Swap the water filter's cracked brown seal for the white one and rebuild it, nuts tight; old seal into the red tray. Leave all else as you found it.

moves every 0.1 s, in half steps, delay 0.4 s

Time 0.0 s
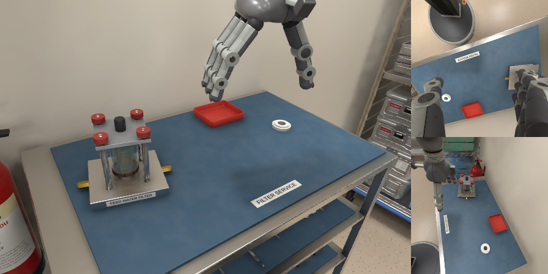C531 R522547380500600500403500478152t500408676i530590678m500590678r470590678e604434348

hold
R502500502
B500500501
B500500502
B500500503
R502500502500502500500 B501500505
R504500504 B501500506
R505500506 B501500506
R507498507500502500500 B500500507
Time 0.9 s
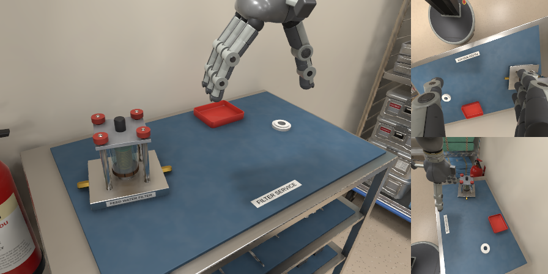C531 R522547380500600500403500477152t500408676i530590678m500590678r470590678e604434348

R507498509 B500500508
R507500509500502500500 B501500509
R509500509500504500500 B502500510
R509500513500504500500 B501500511
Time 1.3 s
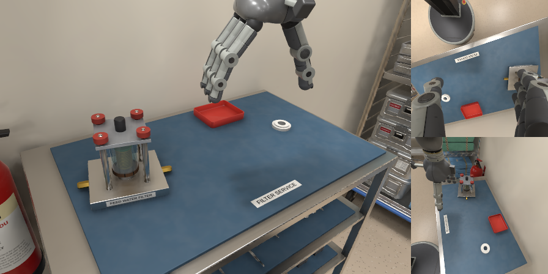C531 R521547379500600500403500477152t500408676i530590678m500590678r470590678e604434347

R511500513500504500500 B501500512
R513500513500504500500 B501500512
R514500517500504500500 B501500513
R514500519500506500500 B502500514
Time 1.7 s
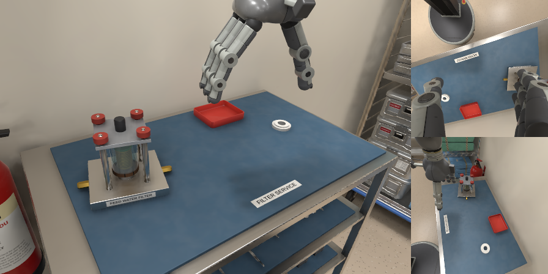C531 R521547379500600500403500476152t500408676i530590678m500590678r470590678e603434347

R514500517500506500500 B502500516
R514500519500506500500 B502500516
R516500520500506500500 B501500516
R517498522500506500500 B501500517
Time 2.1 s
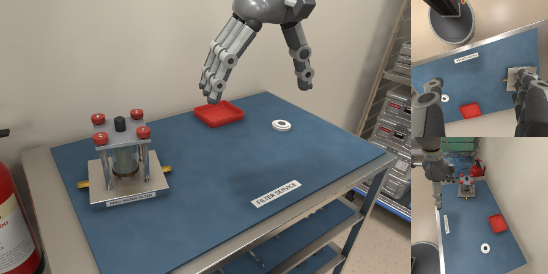C531 R521547378500600500403500476152t500408676i530590678m500590678r470590678e603433346

R518500522500506500500 B502500518
R518500522500506500500 B502500519
R519500526500508500500 B502500520
R521500526500508500500 B502500520
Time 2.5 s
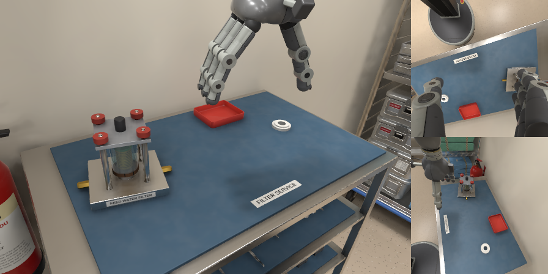C531 R520547377500600500403500475152t500408676i530590678m500590678r470590678e602433346

R521500526500508500500 B502500520
R521500528502508498500 B502500521
R523498528502508498500 B503500522
R523500528500508500500 B503500522
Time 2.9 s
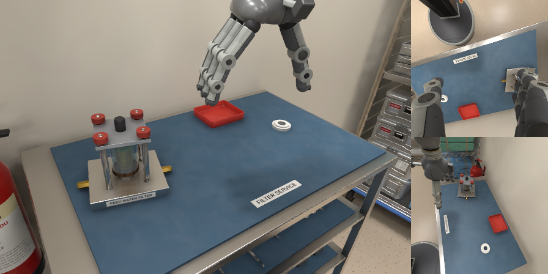C531 R520547376500600500403499475152t500408676i530590678m500590678r470590678e602432345

R524500532500508500500 B502500522
R524500532500508500500 B502500523
R523500530500508500500 B502500523
R524500532500510500500 B502500523
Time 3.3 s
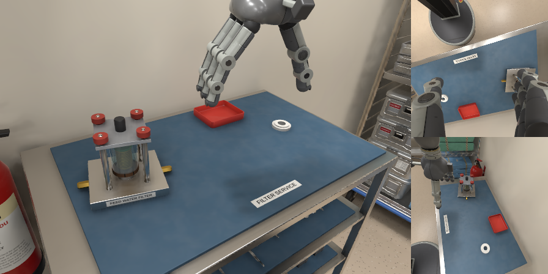C531 R520547376500600500403500475152t500408676i530590678m500590678r470590678e601432344

R524500532500510500500 B503500524
R526498533500510500500 B503500524
R526500533500508500500 B502500524
R526500533500508500500 B502500524
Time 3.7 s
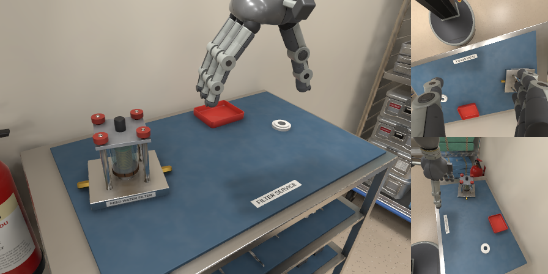C531 R520547376500600500403500474152t500408676i530590678m500590678r470590678e600431343

R526500533500510500500 B503500525
R524500534500510500500 B503500525
R526500535500510500500 B502500525
R528498533502510500500 B502500524
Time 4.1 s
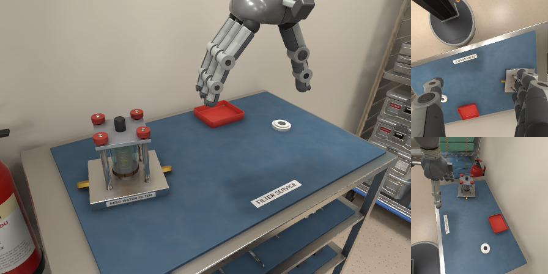C531 R520547375500600500404500474152t500408676i530590678m500590678r470590678e600431342

R528498533502510500500 B503500524
R526500535500510498500 B503500524
R524502536500510498500 B502500524
R526500533500510500500 B502500524
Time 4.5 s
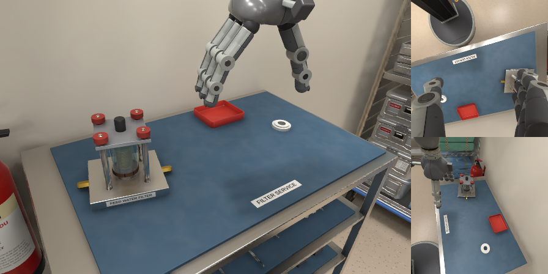C531 R520547375499600500404499474152t500408676i530590678m500590678r470590678e599430340

R528500531500510500500 B503500524
R524500534500508500500 B503500524
R522500536500508500500 B502500523
R526498533500510500500 B502500523
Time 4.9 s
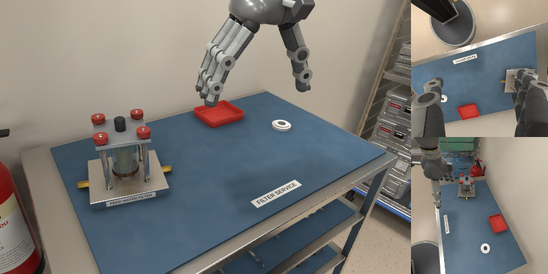C531 R520547376500600500403500474152t500408676i530590678m500590678r470590678e598430339

R528498531500510500500 B502500522
R524500532500508500500 B502500522
R522502532502508500500 B502500522
R524500532502510498500 B503500521
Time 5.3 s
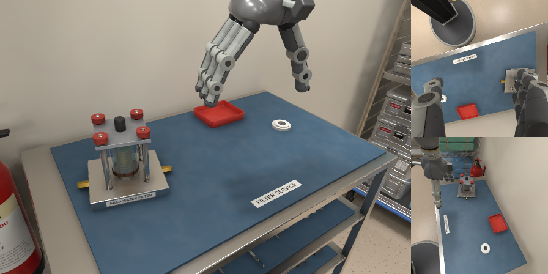C531 R520547376500600500404500474152t500408676i530590678m500590678r470590678e597429338

R523500530500510498500 B503500520
R521500530500508500500 B502500520
R521500530500508500500 B502500520
R521498528500508500500 B502500519
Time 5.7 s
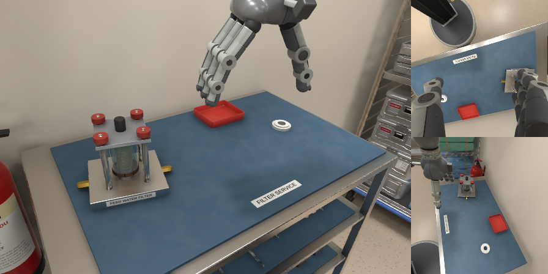C531 R520547376500600500403500474152t500408676i530590678m500590678r470590678e597429337

R519500528500508500500 B502500518
R519500528500508500500 B501500517
R519500524500506500500 B501500517
R518500522500506500500 B502500516
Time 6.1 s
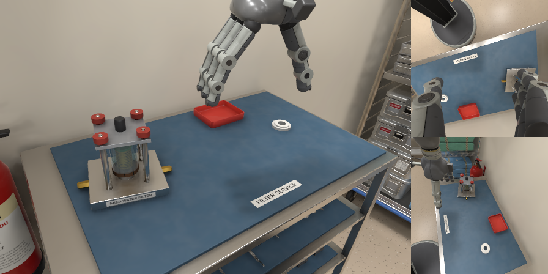C531 R520547376500600500403500475152t500408676i530590678m500590678r470590678e596429336

R519500524500506500500 B502500515
R517500524500506500500 B502500514
R516500520502506500500 B501500514
R516500520502506500500 B501500513
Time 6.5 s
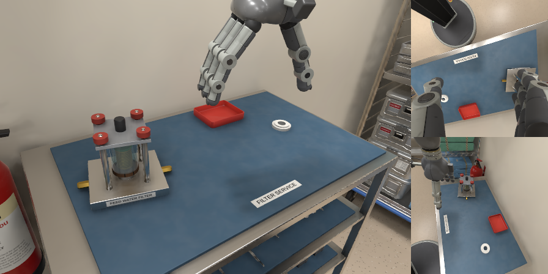C531 R520547376500600500403500475152t500408676i530590678m500590678r470590678e595429336

R514500519500506500500 B501500512
R512500519500506500500 B501500510
R512500517500504500500 B501500510
R512500515500504500500 B501500509
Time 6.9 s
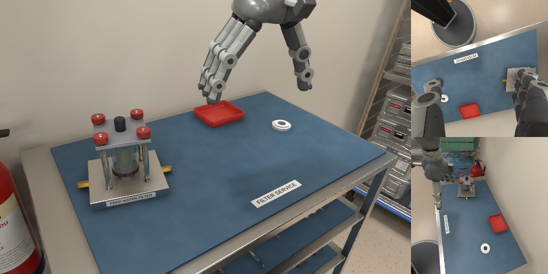C531 R521547377500600500403500475152t500408676i530590678m500590678r470590678e595429335

R510500515500504500500 B501500508
R509500513500504498500 B501500507
R509500511500504498500 B501500506
R507500509 B500500505
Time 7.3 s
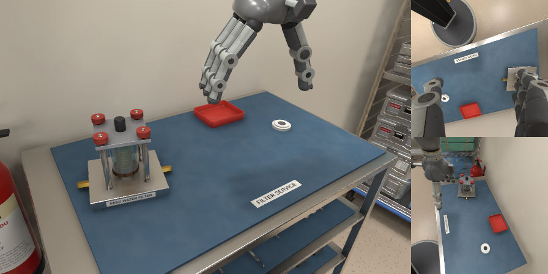C531 R521547378499600500403500476152t500408676i530590678m500590678r470590678e595428334

R507500509500502500500 B500500504
R505500508 B500500503
R503500506500502500500 B501500502
R503500506
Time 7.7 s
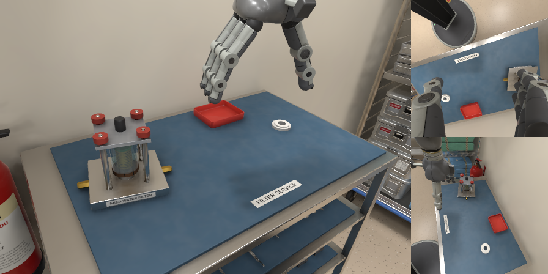C531 R521547379500600500403500477152t500408676i530590678m500590678r470590678e595428334

hold
R502500504
hold
R502500502500502500500
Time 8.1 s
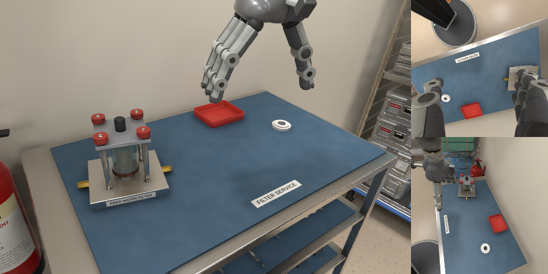C531 R522547379500600500403500477152t500408676i530590678m500590678r470590678e594428335

hold
hold
hold
hold
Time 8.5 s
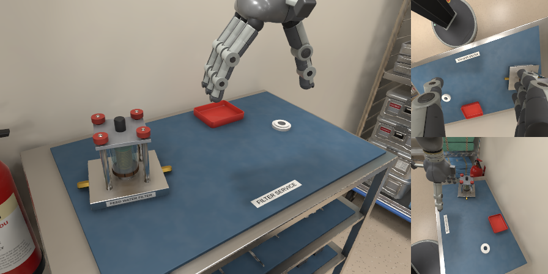C531 R522547380500600500403500477152t500408676i530590678m500590678r470590678e594428335

Ri500505498r500505498
Ri500516492r500516492
Ri500522488r500522488
Ri500523486r500523486
Ri500516489r500516489
Ri500513490r500513490
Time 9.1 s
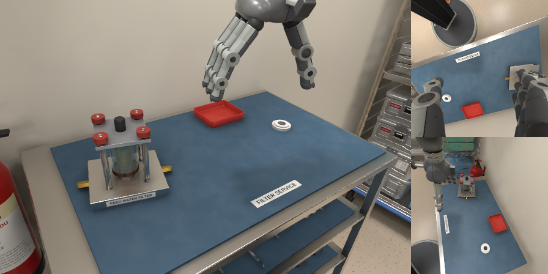C531 R522547380500600500402500478152t500408676i530592677m500590678r470592677e594428335

Ri500509493r500509493
hold
R498500500500504500500t500504500i500503497m500497500r500503497
R474500501500530500500t500512500i500501499m500489500r500501499
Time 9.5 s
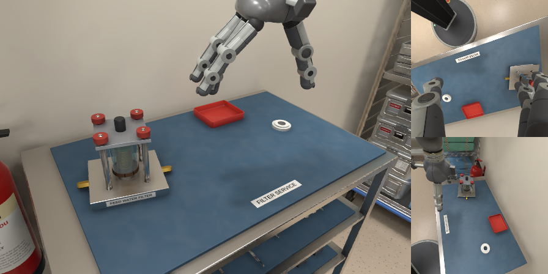C531 R522547380500600500402500478152t500407676i530617663m500590678r470617663e594428335

R446498502500560500500m500488500
R428498504500578500500t500510499m500489499
R424498504500586500500t500508499m500490499
R422496502502590500500t500508500m500489500
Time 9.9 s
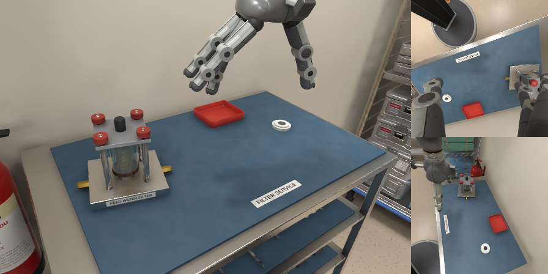C531 R521547380500600500401500483152t500409676i530624658m500588678r470624658e593429335

R420496503502592502500t500507500m500488500
R418498501500594502500t500507500m500488500
R416498503500596502500t500507500m500488500
R414498505502598502500t500507500m500488500
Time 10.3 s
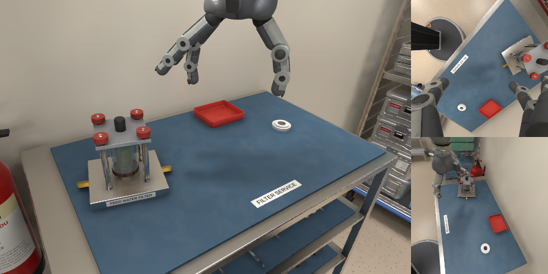C531 R506547381501600500410501543128t500422676i530625657m500573678r470625657e580433339

R412498504502600502500t500508500m500488500
R412496504500602502500t500509500m500495500
R412496505500602502500t500509500m500495500
R416498505502596502500t500510500m500497500
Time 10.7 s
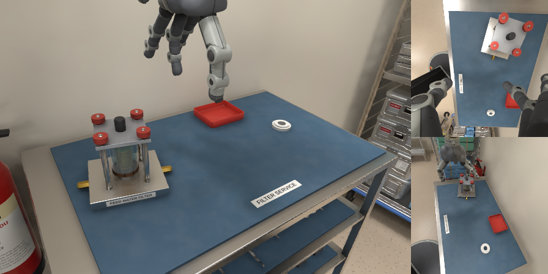C531 R487546382501600500463500593106t500430676i530625657m500559678r470625657e565441339

R428498502502582502500t500510500
R448498500500560502500t500510500
R478500500500528502500t500499500i500499501m500496500r500499501
R496500502t500500499i500501500m500499500r500501500
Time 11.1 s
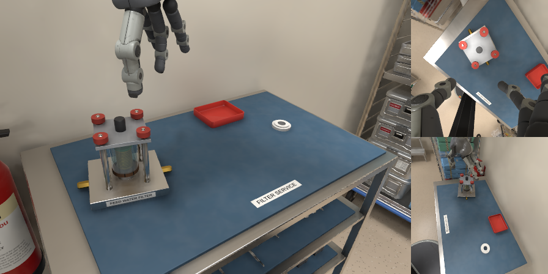C531 R467545382501600500540500592089t500439676i530625657m500551678r470625657e549452338

R502498502t500501500i500500501m500498500r500500501
Rt500507499i500497503m500493499r500497503
R502504500500516502500t500506500i500499501m500493500r500499501
R508512497500556500500t500512500m500488500
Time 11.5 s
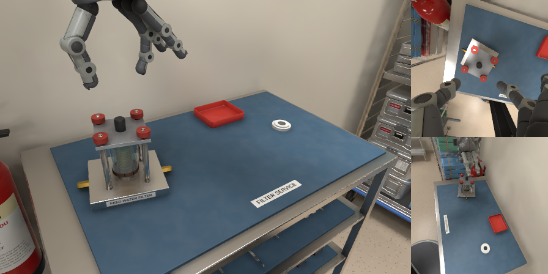C531 R458545382501600500571499571079t500446676i530624657m500547678r470624657e543458337

R516520496500590500500t500512500m500489500
R515524494500600500500t500512500i500501499m500488500r500501499
R515522494500602500500t500512500m500490500
R516522496502602500500t500512500m500496500
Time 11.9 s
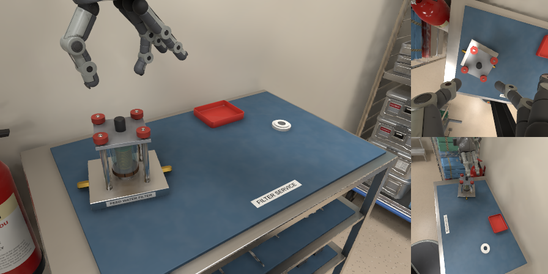C531 R458546383500600500578500563068t500450676i530624658m500542678r470624658e543458336

R516520496502600500500t500503500
R513520495500600500500t500503499i500500499m500494499r500500499
R514520497500592500500t500504500i500501499m500498500r500501499
R510516499500568500500t500504499i500501499m500495499r500501499
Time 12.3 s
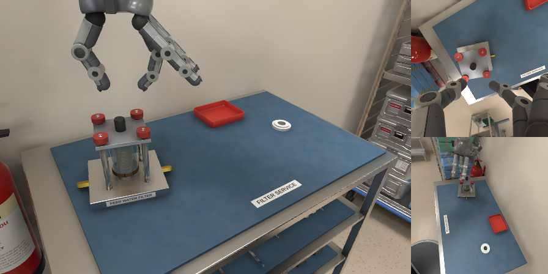C531 R462551382500600500599500490043t500463676i530624658m500529678r470624658e542458328

R506510497500548500500t500501500i500504497m500501500r500504497
R508510497500540500500t500501500m500498500e485520469
R508512499500540498500t500504499i500501499m500493498r500501499e468546445
R504514498500538500500t500500501i500501499m500500501r500501499e459564434
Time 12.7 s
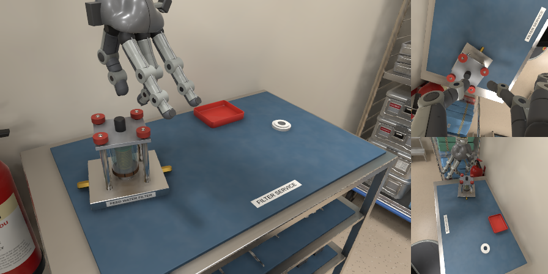C531 R465555381500600500568500426034t500468676i530621660m500525677r470621660e540460322

R504522496500532500500t500504499i500498502m500496499r500498502e461570440
R506522499500522500500t500500501i500501499m500505502r500501499e471560459
R502512502502510500500m500504501
hold
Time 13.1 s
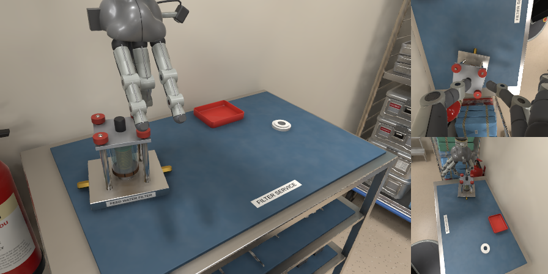C531 R466558380500600500540500408028t500471675i530624658m500522677r470624658e534469311

R500500500500500500500i500503497r500503497
hold
R502510498
R508530495e490524483
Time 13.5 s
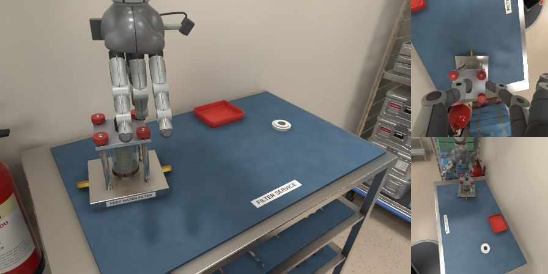C531 R467561380500600500526500404030t500471676i530622659m500525678r470623659e530477305

R507546493t500505500i500502498m500495500r500502498e481546474
R504548496500502500500e481552476
R502536500t500505500m500495500e486540485
R502516502t500503499m500496499e493520495
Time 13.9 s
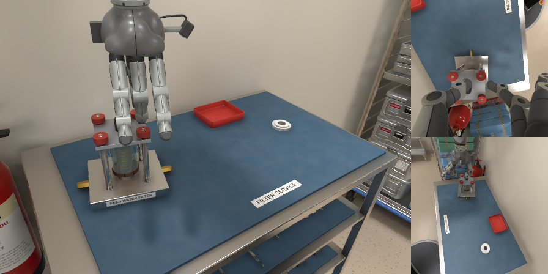C531 R468564379500600500526500404032t500471676i530622659m500526678r470622659e529479304

Rt500506498i500500499m500491497r500500499
R500502500i500497502m500490497r500497502
R500502500500476500500t500507498i500495504m500488496r500495504
R500500500500430500500t500508498i500496503m500488496r500496503
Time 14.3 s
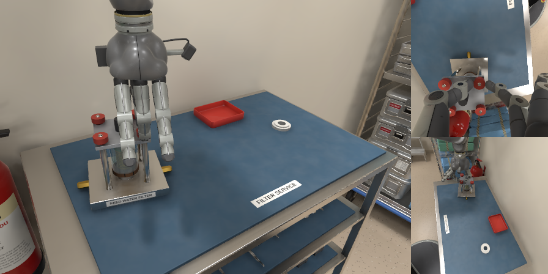C531 R468572379500600500525500403025t500475676i530621660m500523678r470621660e526487301

R500500500500396500500t500509497i500498501m500487495r500498501
R500500500500386500500i500498501m500486495r500498501
R500500500500386500500t500510497i500499501m500485495r500499501
R500500500500386500500
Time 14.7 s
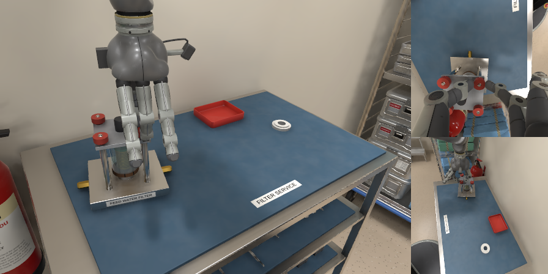C531 R468572379500600500549500413023t500476676i530613667m500522678r470613667e527484302

R500500500500386498500i500502499r500502499
R500500500500386498500
R500502500500386500500
R502502500500384500500
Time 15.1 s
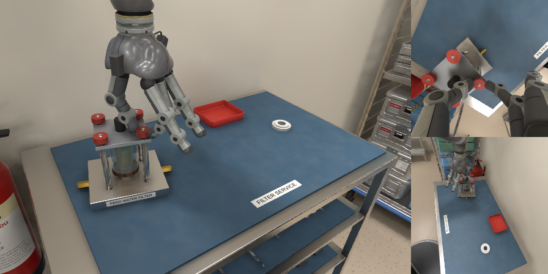C531 R468572379500600500599500483022t500476676i530607671m500521678r470607671e532473309

R502500500500384500500t500505498m500492497e516474533
R500502500500386500500t500501500m500499500
R500502500500410500500t500498500m500501500
R502500500500456500500t500497500m500502500
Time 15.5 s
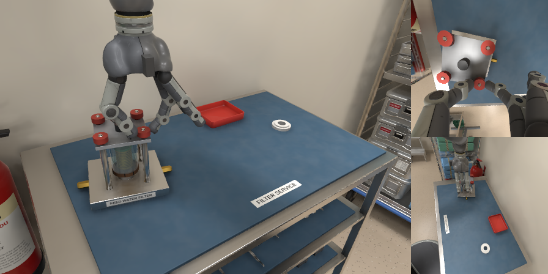C531 R468572379500600500574500567022t500476676i530608670m500521678r470608670e536465318

Rt500496500m500503500
hold
hold
R500500502500550500500i500504497r500504497
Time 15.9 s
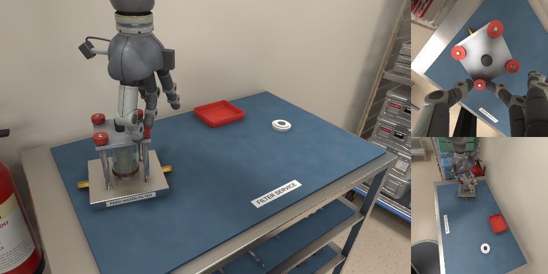C531 R468572379500600501519500598026t500474676i530609670m500524678r470609670e539461323

R500500500498598500500i500508494r500508494
R498500498498612500500i500512490r500512490
R500500500500614500500i500510492r500510492
R500500502502614500500i500509493r500509493
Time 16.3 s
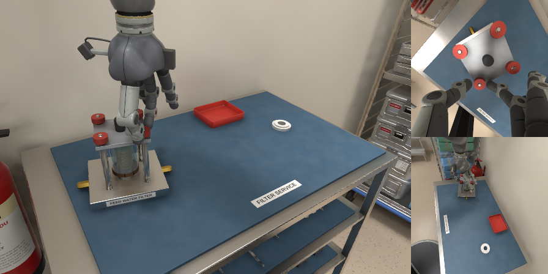C531 R468572379500600501535500594031t500471676i530609670m500526678r470609670e538462322

R500500500500614500500i500506495m500501500r500506495
R500500498500614500500
R500500500500614500500e478548460
R500500500500612500500i500503497r500503497
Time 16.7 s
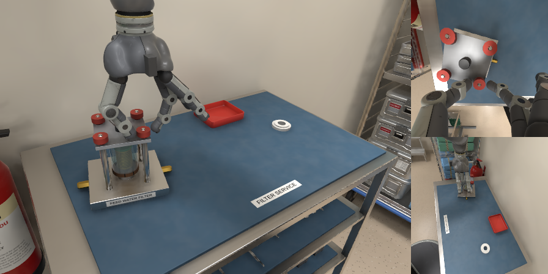C531 R468572379500600500595500532031t500471676i530621660m500526678r470621660e534468314

R500502500500612500500t500504500i500503497m500495500r500503497
R500502500500612500500t500505500
R500500500500604500500m500495500
R500500500500564500500t500501500i500503497m500497499r500503497
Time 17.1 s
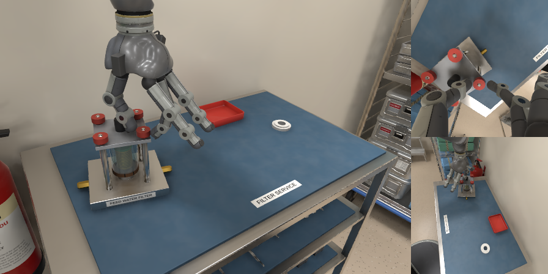C531 R468572379500600500585500447032t500471676i530622660m500527678r470622660e529478306

R500500500500520500500t500504498i500501499m500493497r500501499
R502500502500502500500t500507497i500497503m500488495r500497503
R502500502500490500500t500509497i500493505m500487495r500493505
R502500502500450500500t500509497i500492506r500492506
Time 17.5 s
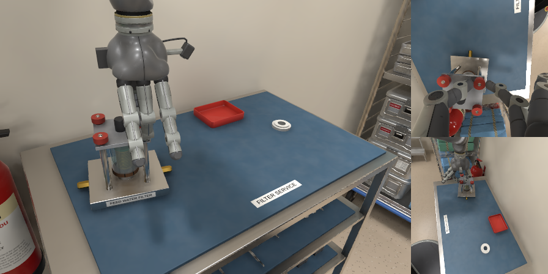C531 R468572379500600500529500404024t500475676i530621660m500522678r470621660e526487301

R502500502500406500500i500492506m500487496r500492506
R502500502500388500500i500492505r500492505
R500498500500386500500i500492505r500492505
R500500500500388500500r500494504
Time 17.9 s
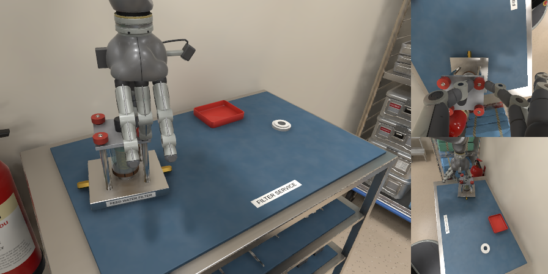C531 R468572379500600500543500410021t500476675i530615665m500520677r470615665e527485302

R500500502500388500500i500493504r500493504
R500500502500386500500
R500500500500386500500i500494503r500497502
R500500500500388500500i500496502r500497501
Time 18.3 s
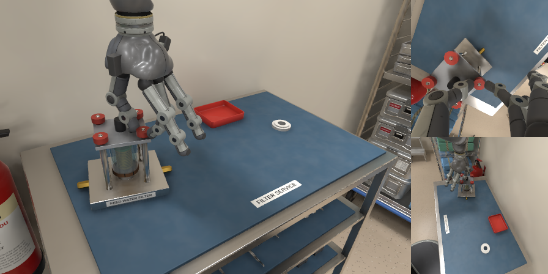C531 R468572379500600500597500476021t500476675i530606671m500520677r470606671e531474309

R500500500500388500500t500506498i500498501m500490497
R500500500500386500500t500502499i500501500m500497499r500499500e516478533
R500500500500394500500t500499500i500502499m500501500r500502499
R500500500500436500500t500498500i500502499m500502500
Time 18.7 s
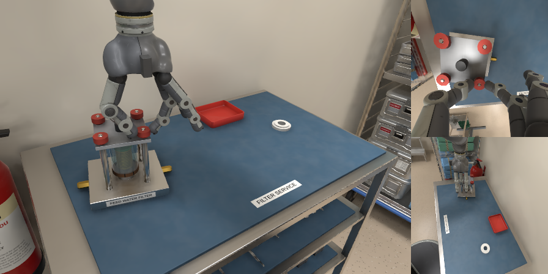C531 R468572379500600500580500560021t500476675i530600674m500520677r470602674e536466317

R500500500500480500500t500497500m500503500
hold
hold
R500500500500550500500i500505497m500501500r500504498
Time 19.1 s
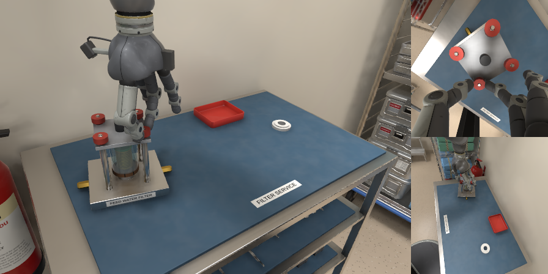C531 R468572379500600500520500598024t500475675i530601674m500522678r470601674e539462323

R500500500500598500500i500514491m500502500r500513492
R500500498500612500500t500499500i500516490r500516490
R500500500500614500500i500515489r500514490
R500500502500614502500t500499501i500511491r500511491
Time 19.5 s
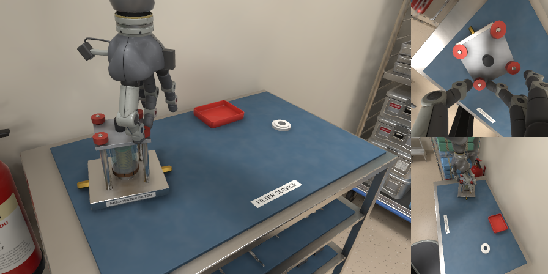C531 R468572379500600501534499594028t500473675i530602673m500524678r470602673e538463322

R500500500500614502500i500508493r500508493
R500500498500612500500
R500500500500612500500e478546462
R500500500500612500500
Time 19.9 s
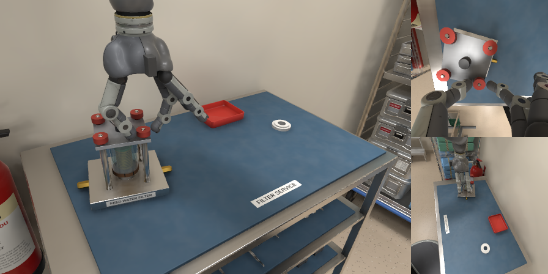C531 R468572379500600500594500533031t500472675i530619662m500526678r470618662e534469314

R500500500500612500500t500505500i500501499m500497501r500501499
R500500502500612500500t500506500m500496501
R500502500500604500500
R500502500500564500500t500503499m500497499
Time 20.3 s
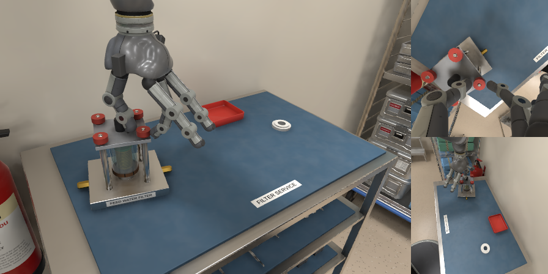C531 R468572379500600500585500448031t500471676i530624657m500526678r470624658e530478306

R500500500500520500500t500505498i500496503m500493497r500497503
Rt500508497i500493506m500488495r500493506
R502500500500490500500t500510497i500493506m500486495
R502500500500450500500t500510497i500492506r500492506
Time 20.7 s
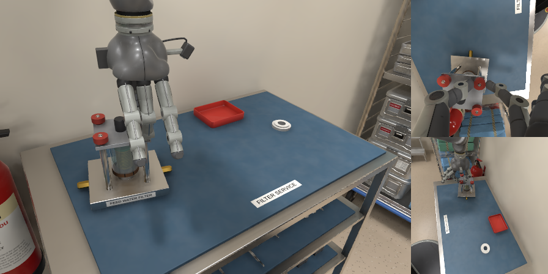C531 R468572379500600500530500405024t500476676i530625657m500523679r470624657e526487301

R502498500500408500500i500492506r500492506
R502498502500390500500i500492506r500492506
R502498502500386500500i500492505r500492505
R500498500500386500500i500492505r500492505
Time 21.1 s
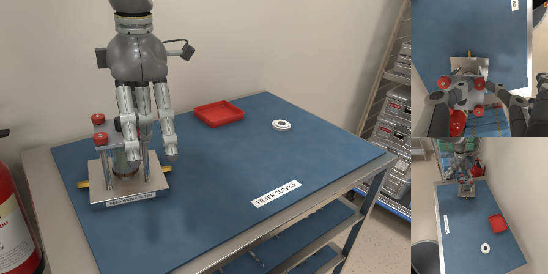C531 R468572379500600500545500410021t500477676i530617663m500521677r470618663e527485302

R500500500500388500500i500492505r500492505
R502500500500388500500i500492505r500492505
R502498500500388500500i500492504r500492504
R500500502500386498500i500493503
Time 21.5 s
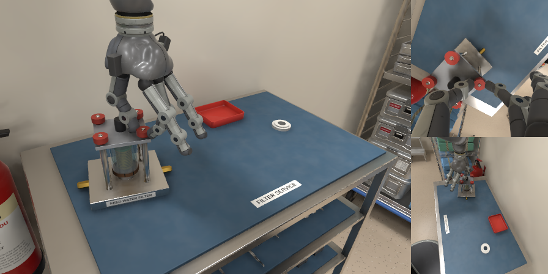C531 R468572379500600500597500477021t500477676i530608669m500521677r470608670e531474309

R500500502500386500500t500507498i500497501m500490497r500498501e516476533
R500500500500388500500t500502499i500502499m500497499r500503499
R500500500500396500500t500499500i500505498m500501500r500504498
R500500500500436500500t500498500m500502500
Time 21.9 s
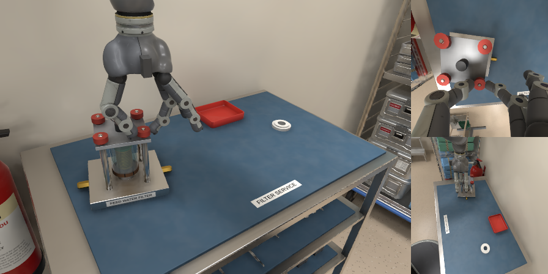C531 R468572379500600500580500560021t500477676i530598675m500521677r470599675e536466317

R502500500500480500500t500496500m500503500
hold
hold
R500500502500550500500t500498500i500509495m500501500r500509495
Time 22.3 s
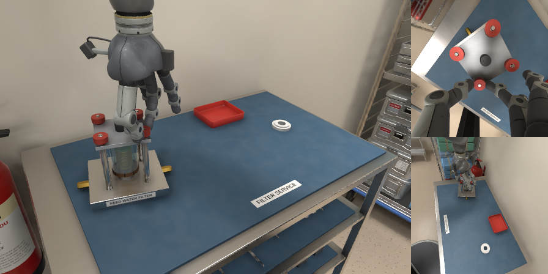C531 R468572379500600500520500598024t500475676i530601673m500523678r470601673e539462323

R500500500500598500500i500515490m500501500r500515491
R498500496500612500500i500516489m500501500r500516489
R498500500500614500500i500513490r500512491
R500500502500614502500i500509493m500501500
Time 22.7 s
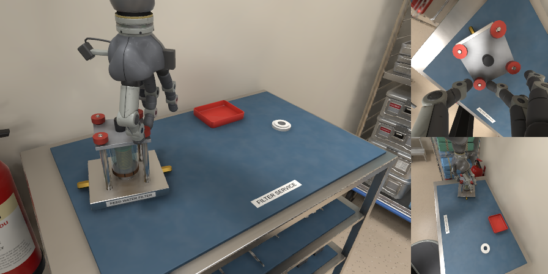C531 R468572379500600500534500594029t500472676i530604672m500525678r470603672e538462322

R500500500500614502500i500506495r500509492
R500500498500614500500e478542460
R500500500500612500500r500505496
R500500500500612500500i500501499r500505496
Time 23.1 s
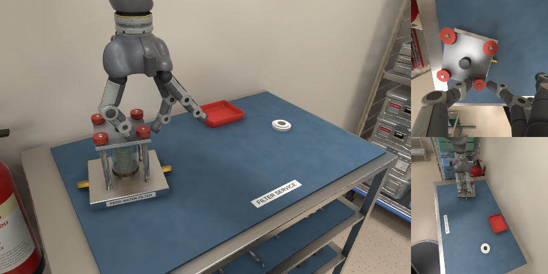C531 R468572379500600500594500533031t500472676i530621660m500526678r470617663e534468314

R502500500500612500500t500504500i500501499m500496500
R500500502500612500500t500505500r500502498
R500502500500604500500t500505500m500496500
R500502500500564500500t500501500m500499500
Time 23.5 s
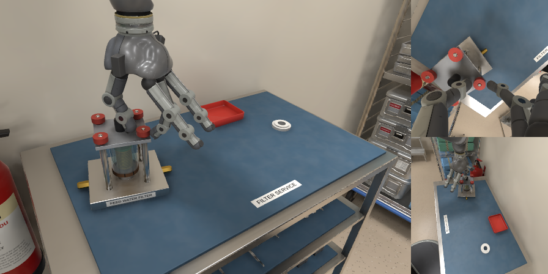C531 R468572379500600500585500447032t500472676i530624658m500526678r470623659e530478306

R500500500500520500500t500504498i500497502m500494498r500500499
Rt500508497i500493506m500489496r500497503
R502500500500490500500t500510497i500493506m500486495r500493506
R502498500500450500500i500492506r500492506
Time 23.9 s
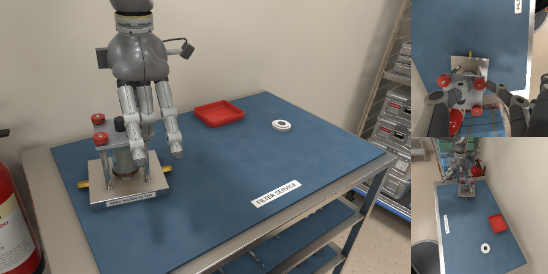C531 R468572379500600500529500404025t500475676i530625657m500523678r470622659e526487301

R502498502500408500500t500509497i500492506r500492506
R500500502500390500500i500492506r500493505
R500498500500386500500i500492505r500493504
R500498500500386500500i500492505
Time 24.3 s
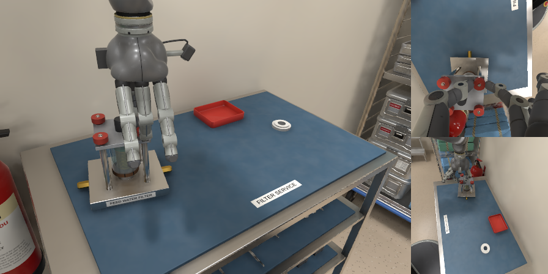C531 R468572379500600500544500410022t500476675i530618663m500521677r470616664e527485302

R500500500500386500500i500492505r500495503
R500498500500386500500i500492505r500493504e517468530
R500498500500388500500i500492505r500493504
R500500500500388500500
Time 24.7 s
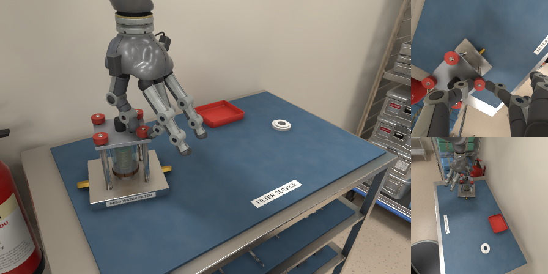C531 R468572379500600500597500476021t500477675i530608669m500521677r470607671e531474309

R502500500500386500500t500506498i500497501m500491497r500498501
R500500500500386500500t500502499i500502499m500497499r500502499
R500500500500396500500t500499500i500504498m500501500r500503498
R500500500500436500500t500498500m500502500
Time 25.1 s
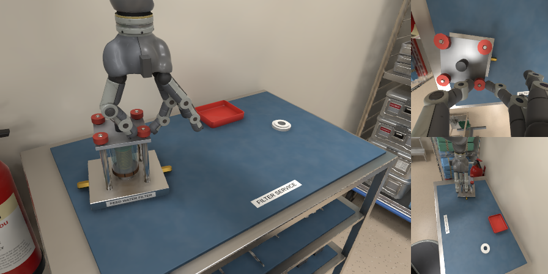C531 R468572379500600500580500560021t500477675i530599675m500521677r470600674e535466317

Rt500497500m500503500
Rm500502500
hold
R502500502500508500500t500498500i500509494m500501500r500509495
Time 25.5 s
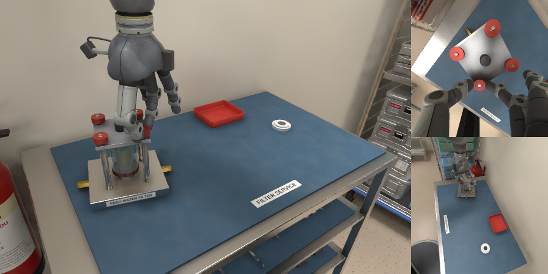C531 R468572379500600500520500598024t500475675i530602674m500523677r470602673e539462324

R502500500500550500500i500514491r500514491
R500500500500594500500i500518487m500502501r500516489
R498500498500612500500i500514489r500513490
R500500500500614500500i500510492r500510492
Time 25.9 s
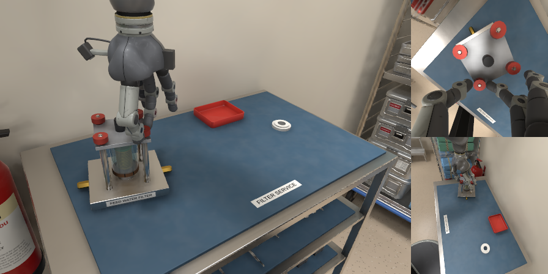C531 R468572379500600500522500598028t500473675i530603673m500524677r470604672e539462323

R500498500500614500500e479534458
R500500500500614500500
R500500498500614500500i500501499
R500500500500614500500r500501499
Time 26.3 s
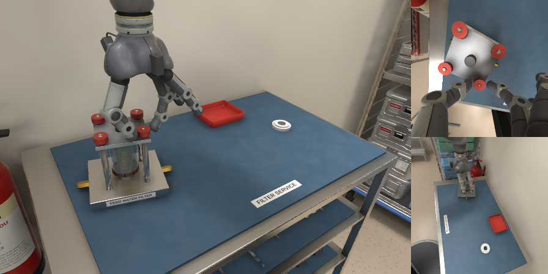C531 R468572379500600500585500552031t500472675i530621660m500526678r470621660e535467316

R500500502500614500500
R500502500500612500500t500503501m500496500
R500502500500612500500t500504501m500495500
R500500500500606500500t500504500m500495500
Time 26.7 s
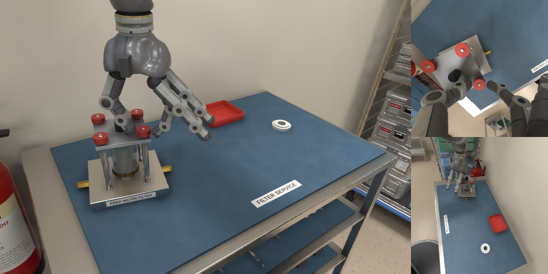C531 R468572379500600500594500466031t500472675i530624657m500526678r470624658e531475308

R500500500500564500500t500502499m500497499
R500500500500520500500t500505498i500497503m500492497r500497503
Rt500509497i500493506m500487495r500493506
R502500502500490500500t500510497i500493506m500485495
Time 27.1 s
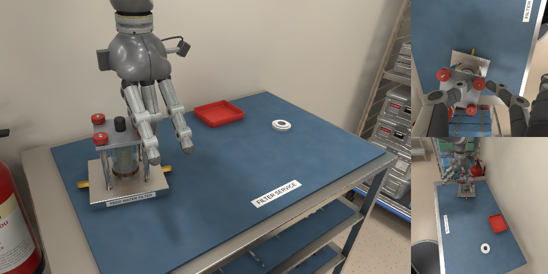C531 R468572379500600500535500406025t500475676i530625657m500523678r470625657e527486301

R502498502500450500500i500492506r500492506
R502498502500406500500i500492506r500492506
R500500500500388500500i500492506r500492506
R500498500500386500500i500492505r500492505e517458526
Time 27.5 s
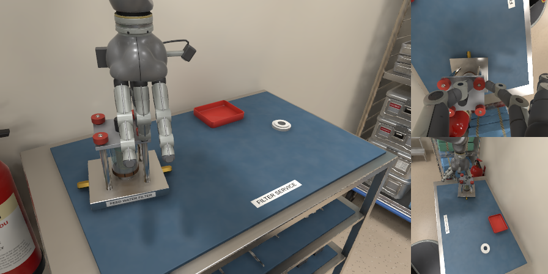C531 R468572379500600500529500404022t500476675i530620661m500521677r470619662e527487301

R500498500500386500500i500492505r500492505
R500500500500386500500i500492505r500492505
R500500500500386500500i500492505r500492505
R500500500500386500500i500492504r500492504
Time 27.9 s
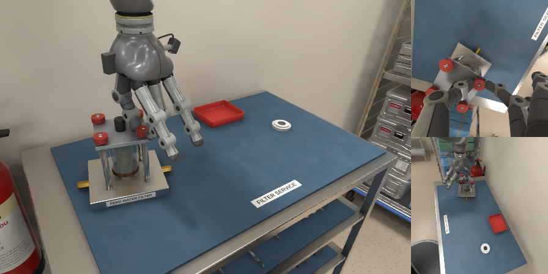C531 R468572379500600500589500454021t500476675i530611668m500521678r470611668e530477307

R500500500500386500500
R500500500500386500500t500507498i500498501m500490497r500499501
R500500500500386500500t500502499i500503499m500496499r500503499
R500500500500394500500t500499500i500504498m500501500
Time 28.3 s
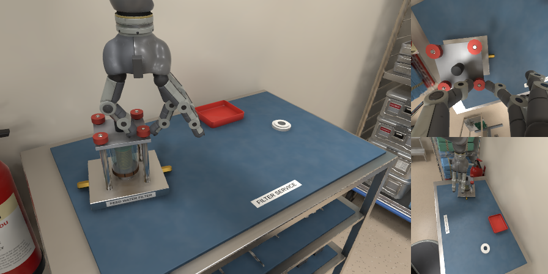C531 R468572379500600500591500540021t500476675i530601674m500521678r470601674e534468315

R500500500500436500500t500498500m500502500r500502499
R500500500500480500500t500496500m500503500
hold
Rt500498500
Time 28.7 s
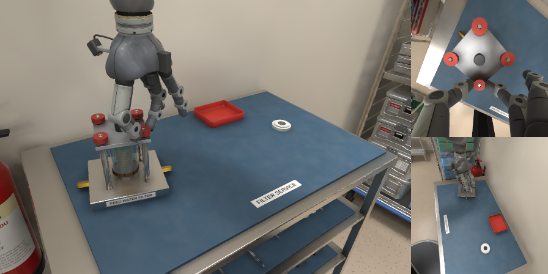C531 R468572379500600500528500596023t500476675i530601674m500521678r470601674e539462323

R502500500500508500500i500509495m500502500r500509494
R502500500500548500500i500515490m500502500r500513491
R500500500500592500500t500499500i500516489r500514491e482522466
R498500500500610500500i500513490r500514489
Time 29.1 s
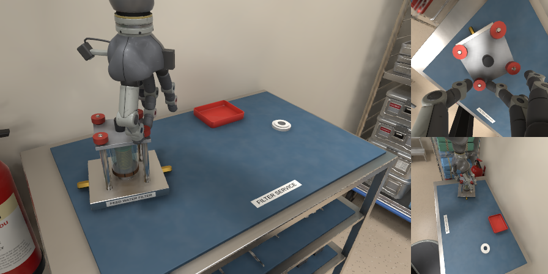C531 R468572379500600500519500598029t500472676i530602673m500524678r470602674e539461324

R498500500500612500500i500509493r500511491
R500498500500612502500i500506495
R502498500500612502500
R502500500500612500500r500502498
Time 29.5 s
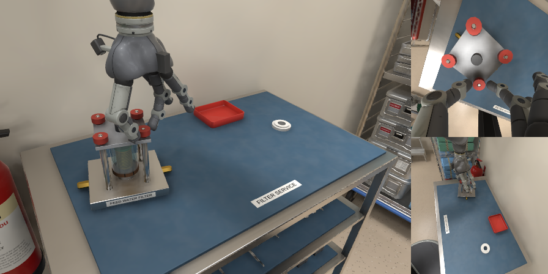C531 R468572379500600500571500571031t500472676i530618662m500526678r470617664e536465318

R500502500500612500500t500504500i500501499m500496500e478546462
R498502500500612500500m500495500
R500500500500604500500t500504500
R500500500500564500500t500501500m500499500
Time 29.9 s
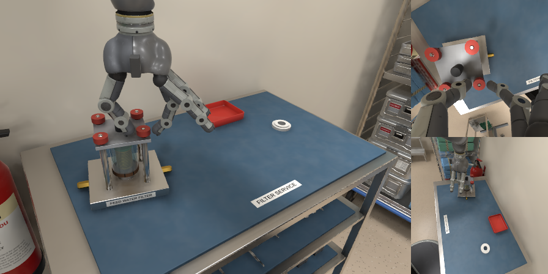C531 R468572379500600500600500491032t500471676i530624658m500526678r470624658e532472310

Rt500503499i500498502m500494498r500498502
Rt500507498i500493506m500489496r500495504
R502500502500490500500t500509497m500486495r500493506
R502500502500452500500i500492506r500492506
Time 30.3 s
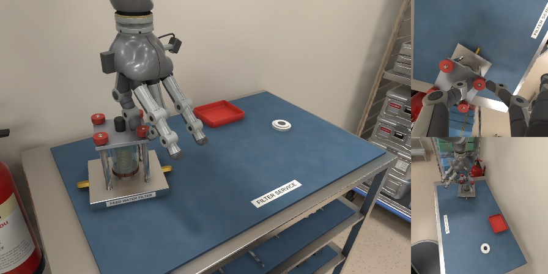C531 R468572379500600500569500427026t500474676i530624657m500523678r470624657e528481304

R502500502500408500500t500509497i500492506m500486495r500492506
R500498502500390500500i500492506r500492506
R500498502500388500500i500492505r500492505
R500498502500388500500i500492505r500492505
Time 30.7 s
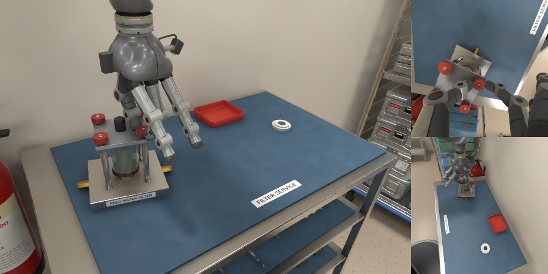C531 R468572379500600500579500439022t500476675i530618663m500521677r470618662e529479305

R500500502500388500500i500492505r500492505
R500500500500388500500i500492505r500492505
R500498500500388500500t500507498i500495503m500490497r500495503
R500500500500388500500t500502499i500501499m500496499r500501499
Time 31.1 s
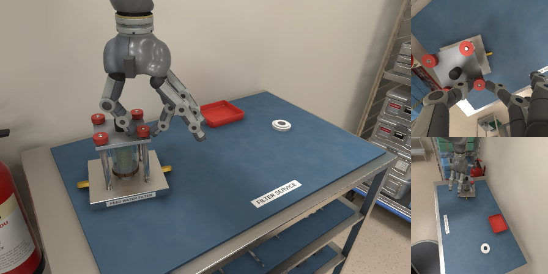C531 R468572379500600500598500521022t500476675i530608669m500521677r470609668e533470313

R500500500500396500500t500499500i500505497m500501500r500505497e513482529
R500500500500436500500t500498500m500502500
R498500500500480500500t500497500m500503500
R500500500500498500500t500498500
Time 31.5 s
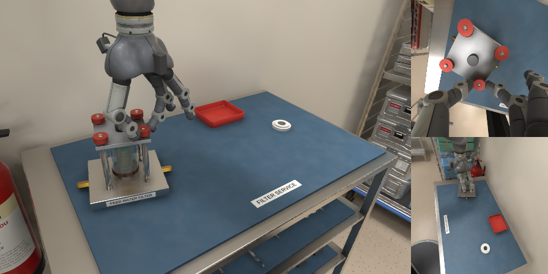C531 R468572379500600500546500589022t500476675i530602673m500521678r470602672e538463321

hold
R500500500500508500500i500503498m500501500r500503498
R500500500500548500500i500510493m500501500r500510494
R500500500500592500500t500499500i500514490m500502500r500512492
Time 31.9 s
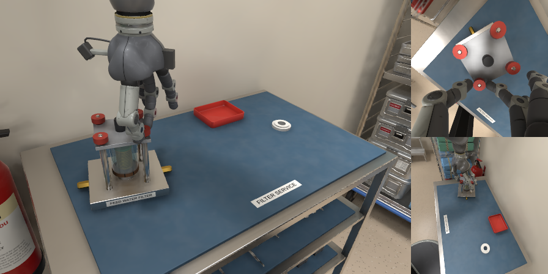C531 R468572379500600500519500598028t500473675i530606671m500524678r470607670e539462323

R500500498500610500500i500513490r500512491
R500500500500610500500i500509493r500508493
R500500500500610500500i500506495r500506495
R500500500500610500500
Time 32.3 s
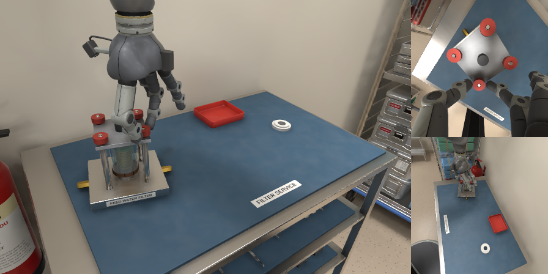C531 R468572379500600500553500585030t500472675i530614665m500525678r470615665e537464320

R500500500500610500500
R500500500500610500500t500503500m500496500r500501499
R500500500500610500500t500504500e480546462
R500500500500602500500m500496500
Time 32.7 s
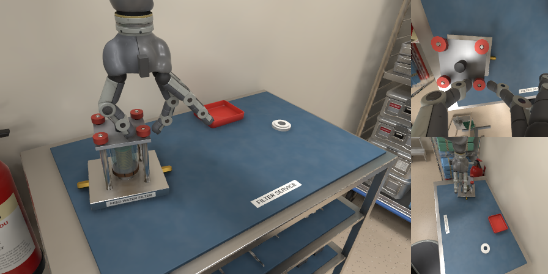C531 R468572379500600500599500514032t500472675i530624658m500526678r470624657e533470312

R500502500502562500500t500504500m500497500
Rt500501500i500499500m500496499r500499501
R502500502500502500500t500505499i500495504m500490497r500494505
R502500502500492500500t500508497i500493506m500485495r500493506
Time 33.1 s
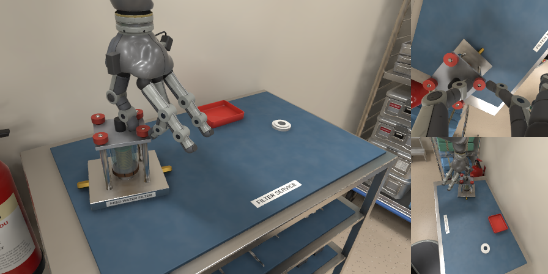C531 R468572379500600500576500436026t500474675i530624657m500523678r470625657e529480305

R502500502500450500500i500492506r500493506
R500500502500408500500t500509497i500492506m500485495r500492506
R500500500500392500500t500509497i500492506r500492506
R500500500500390500500i500492505r500492506
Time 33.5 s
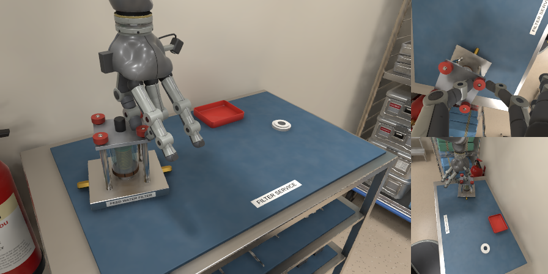C531 R468572379500600500572500431023t500475676i530621660m500522678r470621660e529481304

R500500500500388500500i500492505r500492505
R500500500500388500500i500492505r500492505
R500500500500390498500i500492505r500492505
R500500500500390498500t500507498i500495503m500490497r500495503
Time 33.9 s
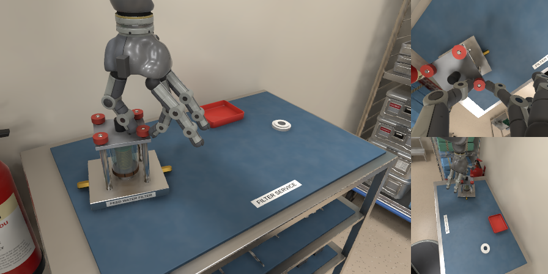C531 R468572379500600500600500501021t500476675i530611667m500520677r470612667e532472310

R500500500500390500500t500502499i500501499m500497499r500501499
R500500500498398500500t500499500i500505497m500501500r500505497
R500500500498438500500t500498500m500502500r500505497
R500500500500480500500t500497500m500503500
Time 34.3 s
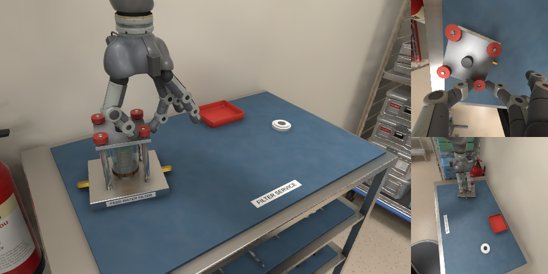C531 R468572379501600501564499577021t500476675i530602673m500520677r470603672e536464319

hold
Rt500498500
R500500500500510500500t500499500i500506496m500502500r500506496
R500500500500550500500i500512492m500502500r500511492e490512479
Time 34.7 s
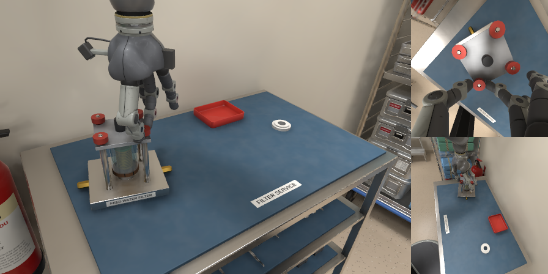C531 R468572379500600500519500598026t500474675i530607670m500523678r470607670e539461324

R500500500500592500500i500514490r500513490
R500500498500610500500t500499500i500511491r500511491
R500500500500614502500i500507494r500507494
R500500502500612502500r500504496
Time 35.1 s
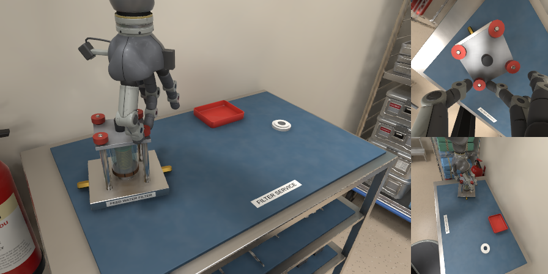C531 R468572379500600500535500594030t500472675i530611667m500525678r470612667e538462322

R500498500500612500500i500503498r500503498
R500500500500612500500e478544460
R500502500500612500500t500503500m500496500
R500500500500612500500
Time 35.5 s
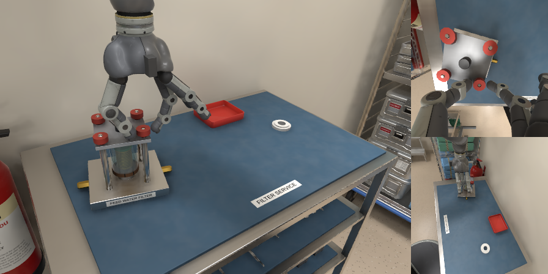C531 R468572379500600500594500533031t500472675i530623658m500526678r470623658e534468314

R500500500500604500500t500504500m500496500
R500500500500564500500t500503500m500497500
Rt500500501
Rt500503499i500498502m500493498r500498502
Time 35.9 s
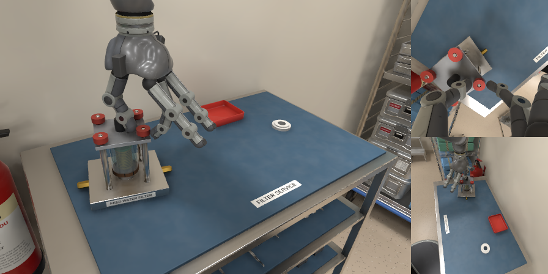C531 R468572379500600500585500448027t500473675i530625657m500524678r470625657e530478306

R500500502500490500500t500507498i500494505m500488496r500494505
R500502502500450500500t500509497i500491508m500486495r500491508
R500500502500408500500t500510497i500491507m500486495r500491507
R500500502500390500500i500492506r500492506
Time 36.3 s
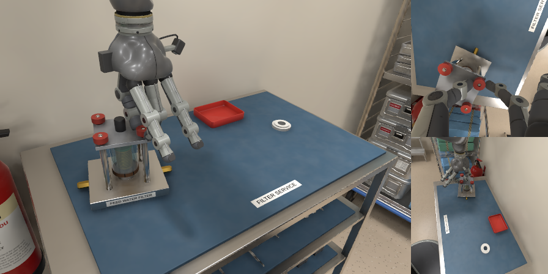C531 R468572379500600500567500426025t500474676i530624657m500522678r470625657e528481303

R500500502500386500500i500492506r500492506
R500500500500386500500i500492505m500486495r500492505
R500500500500388500500i500492505r500492505
R500500500500388500500
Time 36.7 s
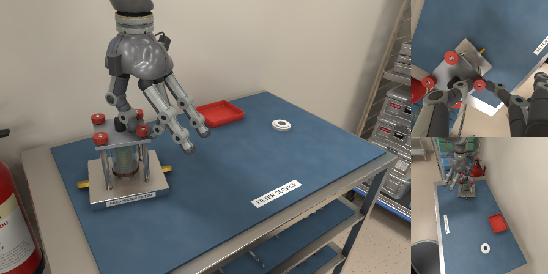C531 R468572379500600500597500477022t500476675i530614665m500521678r470615665e531474309

R500500500500388500500t500506498m500489496r500497502
R500500500500388500500t500502499i500501499m500496499r500501500
R500500500500396500500t500499500i500503498m500501500r500503498
R500500500500436500500t500498500m500502500
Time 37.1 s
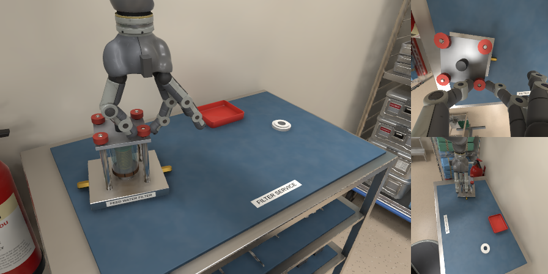C531 R468572379500600500580500561022t500476675i530606671m500521678r470606671e536466317

R500500500500478500500t500497500i500502499m500503500
hold
hold
R500500500500550500500i500502499m500501500r500502499e487514477
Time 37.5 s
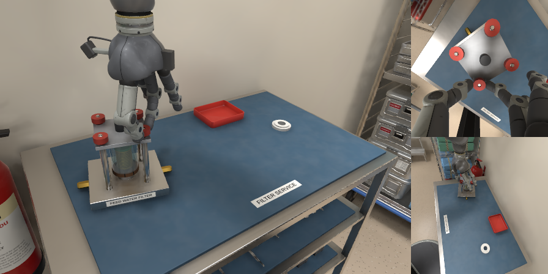C531 R468572379500600500520500598025t500474675i530607670m500523678r470607670e539461324

R500500500500598500500i500509494m500501500r500509494
R500500498500612500500i500512491m500502500r500512491
R500500500500614500500i500510492r500512491
R500500502500614500500r500509493
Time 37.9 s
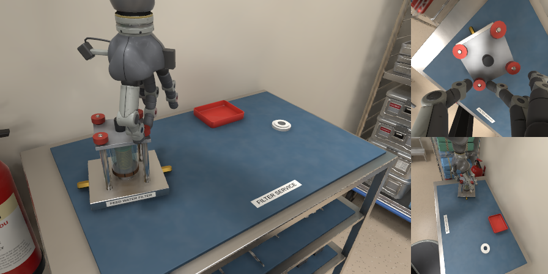C531 R468572379500600500534500594029t500472675i530609669m500525678r470609669e538462322

R500500500500612500500t500503500i500507493m500496500r500506495
R500500500500612500500t500504500
R500500500500604500500
R500500500500562500500t500499500m500499500
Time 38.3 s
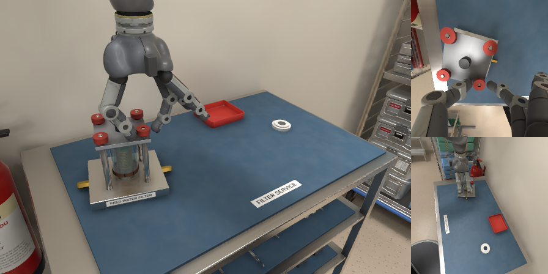C531 R468572379500600500594500533031t500472675i530617663m500526678r470622659e534469314

R500500500502520500500t500502499i500505496m500495498r500499501
Rt500505498i500501499m500490496r500495504
R500500500500490500500t500508497i500496503m500487495r500491508
R500500502500450500500i500492506e507484513
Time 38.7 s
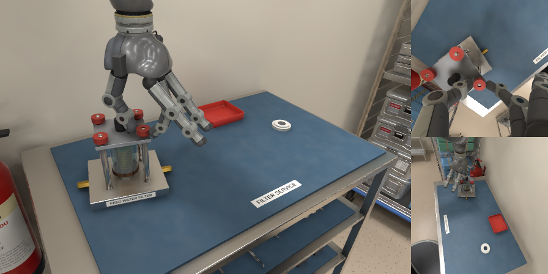C531 R468572379500600500593500464025t500475675i530619662m500523678r470624657e531475308

R500498502500408500500t500508498i500493505m500488496r500492506
R500498500500390500500t500507498i500496503r500492506
R500498500500388500500r500492506
R500498500500386500500i500501499r500492505
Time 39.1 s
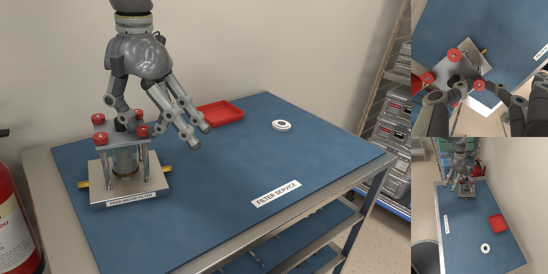C531 R468572379500600500598500478022t500476674i530613667m500521677r470617663e531474309

R500498500500386500500r500496503
R500498500500388498500
R500498500500398498500i500497502r500498501e513482531
R500498500498438500500i500495503r500500499
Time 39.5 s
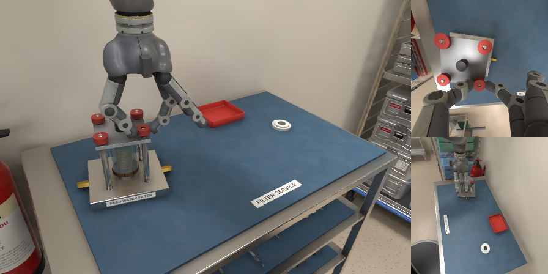C531 R468572379500600501579500561021t500476675i530608670m500521677r470609670e536466317

R502498500498480500500
R502500500500498500500
R500500500
R500498500i500498501
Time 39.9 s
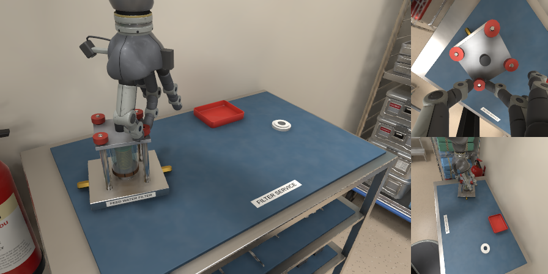C531 R468571379500600500520500598021t500476675i530606671m500521677r470603673e539461324

R500488500
R500476500
R500462500
R504450504500506500500i500498501
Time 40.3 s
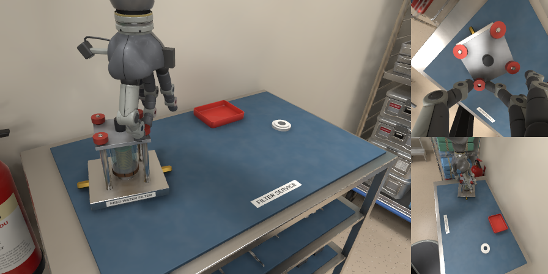C531 R468571379500600500519500598021t500476675i530603673m500521677r470602674e539461324

R517432524500540500500
R535426546500578500500
R554464573498592500500
R564518588498592500500
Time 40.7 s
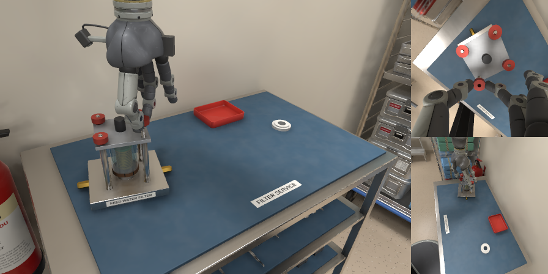C531 R468563379500600500521500598021t500476675i530601674m500521677r470602674e542458323

R553572579500590498500e463542510
R538606556500584498500e450562503
R531622541502582500500
R528622535502578500500
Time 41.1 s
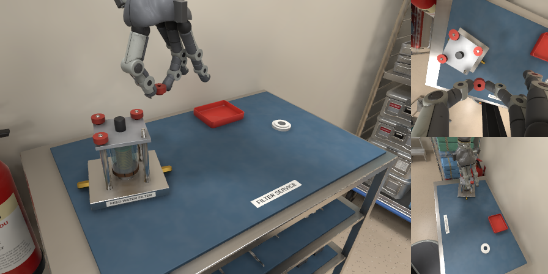C531 R479556394499600500576501564021t500476675i530600674m500521677r470602674e543457325

R521618528502558500500
R512610519502534502500
R507594507502516502500
R504576502
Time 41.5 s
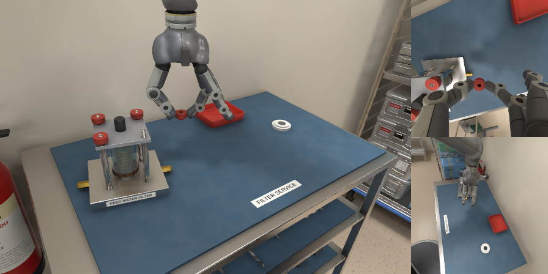C531 R486581404500600499600500505021t500476675i530600674m500521677r470602674e531472327

R500552500
R498530500t500505499i500499500m500491498r500505497
R500512498t500502499m500497499r500502499
Rt500499500i500501500m500501500r500501500
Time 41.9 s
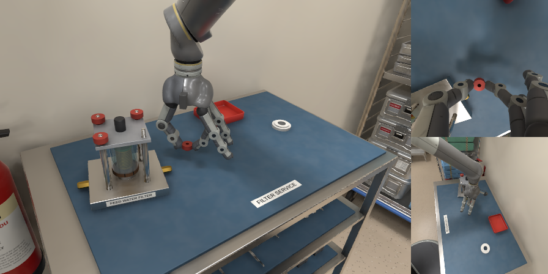C531 R488603407500600500599500488021t500476675i530600674m500521677r470602674e525485330

R500500500t500498500i500501500m500502500r500499500
Rt500497500m500502500
Rr500498501
Ri500504497m500502500r500501500
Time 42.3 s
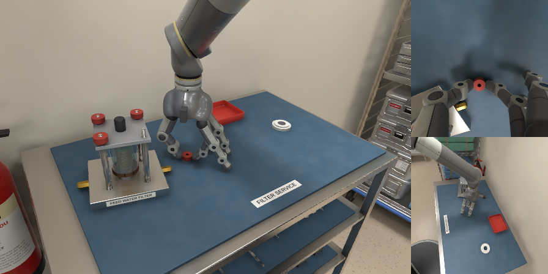C531 R488607407500600500599500489023t500476675i530600674m500522677r470603674e524487330

Rt500498500
Rt500499500r500503499
Ri500502499r500504498
hold
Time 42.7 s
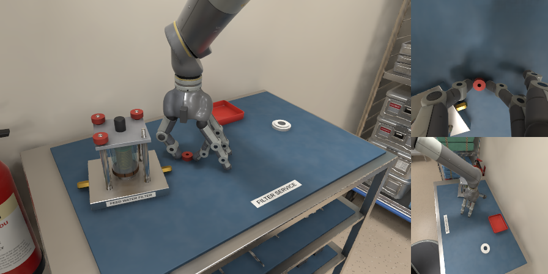C531 R488607407500600500599500489027t500473675i530601674m500524677r470601674e524487330

hold
R500482500
R500458498500504500500t500498501i500520485m500501501r500517487
R494428497500526500500t500499501i500516489m500502501r500515489
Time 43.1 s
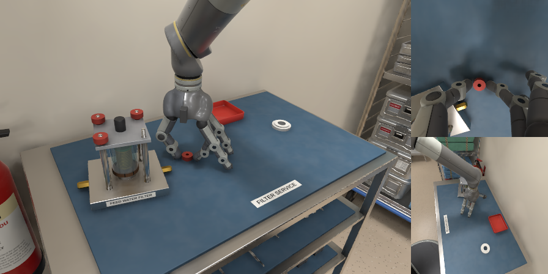C531 R488607407500600500599500489029t500472675i530605672m500525677r470605672e524487330

R485406496500552500500i500515489
R475396491500564500500i500507494r500508493
R466394488498568500500
R456394485498570500500
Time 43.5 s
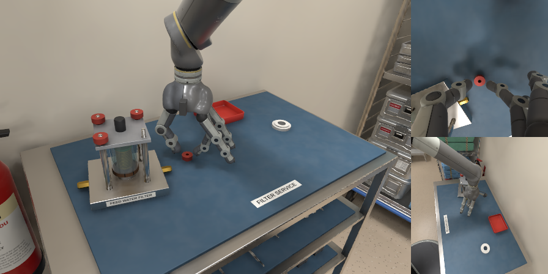C531 R488598407500600500598500480031t500471675i530617663m500526678r470616664e526483328

R448402484500574498500r500504496
R429426476500574498500
R416452471500572500500
R427478476498556500500r500503497
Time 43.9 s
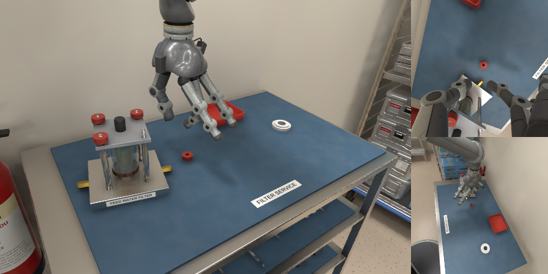C531 R481574404499600500575501434032t500471676i530624658m500526678r470621660e528479321

R446492484498536500500
R473498493500518502500
R492502497
Rr500503497
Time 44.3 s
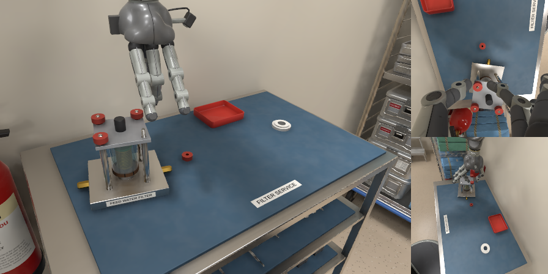C531 R465562399500600500533500406032t500471676i530624657m500526678r470621660e524486320

hold
R500504500
R500520500r500503497
R500538500t500504500m500496500r500506495e490526497
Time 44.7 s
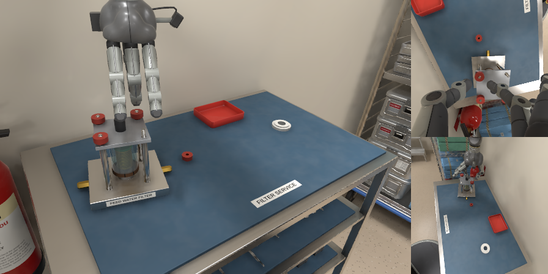C531 R461562398500600500525500403032t500471676i530624657m500526678r470620661e523488321

R500546500t500505500m500495500
R500540500m500495500
R502522500t500501500m500498499r500503497
Rt500504499i500498502m500493498r500500499
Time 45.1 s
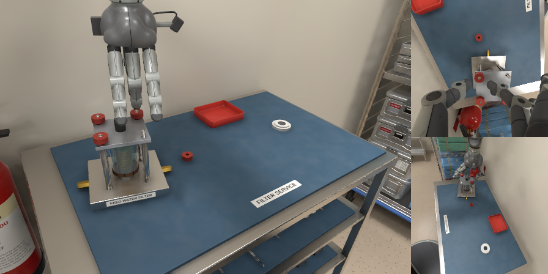C531 R461566398500600500525500403031t500472676i530624657m500526678r470619662e522491320

Rt500508498i500493506m500488496r500496504
R500500500500492500500t500510497m500485495r500493506
R500500502500454498500i500492506r500492506
R500500502500412498500t500510497i500492506r500492506
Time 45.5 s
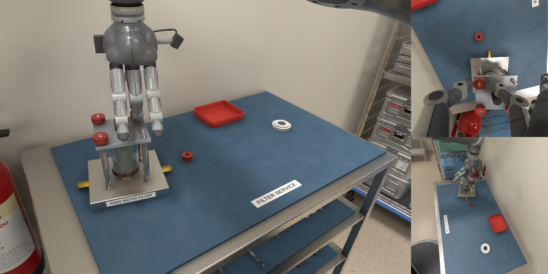C531 R461572398500600500525500403025t500475676i530624657m500522678r470622659e522493320

R500500500500394500500i500492506m500486495r500493505
R500500500500390500500i500492505r500493505
R500500500500390500500i500492505
R500500500500390500500i500492505
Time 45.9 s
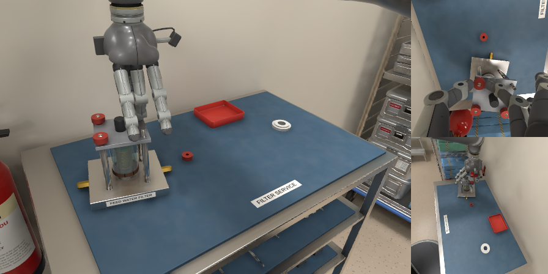C531 R461572398500600500558500418022t500476676i530615664m500521678r470613667e523490322

R500500500500392500500i500492505r500499500
R500502500500392498500i500492505r500501499
R500502500500392498500e513478525
R500502500498390500500i500497501r500497502
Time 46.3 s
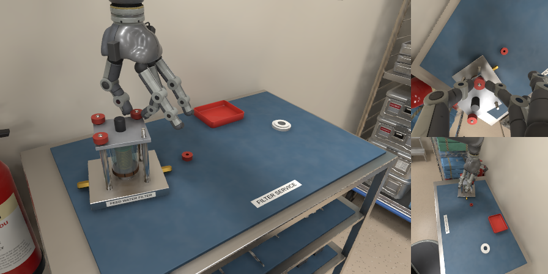C531 R461572398500600501600500490022t500476676i530606671m500521678r470607671e527481326

R500502500498390500500
R500502500500392500500
R500502500500392500500i500497501r500499500
R502502500500390500500
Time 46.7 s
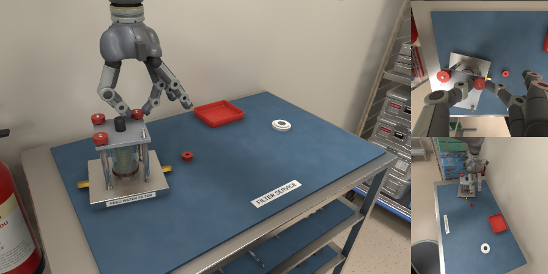C531 R461572398500600500573500568022t500476676i530598675m500522678r470607671e530475332

R500502500500390500500
R500502500500392500500r500497502e511490523
R500502500500392498500r500495502
R500502500500392498500t500507498m500489497r500496502
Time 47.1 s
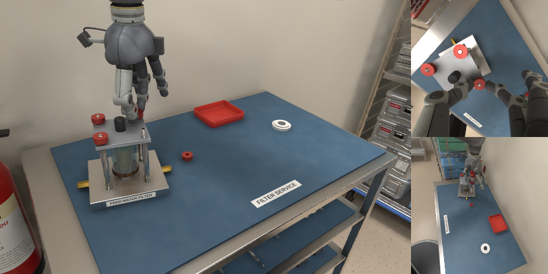C531 R461572398500600500496500600022t500476676i530596676m500522678r470603673e534471339

R502502500500392500500t500502499m500496499r500501499
R502502500500398500500t500499500m500501500r500504498
R500502500500438500500t500498500m500502500r500504498
R500502502500480500500t500496500m500502500
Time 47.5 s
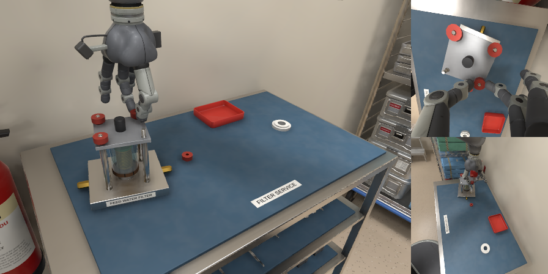C531 R461572398500600500423500563022t500476676i530595676m500522678r470599674e537468345

Rm500502500
R500500500
R500500500500510500500i500504498r500503498
R500500500500548500500i500516492r500512492
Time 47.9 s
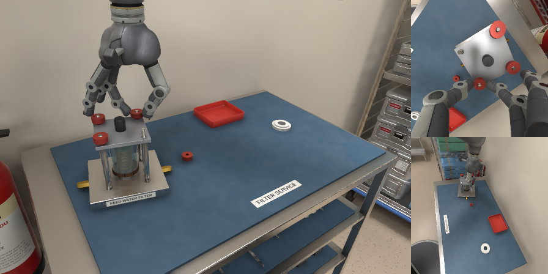C531 R461572398500600500402500519027t500474676i530595676m500524678r470603673e539467348

R500500500500588500500i500517491m500501500r500515490
R500500500500606500500i500519487r500516489
R500500500500610500500t500499500i500515488r500511491
R500498500500608500500i500512490r500506494
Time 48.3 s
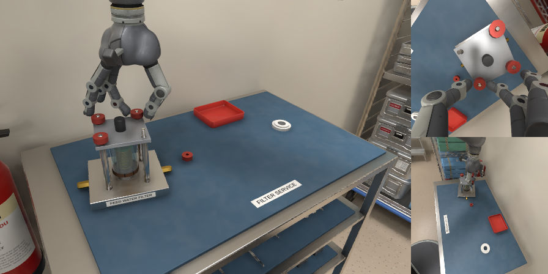C531 R461572398500600500406500535031t500472676i530600674m500526678r470606671e538467347

R500500500500608502500i500508494r500504496e482514468
R500500498500608502500i500504497r500503497
R500500498500608500500r500503497
R500500500500608500500r500503497
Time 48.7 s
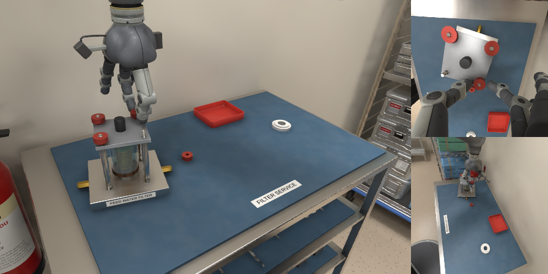C531 R461572398500600500463500593032t500471676i530620660m500526678r470620661e535470342

R500500502500608500500r500503497
R500500500500608500500r500507494
R500500500500608500500
R500500500500606500500
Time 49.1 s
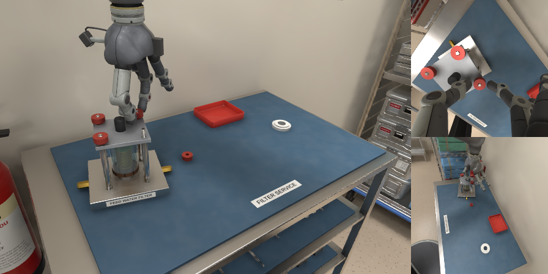C531 R461572398500600500545500589032t500471676i530624657m500526678r470618663e531473335

R500500500500608500500e483532470
R500502500500608500500
R500502500502606500500
R500500500502608500500
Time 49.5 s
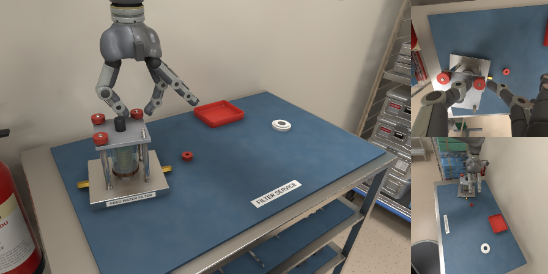C531 R461572398500600500597500525032t500471676i530624657m500526678r470623658e528478329

R500500500500608500500t500504500m500495500
R500500500500606500500
R500500500500600500500t500504500m500495500
R502500500500562500500t500499500m500499499
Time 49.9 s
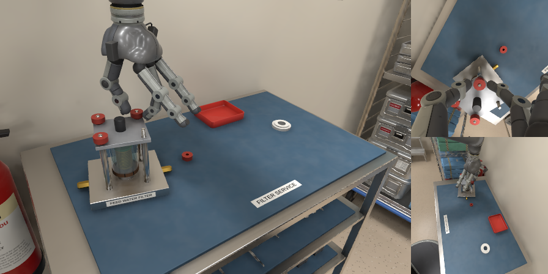C531 R461572398500600501583500444032t500471676i530624657m500526678r470625657e524486323

Rt500502499i500498501m500494498r500499501
Rt500506498i500493506m500489496r500495504
R500500502500492500500t500510497i500493506m500485495r500491508
R500500502500452500500i500492506
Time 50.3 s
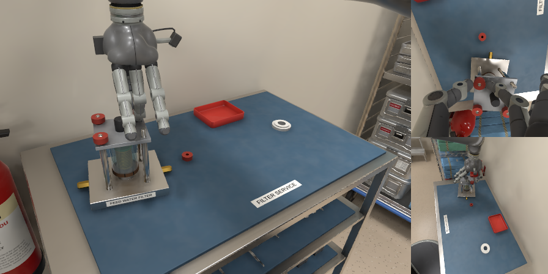C531 R461572398500600500528500404025t500474676i530624657m500522678r470625657e522493320

R500500502500410500500i500492506r500492506
R500498500500394500500i500492506m500486495r500492506e512468515
R500500500500392500500i500492505r500492506
R500500500500392500500i500492505r500492505
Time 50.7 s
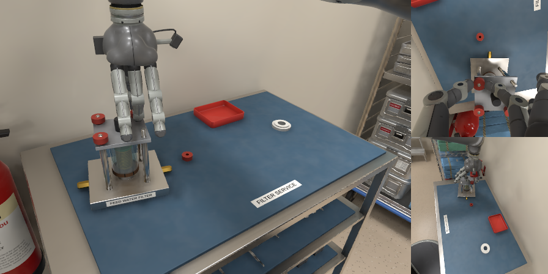C531 R461572398500600500543500410021t500476675i530617663m500520677r470618663e522491321

R500498500500392500500i500492505r500495503
R500500500500392500500i500492505r500499501
R500500500500392500500i500492505r500497502
R500500500500392498500
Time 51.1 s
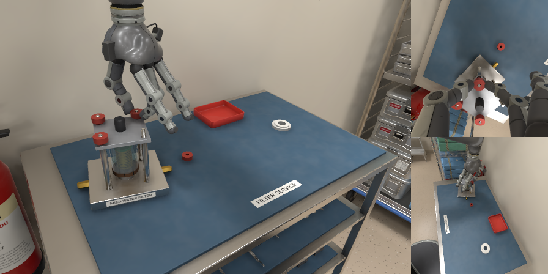C531 R461572398500600501596500471021t500476675i530607670m500520677r470609670e525483325

R500500500500392498500i500497501r500498501
R500500500498392500500
R500500500498392500500e513482525
R500500500500392500500i500498501r500498501
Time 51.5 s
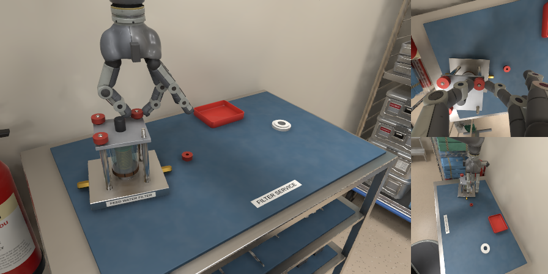C531 R461572398500600501585500552021t500476675i530599675m500520677r470605672e529477331

R500500498500392500500
R502500498500392500500
R502500500500392500500
R502500500500392500500i500499500r500498501
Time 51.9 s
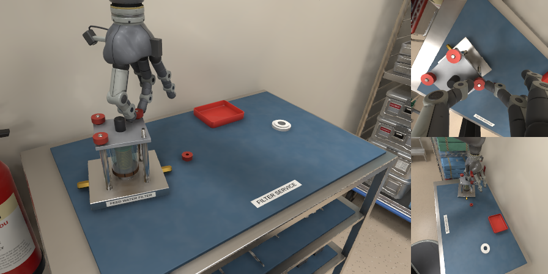C531 R461572398500600500517500599021t500476675i530597675m500520677r470604672e532472337

R502502500500392498500t500506498m500489496
R502500500500392498500t500502499m500496499r500499500
R502500500500400500500t500499500i500501500m500501500r500501499
R502500500500438500500t500498500m500502500
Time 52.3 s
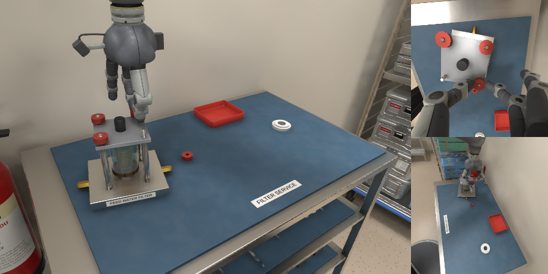C531 R461572398500600501437499578021t500476675i530595676m500520677r470602673e536468343

Rt500497500m500503500
Rr500501500
hold
R500500500500508500500i500503498m500501500r500503499
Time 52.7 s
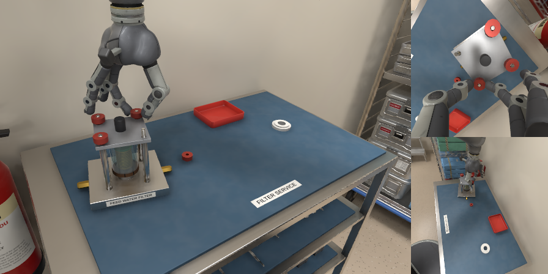C531 R461572398500600501402499520025t500475675i530596676m500523678r470602673e539466349

R500500500500546500500i500515491m500502500r500511492
R500500500500588500500t500499500i500521487r500516489
R500500500500604500500i500519488r500515489e483512470
R500500500500606500500i500514490r500512491
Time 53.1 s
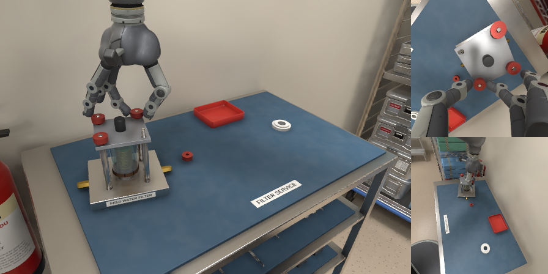C531 R461572398500600501402500522028t500473675i530596676m500524678r470604673e539467348

R500500500500606500500t500499501i500510492r500506494
R500500500500606502500i500507494r500504496
R500500500500606502500
R500498500500606500500
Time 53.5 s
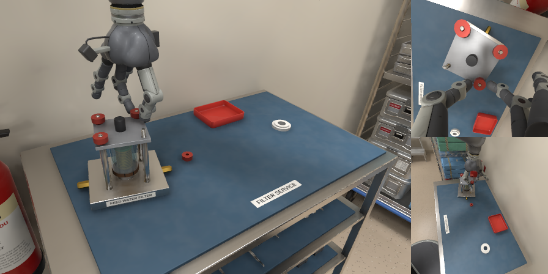C531 R461572398500600500443500582031t500472675i530617663m500526678r470620661e536469343

R500500500500606500500i500501499r500501499
R500502500500606500500e482522468
R500500500500606500500
R500500500500606500500
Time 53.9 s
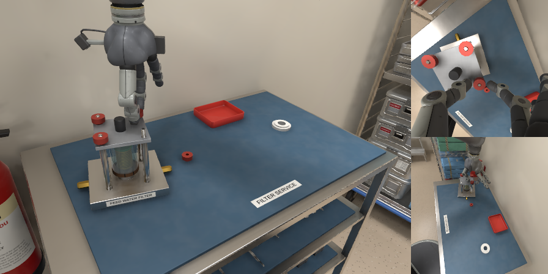C531 R461572398500600500522500597032t500471676i530624657m500526678r470624657e533472337

R500500500500604500500
R500500500500606500500
R500500500500606500500
R500500500500606500500
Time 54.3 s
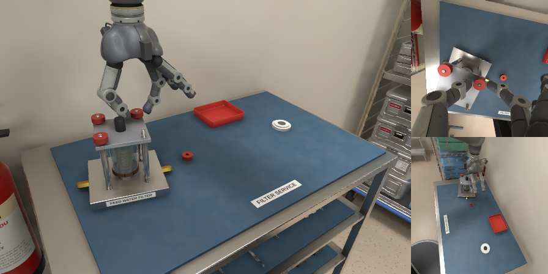C531 R461572398500600500587500549032t500471676i530624657m500526678r470624657e529477331

R500500500502606500500e483538474
R500502500502606500500t500505500m500497500
R500502500500606500500m500496500
R502500500500598500500t500505500m500496500
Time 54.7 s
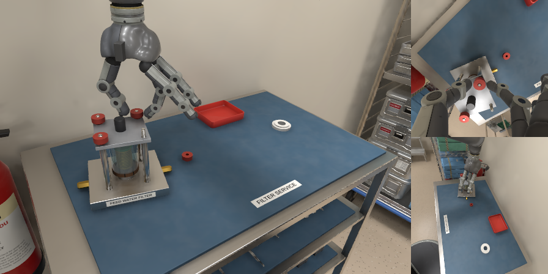C531 R461572398500600500595500468032t500471676i530624657m500526678r470624657e525483326

R502500502500558500500t500501500m500499500
R500500500500518500500t500504499i500498502m500495499r500498502
Rt500507498i500495505m500490497r500495505
R500500500500492500500t500510496i500493506m500486495r500493506
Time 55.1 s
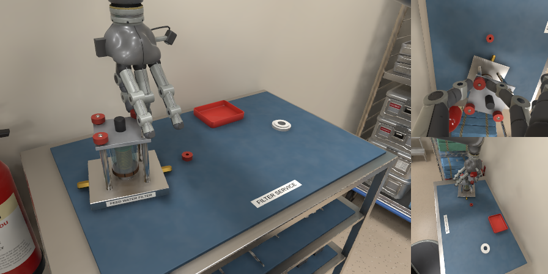C531 R461572398500600500543500409025t500475676i530624657m500523678r470624657e522491321

R500500500500452500500i500492506r500492506
R502500500500412500500t500510496i500492506m500486495r500492506
R502498500500396500500t500510497i500492506r500492506
R500498500500394500500i500492505r500492505
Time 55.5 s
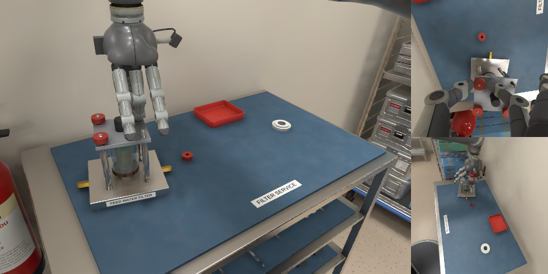C531 R461572398500600500537500407022t500477676i530621660m500521677r470621660e522492321

R500498500500394500500i500492505m500487496r500492505e512472519
R500500500500392500500i500492505r500492505
R500500500500394500500i500492505r500492505
R502498500500394500500i500492505r500492505
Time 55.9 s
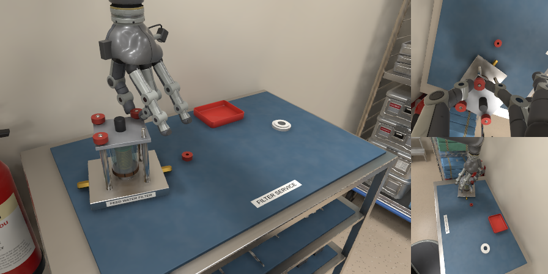C531 R461572398500600500590500457021t500477675i530611668m500521677r470611668e525484325

R502500500500394500500
R502500500500394500500i500496502r500495502
R500500500500394500500
R500500502500394498500
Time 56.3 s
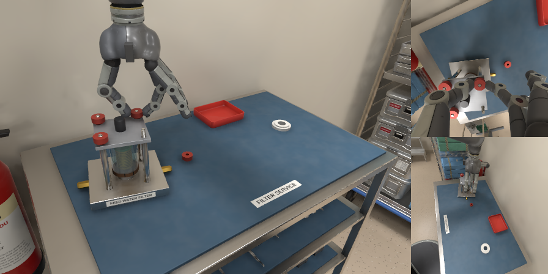C531 R461572398500600500592500538021t500477676i530602673m500521677r470602673e528478330

R502500502500394498500t500509497i500498500m500486495r500497501
R500500500500394500500
R502500500500394500500i500498501
R500500500498394500500e513488525
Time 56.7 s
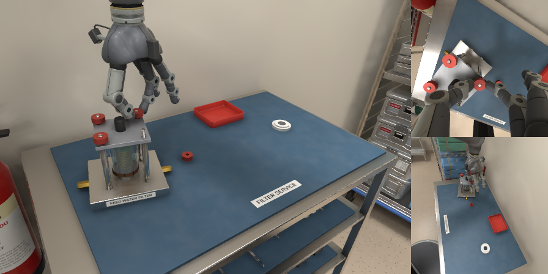C531 R461572398500600500534500594021t500477676i530598675m500521678r470597675e532473336

R500500500498394500500
R500500500500394500500t500507498m500489497
R500500500500394500500t500502499m500496499
R500500500500400500500t500499500i500501499m500501500
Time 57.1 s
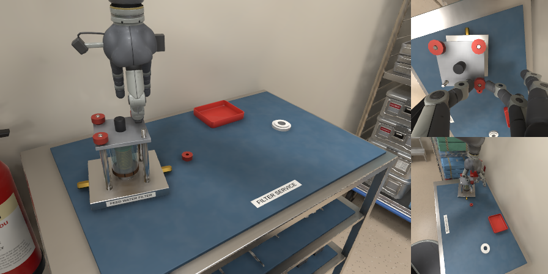C531 R461572398500600500454500589021t500477676i530596676m500521677r470595676e535469342

R500502500500440500500t500498500m500502500
R500502500500482498500t500497500m500503500
R500500500t500497500m500503500
hold
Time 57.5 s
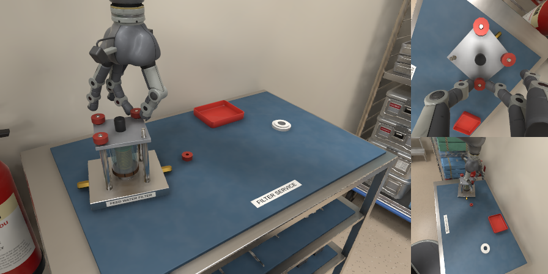C531 R461572398500600500404499527023t500476676i530595676m500522678r470594676e539467348

R502500500500508500500t500498500i500507497m500501500r500507497
R500500500500548500500t500498500i500517490m500501500r500518490
R500500500500590500500i500520488r500520489
R500500498500606502500i500516489r500519488
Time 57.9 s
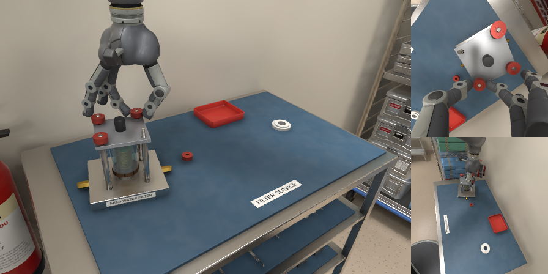C531 R461572398500600500402500519029t500473676i530596675m500525678r470594676e539467349

R500500500500608502500i500513491r500514489
R500498502500608500500i500509493r500510492e482514468
R500500500500608500500i500506495
R500500498500608500500i500502498
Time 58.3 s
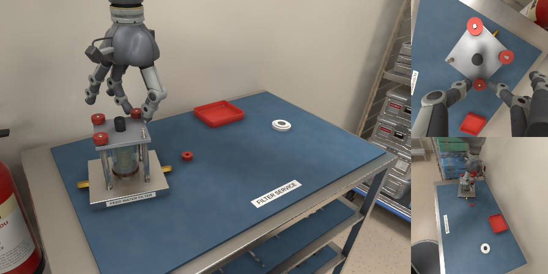C531 R461572398500600500428500570031t500472676i530615665m500526678r470614666e537468345

R500500500500608500500i500503497r500501499
R500500500500608500500
R500500500500608500500
R500500500500610500500r500502498
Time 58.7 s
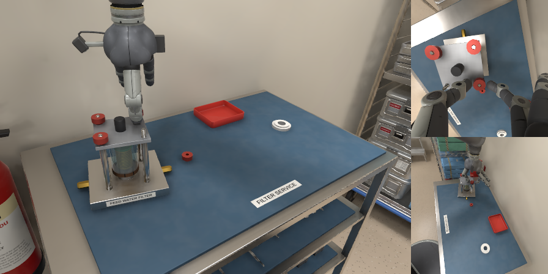C531 R461572398500600500505500600031t500472676i530621660m500526678r470624657e533471338

R500500500502608500500i500504496
R500500500502608500500e482530468
R500500500500608500500
R500502500500608500500i500503497
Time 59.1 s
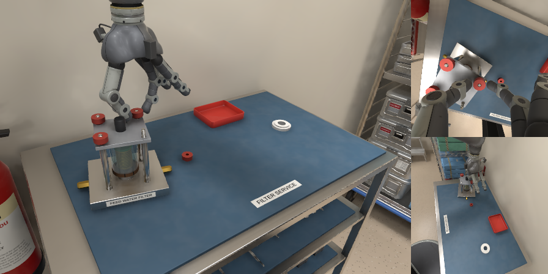C531 R461572398500600500578500562032t500472676i530622660m500526678r470623659e530476332

R500500502500608500500
R500500500500608500500t500505500m500495500r500502498
R500500500500608500500
R500502500500596500500t500505500
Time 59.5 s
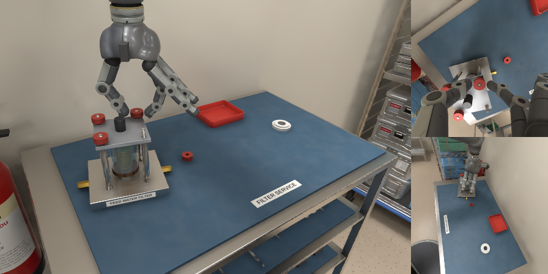C531 R461572398500600500598500482032t500472676i530621660m500526678r470623659e526482326

R500500500500556500500t500502499m500497499r500502498
R502500500t500505498i500501499m500492497r500499500
Rt500508497i500497503m500487495r500495504
R502500500500488500500t500509497i500493506m500487495r500492506
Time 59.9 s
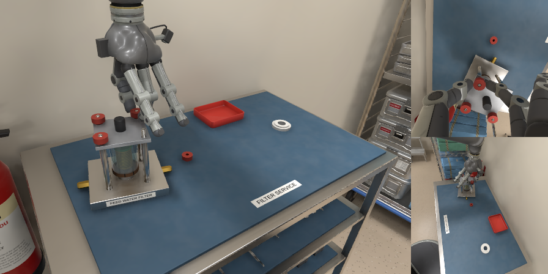C531 R461572398500600500555500416024t500475676i530621660m500523678r470622659e523489322

R502498502500448500500t500509497i500492506m500487496r500493505e504488504
R500498502500410500500i500492506r500495503
R500500502500394500500i500494504r500499501
R500498500500390500500i500494504
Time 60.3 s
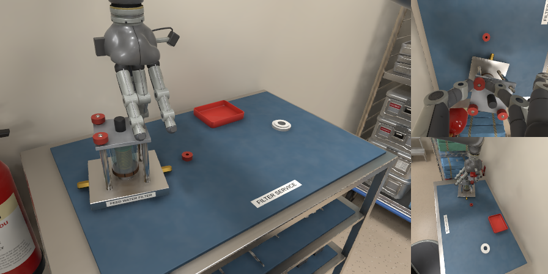C531 R461572398500600500551500414021t500476675i530618663m500520677r470614666e523490322

R500498500500390500500i500496502r500503498
R500500502500392500500i500496503
R500500500500392500500i500496502
R500500500500390500500i500496502r500501499
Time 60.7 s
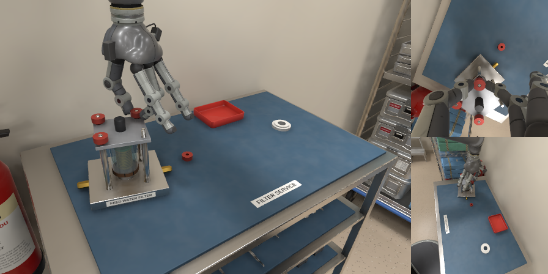C531 R461572398500600500597500474021t500477675i530609670m500521677r470606671e525483326

R500500502500392500500i500501499
R500500500500392500500
R500500500500392500500
R500500500498392500500e515484525
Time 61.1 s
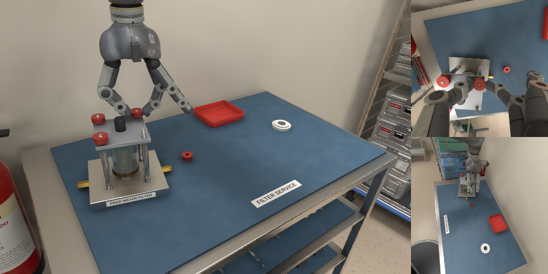C531 R461572398500600500583500556021t500477675i530602674m500521677r470605672e529476331

R500500500498390500500
R500500500500392500500
R500500500500392500500
R500500500500392500500
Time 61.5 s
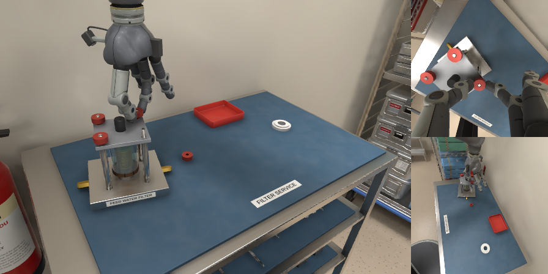C531 R461572398500600500513500599021t500477675i530603674m500521677r470603674e533472337

R500500500500392498500t500505498i500503498m500492497r500503498
R500500500500392498500t500501500i500501500m500499500r500501500
R500500500498406500500t500499500m500501500
R502500500498448500500t500497500m500503500
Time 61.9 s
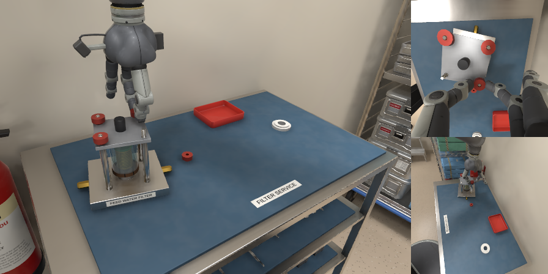C531 R461572398500600501434499575021t500477675i530603673m500521677r470603674e537468344

R502502500500484500500t500497500m500503500
Rr500498501
Ri500501499m500502500r500501499
R500498502500516500500t500499500i500508495r500508495
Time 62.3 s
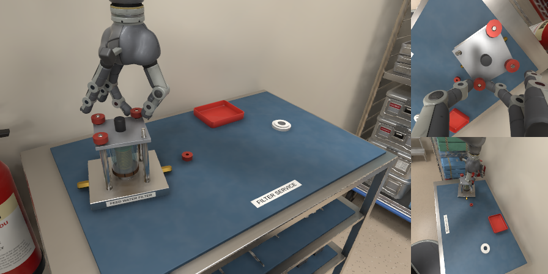C531 R461572398500600500402500520025t500475675i530603673m500523678r470603673e539467349

R500498502500558500500t500499500i500514490r500515490
R500500498500594500500t500499500i500513491m500501500r500517488
R500500498500604500500t500499500r500513490e482512468
R500500500500606500500i500505496r500507494
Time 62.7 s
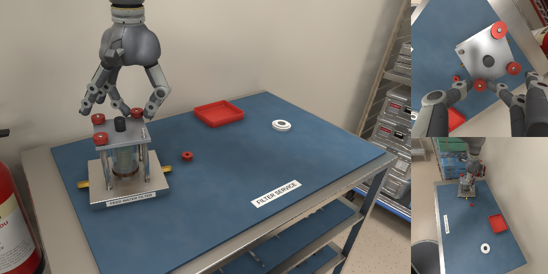C531 R461572398500600500403500523029t500473675i530605672m500525678r470604673e539467349

R498500500500608500500i500505496r500505495
R500500500500608500500i500505496r500504496
R502500500500606500500
R500500500500606500500i500505495
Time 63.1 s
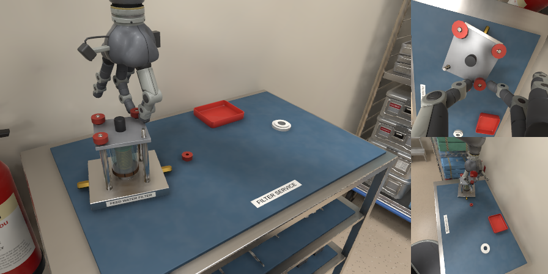C531 R461572398500600500447500585031t500472676i530617664m500526678r470621661e536469342

R500500500500608500500i500504496
R500500500502606500500i500504496
R500500500502606500500
R500500500500608502500e480526468
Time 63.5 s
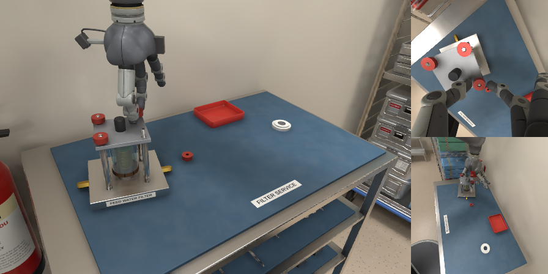C531 R461572398500600500528500596031t500472676i530621660m500526678r470624657e532473337

R500500500500606500500
R500500500500606500500
R500500500500606500500
R502502500500606500500i500505496
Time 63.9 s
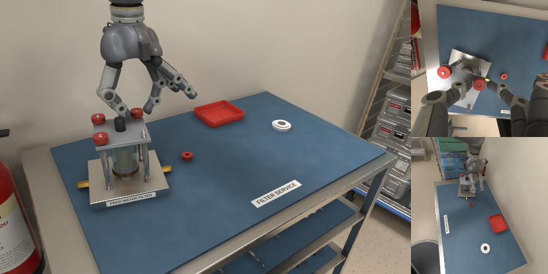C531 R461572398500600500590500543031t500472676i530621661m500526678r470624657e529477330

R500502500500606500500t500504500i500504496m500495500
R500500500500606500500
R500500500500590500500t500504500
R500500500500548500500t500501500m500499500
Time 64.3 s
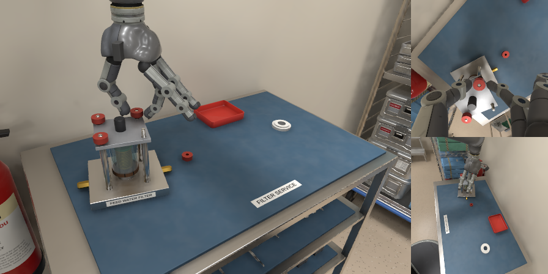C531 R461572398500600500593500463031t500472676i530621660m500526678r470624657e525484325

Rt500503499i500497503m500494498r500497503
Rt500507498i500493506m500489496r500493506
R500500500500480500500t500508497m500487495
R500500500500438500500t500509497i500492506m500486495r500492506
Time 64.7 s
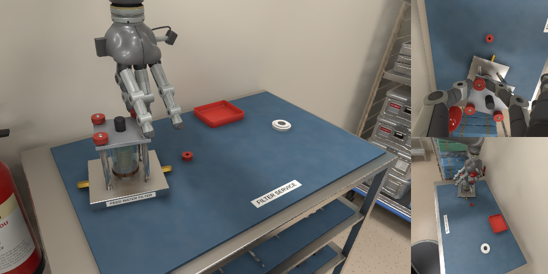C531 R461572398500600500553500415025t500475676i530625657m500522678r470624657e523490322

R500498502500406500500i500492506r500492506
R500498502500394500500i500492506r500492506
R500498500500392500500i500492505r500492505e514472517
R500498500500392500500i500492505r500492505
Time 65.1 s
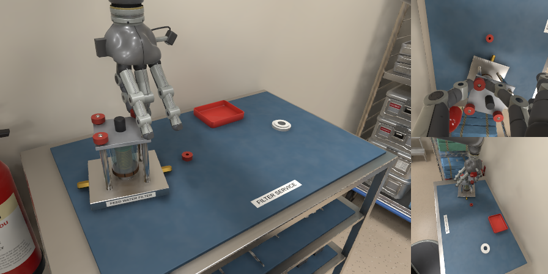C531 R461572398500600500570500429021t500476675i530618663m500521677r470618663e524488323

R500498500500392500500i500492505r500492505
R500498500500394500500i500492505r500492505
R500498500500394500500i500492505r500492505
R500498500500394500500
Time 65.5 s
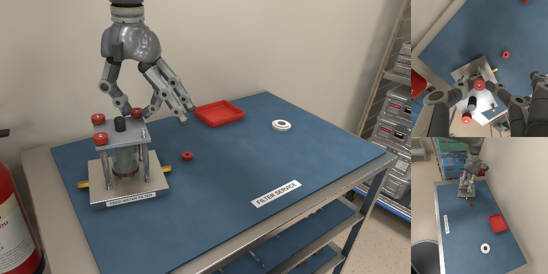C531 R461572398500600500600500504021t500476675i530608669m500521677r470608669e527481327

R500498500500392500500
R500498500500392500500
R500498500500394500500
R500496500500394500500
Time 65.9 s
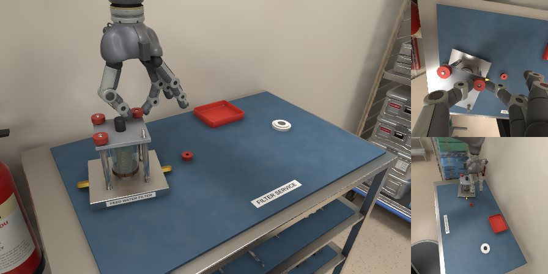C531 R461572398500600500564500577021t500476675i530599675m500521677r470599675e530475333

R500498500498394500500
R502498500498394498500e513490525
R502498500500392500500
R500500500500392500500
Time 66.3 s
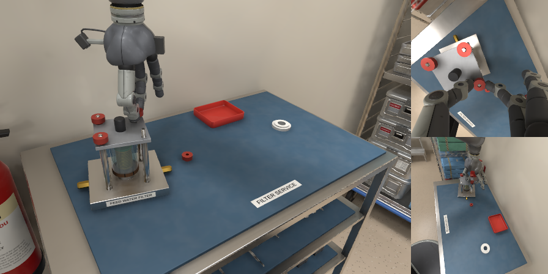C531 R461572398500600501486499599021t500476675i530598675m500521677r470598675e534470340

R502500500500394500500
R500500500500416500500
R500500500500458500500
hold
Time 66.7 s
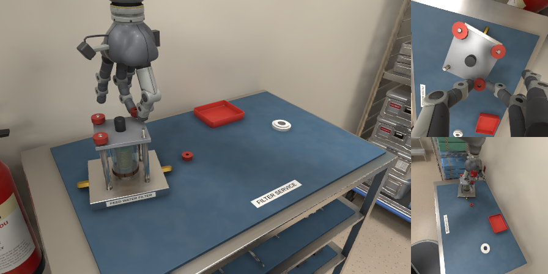C531 R461571398500600500417500555021t500476675i530598675m500521677r470598675e538467346

hold
R502488500
R502474500
R500460500
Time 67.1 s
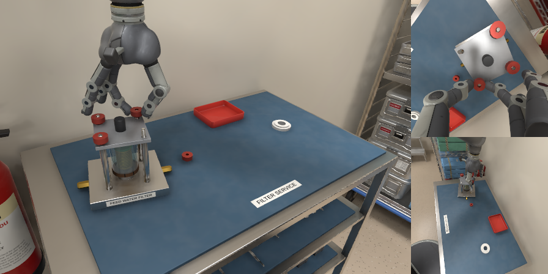C531 R461571398500600500402500519021t500476675i530598675m500521677r470598675e539467349

R504454502500502498500
R522458516500514498500
R540472532500528500500
R557514544500530500500
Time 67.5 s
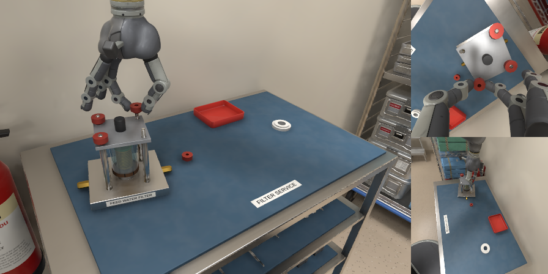C531 R461566398500600500402499520021t500476675i530598675m500521677r470598676e540465348

R566558551500526500500
R566580553500524500500
R566582553500524500500
R564582549500524500500e495520525
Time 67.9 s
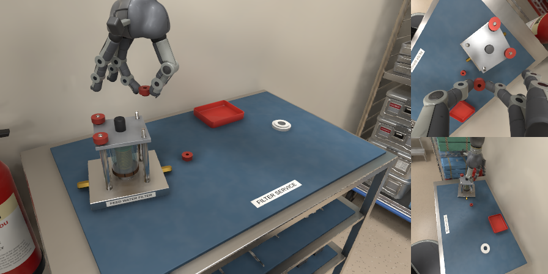C531 R469562404500600500407500536021t500476675i530598675m500521677r470598676e544460349

R559586544500524500500
R544590531500516500500
R528588521500508500500
R513578511
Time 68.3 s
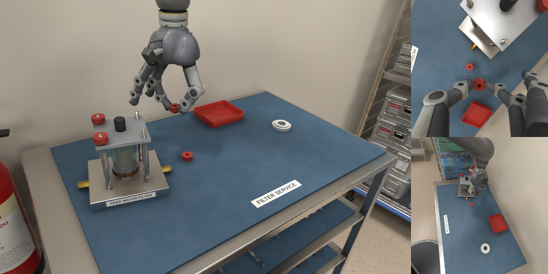C531 R484580416500600500415500553021t500476675i530598675m500521677r470598676e545463355

R504564504
R500542500
R500526500t500506498m500490497
R500510500t500502499m500497499
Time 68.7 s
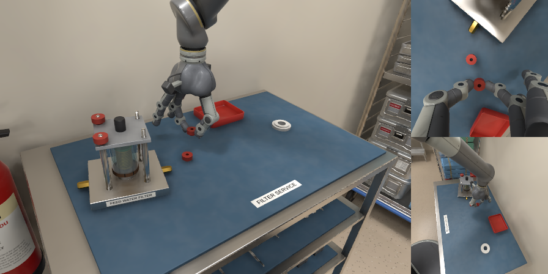C531 R491600421501600499420501560021t500476675i530598675m500521677r470598676e541471361

Rt500499500m500501500
R500502500t500498500m500502500
Rt500496500m500503500
Rm500503500
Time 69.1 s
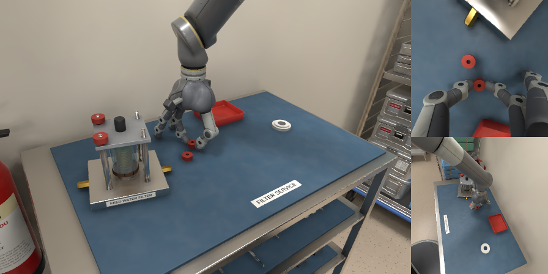C531 R491607421500600500420501559022t500476675i530598675m500521677r470598676e540475363

Rm500503500
Rt500497500m500503500
Rt500497500m500503500
hold
Rt500497501
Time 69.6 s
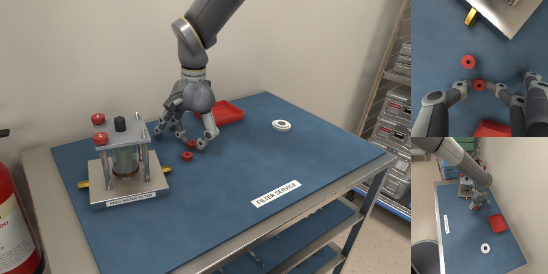C531 R491607421500600500420500559026t500474675i530598675m500523677r470598676e540475363

hold
Rm500502501
R500498500m500500501
R500482500
R498460498502506500500t500498501i500527481m500501501r500527481
R493428495502536500500t500503500i500525483m500495499r500525483
R485400490500568502500t500501500i500518487m500501500r500519487
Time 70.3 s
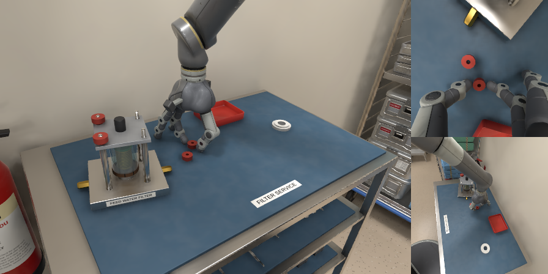C531 R491607421500600500420501559032t500471675i530598675m500526677r470598676e540475363

R476388484500582500500i500509493r500509493
R468388481500588500500
R457394476500592500500m500501500
R448406469498594500500r500502498
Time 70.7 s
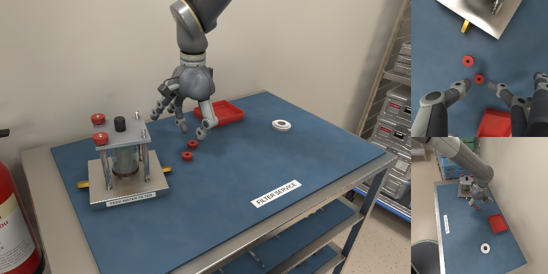C531 R489592420500600501439499579030t500471676i530621661m500524678r470621660e542467356

R433430459498594498500e469522451
R418456449500594498500
R405482440500592500500r500503497
R401496438500588500500
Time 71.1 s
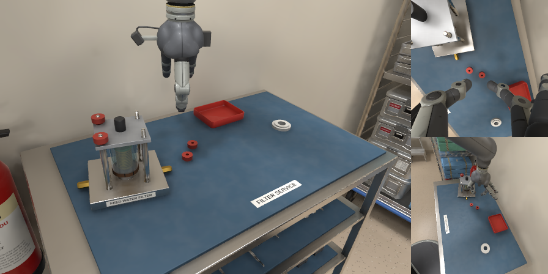C531 R480568415499600500506500600032t500471676i530625657m500527678r470623659e541463344

R399502441500586500500
R403504442500582500500
R422504452500566502500
R446504466498546502500
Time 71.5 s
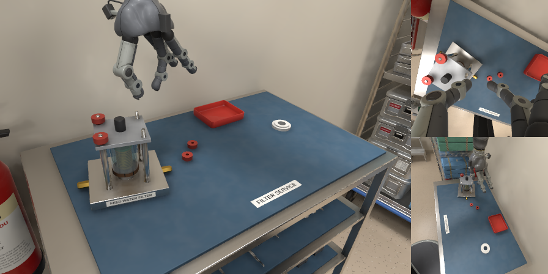C531 R461561402500600501570499571032t500471676i530625657m500527678r470622659e531474335

R472502483498524502500
R492502497
hold
hold
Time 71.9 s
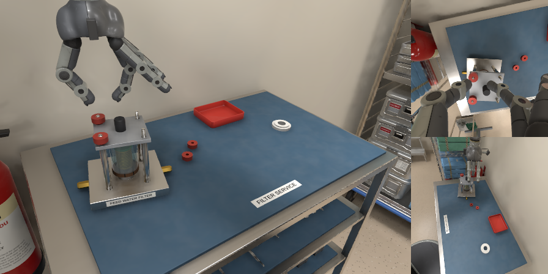C531 R443562391501600500596499527032t500471676i530625657m500527678r470622659e524488335

R500520502
R500540502t500504500m500496500r500502498
R500546500
R500538500t500504500m500496500
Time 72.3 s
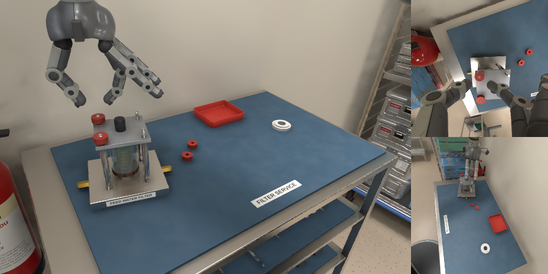C531 R442562391500600500597500524032t500471676i530625657m500527678r470622659e524489335

R502522500t500500501m500499500
Rt500503499i500498501m500495499r500502498
R500500500t500507498i500495504m500490497r500499501
R500500500500492500500t500510496i500493506m500486495r500495504
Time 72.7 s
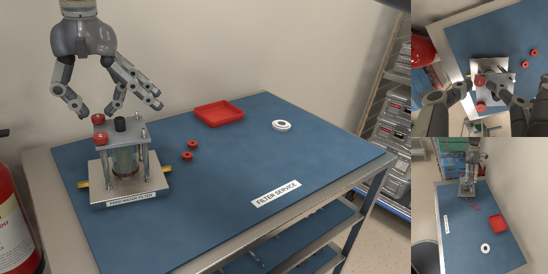C531 R442571391500600500597500525026t500474676i530625657m500523678r470621660e523492335

R500500500500456500500t500509497i500492506r500492506
R500500500500416500500t500509497i500492506m500486495r500491506
R500498502500398500500i500492506r500492506
R500498502500396500500i500492505m500487496r500492505
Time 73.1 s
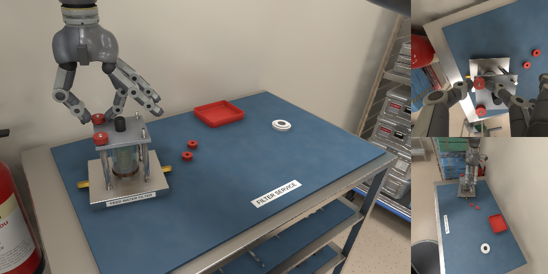C531 R442572391500600500596500527023t500475675i530621660m500522677r470619662e523492335

R500500500500396500500i500492505r500492505e505490510
R500500500500396500500i500492505r500496503
R500498500500396500500i500492505r500495503
R500500500500396500500i500492505
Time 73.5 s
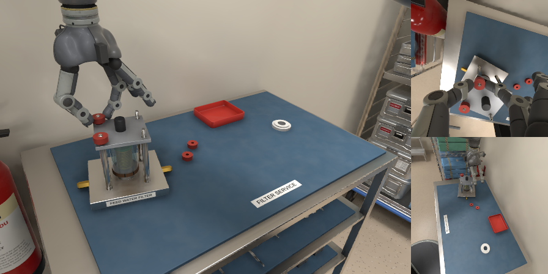C531 R442572391500600500554500584022t500476675i530611667m500521677r470610669e524489338

R500500500500398500500i500492504r500502499
R500500500500398498500
R500500500500396498500
R500500500500396500500i500497501
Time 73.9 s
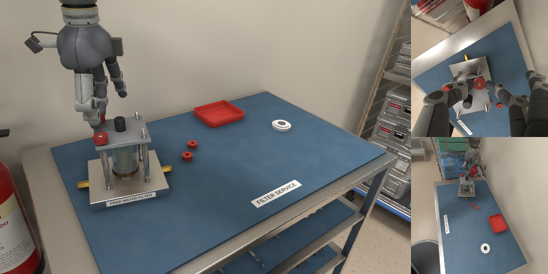C531 R442572391500600500476500597022t500476675i530602673m500521677r470601675e526486341

R500500500498396500500
R500500498498396498500
R500500498500396500500
R502500500500396500500
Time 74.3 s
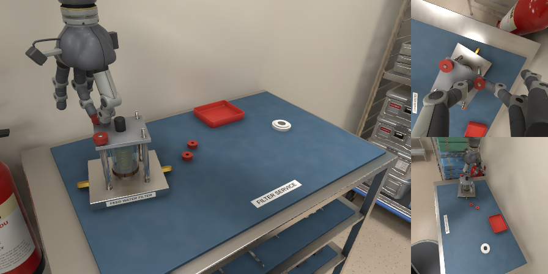C531 R442572391500600501413500550022t500476675i530596676m500521677r470606672e528484345

R502500500500398500500
R502500500500400500500e503498510
R502500498500400498500t500506498m500490496r500501499
R502500500500400498500t500502499m500496499
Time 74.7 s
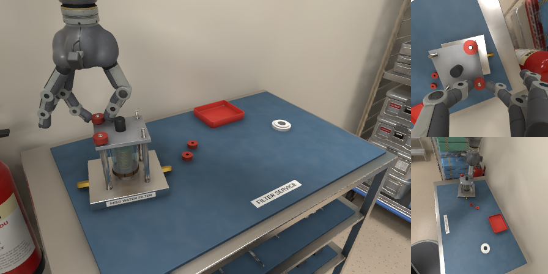C531 R442572391500600500404500471022t500476675i530594676m500522678r470606672e530483349

R502502500500404500500t500499500m500501500r500501500
R502500500500436500500t500498500m500502500r500502499
R502500500500476500500t500497500m500502500
Rt500498500m500501500
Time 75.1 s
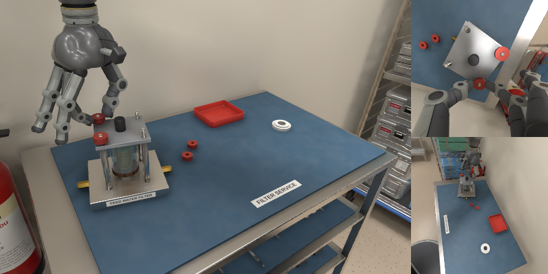C531 R442572391500600500453500412023t500476675i530594676m500522677r470604673e531483352

Rm500501500
R500498500500504500500i500506497m500501500r500503498
R500500500500536500500i500509496r500505496
R500500500500576500500t500499500i500516491m500501500r500508494
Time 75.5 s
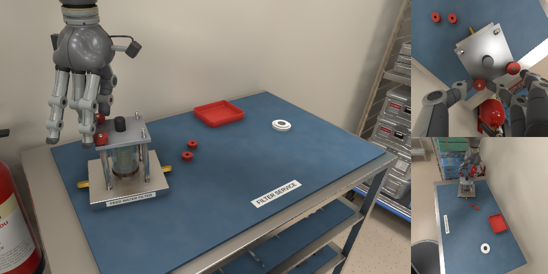C531 R442572391500600500480500402028t500473675i530594676m500524678r470606671e532482353

R500500500500596500500i500516490m500501500r500509493
R500500500500600500500i500516489m500501500r500512491
R500500500500600500500i500513491m500501500r500511491
R500500500500600500500i500509493
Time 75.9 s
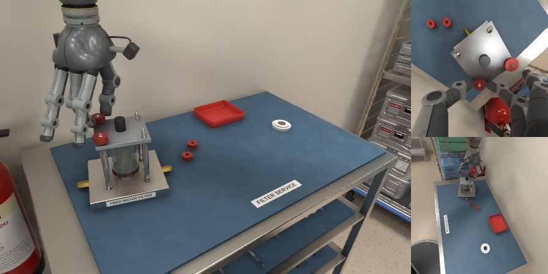C531 R442572391500600500453500412029t500473675i530603672m500525678r470610669e531482352

R500500500500600500500i500507495
R500500500500602500500i500505496r500504496
R500500500500602500500
R500500500500604500500
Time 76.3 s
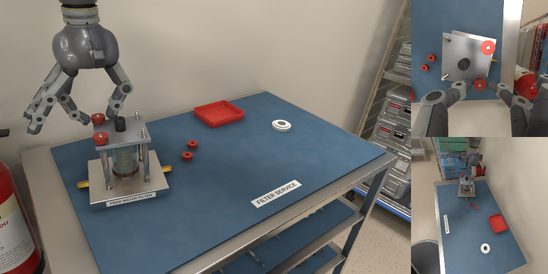C531 R442572391500600500404500471031t500472675i530620661m500526678r470621660e529483349

R500498500500604500500i500501499r500503497e493508475
R500498500500604502500
R500500500500604500500
R502500500500604500500r500503497
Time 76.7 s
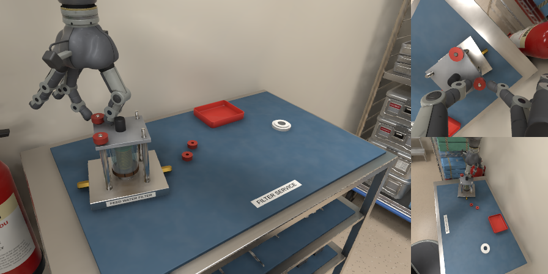C531 R442572391500600500413500549031t500472675i530623658m500526678r470621660e528485346

R500502500500604500500
R500500500500604500500r500503497
R500500500500604500500r500503497
R500500500500604500500r500506495
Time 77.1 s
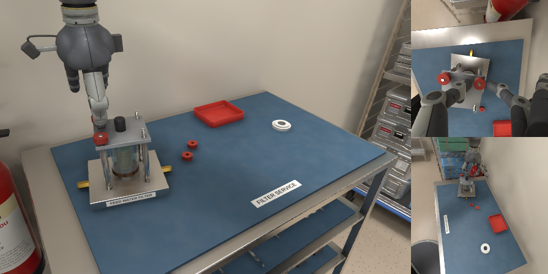C531 R442572391500600500476500597031t500472675i530623658m500526678r470619662e526487341

R500500500502604500500
R500500498502604500500t500504500m500496500
R500500500500602500500
R500500500500578502500m500496500
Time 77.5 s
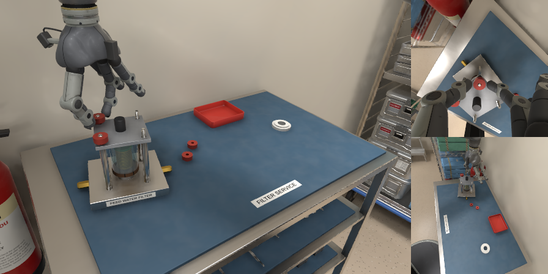C531 R442572391500600500554500584031t500472675i530623658m500526678r470618663e524489338

R500500502500536500500t500499500m500499500
R500500500500508500500t500503499i500500499m500494498r500499501
Rt500506498i500497503m500489496r500495504
R500498500500474500500t500509497i500493506m500486495r500491507e500500498
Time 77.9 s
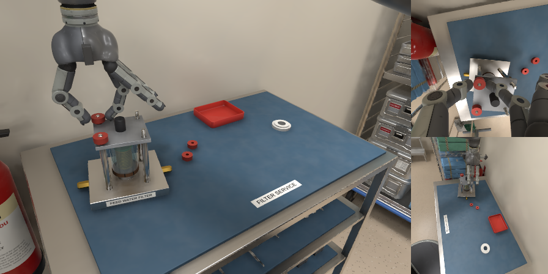C531 R442572391500600500597500526025t500475675i530623658m500523678r470624657e523492335

R500498500500432500500i500492506r500492507
R500500500500404500500t500508498i500491507m500487496r500492506
R500498500500396500500i500492505r500492506
R500498500500396500500i500493505r500492505
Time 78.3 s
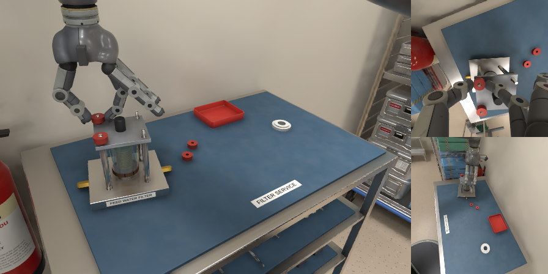C531 R442572391500600500595500530022t500476675i530619662m500521677r470620661e523492335

R500498500500396500500r500492505
R500500500500394500500i500494504r500492505
R500500500500396500500i500498501r500492505
R500500500500396500500
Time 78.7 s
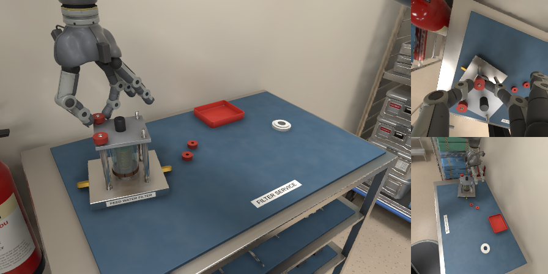C531 R442572391500600500547500588021t500477675i530609669m500521677r470610668e524489338

R502500500500396498500i500500499
R502500500500396498500i500498501
R500500500500396500500i500496502e505496511
R502500500500396500500i500494503
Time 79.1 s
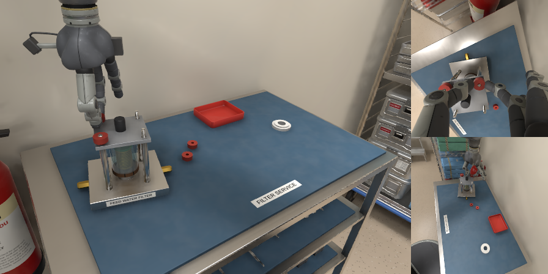C531 R442572391500600500468500595021t500476675i530605672m500521677r470601674e526486342

R502500500500396500500
R500500500500396498500
R502500500500398498500i500496502
R502500500500398500500
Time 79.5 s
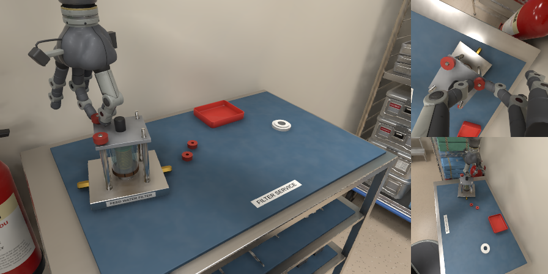C531 R442572391500600501409500542021t500477675i530602673m500521678r470600675e528484345

R502500500500400500500
R502500500500402498500
R500500500500400498500t500504499m500492498
R500500500500400500500t500501500i500501500m500499500
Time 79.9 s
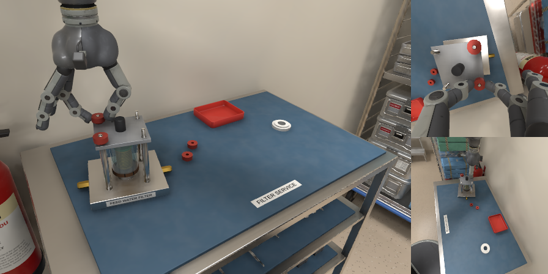C531 R442572391500600500407500463021t500477675i530597675m500521678r470600675e530483349

R502500500500414500500t500499500m500501500
R502502500500452500500t500497500m500503500
R500502500t500497500m500503500
hold
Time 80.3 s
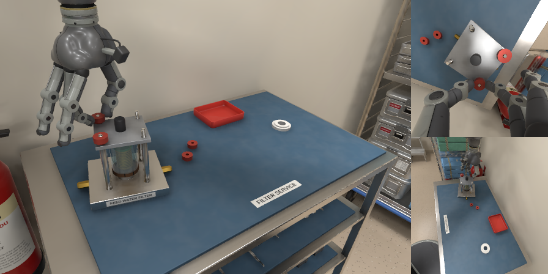C531 R442572391500600500460500409022t500476675i530597676m500521678r470600675e531482353

Ri500501499r500502499
R500498500500514500500t500499500i500513492m500501500r500513492
R500498500500552500500t500499500i500519488m500501500r500514491
R500500500500586500500t500498500i500520487m500501500r500513491
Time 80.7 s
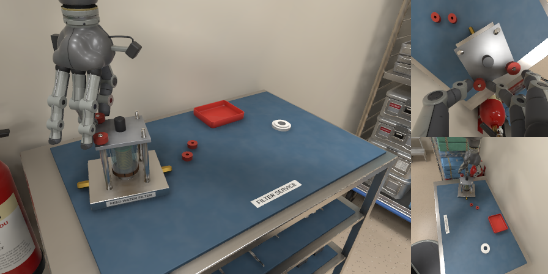C531 R442572391500600500480500402028t500473676i530598676m500525678r470600675e532482354

R500500500500598500500i500515489m500501500r500511491
R500500500500600500500i500510492r500511491e490504479
R500500500500600500500r500509492
R500500500500600500500i500504497r500506495
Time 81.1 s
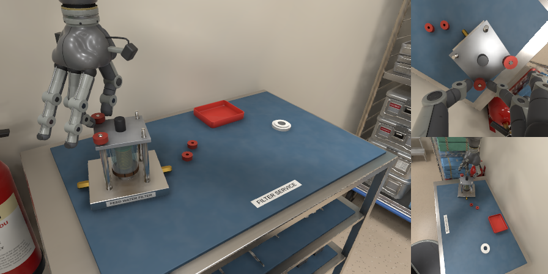C531 R442572391500600500446500416030t500472676i530614666m500526678r470613667e531482352

R500500500500600502500
R500500500500600502500
R500498500500600500500
R500500500500600500500i500502498
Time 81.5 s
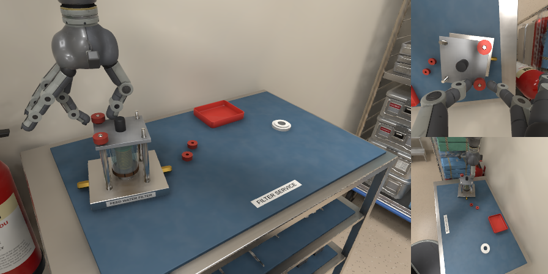C531 R442572391500600500402500479032t500471676i530624658m500526678r470623658e529484348

R500500500500600500500i500502498
R502500500500602500500
R500500500500604502500e491508477
R500500500500604500500
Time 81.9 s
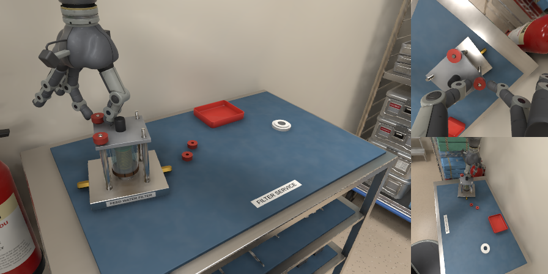C531 R442572391500600500416500554032t500471676i530623658m500526678r470624657e528484345

R500500498500604500500
R500500502500604500500
R502500500500604500500
R500500500500606500500i500503497
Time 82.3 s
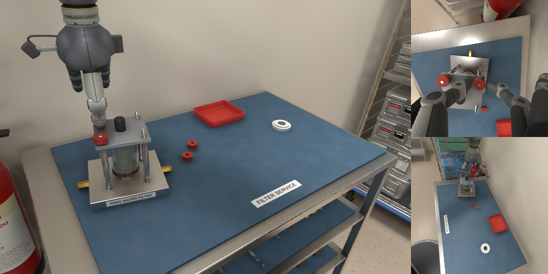C531 R442572391500600500481500598032t500471676i530623659m500526678r470624657e526487341

R500500500500606500500t500502500i500502498m500497500
R500500500502604500500t500504500m500495500
R500500502502602500500m500495500
R500500500500572500500t500504500m500496500
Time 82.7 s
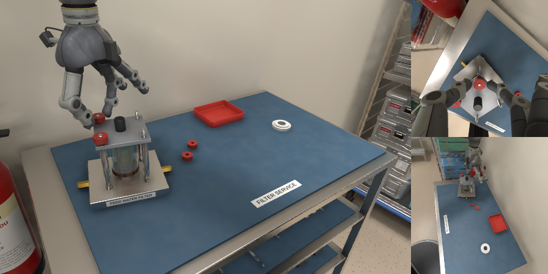C531 R442572391500600500559500581032t500471676i530623659m500526678r470624657e524489338

R500500500500528500500t500501500m500497499
Rt500504499i500500499m500492497r500496504
Rt500507497i500496503m500486495r500493506
R500500500500468500500t500509497i500493506m500485495r500493506
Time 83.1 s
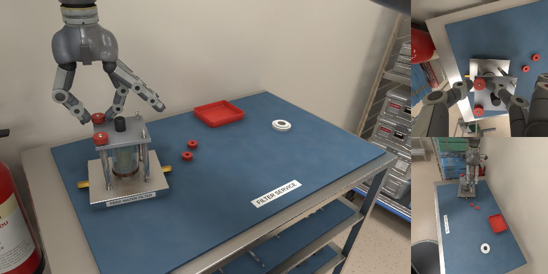C531 R442572391500600500598500522025t500474676i530622660m500522678r470624657e523492335

R500500500500424500500t500509497i500493505r500492506e502492504
R500498500500400500500i500495504r500492506
R500500500500394500500i500496503r500492506
R500500500500394500500i500494504m500486495r500492505
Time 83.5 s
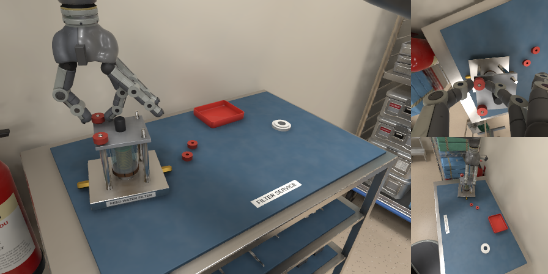C531 R442572391500600500595500530022t500476675i530615665m500521678r470619662e523492335

R500498500500394500500i500496502r500492505
R500500500498396500500i500498501r500492505
R500500500498396500500i500498501r500492505
R500500500500394500500i500495503r500493504
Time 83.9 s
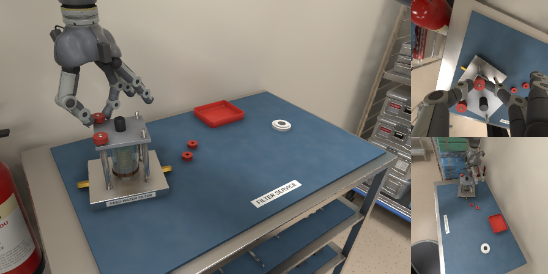C531 R442572391500600501545499589021t500476675i530610669m500521678r470610668e524489338

R500500498500394500500
R500500498500396500500
R502500500500398500500
R502500500500400498500i500498501r500498501
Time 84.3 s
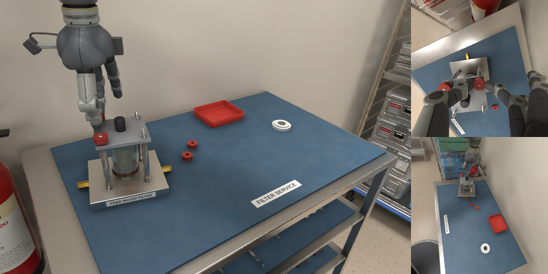C531 R442572391500600500465500594021t500476675i530606671m500521678r470601674e526486342

R500500500500400498500e505502511
R502500500500400500500
R502500500500400500500
R502500500500400498500
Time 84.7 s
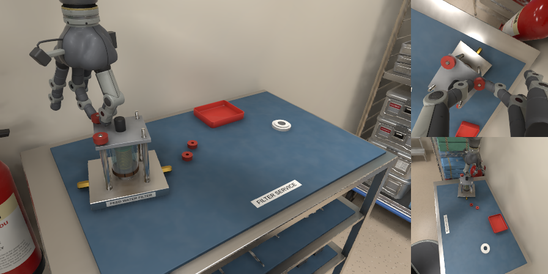C531 R442572391500600500409500540021t500476675i530602674m500521678r470599675e528484346

R502500500500400498500
R502500500500400500500
R502500500500400500500t500504499i500499500m500492498
R502500500500400500500t500501500i500499500m500499500
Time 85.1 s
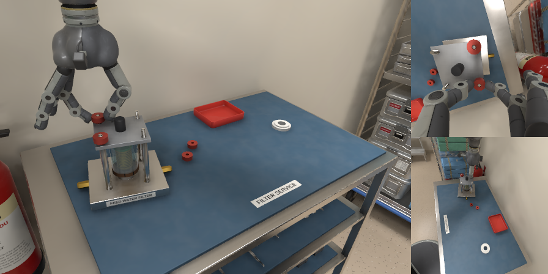C531 R442572391500600500407500464021t500476675i530601674m500521678r470598676e530483349

R502500500500414500500t500499500i500501500m500501500
R500500500500452500500t500497500i500501500m500503500
Rt500497500m500503500
hold
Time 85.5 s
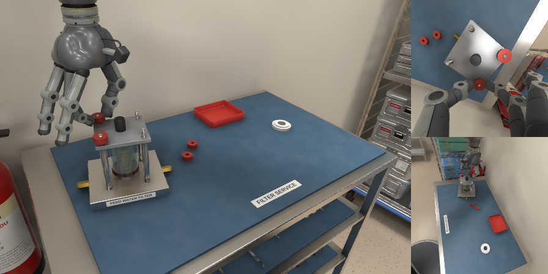C531 R442572391500600500459500409022t500476675i530600674m500521678r470598676e531482353

Ri500503498m500502500r500503498
R502500502500514500500t500499500i500512492m500502500r500515491
R500500500500552500500t500499500i500517488r500520487
R500500500500586500500i500518487r500519487
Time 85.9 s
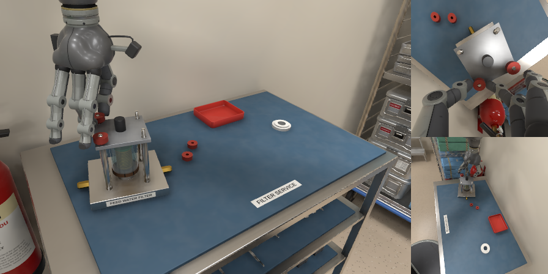C531 R442572391500600500480500402028t500473675i530601674m500524678r470598676e532482354

R500500500500598500500t500499500i500513490r500514489
R500500500500600500500i500508493r500509493
R500498500500600500500i500505496e489506477
R502500500500600500500r500503498
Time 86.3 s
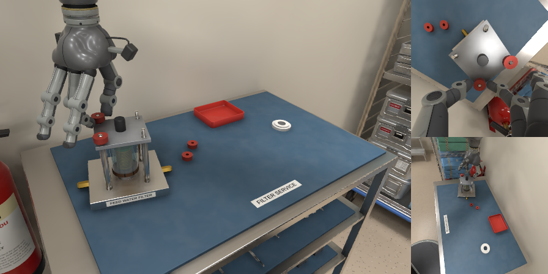C531 R442572391500600500446500416031t500472675i530615664m500526678r470615665e531482352

R500500498500600500500r500501499
R500500500500600500500
R500500502500600500500
R500500500500600500500r500503497
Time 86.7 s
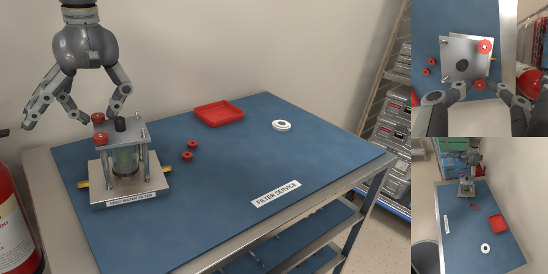C531 R442572391500600500402500479031t500472676i530625657m500526678r470624657e529483348

R500498500500600502500r500503497
R500500500500600502500r500505496
R500500500500602500500
R500500500500604500500
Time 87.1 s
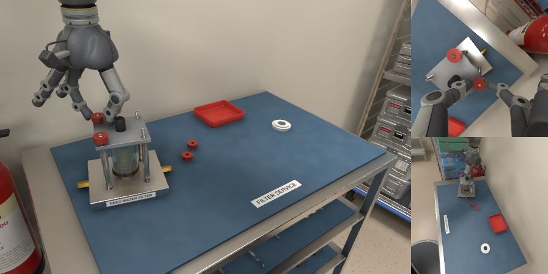C531 R442572391500600500416500554031t500472676i530625657m500526678r470621660e527485345

R500500498500604500500r500501499
R502500500500604500500
R500500500500604500500e490516481
R500500500500604500500m500499500
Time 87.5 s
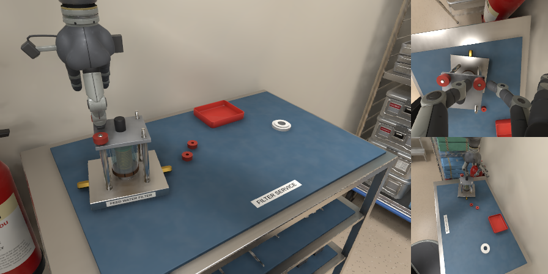C531 R442572391500600500480500598031t500472676i530625657m500526678r470625657e526486341

R500500500502604500500t500504500m500495500
R500500500500604500500
R500500500500576502500m500495500
R500500500500534500500t500500501m500498499
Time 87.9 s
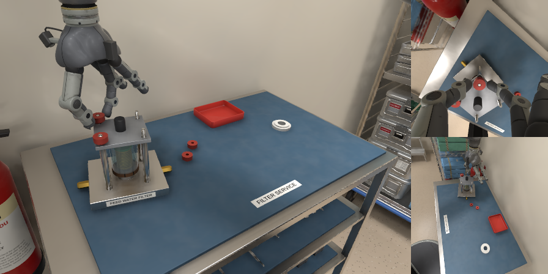C531 R442572391500600500558500581031t500472676i530625657m500526678r470625657e524489337

Rt500503499i500499501m500493498r500498502
R500500502500498500500t500506498i500495504m500488496r500494505
R500500502500470500500t500509497i500491508m500485495r500493506
R500500500500426500500r500492506
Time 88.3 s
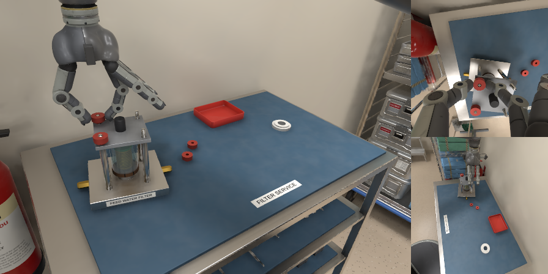C531 R442572391500600500593500538025t500475676i530625657m500522679r470625657e523491335

R500498500500400500500t500509497i500492506m500485495r500492506
R500498500500396500500i500492506r500492506
R500500500500394500500i500492506r500492505
R500498498500394500500i500492505m500486495r500492505e505490510
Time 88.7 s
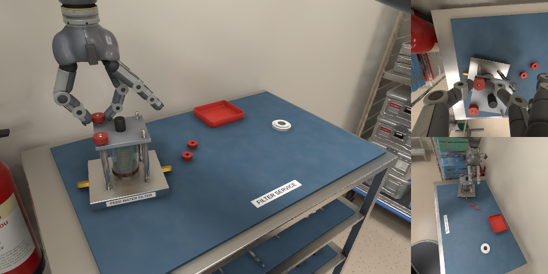C531 R442572391500600500579500562021t500476675i530618663m500520678r470618662e524490337

R500500498500396500500i500495503r500492505
R500500498500396500500i500498501r500492505
R500498500498396500500i500496502r500492505
R500500500498398500500
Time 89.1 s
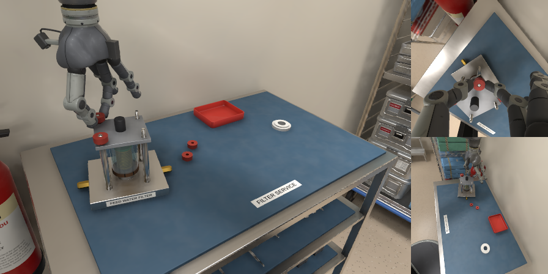C531 R442572391500600500508500600021t500476675i530609670m500520678r470608669e525487339

R500500498500400500500
R502500498500400500500i500495502
R502500498500400498500
R502500500500400498500i500496502
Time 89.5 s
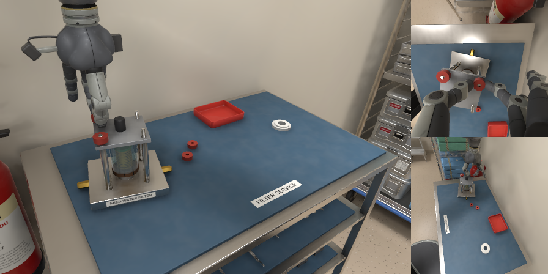C531 R442572391500600500434500575021t500476675i530604672m500520678r470600674e527485343

R502500500500400500500i500495502
R502500500500400500500
R502500500500400498500
R502500500500400498500
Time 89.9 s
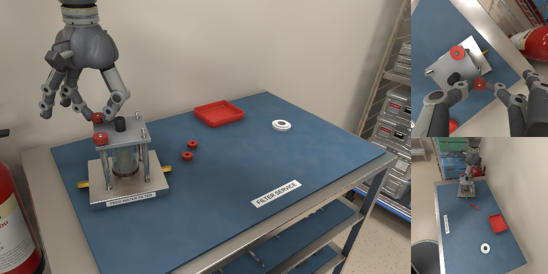C531 R442572391500600500400500506021t500476675i530599674m500520678r470599675e529484347

R502500500500400500500t500506498m500489496
R502500500500400500500t500502499m500497499e503498510
R502500500500408498500t500499500i500501500m500501500
R502500500500444498500t500498500m500502500
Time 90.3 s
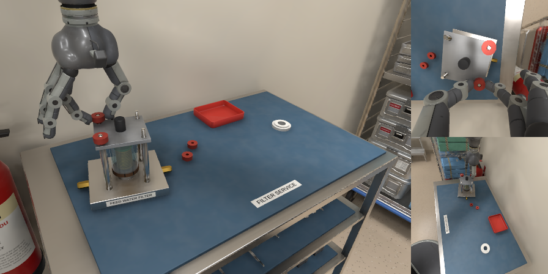C531 R442572391500600500425500434021t500476675i530595676m500520678r470599675e531483351

R500500502500482500500t500497500m500503500
Rt500497500m500503500
R500500500
R500500500500508500500t500499500i500501499m500502500r500502499
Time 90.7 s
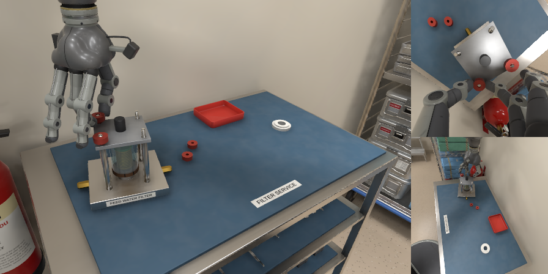C531 R442572391500600500479500402024t500475675i530596676m500522678r470599675e531483353

R500500500500544500500i500515492m500502500r500513492
R500500498500580500500i500521487r500519487
R500500498500596500500t500499501i500522486r500519487
R502500500500600500500i500515489r500514489
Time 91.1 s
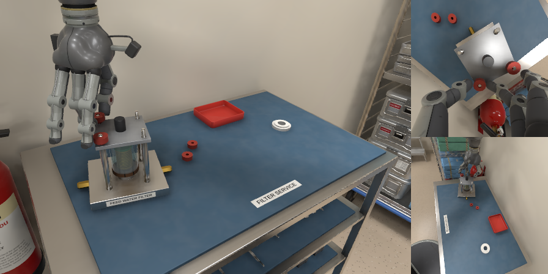C531 R442572391500600500477500403030t500472675i530596676m500525678r470599675e531483353

R500500500500600500500i500510492r500509493
R500500502500602500500
R500500500500604500500i500503497r500503497
R502500500500604500500i500502498
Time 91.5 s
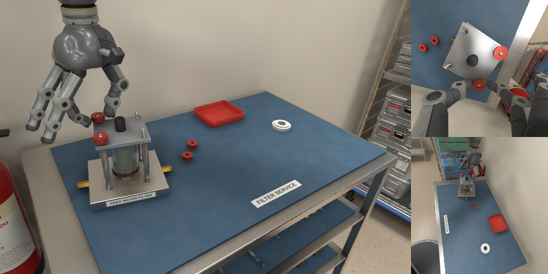C531 R442572391500600500420500440032t500472676i530618662m500527678r470619662e530483351

R500498500502602500500r500501499
R500498500502602500500e491506475
R500500498500604502500
R500500500500604502500
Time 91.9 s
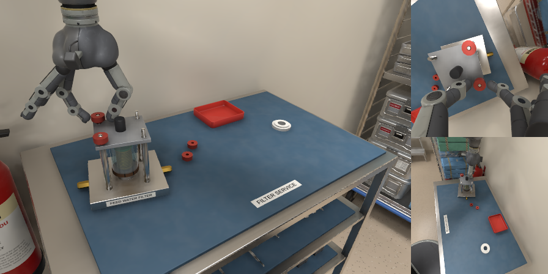C531 R442572391500600500401500516032t500471676i530624658m500527678r470623658e529484347

R500500500500602500500
R500500500500602500500
R500500498500604500500
R500500500500604502500
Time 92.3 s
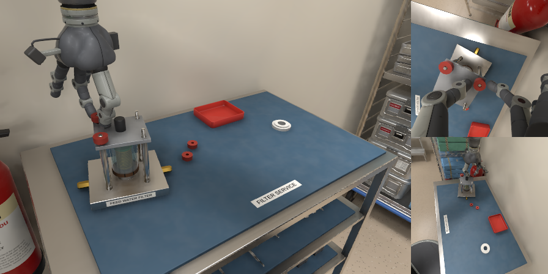C531 R442572391500600500443500582032t500471676i530624657m500527678r470625657e527485343

R500500500500602502500
R500500500500602500500t500506500m500494500
R500500500500604500500e490520483
R500500500500596500500
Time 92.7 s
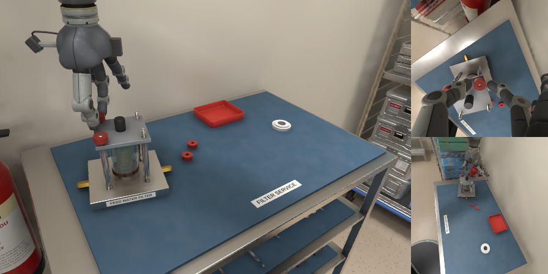C531 R442572391500600500521500598032t500471676i530624657m500527678r470625657e525487339

R500500500500558500500t500503499i500499501m500495498r500499501
R500498502500518500500t500506497i500495504m500491496r500493506
Rt500507497i500493506m500488495
R500500500500492500500t500507497i500492506r500492506
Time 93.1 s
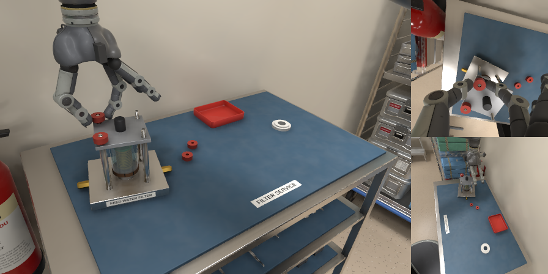C531 R442572391500600500584500554024t500475676i530624657m500523679r470625657e523491336

R500498500500454500500t500508497i500492506m500488496r500492506
R500498500500414500500t500508497i500492506r500492506
R500498500500398500500t500509497i500492505m500487495r500492505
R500498500500396500500i500492505r500492505
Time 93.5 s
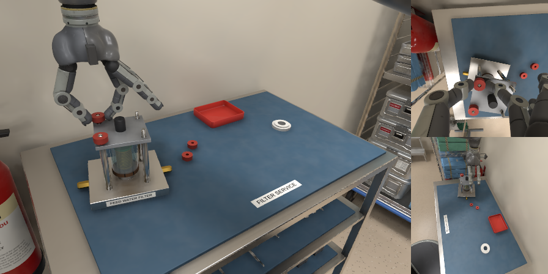C531 R442572391500600500587500549021t500477675i530618662m500521677r470618662e523491336

R500498500500396500500i500492505r500492505
R500496500500396500500i500492505r500492505
R500498500500396500500i500492504r500492505
R500498500500396500500i500492504r500493504
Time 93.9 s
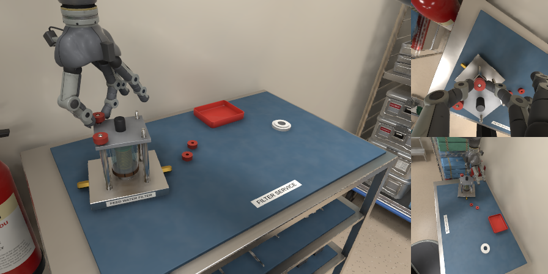C531 R442572391500600500532500595021t500477675i530609668m500521677r470608669e525488339

R500496500500398500500i500493504m500487496e505492511
R500498500500396500500
R502498500500396500500
R502496500500398498500
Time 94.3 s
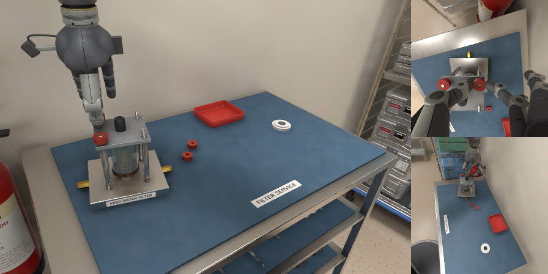C531 R442572391500600500453500588021t500477675i530600673m500521677r470600674e527485343

R500498500500396498500
R500498500500396500500
R502496500500396500500
R502498500500398498500
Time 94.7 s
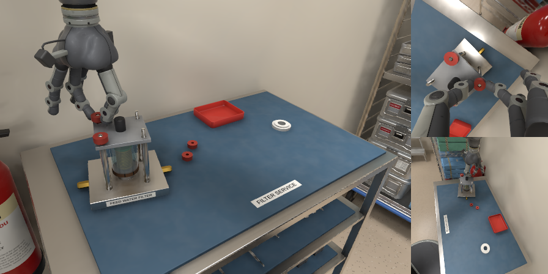C531 R442572391500600500404500527021t500477675i530595676m500521678r470598675e528484346

R500500500500400498500
R500500500500400500500
R502498500500402500500
R502498500500408498500
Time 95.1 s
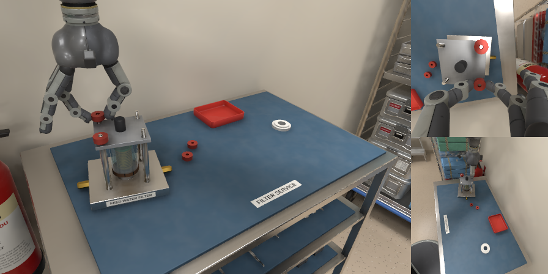C531 R442571391500600501414500449021t500477675i530595676m500521678r470598675e530483350

R500500500500444498500
R500500500500482500500
hold
hold
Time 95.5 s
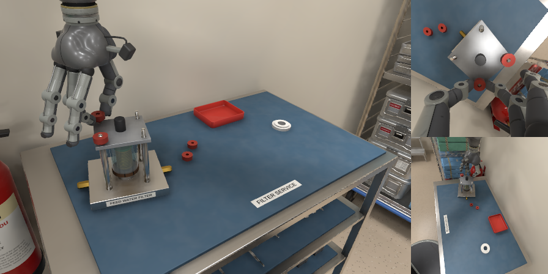C531 R442571391500600500472500404021t500477675i530595676m500521678r470598676e532482354

R500488500
R500474500
R502460500
R504452496500506500500
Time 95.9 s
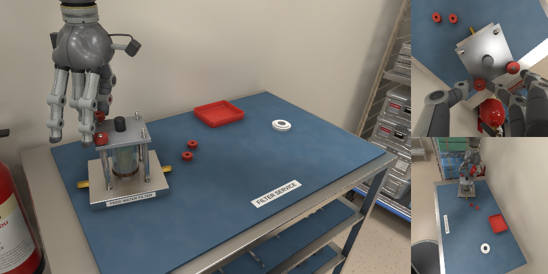C531 R442571391500600500480500402021t500477675i530595676m500521678r470598676e532482354

R518434478500528500500e517450472
R537424456500552500500
R554452438500554500500
R559494433498546498500
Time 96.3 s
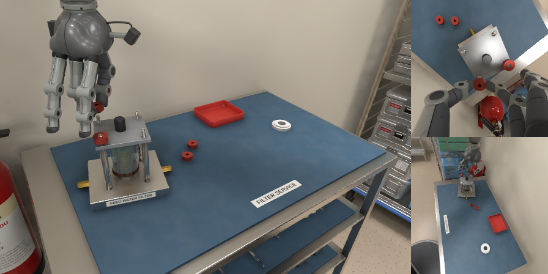C531 R443563391500600501478500402021t500477675i530595676m500521678r470598676e533479353

R559524431498544498500
R560550427500548498500
R566572422500552500500
R566584422500556500500
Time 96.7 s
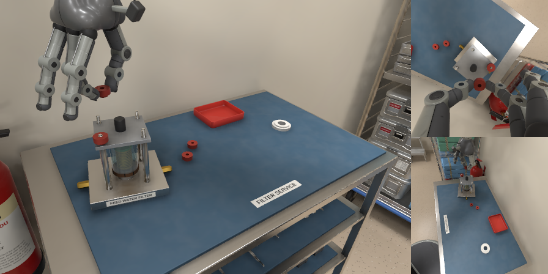C531 R453554378500600500444500417021t500477675i530595676m500521678r470598676e542461343

R564588427500556498500
R561590429500554498500e501496450
R557592433500550500500e491504453
R545596449500538500500e480518468
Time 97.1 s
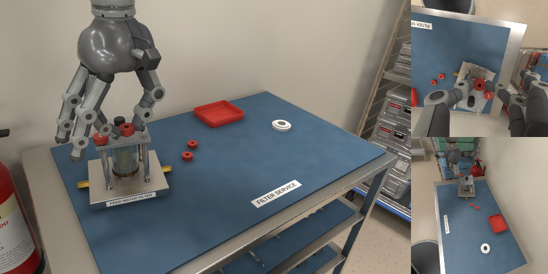C531 R467569362499600500416500446021t500477675i530595676m500521678r470598676e549452332

R529598469498524500500e468532485
R513588487498512500500e464538498
R503570494e468534505
R502544498
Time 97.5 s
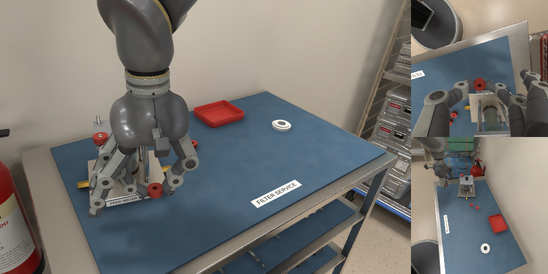C531 R479590347500600501402500481021t500477675i530595676m500521678r470598676e547453322

R502524500t500506498m500491497r500499500
Rt500501500m500498500r500499500
R500502500t500499500m500501500r500501500
Rt500497500m500502500r500501500
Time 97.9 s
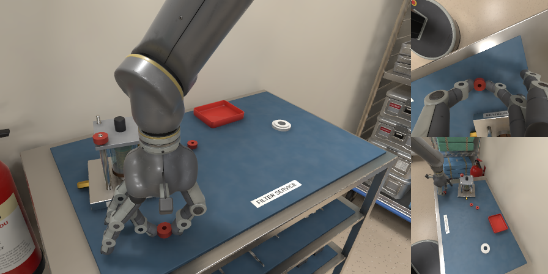C531 R481606345500600500401500486021t500477675i530595676m500521678r470597676e540460322

Rt500496500m500504500
Rt500495500m500504500
Rt500495500m500504500
Rt500495500m500504500
Rt500495501m500504501
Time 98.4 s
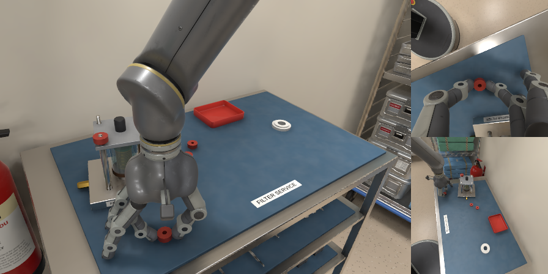C531 R481607345500600500401500486024t500476675i530595676m500523678r470598676e539461323

Rm500504501
Rt500496501
Rt500496501m500504501
hold
hold
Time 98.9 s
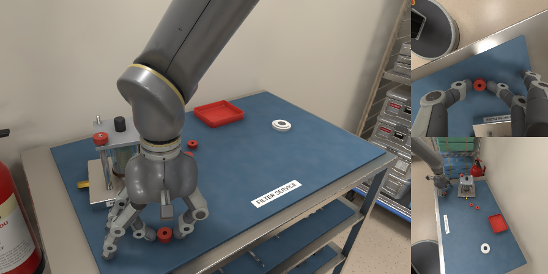C531 R481607345500600500401500486032t500471675i530595676m500526677r470598676e539461323

R500470500
R500434500t500497502
R498402502500504500500t500500501i500513493m500499500r500512493
R495386507500512500500t500502500i500530481m500498500r500527481
R485378512500536498500t500504499i500527482m500495499r500524483
R478380518500562498500t500502500i500518486m500499500r500517487
R465386528500576498500m500499500
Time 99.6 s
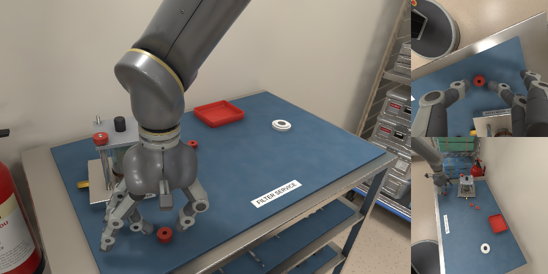C531 R481597345500600500401500486038t500468676i530595676m500529678r470598676e546454322

R450400542500582498500i500505496
R428430560500582500500i500503497e459534494
R413462572500580500500i500505496
R405486575500576500500i500502498
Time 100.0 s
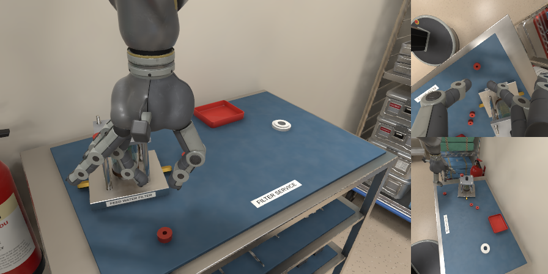C531 R477570349499600500402499521032t500471676i530621660m500526678r470623658e554446319

R411502574500568500500
R437522553500546500500
R465536530500524502500
R485524512500510502500
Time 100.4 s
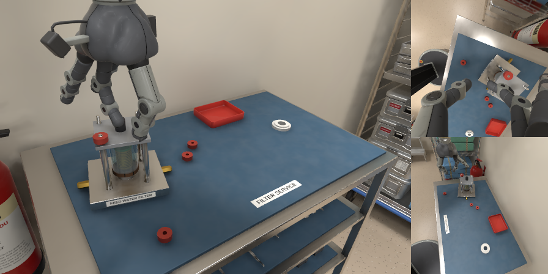C531 R461557362500600500433500574032t500471676i530624657m500526678r470625657e542458320

hold
R500500500
hold
R500504500
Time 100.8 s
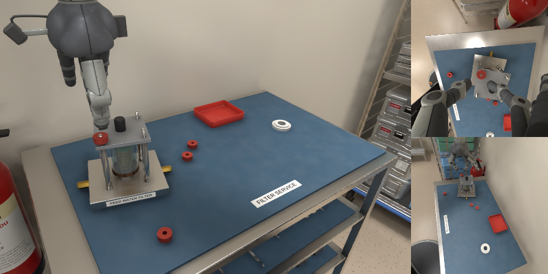C531 R449562372501600500458501591032t500471676i530625657m500526678r470625657e533470326

R500522500
R500540500t500505500m500496500
R500546500t500506500m500495500
R500540500m500495500
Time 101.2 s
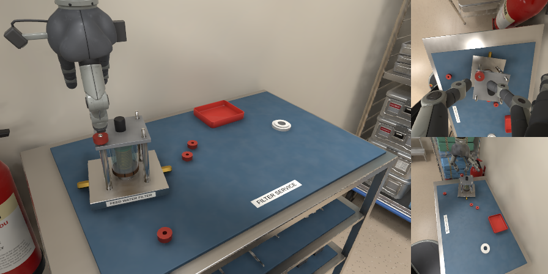C531 R449562372500600500458500591032t500471676i530625657m500526678r470625657e533470326

R500522502t500503499i500499501m500497499
Rt500505498i500495504m500492497r500496504
Rt500506498i500493506m500490497r500493506
R500500500500492500500t500507498i500493506m500489497r500493506
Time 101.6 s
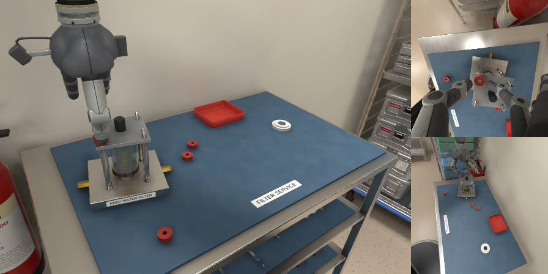C531 R449570372501600500458501591025t500475676i530625657m500523678r470625657e531473326

R502500500500454500500t500508498i500492506m500489497r500492506
R502500500500412500500t500509497i500492506m500488496r500492506
R500500500500394500500t500509497i500492506m500486495r500492506
R500500500500390500500t500509497i500492505m500485495r500492505
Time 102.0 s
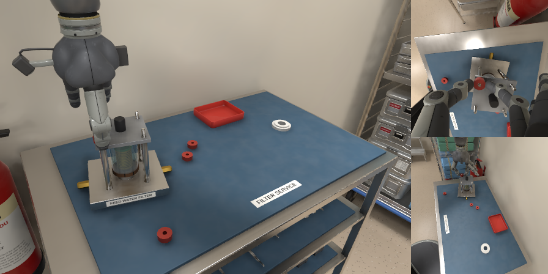C531 R449572372500600500457500590023t500476676i530620661m500522678r470620661e531473326

R500500500500392500500i500492505r500492505e509490523
R500500500500394500500i500492505r500493504
R500500500500396500500i500492505r500492505
R500500500500396500500
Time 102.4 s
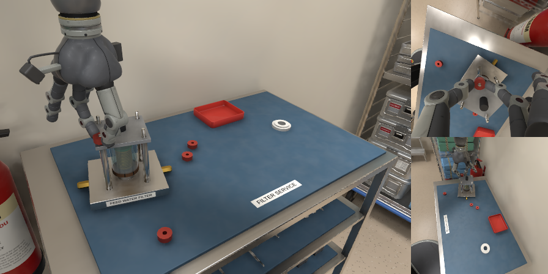C531 R449572372500600500410500544021t500477676i530611667m500521677r470612667e533470332

R500500500500396500500r500494503
R502500500500396498500
R502500500500396498500
R502500500500396500500i500499500r500498501
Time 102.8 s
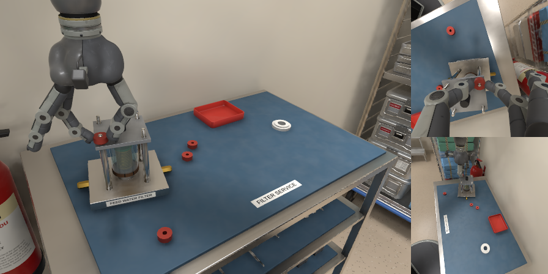C531 R449572372500600500407500464021t500477676i530602673m500521678r470603673e535468338

R502500500500396500500e506500519
R502500500500396498500i500499500r500497501
R502502500500396498500t500508497i500498501m500488496r500498500
R502502500500400500500t500503499i500499500m500495499r500500499
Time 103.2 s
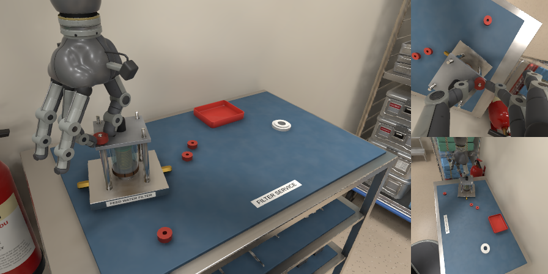C531 R449572372500600500462500407021t500477676i530600675m500521678r470598675e537467344

R502500500500402500500t500499500i500501500m500501500r500502499
R500500500500422500500t500498500i500501500m500502500
R500500500498462500500t500497500m500503500
R500500500t500497500m500503500
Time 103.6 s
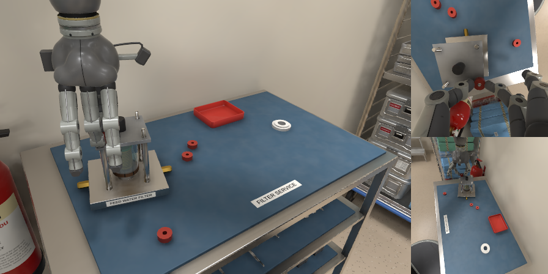C531 R449572372500600500541500409021t500477676i530598675m500521678r470595676e539468349

hold
Rt500498500i500507496r500508496
R500500500500522500500i500514491m500501500r500517490
R500500500500564500500i500519487m500501500r500520488
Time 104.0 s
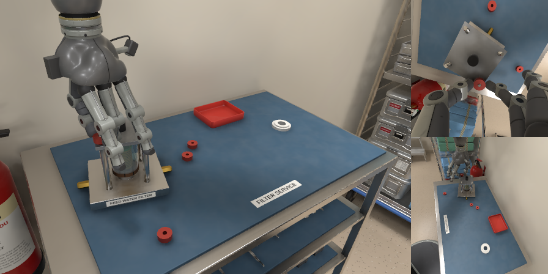C531 R449572372500600500577500437026t500474676i530599675m500523678r470597675e540468352

R500500500502592500500i500518487r500518488
R500500498500602500500i500513490r500512491
R500500500500604500500i500508493r500507494
R500500502500602500500i500505496
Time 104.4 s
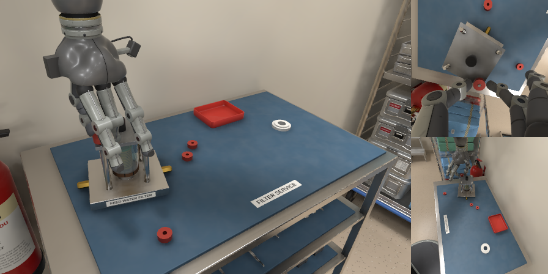C531 R449572372500600500560500420031t500472676i530610668m500526678r470611667e539468351

R500500500500602500500r500504497
R502500500500604500500r500504496
R502500500500602500500r500503497
R500498500500602500500
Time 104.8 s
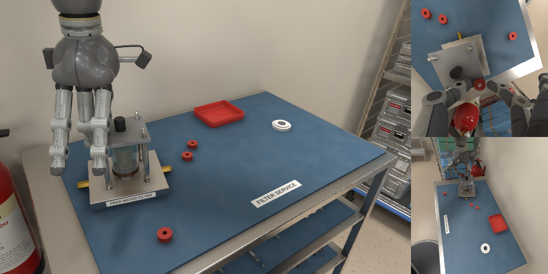C531 R449572372500600500485500401031t500472676i530623658m500526678r470621660e538468346

R500498500500602500500
R500500500500604500500
R500500500500606500500
R500500500500606500500
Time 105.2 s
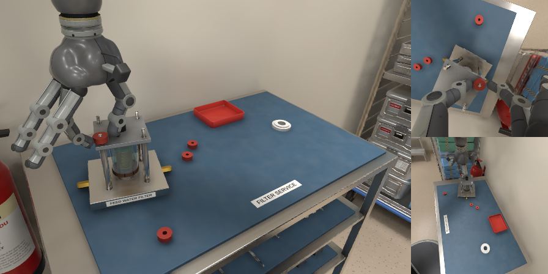C531 R449572372500600500418500443031t500472676i530625657m500526678r470625657e536468340

R500500500502606500500
R500500500502608500500t500505500m500495500e488510463
R500500498500608500500
R500500500500596502500t500505500m500495500
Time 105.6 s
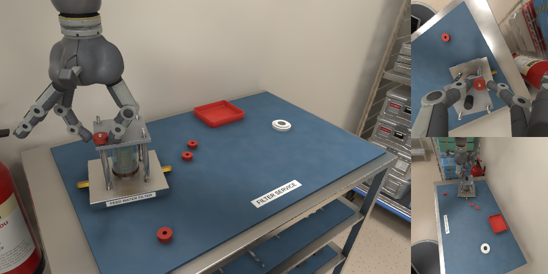C531 R449572372500600500402500521031t500472676i530625657m500526678r470625657e534469335

R500500502500556502500t500502499i500499501m500496499r500499501
R502500500500518500500t500505498i500496504m500491497r500494505
Rt500509497i500493506m500486495r500493506
R500500500500488500500t500507498i500492507m500488496r500492506
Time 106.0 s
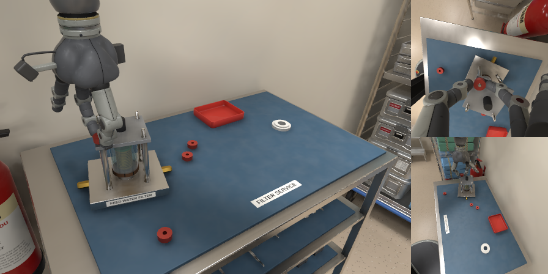C531 R449572372500600500448500585024t500475676i530625657m500523678r470625657e532472328

R500498500500448500500t500505499i500490508m500493498r500492506
R500498500500408500500r500492506
R500500500500392500500t500506498i500494504m500491497r500492505
R502500502500392500500t500507497i500496503m500489496r500492505
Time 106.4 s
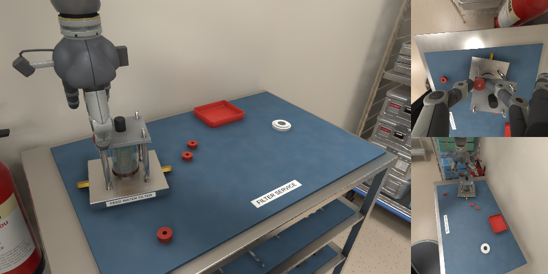C531 R449572372500600500452500588022t500476675i530618663m500521678r470618662e532472327

R502500502500392500500t500508497i500497502m500487496r500492505
R500500502500392498500t500509497i500496502m500486495r500492505e507498523
R500498500500394498500i500498501r500492505
R500500500500396500500i500497501r500492504
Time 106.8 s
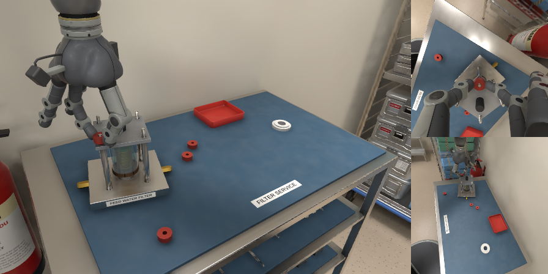C531 R449572372500600500404500529022t500477675i530610669m500521678r470609669e534469334

R500500500500396500500i500495503
R500500500500398500500
R500500500500398500500i500493503r500497501
R500500500500396498500i500496502
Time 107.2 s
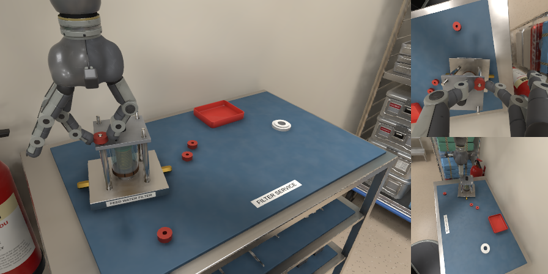C531 R449572372500600500414500449021t500477675i530607671m500521677r470600674e536468340

R500500500500396498500
R500500500500398500500i500496502
R502500500500398500500t500507498i500497501m500490497
R500500500500398500500t500502499i500499500m500497499e504502518
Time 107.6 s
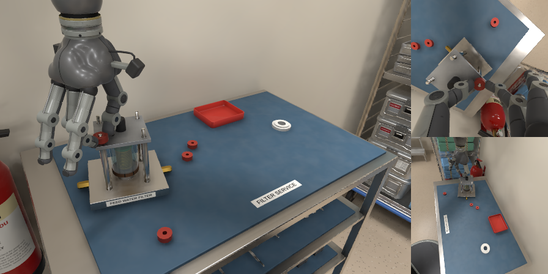C531 R449572372500600500477500403021t500477675i530599674m500521678r470595676e538468346

R500500500500400500500t500499500i500502499m500501500
R500500500500432500500t500498500i500503499m500502500
Rt500497500m500503500
Rt500497500
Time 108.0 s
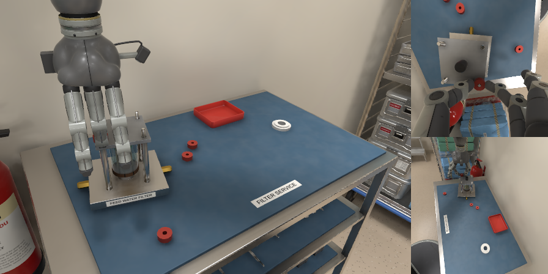C531 R449572372500600500554500416022t500477675i530597676m500521678r470595676e539468351

R500500500500500500500
Ri500509495m500502500r500511494
R502500500500504500500t500499500i500515491r500520489
R502500500500538500500t500499500i500516490r500520489
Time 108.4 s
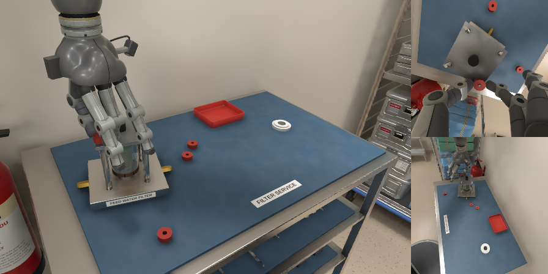C531 R449572372500600500577500436027t500474676i530600674m500524678r470595676e540468353

R500498500500580500500i500513491r500515490
R498498500500600500500i500509493r500512491
R500500500500604500500i500506495r500509493
R502500500500606500500i500505495r500507494
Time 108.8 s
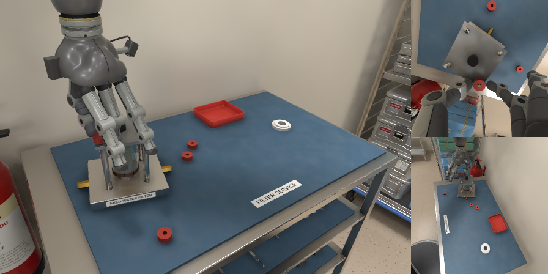C531 R449572372500600500569500427030t500472676i530612667m500526678r470611667e540468352

R500500500500606500500i500504496
R500500500500604500500i500504496
R500500500500604500500r500504496e491500469
R502500500500604500500i500505496r500503497
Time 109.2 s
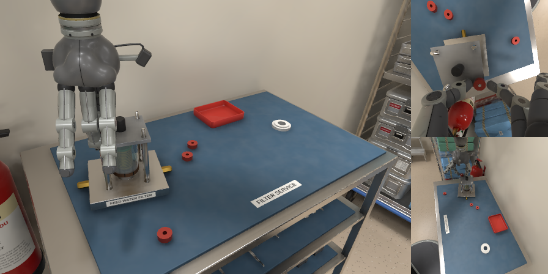C531 R449572372500600500495500400031t500472676i530621660m500526678r470624658e538468347

R500500498500604500500i500505496
R500500500500604500500i500505496
R500500500500604500500i500502498
R502500500500604500500r500503497
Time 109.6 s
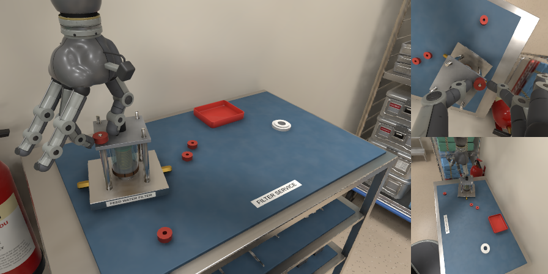C531 R449572372500600500424500435031t500472676i530621660m500526678r470621660e536468341

R500498500502604500500
R500500500502604500500
R500500500500604502500t500502500m500498500r500506495e490510467
R500500500500604502500t500504500m500496500
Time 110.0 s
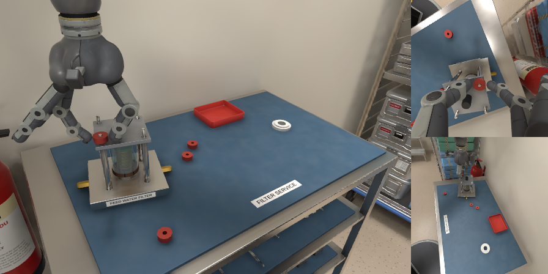C531 R449572372500600500401500511031t500472676i530625657m500526678r470620661e534469335

R500498500500600500500
R500500500500568500500t500504500m500496500
Rt500502500i500498501m500496499r500501499
R502500502500502500500t500505498i500494505m500491497r500497503
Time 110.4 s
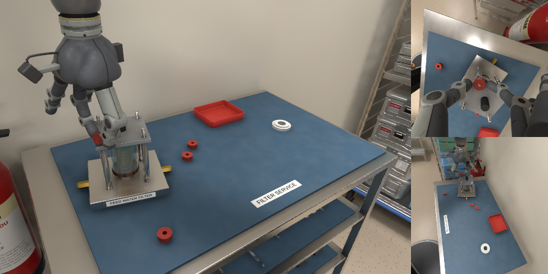C531 R449572372500600500440500580029t500473676i530625657m500525678r470622660e532471328

R502500500500496500500t500508497i500493506m500486495r500493506
R500500500500464500500i500492506r500490508
R500500500500420500500t500509497i500492506m500486495r500491507
R500500500500398500500i500492506r500492506
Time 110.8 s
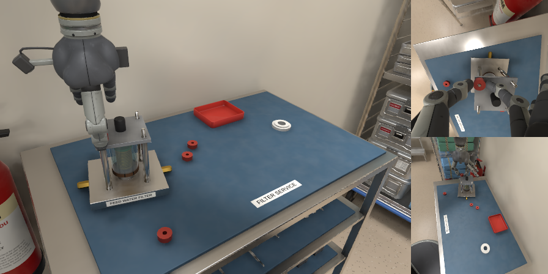C531 R449572372500600500467500594025t500475676i530623658m500523678r470623658e531472326

R500500500500394500500i500492505r500492505
R500498500500396500500i500492505r500493505
R500500500500396500500i500492505r500494504
R500500500500394498500i500492505r500494503
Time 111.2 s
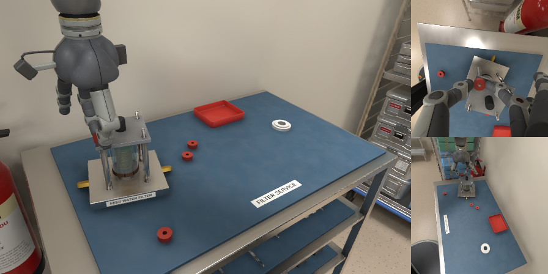C531 R449572372500600500425500566023t500476675i530614665m500522677r470613667e533470330

R500500500500396498500i500492505r500498501e506498521
R500500500500396500500i500491504r500498501
R502500500500394500500i500494503r500496502
R502500502500396500500i500496502r500496502
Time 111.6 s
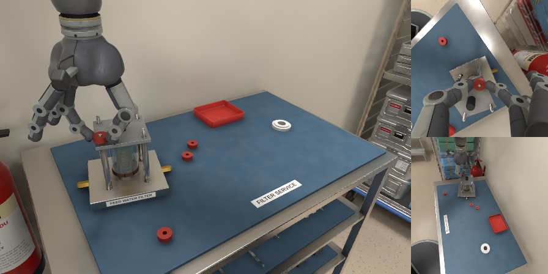C531 R449572372500600500400500490023t500476675i530604671m500522677r470605672e535469337

R500500500500396500500
R500500500500396498500i500498501r500497501
R500500500500396498500
R500500500500396500500
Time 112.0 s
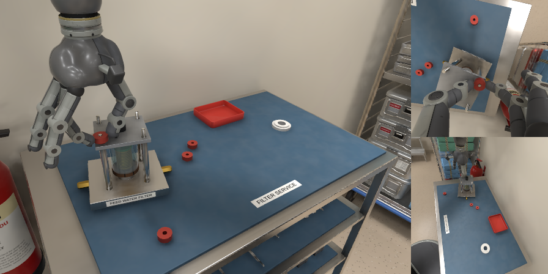C531 R449572372500600500439500421023t500476675i530596676m500522677r470601674e537467343

R502500500500396500500t500507498m500488497r500497501
R500500500500394500500t500503499m500495499r500499500
R500500500500398500500t500499500i500501500m500501500r500501500e504504518
R500500500500432500500t500498500m500502500
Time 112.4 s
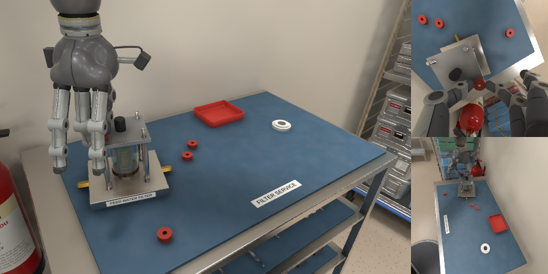C531 R449572372500600500516500401023t500476675i530595676m500522677r470598675e538468349

R500502500500474500500t500498500m500502500
Ri500499500
Ri500499500
R502498500500504500500
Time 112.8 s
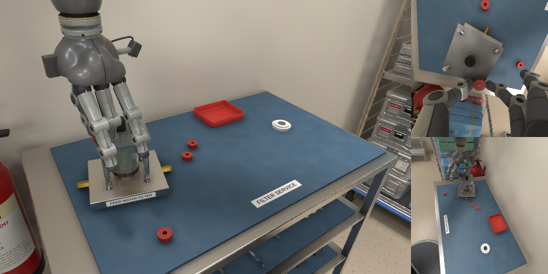C531 R449572372500600500576500435026t500474675i530596676m500524678r470598675e540468352

R500498500500538500500t500499500i500507496r500506496
R500500500500580500500i500510495m500501500r500509495
R500500500500600500500i500514493r500512493
R500500500500602500500t500499500i500517490r500515490
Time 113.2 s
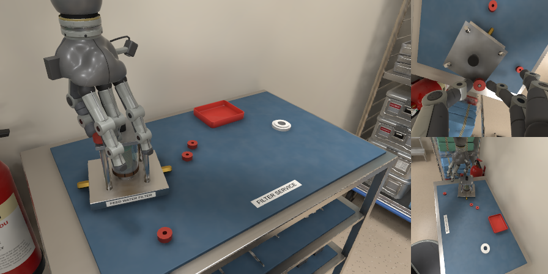C531 R449572372500600500577500436028t500473675i530595676m500525678r470599675e540468353

R500498500500604500500i500516489m500501500r500514490
R500500500500604500500t500499500i500512491m500501500r500512490
R500500500500602500500i500510492r500509493
R502500500500602500500
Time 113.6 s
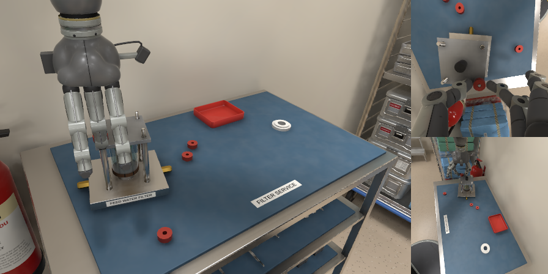C531 R449572372500600500517500401030t500472676i530609669m500525678r470610668e538468348

R502500500500604500500e491500469
R500500500500604500500i500501499
R500500500500604500500i500501499
R500500500500602500500
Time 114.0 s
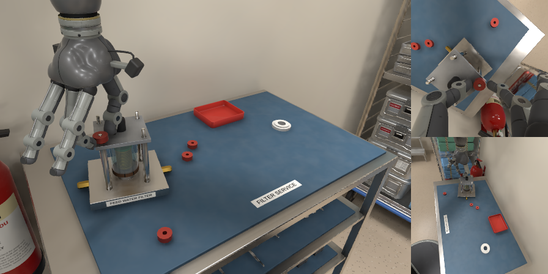C531 R449572372500600500440500420031t500472676i530623658m500526678r470624658e537468343

R500498500500602500500r500500499
R500498500502604500500
R500500500502604500500r500501499
R500502500500602502500t500502500m500498500
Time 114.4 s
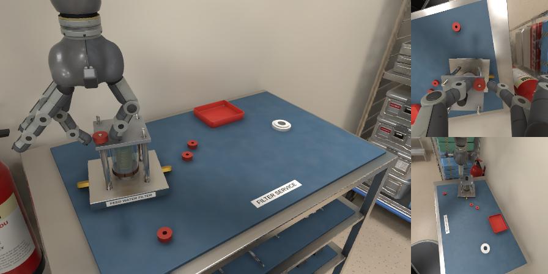C531 R449572372500600500401500488031t500472676i530623658m500526678r470624657e535469337

R500500500500602502500t500504500m500495500e491510469
R502498500500600500500
R500500498500566500500t500504500m500496500
R500502500500524500500i500501499m500496499r500501499
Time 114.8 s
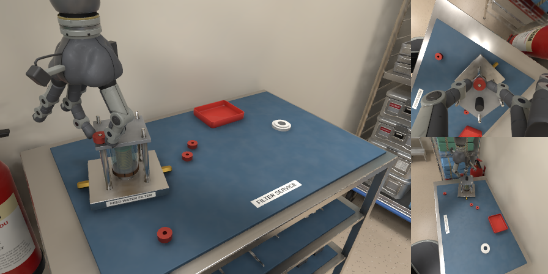C531 R449572372500600500423500564031t500472676i530623658m500526678r470621660e533470331

Rt500505498i500498501m500491497r500499501
R500500500500496500500t500508497i500494505m500486495r500494505
R500500500500462500500i500491507r500491507
R502498500500422500500t500509497i500493505m500486495r500491507
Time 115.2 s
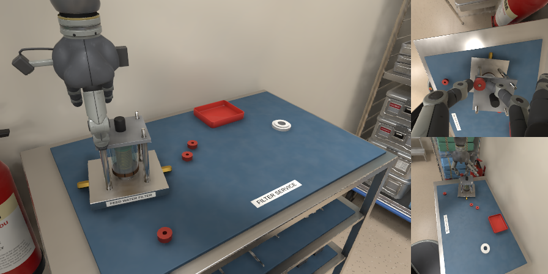C531 R449572372500600500463500593024t500475676i530623658m500522678r470623659e531472327

R502498500500400500500i500495504r500492506
R500498500500396500500i500498501r500492505
R500498500500396500500r500492505
R500500500500396500500
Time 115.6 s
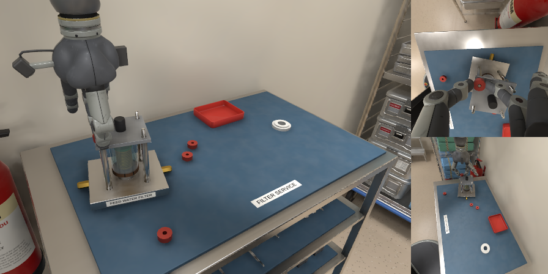C531 R449572372500600500437500578021t500477675i530611668m500521678r470615665e532471329

R502498502500398498500i500496502r500493504e506496521
R500498500500398498500i500494504
R500500500500396500500
R502498500500396500500i500495503r500496502
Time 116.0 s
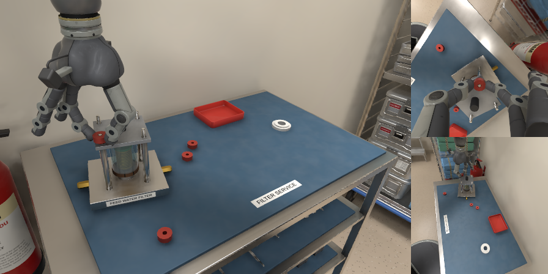C531 R449572372500600500400500508021t500477675i530608670m500521677r470606671e535469336

R500500500500398500500i500499501
R500500502500398500500
R500500500500396498500r500497501
R500500500500396498500i500504497
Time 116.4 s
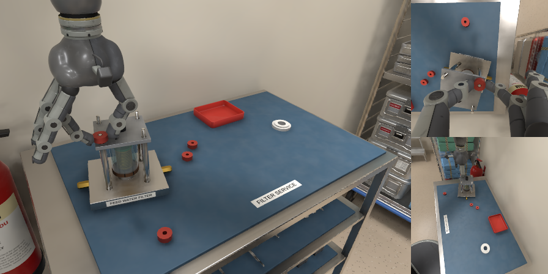C531 R449572372500600500426500433021t500477675i530603673m500521678r470601674e536468341

R500500500500396500500
R502500500500396500500t500507498m500488496r500498501
R500500500500398500500t500503499i500502499m500495499r500499500
R500500500500400500500t500499500i500502499m500501500r500501500e504502516
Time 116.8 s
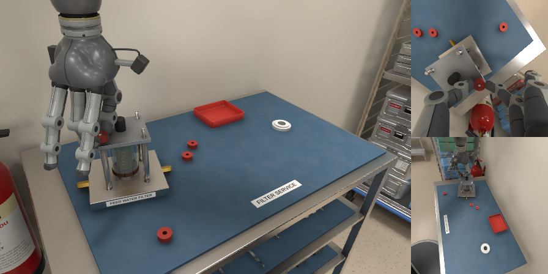C531 R449572372500600500497500400021t500477675i530604673m500521677r470597675e538468347

R500500500500432500500t500498500i500502499m500502500
Rt500497500m500503500
R500500500500496500500
Rt500498500i500501499m500502500r500501499
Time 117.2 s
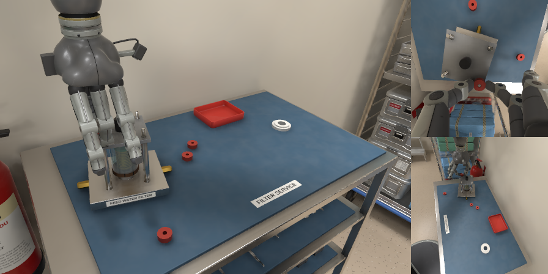C531 R449572372500600500569500428022t500476675i530603674m500522678r470596676e540468352

Ri500509494m500502500r500511494
R500500500500504500500t500498500i500512492r500516490
R500500500500538500500i500518487r500516490
R502500500500580500500m500501500r500515489
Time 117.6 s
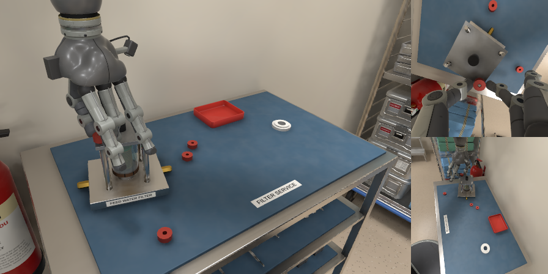C531 R449572372500600500577500437028t500473675i530604673m500524678r470598675e540468353

R500500500500600500500i500509493r500513490
R500500500500604500500i500505495
R500500500500604500500i500505496
R500498500500602500500r500503498
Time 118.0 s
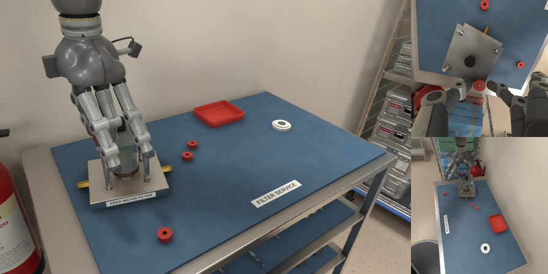C531 R449572372500600500554500416031t500472675i530618663m500526678r470614665e539468351

R500498500500602500500
R502500500500604500500i500504496
R502502500500604500500
R500500500500604500500i500503497r500501499
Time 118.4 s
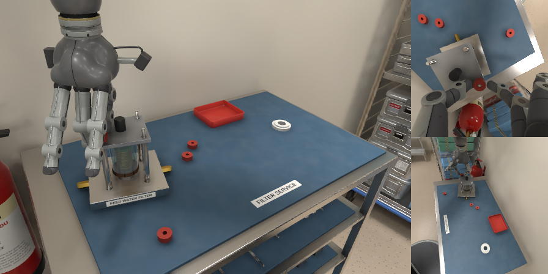C531 R449572372500600500476500403032t500472675i530621660m500526678r470624657e538468346

R500500500500604500500i500504496e490504467
R500500500500604500500
R500498500500602500500
R500498502502604500500
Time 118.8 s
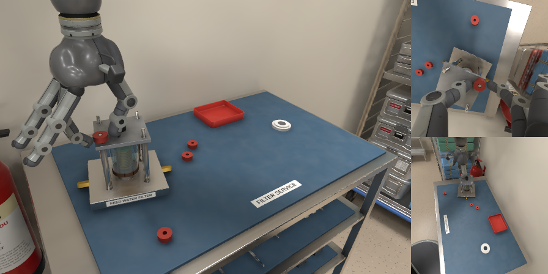C531 R449572372500600500413500451032t500472675i530621660m500526678r470623658e536468340

R500500500502606500500
R500502498500608502500t500504500i500503497m500495500
R500500500500608502500
R502498502500586500500
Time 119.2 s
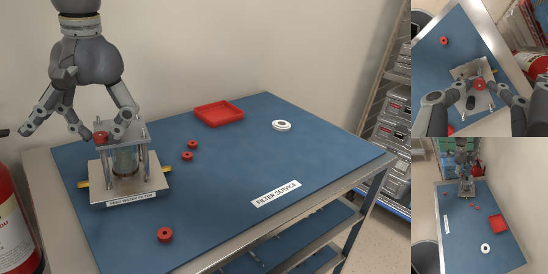C531 R449572372500600500404500529032t500472675i530621660m500526678r470623658e534470334

R500500500500542500500t500501500m500499500
R500500498500510500500t500502499i500503497m500495498r500500499
R500500500t500506498i500499500m500489496r500497503
R500500500500478500500t500509497i500495504m500485494r500493506
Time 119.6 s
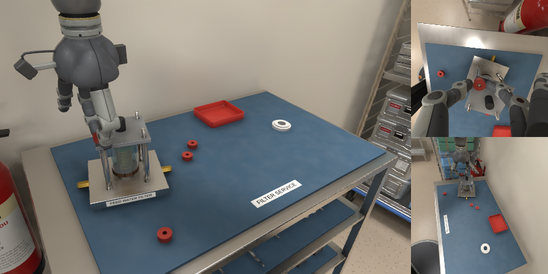C531 R449572372500600500453500588026t500474676i530621661m500523678r470623658e532472328

R500500500500434500500i500493505m500486495r500492506
R502500500500400500500i500495504r500491507e508490521
R502500500500390500500i500497502r500493505
R500500500500392500500i500499500r500493505
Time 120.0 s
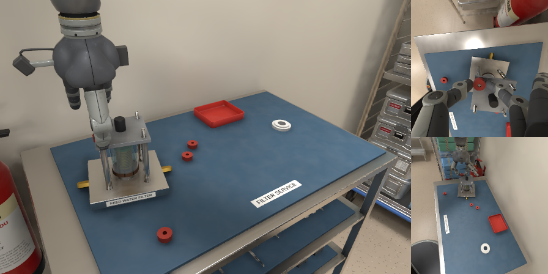C531 R449572372500600500451500587024t500475675i530616664m500522677r470619662e532472328

R500500500500394500500i500499501r500496503
R502500500500394498500i500497502r500496502
R502500500500396498500i500494503r500499501
R502500500500398500500i500497502
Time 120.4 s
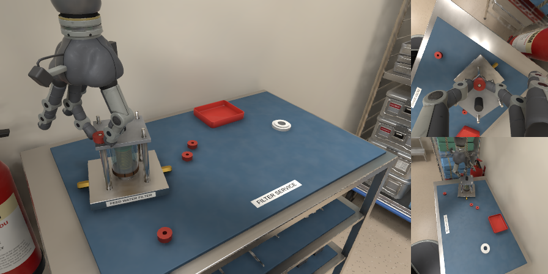C531 R449572372500600500403500525023t500476675i530609670m500522677r470610669e534469334

R502500500500396500500i500498501
R502500500500396498500i500496502
R500500502500398500500i500498501
R500500502500398500500i500497501e506500519
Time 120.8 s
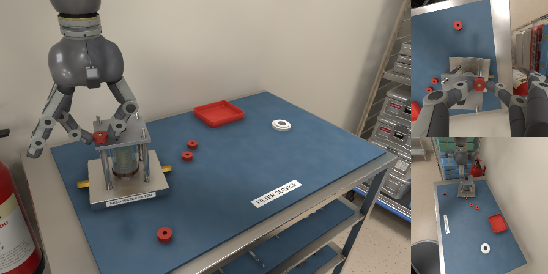C531 R449572372500600500415500447023t500476675i530604672m500522677r470605672e536468340

R500500502500396500500i500497501
R500500500500396500500
R500500500500396500500t500505499i500499501m500492498
R500500500500396498500t500501500i500502499m500498500r500501500
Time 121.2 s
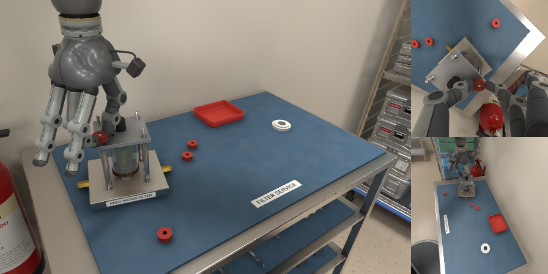C531 R449572372500600500480500402022t500476675i530602673m500521677r470606672e538468346

R500500500500404498500t500499500m500501500
R500500500500442500500t500498500m500502500
Rt500498500r500500501
R500500498500498500500
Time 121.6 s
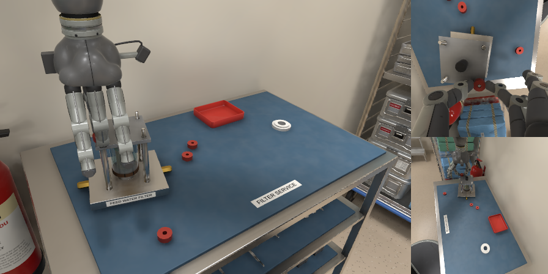C531 R449572372500600500558500418022t500476675i530600674m500521677r470606672e539468352

Rr500498501
R500500500r500499500
R500498502500508500500i500507496m500502500r500505496
R500498500500544500500r500508495
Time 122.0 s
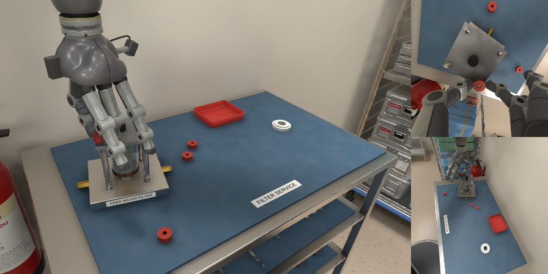C531 R449572372500600500577500436026t500474675i530601673m500523677r470606671e540469353

R500500498500582500500r500508495
R500500500500600502500t500499500i500509494m500501500r500513491
R500500502500602502500i500512492m500501500r500509494
R502500502500602500500t500499500r500509493e491498471
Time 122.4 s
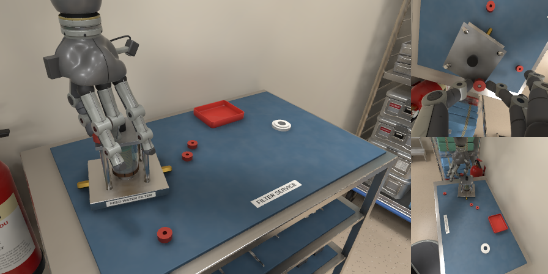C531 R449572372500600500566500425028t500473675i530606671m500524677r470603673e539469352

R500500500500602500500t500499500i500508494r500508494
R500500498500602500500i500505495r500505496
R500500500500602500500i500504496m500501500
R500500502500602500500t500499500i500505496r500505496
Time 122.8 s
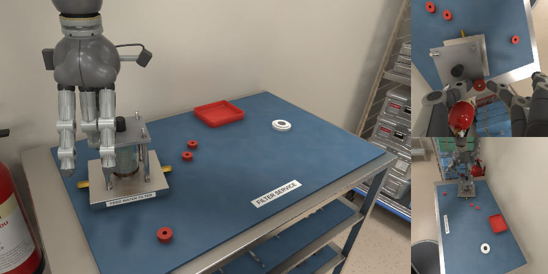C531 R449572372500600500494500400030t500473675i530618663m500525678r470615665e538468347

R500500500500606500500i500505496r500505495
R502500498500606500500r500505495
R502498500500606500500i500504496
R500498502500606500500i500502498
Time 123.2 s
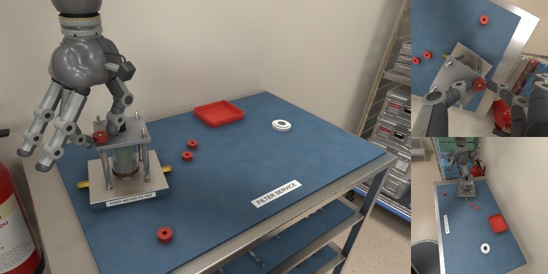C531 R449572372500600500424500435031t500472675i530619662m500526678r470619662e536468341

R500500500500606500500e488508465
R500500500500606500500
R500500498500606500500
R500500500500606500500t500504500m500496500
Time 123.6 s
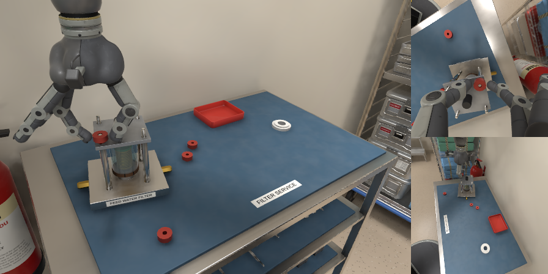C531 R449572372500600500401500513032t500471675i530624658m500526678r470619662e534469336

R500500502500606500500
R500500500500578500500
R500500498502532500500t500501500m500500501
Rt500502499i500498502m500495498r500504496
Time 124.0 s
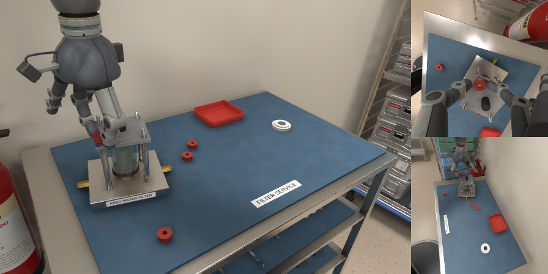C531 R449572372500600500443500582031t500472675i530625657m500526678r470619662e532471329

Rt500506498i500493506m500490496r500501499
R500500500500470500500t500508497m500486495r500496503
R500500500500426500500i500493506r500494505
R502498500498400500500t500508498i500492506r500494504
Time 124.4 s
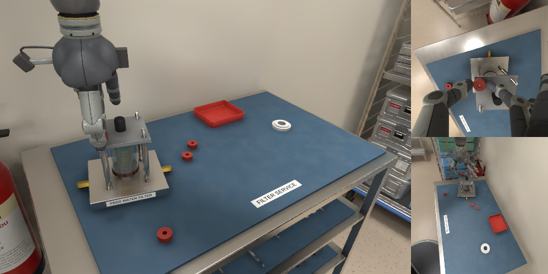C531 R449572372500600500475500597026t500474675i530625657m500524678r470619662e531473326

R502498500498394500500i500492506r500496503
R500498500500392500500i500492506r500497502
R500498500500392500500i500492505r500495503e509492523
R500498500500394500500r500497502
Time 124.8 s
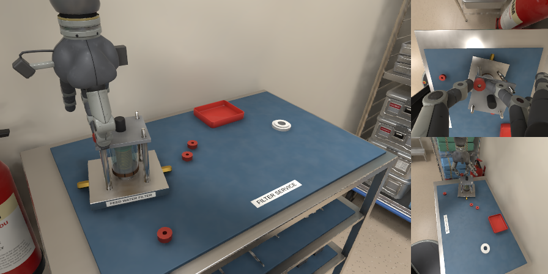C531 R449572372500600500433500574023t500476675i530617664m500522677r470612668e532471330

R500498500500394500500i500497502m500487496r500497501
R500498500500394500500t500508497i500496502r500497502
R500498500500392500500i500495503
R502498500500394500500i500497502r500495503
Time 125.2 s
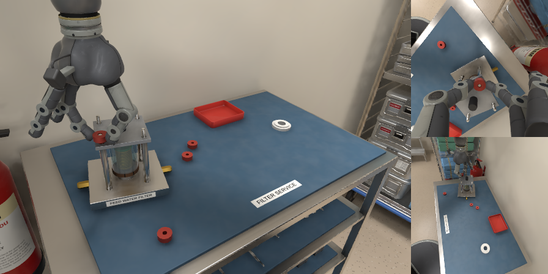C531 R449572372500600500400500500023t500476675i530606671m500522677r470607671e535469336

R502498500500398500500i500497501r500498501
R500498500500398498500
R500498500500398498500i500499500r500499500
R500498502500398500500i500497501
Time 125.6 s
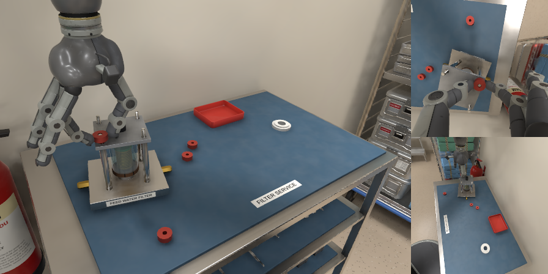C531 R449572372500600500433500426023t500476675i530602673m500522677r470604673e537467343

R502500500500400500500i500496502r500498501e506500517
R502500500500400500500r500497501
R500500500500398500500i500496502r500497501
R500500500500410500500
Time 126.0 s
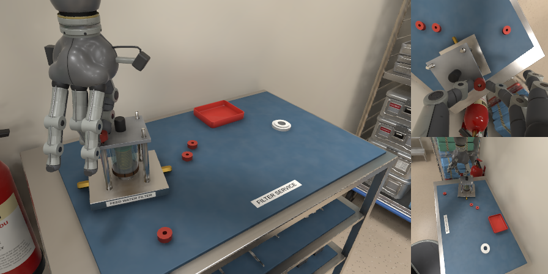C531 R449571372500600500506500400023t500476675i530600674m500522677r470601674e538468348

R500500500500452500500r500496501
R500500500500488500500
hold
hold
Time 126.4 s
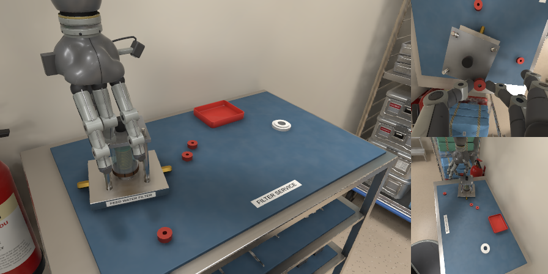C531 R449571372500600500573500432022t500476675i530596676m500522677r470598675e540468353

R502488500
R500474500
R500460500e509492505
R502454498500506500500e513488509
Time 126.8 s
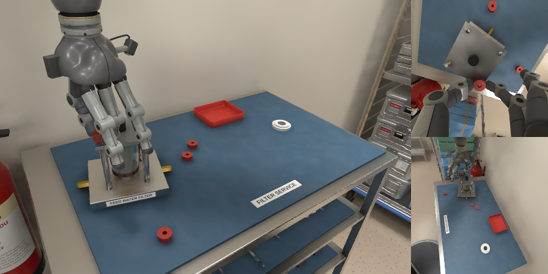C531 R449572372500600500577500436022t500476675i530595676m500522677r470594676e540468353

R507448487500542500500
R512454466500578500500
R522500439500588498500e505468439
R530550424500584498500e497474416
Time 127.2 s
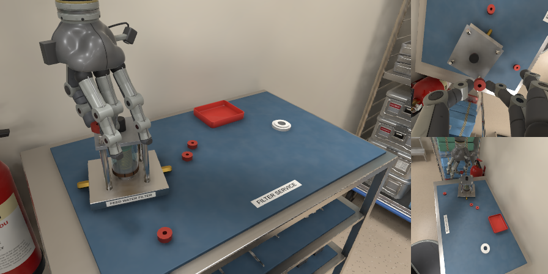C531 R449564372500600500575501434022t500476675i530595676m500522677r470594676e542466354

R532572422500582500500e495480420
R532572424500580502500
R534574424500580500500
R532576424500580500500
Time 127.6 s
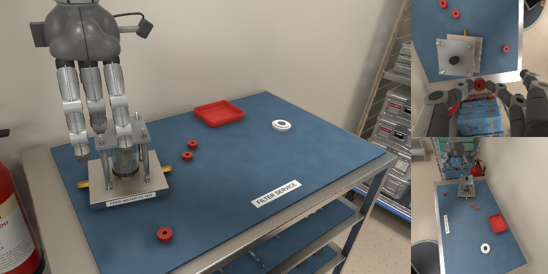C531 R454564360500600500523500403022t500476675i530595676m500522677r470594676e544459341

R526580429500572500500
R522590445500554500500
R516594466500534500500
R508584483500516500500
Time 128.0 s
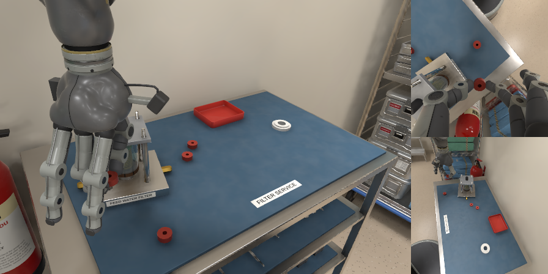C531 R461581343500600500461500408022t500476675i530595676m500522677r470594676e542457328

R504566496
R502542498e484522498
R500522500t500505499m500492498e492512497
R500508500t500501500m500499500e498504500
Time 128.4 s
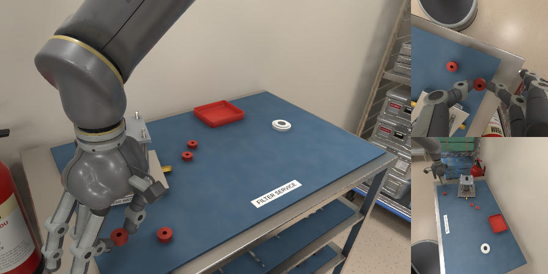C531 R465601334501600501436501423022t500476675i530595676m500522677r470594676e536465322

Rt500499500m500501500e500500502
Rt500497500m500503500
Rt500497500m500503500
hold
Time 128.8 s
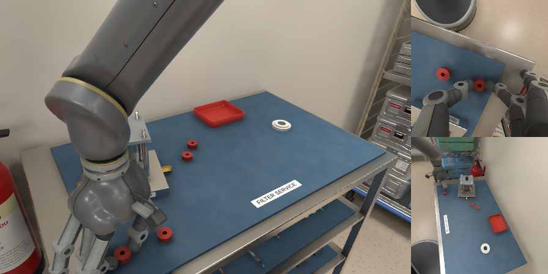C531 R465607334500600501436501423023t500476675i530595676m500522677r470594676e534468322

Rt500497500i500502499m500503500r500502499
Rm500503501
Rt500496501m500504501
hold
hold
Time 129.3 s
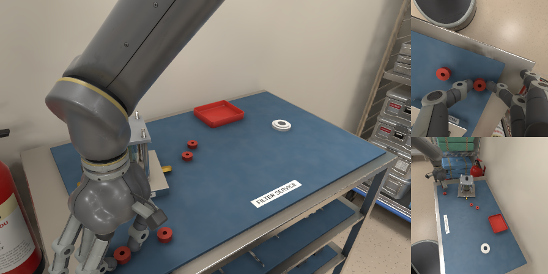C531 R465607334500600501436501423027t500474675i530595676m500524677r470595676e534468322

R500482500t500497501m500504501
R500460502500502500500
R498428516498510500500t500499500i500512494m500500501r500511494
R495402531498518500500i500517490m500499500r500516491
R491392549500524500500i500518489r500521487
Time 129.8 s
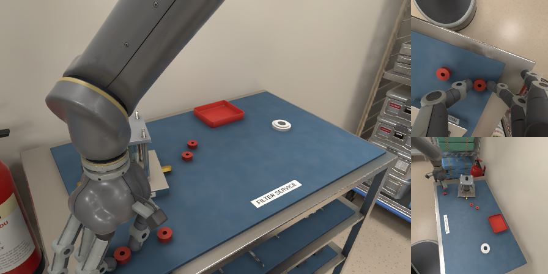C531 R465606334500600501436501423030t500472675i530596676m500526677r470596675e534467322

R488392560500524500500i500514490
R487396568500524498500i500513490r500510493e524478514
R486406578500526498500r500506496e514488515
R482428592500528498500i500506495r500505496
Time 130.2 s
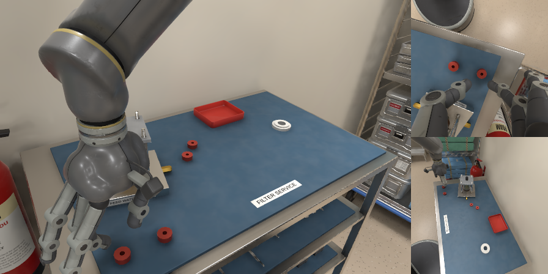C531 R464589339499600500429499430033t500471675i530608670m500527678r470607669e542458324

R479450607500528498500r500505496
R478476617500526500500
R480494613500522500500
R483504588502516500500
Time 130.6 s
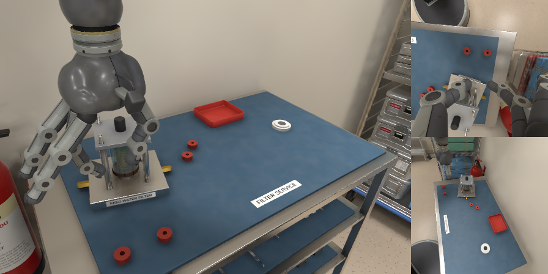C531 R461567355499600500416499445033t500471675i530623659m500527678r470621660e545455328

R488508560502512500500
R495506527
R499502508
hold
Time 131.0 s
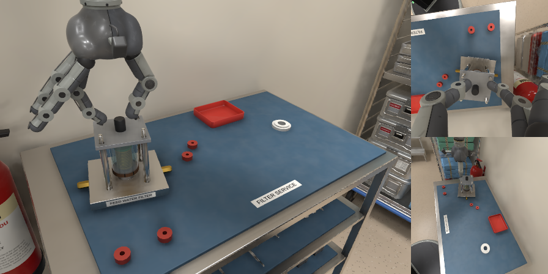C531 R456562379500600500407500462033t500471675i530624657m500527678r470624657e540463339

hold
R498520498
R498538498t500503500m500496500
R500544498
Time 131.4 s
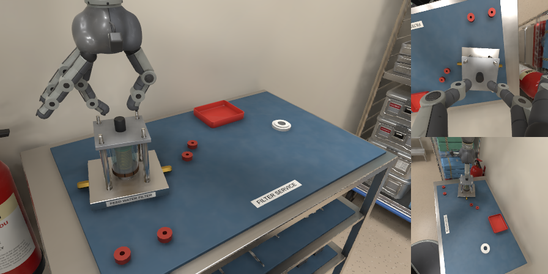C531 R455563385500600500406500466033t500471675i530624657m500527678r470625657e538465341

R500536500t500504500m500496500
R500520500t500504500m500496500
R500506500m500496500
Rt500504500m500496500
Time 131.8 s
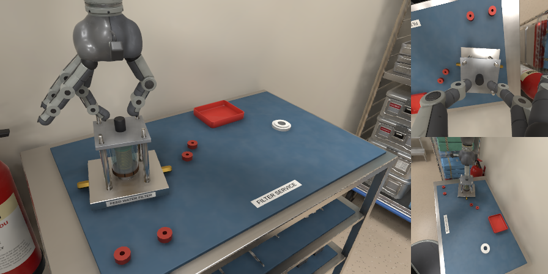C531 R455569385501600500406501466031t500472675i530624657m500525678r470625657e537467341

Rm500496500
Rt500504500m500496500
Rt500502499m500495498r500500501
R500498500t500509497i500497503m500485494r500494505
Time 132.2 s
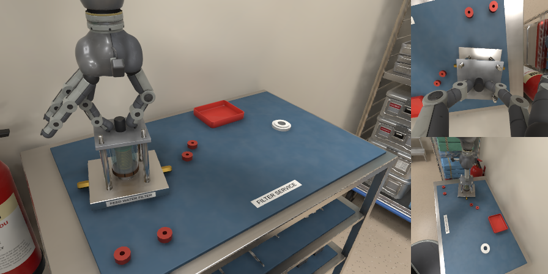C531 R455572385500600500406500466022t500476675i530624657m500521678r470625657e536468342

R500488500t500516493i500493506m500475488r500493506
R500474500t500518493i500491507m500473487r500490508
R500458500t500518493i500490508m500473488r500493505
R506448499500498500500i500493505r500495503
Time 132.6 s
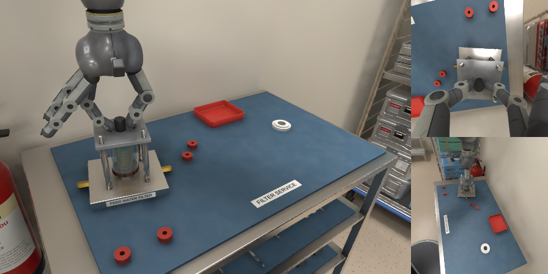C531 R455572385500600500406500466018t500477675i530624658m500518678r470625657e536468342

R532434499500482500500i500496503r500498501
R562428495500466500500m500473487r500501499
R596452492500462500500
R616486489500464500500e581424483
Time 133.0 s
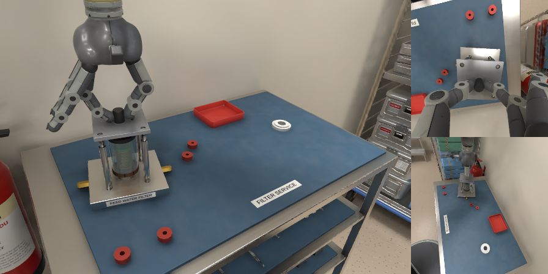C531 R455564385500600500406500465016t500479675i530611668m500518677r470607671e539465341

R622510489498464498500
R617526487500462498500
R598558491500460498500
R576588494500460498500
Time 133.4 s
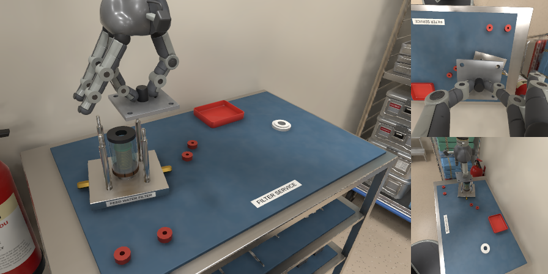C531 R474555383499600501419500441016t500479675i530609670m500518677r470603673e555448338

R552610496500462498500
R538616496500466498500
R526610497500476498500
R516600500500488500500
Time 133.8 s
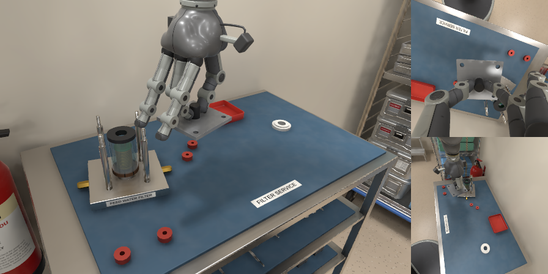C531 R496567381499600500441500419016t500479675i530609670m500518677r470603673e565441339

R506586499e456540519
R502568500
R502544498
R502526500t500513495i500499500m500479491r500504498
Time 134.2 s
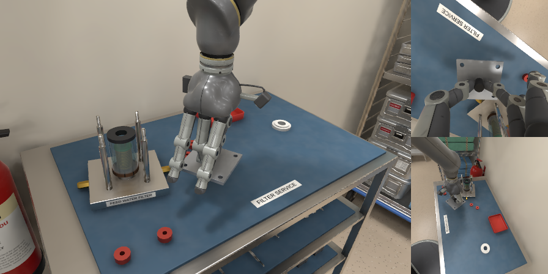C531 R502593380500600500457500410016t500479675i530609670m500518677r470603673e557448347

R502510502500498500500t500504499i500499500m500493498r500501499
R500502500t500499500i500501500m500501500r500501500
Rt500498500i500500501m500502500r500499501
Rt500497500i500498502m500503500
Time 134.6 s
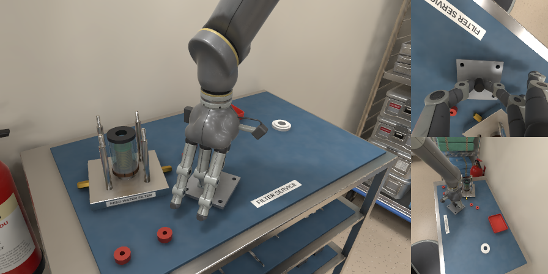C531 R503604380500600500457500410016t500479675i530608670m500518677r470603673e550454349

R500500500t500496500i500499501m500504500
Rt500493500i500508494m500507500r500510494
Rt500493500i500508494m500507500r500511492
Rt500495500i500513490m500504500r500516488
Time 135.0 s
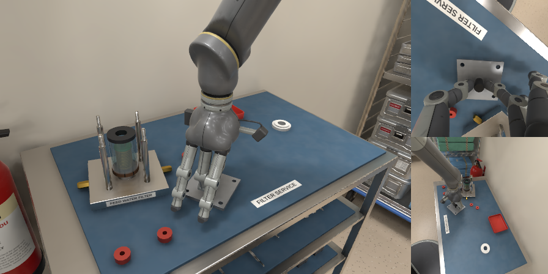C531 R503604380500600500458500409021t500476675i530608670m500520678r470604673e550455349

Rt500499500i500511491r500512491
Ri500509493r500510492
Rr500506495
Ri500505496r500503497
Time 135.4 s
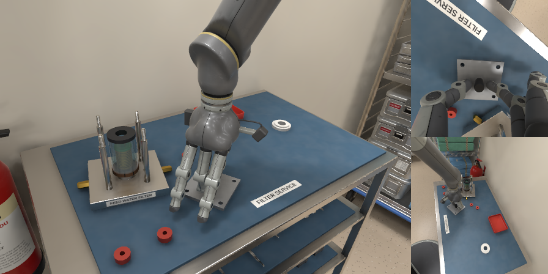C531 R503604380500600500458500409034t500470675i530612668m500527678r470614666e550455349

Ri500505495
Ri500504496
R500494500i500504496r500504497
R500466500
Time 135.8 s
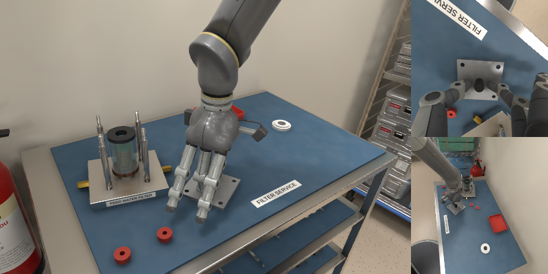C531 R503604380500600500458500409033t500470675i530620661m500527678r470623659e550455349

R498434500500504500500r500503497
R494406501500516500500
R486388502500530500500t500495500m500506500
R470384503500536500500t500487500m500514500
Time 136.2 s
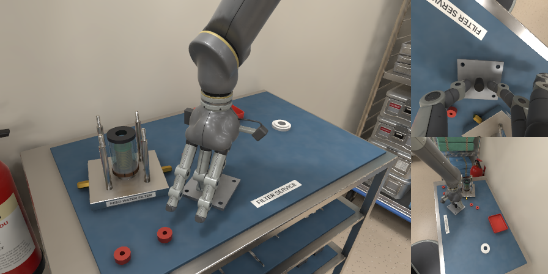C531 R503601381500600500458500409033t500470675i530620661m500527678r470624658e552453348

R456390505500540498500t500484500m500517500
R432406505500542498500
R410428508500542498500t500492500i500505496
R392460510500540498500e437544493
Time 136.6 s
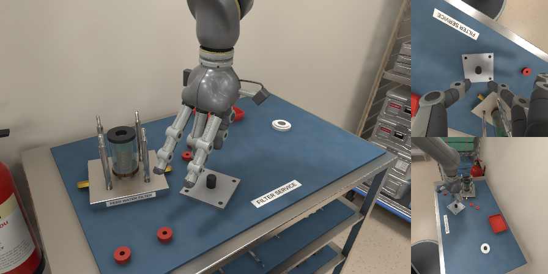C531 R499578381499600500442500419042t500467675i530621660m500531678r470625657e562443341

R381486513500538500500e419562499
R378500511500538500500i500501499
R388504510500534500500
R420516507500524502500
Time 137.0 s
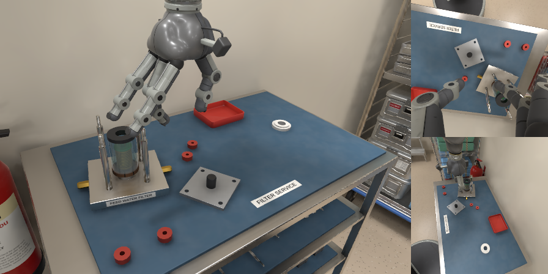C531 R481561383500600500419500441066t500454675i530624658m500544678r470625657e556447338

R452526505500514502500
R480518504500506502500
R494508503
hold
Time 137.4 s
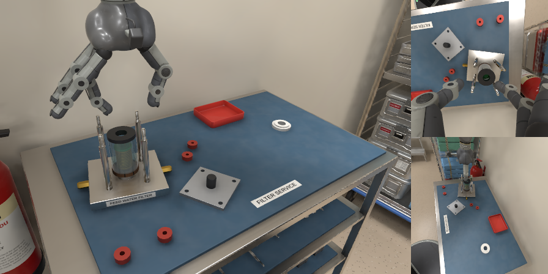C531 R458562384501600500407501463067t500454675i530625657m500544678r470625657e540463340

hold
R500522500
R498546498
R498562500
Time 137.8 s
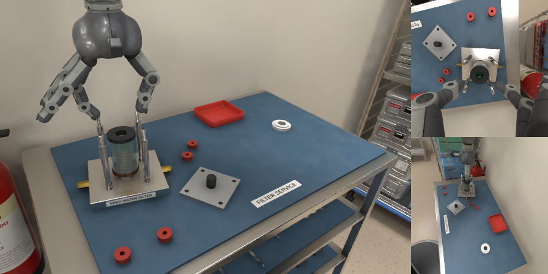C531 R455565385500600500406500466067t500454675i530625657m500544678r470625657e538466341

R500566500t500504500m500496500
R500558500t500505500m500495500
R500546500
R500524500t500505500m500495500
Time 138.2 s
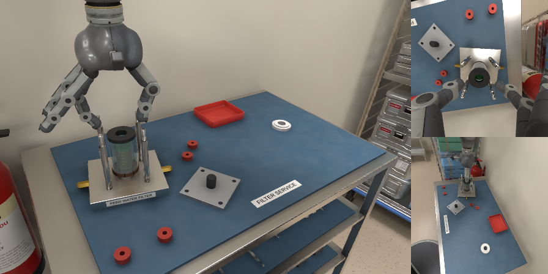C531 R455574385501600500406500466067t500454675i530625657m500544678r470625657e536469341

Rt500505500m500495500
R502498500
Rt500505500m500496500
Rt500502500i500499501r500499501
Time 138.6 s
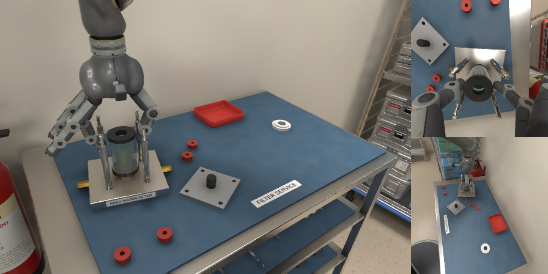C531 R455584385501600500406500466058t500458675i530625657m500539678r470625657e533473342

Rt500506499i500496504m500489498r500494505
Rt500510498i500493506m500482496r500493506
Rt500511497i500492507m500482495r500493506
R500498500t500513497i500490508m500482495r500492506
R500488500i500492506r500492506
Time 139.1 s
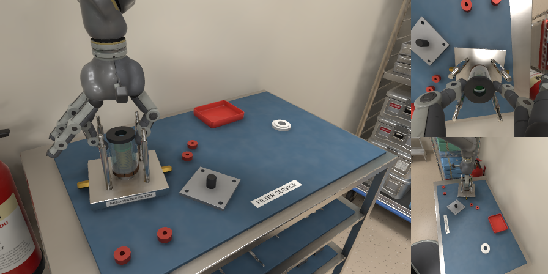C531 R455584385500600500406500466053t500461676i530625657m500537678r470624657e533472342

R500474500i500493505r500492506
R500460500r500492505
R500446500r500492505
R500426500i500498501r500492505
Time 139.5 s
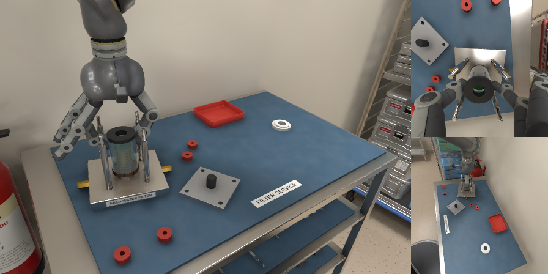C531 R455583385500600500406500466051t500461675i530614666m500535678r470615664e534472342

R500410500i500498501r500492505e517472488
R500400500e519472488
R501398494i500496502r500496502e521472492
R509404471
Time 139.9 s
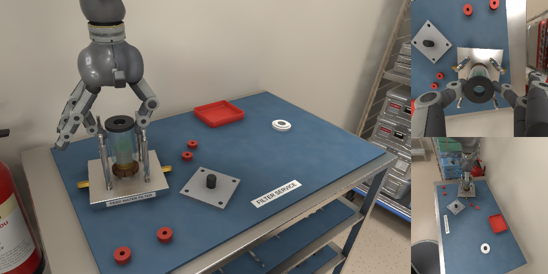C531 R455573385500600500406500466051t500461675i530609670m500535678r470606671e537467341

R518416442i500496502
R527464411i500496502r500499500
R531518398i500496502
R527570411i500496502r500498501
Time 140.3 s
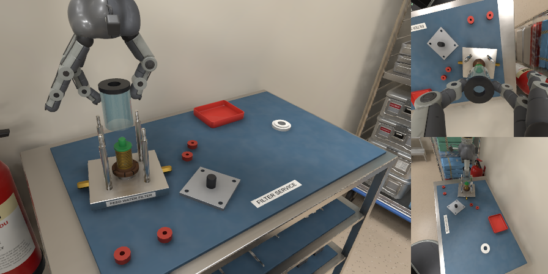C531 R455551384500600500406500466051t500461675i530605672m500535678r470599675e542460338

R519600434i500496502r500497501
R515616450
R512616459e474524481
R509608471e470530485
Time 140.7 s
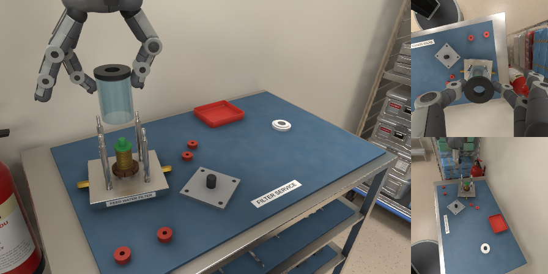C531 R461548364500600500406500466051t500461675i530600674m500535678r470598675e549451328

R506602485i500498500
R504590496
R500572500
R500546498i500499501
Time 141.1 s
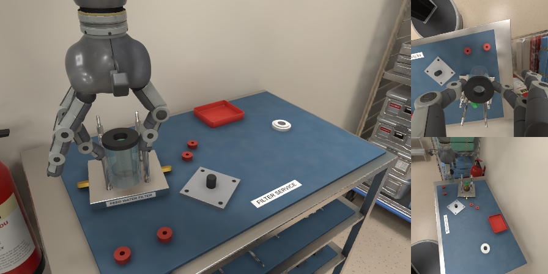C531 R464573353501600500406501466051t500461675i530597675m500535678r470595676e543456324

R500526500t500509498m500486497
R502510502t500503499i500499500m500495499
R500502502t500499500i500500499m500501500
Rt500498500i500501499m500502500
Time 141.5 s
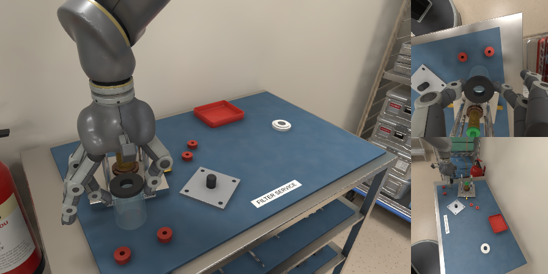C531 R464592352501600500406501466051t500461675i530595676m500535678r470595676e537463325

Rt500497500m500503500
Rt500496500m500504500
Rt500493500i500513494m500507500r500515492
Rt500495500i500517491r500517491
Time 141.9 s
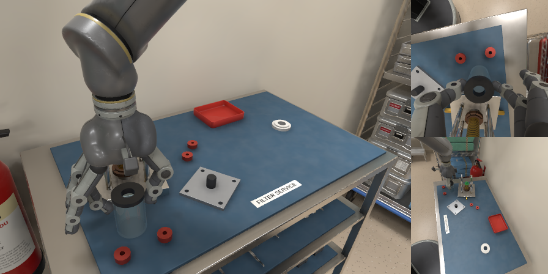C531 R464594352500600500406500466055t500459676i530595676m500537678r470595676e537464325

Ri500520488r500520488
Ri500516489r500516489
Ri500513490r500513490
Rr500509493
Ri500504496
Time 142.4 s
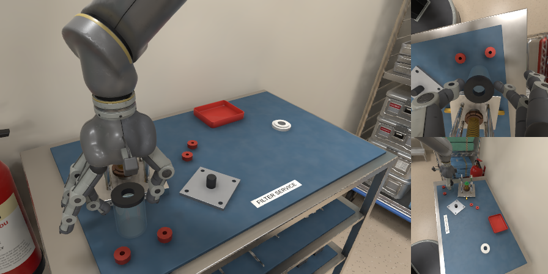C531 R464594352500600500406500466066t500454675i530608669m500543678r470608670e537464325

Ri500503497r500503498
Ri500504496
hold
Rr500501499
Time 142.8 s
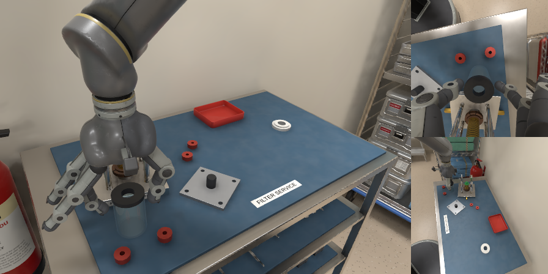C531 R464594352500600500406500466067t500454675i530622660m500544678r470624658e537464325

R500494500
R500460500
R500420502t500504500i500503497m500496500
R497392512t500507500m500494500
R493384529t500503500i500502498r500501499
R483402562t500502500i500504496m500498500
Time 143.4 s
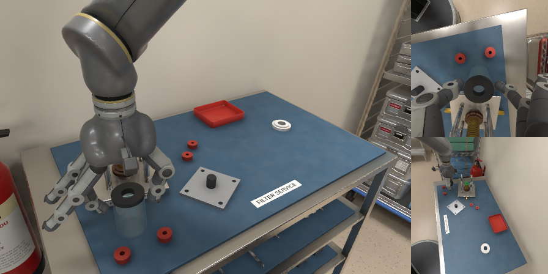C531 R464593352500600500406500466067t500454675i530621660m500544678r470623658e538462325

R474430591t500504500m500495500r500502498e492512535
R468466610r500502498
R468494612t500504500m500495500
R475512589t500505500
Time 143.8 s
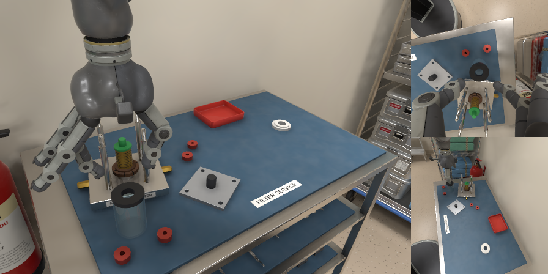C531 R463569356499600500406500465058t500458676i530620661m500539678r470623659e545454327

R484518556i500503497m500494499r500502498
R493512525t500503500i500505496m500499500r500503497
Rt500503500i500504496m500494499r500502498
Rt500501500i500505496m500502500r500504496
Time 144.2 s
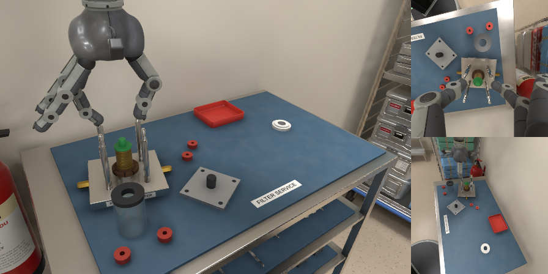C531 R456563380501600500406500466051t500461676i530620661m500535678r470622659e539463338

Ri500505496
R500504500i500503497m500503501
R500530500i500503497r500503497
R498558500
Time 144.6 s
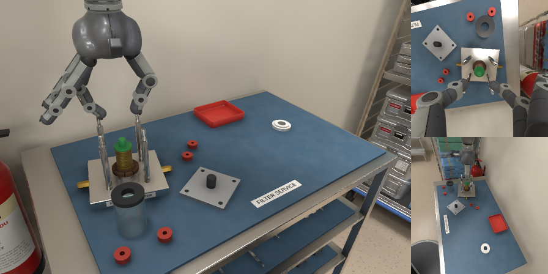C531 R455565385500600500406500466043t500465676i530621660m500531677r470621660e538466341

R498578502
R500584500t500504500m500496500r500504496
R500576500m500495500
R500560500t500505500m500495500
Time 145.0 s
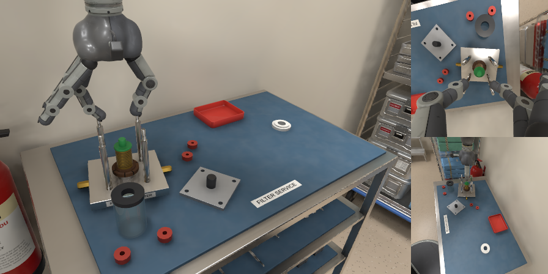C531 R455569385500600500406500466046t500465676i530624658m500534678r470621660e536468341

R500534500t500504500m500495500
Rt500504500m500495500
R502498500t500504500m500495500
Rt500504500m500495500
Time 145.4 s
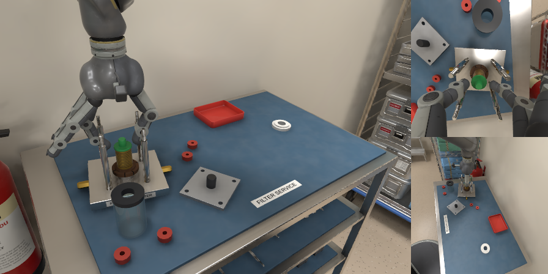C531 R455587385501600500406501466039t500468676i530624657m500530678r470620661e532475343

Rt500501500m500496499
Rt500505498i500495504m500490496r500502498
Rt500510497i500493506m500483494r500498502
Rt500511496i500493506m500483493r500494505
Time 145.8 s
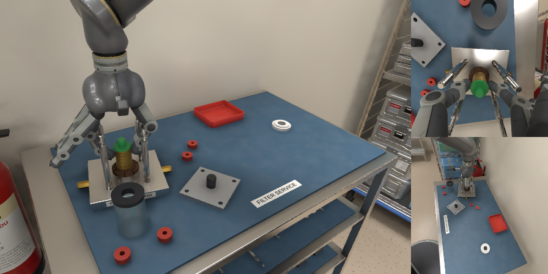C531 R455589385500600500406500466031t500471676i530624657m500526679r470620661e532475343

R500498500t500512496i500492506m500483494r500493505
R500488500i500492506r500493505
R500474500i500492506r500494504
R500460500i500492505r500494504
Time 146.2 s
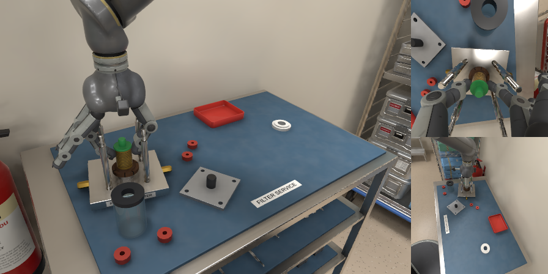C531 R455590385500600500406500466029t500472676i530619662m500524678r470617664e532475343

R500448500i500492505r500494504
R500428500i500492505r500494503e515472488
R500412500i500492505e519468486
R500404498i500492504r500497501
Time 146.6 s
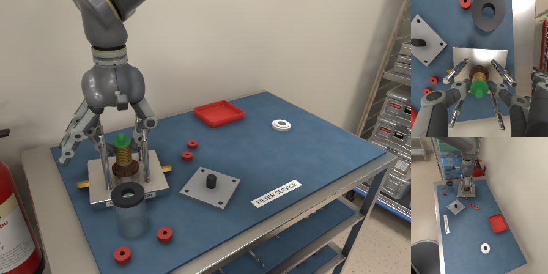C531 R455585385500600500406500466029t500472675i530610668m500524678r470609669e533473342

R502404504500502500500i500495502r500495502
R511406525500508500500i500497501r500494503
R523416548500512498500i500496501r500494503
R538454572500514498500r500495502
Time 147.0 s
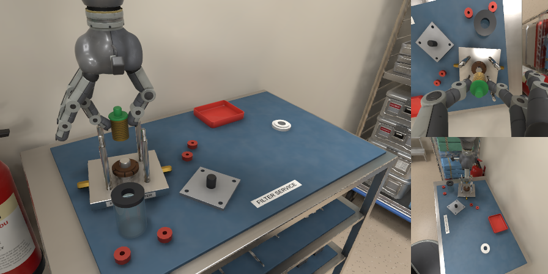C531 R455566385500600500406500466029t500472675i530600674m500524678r470603672e537466340

R546496594500514500500
R544536594498514500500
R541564580498516500500
R533586565500514500500
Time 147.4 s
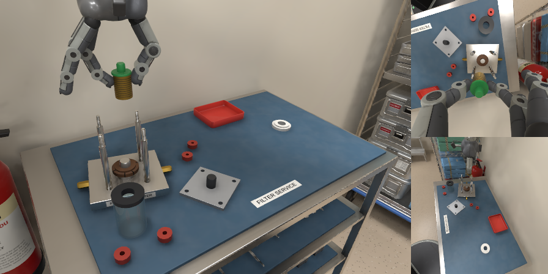C531 R460549395500600501404500473029t500472675i530595676m500524678r470597675e542461344

R526596552502512500500e482536524
R520602540502512500500
R517602530502510500500
R512598521
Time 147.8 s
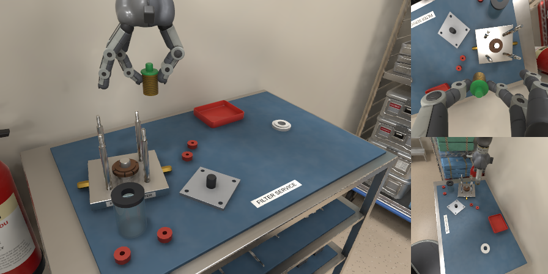C531 R469562413500600499401500484029t500472675i530594676m500524678r470595676e542465353

R505592510
R500578502
R500562500
R500542500
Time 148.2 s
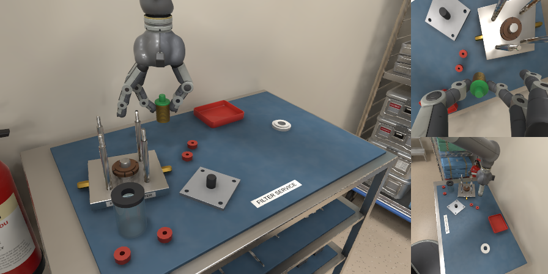C531 R472585420501600500400501491029t500472675i530594676m500524678r470595676e538475359

R500526498t500509498m500487496
R498510498t500503499m500496499
Rt500499500m500501500
R502500500t500498500m500502500
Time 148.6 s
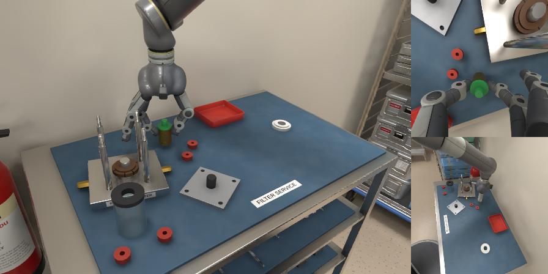C531 R473600421500600500400501491029t500472675i530594676m500524678r470595676e535482361

Rt500496500m500503500
Rt500495500m500503500
Rt500493500i500514493m500507500r500514493
Rt500496500i500517491r500517491
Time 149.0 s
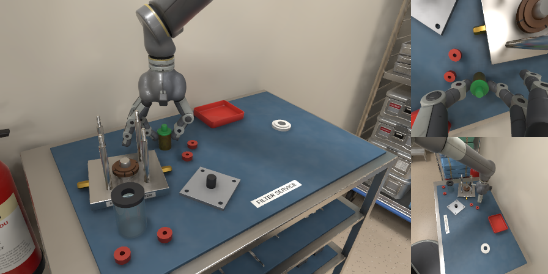C531 R473601421500600500400500491032t500471675i530594676m500526678r470595676e535483361

Ri500521488r500521488
Ri500515490r500518488
Ri500512491r500513490
Ri500510493r500508493
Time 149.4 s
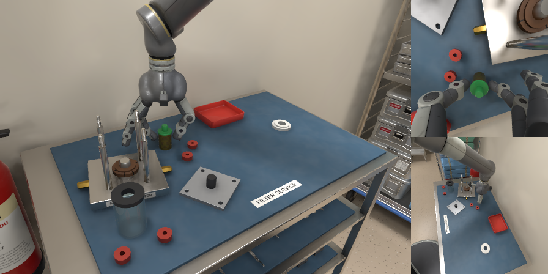C531 R473601421500600500400500491044t500465676i530604671m500532678r470604671e535483361

hold
Ri500504497
hold
Rr500501499
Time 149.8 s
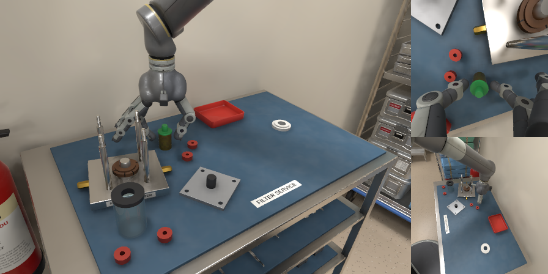C531 R473601421500600500400500491046t500465676i530620660m500534678r470622659e535483361

hold
R500496500
R500480500
R500462500
R500440500
R500422498
R495402490498494500500e516458480
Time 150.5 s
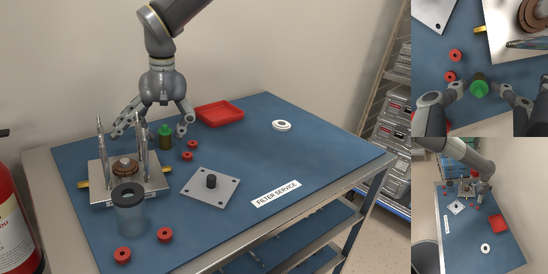C531 R473600421500600500400500491046t500465676i530624657m500534678r470625657e535482361

R488388479498488500500t500495500m500504500
R476390460500484498500t500487500m500513500
R465404437500484498500t500479500m500520500
R451440415500484498500t500478500m500521500
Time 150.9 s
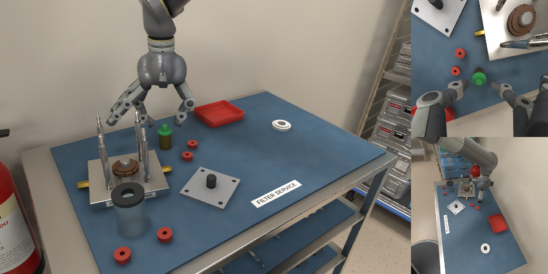C531 R472585420500600500400500490046t500465676i530624657m500534678r470625657e538473358

R441474398500484498500
R436494394500484498500
R441502400500486500500
R458514428500490500500
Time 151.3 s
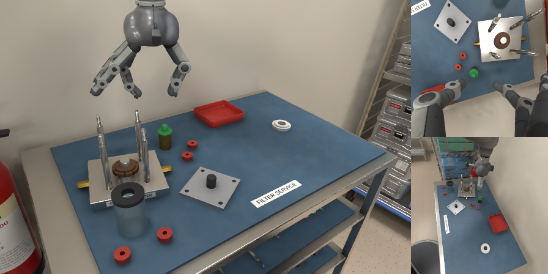C531 R466563410499600500402499478072t500452676i530624657m500547678r470625657e541465350

R475524456498494500500m500501500
R490520483
hold
R500498500500500502500
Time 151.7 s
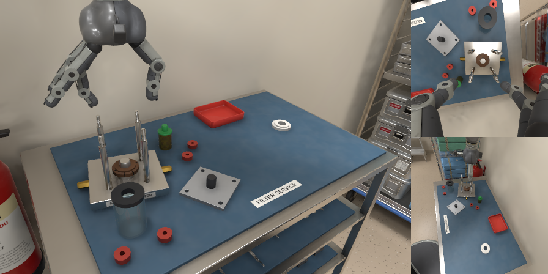C531 R453562387500600501405500467095t500440676i530624657m500558678r470625657e537467341

hold
hold
R502530502
R502560502
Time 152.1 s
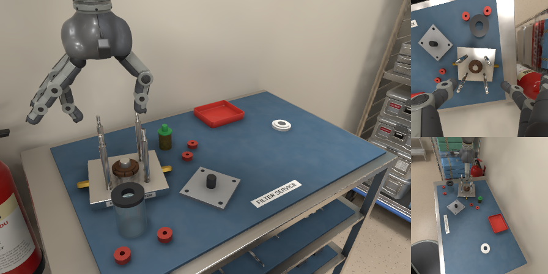C531 R451565384500600500406500466095t500440676i530624657m500558678r470625657e536468341

R500582500
R498588500e478536498
R500588500
R502580500
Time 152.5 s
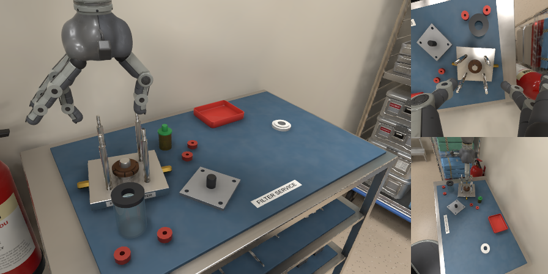C531 R451569384500600500406500466095t500440676i530624657m500558678r470625657e535470341

R502562502
R500544500t500504500m500496500
R500536498t500505500m500495500
R500532500
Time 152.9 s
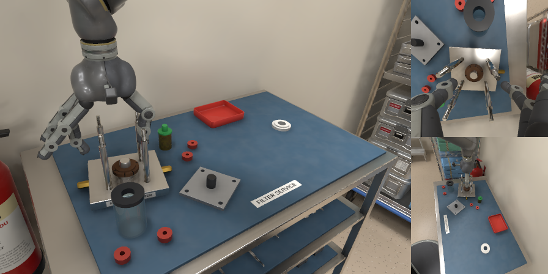C531 R451589383500600500406500466096t500440676i530624657m500558678r470625657e530479342

R500520502m500495500
Rt500498500m500495500
Rm500495500
Rm500495500
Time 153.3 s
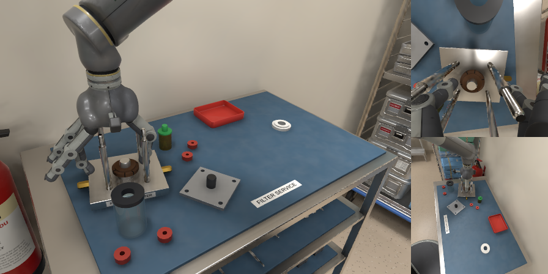C531 R451599383500600500406500466089t500442676i530624657m500555678r470625657e528483343

Rm500495500
Rt500499500m500495500
Rm500495500
Rm500495500
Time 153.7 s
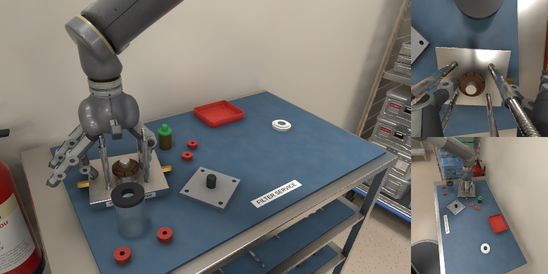C531 R451601384500600500406500466085t500442676i530624657m500550678r470625657e528484343

Rm500495500
Rm500495500
Rm500495500
Rm500495500
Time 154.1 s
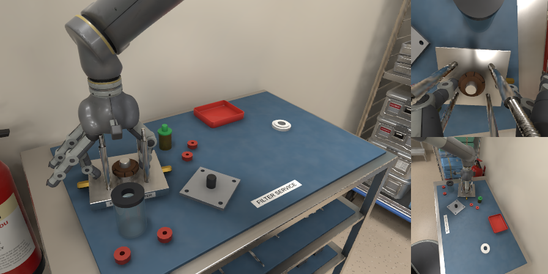C531 R451601384500600500406500466080t500441676i530624657m500544678r470625657e528484343

Rm500495500
Rm500494500
Rm500494500
Rm500494500
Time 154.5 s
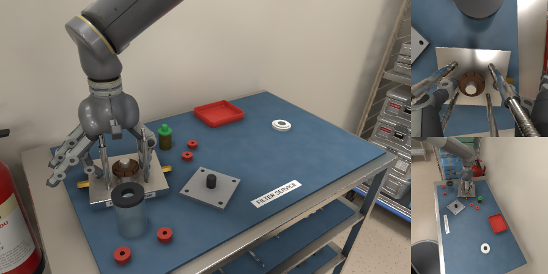C531 R451601384500600500406500466075t500441676i530624657m500539678r470625657e528484343

Rm500494500
Rm500494500
Rm500494500
Rm500494500
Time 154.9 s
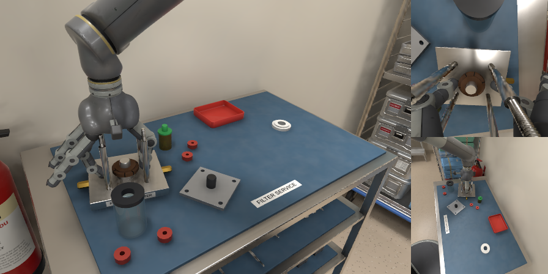C531 R451601384500600500406500466068t500441676i530624657m500532678r470625657e528484343

Rm500494500
Rm500494500
Rm500494500
Rt500502500m500498499
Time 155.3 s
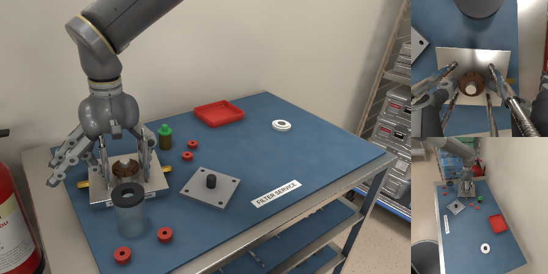C531 R451601384500600500406500466062t500441676i530624657m500526678r470625657e528484343

Rt500505500i500496503m500494497r500496504
Rt500506500i500493506m500493497r500493506
Rt500506500i500493506m500492497r500493506
Ri500492506r500492506
Rt500507500i500492506m500489496r500492506
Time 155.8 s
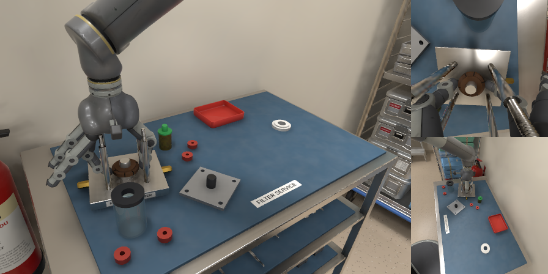C531 R451601384500600500406500466057t500441676i530624657m500521679r470625657e528484343

Rt500514499i500492506m500479492r500492506
Rt500522498i500492505m500469486r500492505
Rt500523498i500492505m500468485r500492505
Rt500523498i500493504m500468485r500492505
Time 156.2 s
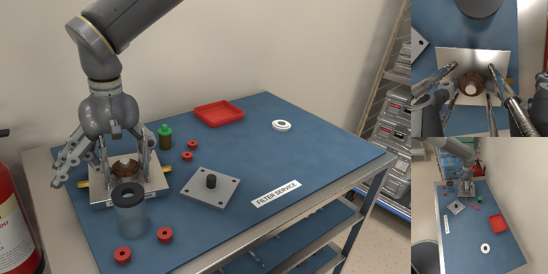C531 R451601384500600500406500466054t500443676i530616664m500521678r470617664e528484343

R500492500i500492504r500492505
R500486500i500493504r500492504
R500480500i500494503r500495502
R500478500i500494503r500497501
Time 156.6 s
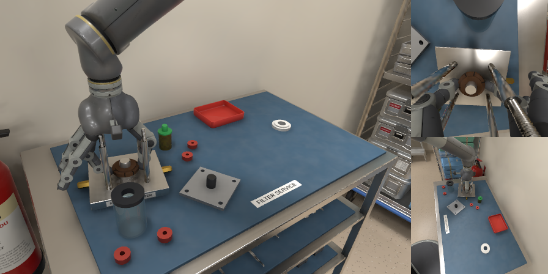C531 R451601384500600500406500466052t500445676i530606671m500519678r470607670e528484343

R500474500i500496501r500496502
R500474500
R502476500
R502482500500500498500
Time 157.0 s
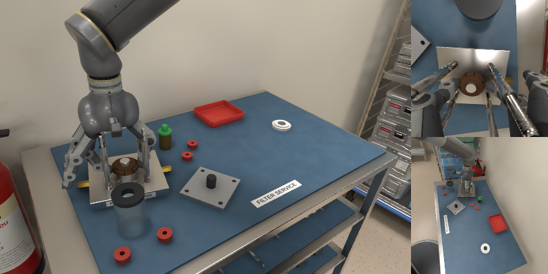C531 R451598384500600500406500466052t500445676i530599675m500520678r470598675e528482343

hold
R500500498
R500504498
hold
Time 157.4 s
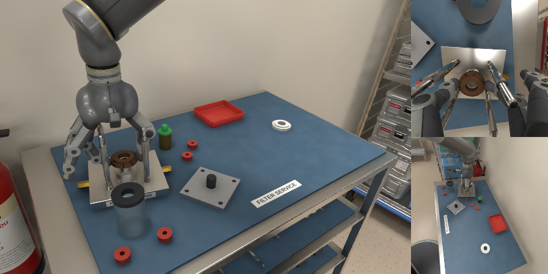C531 R451593384500600500406500466051t500445676i530595676m500520678r470595676e529480343

R500498500t500520498i500499501m500471487
R500476502t500517499m500475490
R502450500t500514499m500479492
R502422500t500512499m500481493
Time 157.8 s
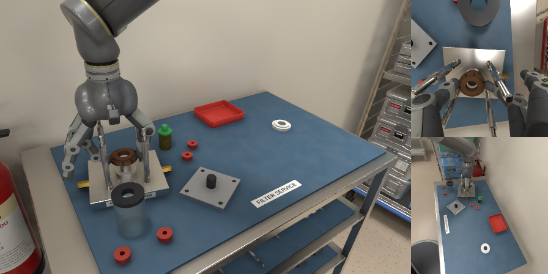C531 R451593383500600500406500466051t500445676i530595676m500520678r470595677e529480343

R500404500t500511500m500482494
R500396500t500510499m500484494
R502394502500498500500t500509500m500484495
R514396519500486500500m500485495
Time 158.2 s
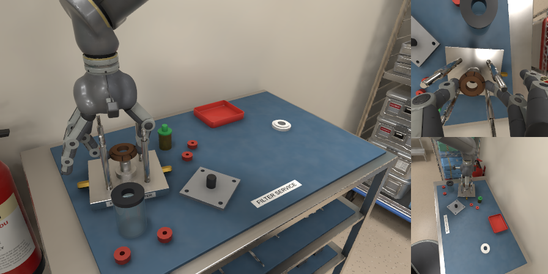C531 R451586384500600500406500466052t500445676i530594676m500520678r470595677e532475342

R529406541500472498500e528468515
R548440571500470498500t500509500m500486495e529474529
R564478592498472498500e531478543
R571498601498472498500e531484547
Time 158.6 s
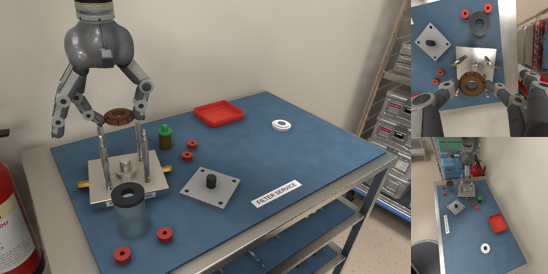C531 R452563384499600500407500464053t500445676i530594676m500520678r470595677e538466342

R571500603500472500500t500508500
R571500601500474500500
R571500599500476498500
R571508599502474498500
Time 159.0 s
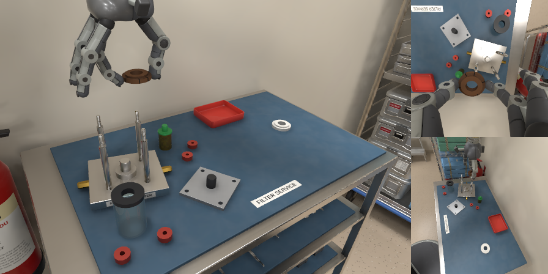C531 R463552401500600500418500443053t500444676i530594676m500520678r470595677e545460350

R571518597502474500500
R566534593500474500500
R564550590500474500500
R560564586500474500500
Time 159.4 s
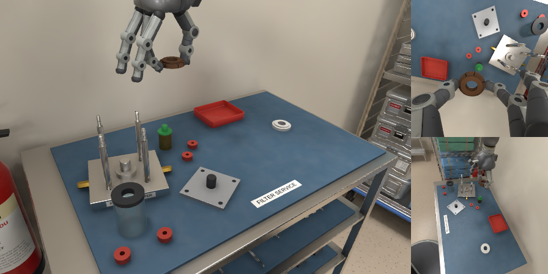C531 R479552423500600500431500428053t500444676i530594676m500520678r470595677e551459361

R557568582502474500500
R557570580502474500500e512542553
R555572577500474500500e512548553
R548578569502476502500e514550553
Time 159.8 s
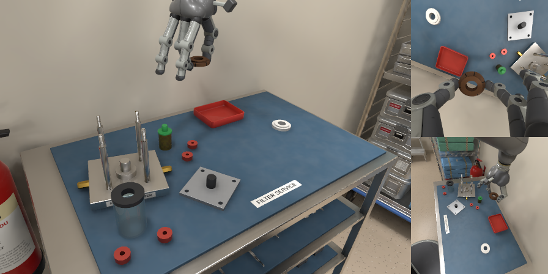C531 R494561444500600500448500415053t500444676i530594676m500520678r470595677e556465375

R540582556502480502500e513550547
R524572532e503542532
R507556511502498500500
R500530500
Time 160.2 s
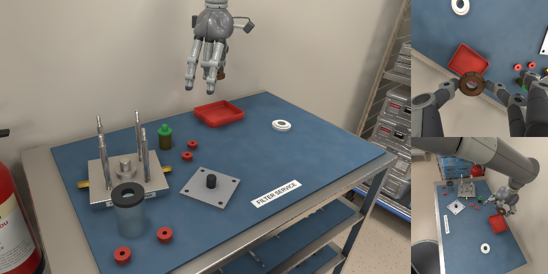C531 R506577462501600500466500406053t500444676i530594676m500520678r470595677e559476387

hold
R500498500
hold
R500502498t500509500m500485495
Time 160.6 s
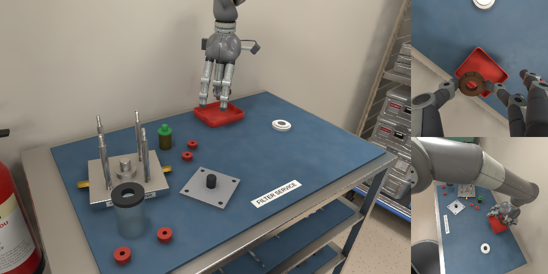C531 R511592468501600500473500404053t500444676i530594676m500520678r470595677e559483392

R499516492t500510500m500484494
R499532488m500483494
R497542490500498500500
R497542494
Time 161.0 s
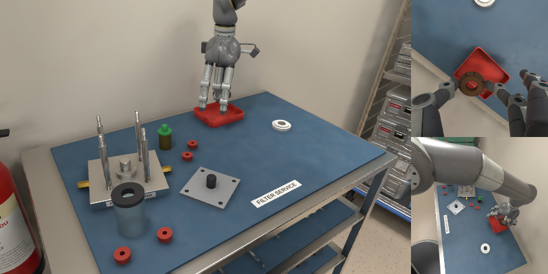C531 R511592468500600500473500404053t500444676i530594676m500520678r470595677e559483392

R500536498
R502530500t500508500m500488496
R500516500t500503500m500496499
R500504500t500499500m500501500
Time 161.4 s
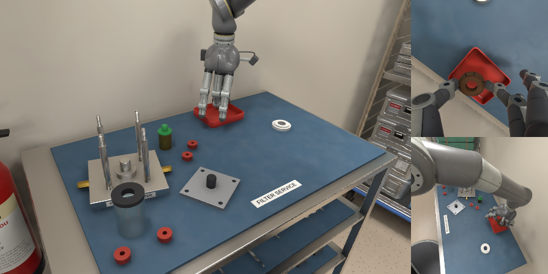C531 R510600466500600500473500404053t500444676i530594676m500520678r470595677e558486393

Rt500498500m500502500
Rt500497500m500502500
hold
hold
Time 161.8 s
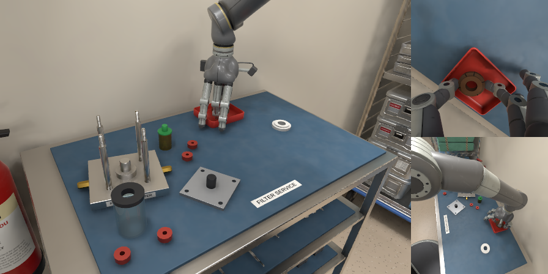C531 R510605466500600500473500404054t500444676i530594676m500521679r470595677e557489393

Rt500501500
Rt500503500i500507497m500504500r500507497
Rt500506500i500517491m500512499r500517491
Rt500507500i500517491m500516499r500520488
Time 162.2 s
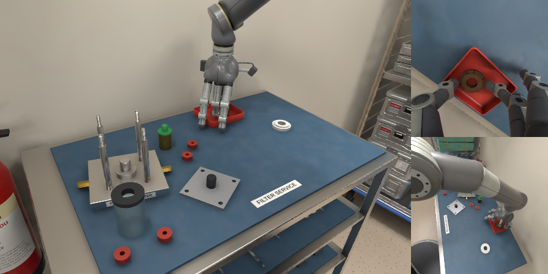C531 R510605466500600500473500404059t500441676i530594676m500523679r470595677e558488393

Rt500508500i500516490r500518488
Rt500507500i500513490m500508500
R500498500r500508494
R500480500i500506495
R500458500r500502498
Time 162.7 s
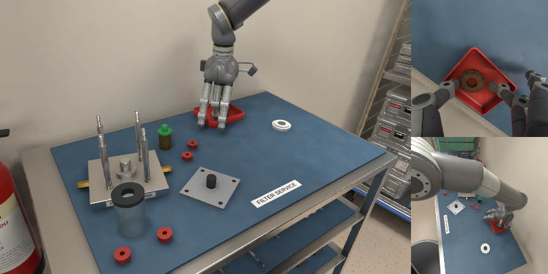C531 R510605466500600500473500404065t500446676i530610669m500534678r470611668e558488393

R500444498t500503500i500503498r500502498
R500444498t500505500i500503498r500503498
R500462500t500506500i500503498
R500488500t500505500r500502498
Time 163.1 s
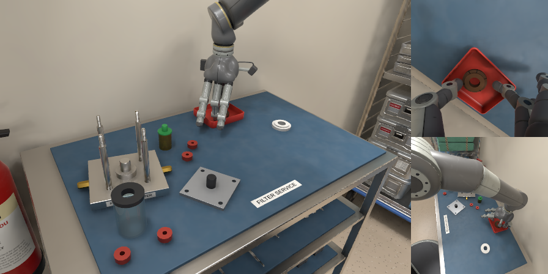C531 R510602466500600500473500404064t500451676i530620661m500539678r470621660e558486393

Ri500501499
Rr500502498
Rr500504496
Rt500495502i500502498m500507502
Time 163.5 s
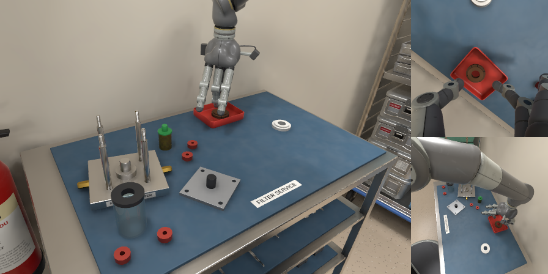C531 R510592466500600501473501404060t500456676i530624658m500539678r470624658e559481391

Rt500479505m500522504
Rt500463503m500539502
Rt500459499m500543498r500503497
Rm500532496
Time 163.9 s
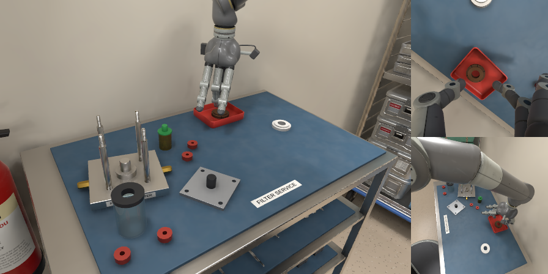C531 R510593466500600500473501404060t500457676i530623659m500540679r470622660e559482391

Rt500483497
Rt500488497
Rt500493498
R502498500t500499499i500502498m500497500
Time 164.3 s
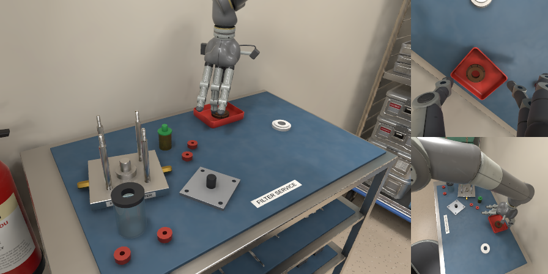C531 R510593466500600500473500404143t500418679i530623659m500584680r470621660e559482391

R514500497500504500500t500510499m500489500
R530502495500510500500
R543502491500512500500t500510499m500490499
R549502489500512500500t500508499m500490499
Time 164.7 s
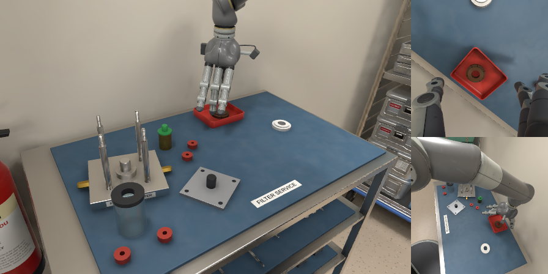C531 R510593466500600500473500404152t500409677i530623659m500590678r470621660e559481391

R557504488498516500500t500508500m500489500e517468490
R565504487498518500500t500507500m500489500
R571504484500520500500t500507500m500488500
R573504484500520500500t500507500m500489500
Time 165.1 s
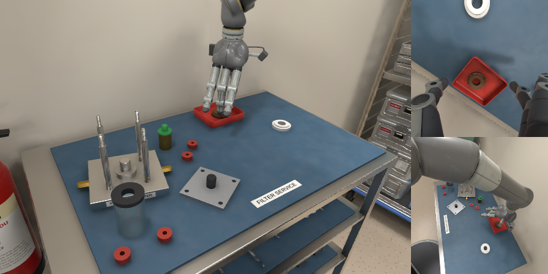C531 R519593464500600501466501406131t500421676i530622659m500576678r470621660e563476390

R571504484500518500500t500507500m500488500
R569506486500520500500t500508500m500488500
R567504487500520498500t500508500m500488500
R565504485498518498500t500509500m500488495
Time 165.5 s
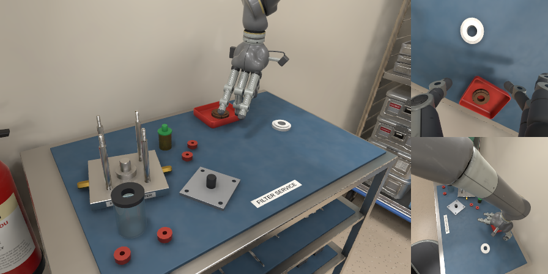C531 R534594461500600500452500412109t500429676i530622659m500562678r470621660e568468388

R557504488498516500500t500509499m500488489
R549504491500512500500t500509499m500487483
R541502492500510500500t500509499m500490486
R531502493500508500500t500510499m500496492
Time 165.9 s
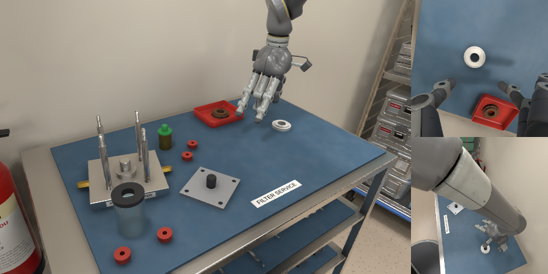C531 R549595458500600500439500421087t500437676i530622659m500548677r470621660e574462387

R517502494500506498500t500512492m500498497
R506500499t500512489
Rt500513484
Rt500510492i500502498m500497499
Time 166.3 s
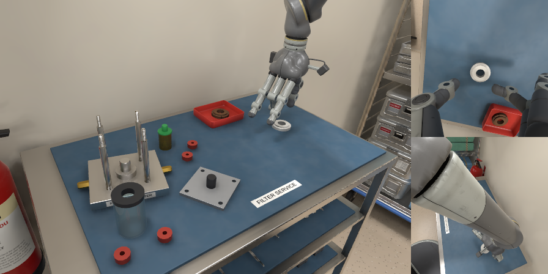C531 R559596456499600500433500426063t500447675i530622659m500533661r470621660e578459386

Rt500506501i500500499m500492497r500501499
R496512496t500499501i500503497m500500501r500504497
R491530491t500500496m500502501
R491544491t500500496i500505495m500502501e485522512
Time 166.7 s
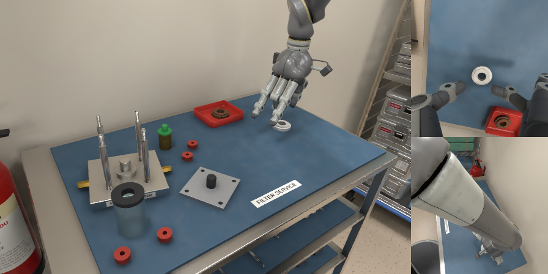C531 R560596456500600500432501427047t500463661i530622659m500533660r470621660e578459386

R498550496t500499497i500505496m500502500e486528518
R500544500t500500498i500505496e492526517
R500530500t500500499e495518513
R500516498i500503497e499508506
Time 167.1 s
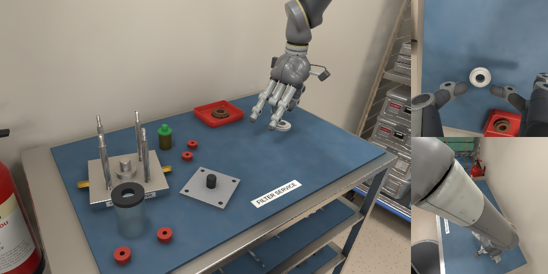C531 R558602454500600500432500427044t500465659i530621660m500532660r470624658e576462388

Re500502502
hold
Rt500499500
Rt500503500m500495500
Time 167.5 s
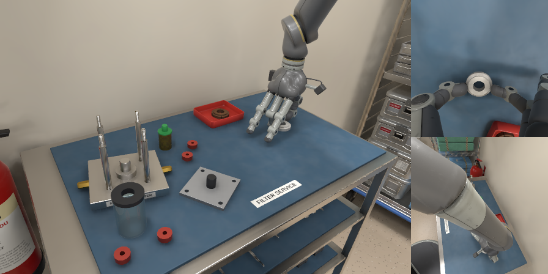C531 R558609454500600500432500427045t500465658i530625657m500532660r470625657e574466391

hold
hold
Rm500499500
Rt500503499i500498502m500496498r500498502
Rt500505498i500493506m500493497r500493506
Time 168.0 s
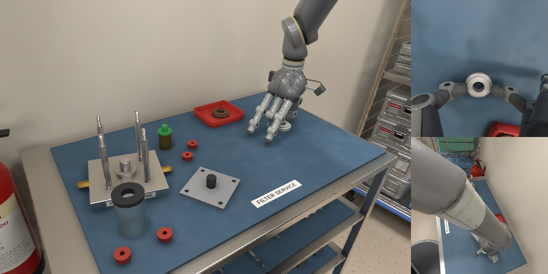C531 R558609454500600500432501427042t500466658i530625657m500530660r470625657e574466391

Rt500506498m500492497
Ri500492506r500493506
Ri500492506m500491497r500492506
Ri500492506r500492506
Ri500492505r500492506
Ri500492505r500492505
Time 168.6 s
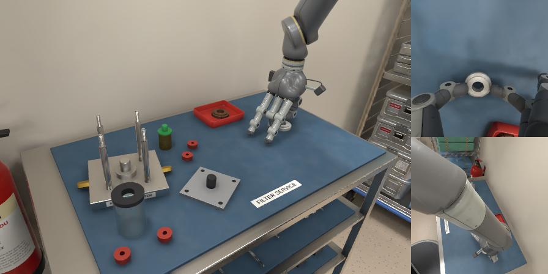C531 R558609454500600500432501427041t500466658i530619662m500531660r470619662e574466391

Ri500492505
Ri500492505r500497502
R502502502500500500500t500506498i500492505r500494503
Rt500506499i500492505m500493498r500494504
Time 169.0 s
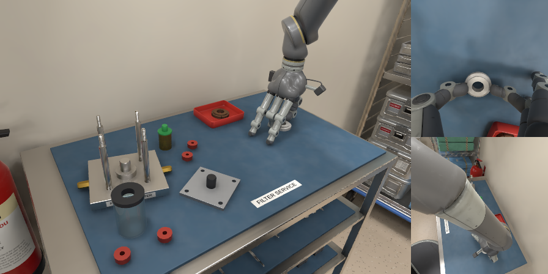C531 R558609454500600500432501427041t500466658i530610668m500531660r470611668e574466391

Ri500492504r500495503
R498484498502502500500i500493503r500494503
R489458493502504500500t500505498i500494503r500497502
R463442476502508498500i500494503r500497501
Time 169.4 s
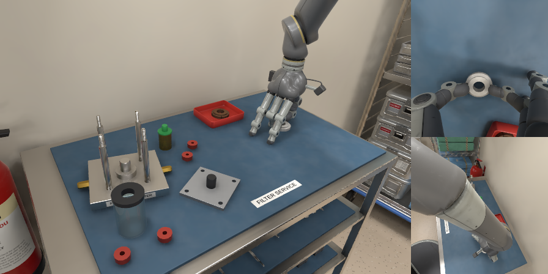C531 R558609454500600499432499427036t500468658i530606671m500527659r470607671e575466391

R433438453500512498500r500497501
R411442441500512498500r500498501
R405444438500512500500m500492497r500497501e458470432
R407446436500512500500r500496502
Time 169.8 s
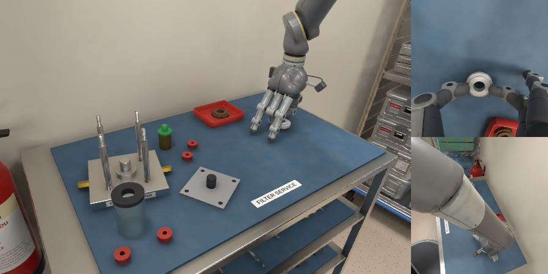C531 R556603453499600500430500428036t500469658i530599674m500528660r470602673e574461386

R405446436500512500500r500497501
R405446438498512500500r500497501
R407446438498512498500
R407446438500512498500
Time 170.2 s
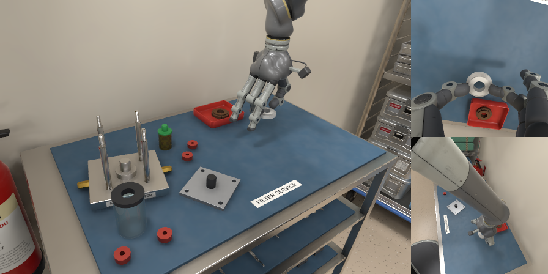C531 R537590440499600501424500435036t500469658i530595676m500528660r470599675e566454371

R405448436500512500500
R405450436498512500500
R405452438498512500500
R403462436500512500500
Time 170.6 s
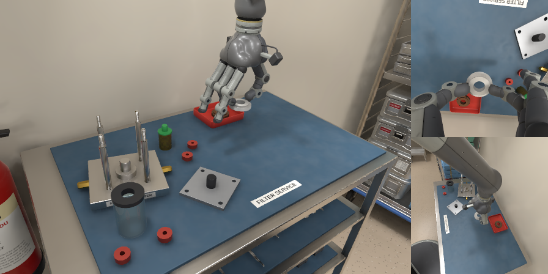C531 R516578426500600500418501443036t500469658i530595676m500528660r470595676e561450358

R400472432500510500500e462518462
R396484431500512502500e454528465
R396494431500512502500
R398500433498512500500
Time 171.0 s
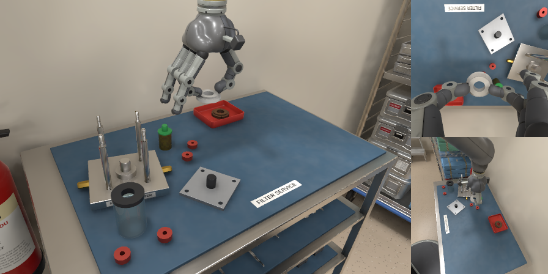C531 R494567412500600500413501451036t500469658i530595676m500528660r470595676e555451350

R400502432498512500500
R418508445500508502500
R446514462500504502500
R474514483500502502500
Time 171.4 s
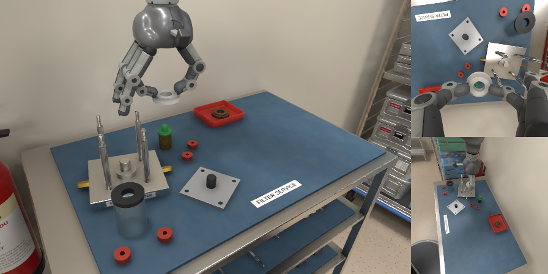C531 R471564396501600500408501460036t500469658i530595676m500528660r470595676e544459343

R492508497
hold
hold
hold
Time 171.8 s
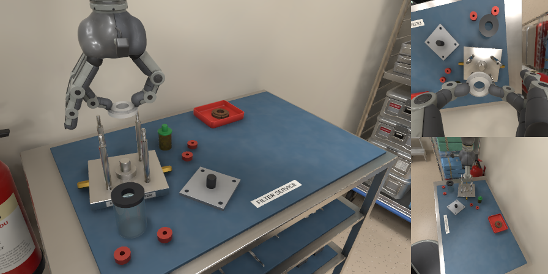C531 R455566385501600500406501465036t500469658i530595676m500528660r470595676e537466340

R500504500
R500530502503502492500
R498560502504502485500
R496584500503500490500
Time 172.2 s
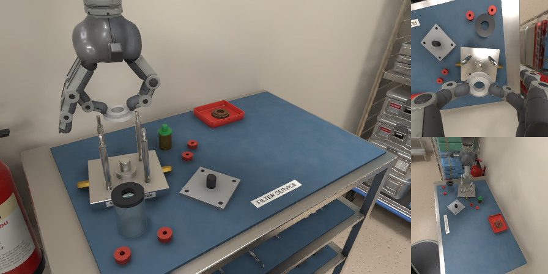C531 R455567385500600500406500465036t500469658i530595676m500528660r470595676e537466340

R500590500
R502580500
R500566500e484530498
R500544500
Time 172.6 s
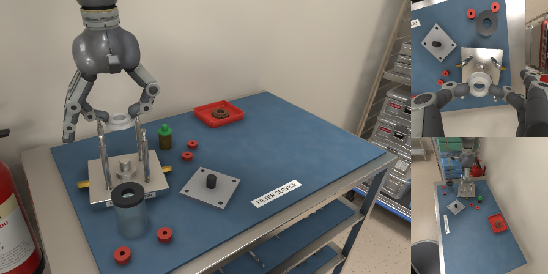C531 R454576385507600502406507466036t500469658i530595676m500528660r470595676e531475340

R500522500
R502510500
R502510500t500504498m500494497
Rt500501499m500498499
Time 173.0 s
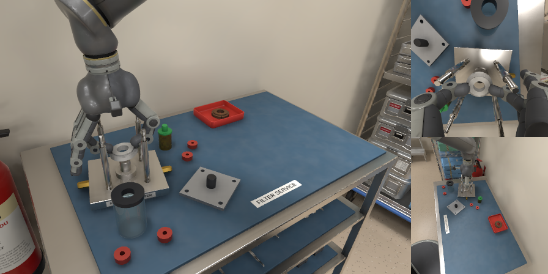C531 R455593385508600502406508466036t500469658i530595676m500528660r470595676e528482341

R500502500t500499500m500501500
Rt500498500m500502500
Rt500496500m500504500
Rt500495500m500505500
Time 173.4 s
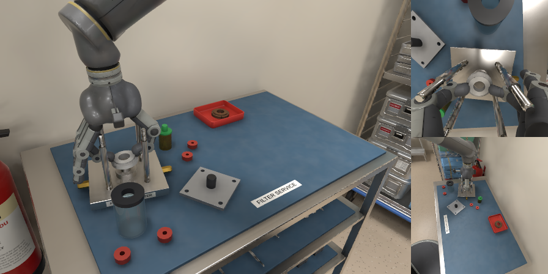C531 R455595385507600503406508466036t500469658i530595676m500528660r470595676e528483341

hold
hold
hold
hold
hold
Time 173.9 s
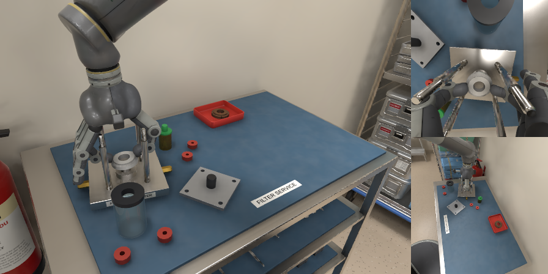C531 R455596385507600503406508466044t500465658i530595676m500532660r470595676e527483341

hold
R500484500498500502500
R502466502497500506500
R502456502497500510500i500508496r500508496
R502458500497500510500i500517491r500519490
R500474500i500523486r500520488
Rt500501500i500520486r500517489
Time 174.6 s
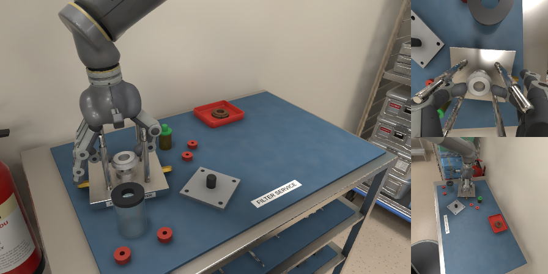C531 R454593385506600502406506466046t500464658i530595676m500533660r470595676e529480341

Ri500511492r500511491
R500500500i500508493r500510492
hold
Rt500494507m500507507
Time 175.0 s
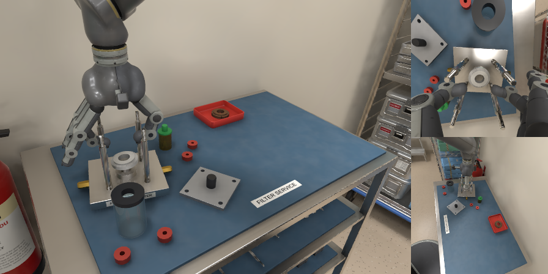C531 R455586385500600500406500466046t500464658i530613667m500533660r470612667e532474341

Rt500477517i500502498m500525517
Rt500456520m500544519
Rt500455513i500501499m500548511
Rt500462502
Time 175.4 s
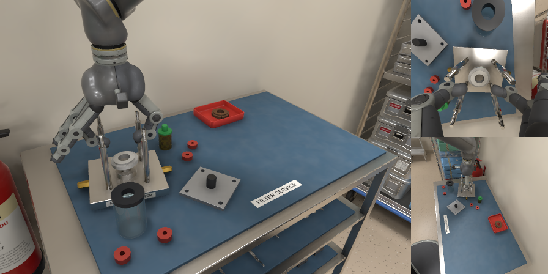C531 R455586385500600500406500466046t500464658i530623658m500533660r470624658e532474341

Rm500516498
Rm500505499
hold
R500494500t500503500m500496500
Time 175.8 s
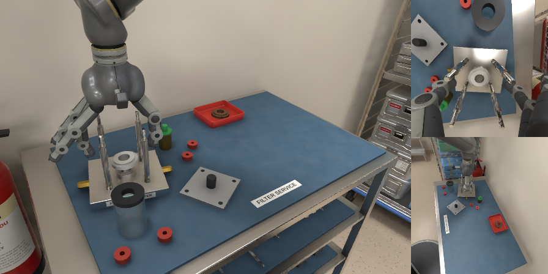C531 R455586385500600500406500466136t500422679i530624657m500581680r470624657e532474341

R500468500t500511500m500488500
R500436500t500512500m500488500
R502402500t500510499m500489499
R502384502500506500500t500508499m500489499
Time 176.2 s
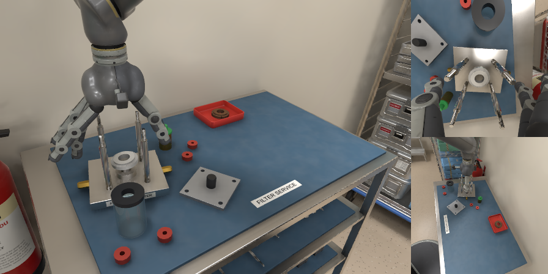C531 R455586385500600500406500466152t500408676i530625657m500590678r470624657e532474341

R505386510500538500500t500507500m500488500
R513404525498572500500t500506500m500487500
R528448555498584498500t500507500m500487501
R541494582500584498500t500507499m500488500e498510514
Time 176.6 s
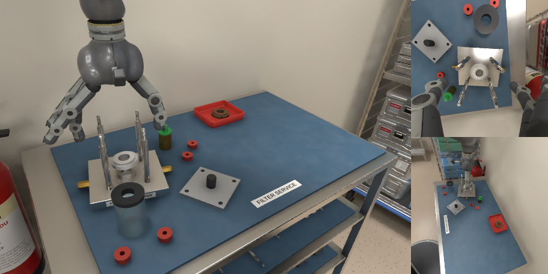C531 R455569385500600501406500466131t500421676i530625657m500576678r470624657e537466340

R546538590500584500500t500508499m500488500e488520519
R543564582500580500500t500508500m500488500e484528524
R539574578500578500500t500509500m500488500e481536526
R536578575500576500500t500510500m500488500
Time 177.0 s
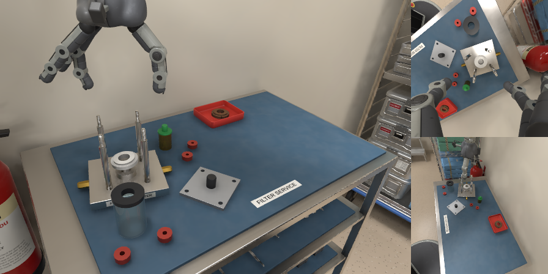C531 R459553394500600500402500519109t500428676i530625657m500561678r470624657e539464341

R533582561500564500500t500510500m500488500
R525582546502550502500t500510500m500488500
R513570525502528502500t500510500m500495500
R505550508t500511500m500495500
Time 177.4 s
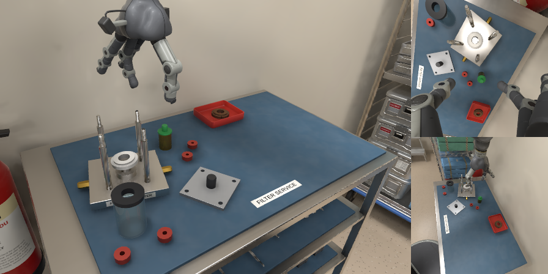C531 R468567412500600500432500573087t500437676i530625657m500547678r470624657e535472347

R500526502t500512500
Rt500512500
Rt500512500
Rt500504499i500498502m500492498r500499501
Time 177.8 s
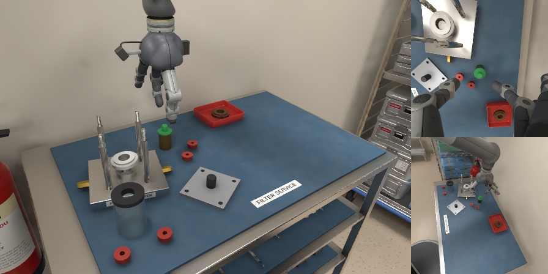C531 R473584421500600499458501591065t500448676i530625657m500536678r470624657e532479351

R500502498t500503500i500500501m500500499r500500499
R500522500t500504499i500499501m500495499r500499500
R498544500t500503500i500501499m500504501r500501499
R498556500
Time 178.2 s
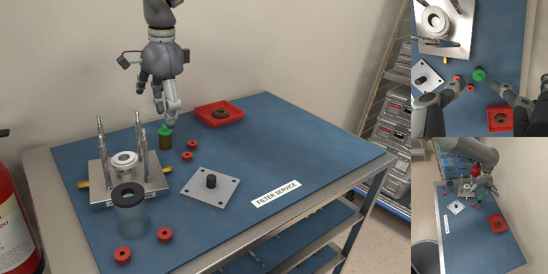C531 R473586421500600500458500591050t500461676i530625657m500533678r470624657e532480351

R500558500t500502501m500499501
R500544500t500504500i500503497m500496500
R500526500t500504500
R500510500t500505500m500495500
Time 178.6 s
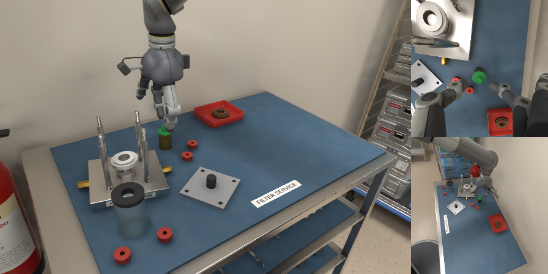C531 R473592421500600500457500591044t500464675i530622660m500531677r470624657e530484352

R502504500t500505500m500495500
Rt500505500
Rt500505500m500495500
Rt500505500m500495500
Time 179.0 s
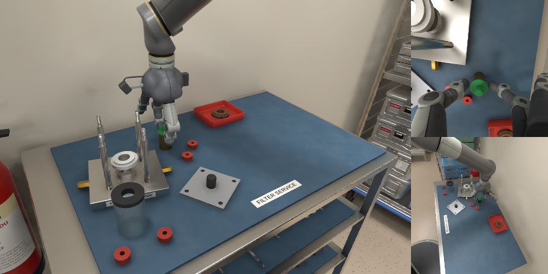C531 R472601421500600500457500590039t500467676i530621660m500529678r470625657e529487353

Rt500501500m500499500
Rt500509497i500502498m500486495r500497503
Rt500519493i500499501m500471487r500493506
Rt500528488i500495504m500459478r500493506
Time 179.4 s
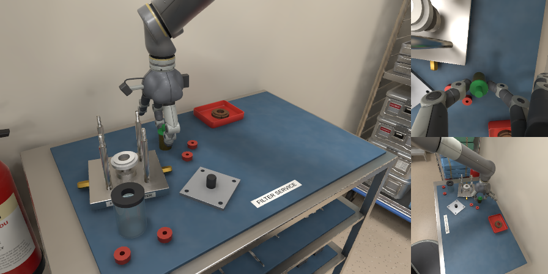C531 R473601421500600500457500590029t500472676i530621660m500524678r470625657e529487353

Ri500493506r500492506
R500496500t500528488i500492506m500460479r500492506
R500486500i500493505r500492506
R500472500500498500500t500527489i500495504r500492505
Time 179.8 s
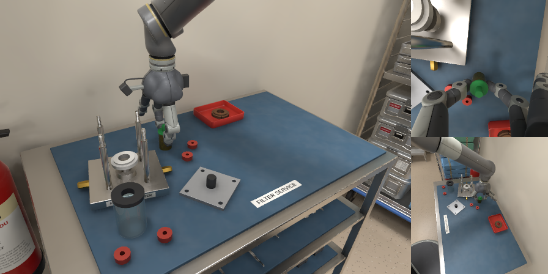C531 R473601421500600500457500590025t500474675i530619662m500522677r470620661e529487353

R500438498500476500500i500498501r500492505e511468491
R497406492500450500500r500492505
R492386483500438500500r500492505
R489380477500432498500i500497502r500492504
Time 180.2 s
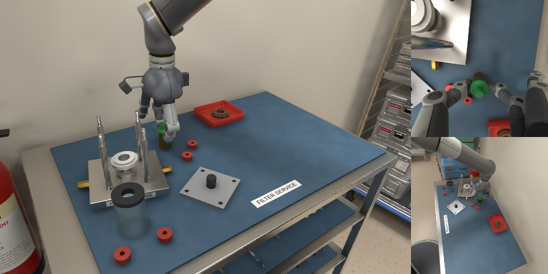C531 R473598421500600500457500590025t500474675i530608670m500522677r470611668e530486353

R482384466500426498500i500495503r500495502
R475394452500422498500
R464420427500418498500i500498501r500496502
R453450404500418498500i500498501
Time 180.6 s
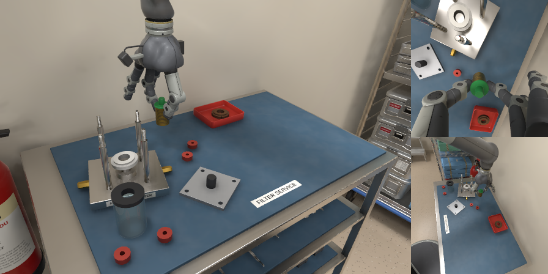C531 R471574418499600500422499562025t500474675i530608670m500522677r470601674e536472350

R446478393500424498500
R447494397500432498500e490500465
R462514426498452500500i500498501e487508473
R479530458498474500500e489510487
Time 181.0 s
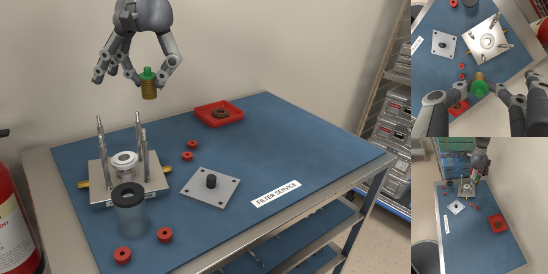C531 R464557402500600501400500505025t500474675i530603673m500522677r470596676e541463345

R492524483500490500500e494508497
R500508496500498500500i500498501
hold
hold
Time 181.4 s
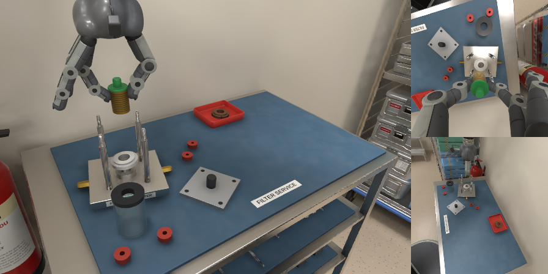C531 R455559385500600500406500467025t500474675i530601674m500522677r470595677e539464340

R500524502
R500550502
R500568502
R500574500
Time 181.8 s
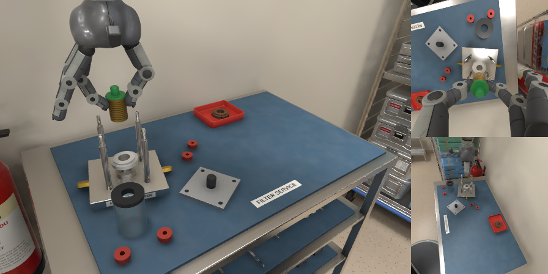C531 R455560385500600500406500466025t500474675i530600675m500522677r470595677e539464339

R502570500
R500556500
R500538500
R500524500
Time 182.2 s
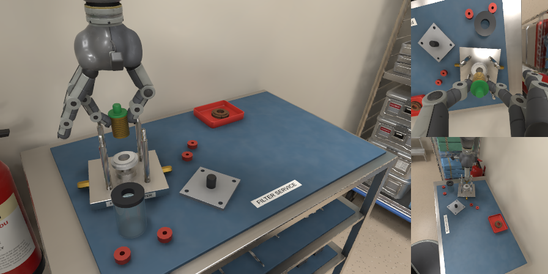C531 R455574385501600500406501466025t500474675i530600675m500522677r470595677e535469341

R502516500
R502512500
R500502498
R500496498
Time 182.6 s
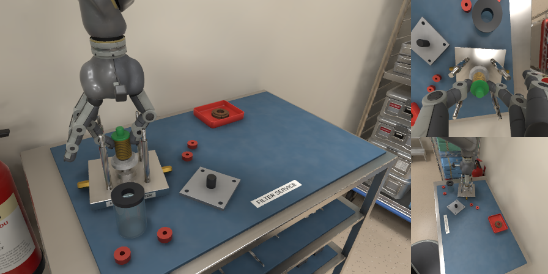C531 R455584385500600500406500466025t500474675i530600675m500522677r470595677e533473342

R500502500
R500512500
R500518500
R500524500
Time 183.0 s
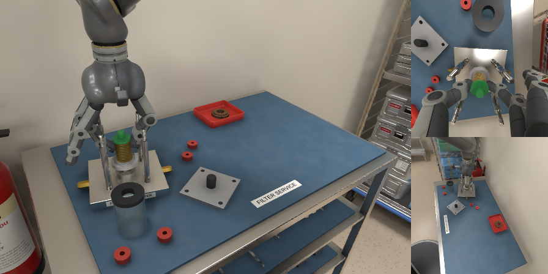C531 R455585385500600500406500466025t500474675i530600675m500522677r470595677e533473342

R500528500
R502530500
R502530500
R502530500
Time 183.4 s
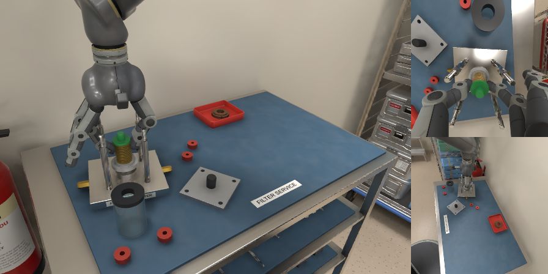C531 R455587385500600500406500466024t500475675i530600675m500522677r470595677e532474342

hold
R502522500
hold
hold
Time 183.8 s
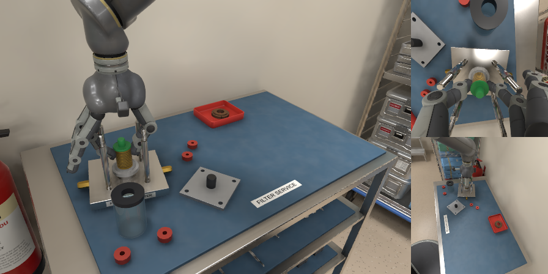C531 R455590385500600501406500466024t500474675i530600675m500522677r470595677e532476343

R502510500
R502502500t500520492i500499500m500469486
R502502500t500507498m500489497
R502502500t500499500i500501500m500501500
Rt500498500i500501500m500502500
Rt500497500m500502500
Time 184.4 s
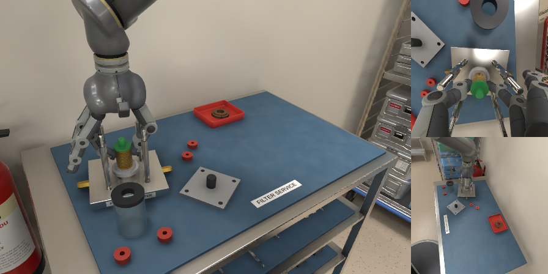C531 R455590385500600500406500466024t500474675i530600675m500522677r470595677e532475343

Rt500496500m500503500
Rt500492500i500512493m500508500r500515492
Rt500494500i500514491m500509500r500522487
Ri500513492m500506500r500522486
Ri500513489r500514490
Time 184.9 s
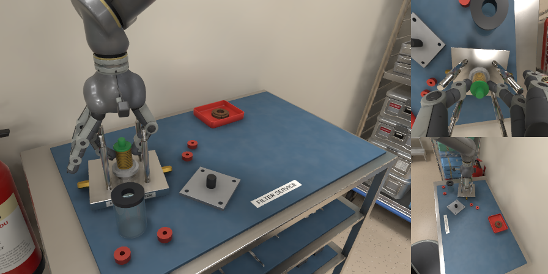C531 R455590385500600500406500466031t500471675i530600675m500525677r470595677e532476343

Ri500514489r500510492
Ri500512490m500500501r500507494
Ri500508493
Ri500505496
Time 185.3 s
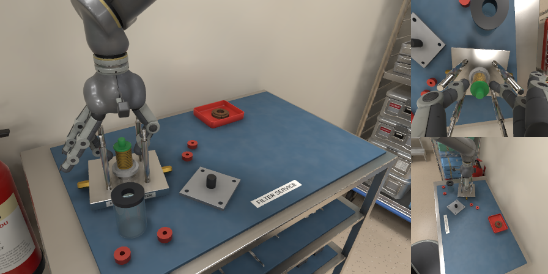C531 R455590385500600500406500466045t500465675i530611668m500533677r470615665e532476342

Ri500505496r500502499
hold
Ri500502498
R500496500
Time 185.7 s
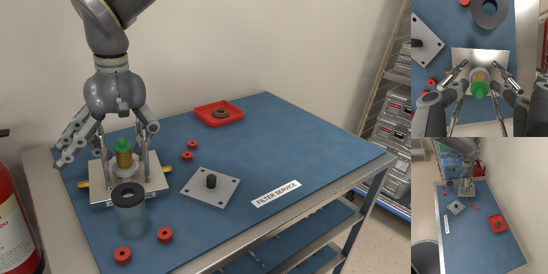C531 R455590385500600500406500466045t500465675i530621660m500533678r470623658e532476342

R500480500
R500460500e507482489
R500436500
R500420498
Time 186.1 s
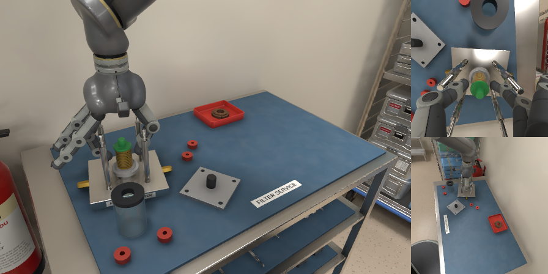C531 R455590385500600500406500466045t500465675i530623658m500533678r470625657e532475342

R500410502
R500406498
R506408483
R512418462t500496501m500504500
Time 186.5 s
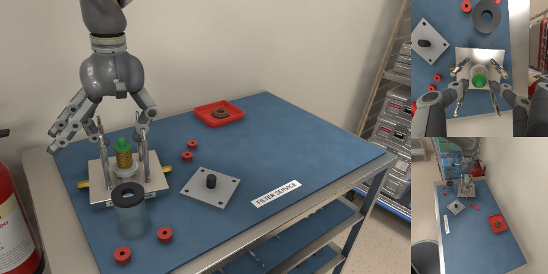C531 R455577385500600500406500466045t500465675i530623659m500533678r470625657e535469341

R519462434t500488501m500511500
R527514411
R526550407t500491500
R525564415e507490455
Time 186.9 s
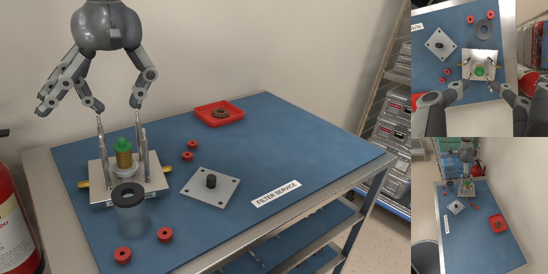C531 R456557381499600500406500466046t500465676i530623659m500534678r470625657e541460337

R522574427e498500462
R517574438e493506473
R512564462e488512485
R506550485e487514493
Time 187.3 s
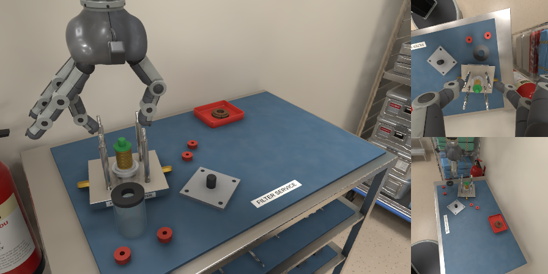C531 R462565361500600500406500466067t500454676i530623659m500544678r470625657e545455327

R502526496
hold
hold
R500500502
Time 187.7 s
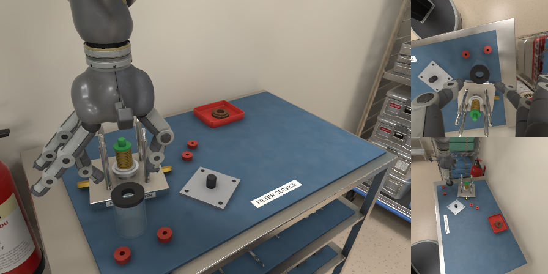C531 R465579352500600501406501466068t500453676i530623659m500544678r470625657e543457323

hold
hold
R500522500
R500544500
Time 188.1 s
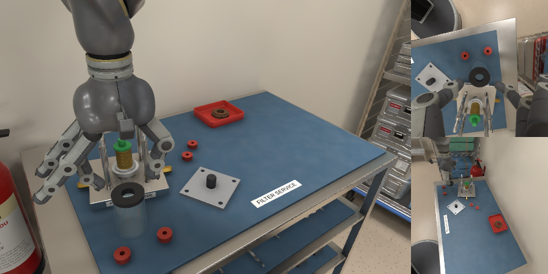C531 R465580352500600500406500466068t500453676i530623659m500544678r470625657e542457323

R498554500
R498550500t500504500i500502498m500496500
R502538500t500505500m500495500
R502524500t500505500m500495500
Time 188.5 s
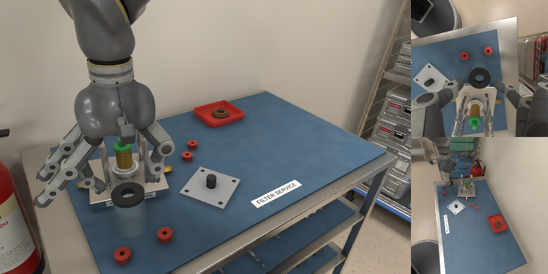C531 R465585352500600500406500466068t500453676i530623659m500544678r470625657e540460323

R500510500t500505500m500495500
Rt500505500m500495500
R500500500t500505500m500494500
Rt500506500m500494500
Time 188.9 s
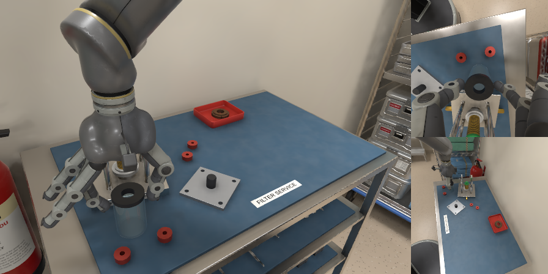C531 R464594352501600500406501466060t500457676i530622659m500540678r470625657e537464324

Rt500503499m500496499
Rt500507498i500499500m500489497r500495504
Rt500511497i500496504m500482495r500493506
Rt500512497i500492506m500481495r500493506
R500496500t500513497i500493505m500481495r500492506
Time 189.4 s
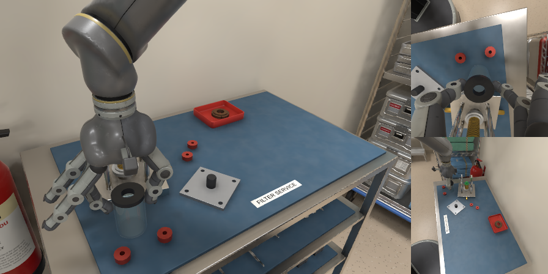C531 R464594352500600500406500466052t500461676i530622659m500536679r470625657e537464324

R500486500i500492506r500492506
R500468500i500492505r500492506
R500438502i500492505r500492505
R499410506i500496503r500492505
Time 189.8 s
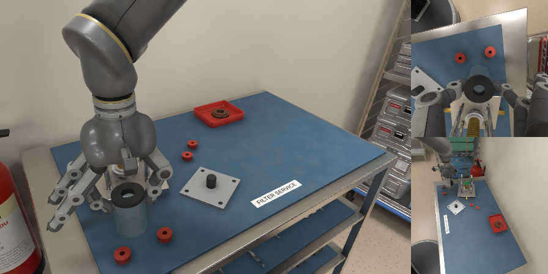C531 R464594352500600500406500466050t500462676i530614666m500535678r470617663e537464324

R495392513i500495503r500492505
R494386521r500492505
R491388529i500501499r500493504e527474505
R488396541e517484510
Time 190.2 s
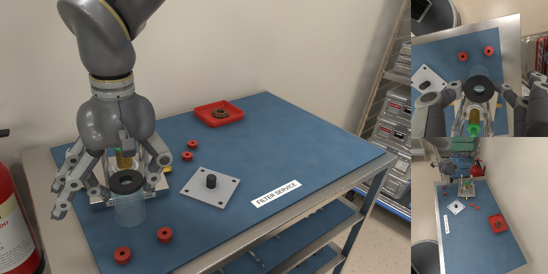C531 R464581353500600500406500466050t500462676i530606671m500535678r470607670e542458324

R481418564e499502526
R476446591e480522542
R471476604
R471498600
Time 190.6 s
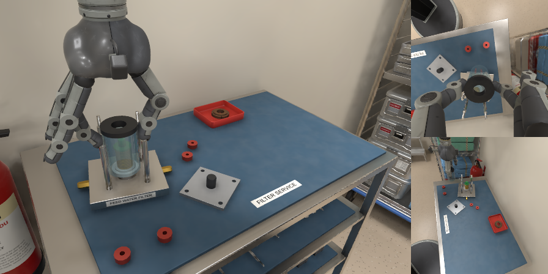C531 R462557359500600500406500466050t500462676i530601675m500535678r470599675e548451326

R479518569r500498500
R490530537
R497522512
Rr500498501
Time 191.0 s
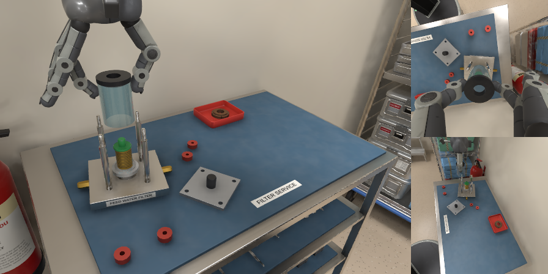C531 R456549380501600500406500466050t500462676i530603673m500535678r470599675e542459337

hold
hold
R500518502
R500536502
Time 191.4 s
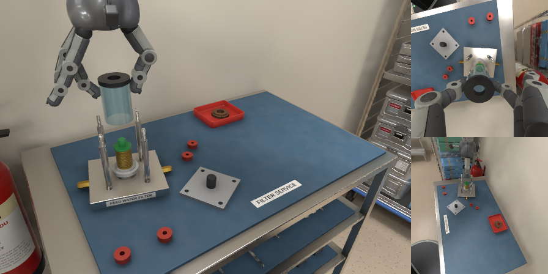C531 R455554385500600500406500466050t500462676i530603673m500535678r470596675e540463340

R500550500
R500556500
R500556500
R500552500
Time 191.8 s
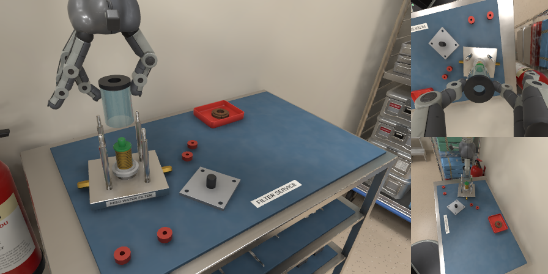C531 R455558385500600500406500466050t500462676i530603673m500535678r470595676e539464340

R500550500
R502548500
R500544500
R500538500
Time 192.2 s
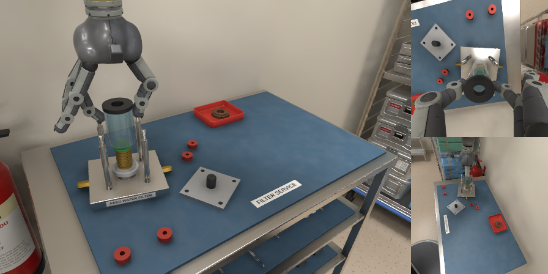C531 R455570385500600500406500466050t500462676i530603673m500535678r470595676e536468341

R500526500
R500516498
R502512498
R502512500
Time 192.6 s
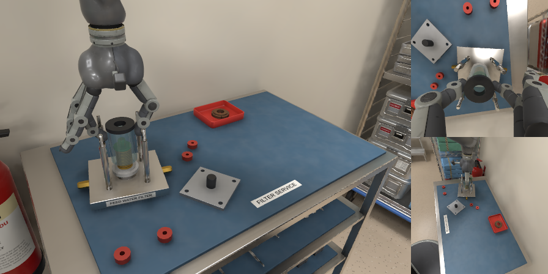C531 R455580385500600500406500466050t500462676i530603673m500535678r470595676e534472342

R500506500
hold
hold
Rt500509498i500504498m500485496
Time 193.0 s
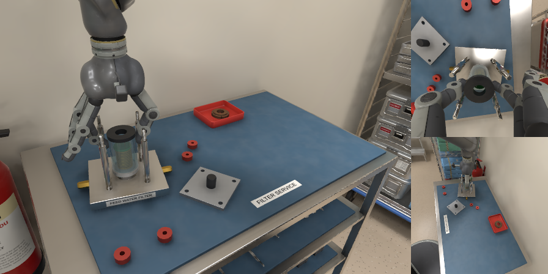C531 R455584385500600500406500466050t500462676i530603673m500535678r470595676e533473342

R500500500t500503499i500501499m500495499
Rt500499500i500501500m500501500
Rt500498500i500499501m500502500
Rt500497500m500503500
Rt500496500m500504500
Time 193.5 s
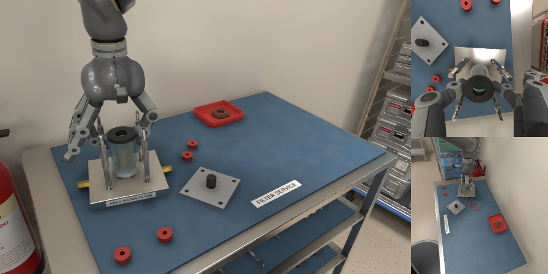C531 R455584385500600500406500466051t500461676i530605673m500535678r470595676e533473342

Rt500492500i500510494m500508500r500515492
Rt500495500i500511492m500506500r500520489
Ri500516488r500520488
Ri500512491r500516489
Ri500510492r500511491
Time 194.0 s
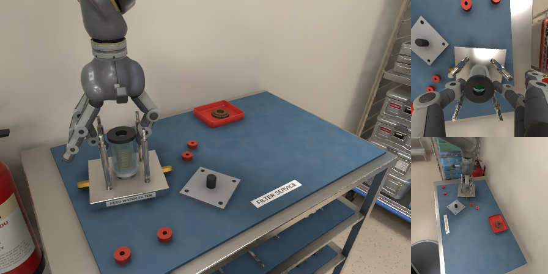C531 R455584385500600500406500466058t500458676i530604673m500539678r470595676e533473342

Ri500506495r500508493
Ri500503497
Rr500503497
Ri500502498r500503497
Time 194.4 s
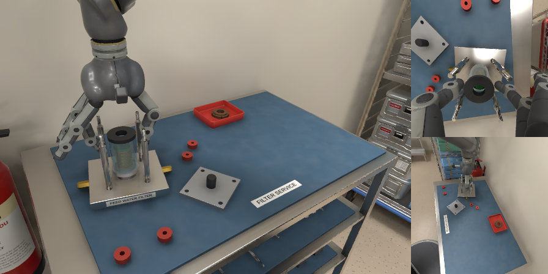C531 R455584385500600500406500466067t500454676i530620661m500544678r470618663e533473342

Ri500504497r500503497
Rr500503497
R500494500i500502498r500506494
R500472500i500501499e505490491
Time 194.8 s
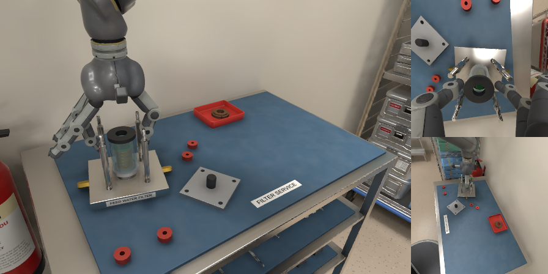C531 R455584385500600500406500466067t500454676i530622660m500544678r470619662e533473342

R500444500e513478489
R500414500e519468492
R504392502500498500500e527460493
R522390500500480500500e540448494
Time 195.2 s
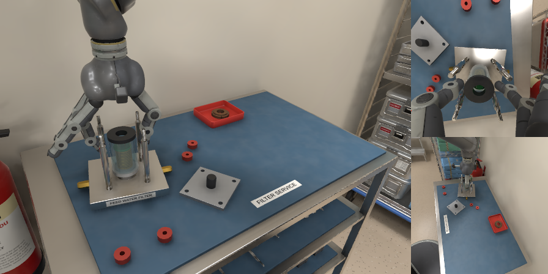C531 R455583385500600500406500466067t500454676i530625657m500544678r470618663e534472341

R546404495500462498500t500504500m500496500
R578450492500456498500t500512500m500488500
R602500491500458498500
R606542493500460498500t500512500m500488500
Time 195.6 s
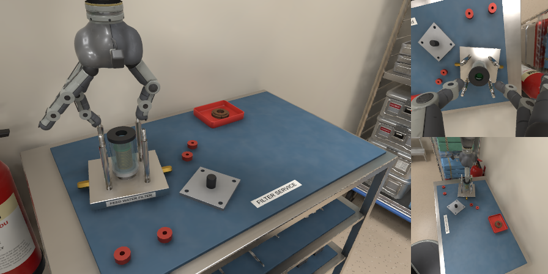C531 R455563385499600500407500463067t500454676i530625657m500544678r470619662e540462339

R598570491498460498500t500501500m500498500
R594584492500460498500t500507499i500496503m500489498r500504497
R591586490500462498500t500505500i500499500m500496500r500506495
R584588491500464498500t500505500i500501500
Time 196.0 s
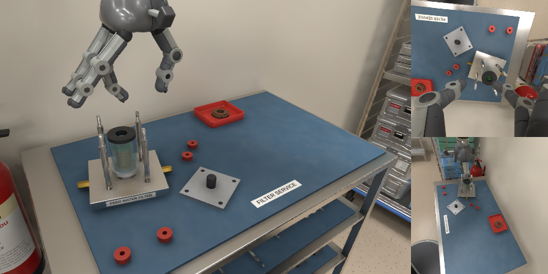C531 R474555383499600501424500435048t500463676i530625657m500534678r470619662e555447338

R570592494500468500500t500501500m500499500
R544584497500480500500t500508498i500498502m500486496r500499501e482516516
R520564498t500501500i500500501m500498500r500500499
R506536499m500503501
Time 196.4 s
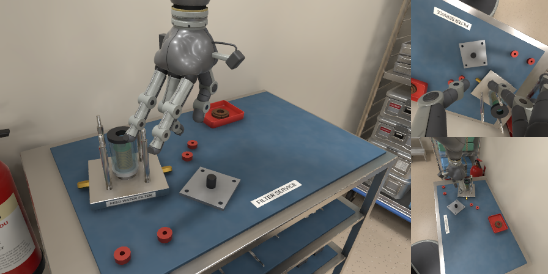C531 R495574381500600500447500415035t500469675i530622658m500526677r470623659e561444341

R502512500t500498501i500502499r500502498
Rr500505496
Rr500505496
R498502500
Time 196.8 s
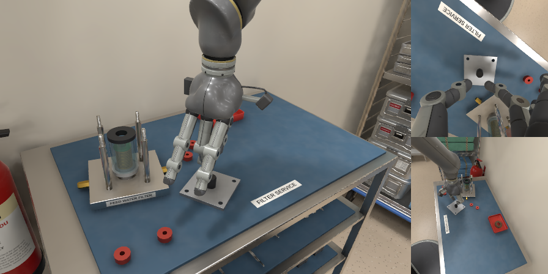C531 R503591381500600500458500409025t500473675i530623658m500520676r470622659e557447345

R498518500
R500538500500502500500i500502498
R498548500
R498548500t500502500i500502498m500498500r500501499
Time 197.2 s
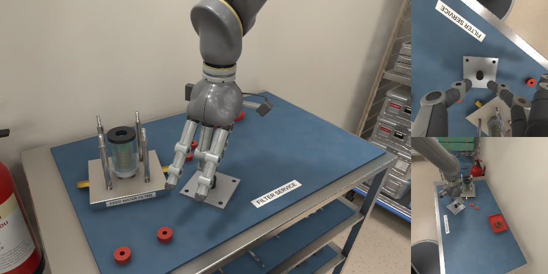C531 R503591381500600500458500409033t500471676i530623658m500527678r470625657e557448345

R500536498t500504500m500495500
R500524498i500502498
R502512500t500504500m500495500
Rt500504500m500495500
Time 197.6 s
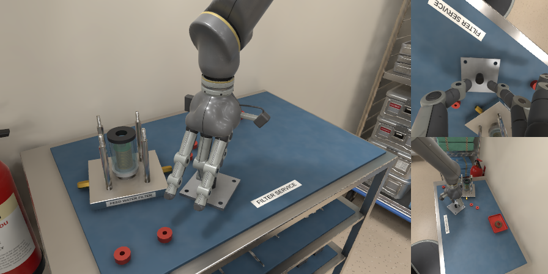C531 R502600381500600500457500410033t500471676i530623659m500527678r470624658e552453347

Rt500504500m500495500
Rt500504500m500495500
Rt500501500m500501500
Rt500505498i500501499m500491496r500501499
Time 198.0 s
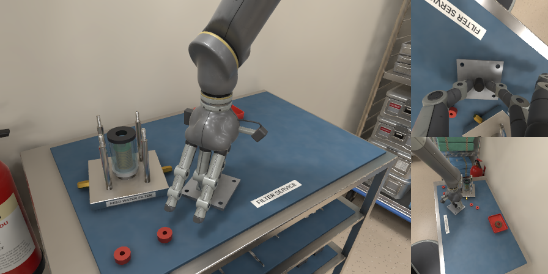C531 R503604381500600500457500410024t500475676i530622659m500522678r470623659e550455348

Rt500512495i500498502m500480491r500497502
Rt500518492i500494505m500470486r500493505
R500498500i500492506m500472488r500491507
R500482500i500491506m500473488r500494505
R500462500500502500500i500494505r500497502
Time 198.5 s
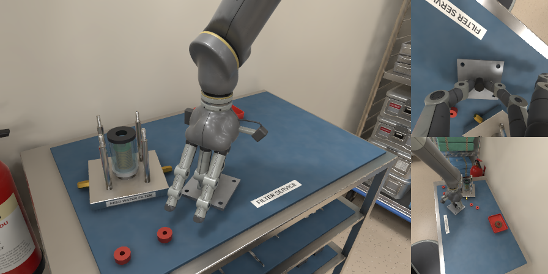C531 R503604381500600500457500410018t500478675i530621660m500519677r470621660e550455349

R496424500500512500500i500498501r500499501
R490390499500526500500i500501499
R480370500500534500500i500499501r500497502
R468368503500538498500i500495503r500498501e538464458
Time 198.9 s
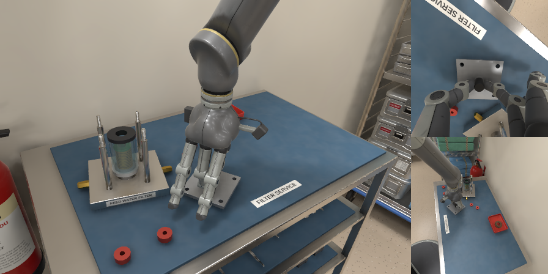C531 R503601381500600500457500410016t500479675i530608670m500518677r470610669e552452347

R446378506500540498500e514482466
R424392506500542498500i500498501r500499501e492500479
R398424509500542500500i500498501r500497502e457528491
R378462511500540500500
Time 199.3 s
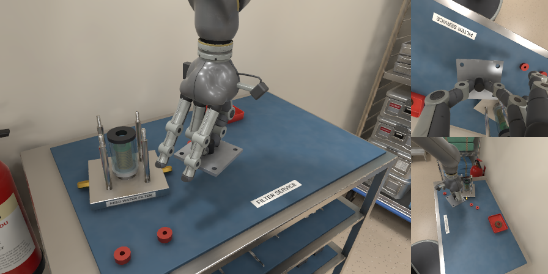C531 R499574381500600501436500423016t500479675i530607671m500518677r470607671e562442339

R373488512500538500500i500497501r500499500
R377500511500534500500
R404514508500526502500i500497501r500499500
R440536506500516502500i500496502r500496502
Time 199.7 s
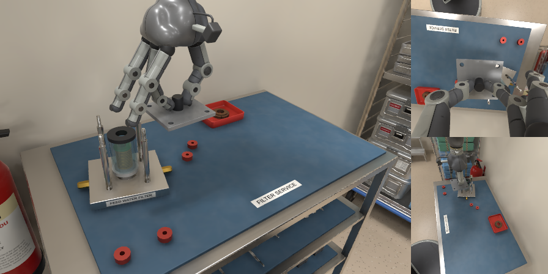C531 R477557383500600500415500447016t500479675i530603673m500518677r470605672e554448336

R472534505i500495502r500495503
R492516503500502504500i500495502r500495503
hold
hold
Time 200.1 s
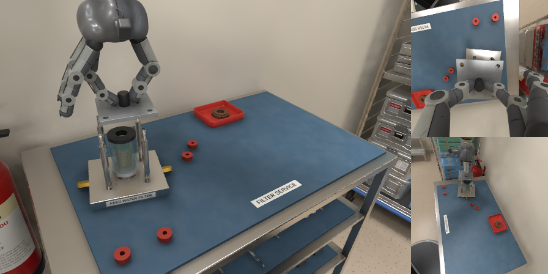C531 R456561385501600500406501466016t500479675i530600674m500518677r470604672e539464339

hold
R500510502
R502518502500502500500
R502520502
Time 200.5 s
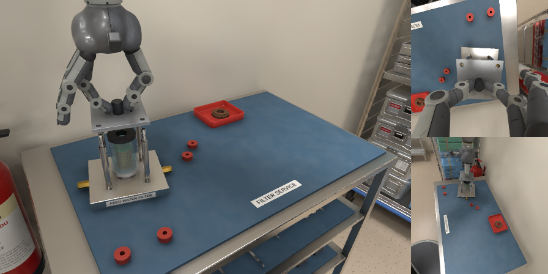C531 R455563385500600500406500467016t500479675i530595676m500518677r470599675e538465340

R500516500
hold
R500500500
hold
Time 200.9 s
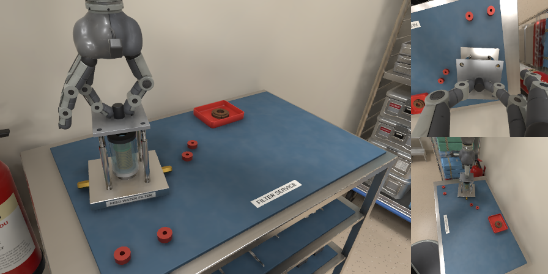C531 R455566385500600500405500467016t500479675i530595676m500518677r470599675e537466340

hold
R500510500
R500522500
R502524500
R500518500t500513495m500479491
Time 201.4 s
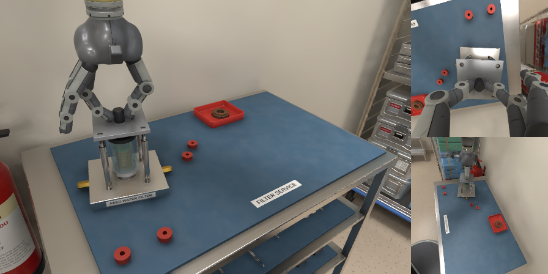C531 R455567385500600500405500467016t500479675i530595676m500518677r470599675e537467340

R502508500t500504499m500493498
R502502500t500499500m500501500
Rt500498500m500502500
Rt500497500m500503500
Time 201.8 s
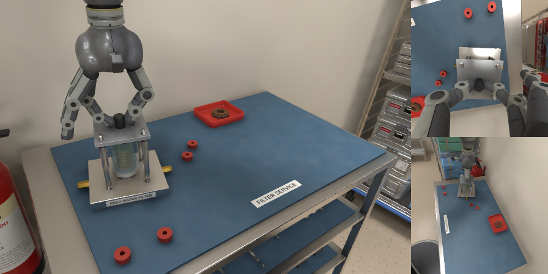C531 R455572385500600500406500467016t500479675i530595676m500518677r470599675e536468341

Rt500496500m500504500
Rt500494500i500514493m500506500r500513492
Rt500493500i500520489r500519488
Rt500493501i500522486m500505501r500519487
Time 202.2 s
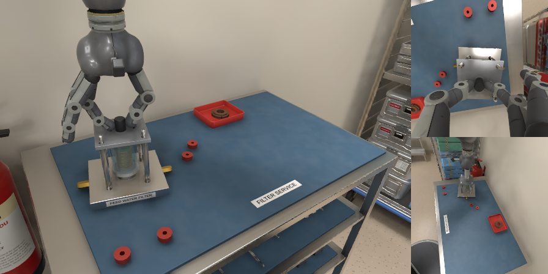C531 R455573385500600500405500467021t500477675i530595676m500521678r470599675e536468341

Rt500494501i500515489r500512491
Rt500495501i500511491m500503501r500506495
Rt500500501i500508494m500499499r500508493
Rt500506499i500501499m500492498r500506495
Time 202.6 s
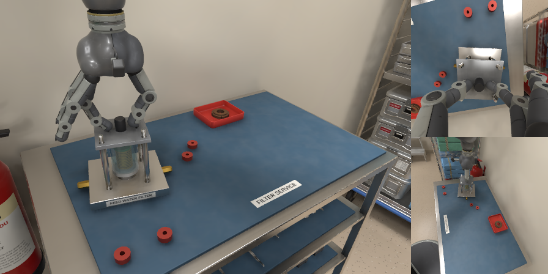C531 R455573385500600500405500467031t500471675i530612667m500525678r470616665e536468341

Rt500512497i500493505m500484495r500500499
Rt500515496i500493506m500480493r500494504
Rt500499501i500504496m500507502r500504496
Rm500511503
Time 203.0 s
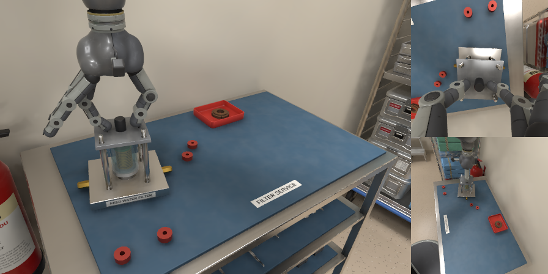C531 R455572385500600500405500467033t500469676i530624658m500525677r470621661e536468341

R500476500t500494502m500513503
R500438500t500495501m500506501
R501408490500492500500t500498500i500501500m500501500
R507400473500476500500m500498500e526462481
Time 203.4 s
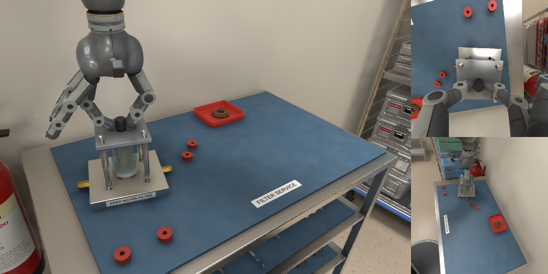C531 R455573385500600500405500467025t500474675i530621659m500522677r470622659e536468341

R510426443500466498500m500499500
R516472410500466498500i500499500
R519518397500466498500
R519552401500468498500
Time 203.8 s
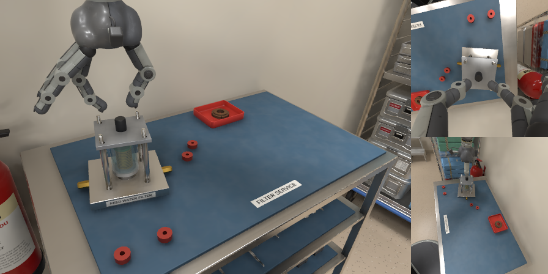C531 R455555383499600500409499459034t500471676i530625656m500528678r470625657e541461338

R517574412500470500500i500501499
R515584418500468500500i500501500
R515586420500468500500
R516584422500470500500
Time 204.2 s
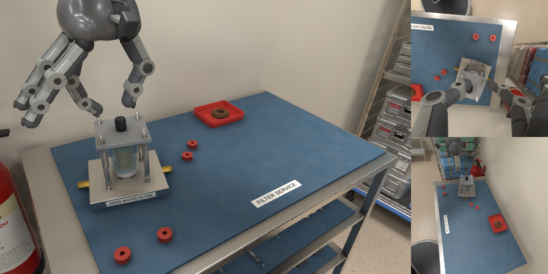C531 R459557362500600500422500437033t500471676i530624657m500527678r470625657e546454330

R515586430500474500500
R512590442498476500500e474526481
R508582461498484500500
R504566479
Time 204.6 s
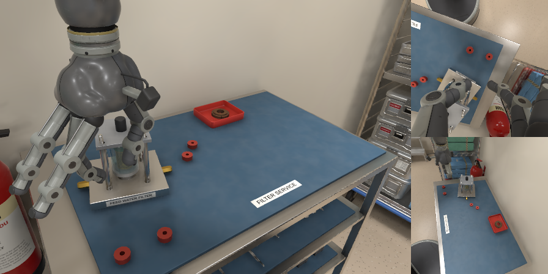C531 R463576344500600501440501420033t500471676i530625656m500527678r470625657e545455324

R501540494
R500516502
hold
hold
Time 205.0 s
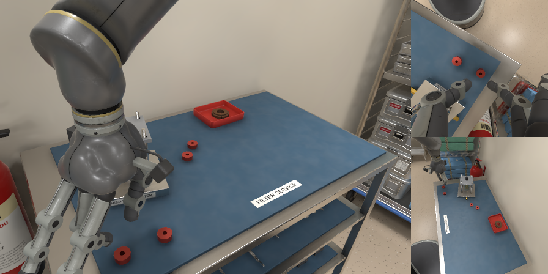C531 R465594334501600500450500413033t500471676i530625657m500527678r470625657e539461321

hold
R500528500
R500556498t500504500m500495500
R500554498t500505500
R498534500m500494500
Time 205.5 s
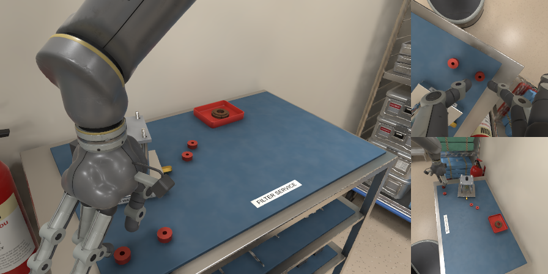C531 R465596334500600500450500414033t500471676i530625657m500527678r470625657e538462321

R500514500t500501500m500499500
R502504500t500502499i500499501m500494498r500498502
Rt500506498i500496504m500489496r500494505
Rt500509497i500491507m500485495r500493506
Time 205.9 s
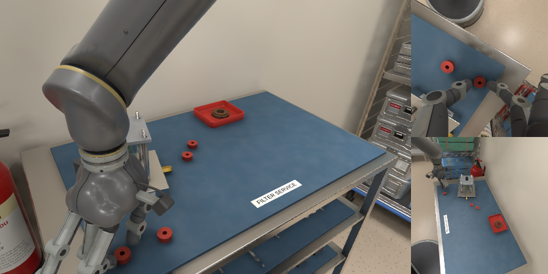C531 R464605334501600500450500414027t500474676i530625657m500524678r470625657e534468322

Ri500491507r500492506
Rt500510497i500492506r500492506
R500496500500496500500i500492506r500492506
R498472504500482500500i500492505r500492505
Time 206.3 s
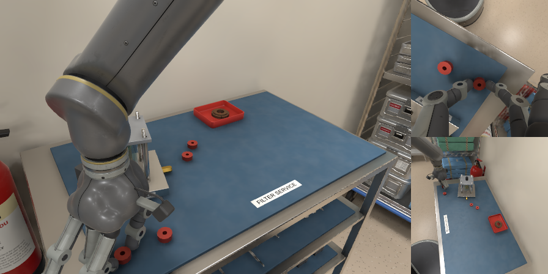C531 R464606334500600500450500414024t500475675i530623659m500521678r470622659e534468322

R495442513500464500500i500492505r500492505
R488416534500446500500i500492505r500492505
R480402553500432500500i500492505r500492505
R475398563500428500500i500492505r500492505
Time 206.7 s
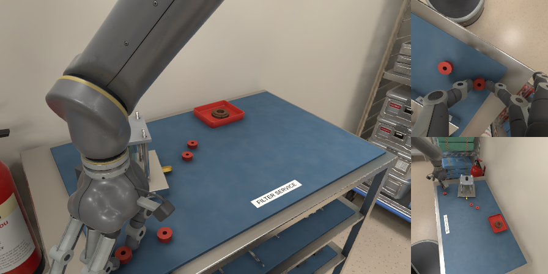C531 R465606334500600500453500412023t500475675i530612667m500521678r470612666e535467323

R473398567500426498500i500494503r500491504e523482544
R471400569500426498500e517490542
R470406572500426498500e511498545
R465432586500426500500i500498501r500498501e498518557
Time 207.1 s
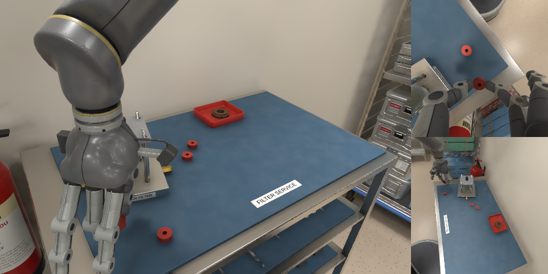C531 R461586342499600500496500400023t500475675i530603673m500521678r470603672e542459332

R462466593500430500500e488540576
R470502574500450498500e483546566
R483526546500472500500e487536544
R494522517500488502500e494518521
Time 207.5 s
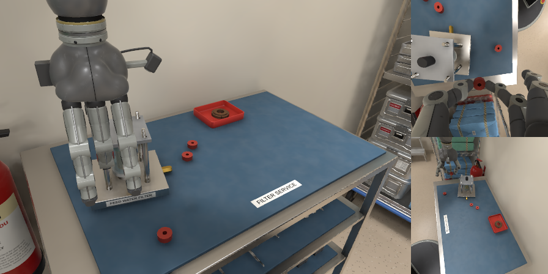C531 R455565358500600500551500414023t500475675i530598675m500521678r470595675e544459343

R498506502e499504506
hold
hold
R500512498
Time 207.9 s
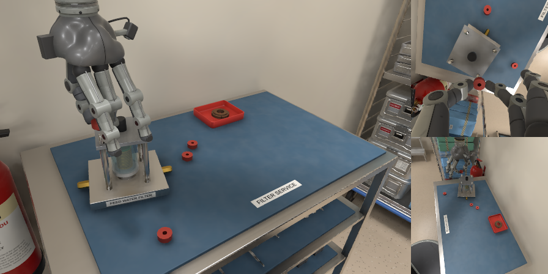C531 R449566372501600500577500436023t500475675i530596676m500521678r470594676e541467353

R500522496
R500528496
R500528498500508500500
R500518500500544500500
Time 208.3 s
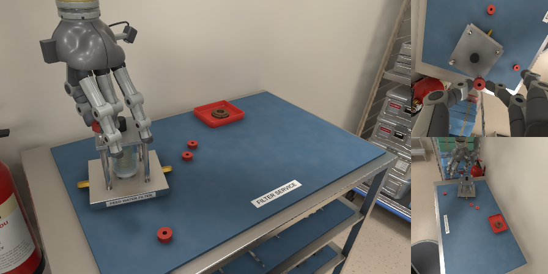C531 R449566372500600500577500436023t500475675i530596676m500521678r470594676e541467354

R500504500500584500500t500508498i500499500m500488496
R502504500500602500500m500487495
R502504500500606500500t500509497
R504502500500604500500i500499500
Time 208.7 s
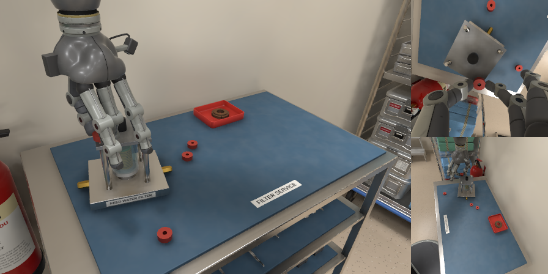C531 R449572372500600500572500430022t500476675i530596676m500521678r470594676e540468353

R504502498500604500500m500488496
R502502498498604500500
R502502498498604500500
R504502496500606498500
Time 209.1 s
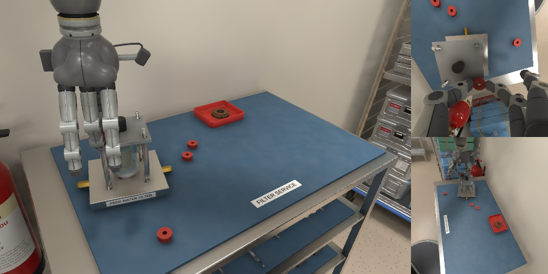C531 R449572372499600500503500400022t500475675i530595676m500521677r470594676e538468348

R502502496500606498500
R502502496500604500500
R502500498500604502500e490502467
R500500498500604500500
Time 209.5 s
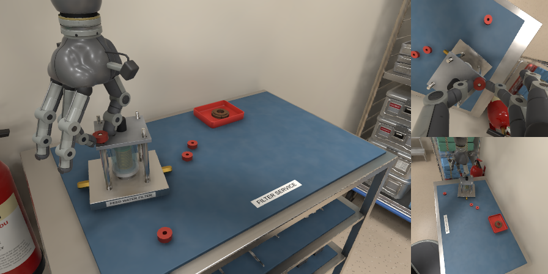C531 R449572372500600500430500429022t500476675i530594676m500521677r470594676e537468343

R500500498500604500500
R500500498500606500500t500507498m500489497
R502500498500608500500t500503499m500495499
R502500498500608500500t500499500m500500499
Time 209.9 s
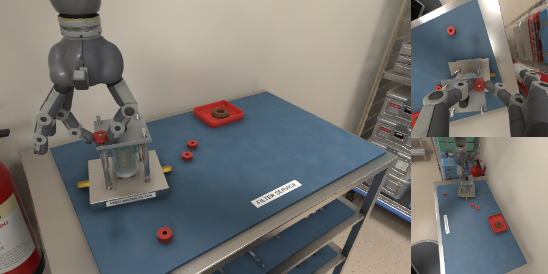C531 R449572372500600500400500502021t500476675i530594676m500520677r470594676e535469336

R502500498500580500500t500498500m500501500
R502500500500534500500t500496500m500502499
R500500500t500497500
R500500500500500500500t500499500
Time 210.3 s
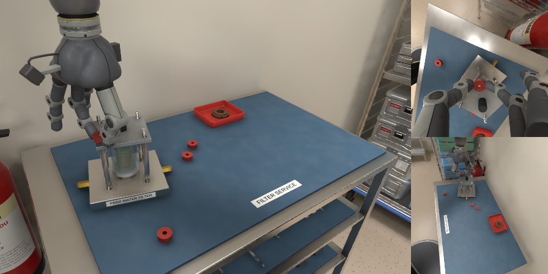C531 R449572372500600500434500575022t500476675i530594676m500521678r470594676e533471331

hold
Rm500499500
R502500502500470500500
R502500502500424500500
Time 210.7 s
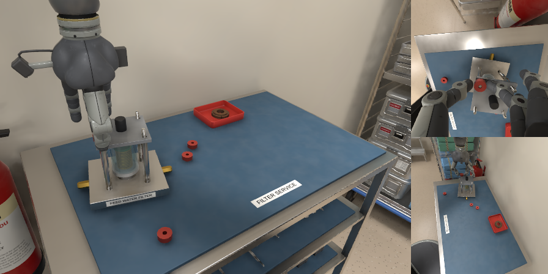C531 R449572372500600500456500590028t500473675i530594676m500525677r470594676e532471329

R500498500500398500500
R500498500500392500500
R500500500500392500500e507494523
R500500500500396500500t500499500i500509496m500501500r500509496
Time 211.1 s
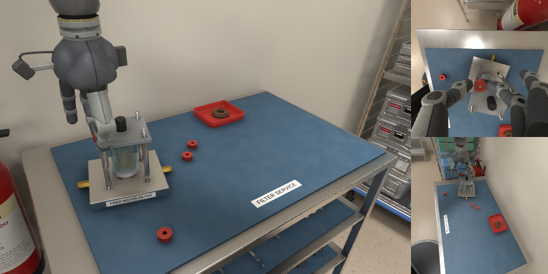C531 R449572372500600500432500574028t500474675i530594676m500524677r470594676e533470332

R500500500500396500500i500519489m500502501r500517491
R500500500500396498500t500498501i500520489r500517491
R500500500500398498500i500516490r500516490
R500500500500398500500i500510493m500501500r500511492
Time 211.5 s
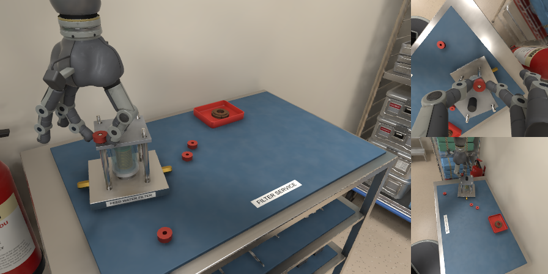C531 R449572372500600500400500500027t500474675i530595676m500524677r470596676e535468337

R500500500500398500500i500507494r500510492
R502500502500396500500i500507494r500507494
R500500502500396500500r500505495
R500500500500398500500r500503497
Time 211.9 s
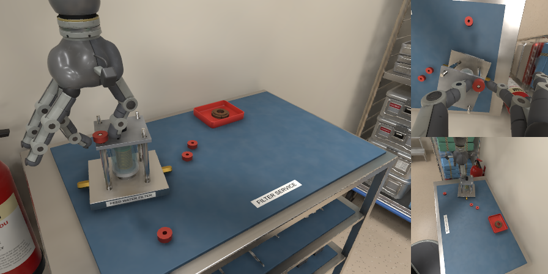C531 R449572372500600500431500427031t500472676i530616664m500526678r470616664e537468344

R500500498500398498500i500502498r500502498
R500500500500398498500t500505500m500495500r500502498
R500500502500398500500
R500500500500410500500t500505500
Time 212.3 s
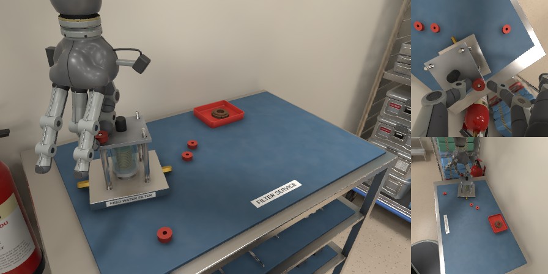C531 R449572372500600500505500400032t500471676i530623658m500526678r470622658e539468350

R500498500500450500500t500503499m500497499r500500501
R500498502t500506498i500497503m500492497r500498502
Rt500509497i500494505m500487495r500493506
R502498500500514500500t500509497i500492506m500486495r500491507e497498490
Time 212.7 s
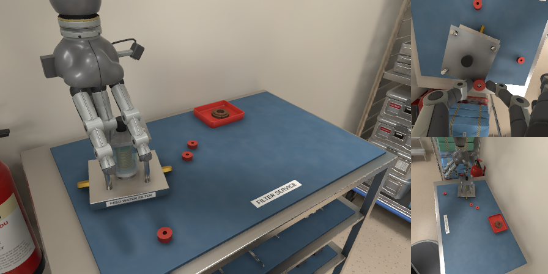C531 R449572372500600501573500431025t500475676i530624657m500523678r470624657e540469355

R500498500500554500500t500510497i500492506m500485495r500491507
R500498500500590500500i500492506r500495504
R500498500500602500500i500492505r500497502
R500498500500604500500i500492505
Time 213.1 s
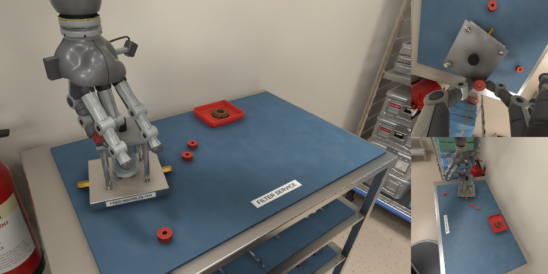C531 R449572372500600500574500433022t500476676i530619661m500521677r470615665e540469354

R502498500500604500500i500492505r500499500
R502498500500604500500i500493504r500498501
R502498500500604500500i500493504r500496503
R500498500500604500500i500493504r500494504
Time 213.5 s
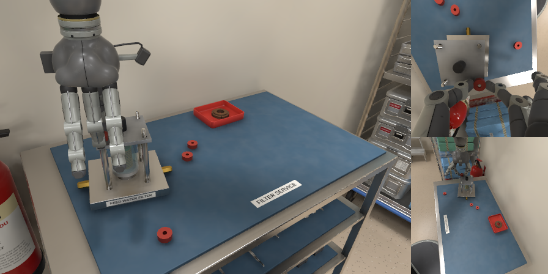C531 R449572372500600500509500400021t500476676i530610668m500521677r470609670e539468350

R500498500500604500500i500494503r500496502
R502498498502604500500i500494503r500501499e492498467
R502498498502604500500i500495503r500501499
R500498498500602502500r500498501
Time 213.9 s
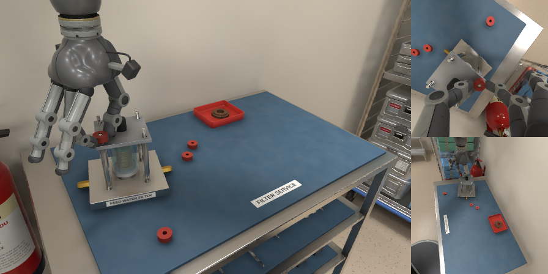C531 R449572372500600500433500425021t500476676i530602672m500521678r470606672e537468345

R500498500500602502500
R500496500500604500500
R500498498500604500500t500508497m500488496r500498501
R500498498500606500500t500503499m500495499r500500499
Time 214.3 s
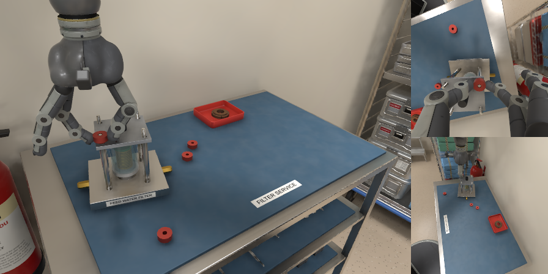C531 R449572372500600500400500497021t500476676i530596676m500521678r470604672e535468338

R500496500500606500500t500499500m500501500r500501499e489512469
R500498500500574500500t500498500m500502500r500502499
R500498500500530502500t500497500m500503499
R502500502t500496500
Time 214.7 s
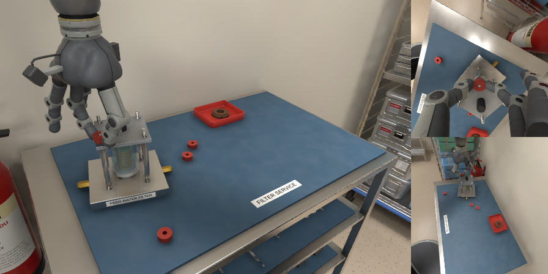C531 R449572372500600500429500571022t500477676i530595676m500521678r470601674e533470332

Rt500497500m500502500
R500500500500496500500i500511494r500508495
R500500500500464498500t500499500i500518490r500514490
R502500500500420498500i500523485m500501500r500515490
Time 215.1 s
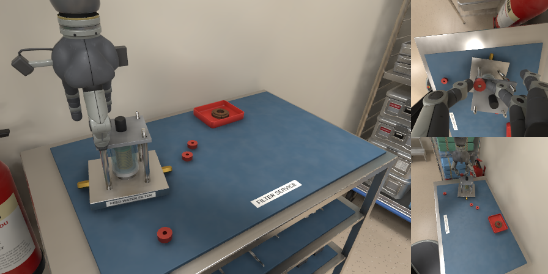C531 R449572372500600500457500591027t500474676i530595676m500524677r470603673e532471329

R502500502500398500500i500518488m500501500r500514489
R500500502500396500500i500513490r500509492
R500500500500396500500i500508494r500505495
R500500500500396500500r500503497
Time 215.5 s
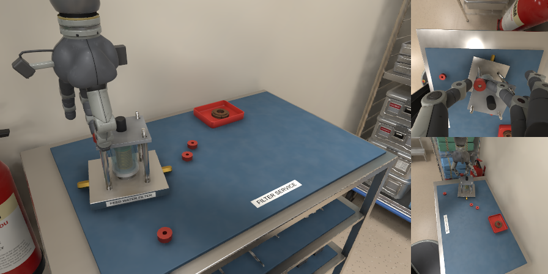C531 R449572372500600500432500573030t500472676i530610668m500525678r470614665e533470332

R500500500500398500500i500502498r500503497
R500500500500396500500
R500500500500396500500r500503497e506498519
R500500500500396500500
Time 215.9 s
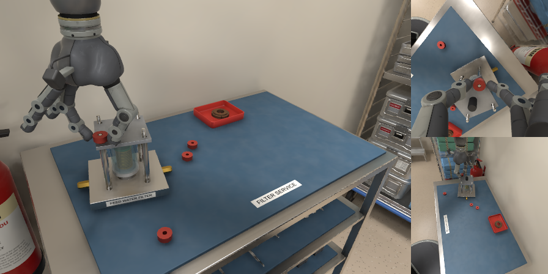C531 R449572372500600500400500501031t500472676i530624657m500526678r470619662e535468338

R500500500500398500500i500503497r500505496
R502500502500398498500i500503497
R502500500500396498500
R500500500500396500500i500503497r500505496
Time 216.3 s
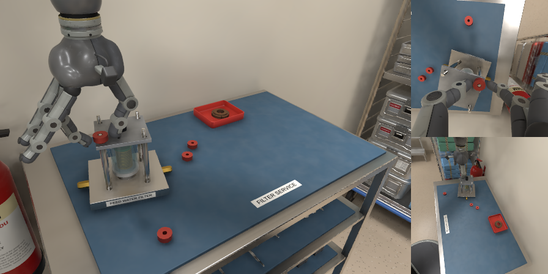C531 R449572372500600500431500428031t500472676i530620661m500526678r470616665e537468343

R500500500500396500500i500503497r500505496
R500500500500396500500t500505500i500506494m500495500
R500500500500398500500i500507494
R500500500500412500500t500505500
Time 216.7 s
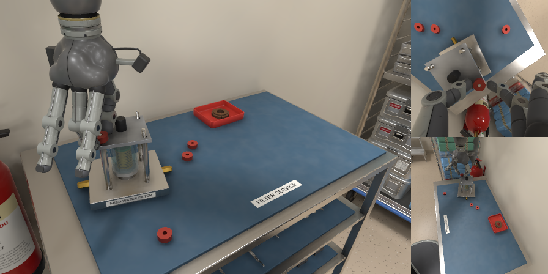C531 R449572372500600500505500400031t500472676i530618662m500526678r470621660e539468349

R500500500500450500500t500503499i500505495m500497499r500499500
Rt500506498i500499500m500491497r500496504
Rt500509497i500494505m500486495r500493506
R500498500500514500500t500509497i500493506m500486495r500492506
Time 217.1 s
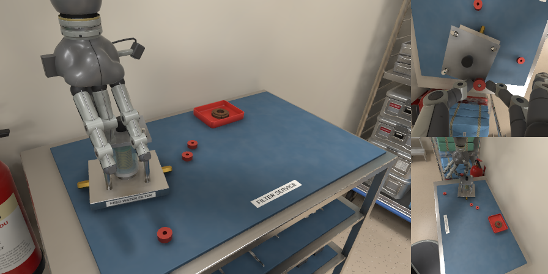C531 R449572372500600501573501431025t500475676i530622660m500523678r470625657e540469354

R500498500500552500500t500510497i500494505m500486495r500492506
R500498500500586500500i500495504m500486495r500492506
R500498500500602500500i500495503r500492505
R500498500500604500500i500497502r500492505
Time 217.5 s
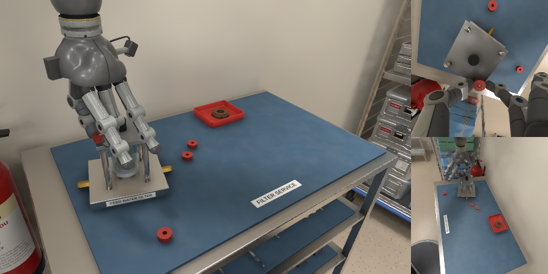C531 R449572372500600500574500433022t500476676i530615665m500521678r470618662e540469355

R500498500500604500500i500498501r500492505
R500498500500606500500i500495503r500492505e493496469
R500498498500606502500i500496503r500492505
R500498498500604502500i500495503r500492504
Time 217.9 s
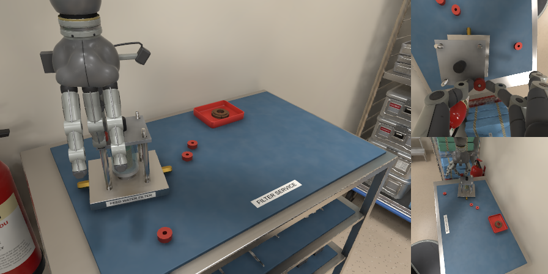C531 R449572372500600500510500400021t500477676i530609670m500521678r470608669e539468350

R500498500500604500500
R500498500500604500500i500501499
R500498498500604500500i500500499r500497501
R500498498500604500500i500499500
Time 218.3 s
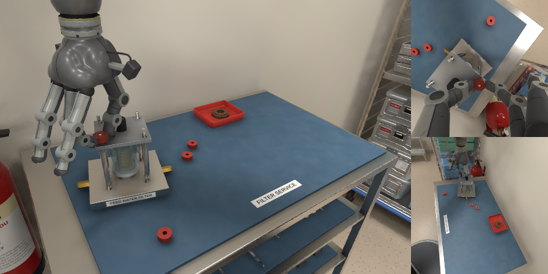C531 R449572372500600500434500425021t500476676i530605672m500521677r470600674e537468344

R500498500500604500500i500496502
R500498498500604500500i500494503
R500498498500606500500
R500498498500606500500t500507498i500498501m500490497
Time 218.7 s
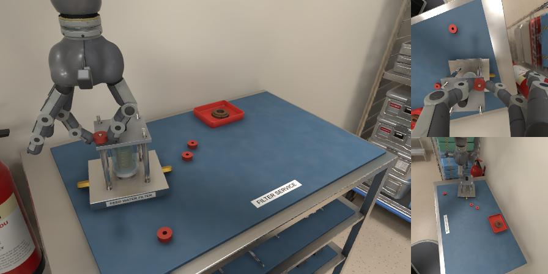C531 R449572372500600500400500497021t500476676i530603673m500521677r470595676e535468338

R500498500500604500500t500502499i500502499m500497499e490512465
R500498500500594500500t500499500i500504498m500501500
R500498500502554500500t500497500m500502500
R502500502502516500500t500496500i500502499m500503500
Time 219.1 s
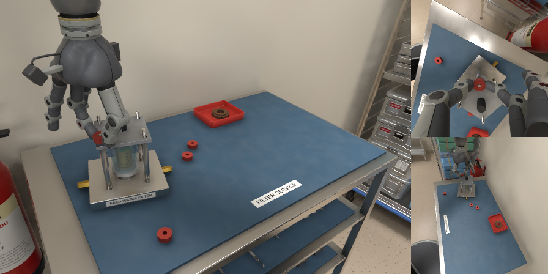C531 R449572372500600500429500571021t500477676i530598675m500521678r470595676e533470333

R502500500500502500500
Rt500497500i500502499r500502499
R500500500500488500500i500512493r500515492
R500500500500450500500i500516490m500501500r500517491
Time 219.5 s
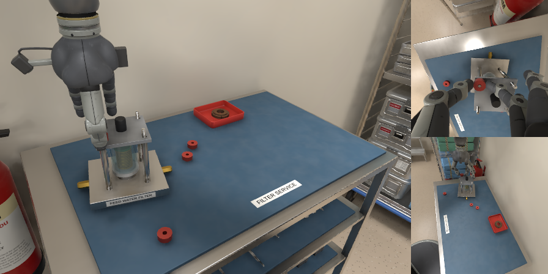C531 R449572372500600500467500595026t500474676i530601673m500523678r470595676e532472328

R502500502500412500500i500514490m500501500r500517490
R502500502500396500500i500509493r500515489
R500500500500394500500i500505496m500501500r500513490
R500500500500396500500i500505496r500510492
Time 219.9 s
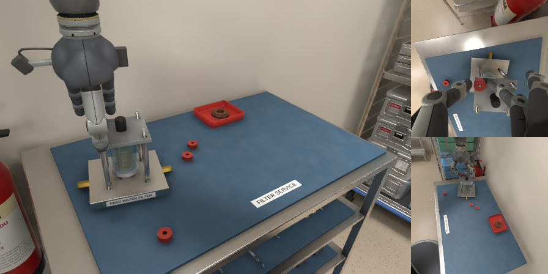C531 R449572372500600500452500588031t500472676i530611668m500525678r470605671e532471329

R500500502500396500500i500505496
R500498502500396498500i500505496r500503498
R500498500500396498500i500505496
R500500500500396500500
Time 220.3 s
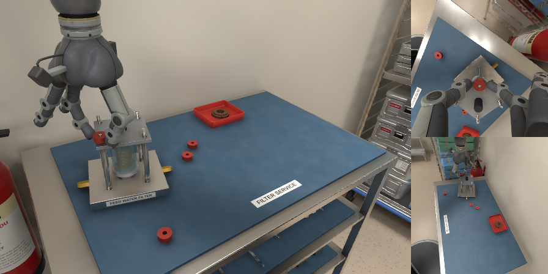C531 R449572372500600500403500525032t500471676i530619662m500526678r470622659e535469336

R502500500500396500500
R502500500500396500500
R500500500500396500500
R500500500500396498500
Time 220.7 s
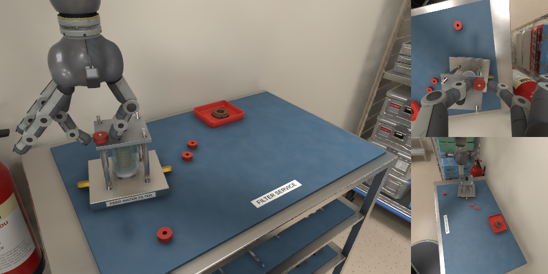C531 R449572372500600500416500446032t500471676i530623658m500526678r470625657e537468342

R500500500500396498500e502504518
R500502500500396500500
R500502500500396500500t500505500m500495500
R500500502500398500500
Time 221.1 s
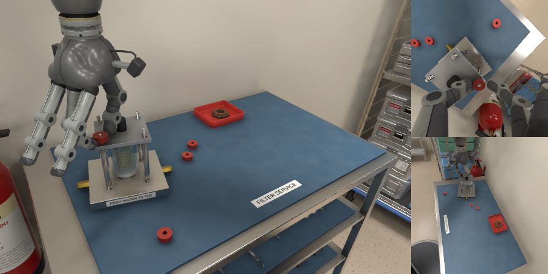C531 R449572372500600500482500402032t500471676i530625657m500526678r470625657e538468348

R500498500498408500500t500505500m500495500
R500500500500444500500t500503499i500499501m500496499
R500500500500482500500t500506498i500496504m500491497r500497502
Rt500509497i500493506m500486495r500493506
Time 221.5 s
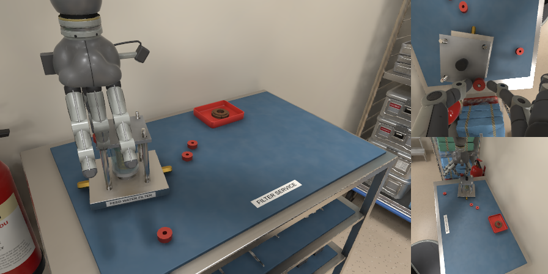C531 R449572372500600501559501419026t500474676i530625657m500524678r470625657e540468353

R500500500500508500500t500509497i500492506m500485495r500492507
R500498500500546500500t500510497i500490508m500485495r500492506
R500498498500584500500i500493505r500492506
R500498500500598500500i500496503r500492506
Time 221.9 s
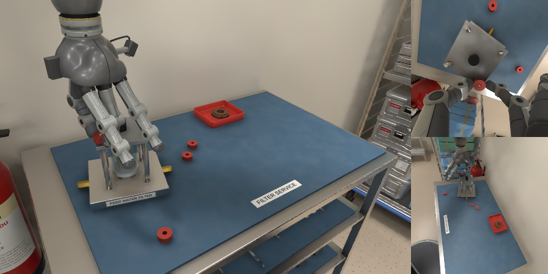C531 R449572372500600500577500436024t500475676i530622660m500522678r470621660e540469355

R500498500500600500500i500497502r500492505
R500498500500602500500i500497502r500492505
R500498500500602500500i500498501r500495503
R500498500500602500500r500494503
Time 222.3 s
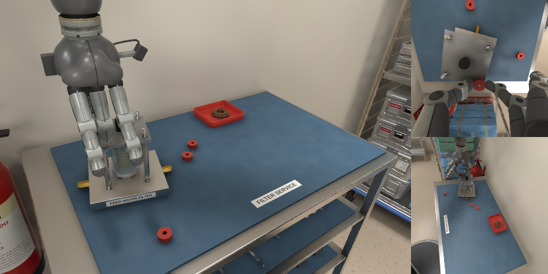C531 R449572372500600500534500406023t500476676i530610669m500522678r470612667e539468352

R500498500500604500500i500498501
R500498500500606500500i500496502e490500467
R500498500502606500500r500495502
R500498498502606500500i500496502r500495502
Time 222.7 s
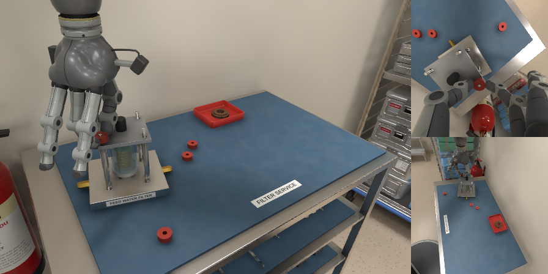C531 R449572372500600500456500410023t500476676i530607671m500522678r470605672e538468347

R500498500500606500500i500496502r500495502
R500498500500606500500i500496502r500496502
R500498500500606502500i500496502
R500498500500606502500
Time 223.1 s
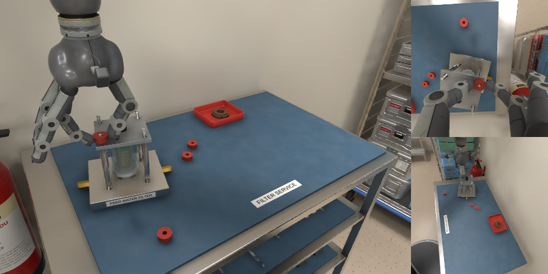C531 R449572372500600500404500472023t500476676i530603673m500522678r470598675e535468340

R500498500500604500500t500509497i500497501m500487496
R500498500500606500500t500504499i500499500m500494498
R500498500500604500500t500499500i500502499m500501500r500501500
R500498500500572500500t500498500m500502500
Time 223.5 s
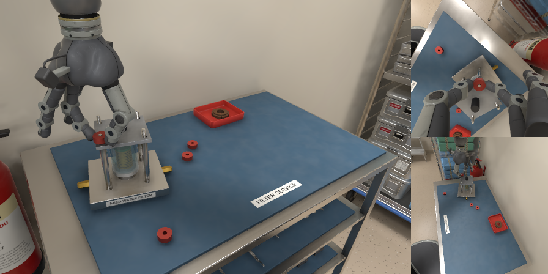C531 R449572372500600500414500552023t500476676i530599675m500522678r470595676e534469334

R500498500500528500500t500497500m500502500
R502500500500506500500t500497500m500502500
hold
R500500500500498500500
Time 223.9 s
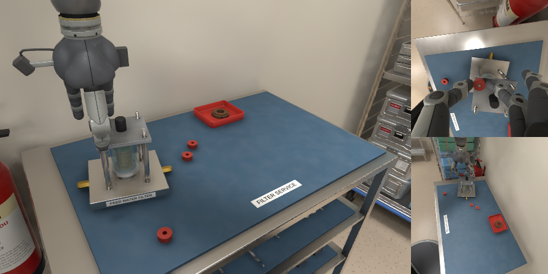C531 R449572372500600500469500595026t500474676i530600674m500524678r470595676e532471329

R500500500500466500500i500509495m500501500r500511494
R502500502500422500500i500516490r500520488
R502500502500398500500i500516489r500521487
R500500500500394500500i500514490r500516489e508494521
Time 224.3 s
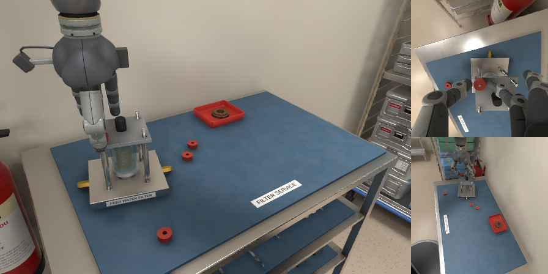C531 R449572372500600500472500596031t500472676i530600674m500525678r470595676e532471329

R500500498500394500500i500510492r500512491
R500500498500394500500i500507494
R500498502500394500500i500503497r500505495
R500500502500394500500i500504496
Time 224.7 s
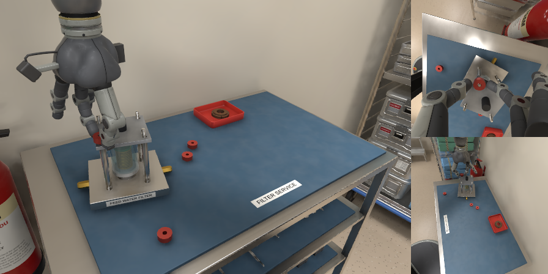C531 R449572372500600500416500555031t500472676i530617663m500526679r470616664e534469334

R500500500500394500500i500505496r500502498
R500500500500394500500
R500500500500394500500i500504496
R502500500500396500500i500501499
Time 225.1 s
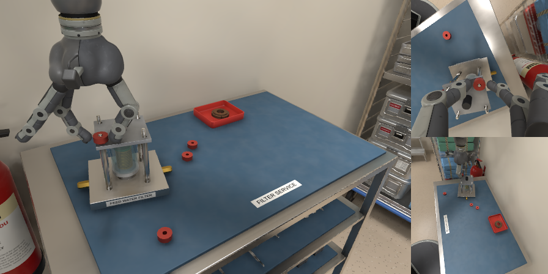C531 R449572372500600500403500475031t500472676i530620661m500526679r470623658e536468340

R500500500500398500500
R500500500500398500500
R500500500502398500500
R500500500502400500500
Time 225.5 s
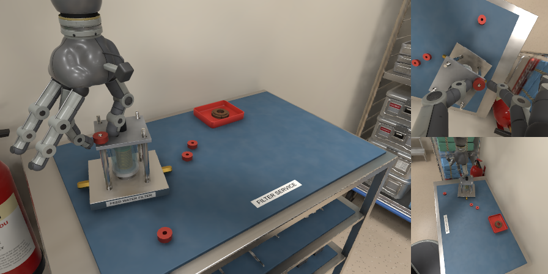C531 R449572372500600500453500412031t500471676i530624657m500526679r470625656e538468346

R500500500500400498500t500502499m500498499
R500500500500400498500t500505499i500498502m500493498r500497502e502506516
R500500502500420500500t500503500i500500499m500498500r500500501
R500500500500460500500t500503499i500499501m500495499r500498501
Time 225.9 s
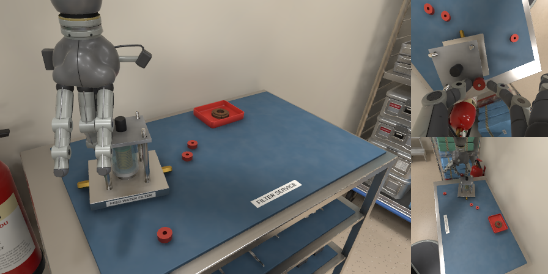C531 R449572372500600501530501405031t500471676i530625657m500526679r470625657e540468352

Rt500506498i500496503m500491497r500495504
R500500500t500509497i500493505m500485495r500492506
R500498500500522500500i500491507r500492506
R500498500500562500500t500508498i500493505r500492506
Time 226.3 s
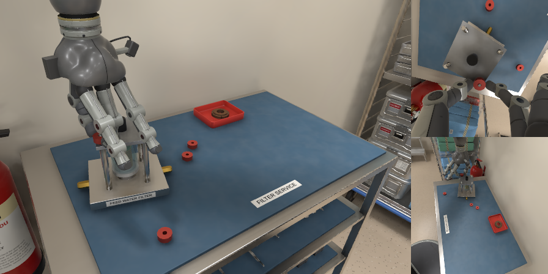C531 R449572372500600500577500436025t500475676i530622659m500523678r470623658e540469355

R500498500500594500500i500497502r500492505
R500498500500604502500i500499500r500492505
R500498500500604502500i500501499r500492505
R502498500500604500500
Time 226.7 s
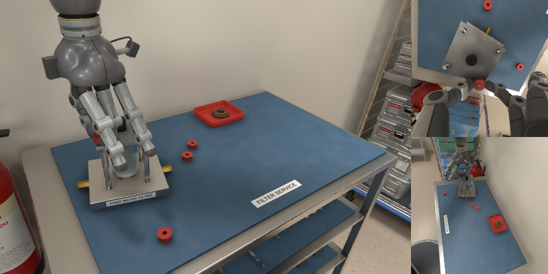C531 R449572372500600500561500421021t500476675i530610669m500520677r470615664e540469353

R500498500500602500500r500494504
R500498500500602500500r500494504
R502498500500604500500i500505497r500494504
R502498500500604500500r500493504
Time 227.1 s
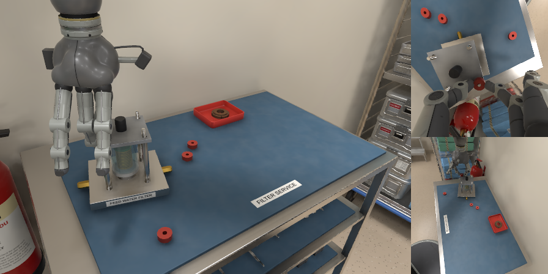C531 R449572372500600500484500401021t500476675i530603673m500520677r470606670e538468348

R502498500500604500500r500493503e491502469
R502498500500602500500
R500498498500602500500
R500498498500604500500
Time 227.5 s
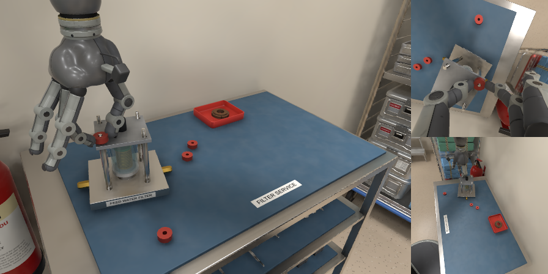C531 R449572372500600500418500443021t500476675i530605672m500521677r470599674e537468343

R502498498500604500500
R500498498500602500500
R500498498500602500500t500504499m500493498
R500498498500604502500t500501500m500499500
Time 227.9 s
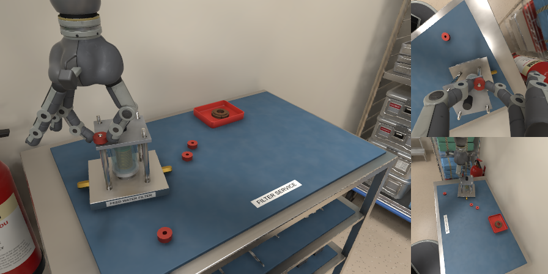C531 R449572372500600500402500520021t500476675i530608670m500521677r470594676e535469337

R500498498502584502500t500498500m500501500
R502498500500540500500t500497500m500502500
Rt500497500m500502499
R502500502500500500500
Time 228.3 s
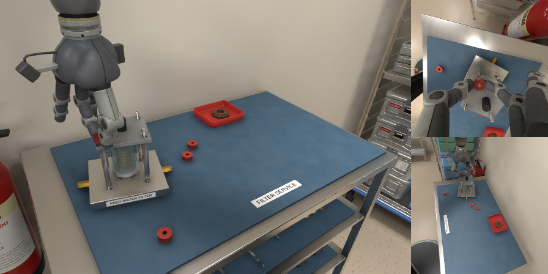C531 R449572372500600500447500585022t500476676i530608670m500521678r470594676e533470331

R500500500i500501499m500501500r500502499
Rm500501500
R500500502500480500500
R502500502500438500500t500499500i500507495m500501500r500509496
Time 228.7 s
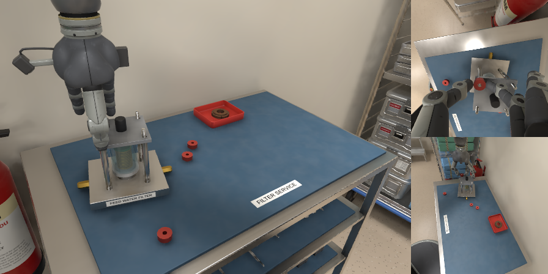C531 R449572372500600500463500593028t500473676i530608670m500524677r470594676e532471330

R502500500500406500500i500511493r500519490
R500500500500396500500i500517487r500518490e506494521
R500500500500396500500t500499500i500513490m500501500r500516489
R500500500500398500500i500509492r500513490
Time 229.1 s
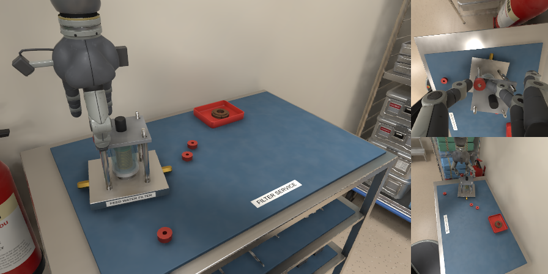C531 R449572372500600500443500582029t500473676i530605672m500525678r470597675e533470331

R500500502500398498500i500506495r500510492
R500498502500396500500
R500500500500396500500
R500500498500398500500
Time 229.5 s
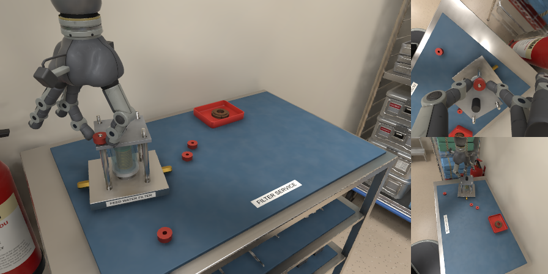C531 R449572372500600500401500516031t500472676i530621661m500526678r470618663e535468337

R500500500500398500500r500501499
R500500502500396500500
R502500500500398500500
R502500500500398500500
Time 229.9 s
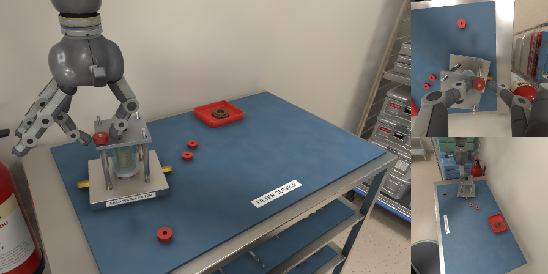C531 R449572372500600500420500439031t500472676i530625657m500526678r470624658e537468343

R500500500500396500500
R500500500500396500500
R500500500500398500500t500505500m500496500
R500500500500398500500
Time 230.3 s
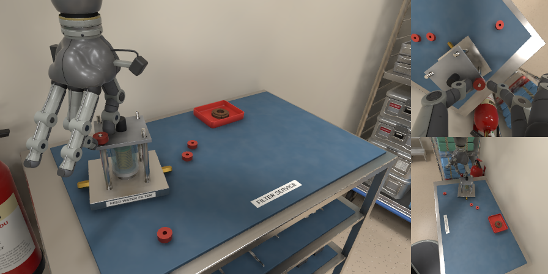C531 R449572372500600500489500401031t500472676i530625657m500526678r470624657e539468349

R500500500500418500500
R500500500500460500500t500499500m500496500
Rt500504499m500495499r500499501
Rt500509497i500496503m500487496r500493506
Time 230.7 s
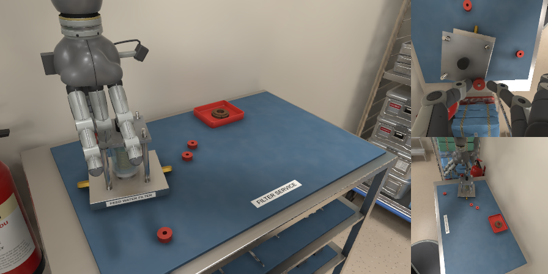C531 R449572372500600500564500423027t500474676i530625657m500524678r470624657e540469355

R500500500500522500500t500515495i500492507m500481493
R500500500500564500500i500492507r500492506e492498479
R500498500500594500500t500514495i500492506m500481493r500492506
R500498500500602500500i500492506r500492506
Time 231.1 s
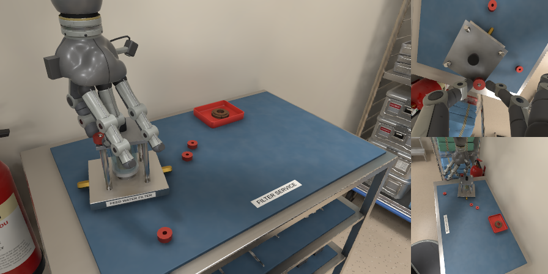C531 R449572372500600500577500436024t500475676i530624658m500522678r470623658e541469356

R502498500500604500500i500492505r500492505
R502498500500604500500i500492505r500492505
R500498500500604500500i500492505r500492505
R500498500500604500500i500492505r500492505
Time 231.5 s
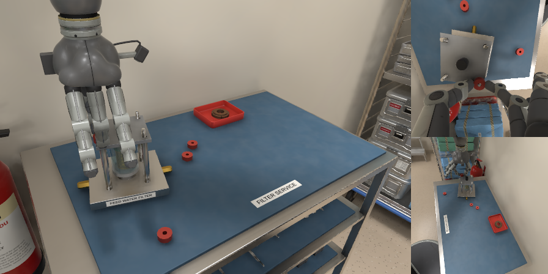C531 R449572372500600500525500403022t500476676i530614666m500521677r470613666e539468351

R500498500500604500500i500493504r500492505
R500498500500604500500
R500498498502604500500
R500498498502604500500i500497501r500498501
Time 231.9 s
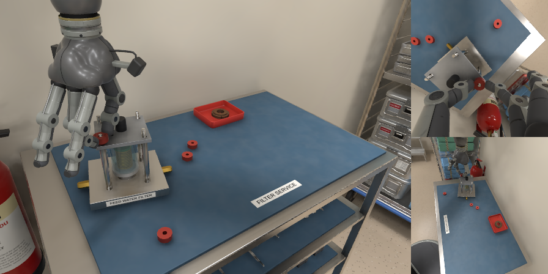C531 R449572372500600500446500416021t500476675i530605672m500521677r470604672e538468346

R500498500500604500500
R500498500500604500500e491504469
R500498500500604500500i500497501r500499500
R500498498500604502500
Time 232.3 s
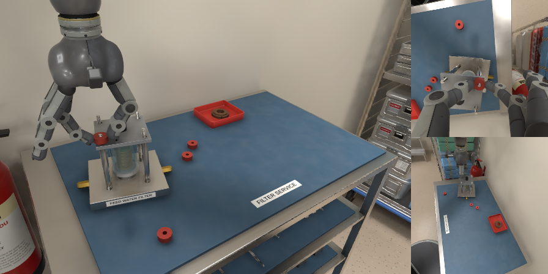C531 R449572372500600500402500481021t500476675i530600674m500521677r470599675e536468340

R500498498500604502500t500507498i500499501m500489497
R502498500500602500500t500501500i500502499m500499500r500501500
R502498500500582500500t500498500m500501500
R500500500500542500500t500497500m500502500
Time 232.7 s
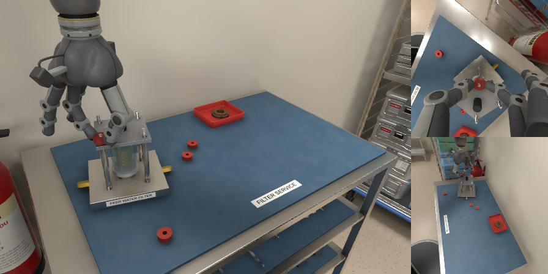C531 R449572372500600500419500559021t500477675i530596676m500521677r470597676e534469334

Rt500496500m500502499
R502500502
Rm500501499
R500482500
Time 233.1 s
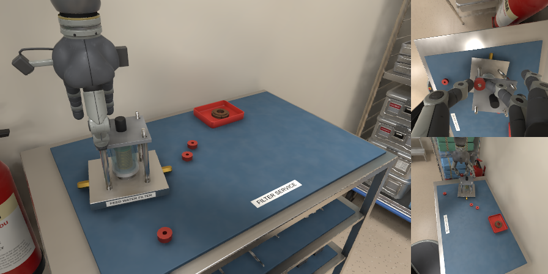C531 R449572372500600500465500593026t500475676i530598675m500524678r470598675e532471329

R500446500
R509414493500484500500i500505498r500505497
R532400476500450500500i500514492m500501501r500514492
R556420456500428500500t500499500i500519488m500502501r500519487
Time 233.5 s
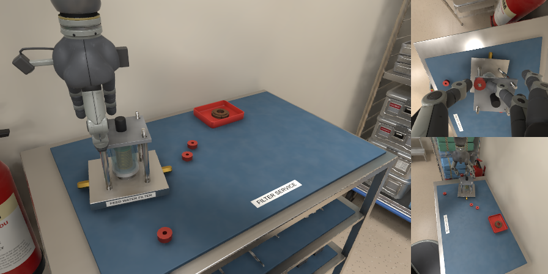C531 R449571372500600500465500594030t500472676i530598675m500525677r470598676e533470329

R577466435500424498500t500498500i500516489m500502501r500518487e573422470
R585516428502428498500i500514490m500502500r500513489
R577560433500428498500t500499500i500509493r500509493
R565592447500428496500i500506495r500506496
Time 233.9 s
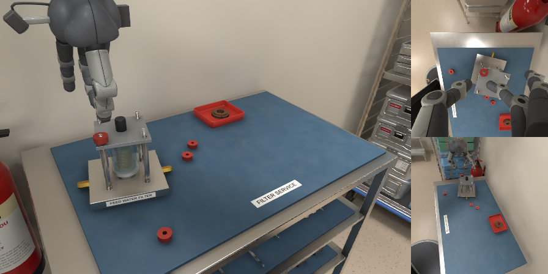C531 R456552367499600500437499577031t500472676i530609669m500526678r470610669e543456328

R552610460500430498500
R543616465500436498500i500504497
R535614470500444498500
R526606479500458500500i500504497r500501499
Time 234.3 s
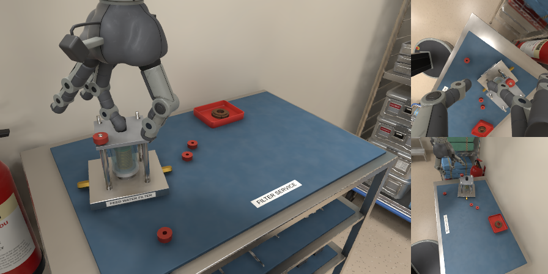C531 R473563353500600500405500531034t500470676i530622659m500528678r470624658e554446324

R515586488500480502500i500501499
R508556495
R502524498r500502498
Ri500502498
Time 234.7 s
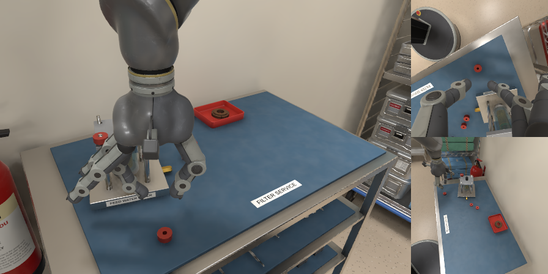C531 R480588346500600500401500488034t500470676i530625657m500528678r470623658e549451326

hold
hold
R500530502
R500556502t500504500i500502498m500496500r500502498
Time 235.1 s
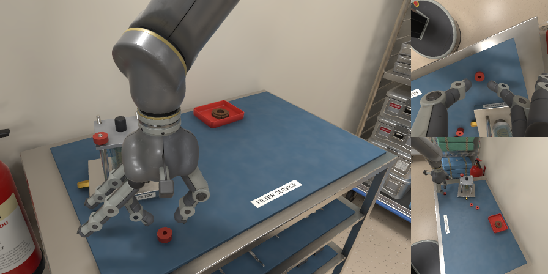C531 R481596345500600501401500486034t500470676i530622659m500528678r470623659e546454327

R498552502t500505500m500495500
R498534500t500505500
R502516500t500505500m500495500
Rt500503499i500502498m500496499r500502498
Rt500506498i500499500m500490497r500499501
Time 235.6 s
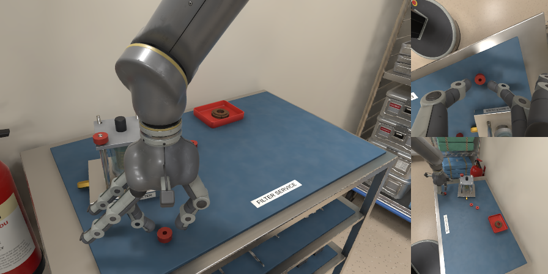C531 R481604345500600500401500486032t500472676i530622659m500526678r470622659e541459328

Rt500510497i500495504m500486495r500495504
Ri500493506r500492506
Rt500510497i500494505r500491507
R498496500500498500500i500495503r500492506
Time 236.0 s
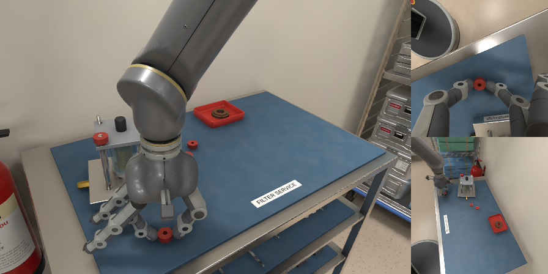C531 R481606345500600500401500486024t500475676i530621660m500522678r470621660e540460328

R496474500500488500500i500496503r500492505
R494444505500478500500i500498502m500487496r500495503
R491412513500468500500r500496502e539458506
R484394522500460500500r500494503e545456509
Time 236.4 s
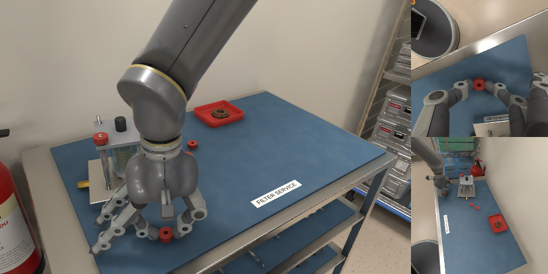C531 R481606346500600500401500486021t500476675i530613667m500520677r470614666e540460328

R477386527500456500500i500498501r500494504e544462515
R475388531500456498500i500496502r500493504
R464396542500452498500
R452412556500448498500i500496502r500499500
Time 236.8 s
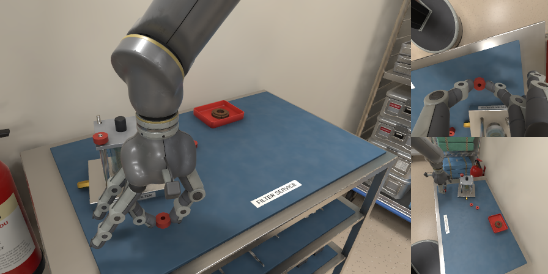C531 R479592347500600501406500466021t500477675i530608670m500521678r470606671e549451330

R438444573500450498500i500495502r500499500
R427472586500452498500
R421492591500454500500i500495502r500497501
R421500591500456500500i500494502r500497501
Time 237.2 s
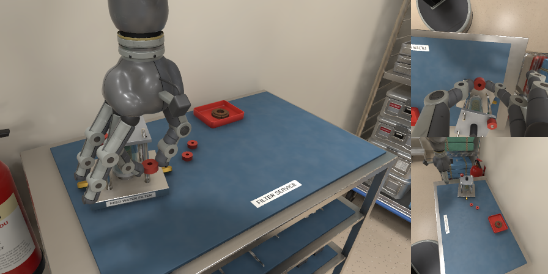C531 R472568356499600501424500435021t500477675i530604672m500521678r470599675e554448335

R431502584500460500500
R438502573500464502500r500498501
R450510558500472502500
R466524538500480502500
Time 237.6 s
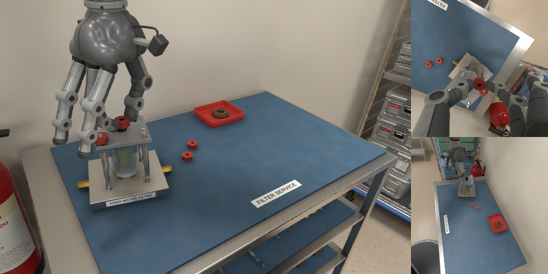C531 R456562374500600500453500412021t500477675i530599674m500521678r470598675e543462347

R480526520
R493514509502496502500
R500502502
hold
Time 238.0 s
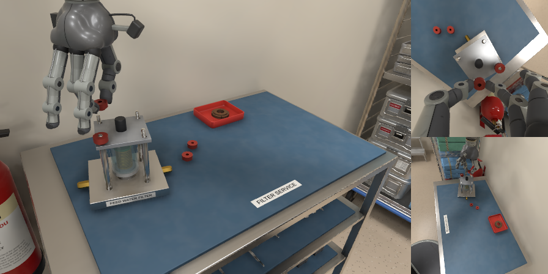C531 R444563389501600500477500403021t500477675i530594676m500521678r470595676e534479356

hold
R500510500
R498520500
R498526500
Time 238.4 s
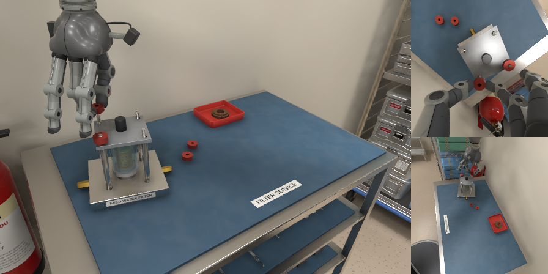C531 R442566391500600500480500402021t500477675i530594676m500521678r470595676e533481356

R500526500500508500500
R502516500500544500500
R500504500500582502500
R500504500500600500500
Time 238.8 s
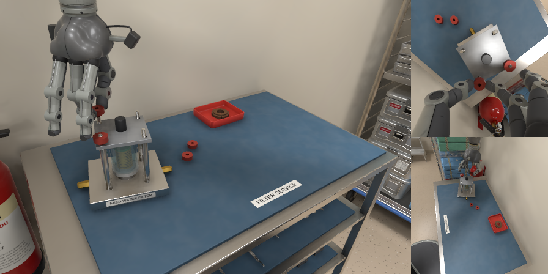C531 R442569391500600500480500402021t500477675i530594676m500521678r470595676e533482356

R500502498500602500500
R500502498500602500500
R500502498500602500500
R500502498500602500500
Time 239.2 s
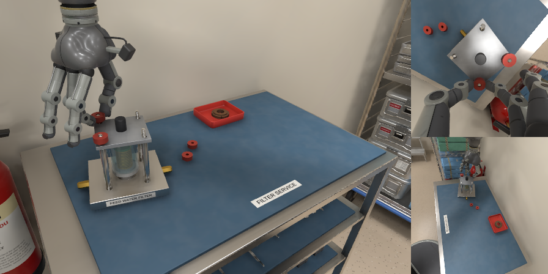C531 R442572391500600500441500419021t500477675i530594676m500521678r470595676e532483355

R500502498500602500500
R500502498500600502500
R498502498500600502500
R498502498500602500500e488510479
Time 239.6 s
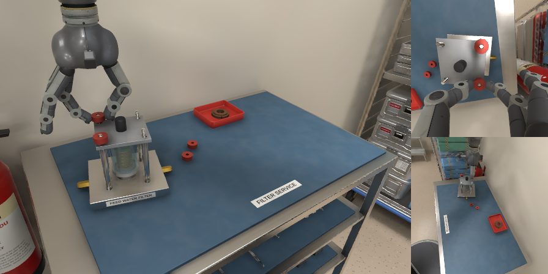C531 R442572391500600500401500486021t500477675i530594676m500521678r470595676e530483351

R498502498500602500500
R498502498500600500500
R498502498500600502500
R498502498500602502500
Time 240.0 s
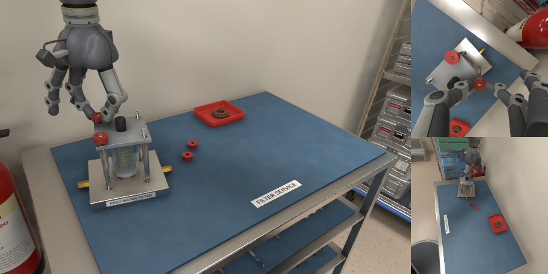C531 R442572391500600500420500560021t500477675i530594676m500521678r470595676e529484347

R498502498500602500500
R498502498498602500500
R498502498500600502500
R498502498500600500500
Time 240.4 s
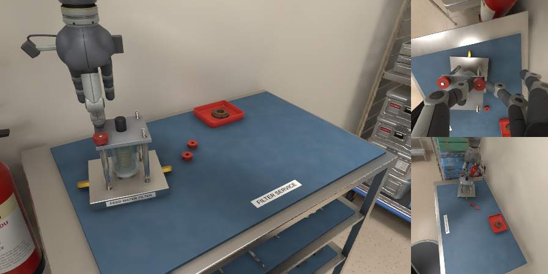C531 R442572391500600501487499599021t500477675i530594676m500521678r470595676e527485343

R496502500500602500500t500506498m500491497
R496502500500602500500t500501499m500498499
R498500500500594500500t500498500m500501500
R498502500500556500500t500497500m500502500
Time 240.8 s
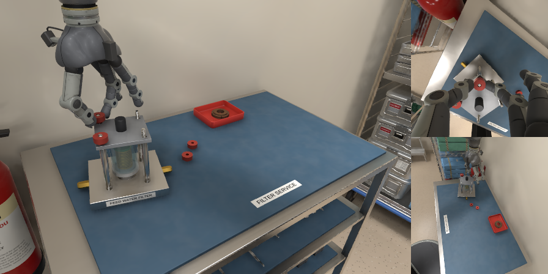C531 R442572391500600500561500579021t500477675i530594676m500521678r470595676e525487340

R500502500500518500500t500496500m500502500
Rm500502500
Ri500504498r500504498
R500500500500492500500
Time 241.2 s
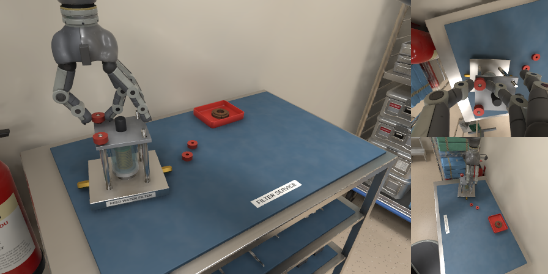C531 R442572391500600500598500519024t500476675i530594676m500523678r470595676e524490338

R500500500500456500500i500512494r500513493
R500498500500418500500t500499501i500518490m500501500r500518489e505492506
R500498500500400500500i500517490r500519488
R500500500500398500500i500517489r500515489
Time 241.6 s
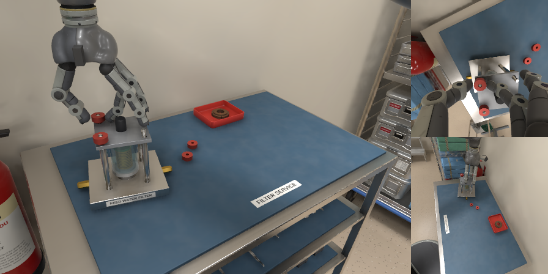C531 R442572391500600500599500516030t500473675i530595675m500526678r470596676e524490338

R500500500500398500500i500512491r500511492
R502500502500400500500i500509493r500507494
R502500500500400500500r500505496
R500498500500398500500
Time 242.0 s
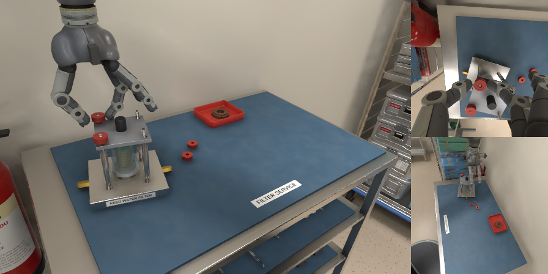C531 R442572391500600500570499571032t500472676i530613666m500526678r470615665e525488340

R500498500500398500500r500504496
R500500502500400498500i500501499r500503497
R500500500500400498500r500503497
R500500500498400500500
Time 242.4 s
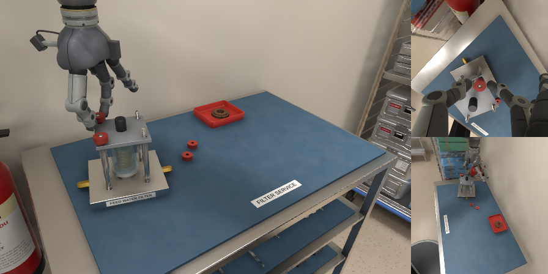C531 R442572391500600501499499600032t500471676i530624658m500527678r470622660e527485344

R500498500498400500500
R502500502500400500500
R500500500500398500500
R500500500500400500500
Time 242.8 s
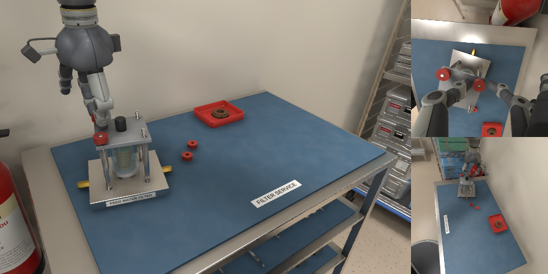C531 R442572391500600500428500569032t500471676i530624657m500527678r470622659e529484348

R500500500500400500500
R502500500500400500500
R500500500500400500500
R500500500502398500500t500506500m500494500r500503497
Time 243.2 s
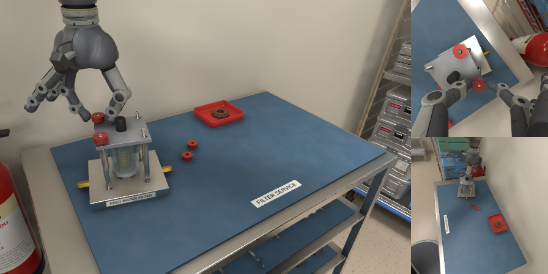C531 R442572391500600500400500497032t500471676i530625657m500527678r470622659e531483352

R500500500502398500500
R500498500500408498500t500502500m500498500
R502498500500444498500t500504498i500498502m500496498r500502498
R502500500500482500500t500507497i500493506m500491496r500499501
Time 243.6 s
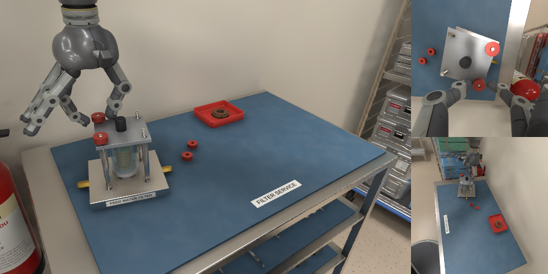C531 R442572391500600500431500427032t500472676i530625657m500526678r470622659e532482355

Rt500510497m500486495r500495504
R500498500500508500500t500508497i500492506m500489496r500492506
R500498500500544500500i500492506m500489496r500491507
R500498500500582500500t500509497i500492506m500487496r500492506
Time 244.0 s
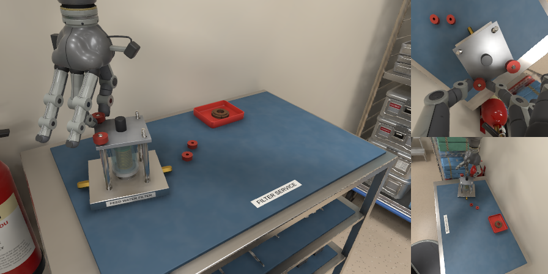C531 R442572391500600500480500402024t500475676i530624657m500523678r470621660e533482357

R500498500500598500500i500492505m500487496r500492505e492502479
R500498500500600500500i500492505r500496503
R502498498500600500500i500492505r500498501
R502498498500600502500i500492505r500497502
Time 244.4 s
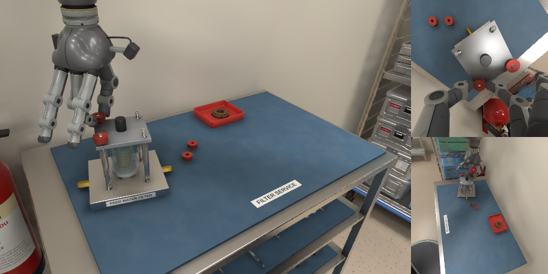C531 R442572391500600500457500410022t500476675i530615665m500521677r470613667e532483356

R500498500500600502500i500492505r500499500
R500498500500600500500i500493504
R500498500500600500500
R500498500500600500500
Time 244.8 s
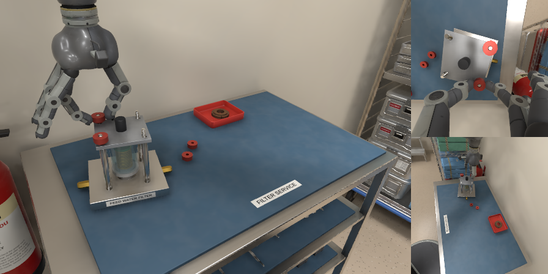C531 R442572391500600500406500466021t500476676i530605671m500521677r470608670e531482351

R500498500500600500500
R500498498500600500500
R500498498500600500500
R500498500500602500500
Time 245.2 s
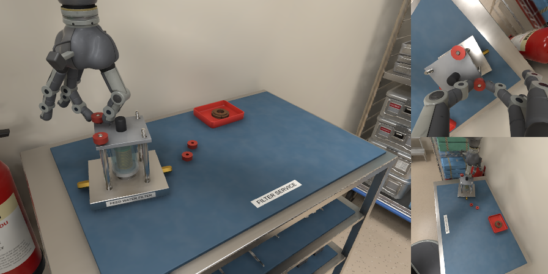C531 R442572391500600500409500542021t500476676i530598675m500521678r470602674e529483348

R500498500500604500500
R500498500500604502500
R500498498502604502500
R502496498500604500500
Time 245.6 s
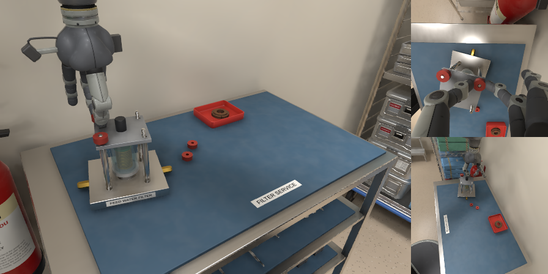C531 R442572391500600500465500594021t500477675i530598676m500521678r470602674e527485345

R500498500500604500500
R500498500500604500500t500504499m500493498r500503498e490516479
R500496498500604500500t500499500m500499500r500501500
R500498498500584500500t500498500m500501500
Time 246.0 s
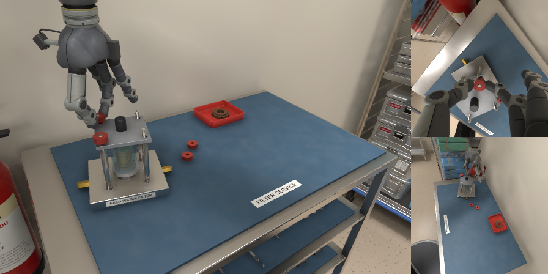C531 R442572391500600500544500590021t500477675i530598676m500521678r470602674e526486341

R500498500500542500500t500497500m500502500
Rt500496500m500503499
R500502500500500500500i500502499
Ri500505497r500504498
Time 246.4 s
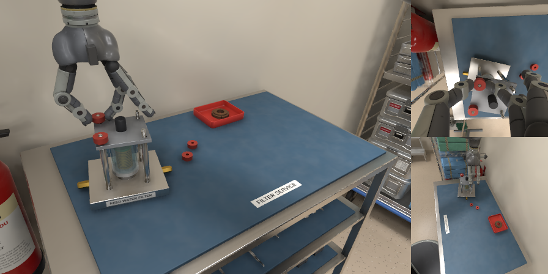C531 R442572391500600500595500532023t500476676i530598676m500523678r470601675e524489337

R502500500i500511494m500501500r500509494
Rt500499500i500516490r500515490
R500500502500480500500i500516489r500511492
R500500502500436500500i500514490r500508494
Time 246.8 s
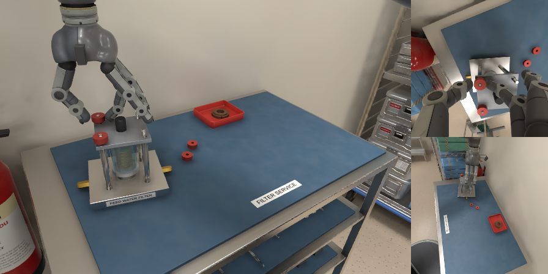C531 R442572391500600500598500521030t500473676i530598675m500526678r470602674e524490337

R500500500500406500500i500511491r500510491
R502498500500396500500i500508494r500510492
R500498500500394500500
R500500500500396500500
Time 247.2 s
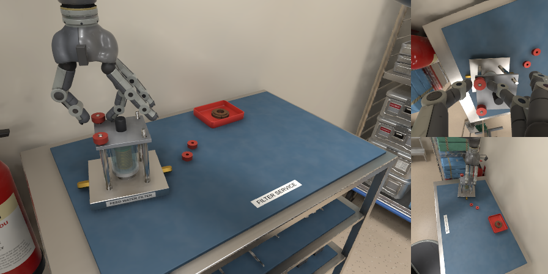C531 R442572391500600500594500534031t500472676i530614665m500526678r470613667e524489338

R500500500500396500500i500501499r500505496
R500498500500396500500r500503497
R502498500500396500500
R502500502500398500500
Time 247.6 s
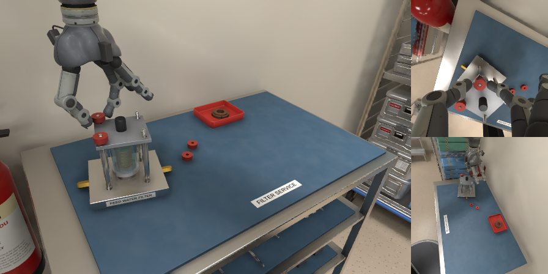C531 R442572391500600500540500592031t500472676i530624657m500526678r470621661e526486342

R500500500500400498500
R500500500500400498500
R500500500500400500500
R500500502500402500500
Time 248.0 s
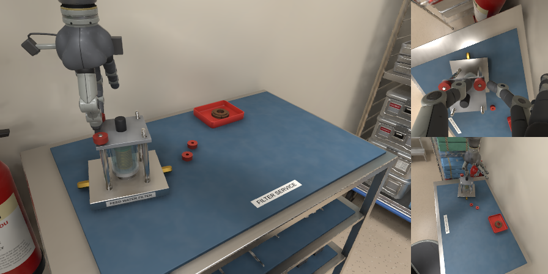C531 R442572391500600500461500592031t500472676i530625657m500526678r470624658e528483346

R502500500500402500500
R500500500500400500500
R500498500500400498500
R500500500500402498500
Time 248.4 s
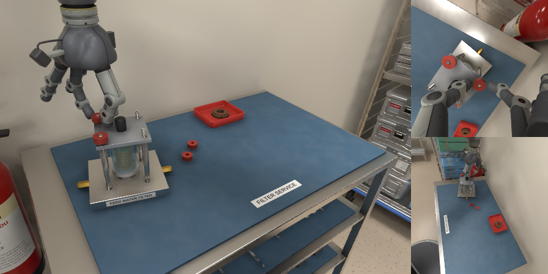C531 R442572391500600500407500538031t500472676i530625657m500526678r470624657e530483349

R500502500500400500500
R500500502500400500500t500504500m500497500
R500498500500400500500t500505500m500496500
R500500500500404500500
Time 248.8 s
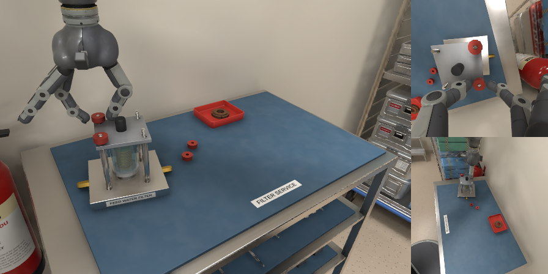C531 R442572391500600500408500462031t500472676i530625657m500526678r470624657e531482353

R500500500500436500500t500501500m500500501
R500498500500476500500t500503499i500498502m500496499r500498501
Rt500506498i500493506m500490497r500493506
R500500498500504500500t500509497m500486495r500493506
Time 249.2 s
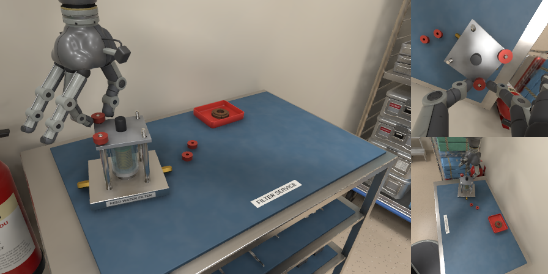C531 R442572391500600500461500408026t500475676i530625657m500524678r470624657e533482357

R500500500500538500500t500509497i500493506r500492506
R500500500500578500500t500511497i500492506m500487496r500492506e492502481
R500500500500598500500t500510497i500492506r500492506
R500498500500602500500i500492506r500492505
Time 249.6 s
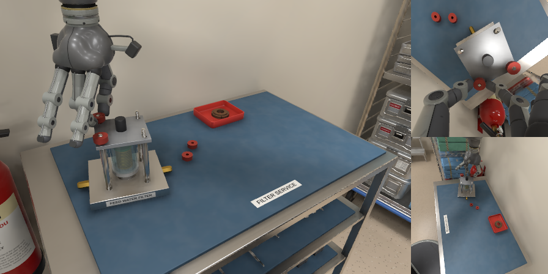C531 R442572391500600500480500402023t500475676i530621660m500522678r470621660e533482357

R500498500500604500500i500492505r500492505
R500500498500602500500i500493504r500492505
R500500498500602500500i500496502r500492505
R500498500500602500500i500495503r500492505
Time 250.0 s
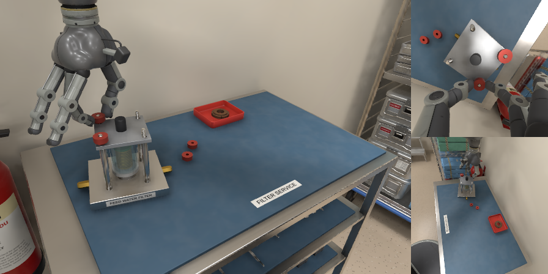C531 R442572391500600500428500431021t500476676i530612667m500521678r470612667e531482353

R500498500500602500500i500494503r500493503
R500500498500602502500
R500498500500602502500
R500498500500604500500i500496501r500498501
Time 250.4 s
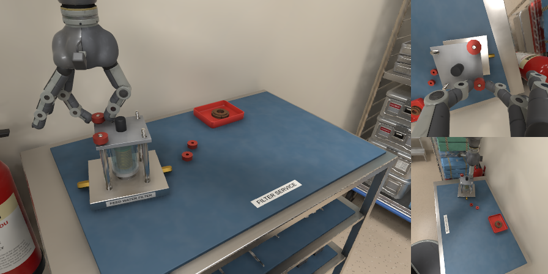C531 R442572391500600500400500503021t500477676i530605671m500521678r470602673e530483350

R500500500500602500500
R500498500500602500500i500496502m500487495
R500498500500602500500
R500498500500602500500
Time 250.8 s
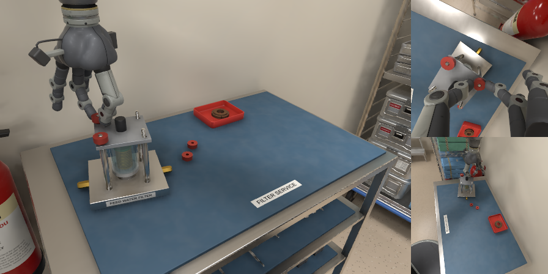C531 R442572391500600500433500574021t500477676i530599675m500521678r470596675e528484346

R500498498500602500500
R500498500500602500500
R500498500500602500500t500507497m500489496
R500498500500604500500t500503499m500496499e492514479
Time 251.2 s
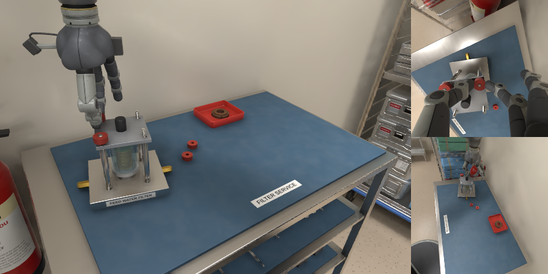C531 R442572391500600500506500600021t500477676i530595676m500521678r470595676e527486343

R500498498502600500500t500499500m500501500
R500498498502566500500t500498500m500502500
R502500500500524502500t500496500m500503500
Rt500496500
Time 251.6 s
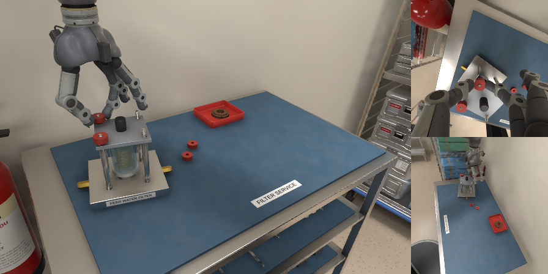C531 R442572391500600500576500565021t500477675i530594677m500522678r470595676e525488339

R500500502
Rt500498500i500511494m500501500r500511494
R500500500500496498500i500517491m500501500r500517491
R502500500500464498500t500499500i500520489r500520488
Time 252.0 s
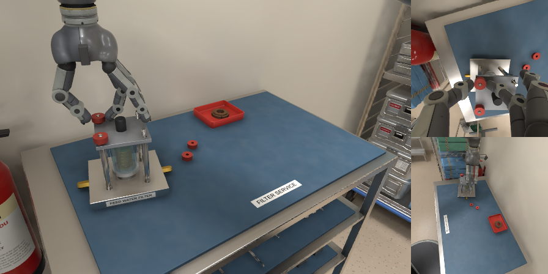C531 R442572391500600500596500530027t500475676i530594677m500524678r470595676e524489337

R500500502500422500500i500517488r500516489
R500500500500402500500i500512491r500514490
R500498500500398500500i500510492r500510492
R500500500500398500500i500507494
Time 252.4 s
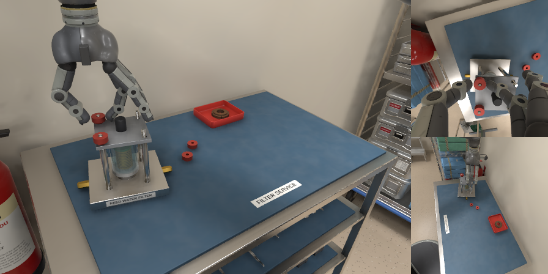C531 R442572391500600500594500535030t500472676i530606671m500526678r470607670e524489338

R500500500498396500500
R502498500498398500500
R500498500500398500500i500504497r500501499
R500500500500398500500i500503497
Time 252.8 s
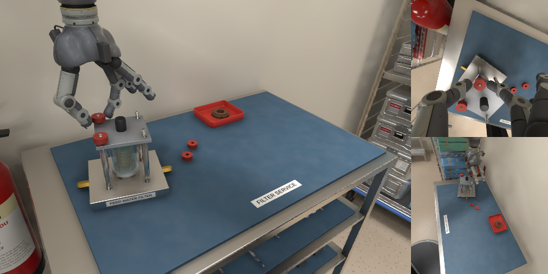C531 R442572391500600501545499589031t500472676i530622659m500526678r470622659e526486341

R500500500500398500500i500504496
R500500502500398500500i500501499
R500500500500398500500i500501499
R500500500500400500500
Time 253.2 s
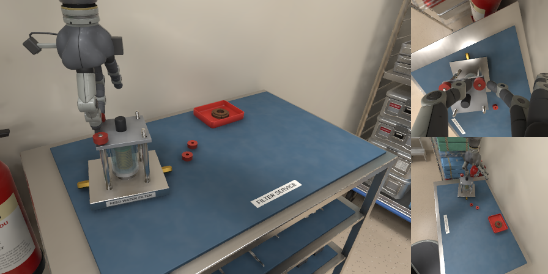C531 R442572391500600500467500594031t500472676i530623659m500526678r470624657e528484346

R502500498500398500500
R502500500500398500500
R500498500500398498500
R500500502500398498500
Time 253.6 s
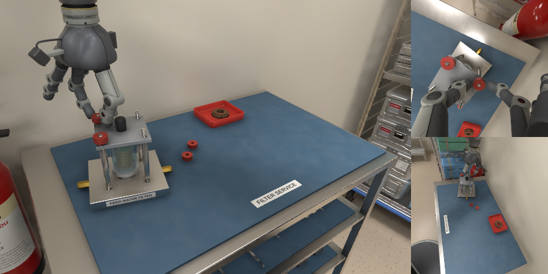C531 R442572391500600500409500542031t500472676i530625657m500526678r470625657e530483350

R500500500500398500500
R502500500500398500500t500503500m500496500
R500498500500400500500t500505500m500495500
R500500500500404500500m500495500
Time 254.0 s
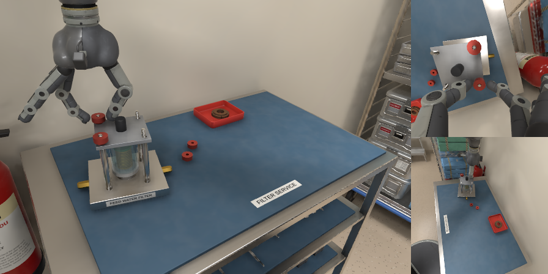C531 R442572391500600500407500464031t500472676i530625657m500526678r470625657e531483353

R500500500500434500500t500501500m500498499
R500500500500474500500t500504499i500497503m500493498r500497502
Rt500507497i500493506m500487495r500493506
R500500500t500509497i500493506m500485495r500493506
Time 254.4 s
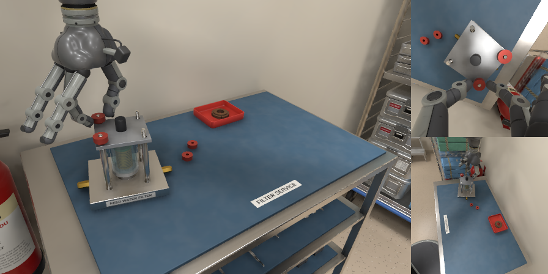C531 R442572391500600500460500408025t500474676i530625657m500523678r470625657e533482357

R500500500500532500500t500509497i500492506r500492506
R500498500500574500500t500509497i500492506r500492506
R500498500500596500500i500492506r500492506e492500479
R500498500500600500500i500492505r500492505
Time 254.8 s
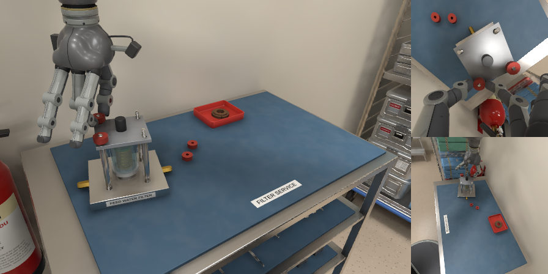C531 R442572391500600500480500402022t500475675i530621660m500521678r470621660e533482357

R500498500500600500500i500492505r500492505
R500498500500600500500i500492505r500492505
R502498500500600500500i500492505r500492505
R502498500500600500500i500492505r500492504
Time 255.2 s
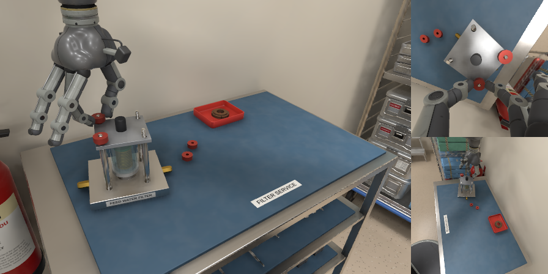C531 R442572391500600500430500428021t500476675i530612667m500520678r470612667e531483354

R502498500502600500500i500494503r500493504
R502498500502600500500
R502498500500600500500m500486495r500496502
R502498500500600502500i500497501
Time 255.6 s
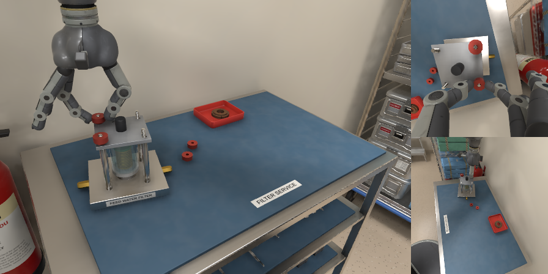C531 R442572391500600500400500499021t500476675i530603673m500521678r470602673e530483350

R500498500500600502500
R500498500500600500500
R500498498500600500500
R502498498500602500500
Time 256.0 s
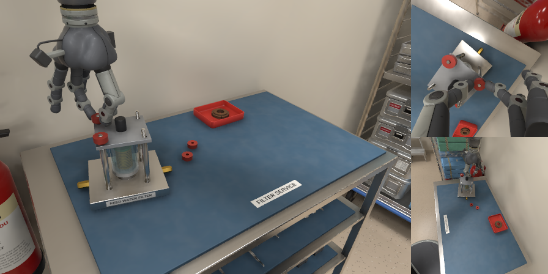C531 R442572391500600500428500569021t500476675i530598675m500521678r470596676e529484347

R502498498500602500500
R500498500500604500500
R500498498500606500500
R500498498500604502500t500506498m500490496e491510475
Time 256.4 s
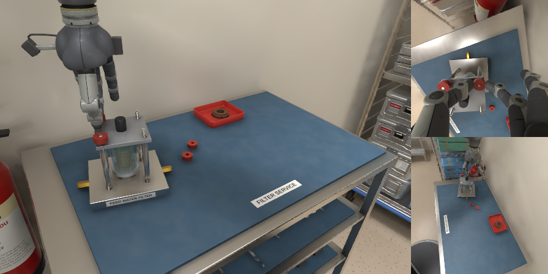C531 R442572391500600500498500600021t500476675i530595676m500521678r470595676e527485343

R500498498500604502500t500502499m500497499
R500498498500598500500t500499500m500501500
R500498500500560500500t500497500m500502500
Rt500496500m500503500
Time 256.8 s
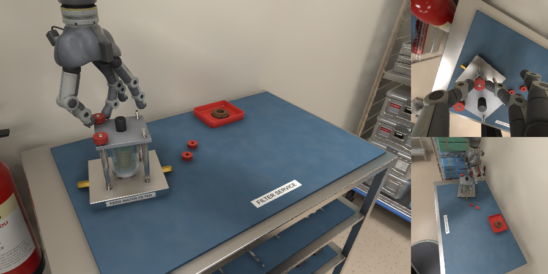C531 R442572391500600500572500570021t500476675i530595676m500521678r470595676e525488339

hold
hold
R500500500500456500500i500510495m500501500r500510495
R500500500500412500500i500519489m500501500r500517491
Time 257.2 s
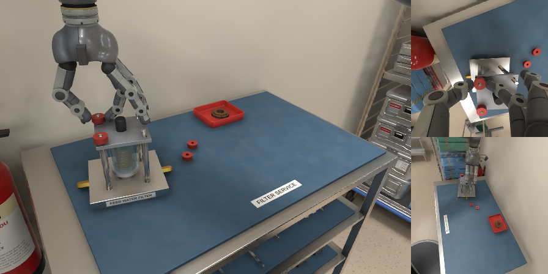C531 R442572391500600500598500520026t500475675i530595676m500524678r470595676e524489337

R502500502500398500500t500499501i500523486r500517490
R502500500500396500500i500518488m500501500r500516489
R500500500500396500500i500512491r500514490
R500498500500398498500i500507494r500512491
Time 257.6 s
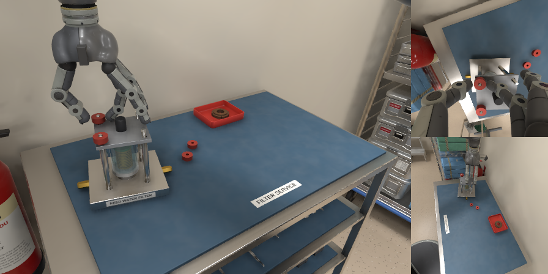C531 R442572391500600500591500542030t500472675i530599674m500525678r470599675e525488338

R500498502500398500500
R500500500500396500500r500503497
R502500500500398500500r500501499
R500500500500398500500i500501499
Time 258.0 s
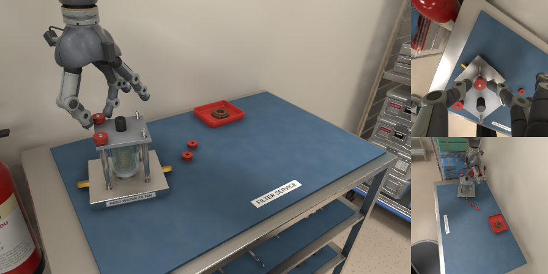C531 R442572391500600500532500595032t500471676i530621660m500526678r470619662e527486342

R500498500500398500500r500504497
R500498500500398500500
R502500500500398500500r500502498
R502502500500398498500
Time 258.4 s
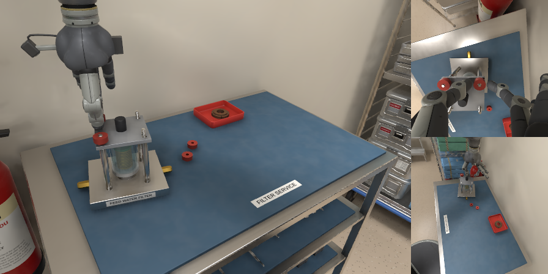C531 R442572391500600500454500589032t500471676i530624657m500526678r470622659e528484346

R500500502500398498500
R500500500500398500500
R500500500500396500500
R500498500500398500500
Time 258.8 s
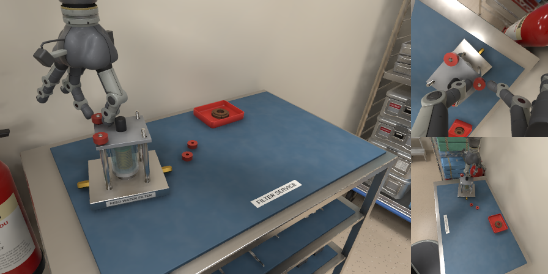C531 R442572391500600500404500529032t500471676i530625657m500526678r470625656e530483350

R500500502500398500500t500506500m500495500
R500500500500400500500
R500500500500408500500m500495500
R500500500500440500500t500502499m500497499
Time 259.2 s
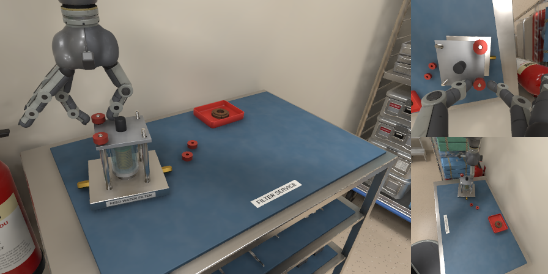C531 R442572391500600500413500451032t500471676i530625657m500526678r470625657e532482354

R500500500t500506498i500496503m500491497r500496503
Rt500511496i500493506m500484494r500493506
R500500498500506500500t500513495i500493506m500480492r500493506
R500498500500538500500t500513495i500492506r500492506
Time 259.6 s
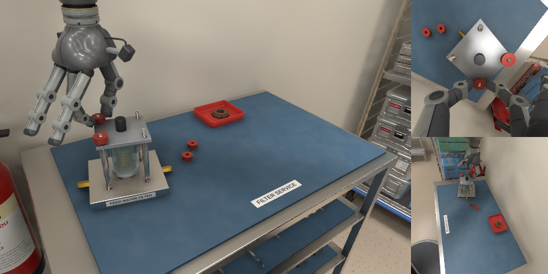C531 R442572391500600500467500406024t500475676i530625657m500523678r470625657e533482357

R500498500500578500500t500514495i500492506m500480493r500492506
R500498500500598500500i500492506r500492506e491500477
R500498500500602500500i500492505r500492505
R500498498500602500500i500492505r500492505
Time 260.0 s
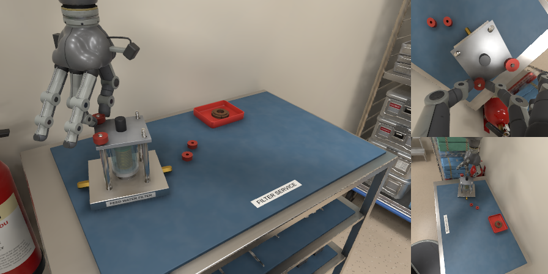C531 R442572391500600500465500406021t500477676i530619662m500521677r470619662e533482356

R500498500500602500500i500492505r500492505
R500498500500602500500i500492505r500492505
R500498498500602500500i500492505r500492505
R500498500500604500500
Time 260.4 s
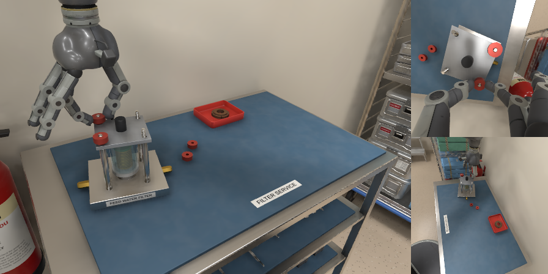C531 R442572391500600500411500455020t500477676i530609669m500520678r470609669e531483352

R500498500500604500500
R500498498500602500500
R500498498500602500500
R500498498500602500500
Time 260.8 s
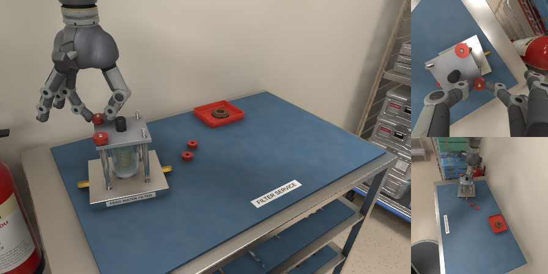C531 R442572391500600500405500533020t500477676i530600674m500520678r470600674e529483349

R500498498500602500500
R500498500500602500500
R500498500500604500500
R500498500500604500500
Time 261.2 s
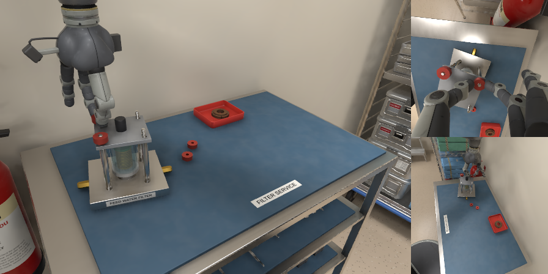C531 R442572391500600500458500591020t500477676i530598676m500520678r470598676e528485345

R500498498500602500500
R500498498500602500500t500511497i500500499m500484494r500501499
R500498500500602500500t500504499i500500499m500494498r500500499
R500498500500600500500t500499500i500501500m500501500r500501500
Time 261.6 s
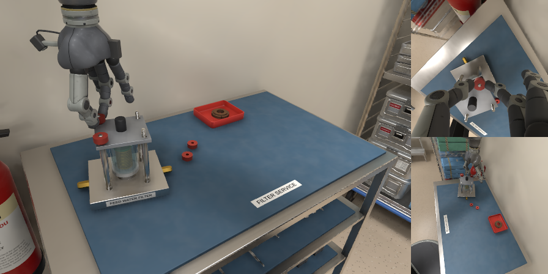C531 R442572391500600500536500593020t500477676i530598676m500521678r470598676e526486342

R500498500500568500500t500498500i500501500m500502500r500500501
Rt500496500m500502500r500500501
R502500500500504500500t500496499m500502499
Rr500499500
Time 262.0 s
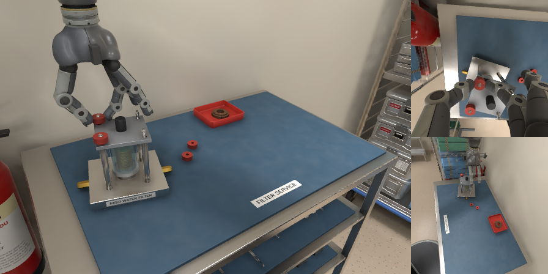C531 R442572391500600500592500539022t500477676i530597675m500522678r470598675e525489338

R500500500t500498500i500502499m500502500r500501499
R500498500i500514492r500510494
R500470502i500516490m500501500r500514492
R502432502500496500500i500515490r500520486
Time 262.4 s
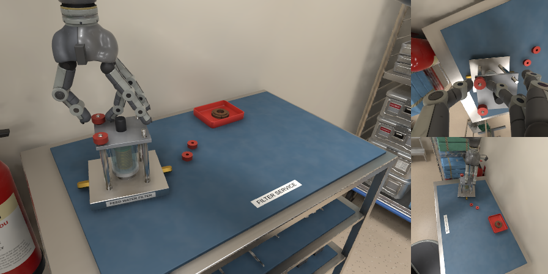C531 R442572391500600500598500519029t500473676i530598675m500525678r470598676e524489338

R511412505500468500500i500511492r500515489
R521414512500432500500i500512491r500512490
R539436526500412500500t500499500m500501500r500508493e527446505
R567470543500410498500i500506495e536438502
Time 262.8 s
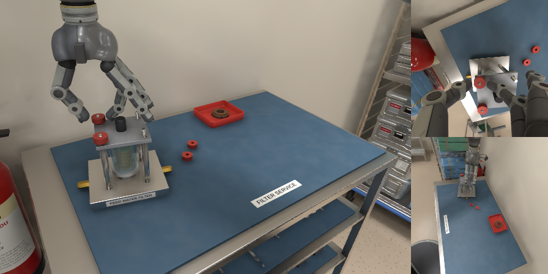C531 R442567391500600500598500520032t500472676i530610668m500526678r470608670e525486338

R584502551500408498500r500503497
R586532553500404500500t500499500
R584558551500402500500
R582576549500402498500
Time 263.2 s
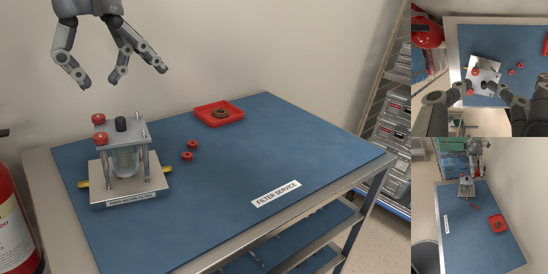C531 R449551395500600500574500567032t500471676i530622659m500527678r470622659e532474340

R580584550500400498500
R578586548500400500500
R575586546500402500500
R567590541502412500500
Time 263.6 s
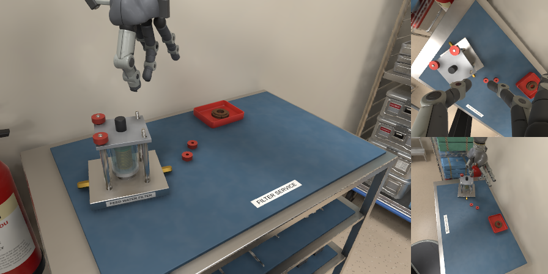C531 R468560407499600500509500600034t500471676i530625657m500527678r470624657e541463346

R552592533502428500500
R530578517500460500500
R513556507
R502528502
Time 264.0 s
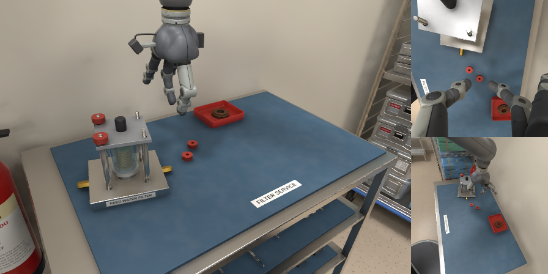C531 R485580417500600500437500578034t500470676i530625657m500527678r470624657e547463358

R500508500
hold
hold
R500528500
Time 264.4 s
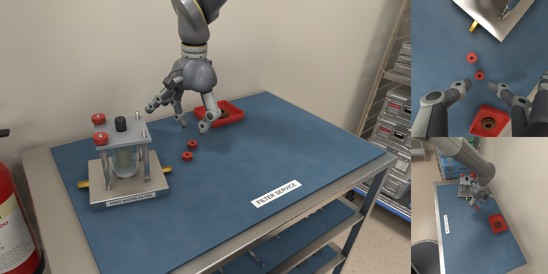C531 R491595421500600500419500559034t500470676i530625657m500527678r470624657e546468364

R500554502t500504500m500496500
R500552502t500505500m500495500
R500534502t500505500
R500516500t500502500m500499500
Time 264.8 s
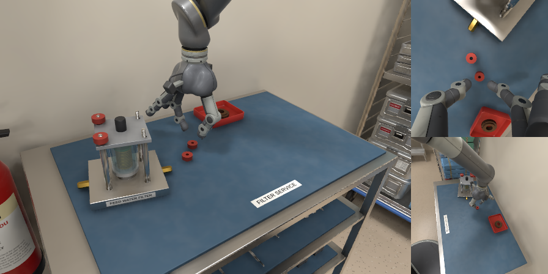C531 R491596421500600500420500560034t500470676i530625657m500527678r470624657e545469365

Rt500503499i500499501m500495499r500499502
Rt500507498i500496503m500490497r500496504
Rt500510497i500492507m500485495r500493506
Ri500492507r500493506
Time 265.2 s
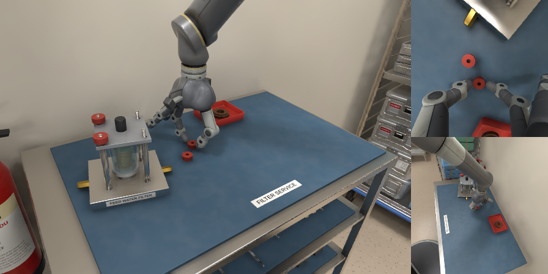C531 R491606421500600500420500560026t500475676i530625657m500523678r470624657e543474367

R500500500t500510497i500492506r500492506
R500496500500498500500i500492506m500487496r500492506
R498472498500494500500i500492505r500492506
R491444493500490500500i500492505r500492505
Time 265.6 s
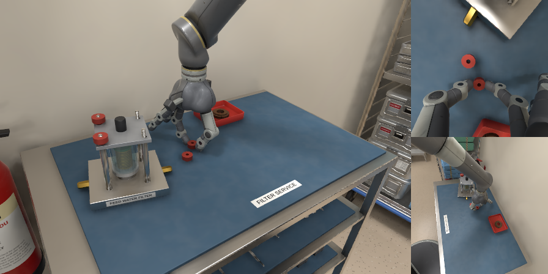C531 R491606421500600500420500560021t500476675i530620661m500520677r470620661e543474367

R476418479500484500500i500492505m500486495r500492505
R460404468500480500500i500492505r500492505
R450398461500478500500i500493504r500492505
R447398459500476498500
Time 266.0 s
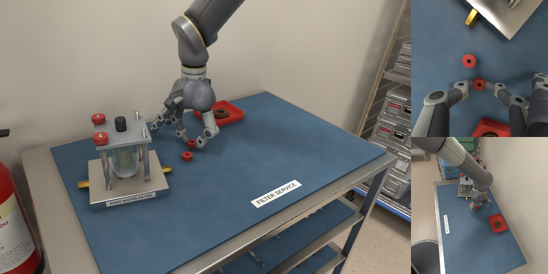C531 R490602421500600500418500557021t500477675i530610668m500521678r470611668e545470365

R447400459500476498500
R445406458500478500500i500497501
R432430449500478500500
R425464442500480498500
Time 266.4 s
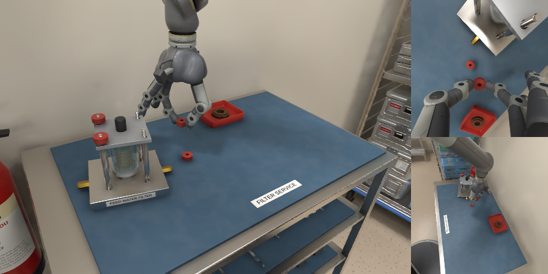C531 R481581414499600500410499543021t500477675i530601674m500521678r470602673e548462358

R441502454500484498500i500497501
R467526473500492500500
R489520491
R498506498
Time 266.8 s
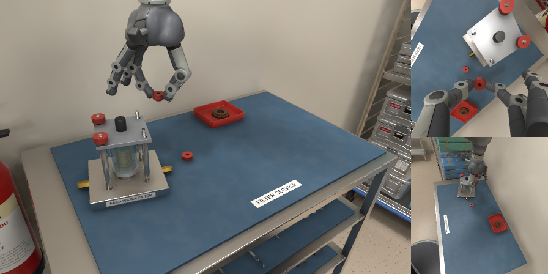C531 R468563403500600501404499527021t500477675i530598675m500521678r470599675e545461352

hold
hold
R500510502
R502520504
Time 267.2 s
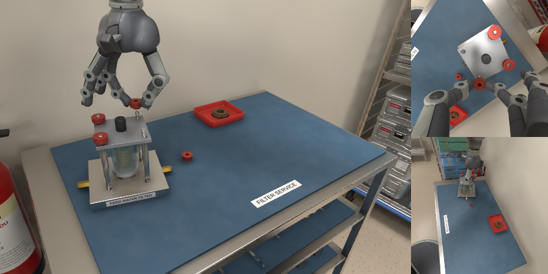C531 R461566398500600501402500522021t500477675i530595676m500521678r470599675e542464352

R502528502
R500528500498506500500
R500518500500544500500
R500504500500584500500e485506473
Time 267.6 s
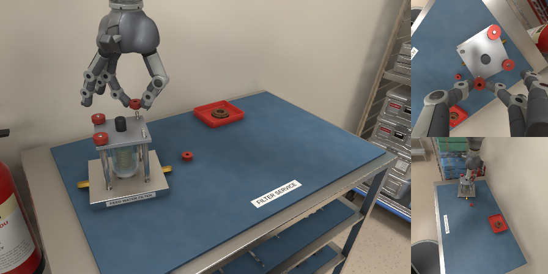C531 R461567398500600501402500522021t500477675i530595676m500521678r470599675e542465352

R500502500500602500500
R500502500500606500500
R500502500500608500500
R500502500500608500500
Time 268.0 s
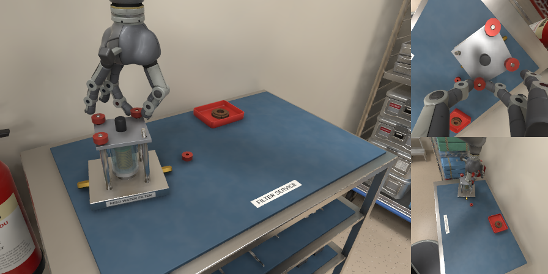C531 R461572398500600500410500544021t500477675i530595676m500521677r470599675e540467350

R498502500502608500500
R498502500502610500500
R498502500500610500500
R498502502500610502500
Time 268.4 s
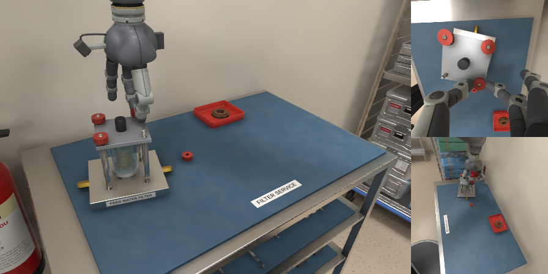C531 R461572398500600500471500596021t500477675i530595676m500520677r470599675e536469344

R498502502500608502500
R498502502500608500500
R498502502500610500500
R498502502502610500500
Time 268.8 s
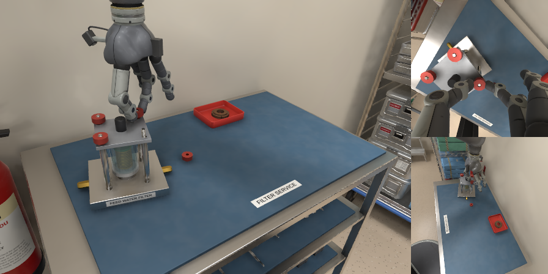C531 R461572398500600500554500584021t500477675i530595676m500520677r470599675e533471338

R498500502502608500500
R500500504500608500500e479534472
R500502504500610500500
R500502502500610500500t500507498m500488496
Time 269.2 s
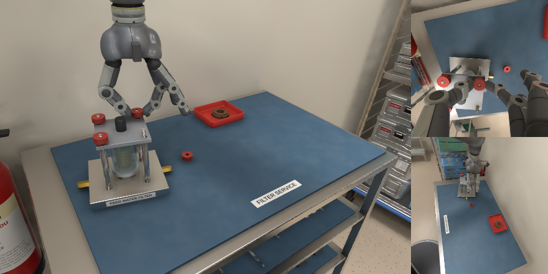C531 R461572398500600500599500515021t500477675i530595676m500520677r470599675e529476331

R500500504500610500500t500503499m500495498
R500500504500606500500t500499500m500501500
R500500502500570500500t500498500m500502500e488532483
R500500500500526500500t500496500m500502500
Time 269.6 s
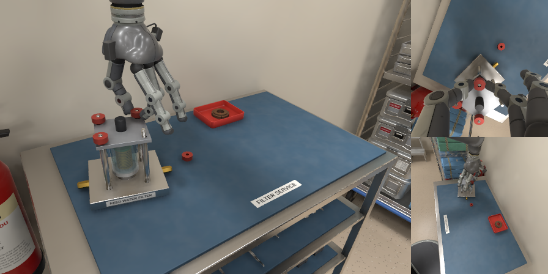C531 R461572398500600500576500435021t500477675i530595676m500521678r470599675e525483325

Rm500502500
hold
R502502500500496500500
R502502500500460500500t500499500i500511494m500501500r500509494
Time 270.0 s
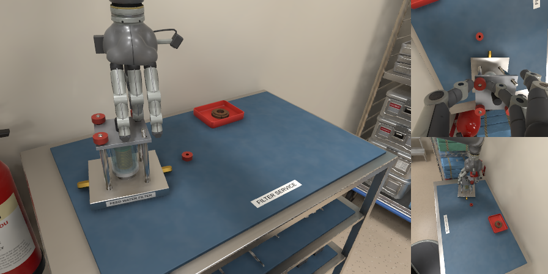C531 R461572398500600500523500403025t500475676i530595676m500523678r470599675e523489322

R500500500500416500500t500499500i500519489m500501500r500514491
R500498502500396500500i500520488m500501500r500519487
R500498502500392500500t500499500i500518488m500501500r500516489
R500498502502390500500i500511492r500512491
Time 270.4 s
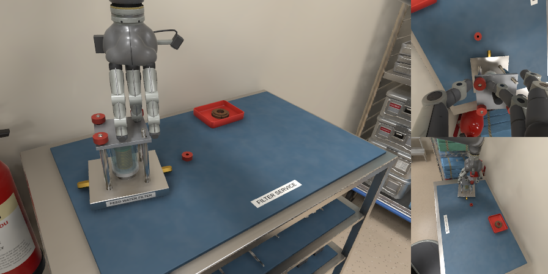C531 R461572398500600500528500404029t500473676i530595676m500525678r470599675e523488323

R500500500502390500500i500509493r500507494
R502500500500392500500
R500500500500392500500r500502498
R500498500500390500500r500505496
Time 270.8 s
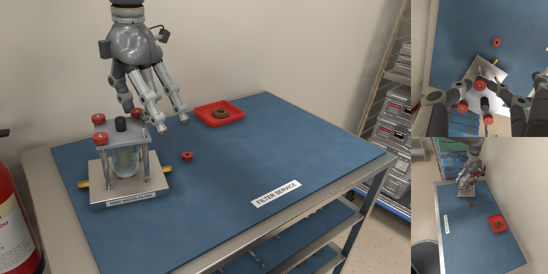C531 R461572398500600500588500453031t500472676i530618663m500526678r470619662e527481328

R500498500500390498500
R500500500500392498500r500503497
R500500500498392500500
R502500500498392500500
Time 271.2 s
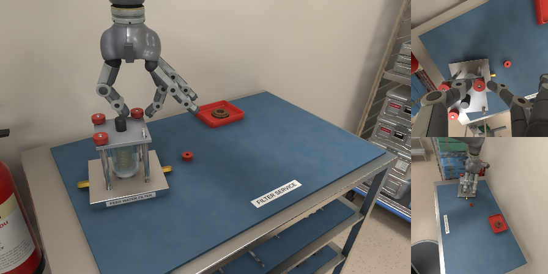C531 R461572398500600500593500536031t500472676i530624658m500526678r470621660e531474334

R502500500500392500500
R500500500500392500500
R500500500500392500500
R500500500500392500500
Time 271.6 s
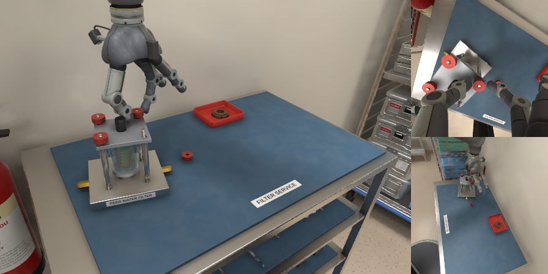C531 R461572398500600500534500594031t500472676i530624657m500526678r470625657e534470340

R500498500500396500500t500501500m500499500e510494521
R500498500500396500500t500504500m500495500
R502500500500396498500
R502500500500424498500t500504500m500495500
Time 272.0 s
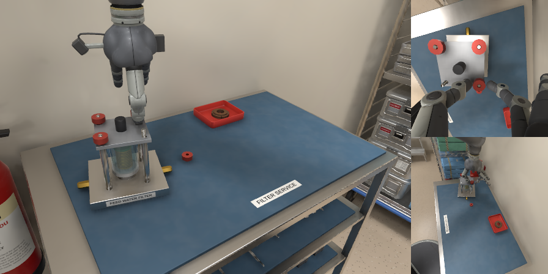C531 R461572398500600500452500588031t500472676i530624657m500526678r470625657e538468347

R500498500500468500500t500501500m500498499
Rt500504499i500497503m500492497r500496503
Rt500508497i500493506m500487495r500493506
R500500498498530500500t500509497m500486495r500493506
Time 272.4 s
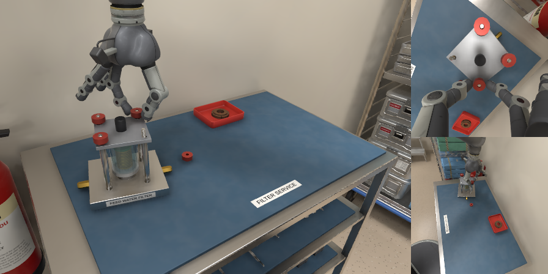C531 R461572398500600500404500528025t500475676i530624657m500523678r470625657e540467351

R500498498498574500500t500509497i500492506m500486495r500492506
R500498500500600500500i500492506r500492506
R500498500502606500500i500492506r500492506
R502498500500606500500i500492505r500492505
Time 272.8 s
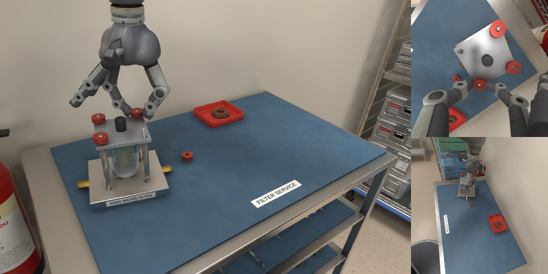C531 R461572398500600500403500524023t500476675i530620661m500521677r470620660e540467351

R502498500500606500500i500492505r500492505
R500498500500606500500i500493504r500492505
R500498500502606500500i500493504r500492505
R500498498502606500500i500494503r500492505
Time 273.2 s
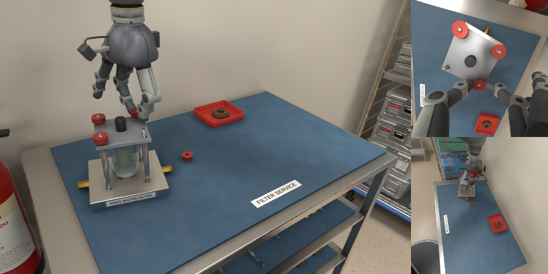C531 R461572398500600500446500584021t500476675i530611668m500521677r470612667e537468345

R500498500500606502500i500495503r500494503
R500498500500606502500i500496502e482516468
R500498500500608500500i500496502
R500498500500610500500i500498501r500498501
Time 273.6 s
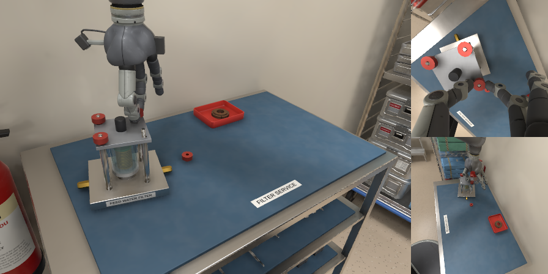C531 R461572398501600500525500597021t500476675i530603673m500521677r470602673e534471339

R500498500500610500500i500498501r500497501
R500498500500610500500
R500498500502612500500
R500498500502612500500
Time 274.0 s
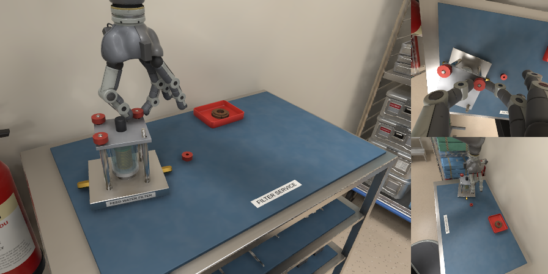C531 R461572398500600500589500545021t500476675i530598675m500521677r470597675e530475333

R500498500500612500500
R500498500500604500500t500506498m500491497
R500498500500576500500t500502499m500497499
R500498500500550500500t500499500m500501500
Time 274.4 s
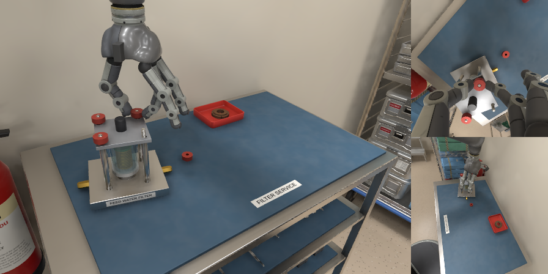C531 R461572398500600500592500461021t500476675i530597676m500521677r470594676e526481326

R500498500500540500500t500497500m500502500
R500498500500538500500t500497500m500503500e493520489
R502500502500540500500e486540481
R502502500500530500500e484548480
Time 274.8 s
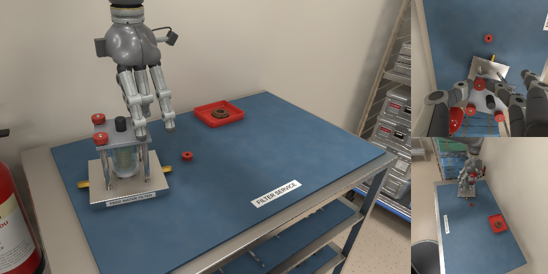C531 R461572398500600500547500411022t500476675i530597676m500521678r470594676e524486323

R500502498500512500500i500504498m500501500r500504498
Rt500499500i500513493m500501500r500514493
hold
hold
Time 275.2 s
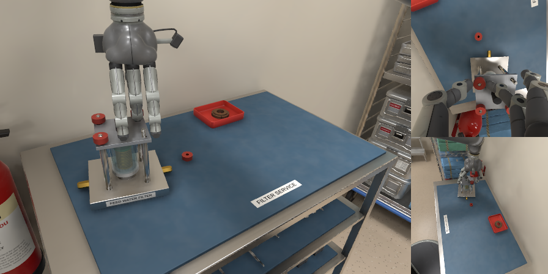C531 R461572398500600500518500402028t500473675i530597676m500524678r470594676e521494320

R500500502500454500500i500510493m500501500r500511492
R500500502500408500500i500511492r500513491
R502498502500392500500t500499500i500511492r500514490
R500500500500390500500i500509492r500510492
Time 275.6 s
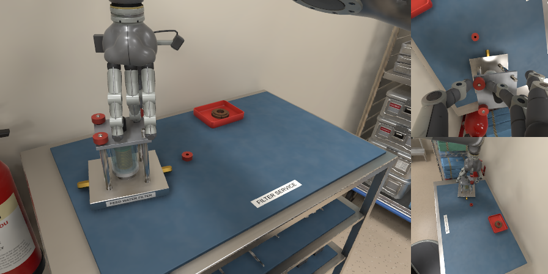C531 R461572398500600500515500401030t500472675i530608670m500525678r470606671e521495319

R500500498500390500500i500506495
R500498500500390500500i500505496r500502498e514470519
R500498500500388500500i500503497
R500500500500388500500i500503497r500503497
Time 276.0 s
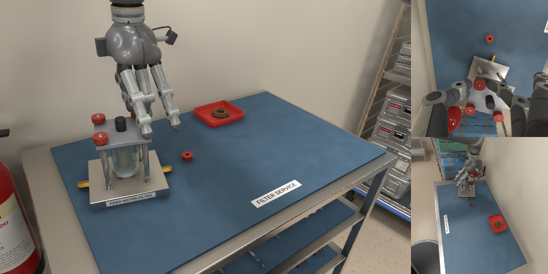C531 R461572398500600500574500432031t500472675i530620662m500526678r470621661e524486323

R500500500500390500500r500505496
R502498502500390500500
R500498500500390500500
R500500500500390500500r500504496
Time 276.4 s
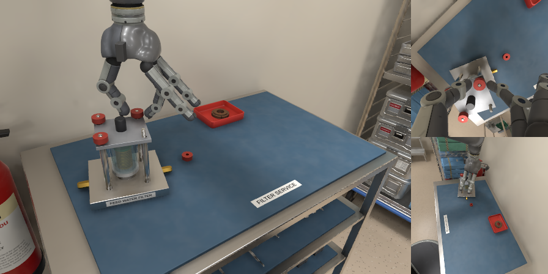C531 R461572398500600500599500513032t500471675i530623659m500526678r470621661e527479328

R500500500500388500500
R502500498500390500500
R502500500500392500500r500504496e513486523
R500500500500394500500
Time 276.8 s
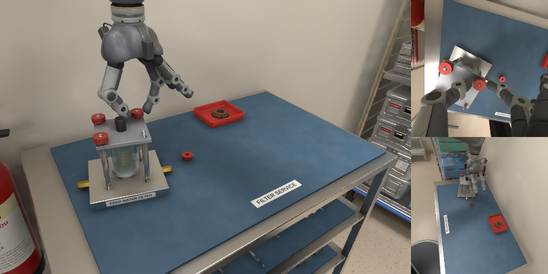C531 R461572398500600500554500584031t500471675i530624657m500526678r470623659e531473335

R500500500500394500500
R502498502500394498500t500500501m500499500r500503497
R500498502500394500500t500504500m500495500
R498500500500396500500
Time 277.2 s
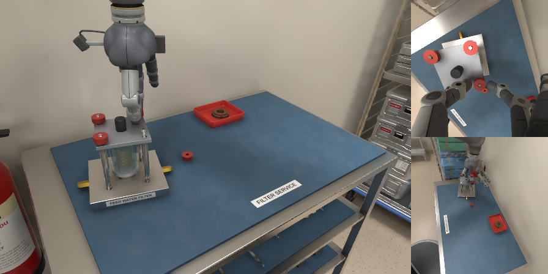C531 R461572398500600500472500596031t500472675i530624657m500526678r470622660e535470341

R500500500500424500500t500505500
R500500500500468500500t500501500
Rt500504499i500497502m500494498r500502498
Rt500507498i500493506m500488496r500498502
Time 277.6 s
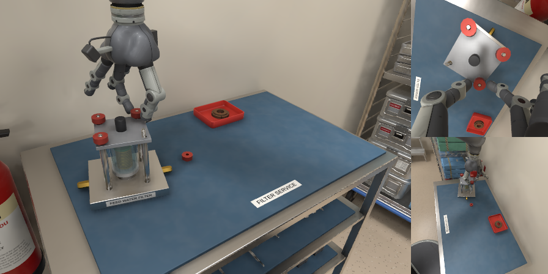C531 R461572398500600500410500544028t500473676i530624657m500524678r470621660e538467347

R500500500500530500500t500509497i500493506m500486495r500494505
R502500500500576500500t500510497i500492506m500486495r500492506
R502500498500604500500i500492506r500492506
R500500498500610500500i500492506m500486495r500493505
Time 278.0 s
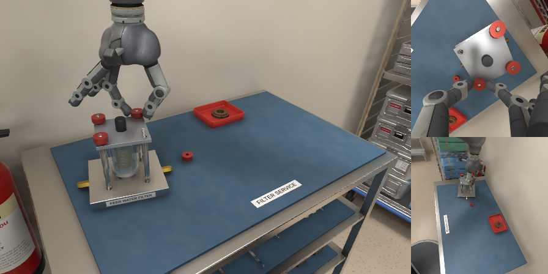C531 R461572398500600500402500521023t500475676i530623658m500522678r470620661e539467348

R500498500500610500500i500492505r500494504e482514468
R500498500500608500500i500492505r500495503
R500500500500608500500i500492505
R500498500500610502500i500492505r500496502
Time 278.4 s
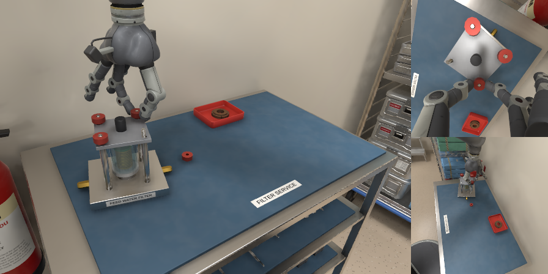C531 R461572398500600500431500573021t500476675i530614666m500521678r470612667e536469343

R500498500500610502500i500492504r500496502
R500498500500608500500r500495503
R500498500500608500500i500496502r500495502e480526468
R500498500500608500500i500496502r500496502
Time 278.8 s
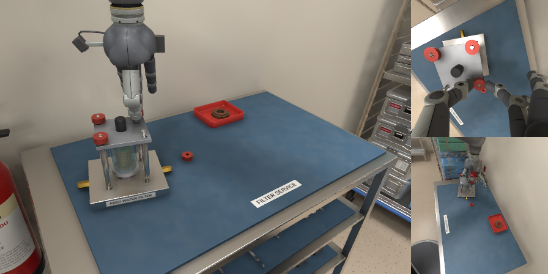C531 R461572398500600500509500600021t500476675i530605672m500521678r470606671e533472337

R500498500500610500500
R498498500500610500500r500496502
R500498500502608500500
R500498500502608500500
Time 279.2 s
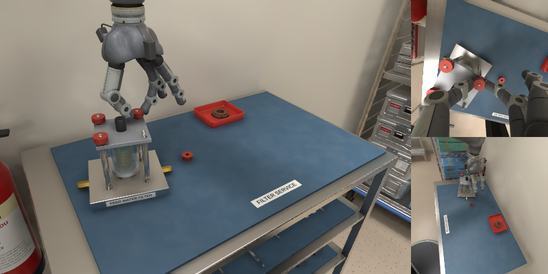C531 R461572398500600500581500559021t500476675i530597675m500521678r470600674e529477330

R500498500500608500500
R500498500500610500500t500508497m500486495r500499500
R500498500500610500500t500504499m500493498
R500498500500608500500t500499500m500501500r500501500e486542481
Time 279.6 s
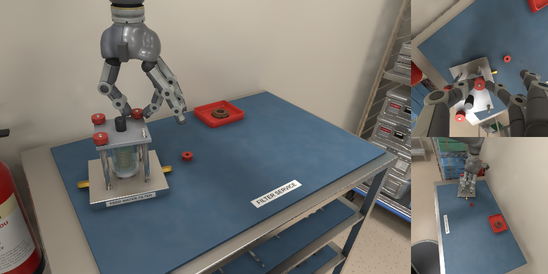C531 R461572398500600500597500477021t500477675i530595677m500521678r470597676e525484324

R500498500500580500500t500498500m500502500
R500500500500534500500t500497500m500503500
Rt500497500m500503500
hold
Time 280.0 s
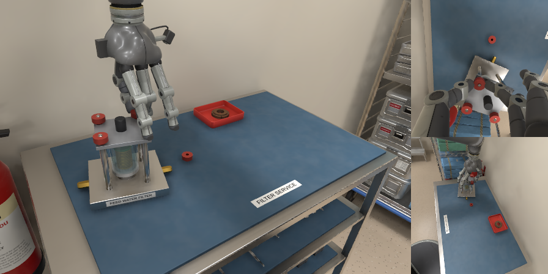C531 R461572398500600500547500412022t500476676i530595677m500521678r470595676e522492321

Ri500509496m500502500r500508496
R502500500500470500500t500499500i500517491r500514492
R502500502500424500500t500499500i500519489m500501500r500515491
R500498502500398500500i500515490r500513491
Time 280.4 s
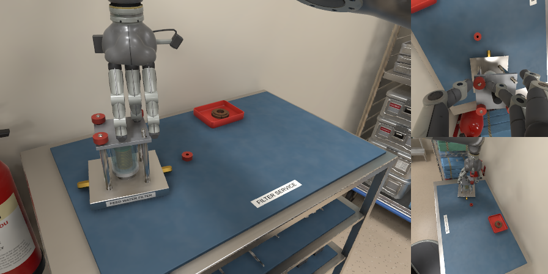C531 R461572398500600500523500403028t500473676i530595677m500524678r470597676e521494320

R500498500500392500500i500512491r500512491
R500500498500390500500i500511491r500511491
R500500500500390500500r500510492
R500498500500390500500i500505495
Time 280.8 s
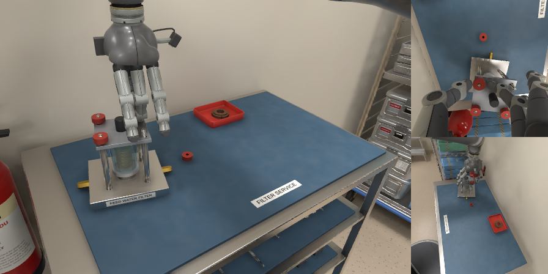C531 R461572398500600500558500418031t500472676i530611668m500526678r470610669e523489322

R500498500500392500500
R500500500500392500500e514476521
R500500500500392500500i500501499
R500500500500392500500
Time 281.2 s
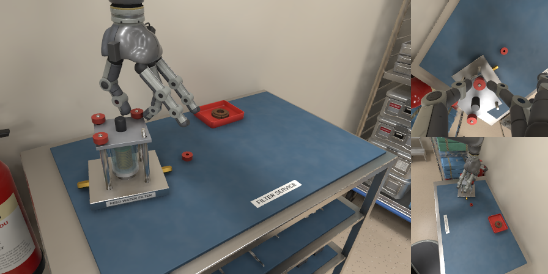C531 R461572398500600500600500490031t500472676i530623659m500526678r470623658e527481327

R500498500500390500500i500501500
R502498500500392498500
R500500500500392498500
R500500500500392500500
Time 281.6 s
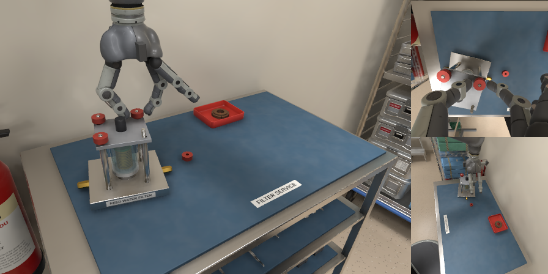C531 R461572398500600500573500568031t500472676i530624657m500526678r470625657e530475333

R502500500498392500500
R502500500498390500500
R500500500500392500500t500501500m500499500e513490523
R500500500500392500500t500505500m500495500
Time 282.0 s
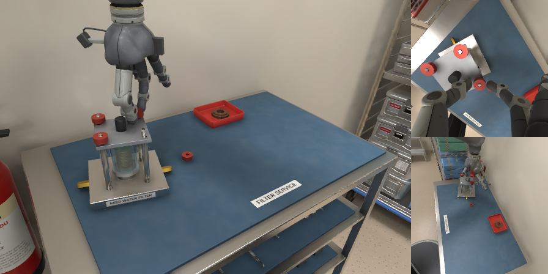C531 R461572398500600501496499600031t500472676i530625657m500526678r470625657e534470339

R500498500500392500500
R500498502500420500500t500502500m500499500
R500500500500466500500t500503499i500499501m500495498r500499501
Rt500506498i500496504m500489496r500496504
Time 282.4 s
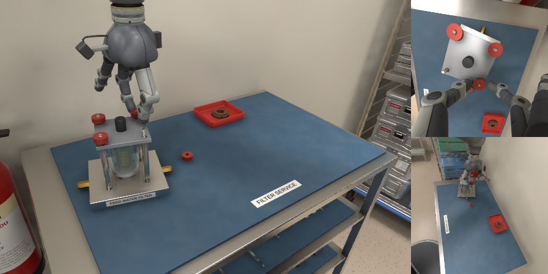C531 R461572398500600500422500563031t500472676i530625657m500526678r470625657e537468345

Rt500510497i500491507m500484495r500492507
R500500500500530500500i500491508m500486495r500491508
R502500500500574500500i500492506r500492507
R502500500500602500500t500510497i500492506r500491506
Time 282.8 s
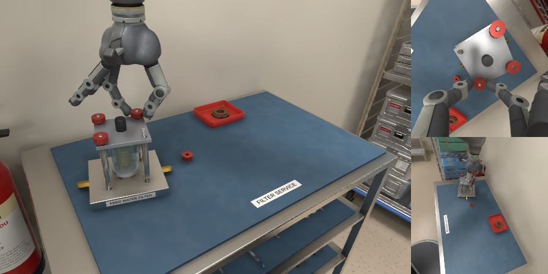C531 R461572398500600500402500520024t500475676i530625657m500522678r470624657e539467348

R500500500500608500500t500509497i500492505r500493505
R500500500500608500500i500492505m500486495r500495503
R500500500500608500500i500492505e482514468
R500500500500608500500i500492505r500502499
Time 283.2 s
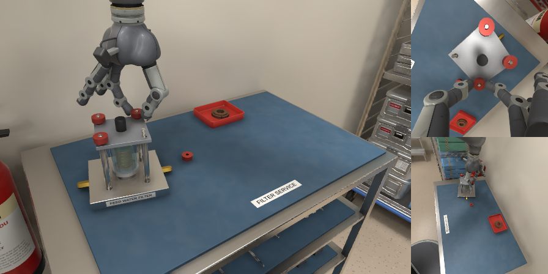C531 R461572398500600500417500555022t500476676i530615665m500521677r470615665e537468345

R500498500500606500500i500492504
R500498500500606500500
R500500500500608500500
R500500500502608500500i500496502
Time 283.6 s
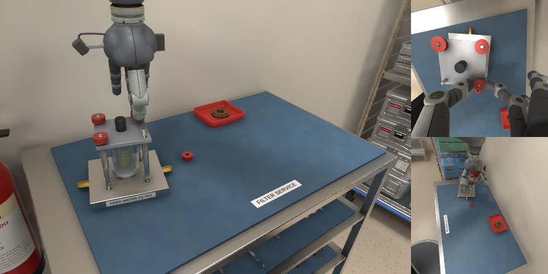C531 R461572398500600500486500599022t500476676i530605671m500521677r470603673e533471338

R500498500502606500500
R500498500500606502500e483528470
R500498500500608502500
R500498500500608500500
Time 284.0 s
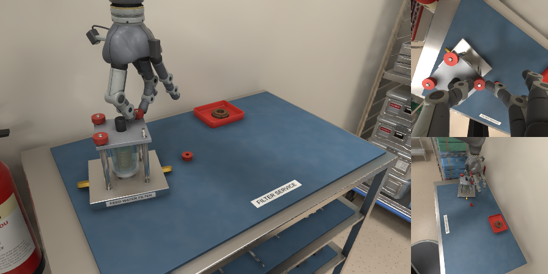C531 R461572398500600500564500576021t500476676i530598675m500521677r470607671e530475332

R500500500500606500500
R500498500500606500500
R500498500500608500500i500499500m500487496
R500500500500608500500t500504499m500494498r500501500
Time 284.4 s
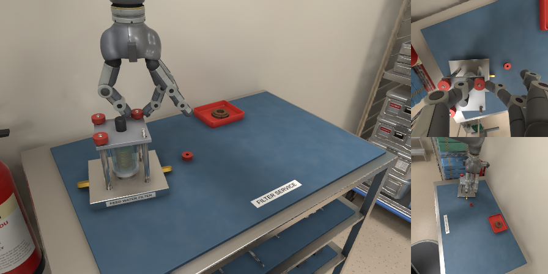C531 R461572398500600500600500503021t500476676i530595676m500521677r470607671e526482326

R500498500500606500500t500499500i500501500m500500499
R500498500500576500500t500498500i500501500m500501500
R500500500500532500500t500497500m500503500
Rt500497500m500503500r500499501
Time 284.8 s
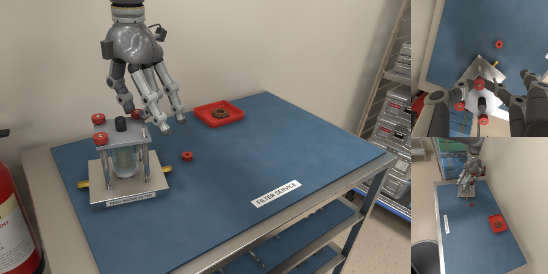C531 R461572398500600500569500428021t500477676i530595676m500521678r470607671e523489322

Rr500500501
Rt500498500i500508496r500505497
R500500500500470500500i500516491m500501500r500509493
R500500500500426500500i500521487r500507495
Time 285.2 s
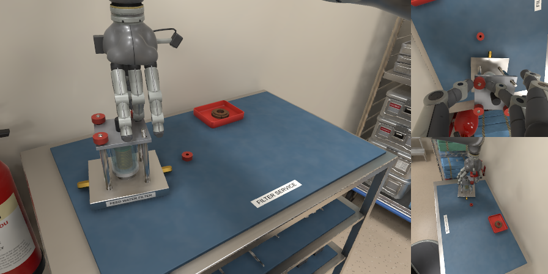C531 R461572398500600500530500405026t500474676i530596676m500523678r470607671e522493320

R500500500500400500500t500499500i500519486m500501500r500512491e509472513
R502498500500394500500i500513490r500511491
R500500500500392500500i500509493r500507494
R500498500500392500500i500506496r500505496
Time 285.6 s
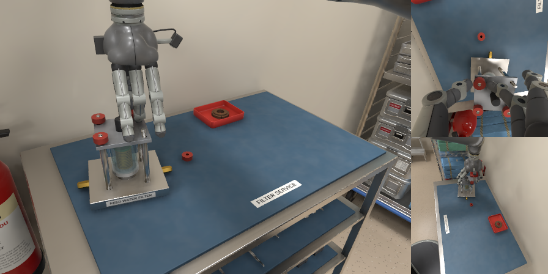C531 R461572398500600500546500411030t500472676i530606671m500525678r470610669e523490322

R500498500500394500500r500505496
R500500500500394500500
R500500500500392500500i500501499r500505496
R502500500500392500500r500504496
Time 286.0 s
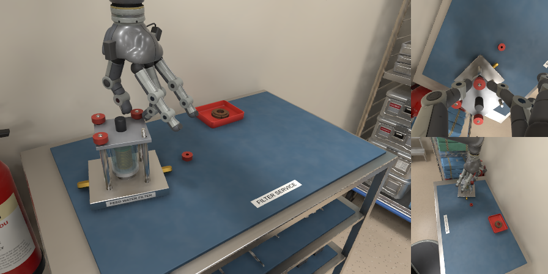C531 R461572398500600500597500475032t500472676i530623658m500526678r470617664e526482326

R502498500500394500500r500503497
R500498500500394500500r500503497
R500500500500394500500r500504496
R500500500500394500500e513486523
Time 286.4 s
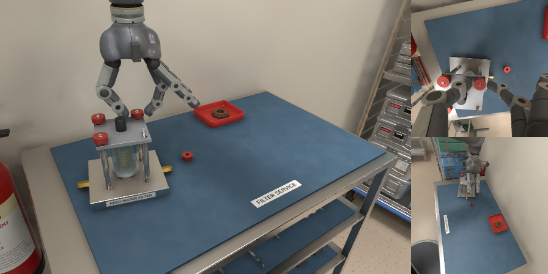C531 R461572398500600500583500555032t500471676i530623658m500526678r470622659e530476332

R500500500500392500500
R500500500500392500500
R502500502500394500500
R502498502500394500500t500501500r500503497
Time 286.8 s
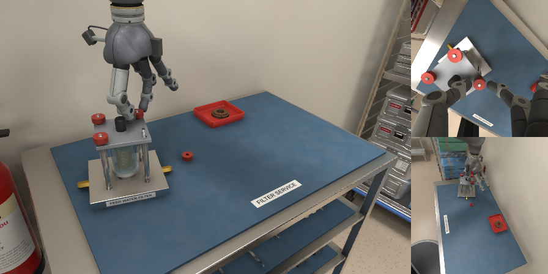C531 R461572398500600500515500599031t500472676i530623658m500526678r470622660e533471338

R500500500500394498500t500505500m500496500
R500500500500394498500
R500500500500422500500t500505500
R500500500500468500500t500501500m500499500
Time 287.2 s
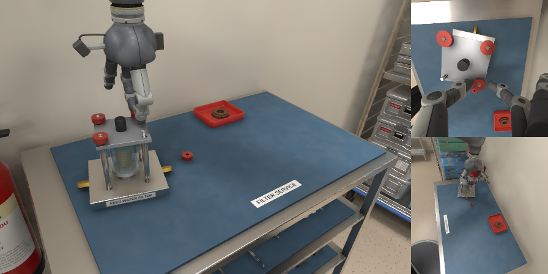C531 R461572398500600500436500577031t500472676i530623658m500526678r470622660e537468344

R500500500500494500500t500503499i500500499m500495499r500502498
Rt500506497i500496503m500490496r500499501
R500500500500530500500t500509496i500492506m500487495r500495504
R500500500500576500500t500509497i500492506r500492506
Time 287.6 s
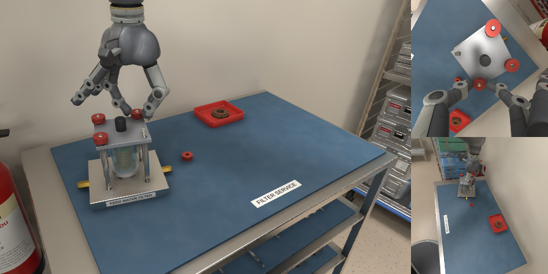C531 R461572398500600500402500521025t500475676i530623658m500523678r470621660e539467348

R500498498500602500500t500509497i500495504m500487496r500492506e483510470
R500498500500608500500i500498501r500492506
R500498500500608502500r500492505
R500498500500610502500i500499500r500495504
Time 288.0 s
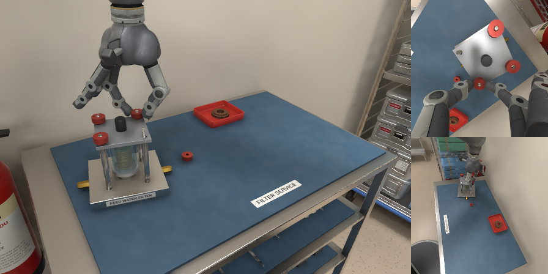C531 R461572398500600500407500538021t500477675i530614666m500521677r470618663e538468346

R500498500500608500500i500495503r500498501
R500498500500608500500i500493504r500497502
R500498500500608500500
R500498500500608500500i500496502m500488496e480524468
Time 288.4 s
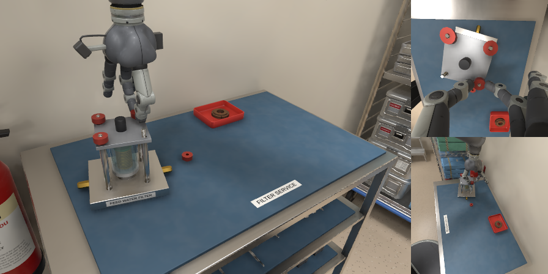C531 R461572398500600500466500594021t500477675i530609669m500521677r470608670e534470340

R500498500500608500500t500504499i500501500m500494498r500500499
R500498500502608500500t500499500i500503498m500501500r500502498
R500500500500578500500t500498500m500501500r500503498
R500500500500534500500t500497500m500503500
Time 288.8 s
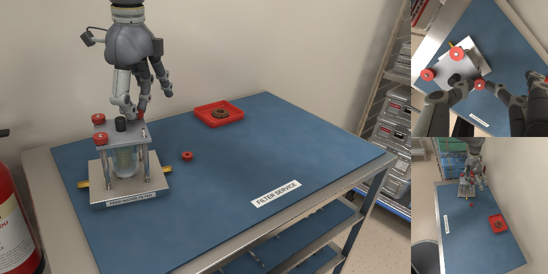C531 R461572398500600500548500588021t500477675i530603673m500521677r470605672e531475334

Rt500497500
hold
Ri500505497m500501500r500504498
R500500500500468500500t500499500i500512492m500501500r500511493
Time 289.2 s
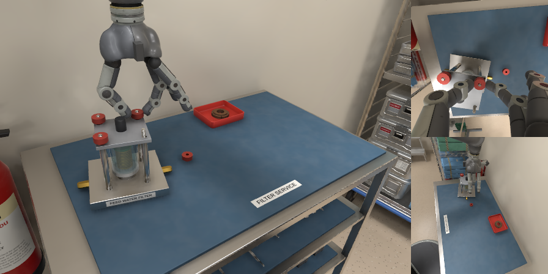C531 R461572398500600500592500539025t500475675i530604672m500523678r470606671e528478329

R502500500500422500500t500499500i500514490m500502500r500512491
R502498502500396500500t500499500i500513490r500512491
R500498500500390500500i500509493r500509492
R500500500500390500500t500499500i500506495
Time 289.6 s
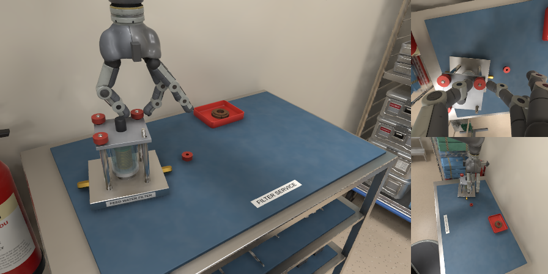C531 R461572398500600500588500547029t500473675i530609669m500525678r470611668e528478330

R500500500500392500500
R500500500500394500500
R500500500500394500500i500501499r500501499
R500498500500394500500t500504500i500501499m500496500e513490523
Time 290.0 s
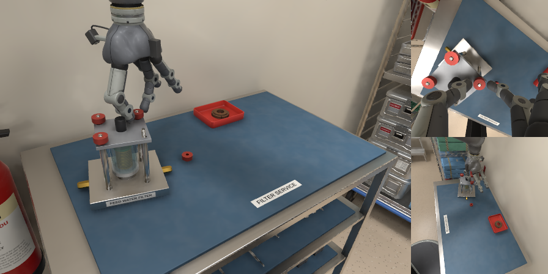C531 R461572398500600500525500597031t500472675i530623659m500526678r470622659e532472336

R500498500500396498500
R502500500500412498500m500496500
R500500502500454500500t500504500m500496500
Rt500502499i500499501m500495498r500499501
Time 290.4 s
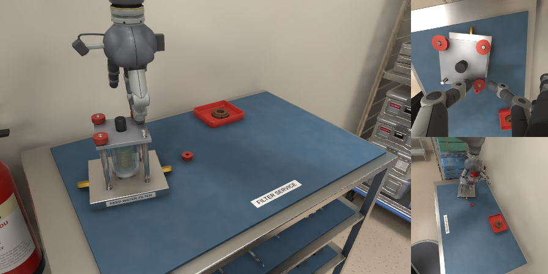C531 R461572398500600500445499583031t500472675i530624657m500526678r470624657e536469342

R500500500t500507498i500495505m500488496r500494505
R500500500498518500500t500512496i500493506m500481493r500493506
R502500500498560500500t500513496i500493506r500492506
R502500500500594500500t500513495i500492506m500481493r500492506
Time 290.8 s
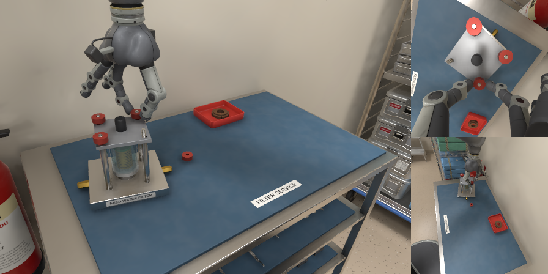C531 R461572398500600501416500554025t500475676i530624657m500523678r470624657e537468345

R500498498502606500500i500492506r500492506
R500498500500606500500i500492506r500492505
R500498500500606500500i500492505r500492505
R500498500500606500500t500512496i500492505r500492505
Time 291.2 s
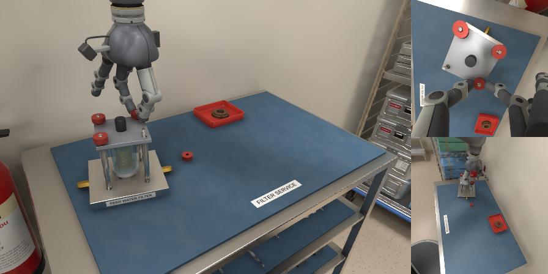C531 R461572398500600500445500584022t500476675i530617663m500521677r470616664e536469343

R500498500500608500500i500493505r500492505e482520466
R500498500502610500500t500509497i500495503m500485495r500495503
R500500500502610500500t500503499i500501499m500495499r500501499
R500498500500604502500t500499500i500504497m500501500r500505497
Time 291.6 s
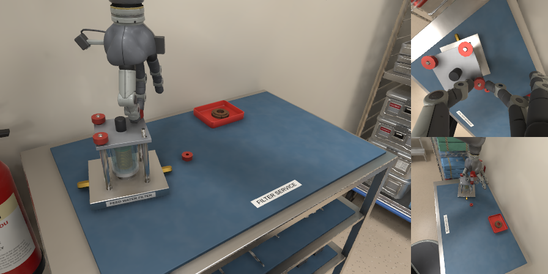C531 R461572398500600500524500597022t500476675i530607670m500521677r470607670e532472337

R500500500500564500500t500498500m500502500
R500500500500520500500t500497500i500503498m500503500
R500502500500502500500
hold
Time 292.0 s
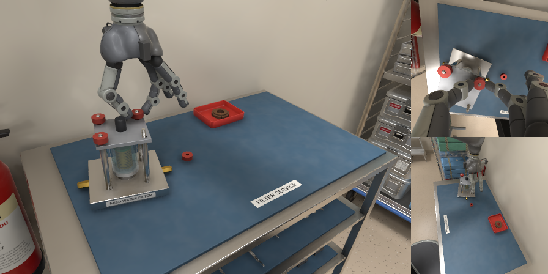C531 R461572398500600500589500546023t500476675i530605671m500522678r470604671e529477330

R500494500t500498500i500508495m500501500r500508495
R500464500i500512491m500502500r500513491
R506432501500502500500i500513490r500514490
R525414507500512500500i500506495r500510492
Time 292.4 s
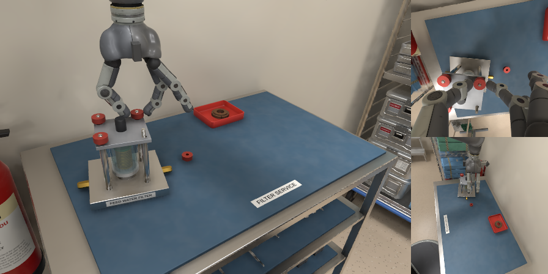C531 R461572398500600500592500538028t500473675i530608670m500525678r470607670e528478329

R548418517500524500500t500498500i500509492m500502500r500506495
R575456528500528500500r500504497
R594502534500528498500i500505496m500501500
R582548529500528498500i500505496
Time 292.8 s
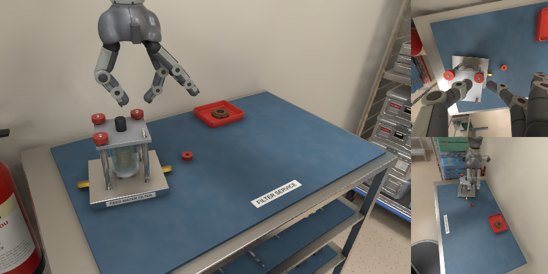C531 R463559398500600500594500534031t500472675i530617663m500526678r470621660e532472329

R556584520500528500500e485520492
R536606512500526498500i500501498
R521612508500524498500i500501499
R517610506500522500500i500502498
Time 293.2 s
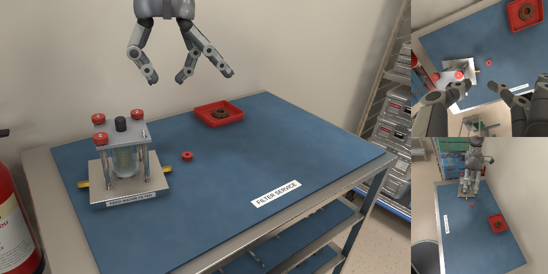C531 R481558405499600500599501513034t500471675i530623658m500528678r470625657e536464326

R515604504502518500500i500505496
R508582501502510500500i500504496
R502556500i500502498
R502526502
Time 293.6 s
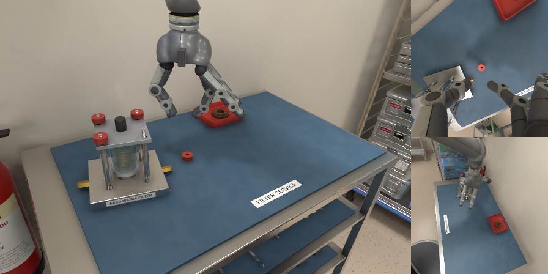C531 R487582407500600499600500494034t500470675i530622660m500528678r470625657e530475327

hold
hold
hold
R500500500
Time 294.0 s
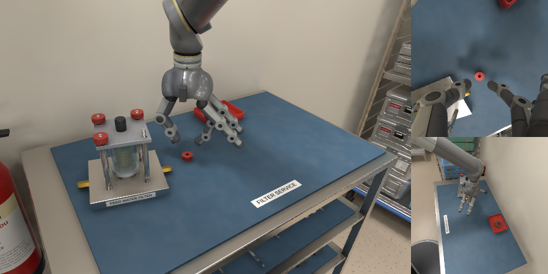C531 R488596407500600500599500489034t500470675i530625657m500528678r470625657e526482328

R500500500
R500516500
R500544500
R500554500t500504500m500495500
R500544500
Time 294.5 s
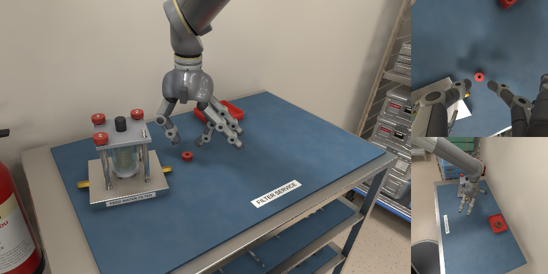C531 R488596407500600500599500489034t500470675i530625657m500528678r470625657e526482328

R500526498m500495500
Rt500504501m500496500
Rt500499501m500499500
Rt500503499i500498502m500493498r500499501
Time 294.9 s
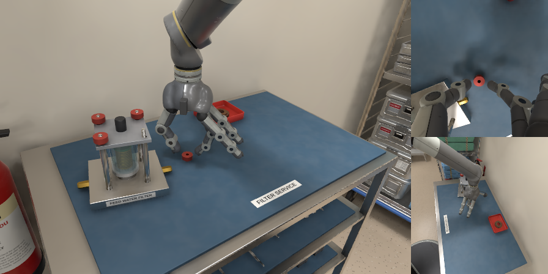C531 R488604407500600500599500489031t500472675i530625657m500526678r470625657e524487329

Rt500506498i500493506m500488496r500495504
Rt500509497m500485495r500492507
Ri500493506r500492506
R502494502t500510497i500492506r500492506
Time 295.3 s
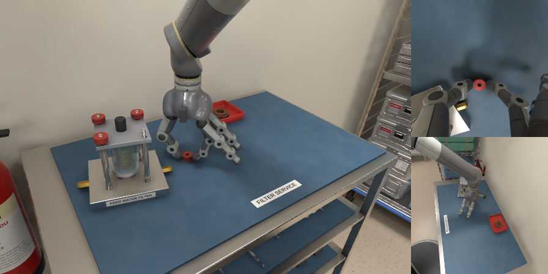C531 R488606407500600500599500489025t500475676i530625657m500522678r470625657e524487329

R502480502i500492506r500492506
R500452498500486500500i500492506r500492505
R497420494500460500500i500492505r500492505
R493396491500440500500i500493504r500492505
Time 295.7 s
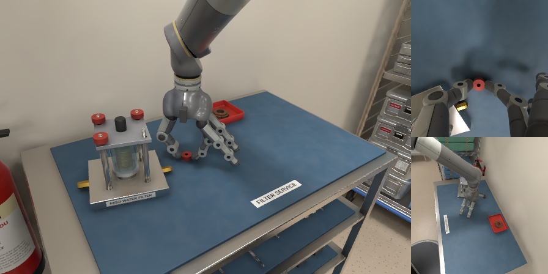C531 R488606407500600500599500489021t500475675i530618663m500519677r470617664e524487329

R491384487500432498500i500497502r500492505
R486380479500428498500i500495503r500492504e546428493
R479382472498424498500e546434493
R467400455498420498500i500497501
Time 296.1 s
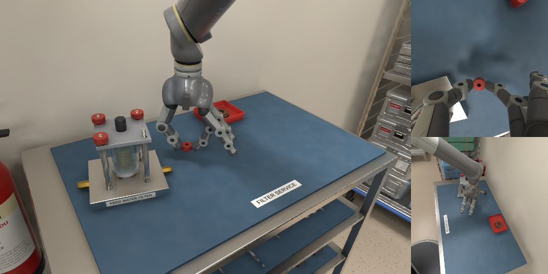C531 R488593406500600501599500510021t500476675i530608670m500520678r470607670e530475329

R450430433500418498500i500499501r500496502
R438462414500418498500i500498501
R432490407498422498500
R444516426498442500500i500501499
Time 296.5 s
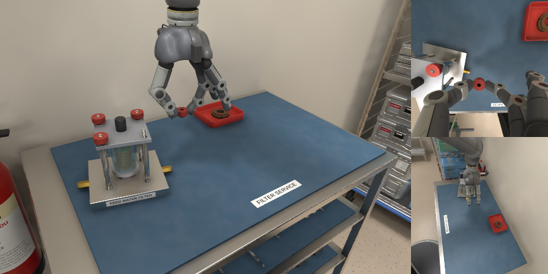C531 R484567401500600501578500563021t500476675i530602673m500520678r470599675e540460327

R469538459500472500500i500500499r500499500
R490538483i500499500
R497518494498500502500
R500502500i500495502
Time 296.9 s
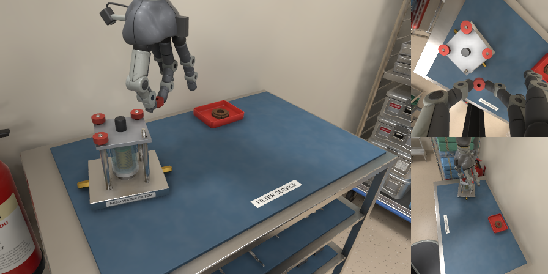C531 R470560382500600500528500596021t500476675i530600675m500520678r470595676e542458323

hold
hold
R500510502
R502520502
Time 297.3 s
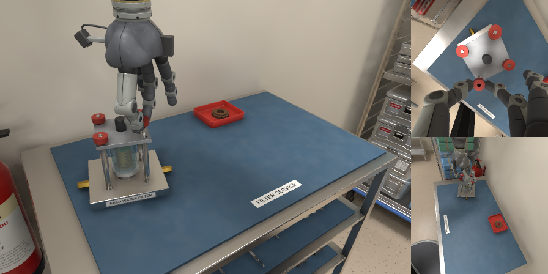C531 R468566379500600500521500598021t500476675i530600674m500520678r470594676e540460323

R502526502
R500526500500508500500
R500518500500550500500
R500506500500594500500
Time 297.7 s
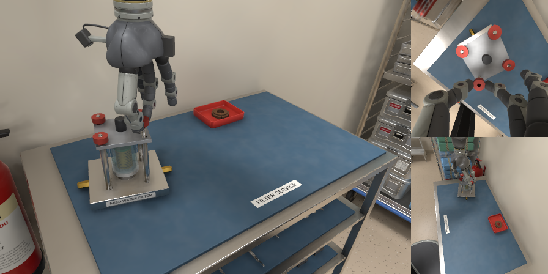C531 R468568379500600500521500598021t500476675i530596676m500520678r470594676e540460323

R500502500500612500500
R500504500500616500500e479536456
R500504500500616500500
R500502502500616500500
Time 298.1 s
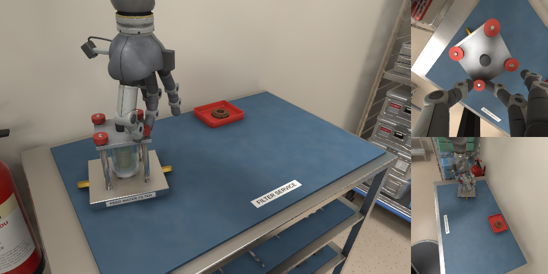C531 R468572379500600500546500589021t500476675i530596676m500520677r470594676e537464320

R500502502500616500500
R500502502500616500500
R500502502500616500500
R500502502500616500500t500507498i500499501m500490497
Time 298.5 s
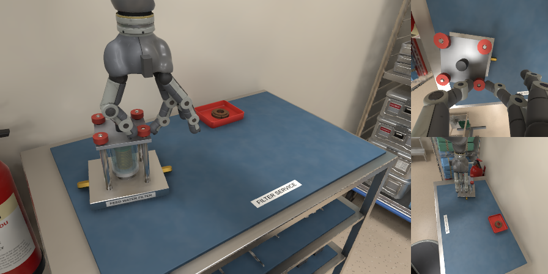C531 R468572379500600500598500520021t500476675i530596676m500520677r470594676e533471311

R500502502500616498500t500502499i500499500m500497499
R502502502500608498500t500499500i500500499m500501500
R502502502502566500500t500498500i500501500m500502500
R500502502500522500500t500496500i500501500m500503500
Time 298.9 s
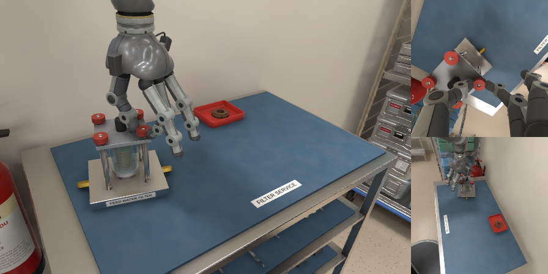C531 R468572379499600500577500436021t500476675i530596676m500520678r470594676e528481304

R500500502
R500500502500500500500
R500500500500492500500t500499500
R500500500500450500500t500501500e505484506
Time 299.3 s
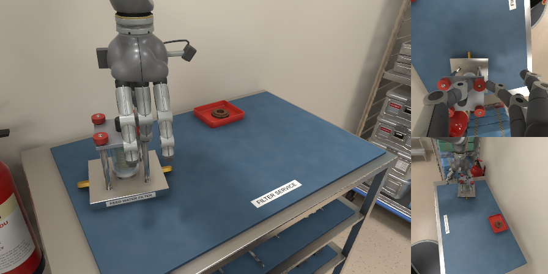C531 R468572379500600500525500403025t500474675i530596675m500522678r470594676e526488301

R500500500500406500500t500501500i500511494m500502500r500511494
R502498500500388500500t500500501i500517490r500517491
R502498500500384500500t500499500i500519489r500517491
R500498500500386500500i500518488r500516490
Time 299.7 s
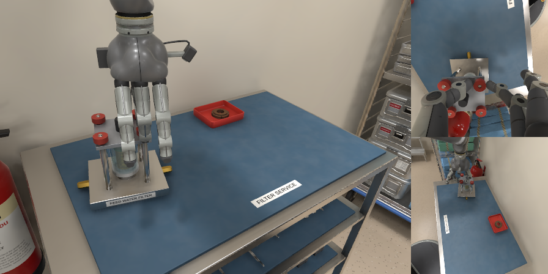C531 R468572379500600500532500405029t500472675i530596676m500524678r470594676e526486301

R498500500500386500500i500513491r500514490
R500500502500386500500i500508493r500511491
R500498500500386500500r500507494
R500498500500386500500i500504496r500503497
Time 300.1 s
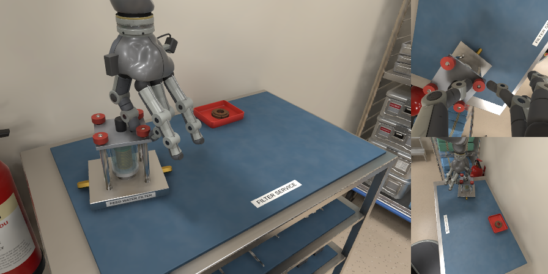C531 R468572379500600500593500462031t500472676i530613666m500526678r470611668e530475308

R502500500500386500500t500503500i500504496m500496500
R502500500500386500500t500504500m500495500
R500498500500394500500e515480531
R500498500500436500500t500504500m500497500
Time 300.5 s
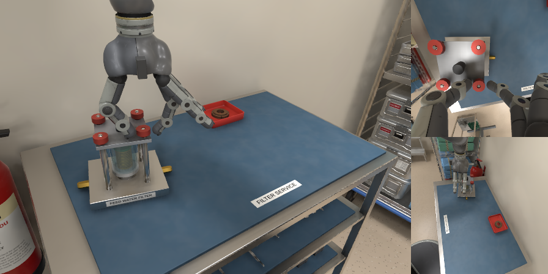C531 R468572379500600500587500549032t500471675i530620661m500526678r470621661e535467316

R500498498t500501500i500504496m500497499r500503497
Rt500504498i500501499m500492497r500501499
R500498500500510500500t500507497i500497502m500486495r500496503
R500500500500550500500t500508497i500494504r500493505
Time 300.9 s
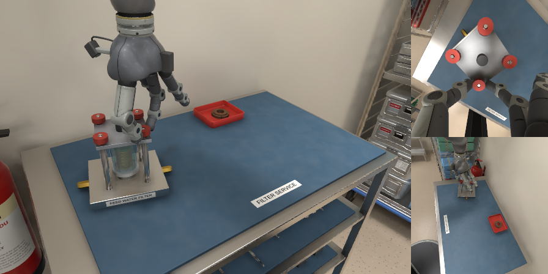C531 R468572379500600501524500597025t500474676i530620661m500522678r470621660e538462322

R500498498500592500500t500509497i500494505m500486495r500493506
R500498498500610500500i500496503r500495503
R500498500500614500500r500498501
R500498500500614502500t500508498i500498501r500497502
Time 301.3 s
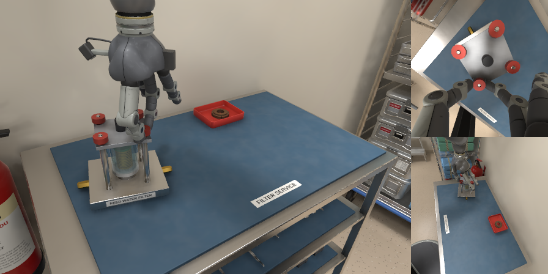C531 R468572379500600501529500596022t500475675i530615665m500520677r470617664e538463321

R500498500500614502500r500493504
R500498500500614500500
R500498500500612500500i500497502r500496502e478546464
R500498500500612500500i500495503r500496502
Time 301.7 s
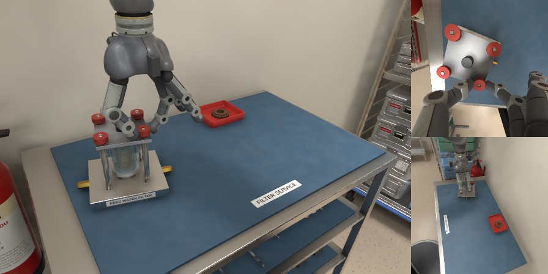C531 R468572379500600500591500542021t500476675i530610669m500520677r470609669e534469313

R500498502500612500500t500506498i500496502m500490497
R500498502500614500500t500502499i500501499m500497499r500499500
R500498502500606500500t500499500i500504498m500501500r500502499
R500500500500564500500t500498500m500502500
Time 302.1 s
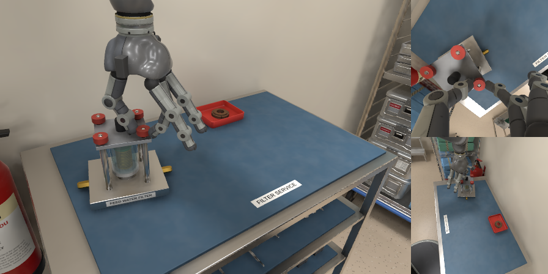C531 R468572379500600500590500456021t500476675i530607671m500520677r470603673e529479305

R500500500500520500500t500496500m500503500
hold
Ri500500499
R502500500500490500500t500499500i500505496m500502500r500508495
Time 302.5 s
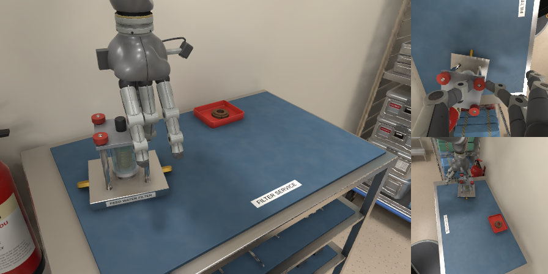C531 R468572379500600500530500405024t500475675i530608670m500522678r470602673e526488300

R502500500500450500500i500506496r500514490
R502500502500408500500i500516487r500515490
R500500502500390500500m500501500r500514490
R500500500500386500500i500510492r500509493
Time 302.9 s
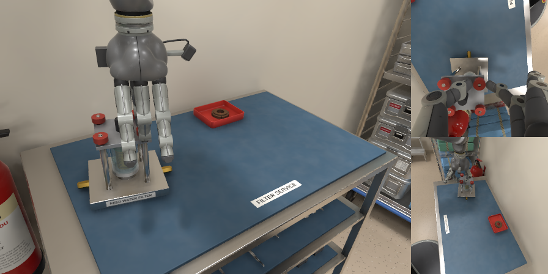C531 R468572379500600500528500404029t500472675i530607671m500524678r470603673e526487300

R500498500500386500500r500505496
R500498500500388500500i500504497r500503497
R500500500500388500500i500505496e517466528
R500500500500386500500i500505496
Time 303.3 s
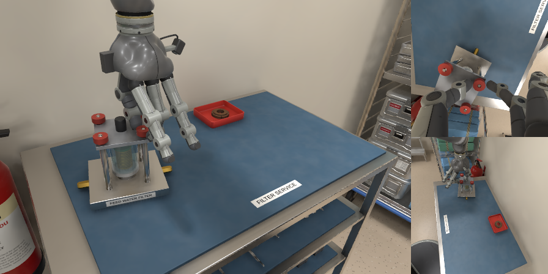C531 R468572379500600500583500444031t500472675i530615665m500526678r470621661e530477306

R500500498500386500500i500505496r500501499
R500498500500388500500t500503500i500504496m500496500
R502498502500388500500t500504500m500495500
R500500500500396500500m500495500
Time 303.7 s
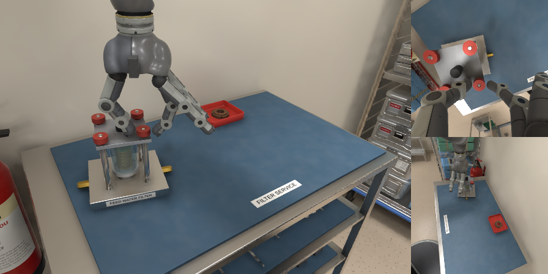C531 R468572379500600500596500529031t500472675i530620662m500526678r470624658e534469314

R500500500500436500500t500501501m500499500
Rt500502499i500499501m500495498r500499501
R500500500500498500500t500506498i500494505m500489496r500493506
R500500500500508500500t500509497i500493506m500485495
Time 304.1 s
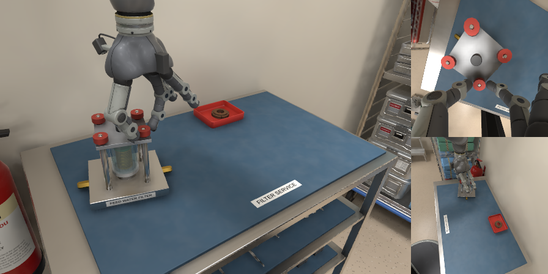C531 R468572379500600500538500592026t500474675i530624658m500523678r470624657e538462322

R500498500500548500500i500492506m500486495r500492506
R500498498500590500500t500509497i500492506m500486495r500492506
R500498498500606500500i500492506r500492506
R500498500500608500500i500492505r500492505e479532458
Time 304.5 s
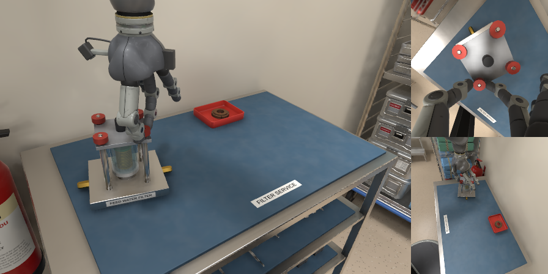C531 R468572379500600500521500598023t500475675i530621660m500521678r470621660e538462323

R500498500500608500500i500492505r500492505
R500498500500608500500i500492505r500492505
R500498500500608500500i500492505r500492505
R500498500502610500500i500492505r500492505
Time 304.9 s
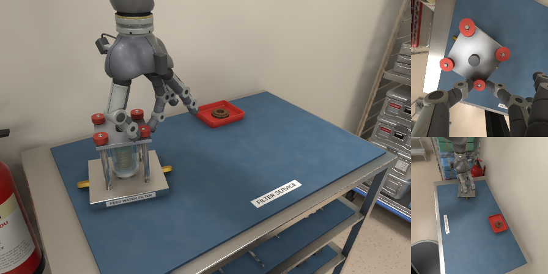C531 R468572379500600500578500563021t500476675i530612667m500520677r470612667e535467315

R500498500502610500500i500492504r500494503
R500498500500608500500t500507498i500496502m500490497r500497501
R500498502500608502500t500502499i500502499m500497499r500502499
R500498500500600502500t500499500i500505497m500501500r500504498
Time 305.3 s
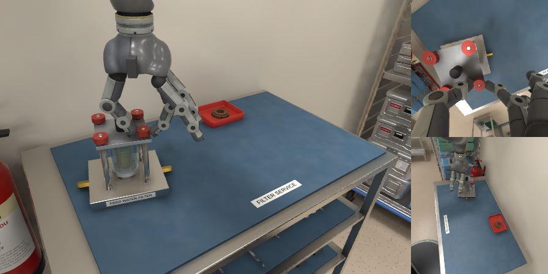C531 R468572379500600500599500483021t500476675i530603672m500520678r470603673e531476307

R500498500500560500500t500497500m500502500
R500500500500520498500t500496500m500503500
hold
Rt500499500
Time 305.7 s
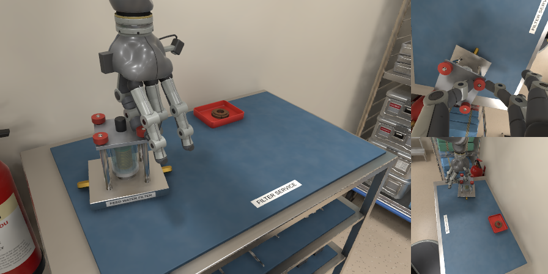C531 R468572379500600500553500415022t500476675i530599674m500521678r470600674e527485301

R500500500500490500500i500510494m500502500r500511493
R500500502500452500500t500500501i500514491m500502500r500516490
R502500502500412500500t500499500i500515490r500516489
R502500500500394500500i500512491r500513490
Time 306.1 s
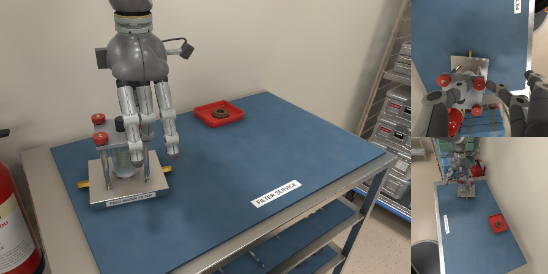C531 R468572379500600500537500407029t500472675i530602672m500524678r470602673e527486301

R500500500500392500500i500509493m500501500
R500500500500392500500i500507495r500505496e517462528
R500498500500392500500r500505496
R500498500500392500500r500505496
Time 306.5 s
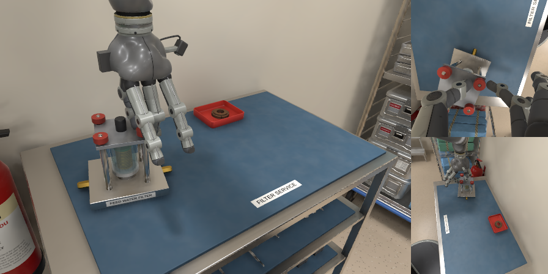C531 R468572379500600500575500434031t500472676i530616664m500526678r470617663e529479305

R500498500500392500500r500504496
R500500500500392500500
R502500500500392498500t500503500m500496500
R502500500500392498500t500504500m500495500
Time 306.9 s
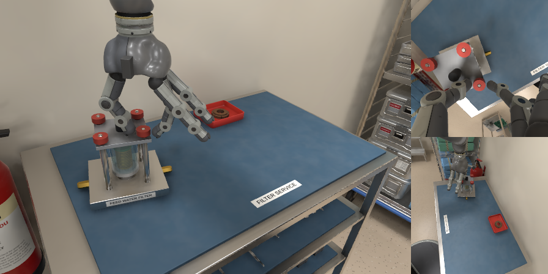C531 R468572379500600500599500513032t500471675i530625657m500526678r470621660e533470312

R500498500500400500500m500495500
R500498500498440500500t500504501
R500500500498482500500t500501500m500497499
R500500500500498500500t500504499i500498502m500492497r500496503
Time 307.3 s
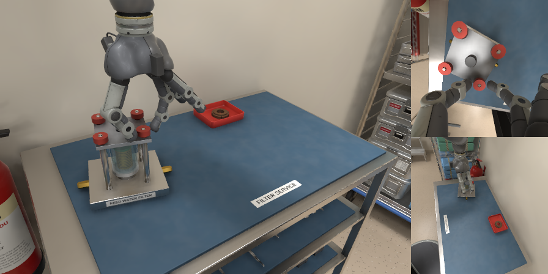C531 R468572379500600501556499583030t500472675i530624657m500525678r470624657e537464321

R500500500500510500500t500507497i500494505m500486495r500493506
R500500500500548500500t500508497i500492507m500485495r500493506e489512477
R500500500500590500500t500509497i500492507r500492506
R500500498500608500500i500492506r500492506
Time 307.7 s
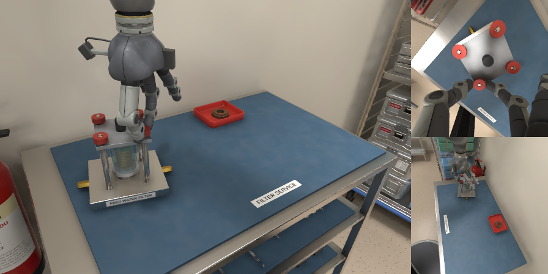C531 R468572379500600500520500598024t500475676i530624657m500522678r470624657e539462324

R500498498500610500500i500492506r500492506
R500498500500610500500i500493505r500492505
R500500500502608500500i500493505r500492505
R500498500502608500500i500496503m500486495r500492505
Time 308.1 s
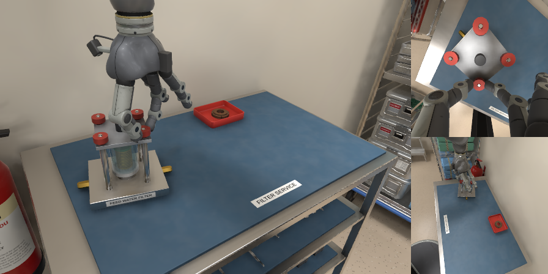C531 R468572379500600500563500578021t500476675i530617664m500520678r470616664e536466318

R500498500500610500500r500492505
R500498500500610502500i500500499r500492504e480546466
R500498500500608500500t500507498m500490497r500495502
R500498500500608500500t500502499i500501500m500496499r500502499
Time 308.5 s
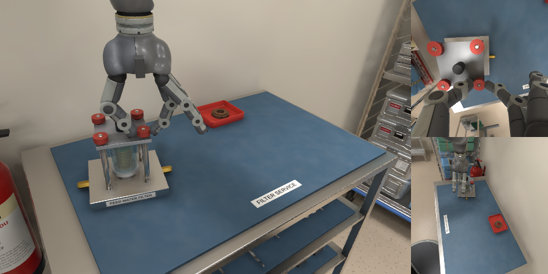C531 R468572379500600500600500504021t500476675i530608670m500520678r470607670e532473309

R500498502500602500500t500499500m500501500r500506497
R500498502500562500500t500498500m500502500
R500500500t500496500m500503500
R502500500500502500500
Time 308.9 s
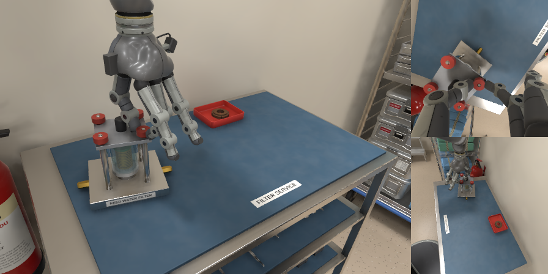C531 R468572379500600500568500427021t500476675i530604673m500520678r470598675e528483303

Ri500500501
R500500500t500499500i500507495m500502500r500509495
R500502500500492500500i500512491m500502500r500514490
R500502502500452500500i500507494r500515489
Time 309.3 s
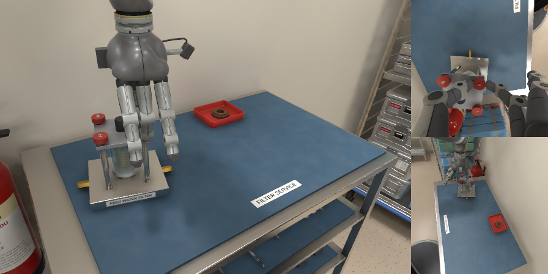C531 R468572379500600500536500407027t500473676i530607671m500523678r470604672e527487301

R500500502500410500500i500514489r500512491
R502498500500392500500m500501500r500508493
R500498500500390500500r500505496
R500498500500390500500i500505496
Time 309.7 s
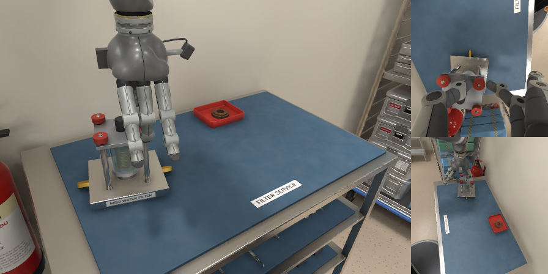C531 R468572379500600500542500409030t500472676i530612668m500525678r470613666e527485302

R500500500500390500500i500503497
R500500500500392500500
R500498500500392500500
R500498500500392500500e515472531
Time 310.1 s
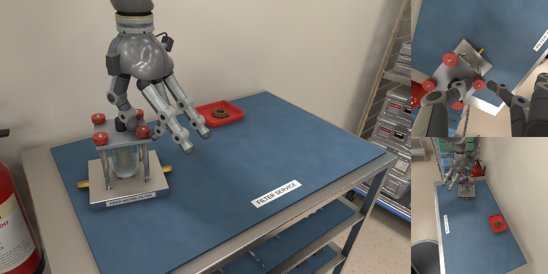C531 R468572379500600500595500470031t500472676i530622659m500526678r470624658e531474309

R502500500500392500500t500504500m500495500
R502500500500392500500m500494500
R500498502500398500500
R500500500500438500500t500501500m500498499
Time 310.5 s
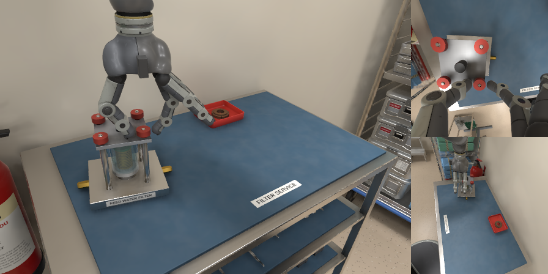C531 R468572379500600500585500552032t500472676i530624657m500526678r470624657e535467316

Rt500504499i500497503m500493497r500497502
R500500498500498500500t500508497i500493506m500488495r500493506
R500500500500508500500t500509497m500485495r500493506
R500498500500550500500i500492506r500492506
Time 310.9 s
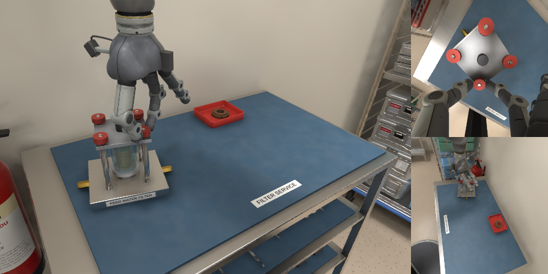C531 R468572379500600500524500597024t500475676i530625657m500522679r470624657e539462323

R500498500500592500500i500492506r500492506
R500498500500610500500i500492506r500492506
R500498500500612500500i500492505r500492505
R500500500500610500500i500492505r500492505e479534458
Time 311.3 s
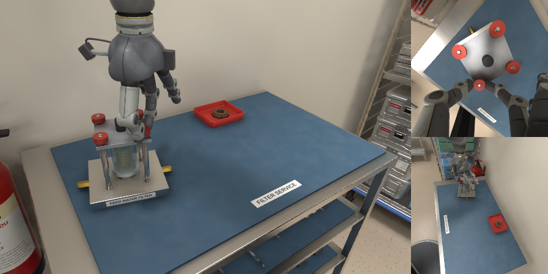C531 R468572379500600500528500596021t500476675i530619662m500520677r470618662e538463321

R500498500500610502500t500508497i500492505r500492505
R500498500500612500500i500492505r500492505
R500498500500612500500i500492505r500492504
R500498502500610500500i500494503r500496502
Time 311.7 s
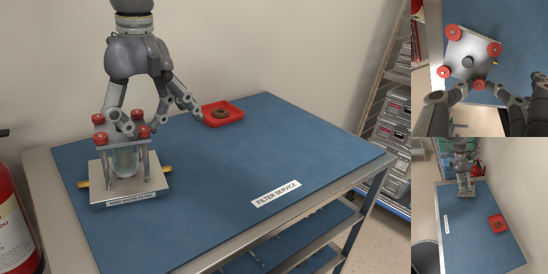C531 R468572379500600500590500543021t500476675i530609669m500520678r470609669e533469313

R500498500500610500500t500506498i500498501m500490497
R500498502502612500500t500502499i500502499m500497499r500503499
R500498502502602500500t500499500i500504498m500501500
R500498500500562500500t500498500m500502500r500502499
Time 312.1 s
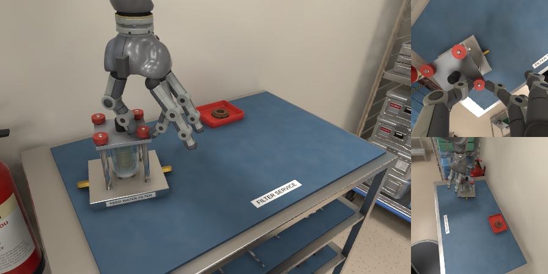C531 R468572379500600500591500459021t500476675i530600674m500520678r470599675e529478306

R500500500500520500500t500496500m500503499
hold
Rt500498500
R502500500500492500500i500506497m500502500r500506497
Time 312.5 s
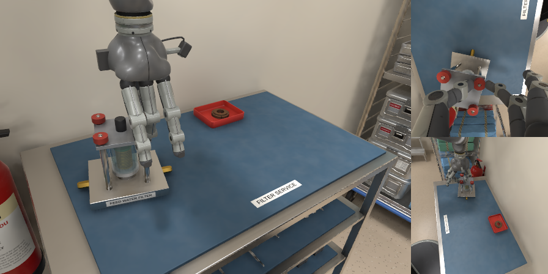C531 R468572379500600501535500406024t500475675i530601674m500522678r470602674e526487301

R502500500500452500500i500514491r500514491
R500500500498408500500i500514491m500502501r500514490
R500500502498390500500i500510493r500515489e515458527
R500500502500390500500t500499501i500509492r500511491
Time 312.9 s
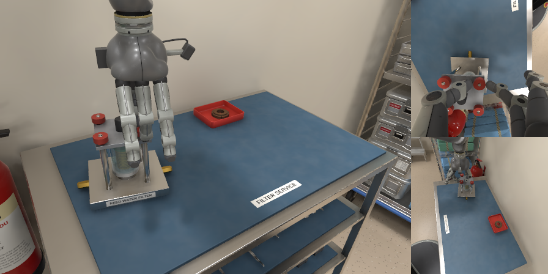C531 R468572379500600501533500405029t500472675i530602673m500524677r470602673e526487301

R500500500500390500500i500507494r500508493
R500498498500388500500r500503497
R500498500500388500500i500508493r500505496
R500500500500390500500i500505496r500505496
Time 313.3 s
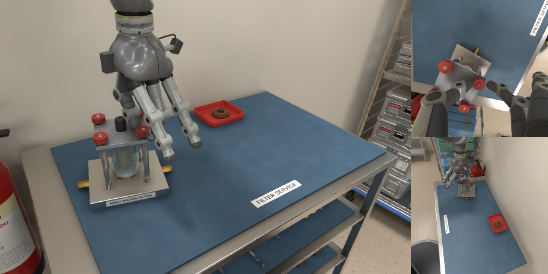C531 R468572379500600500585500448031t500472675i530617664m500526678r470619662e530478306

R500500500500390500500i500505496r500505496
R502500500500390500500t500505500m500495500
R502498500500390500500t500506500i500501499
R500498500500398500500m500495500
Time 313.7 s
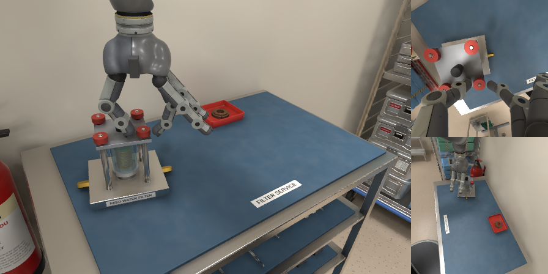C531 R468572379500600500595500532032t500471676i530622659m500527678r470622660e534468314

R500500502500438500500t500504499i500500499m500495499r500499501
R500500500500480500500t500507498i500497502m500490497r500495504
Rt500510496i500494505m500485494r500493506
R500500500500508500500t500509497i500493506m500486495r500493506
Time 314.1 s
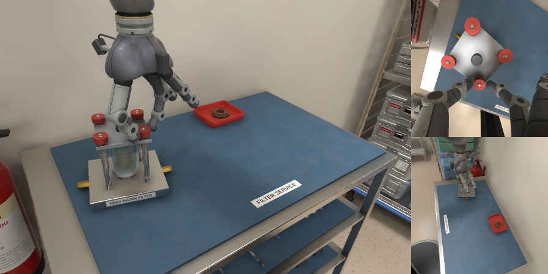C531 R468572379500600500538500592025t500475676i530624658m500523678r470625657e538462322

R500500500500544500500i500494505r500492506
R500498500500580500500t500509497i500495504r500492506
R500498500500596500500i500495503m500486495r500492506e484524464
R500500500500598500500i500497502r500492505
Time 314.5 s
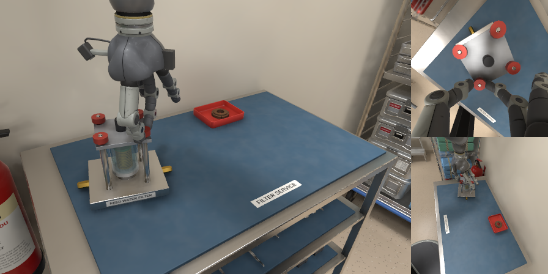C531 R468572379500600500521500598021t500477676i530616665m500521678r470620661e538462323

R502498500500598500500i500498501r500492505
R502498500500598502500i500496503r500493504
R500498500500596500500i500496502r500492504
R500498500500596500500
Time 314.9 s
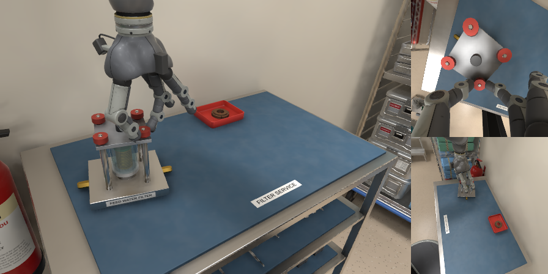C531 R468572379500600500573500568021t500477676i530609670m500521678r470611668e535467316

R500498500500596500500i500501499m500487495r500494503
R502498500500596500500t500506498i500505497m500490497e482542468
R502498500500598500500t500502499i500505497m500497499r500501500
R500498500502590500500t500499500i500503498m500501500r500503498
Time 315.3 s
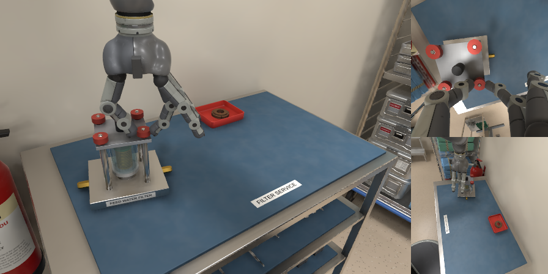C531 R468572379500600500600500499021t500477676i530605672m500521678r470602673e532473309

R500498500500554500500t500498500m500502500
R502500500500518500500t500497500m500503500r500502499
Rt500497500i500499501m500504500
Rt500497500i500501499m500503500r500502499
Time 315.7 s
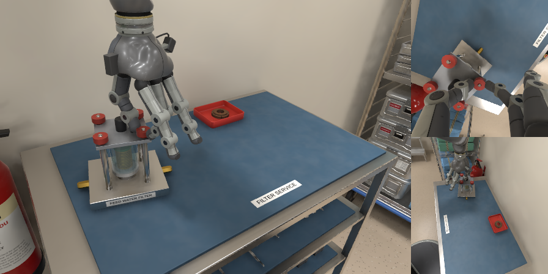C531 R468572379500600500572500431022t500476676i530605672m500521678r470599674e528483303

R500500500500492500500i500506496r500506496
R500500502500456500500i500512491r500514491
R500500502500420500500i500513490r500516490
R500498500500404500500i500512491r500515489
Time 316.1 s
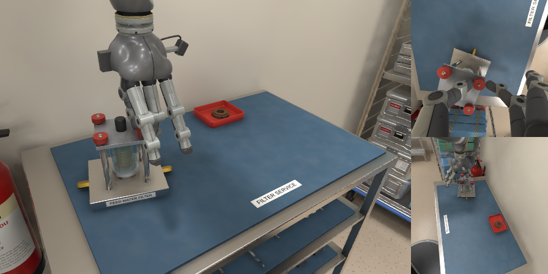C531 R468572379500600500560500420029t500473676i530605672m500525678r470602673e528483302

R500498500500402500500i500510492r500510492
R500500500500404500500
R500500500500404500500i500503497
R500498500500402500500i500503497r500505496
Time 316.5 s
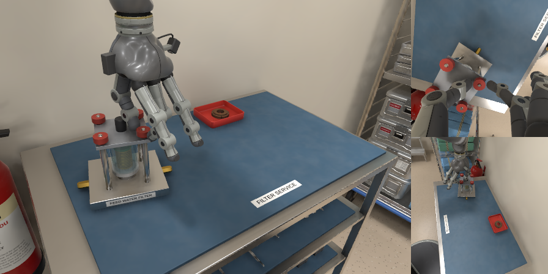C531 R468572379500600500588500452031t500472676i530615664m500526678r470617664e530477306

R502498500500404500500i500504496r500505496
R502500500500404500500i500505496r500505496
R500500500500404498500t500505500i500504497m500496500r500502498
R500500502500404498500m500495500
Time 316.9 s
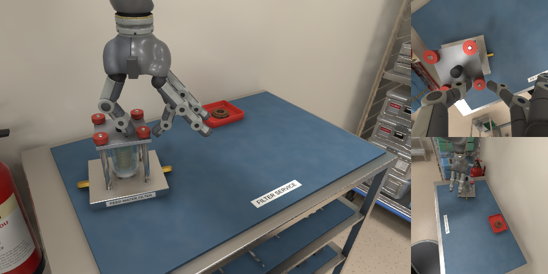C531 R468572379500600500597500526031t500472676i530621660m500526678r470620661e534469313

R500500500500410500500t500505500m500495500
R500498500500446500500t500503499i500499500m500496499r500499501
R500498500500484500500t500506498i500497502m500491497r500495505
R500500500t500509496i500494505m500486494r500493506
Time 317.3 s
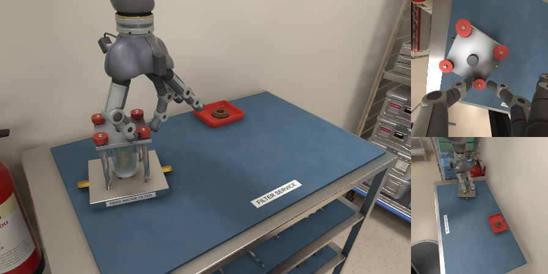C531 R468572379500600500552499585029t500473676i530625657m500525678r470624657e537463321

R500500500498508500500i500493506r500492506
R500498500500550500500t500510497i500494504m500485495r500490508e490512479
R500498500500594500500t500509497i500495504r500493505
R500498498500612502500i500496503m500487496
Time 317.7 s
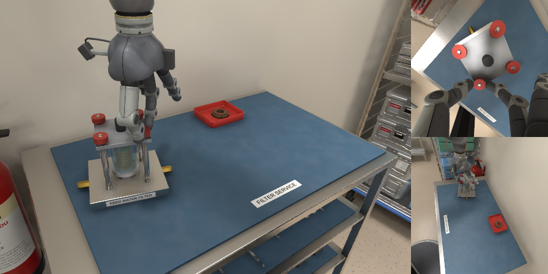C531 R468572379500600501521499598023t500476676i530618662m500522678r470623659e539462323

R500498500500616502500i500493504m500486495r500498501
R500498500500616500500i500496502r500497502
R500498500500614500500i500498501r500495503e477542458
R500498500500614500500i500496502
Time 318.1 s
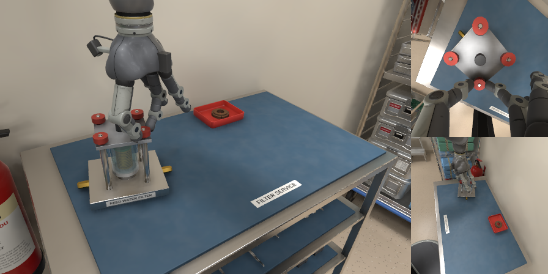C531 R468572379500600500564500576022t500477675i530611668m500521678r470610669e536465317

R500498500500616500500t500507498m500489497r500498501
R500498502500614500500t500502499i500498501m500496499r500502499
R502498502500606500500t500499500i500502499m500501500r500503498
R502498500500564500500t500498500m500502500
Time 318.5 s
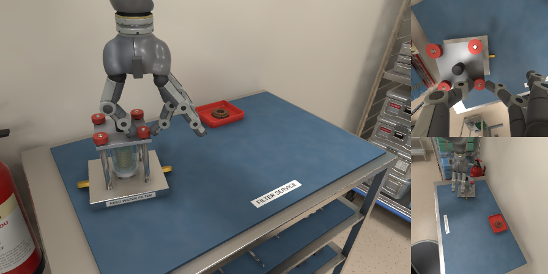C531 R468572379500600500600500497022t500476675i530606671m500521678r470606671e531474308

R502500500500520500500t500497500m500503500r500501499
hold
Rt500498500
R500500500500492500500
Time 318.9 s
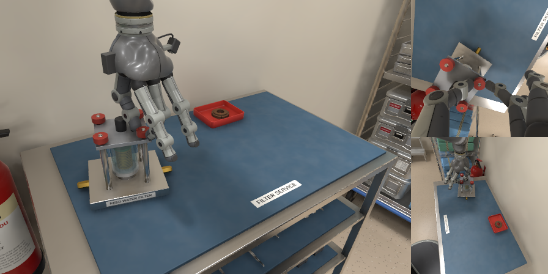C531 R468572379500600500566500425024t500475676i530604672m500523678r470607671e528482303

R500500502500450500500i500506496m500501500r500506496
R500500502500406500500i500512491r500511492
R500498502500388500500t500499500i500513490m500501500r500513490
R500498500500384500500i500513490m500501500r500511491
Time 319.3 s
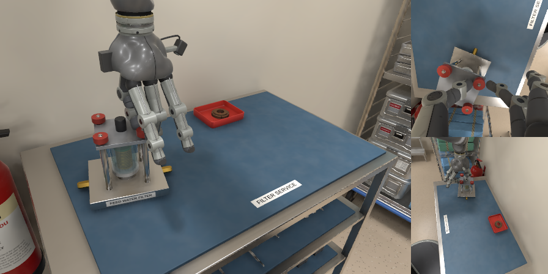C531 R468572379500600500564500423029t500473676i530605671m500525678r470608670e528482303

R500500500502384500500i500509493r500508494
R500500500500386500500i500506495
R502500498500386500500
R500498500500386500500t500504500i500502498m500495500r500501499
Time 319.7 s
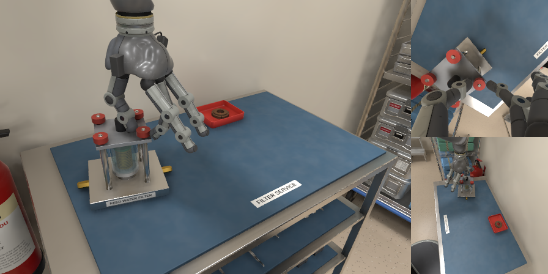C531 R468572379500600500599500483031t500472676i530616663m500526678r470618662e532473310

R500498500500386500500t500505500m500494500e516476533
R500500502500394500500
R500500500500436500500t500501500m500497499
R502500500500480500500t500504499i500497503m500492497r500497503
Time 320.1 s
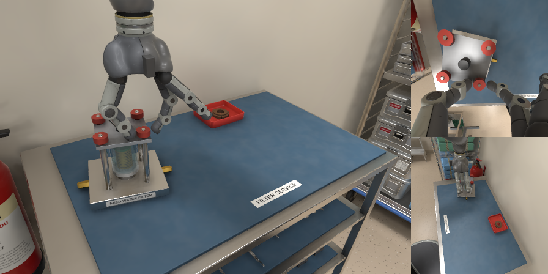C531 R468572379500600500574500567032t500471676i530624658m500526678r470624657e536465318

Rt500508497i500494505m500486495r500493506
R500500500500510500500t500510496i500493506m500485494
R500498500500550500500t500510497i500492506m500484495r500492506
R500498500500594500500i500492506m500485495r500492506
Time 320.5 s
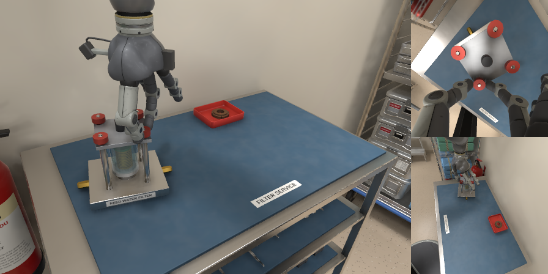C531 R468572379500600500521500598025t500474676i530624657m500523679r470625657e538462323

R500498500500612500500i500492506r500492506
R500498498500614500500i500492505r500492505
R500498500500614500500i500492505r500492505
R500498500500616500500i500492505r500492505
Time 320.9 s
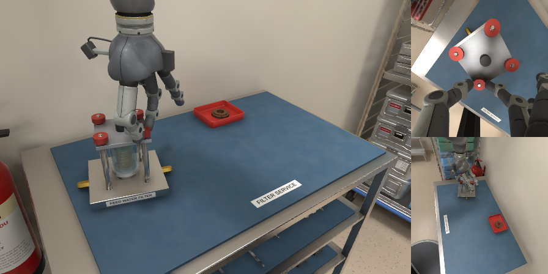C531 R468572379500600500546500589023t500475676i530617663m500521678r470617664e537464319

R500498500500614500500i500492505r500492505
R500498500500614500500t500507498i500495503m500489496r500495503e480546460
R500498500502614500500t500502499i500501499m500496499r500501499
R500498500502606500500t500499500i500505497m500501500r500505497
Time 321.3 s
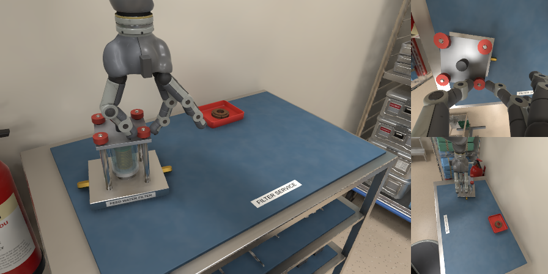C531 R468572379500600500598500520023t500475676i530607670m500521678r470607670e532471311

R500498500500564502500t500498500m500502500
R502500502500520500500t500497500m500503500
Rt500497500m500503500
Ri500502499m500503500r500502499
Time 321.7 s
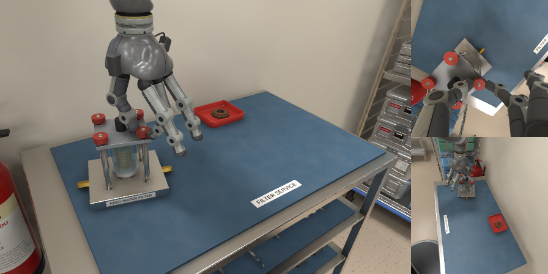C531 R468572379500600500577500437024t500475676i530603672m500522678r470602673e528482303

R500500500500492500500t500499500i500510494r500510493
R500500500500452500500i500513491r500513490
R500500502500408500500i500513490r500513490
R502498502500390500500i500506495r500510492
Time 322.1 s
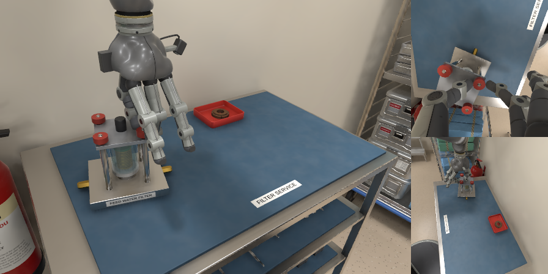C531 R468572379500600500564500423030t500472676i530607670m500525679r470606671e528483303

R500498500500388500500i500505496
R500500500500388500500i500505496
R500500500500388500500i500505496r500502498
R500500500500388500500i500504497
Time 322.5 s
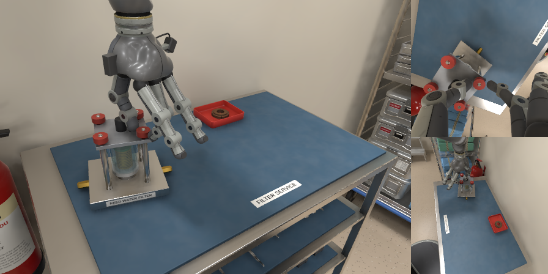C531 R468572379500600500592500462032t500472676i530618663m500526679r470619661e531475307

R500498500500388500500t500504500m500495500
R500498500500388498500t500505500m500494500
R502500500500396498500t500505500
R500500500500438500500t500501500m500498499
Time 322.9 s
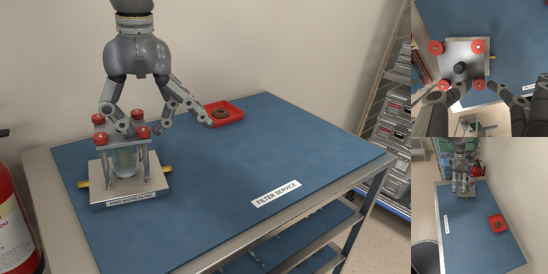C531 R468572379500600500588500547032t500472676i530623659m500527679r470624658e535467316

Rt500503499i500499500m500493497r500498502
R500500500500498500500t500509497i500496503m500485494r500495505
R500500500500508500500t500513495i500493506m500479492r500493506
R502498500500550500500i500493506r500492506e492514479
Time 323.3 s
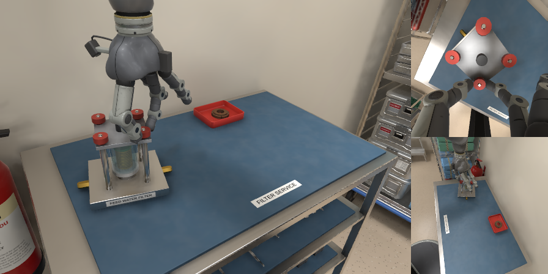C531 R468572379500600500528500596024t500475676i530624658m500522679r470624657e538462323

R502498500500592500500t500513495i500494504r500492506
R500498500500610500500i500495504r500492506
R500498500500614502500i500495503r500492505
R500498500500612502500i500494504r500492505
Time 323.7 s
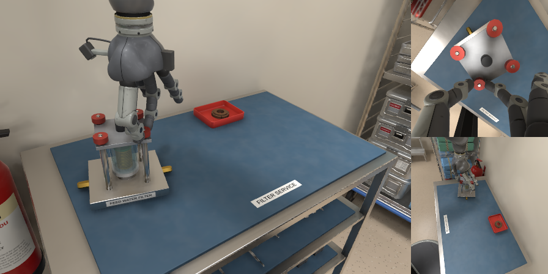C531 R468572379500600500532500595021t500476676i530616665m500520678r470619662e537463321

R500498500500612500500r500492505
R500498500500612500500i500495503r500492505e478542460
R500498500500612500500t500510497i500498501m500485495r500495503
R500498500500612500500t500503499i500501499m500495498r500501499
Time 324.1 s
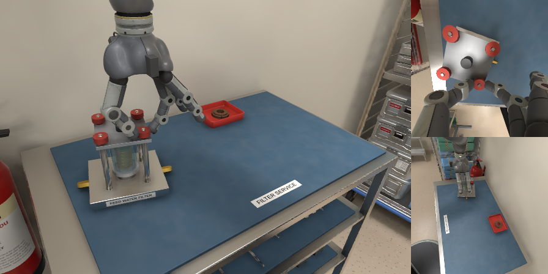C531 R468572379500600500592500538020t500477675i530609669m500520678r470609669e534469313

R500498500500604500500t500499500i500503498m500501500r500505497
R500500500500562500500t500498500m500502500
R502500500500520500500t500497500m500502500
R502500502t500497500
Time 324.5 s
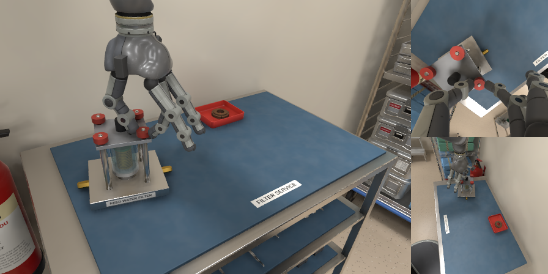C531 R468572379500600500589500454021t500477675i530604672m500520678r470602673e529479305

hold
R500496500
R500472500i500504498m500502500r500504497
R504444500t500497500i500511493m500504500r500511493
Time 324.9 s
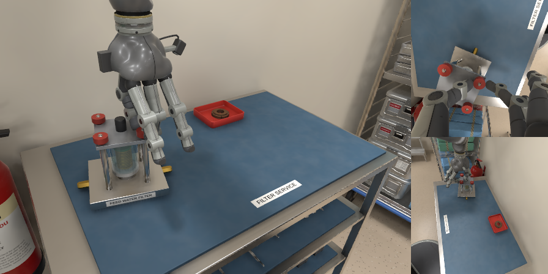C531 R468572379500600500564500423027t500473676i530607671m500524678r470607670e528482303

R523418491t500489500i500512491m500513500r500513490
R542406481t500481500i500511491m500520500r500512491
R560406477t500474500i500509492m500526500r500506494
R568416475t500473500i500509492m500526500r500508493
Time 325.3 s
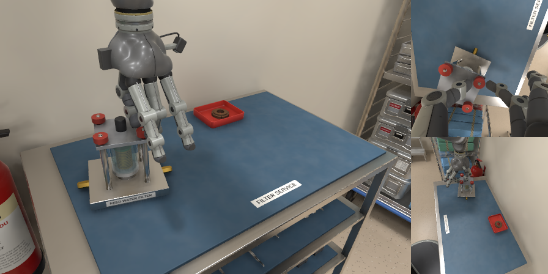C531 R468568379500600500564500423030t500472676i530609669m500525678r470608669e529479303

R558436478i500508493r500508493
R540456484i500508493r500505496
R519480492i500505496r500503497
R506496499i500503497
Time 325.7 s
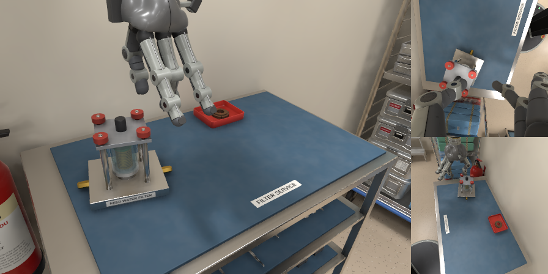C531 R478547375499600500564501424071t500453676i530618663m500547679r470618663e541464297

hold
hold
hold
hold
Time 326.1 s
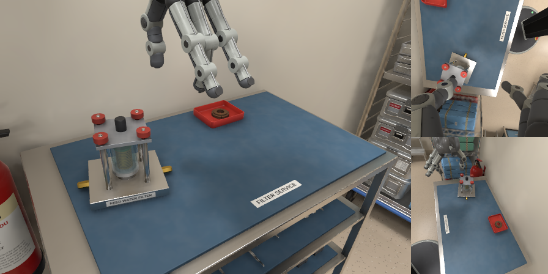C531 R486539372499600500564501424099t500438676i530624657m500560679r470624658e546459294

hold
hold
hold
hold
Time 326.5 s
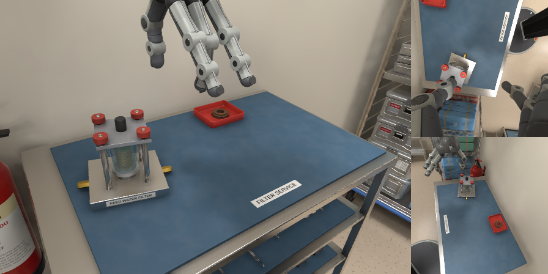C531 R486539372500600500564500424100t500438676i530625657m500560678r470625657e546460294

hold
hold
hold
hold
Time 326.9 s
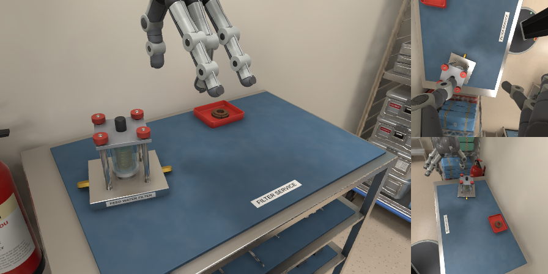C531 R486540372500600500564500424100t500437676i530625656m500560678r470625657e546460294

hold
hold
hold
hold
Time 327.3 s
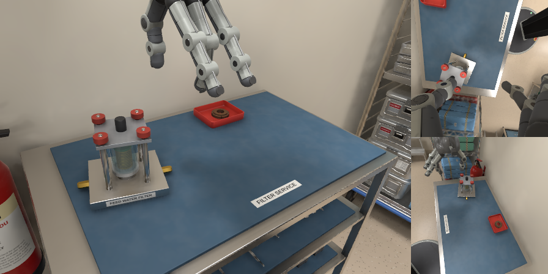C531 R486540372500600500564500424100t500437676i530625656m500560678r470625657e546460294

done
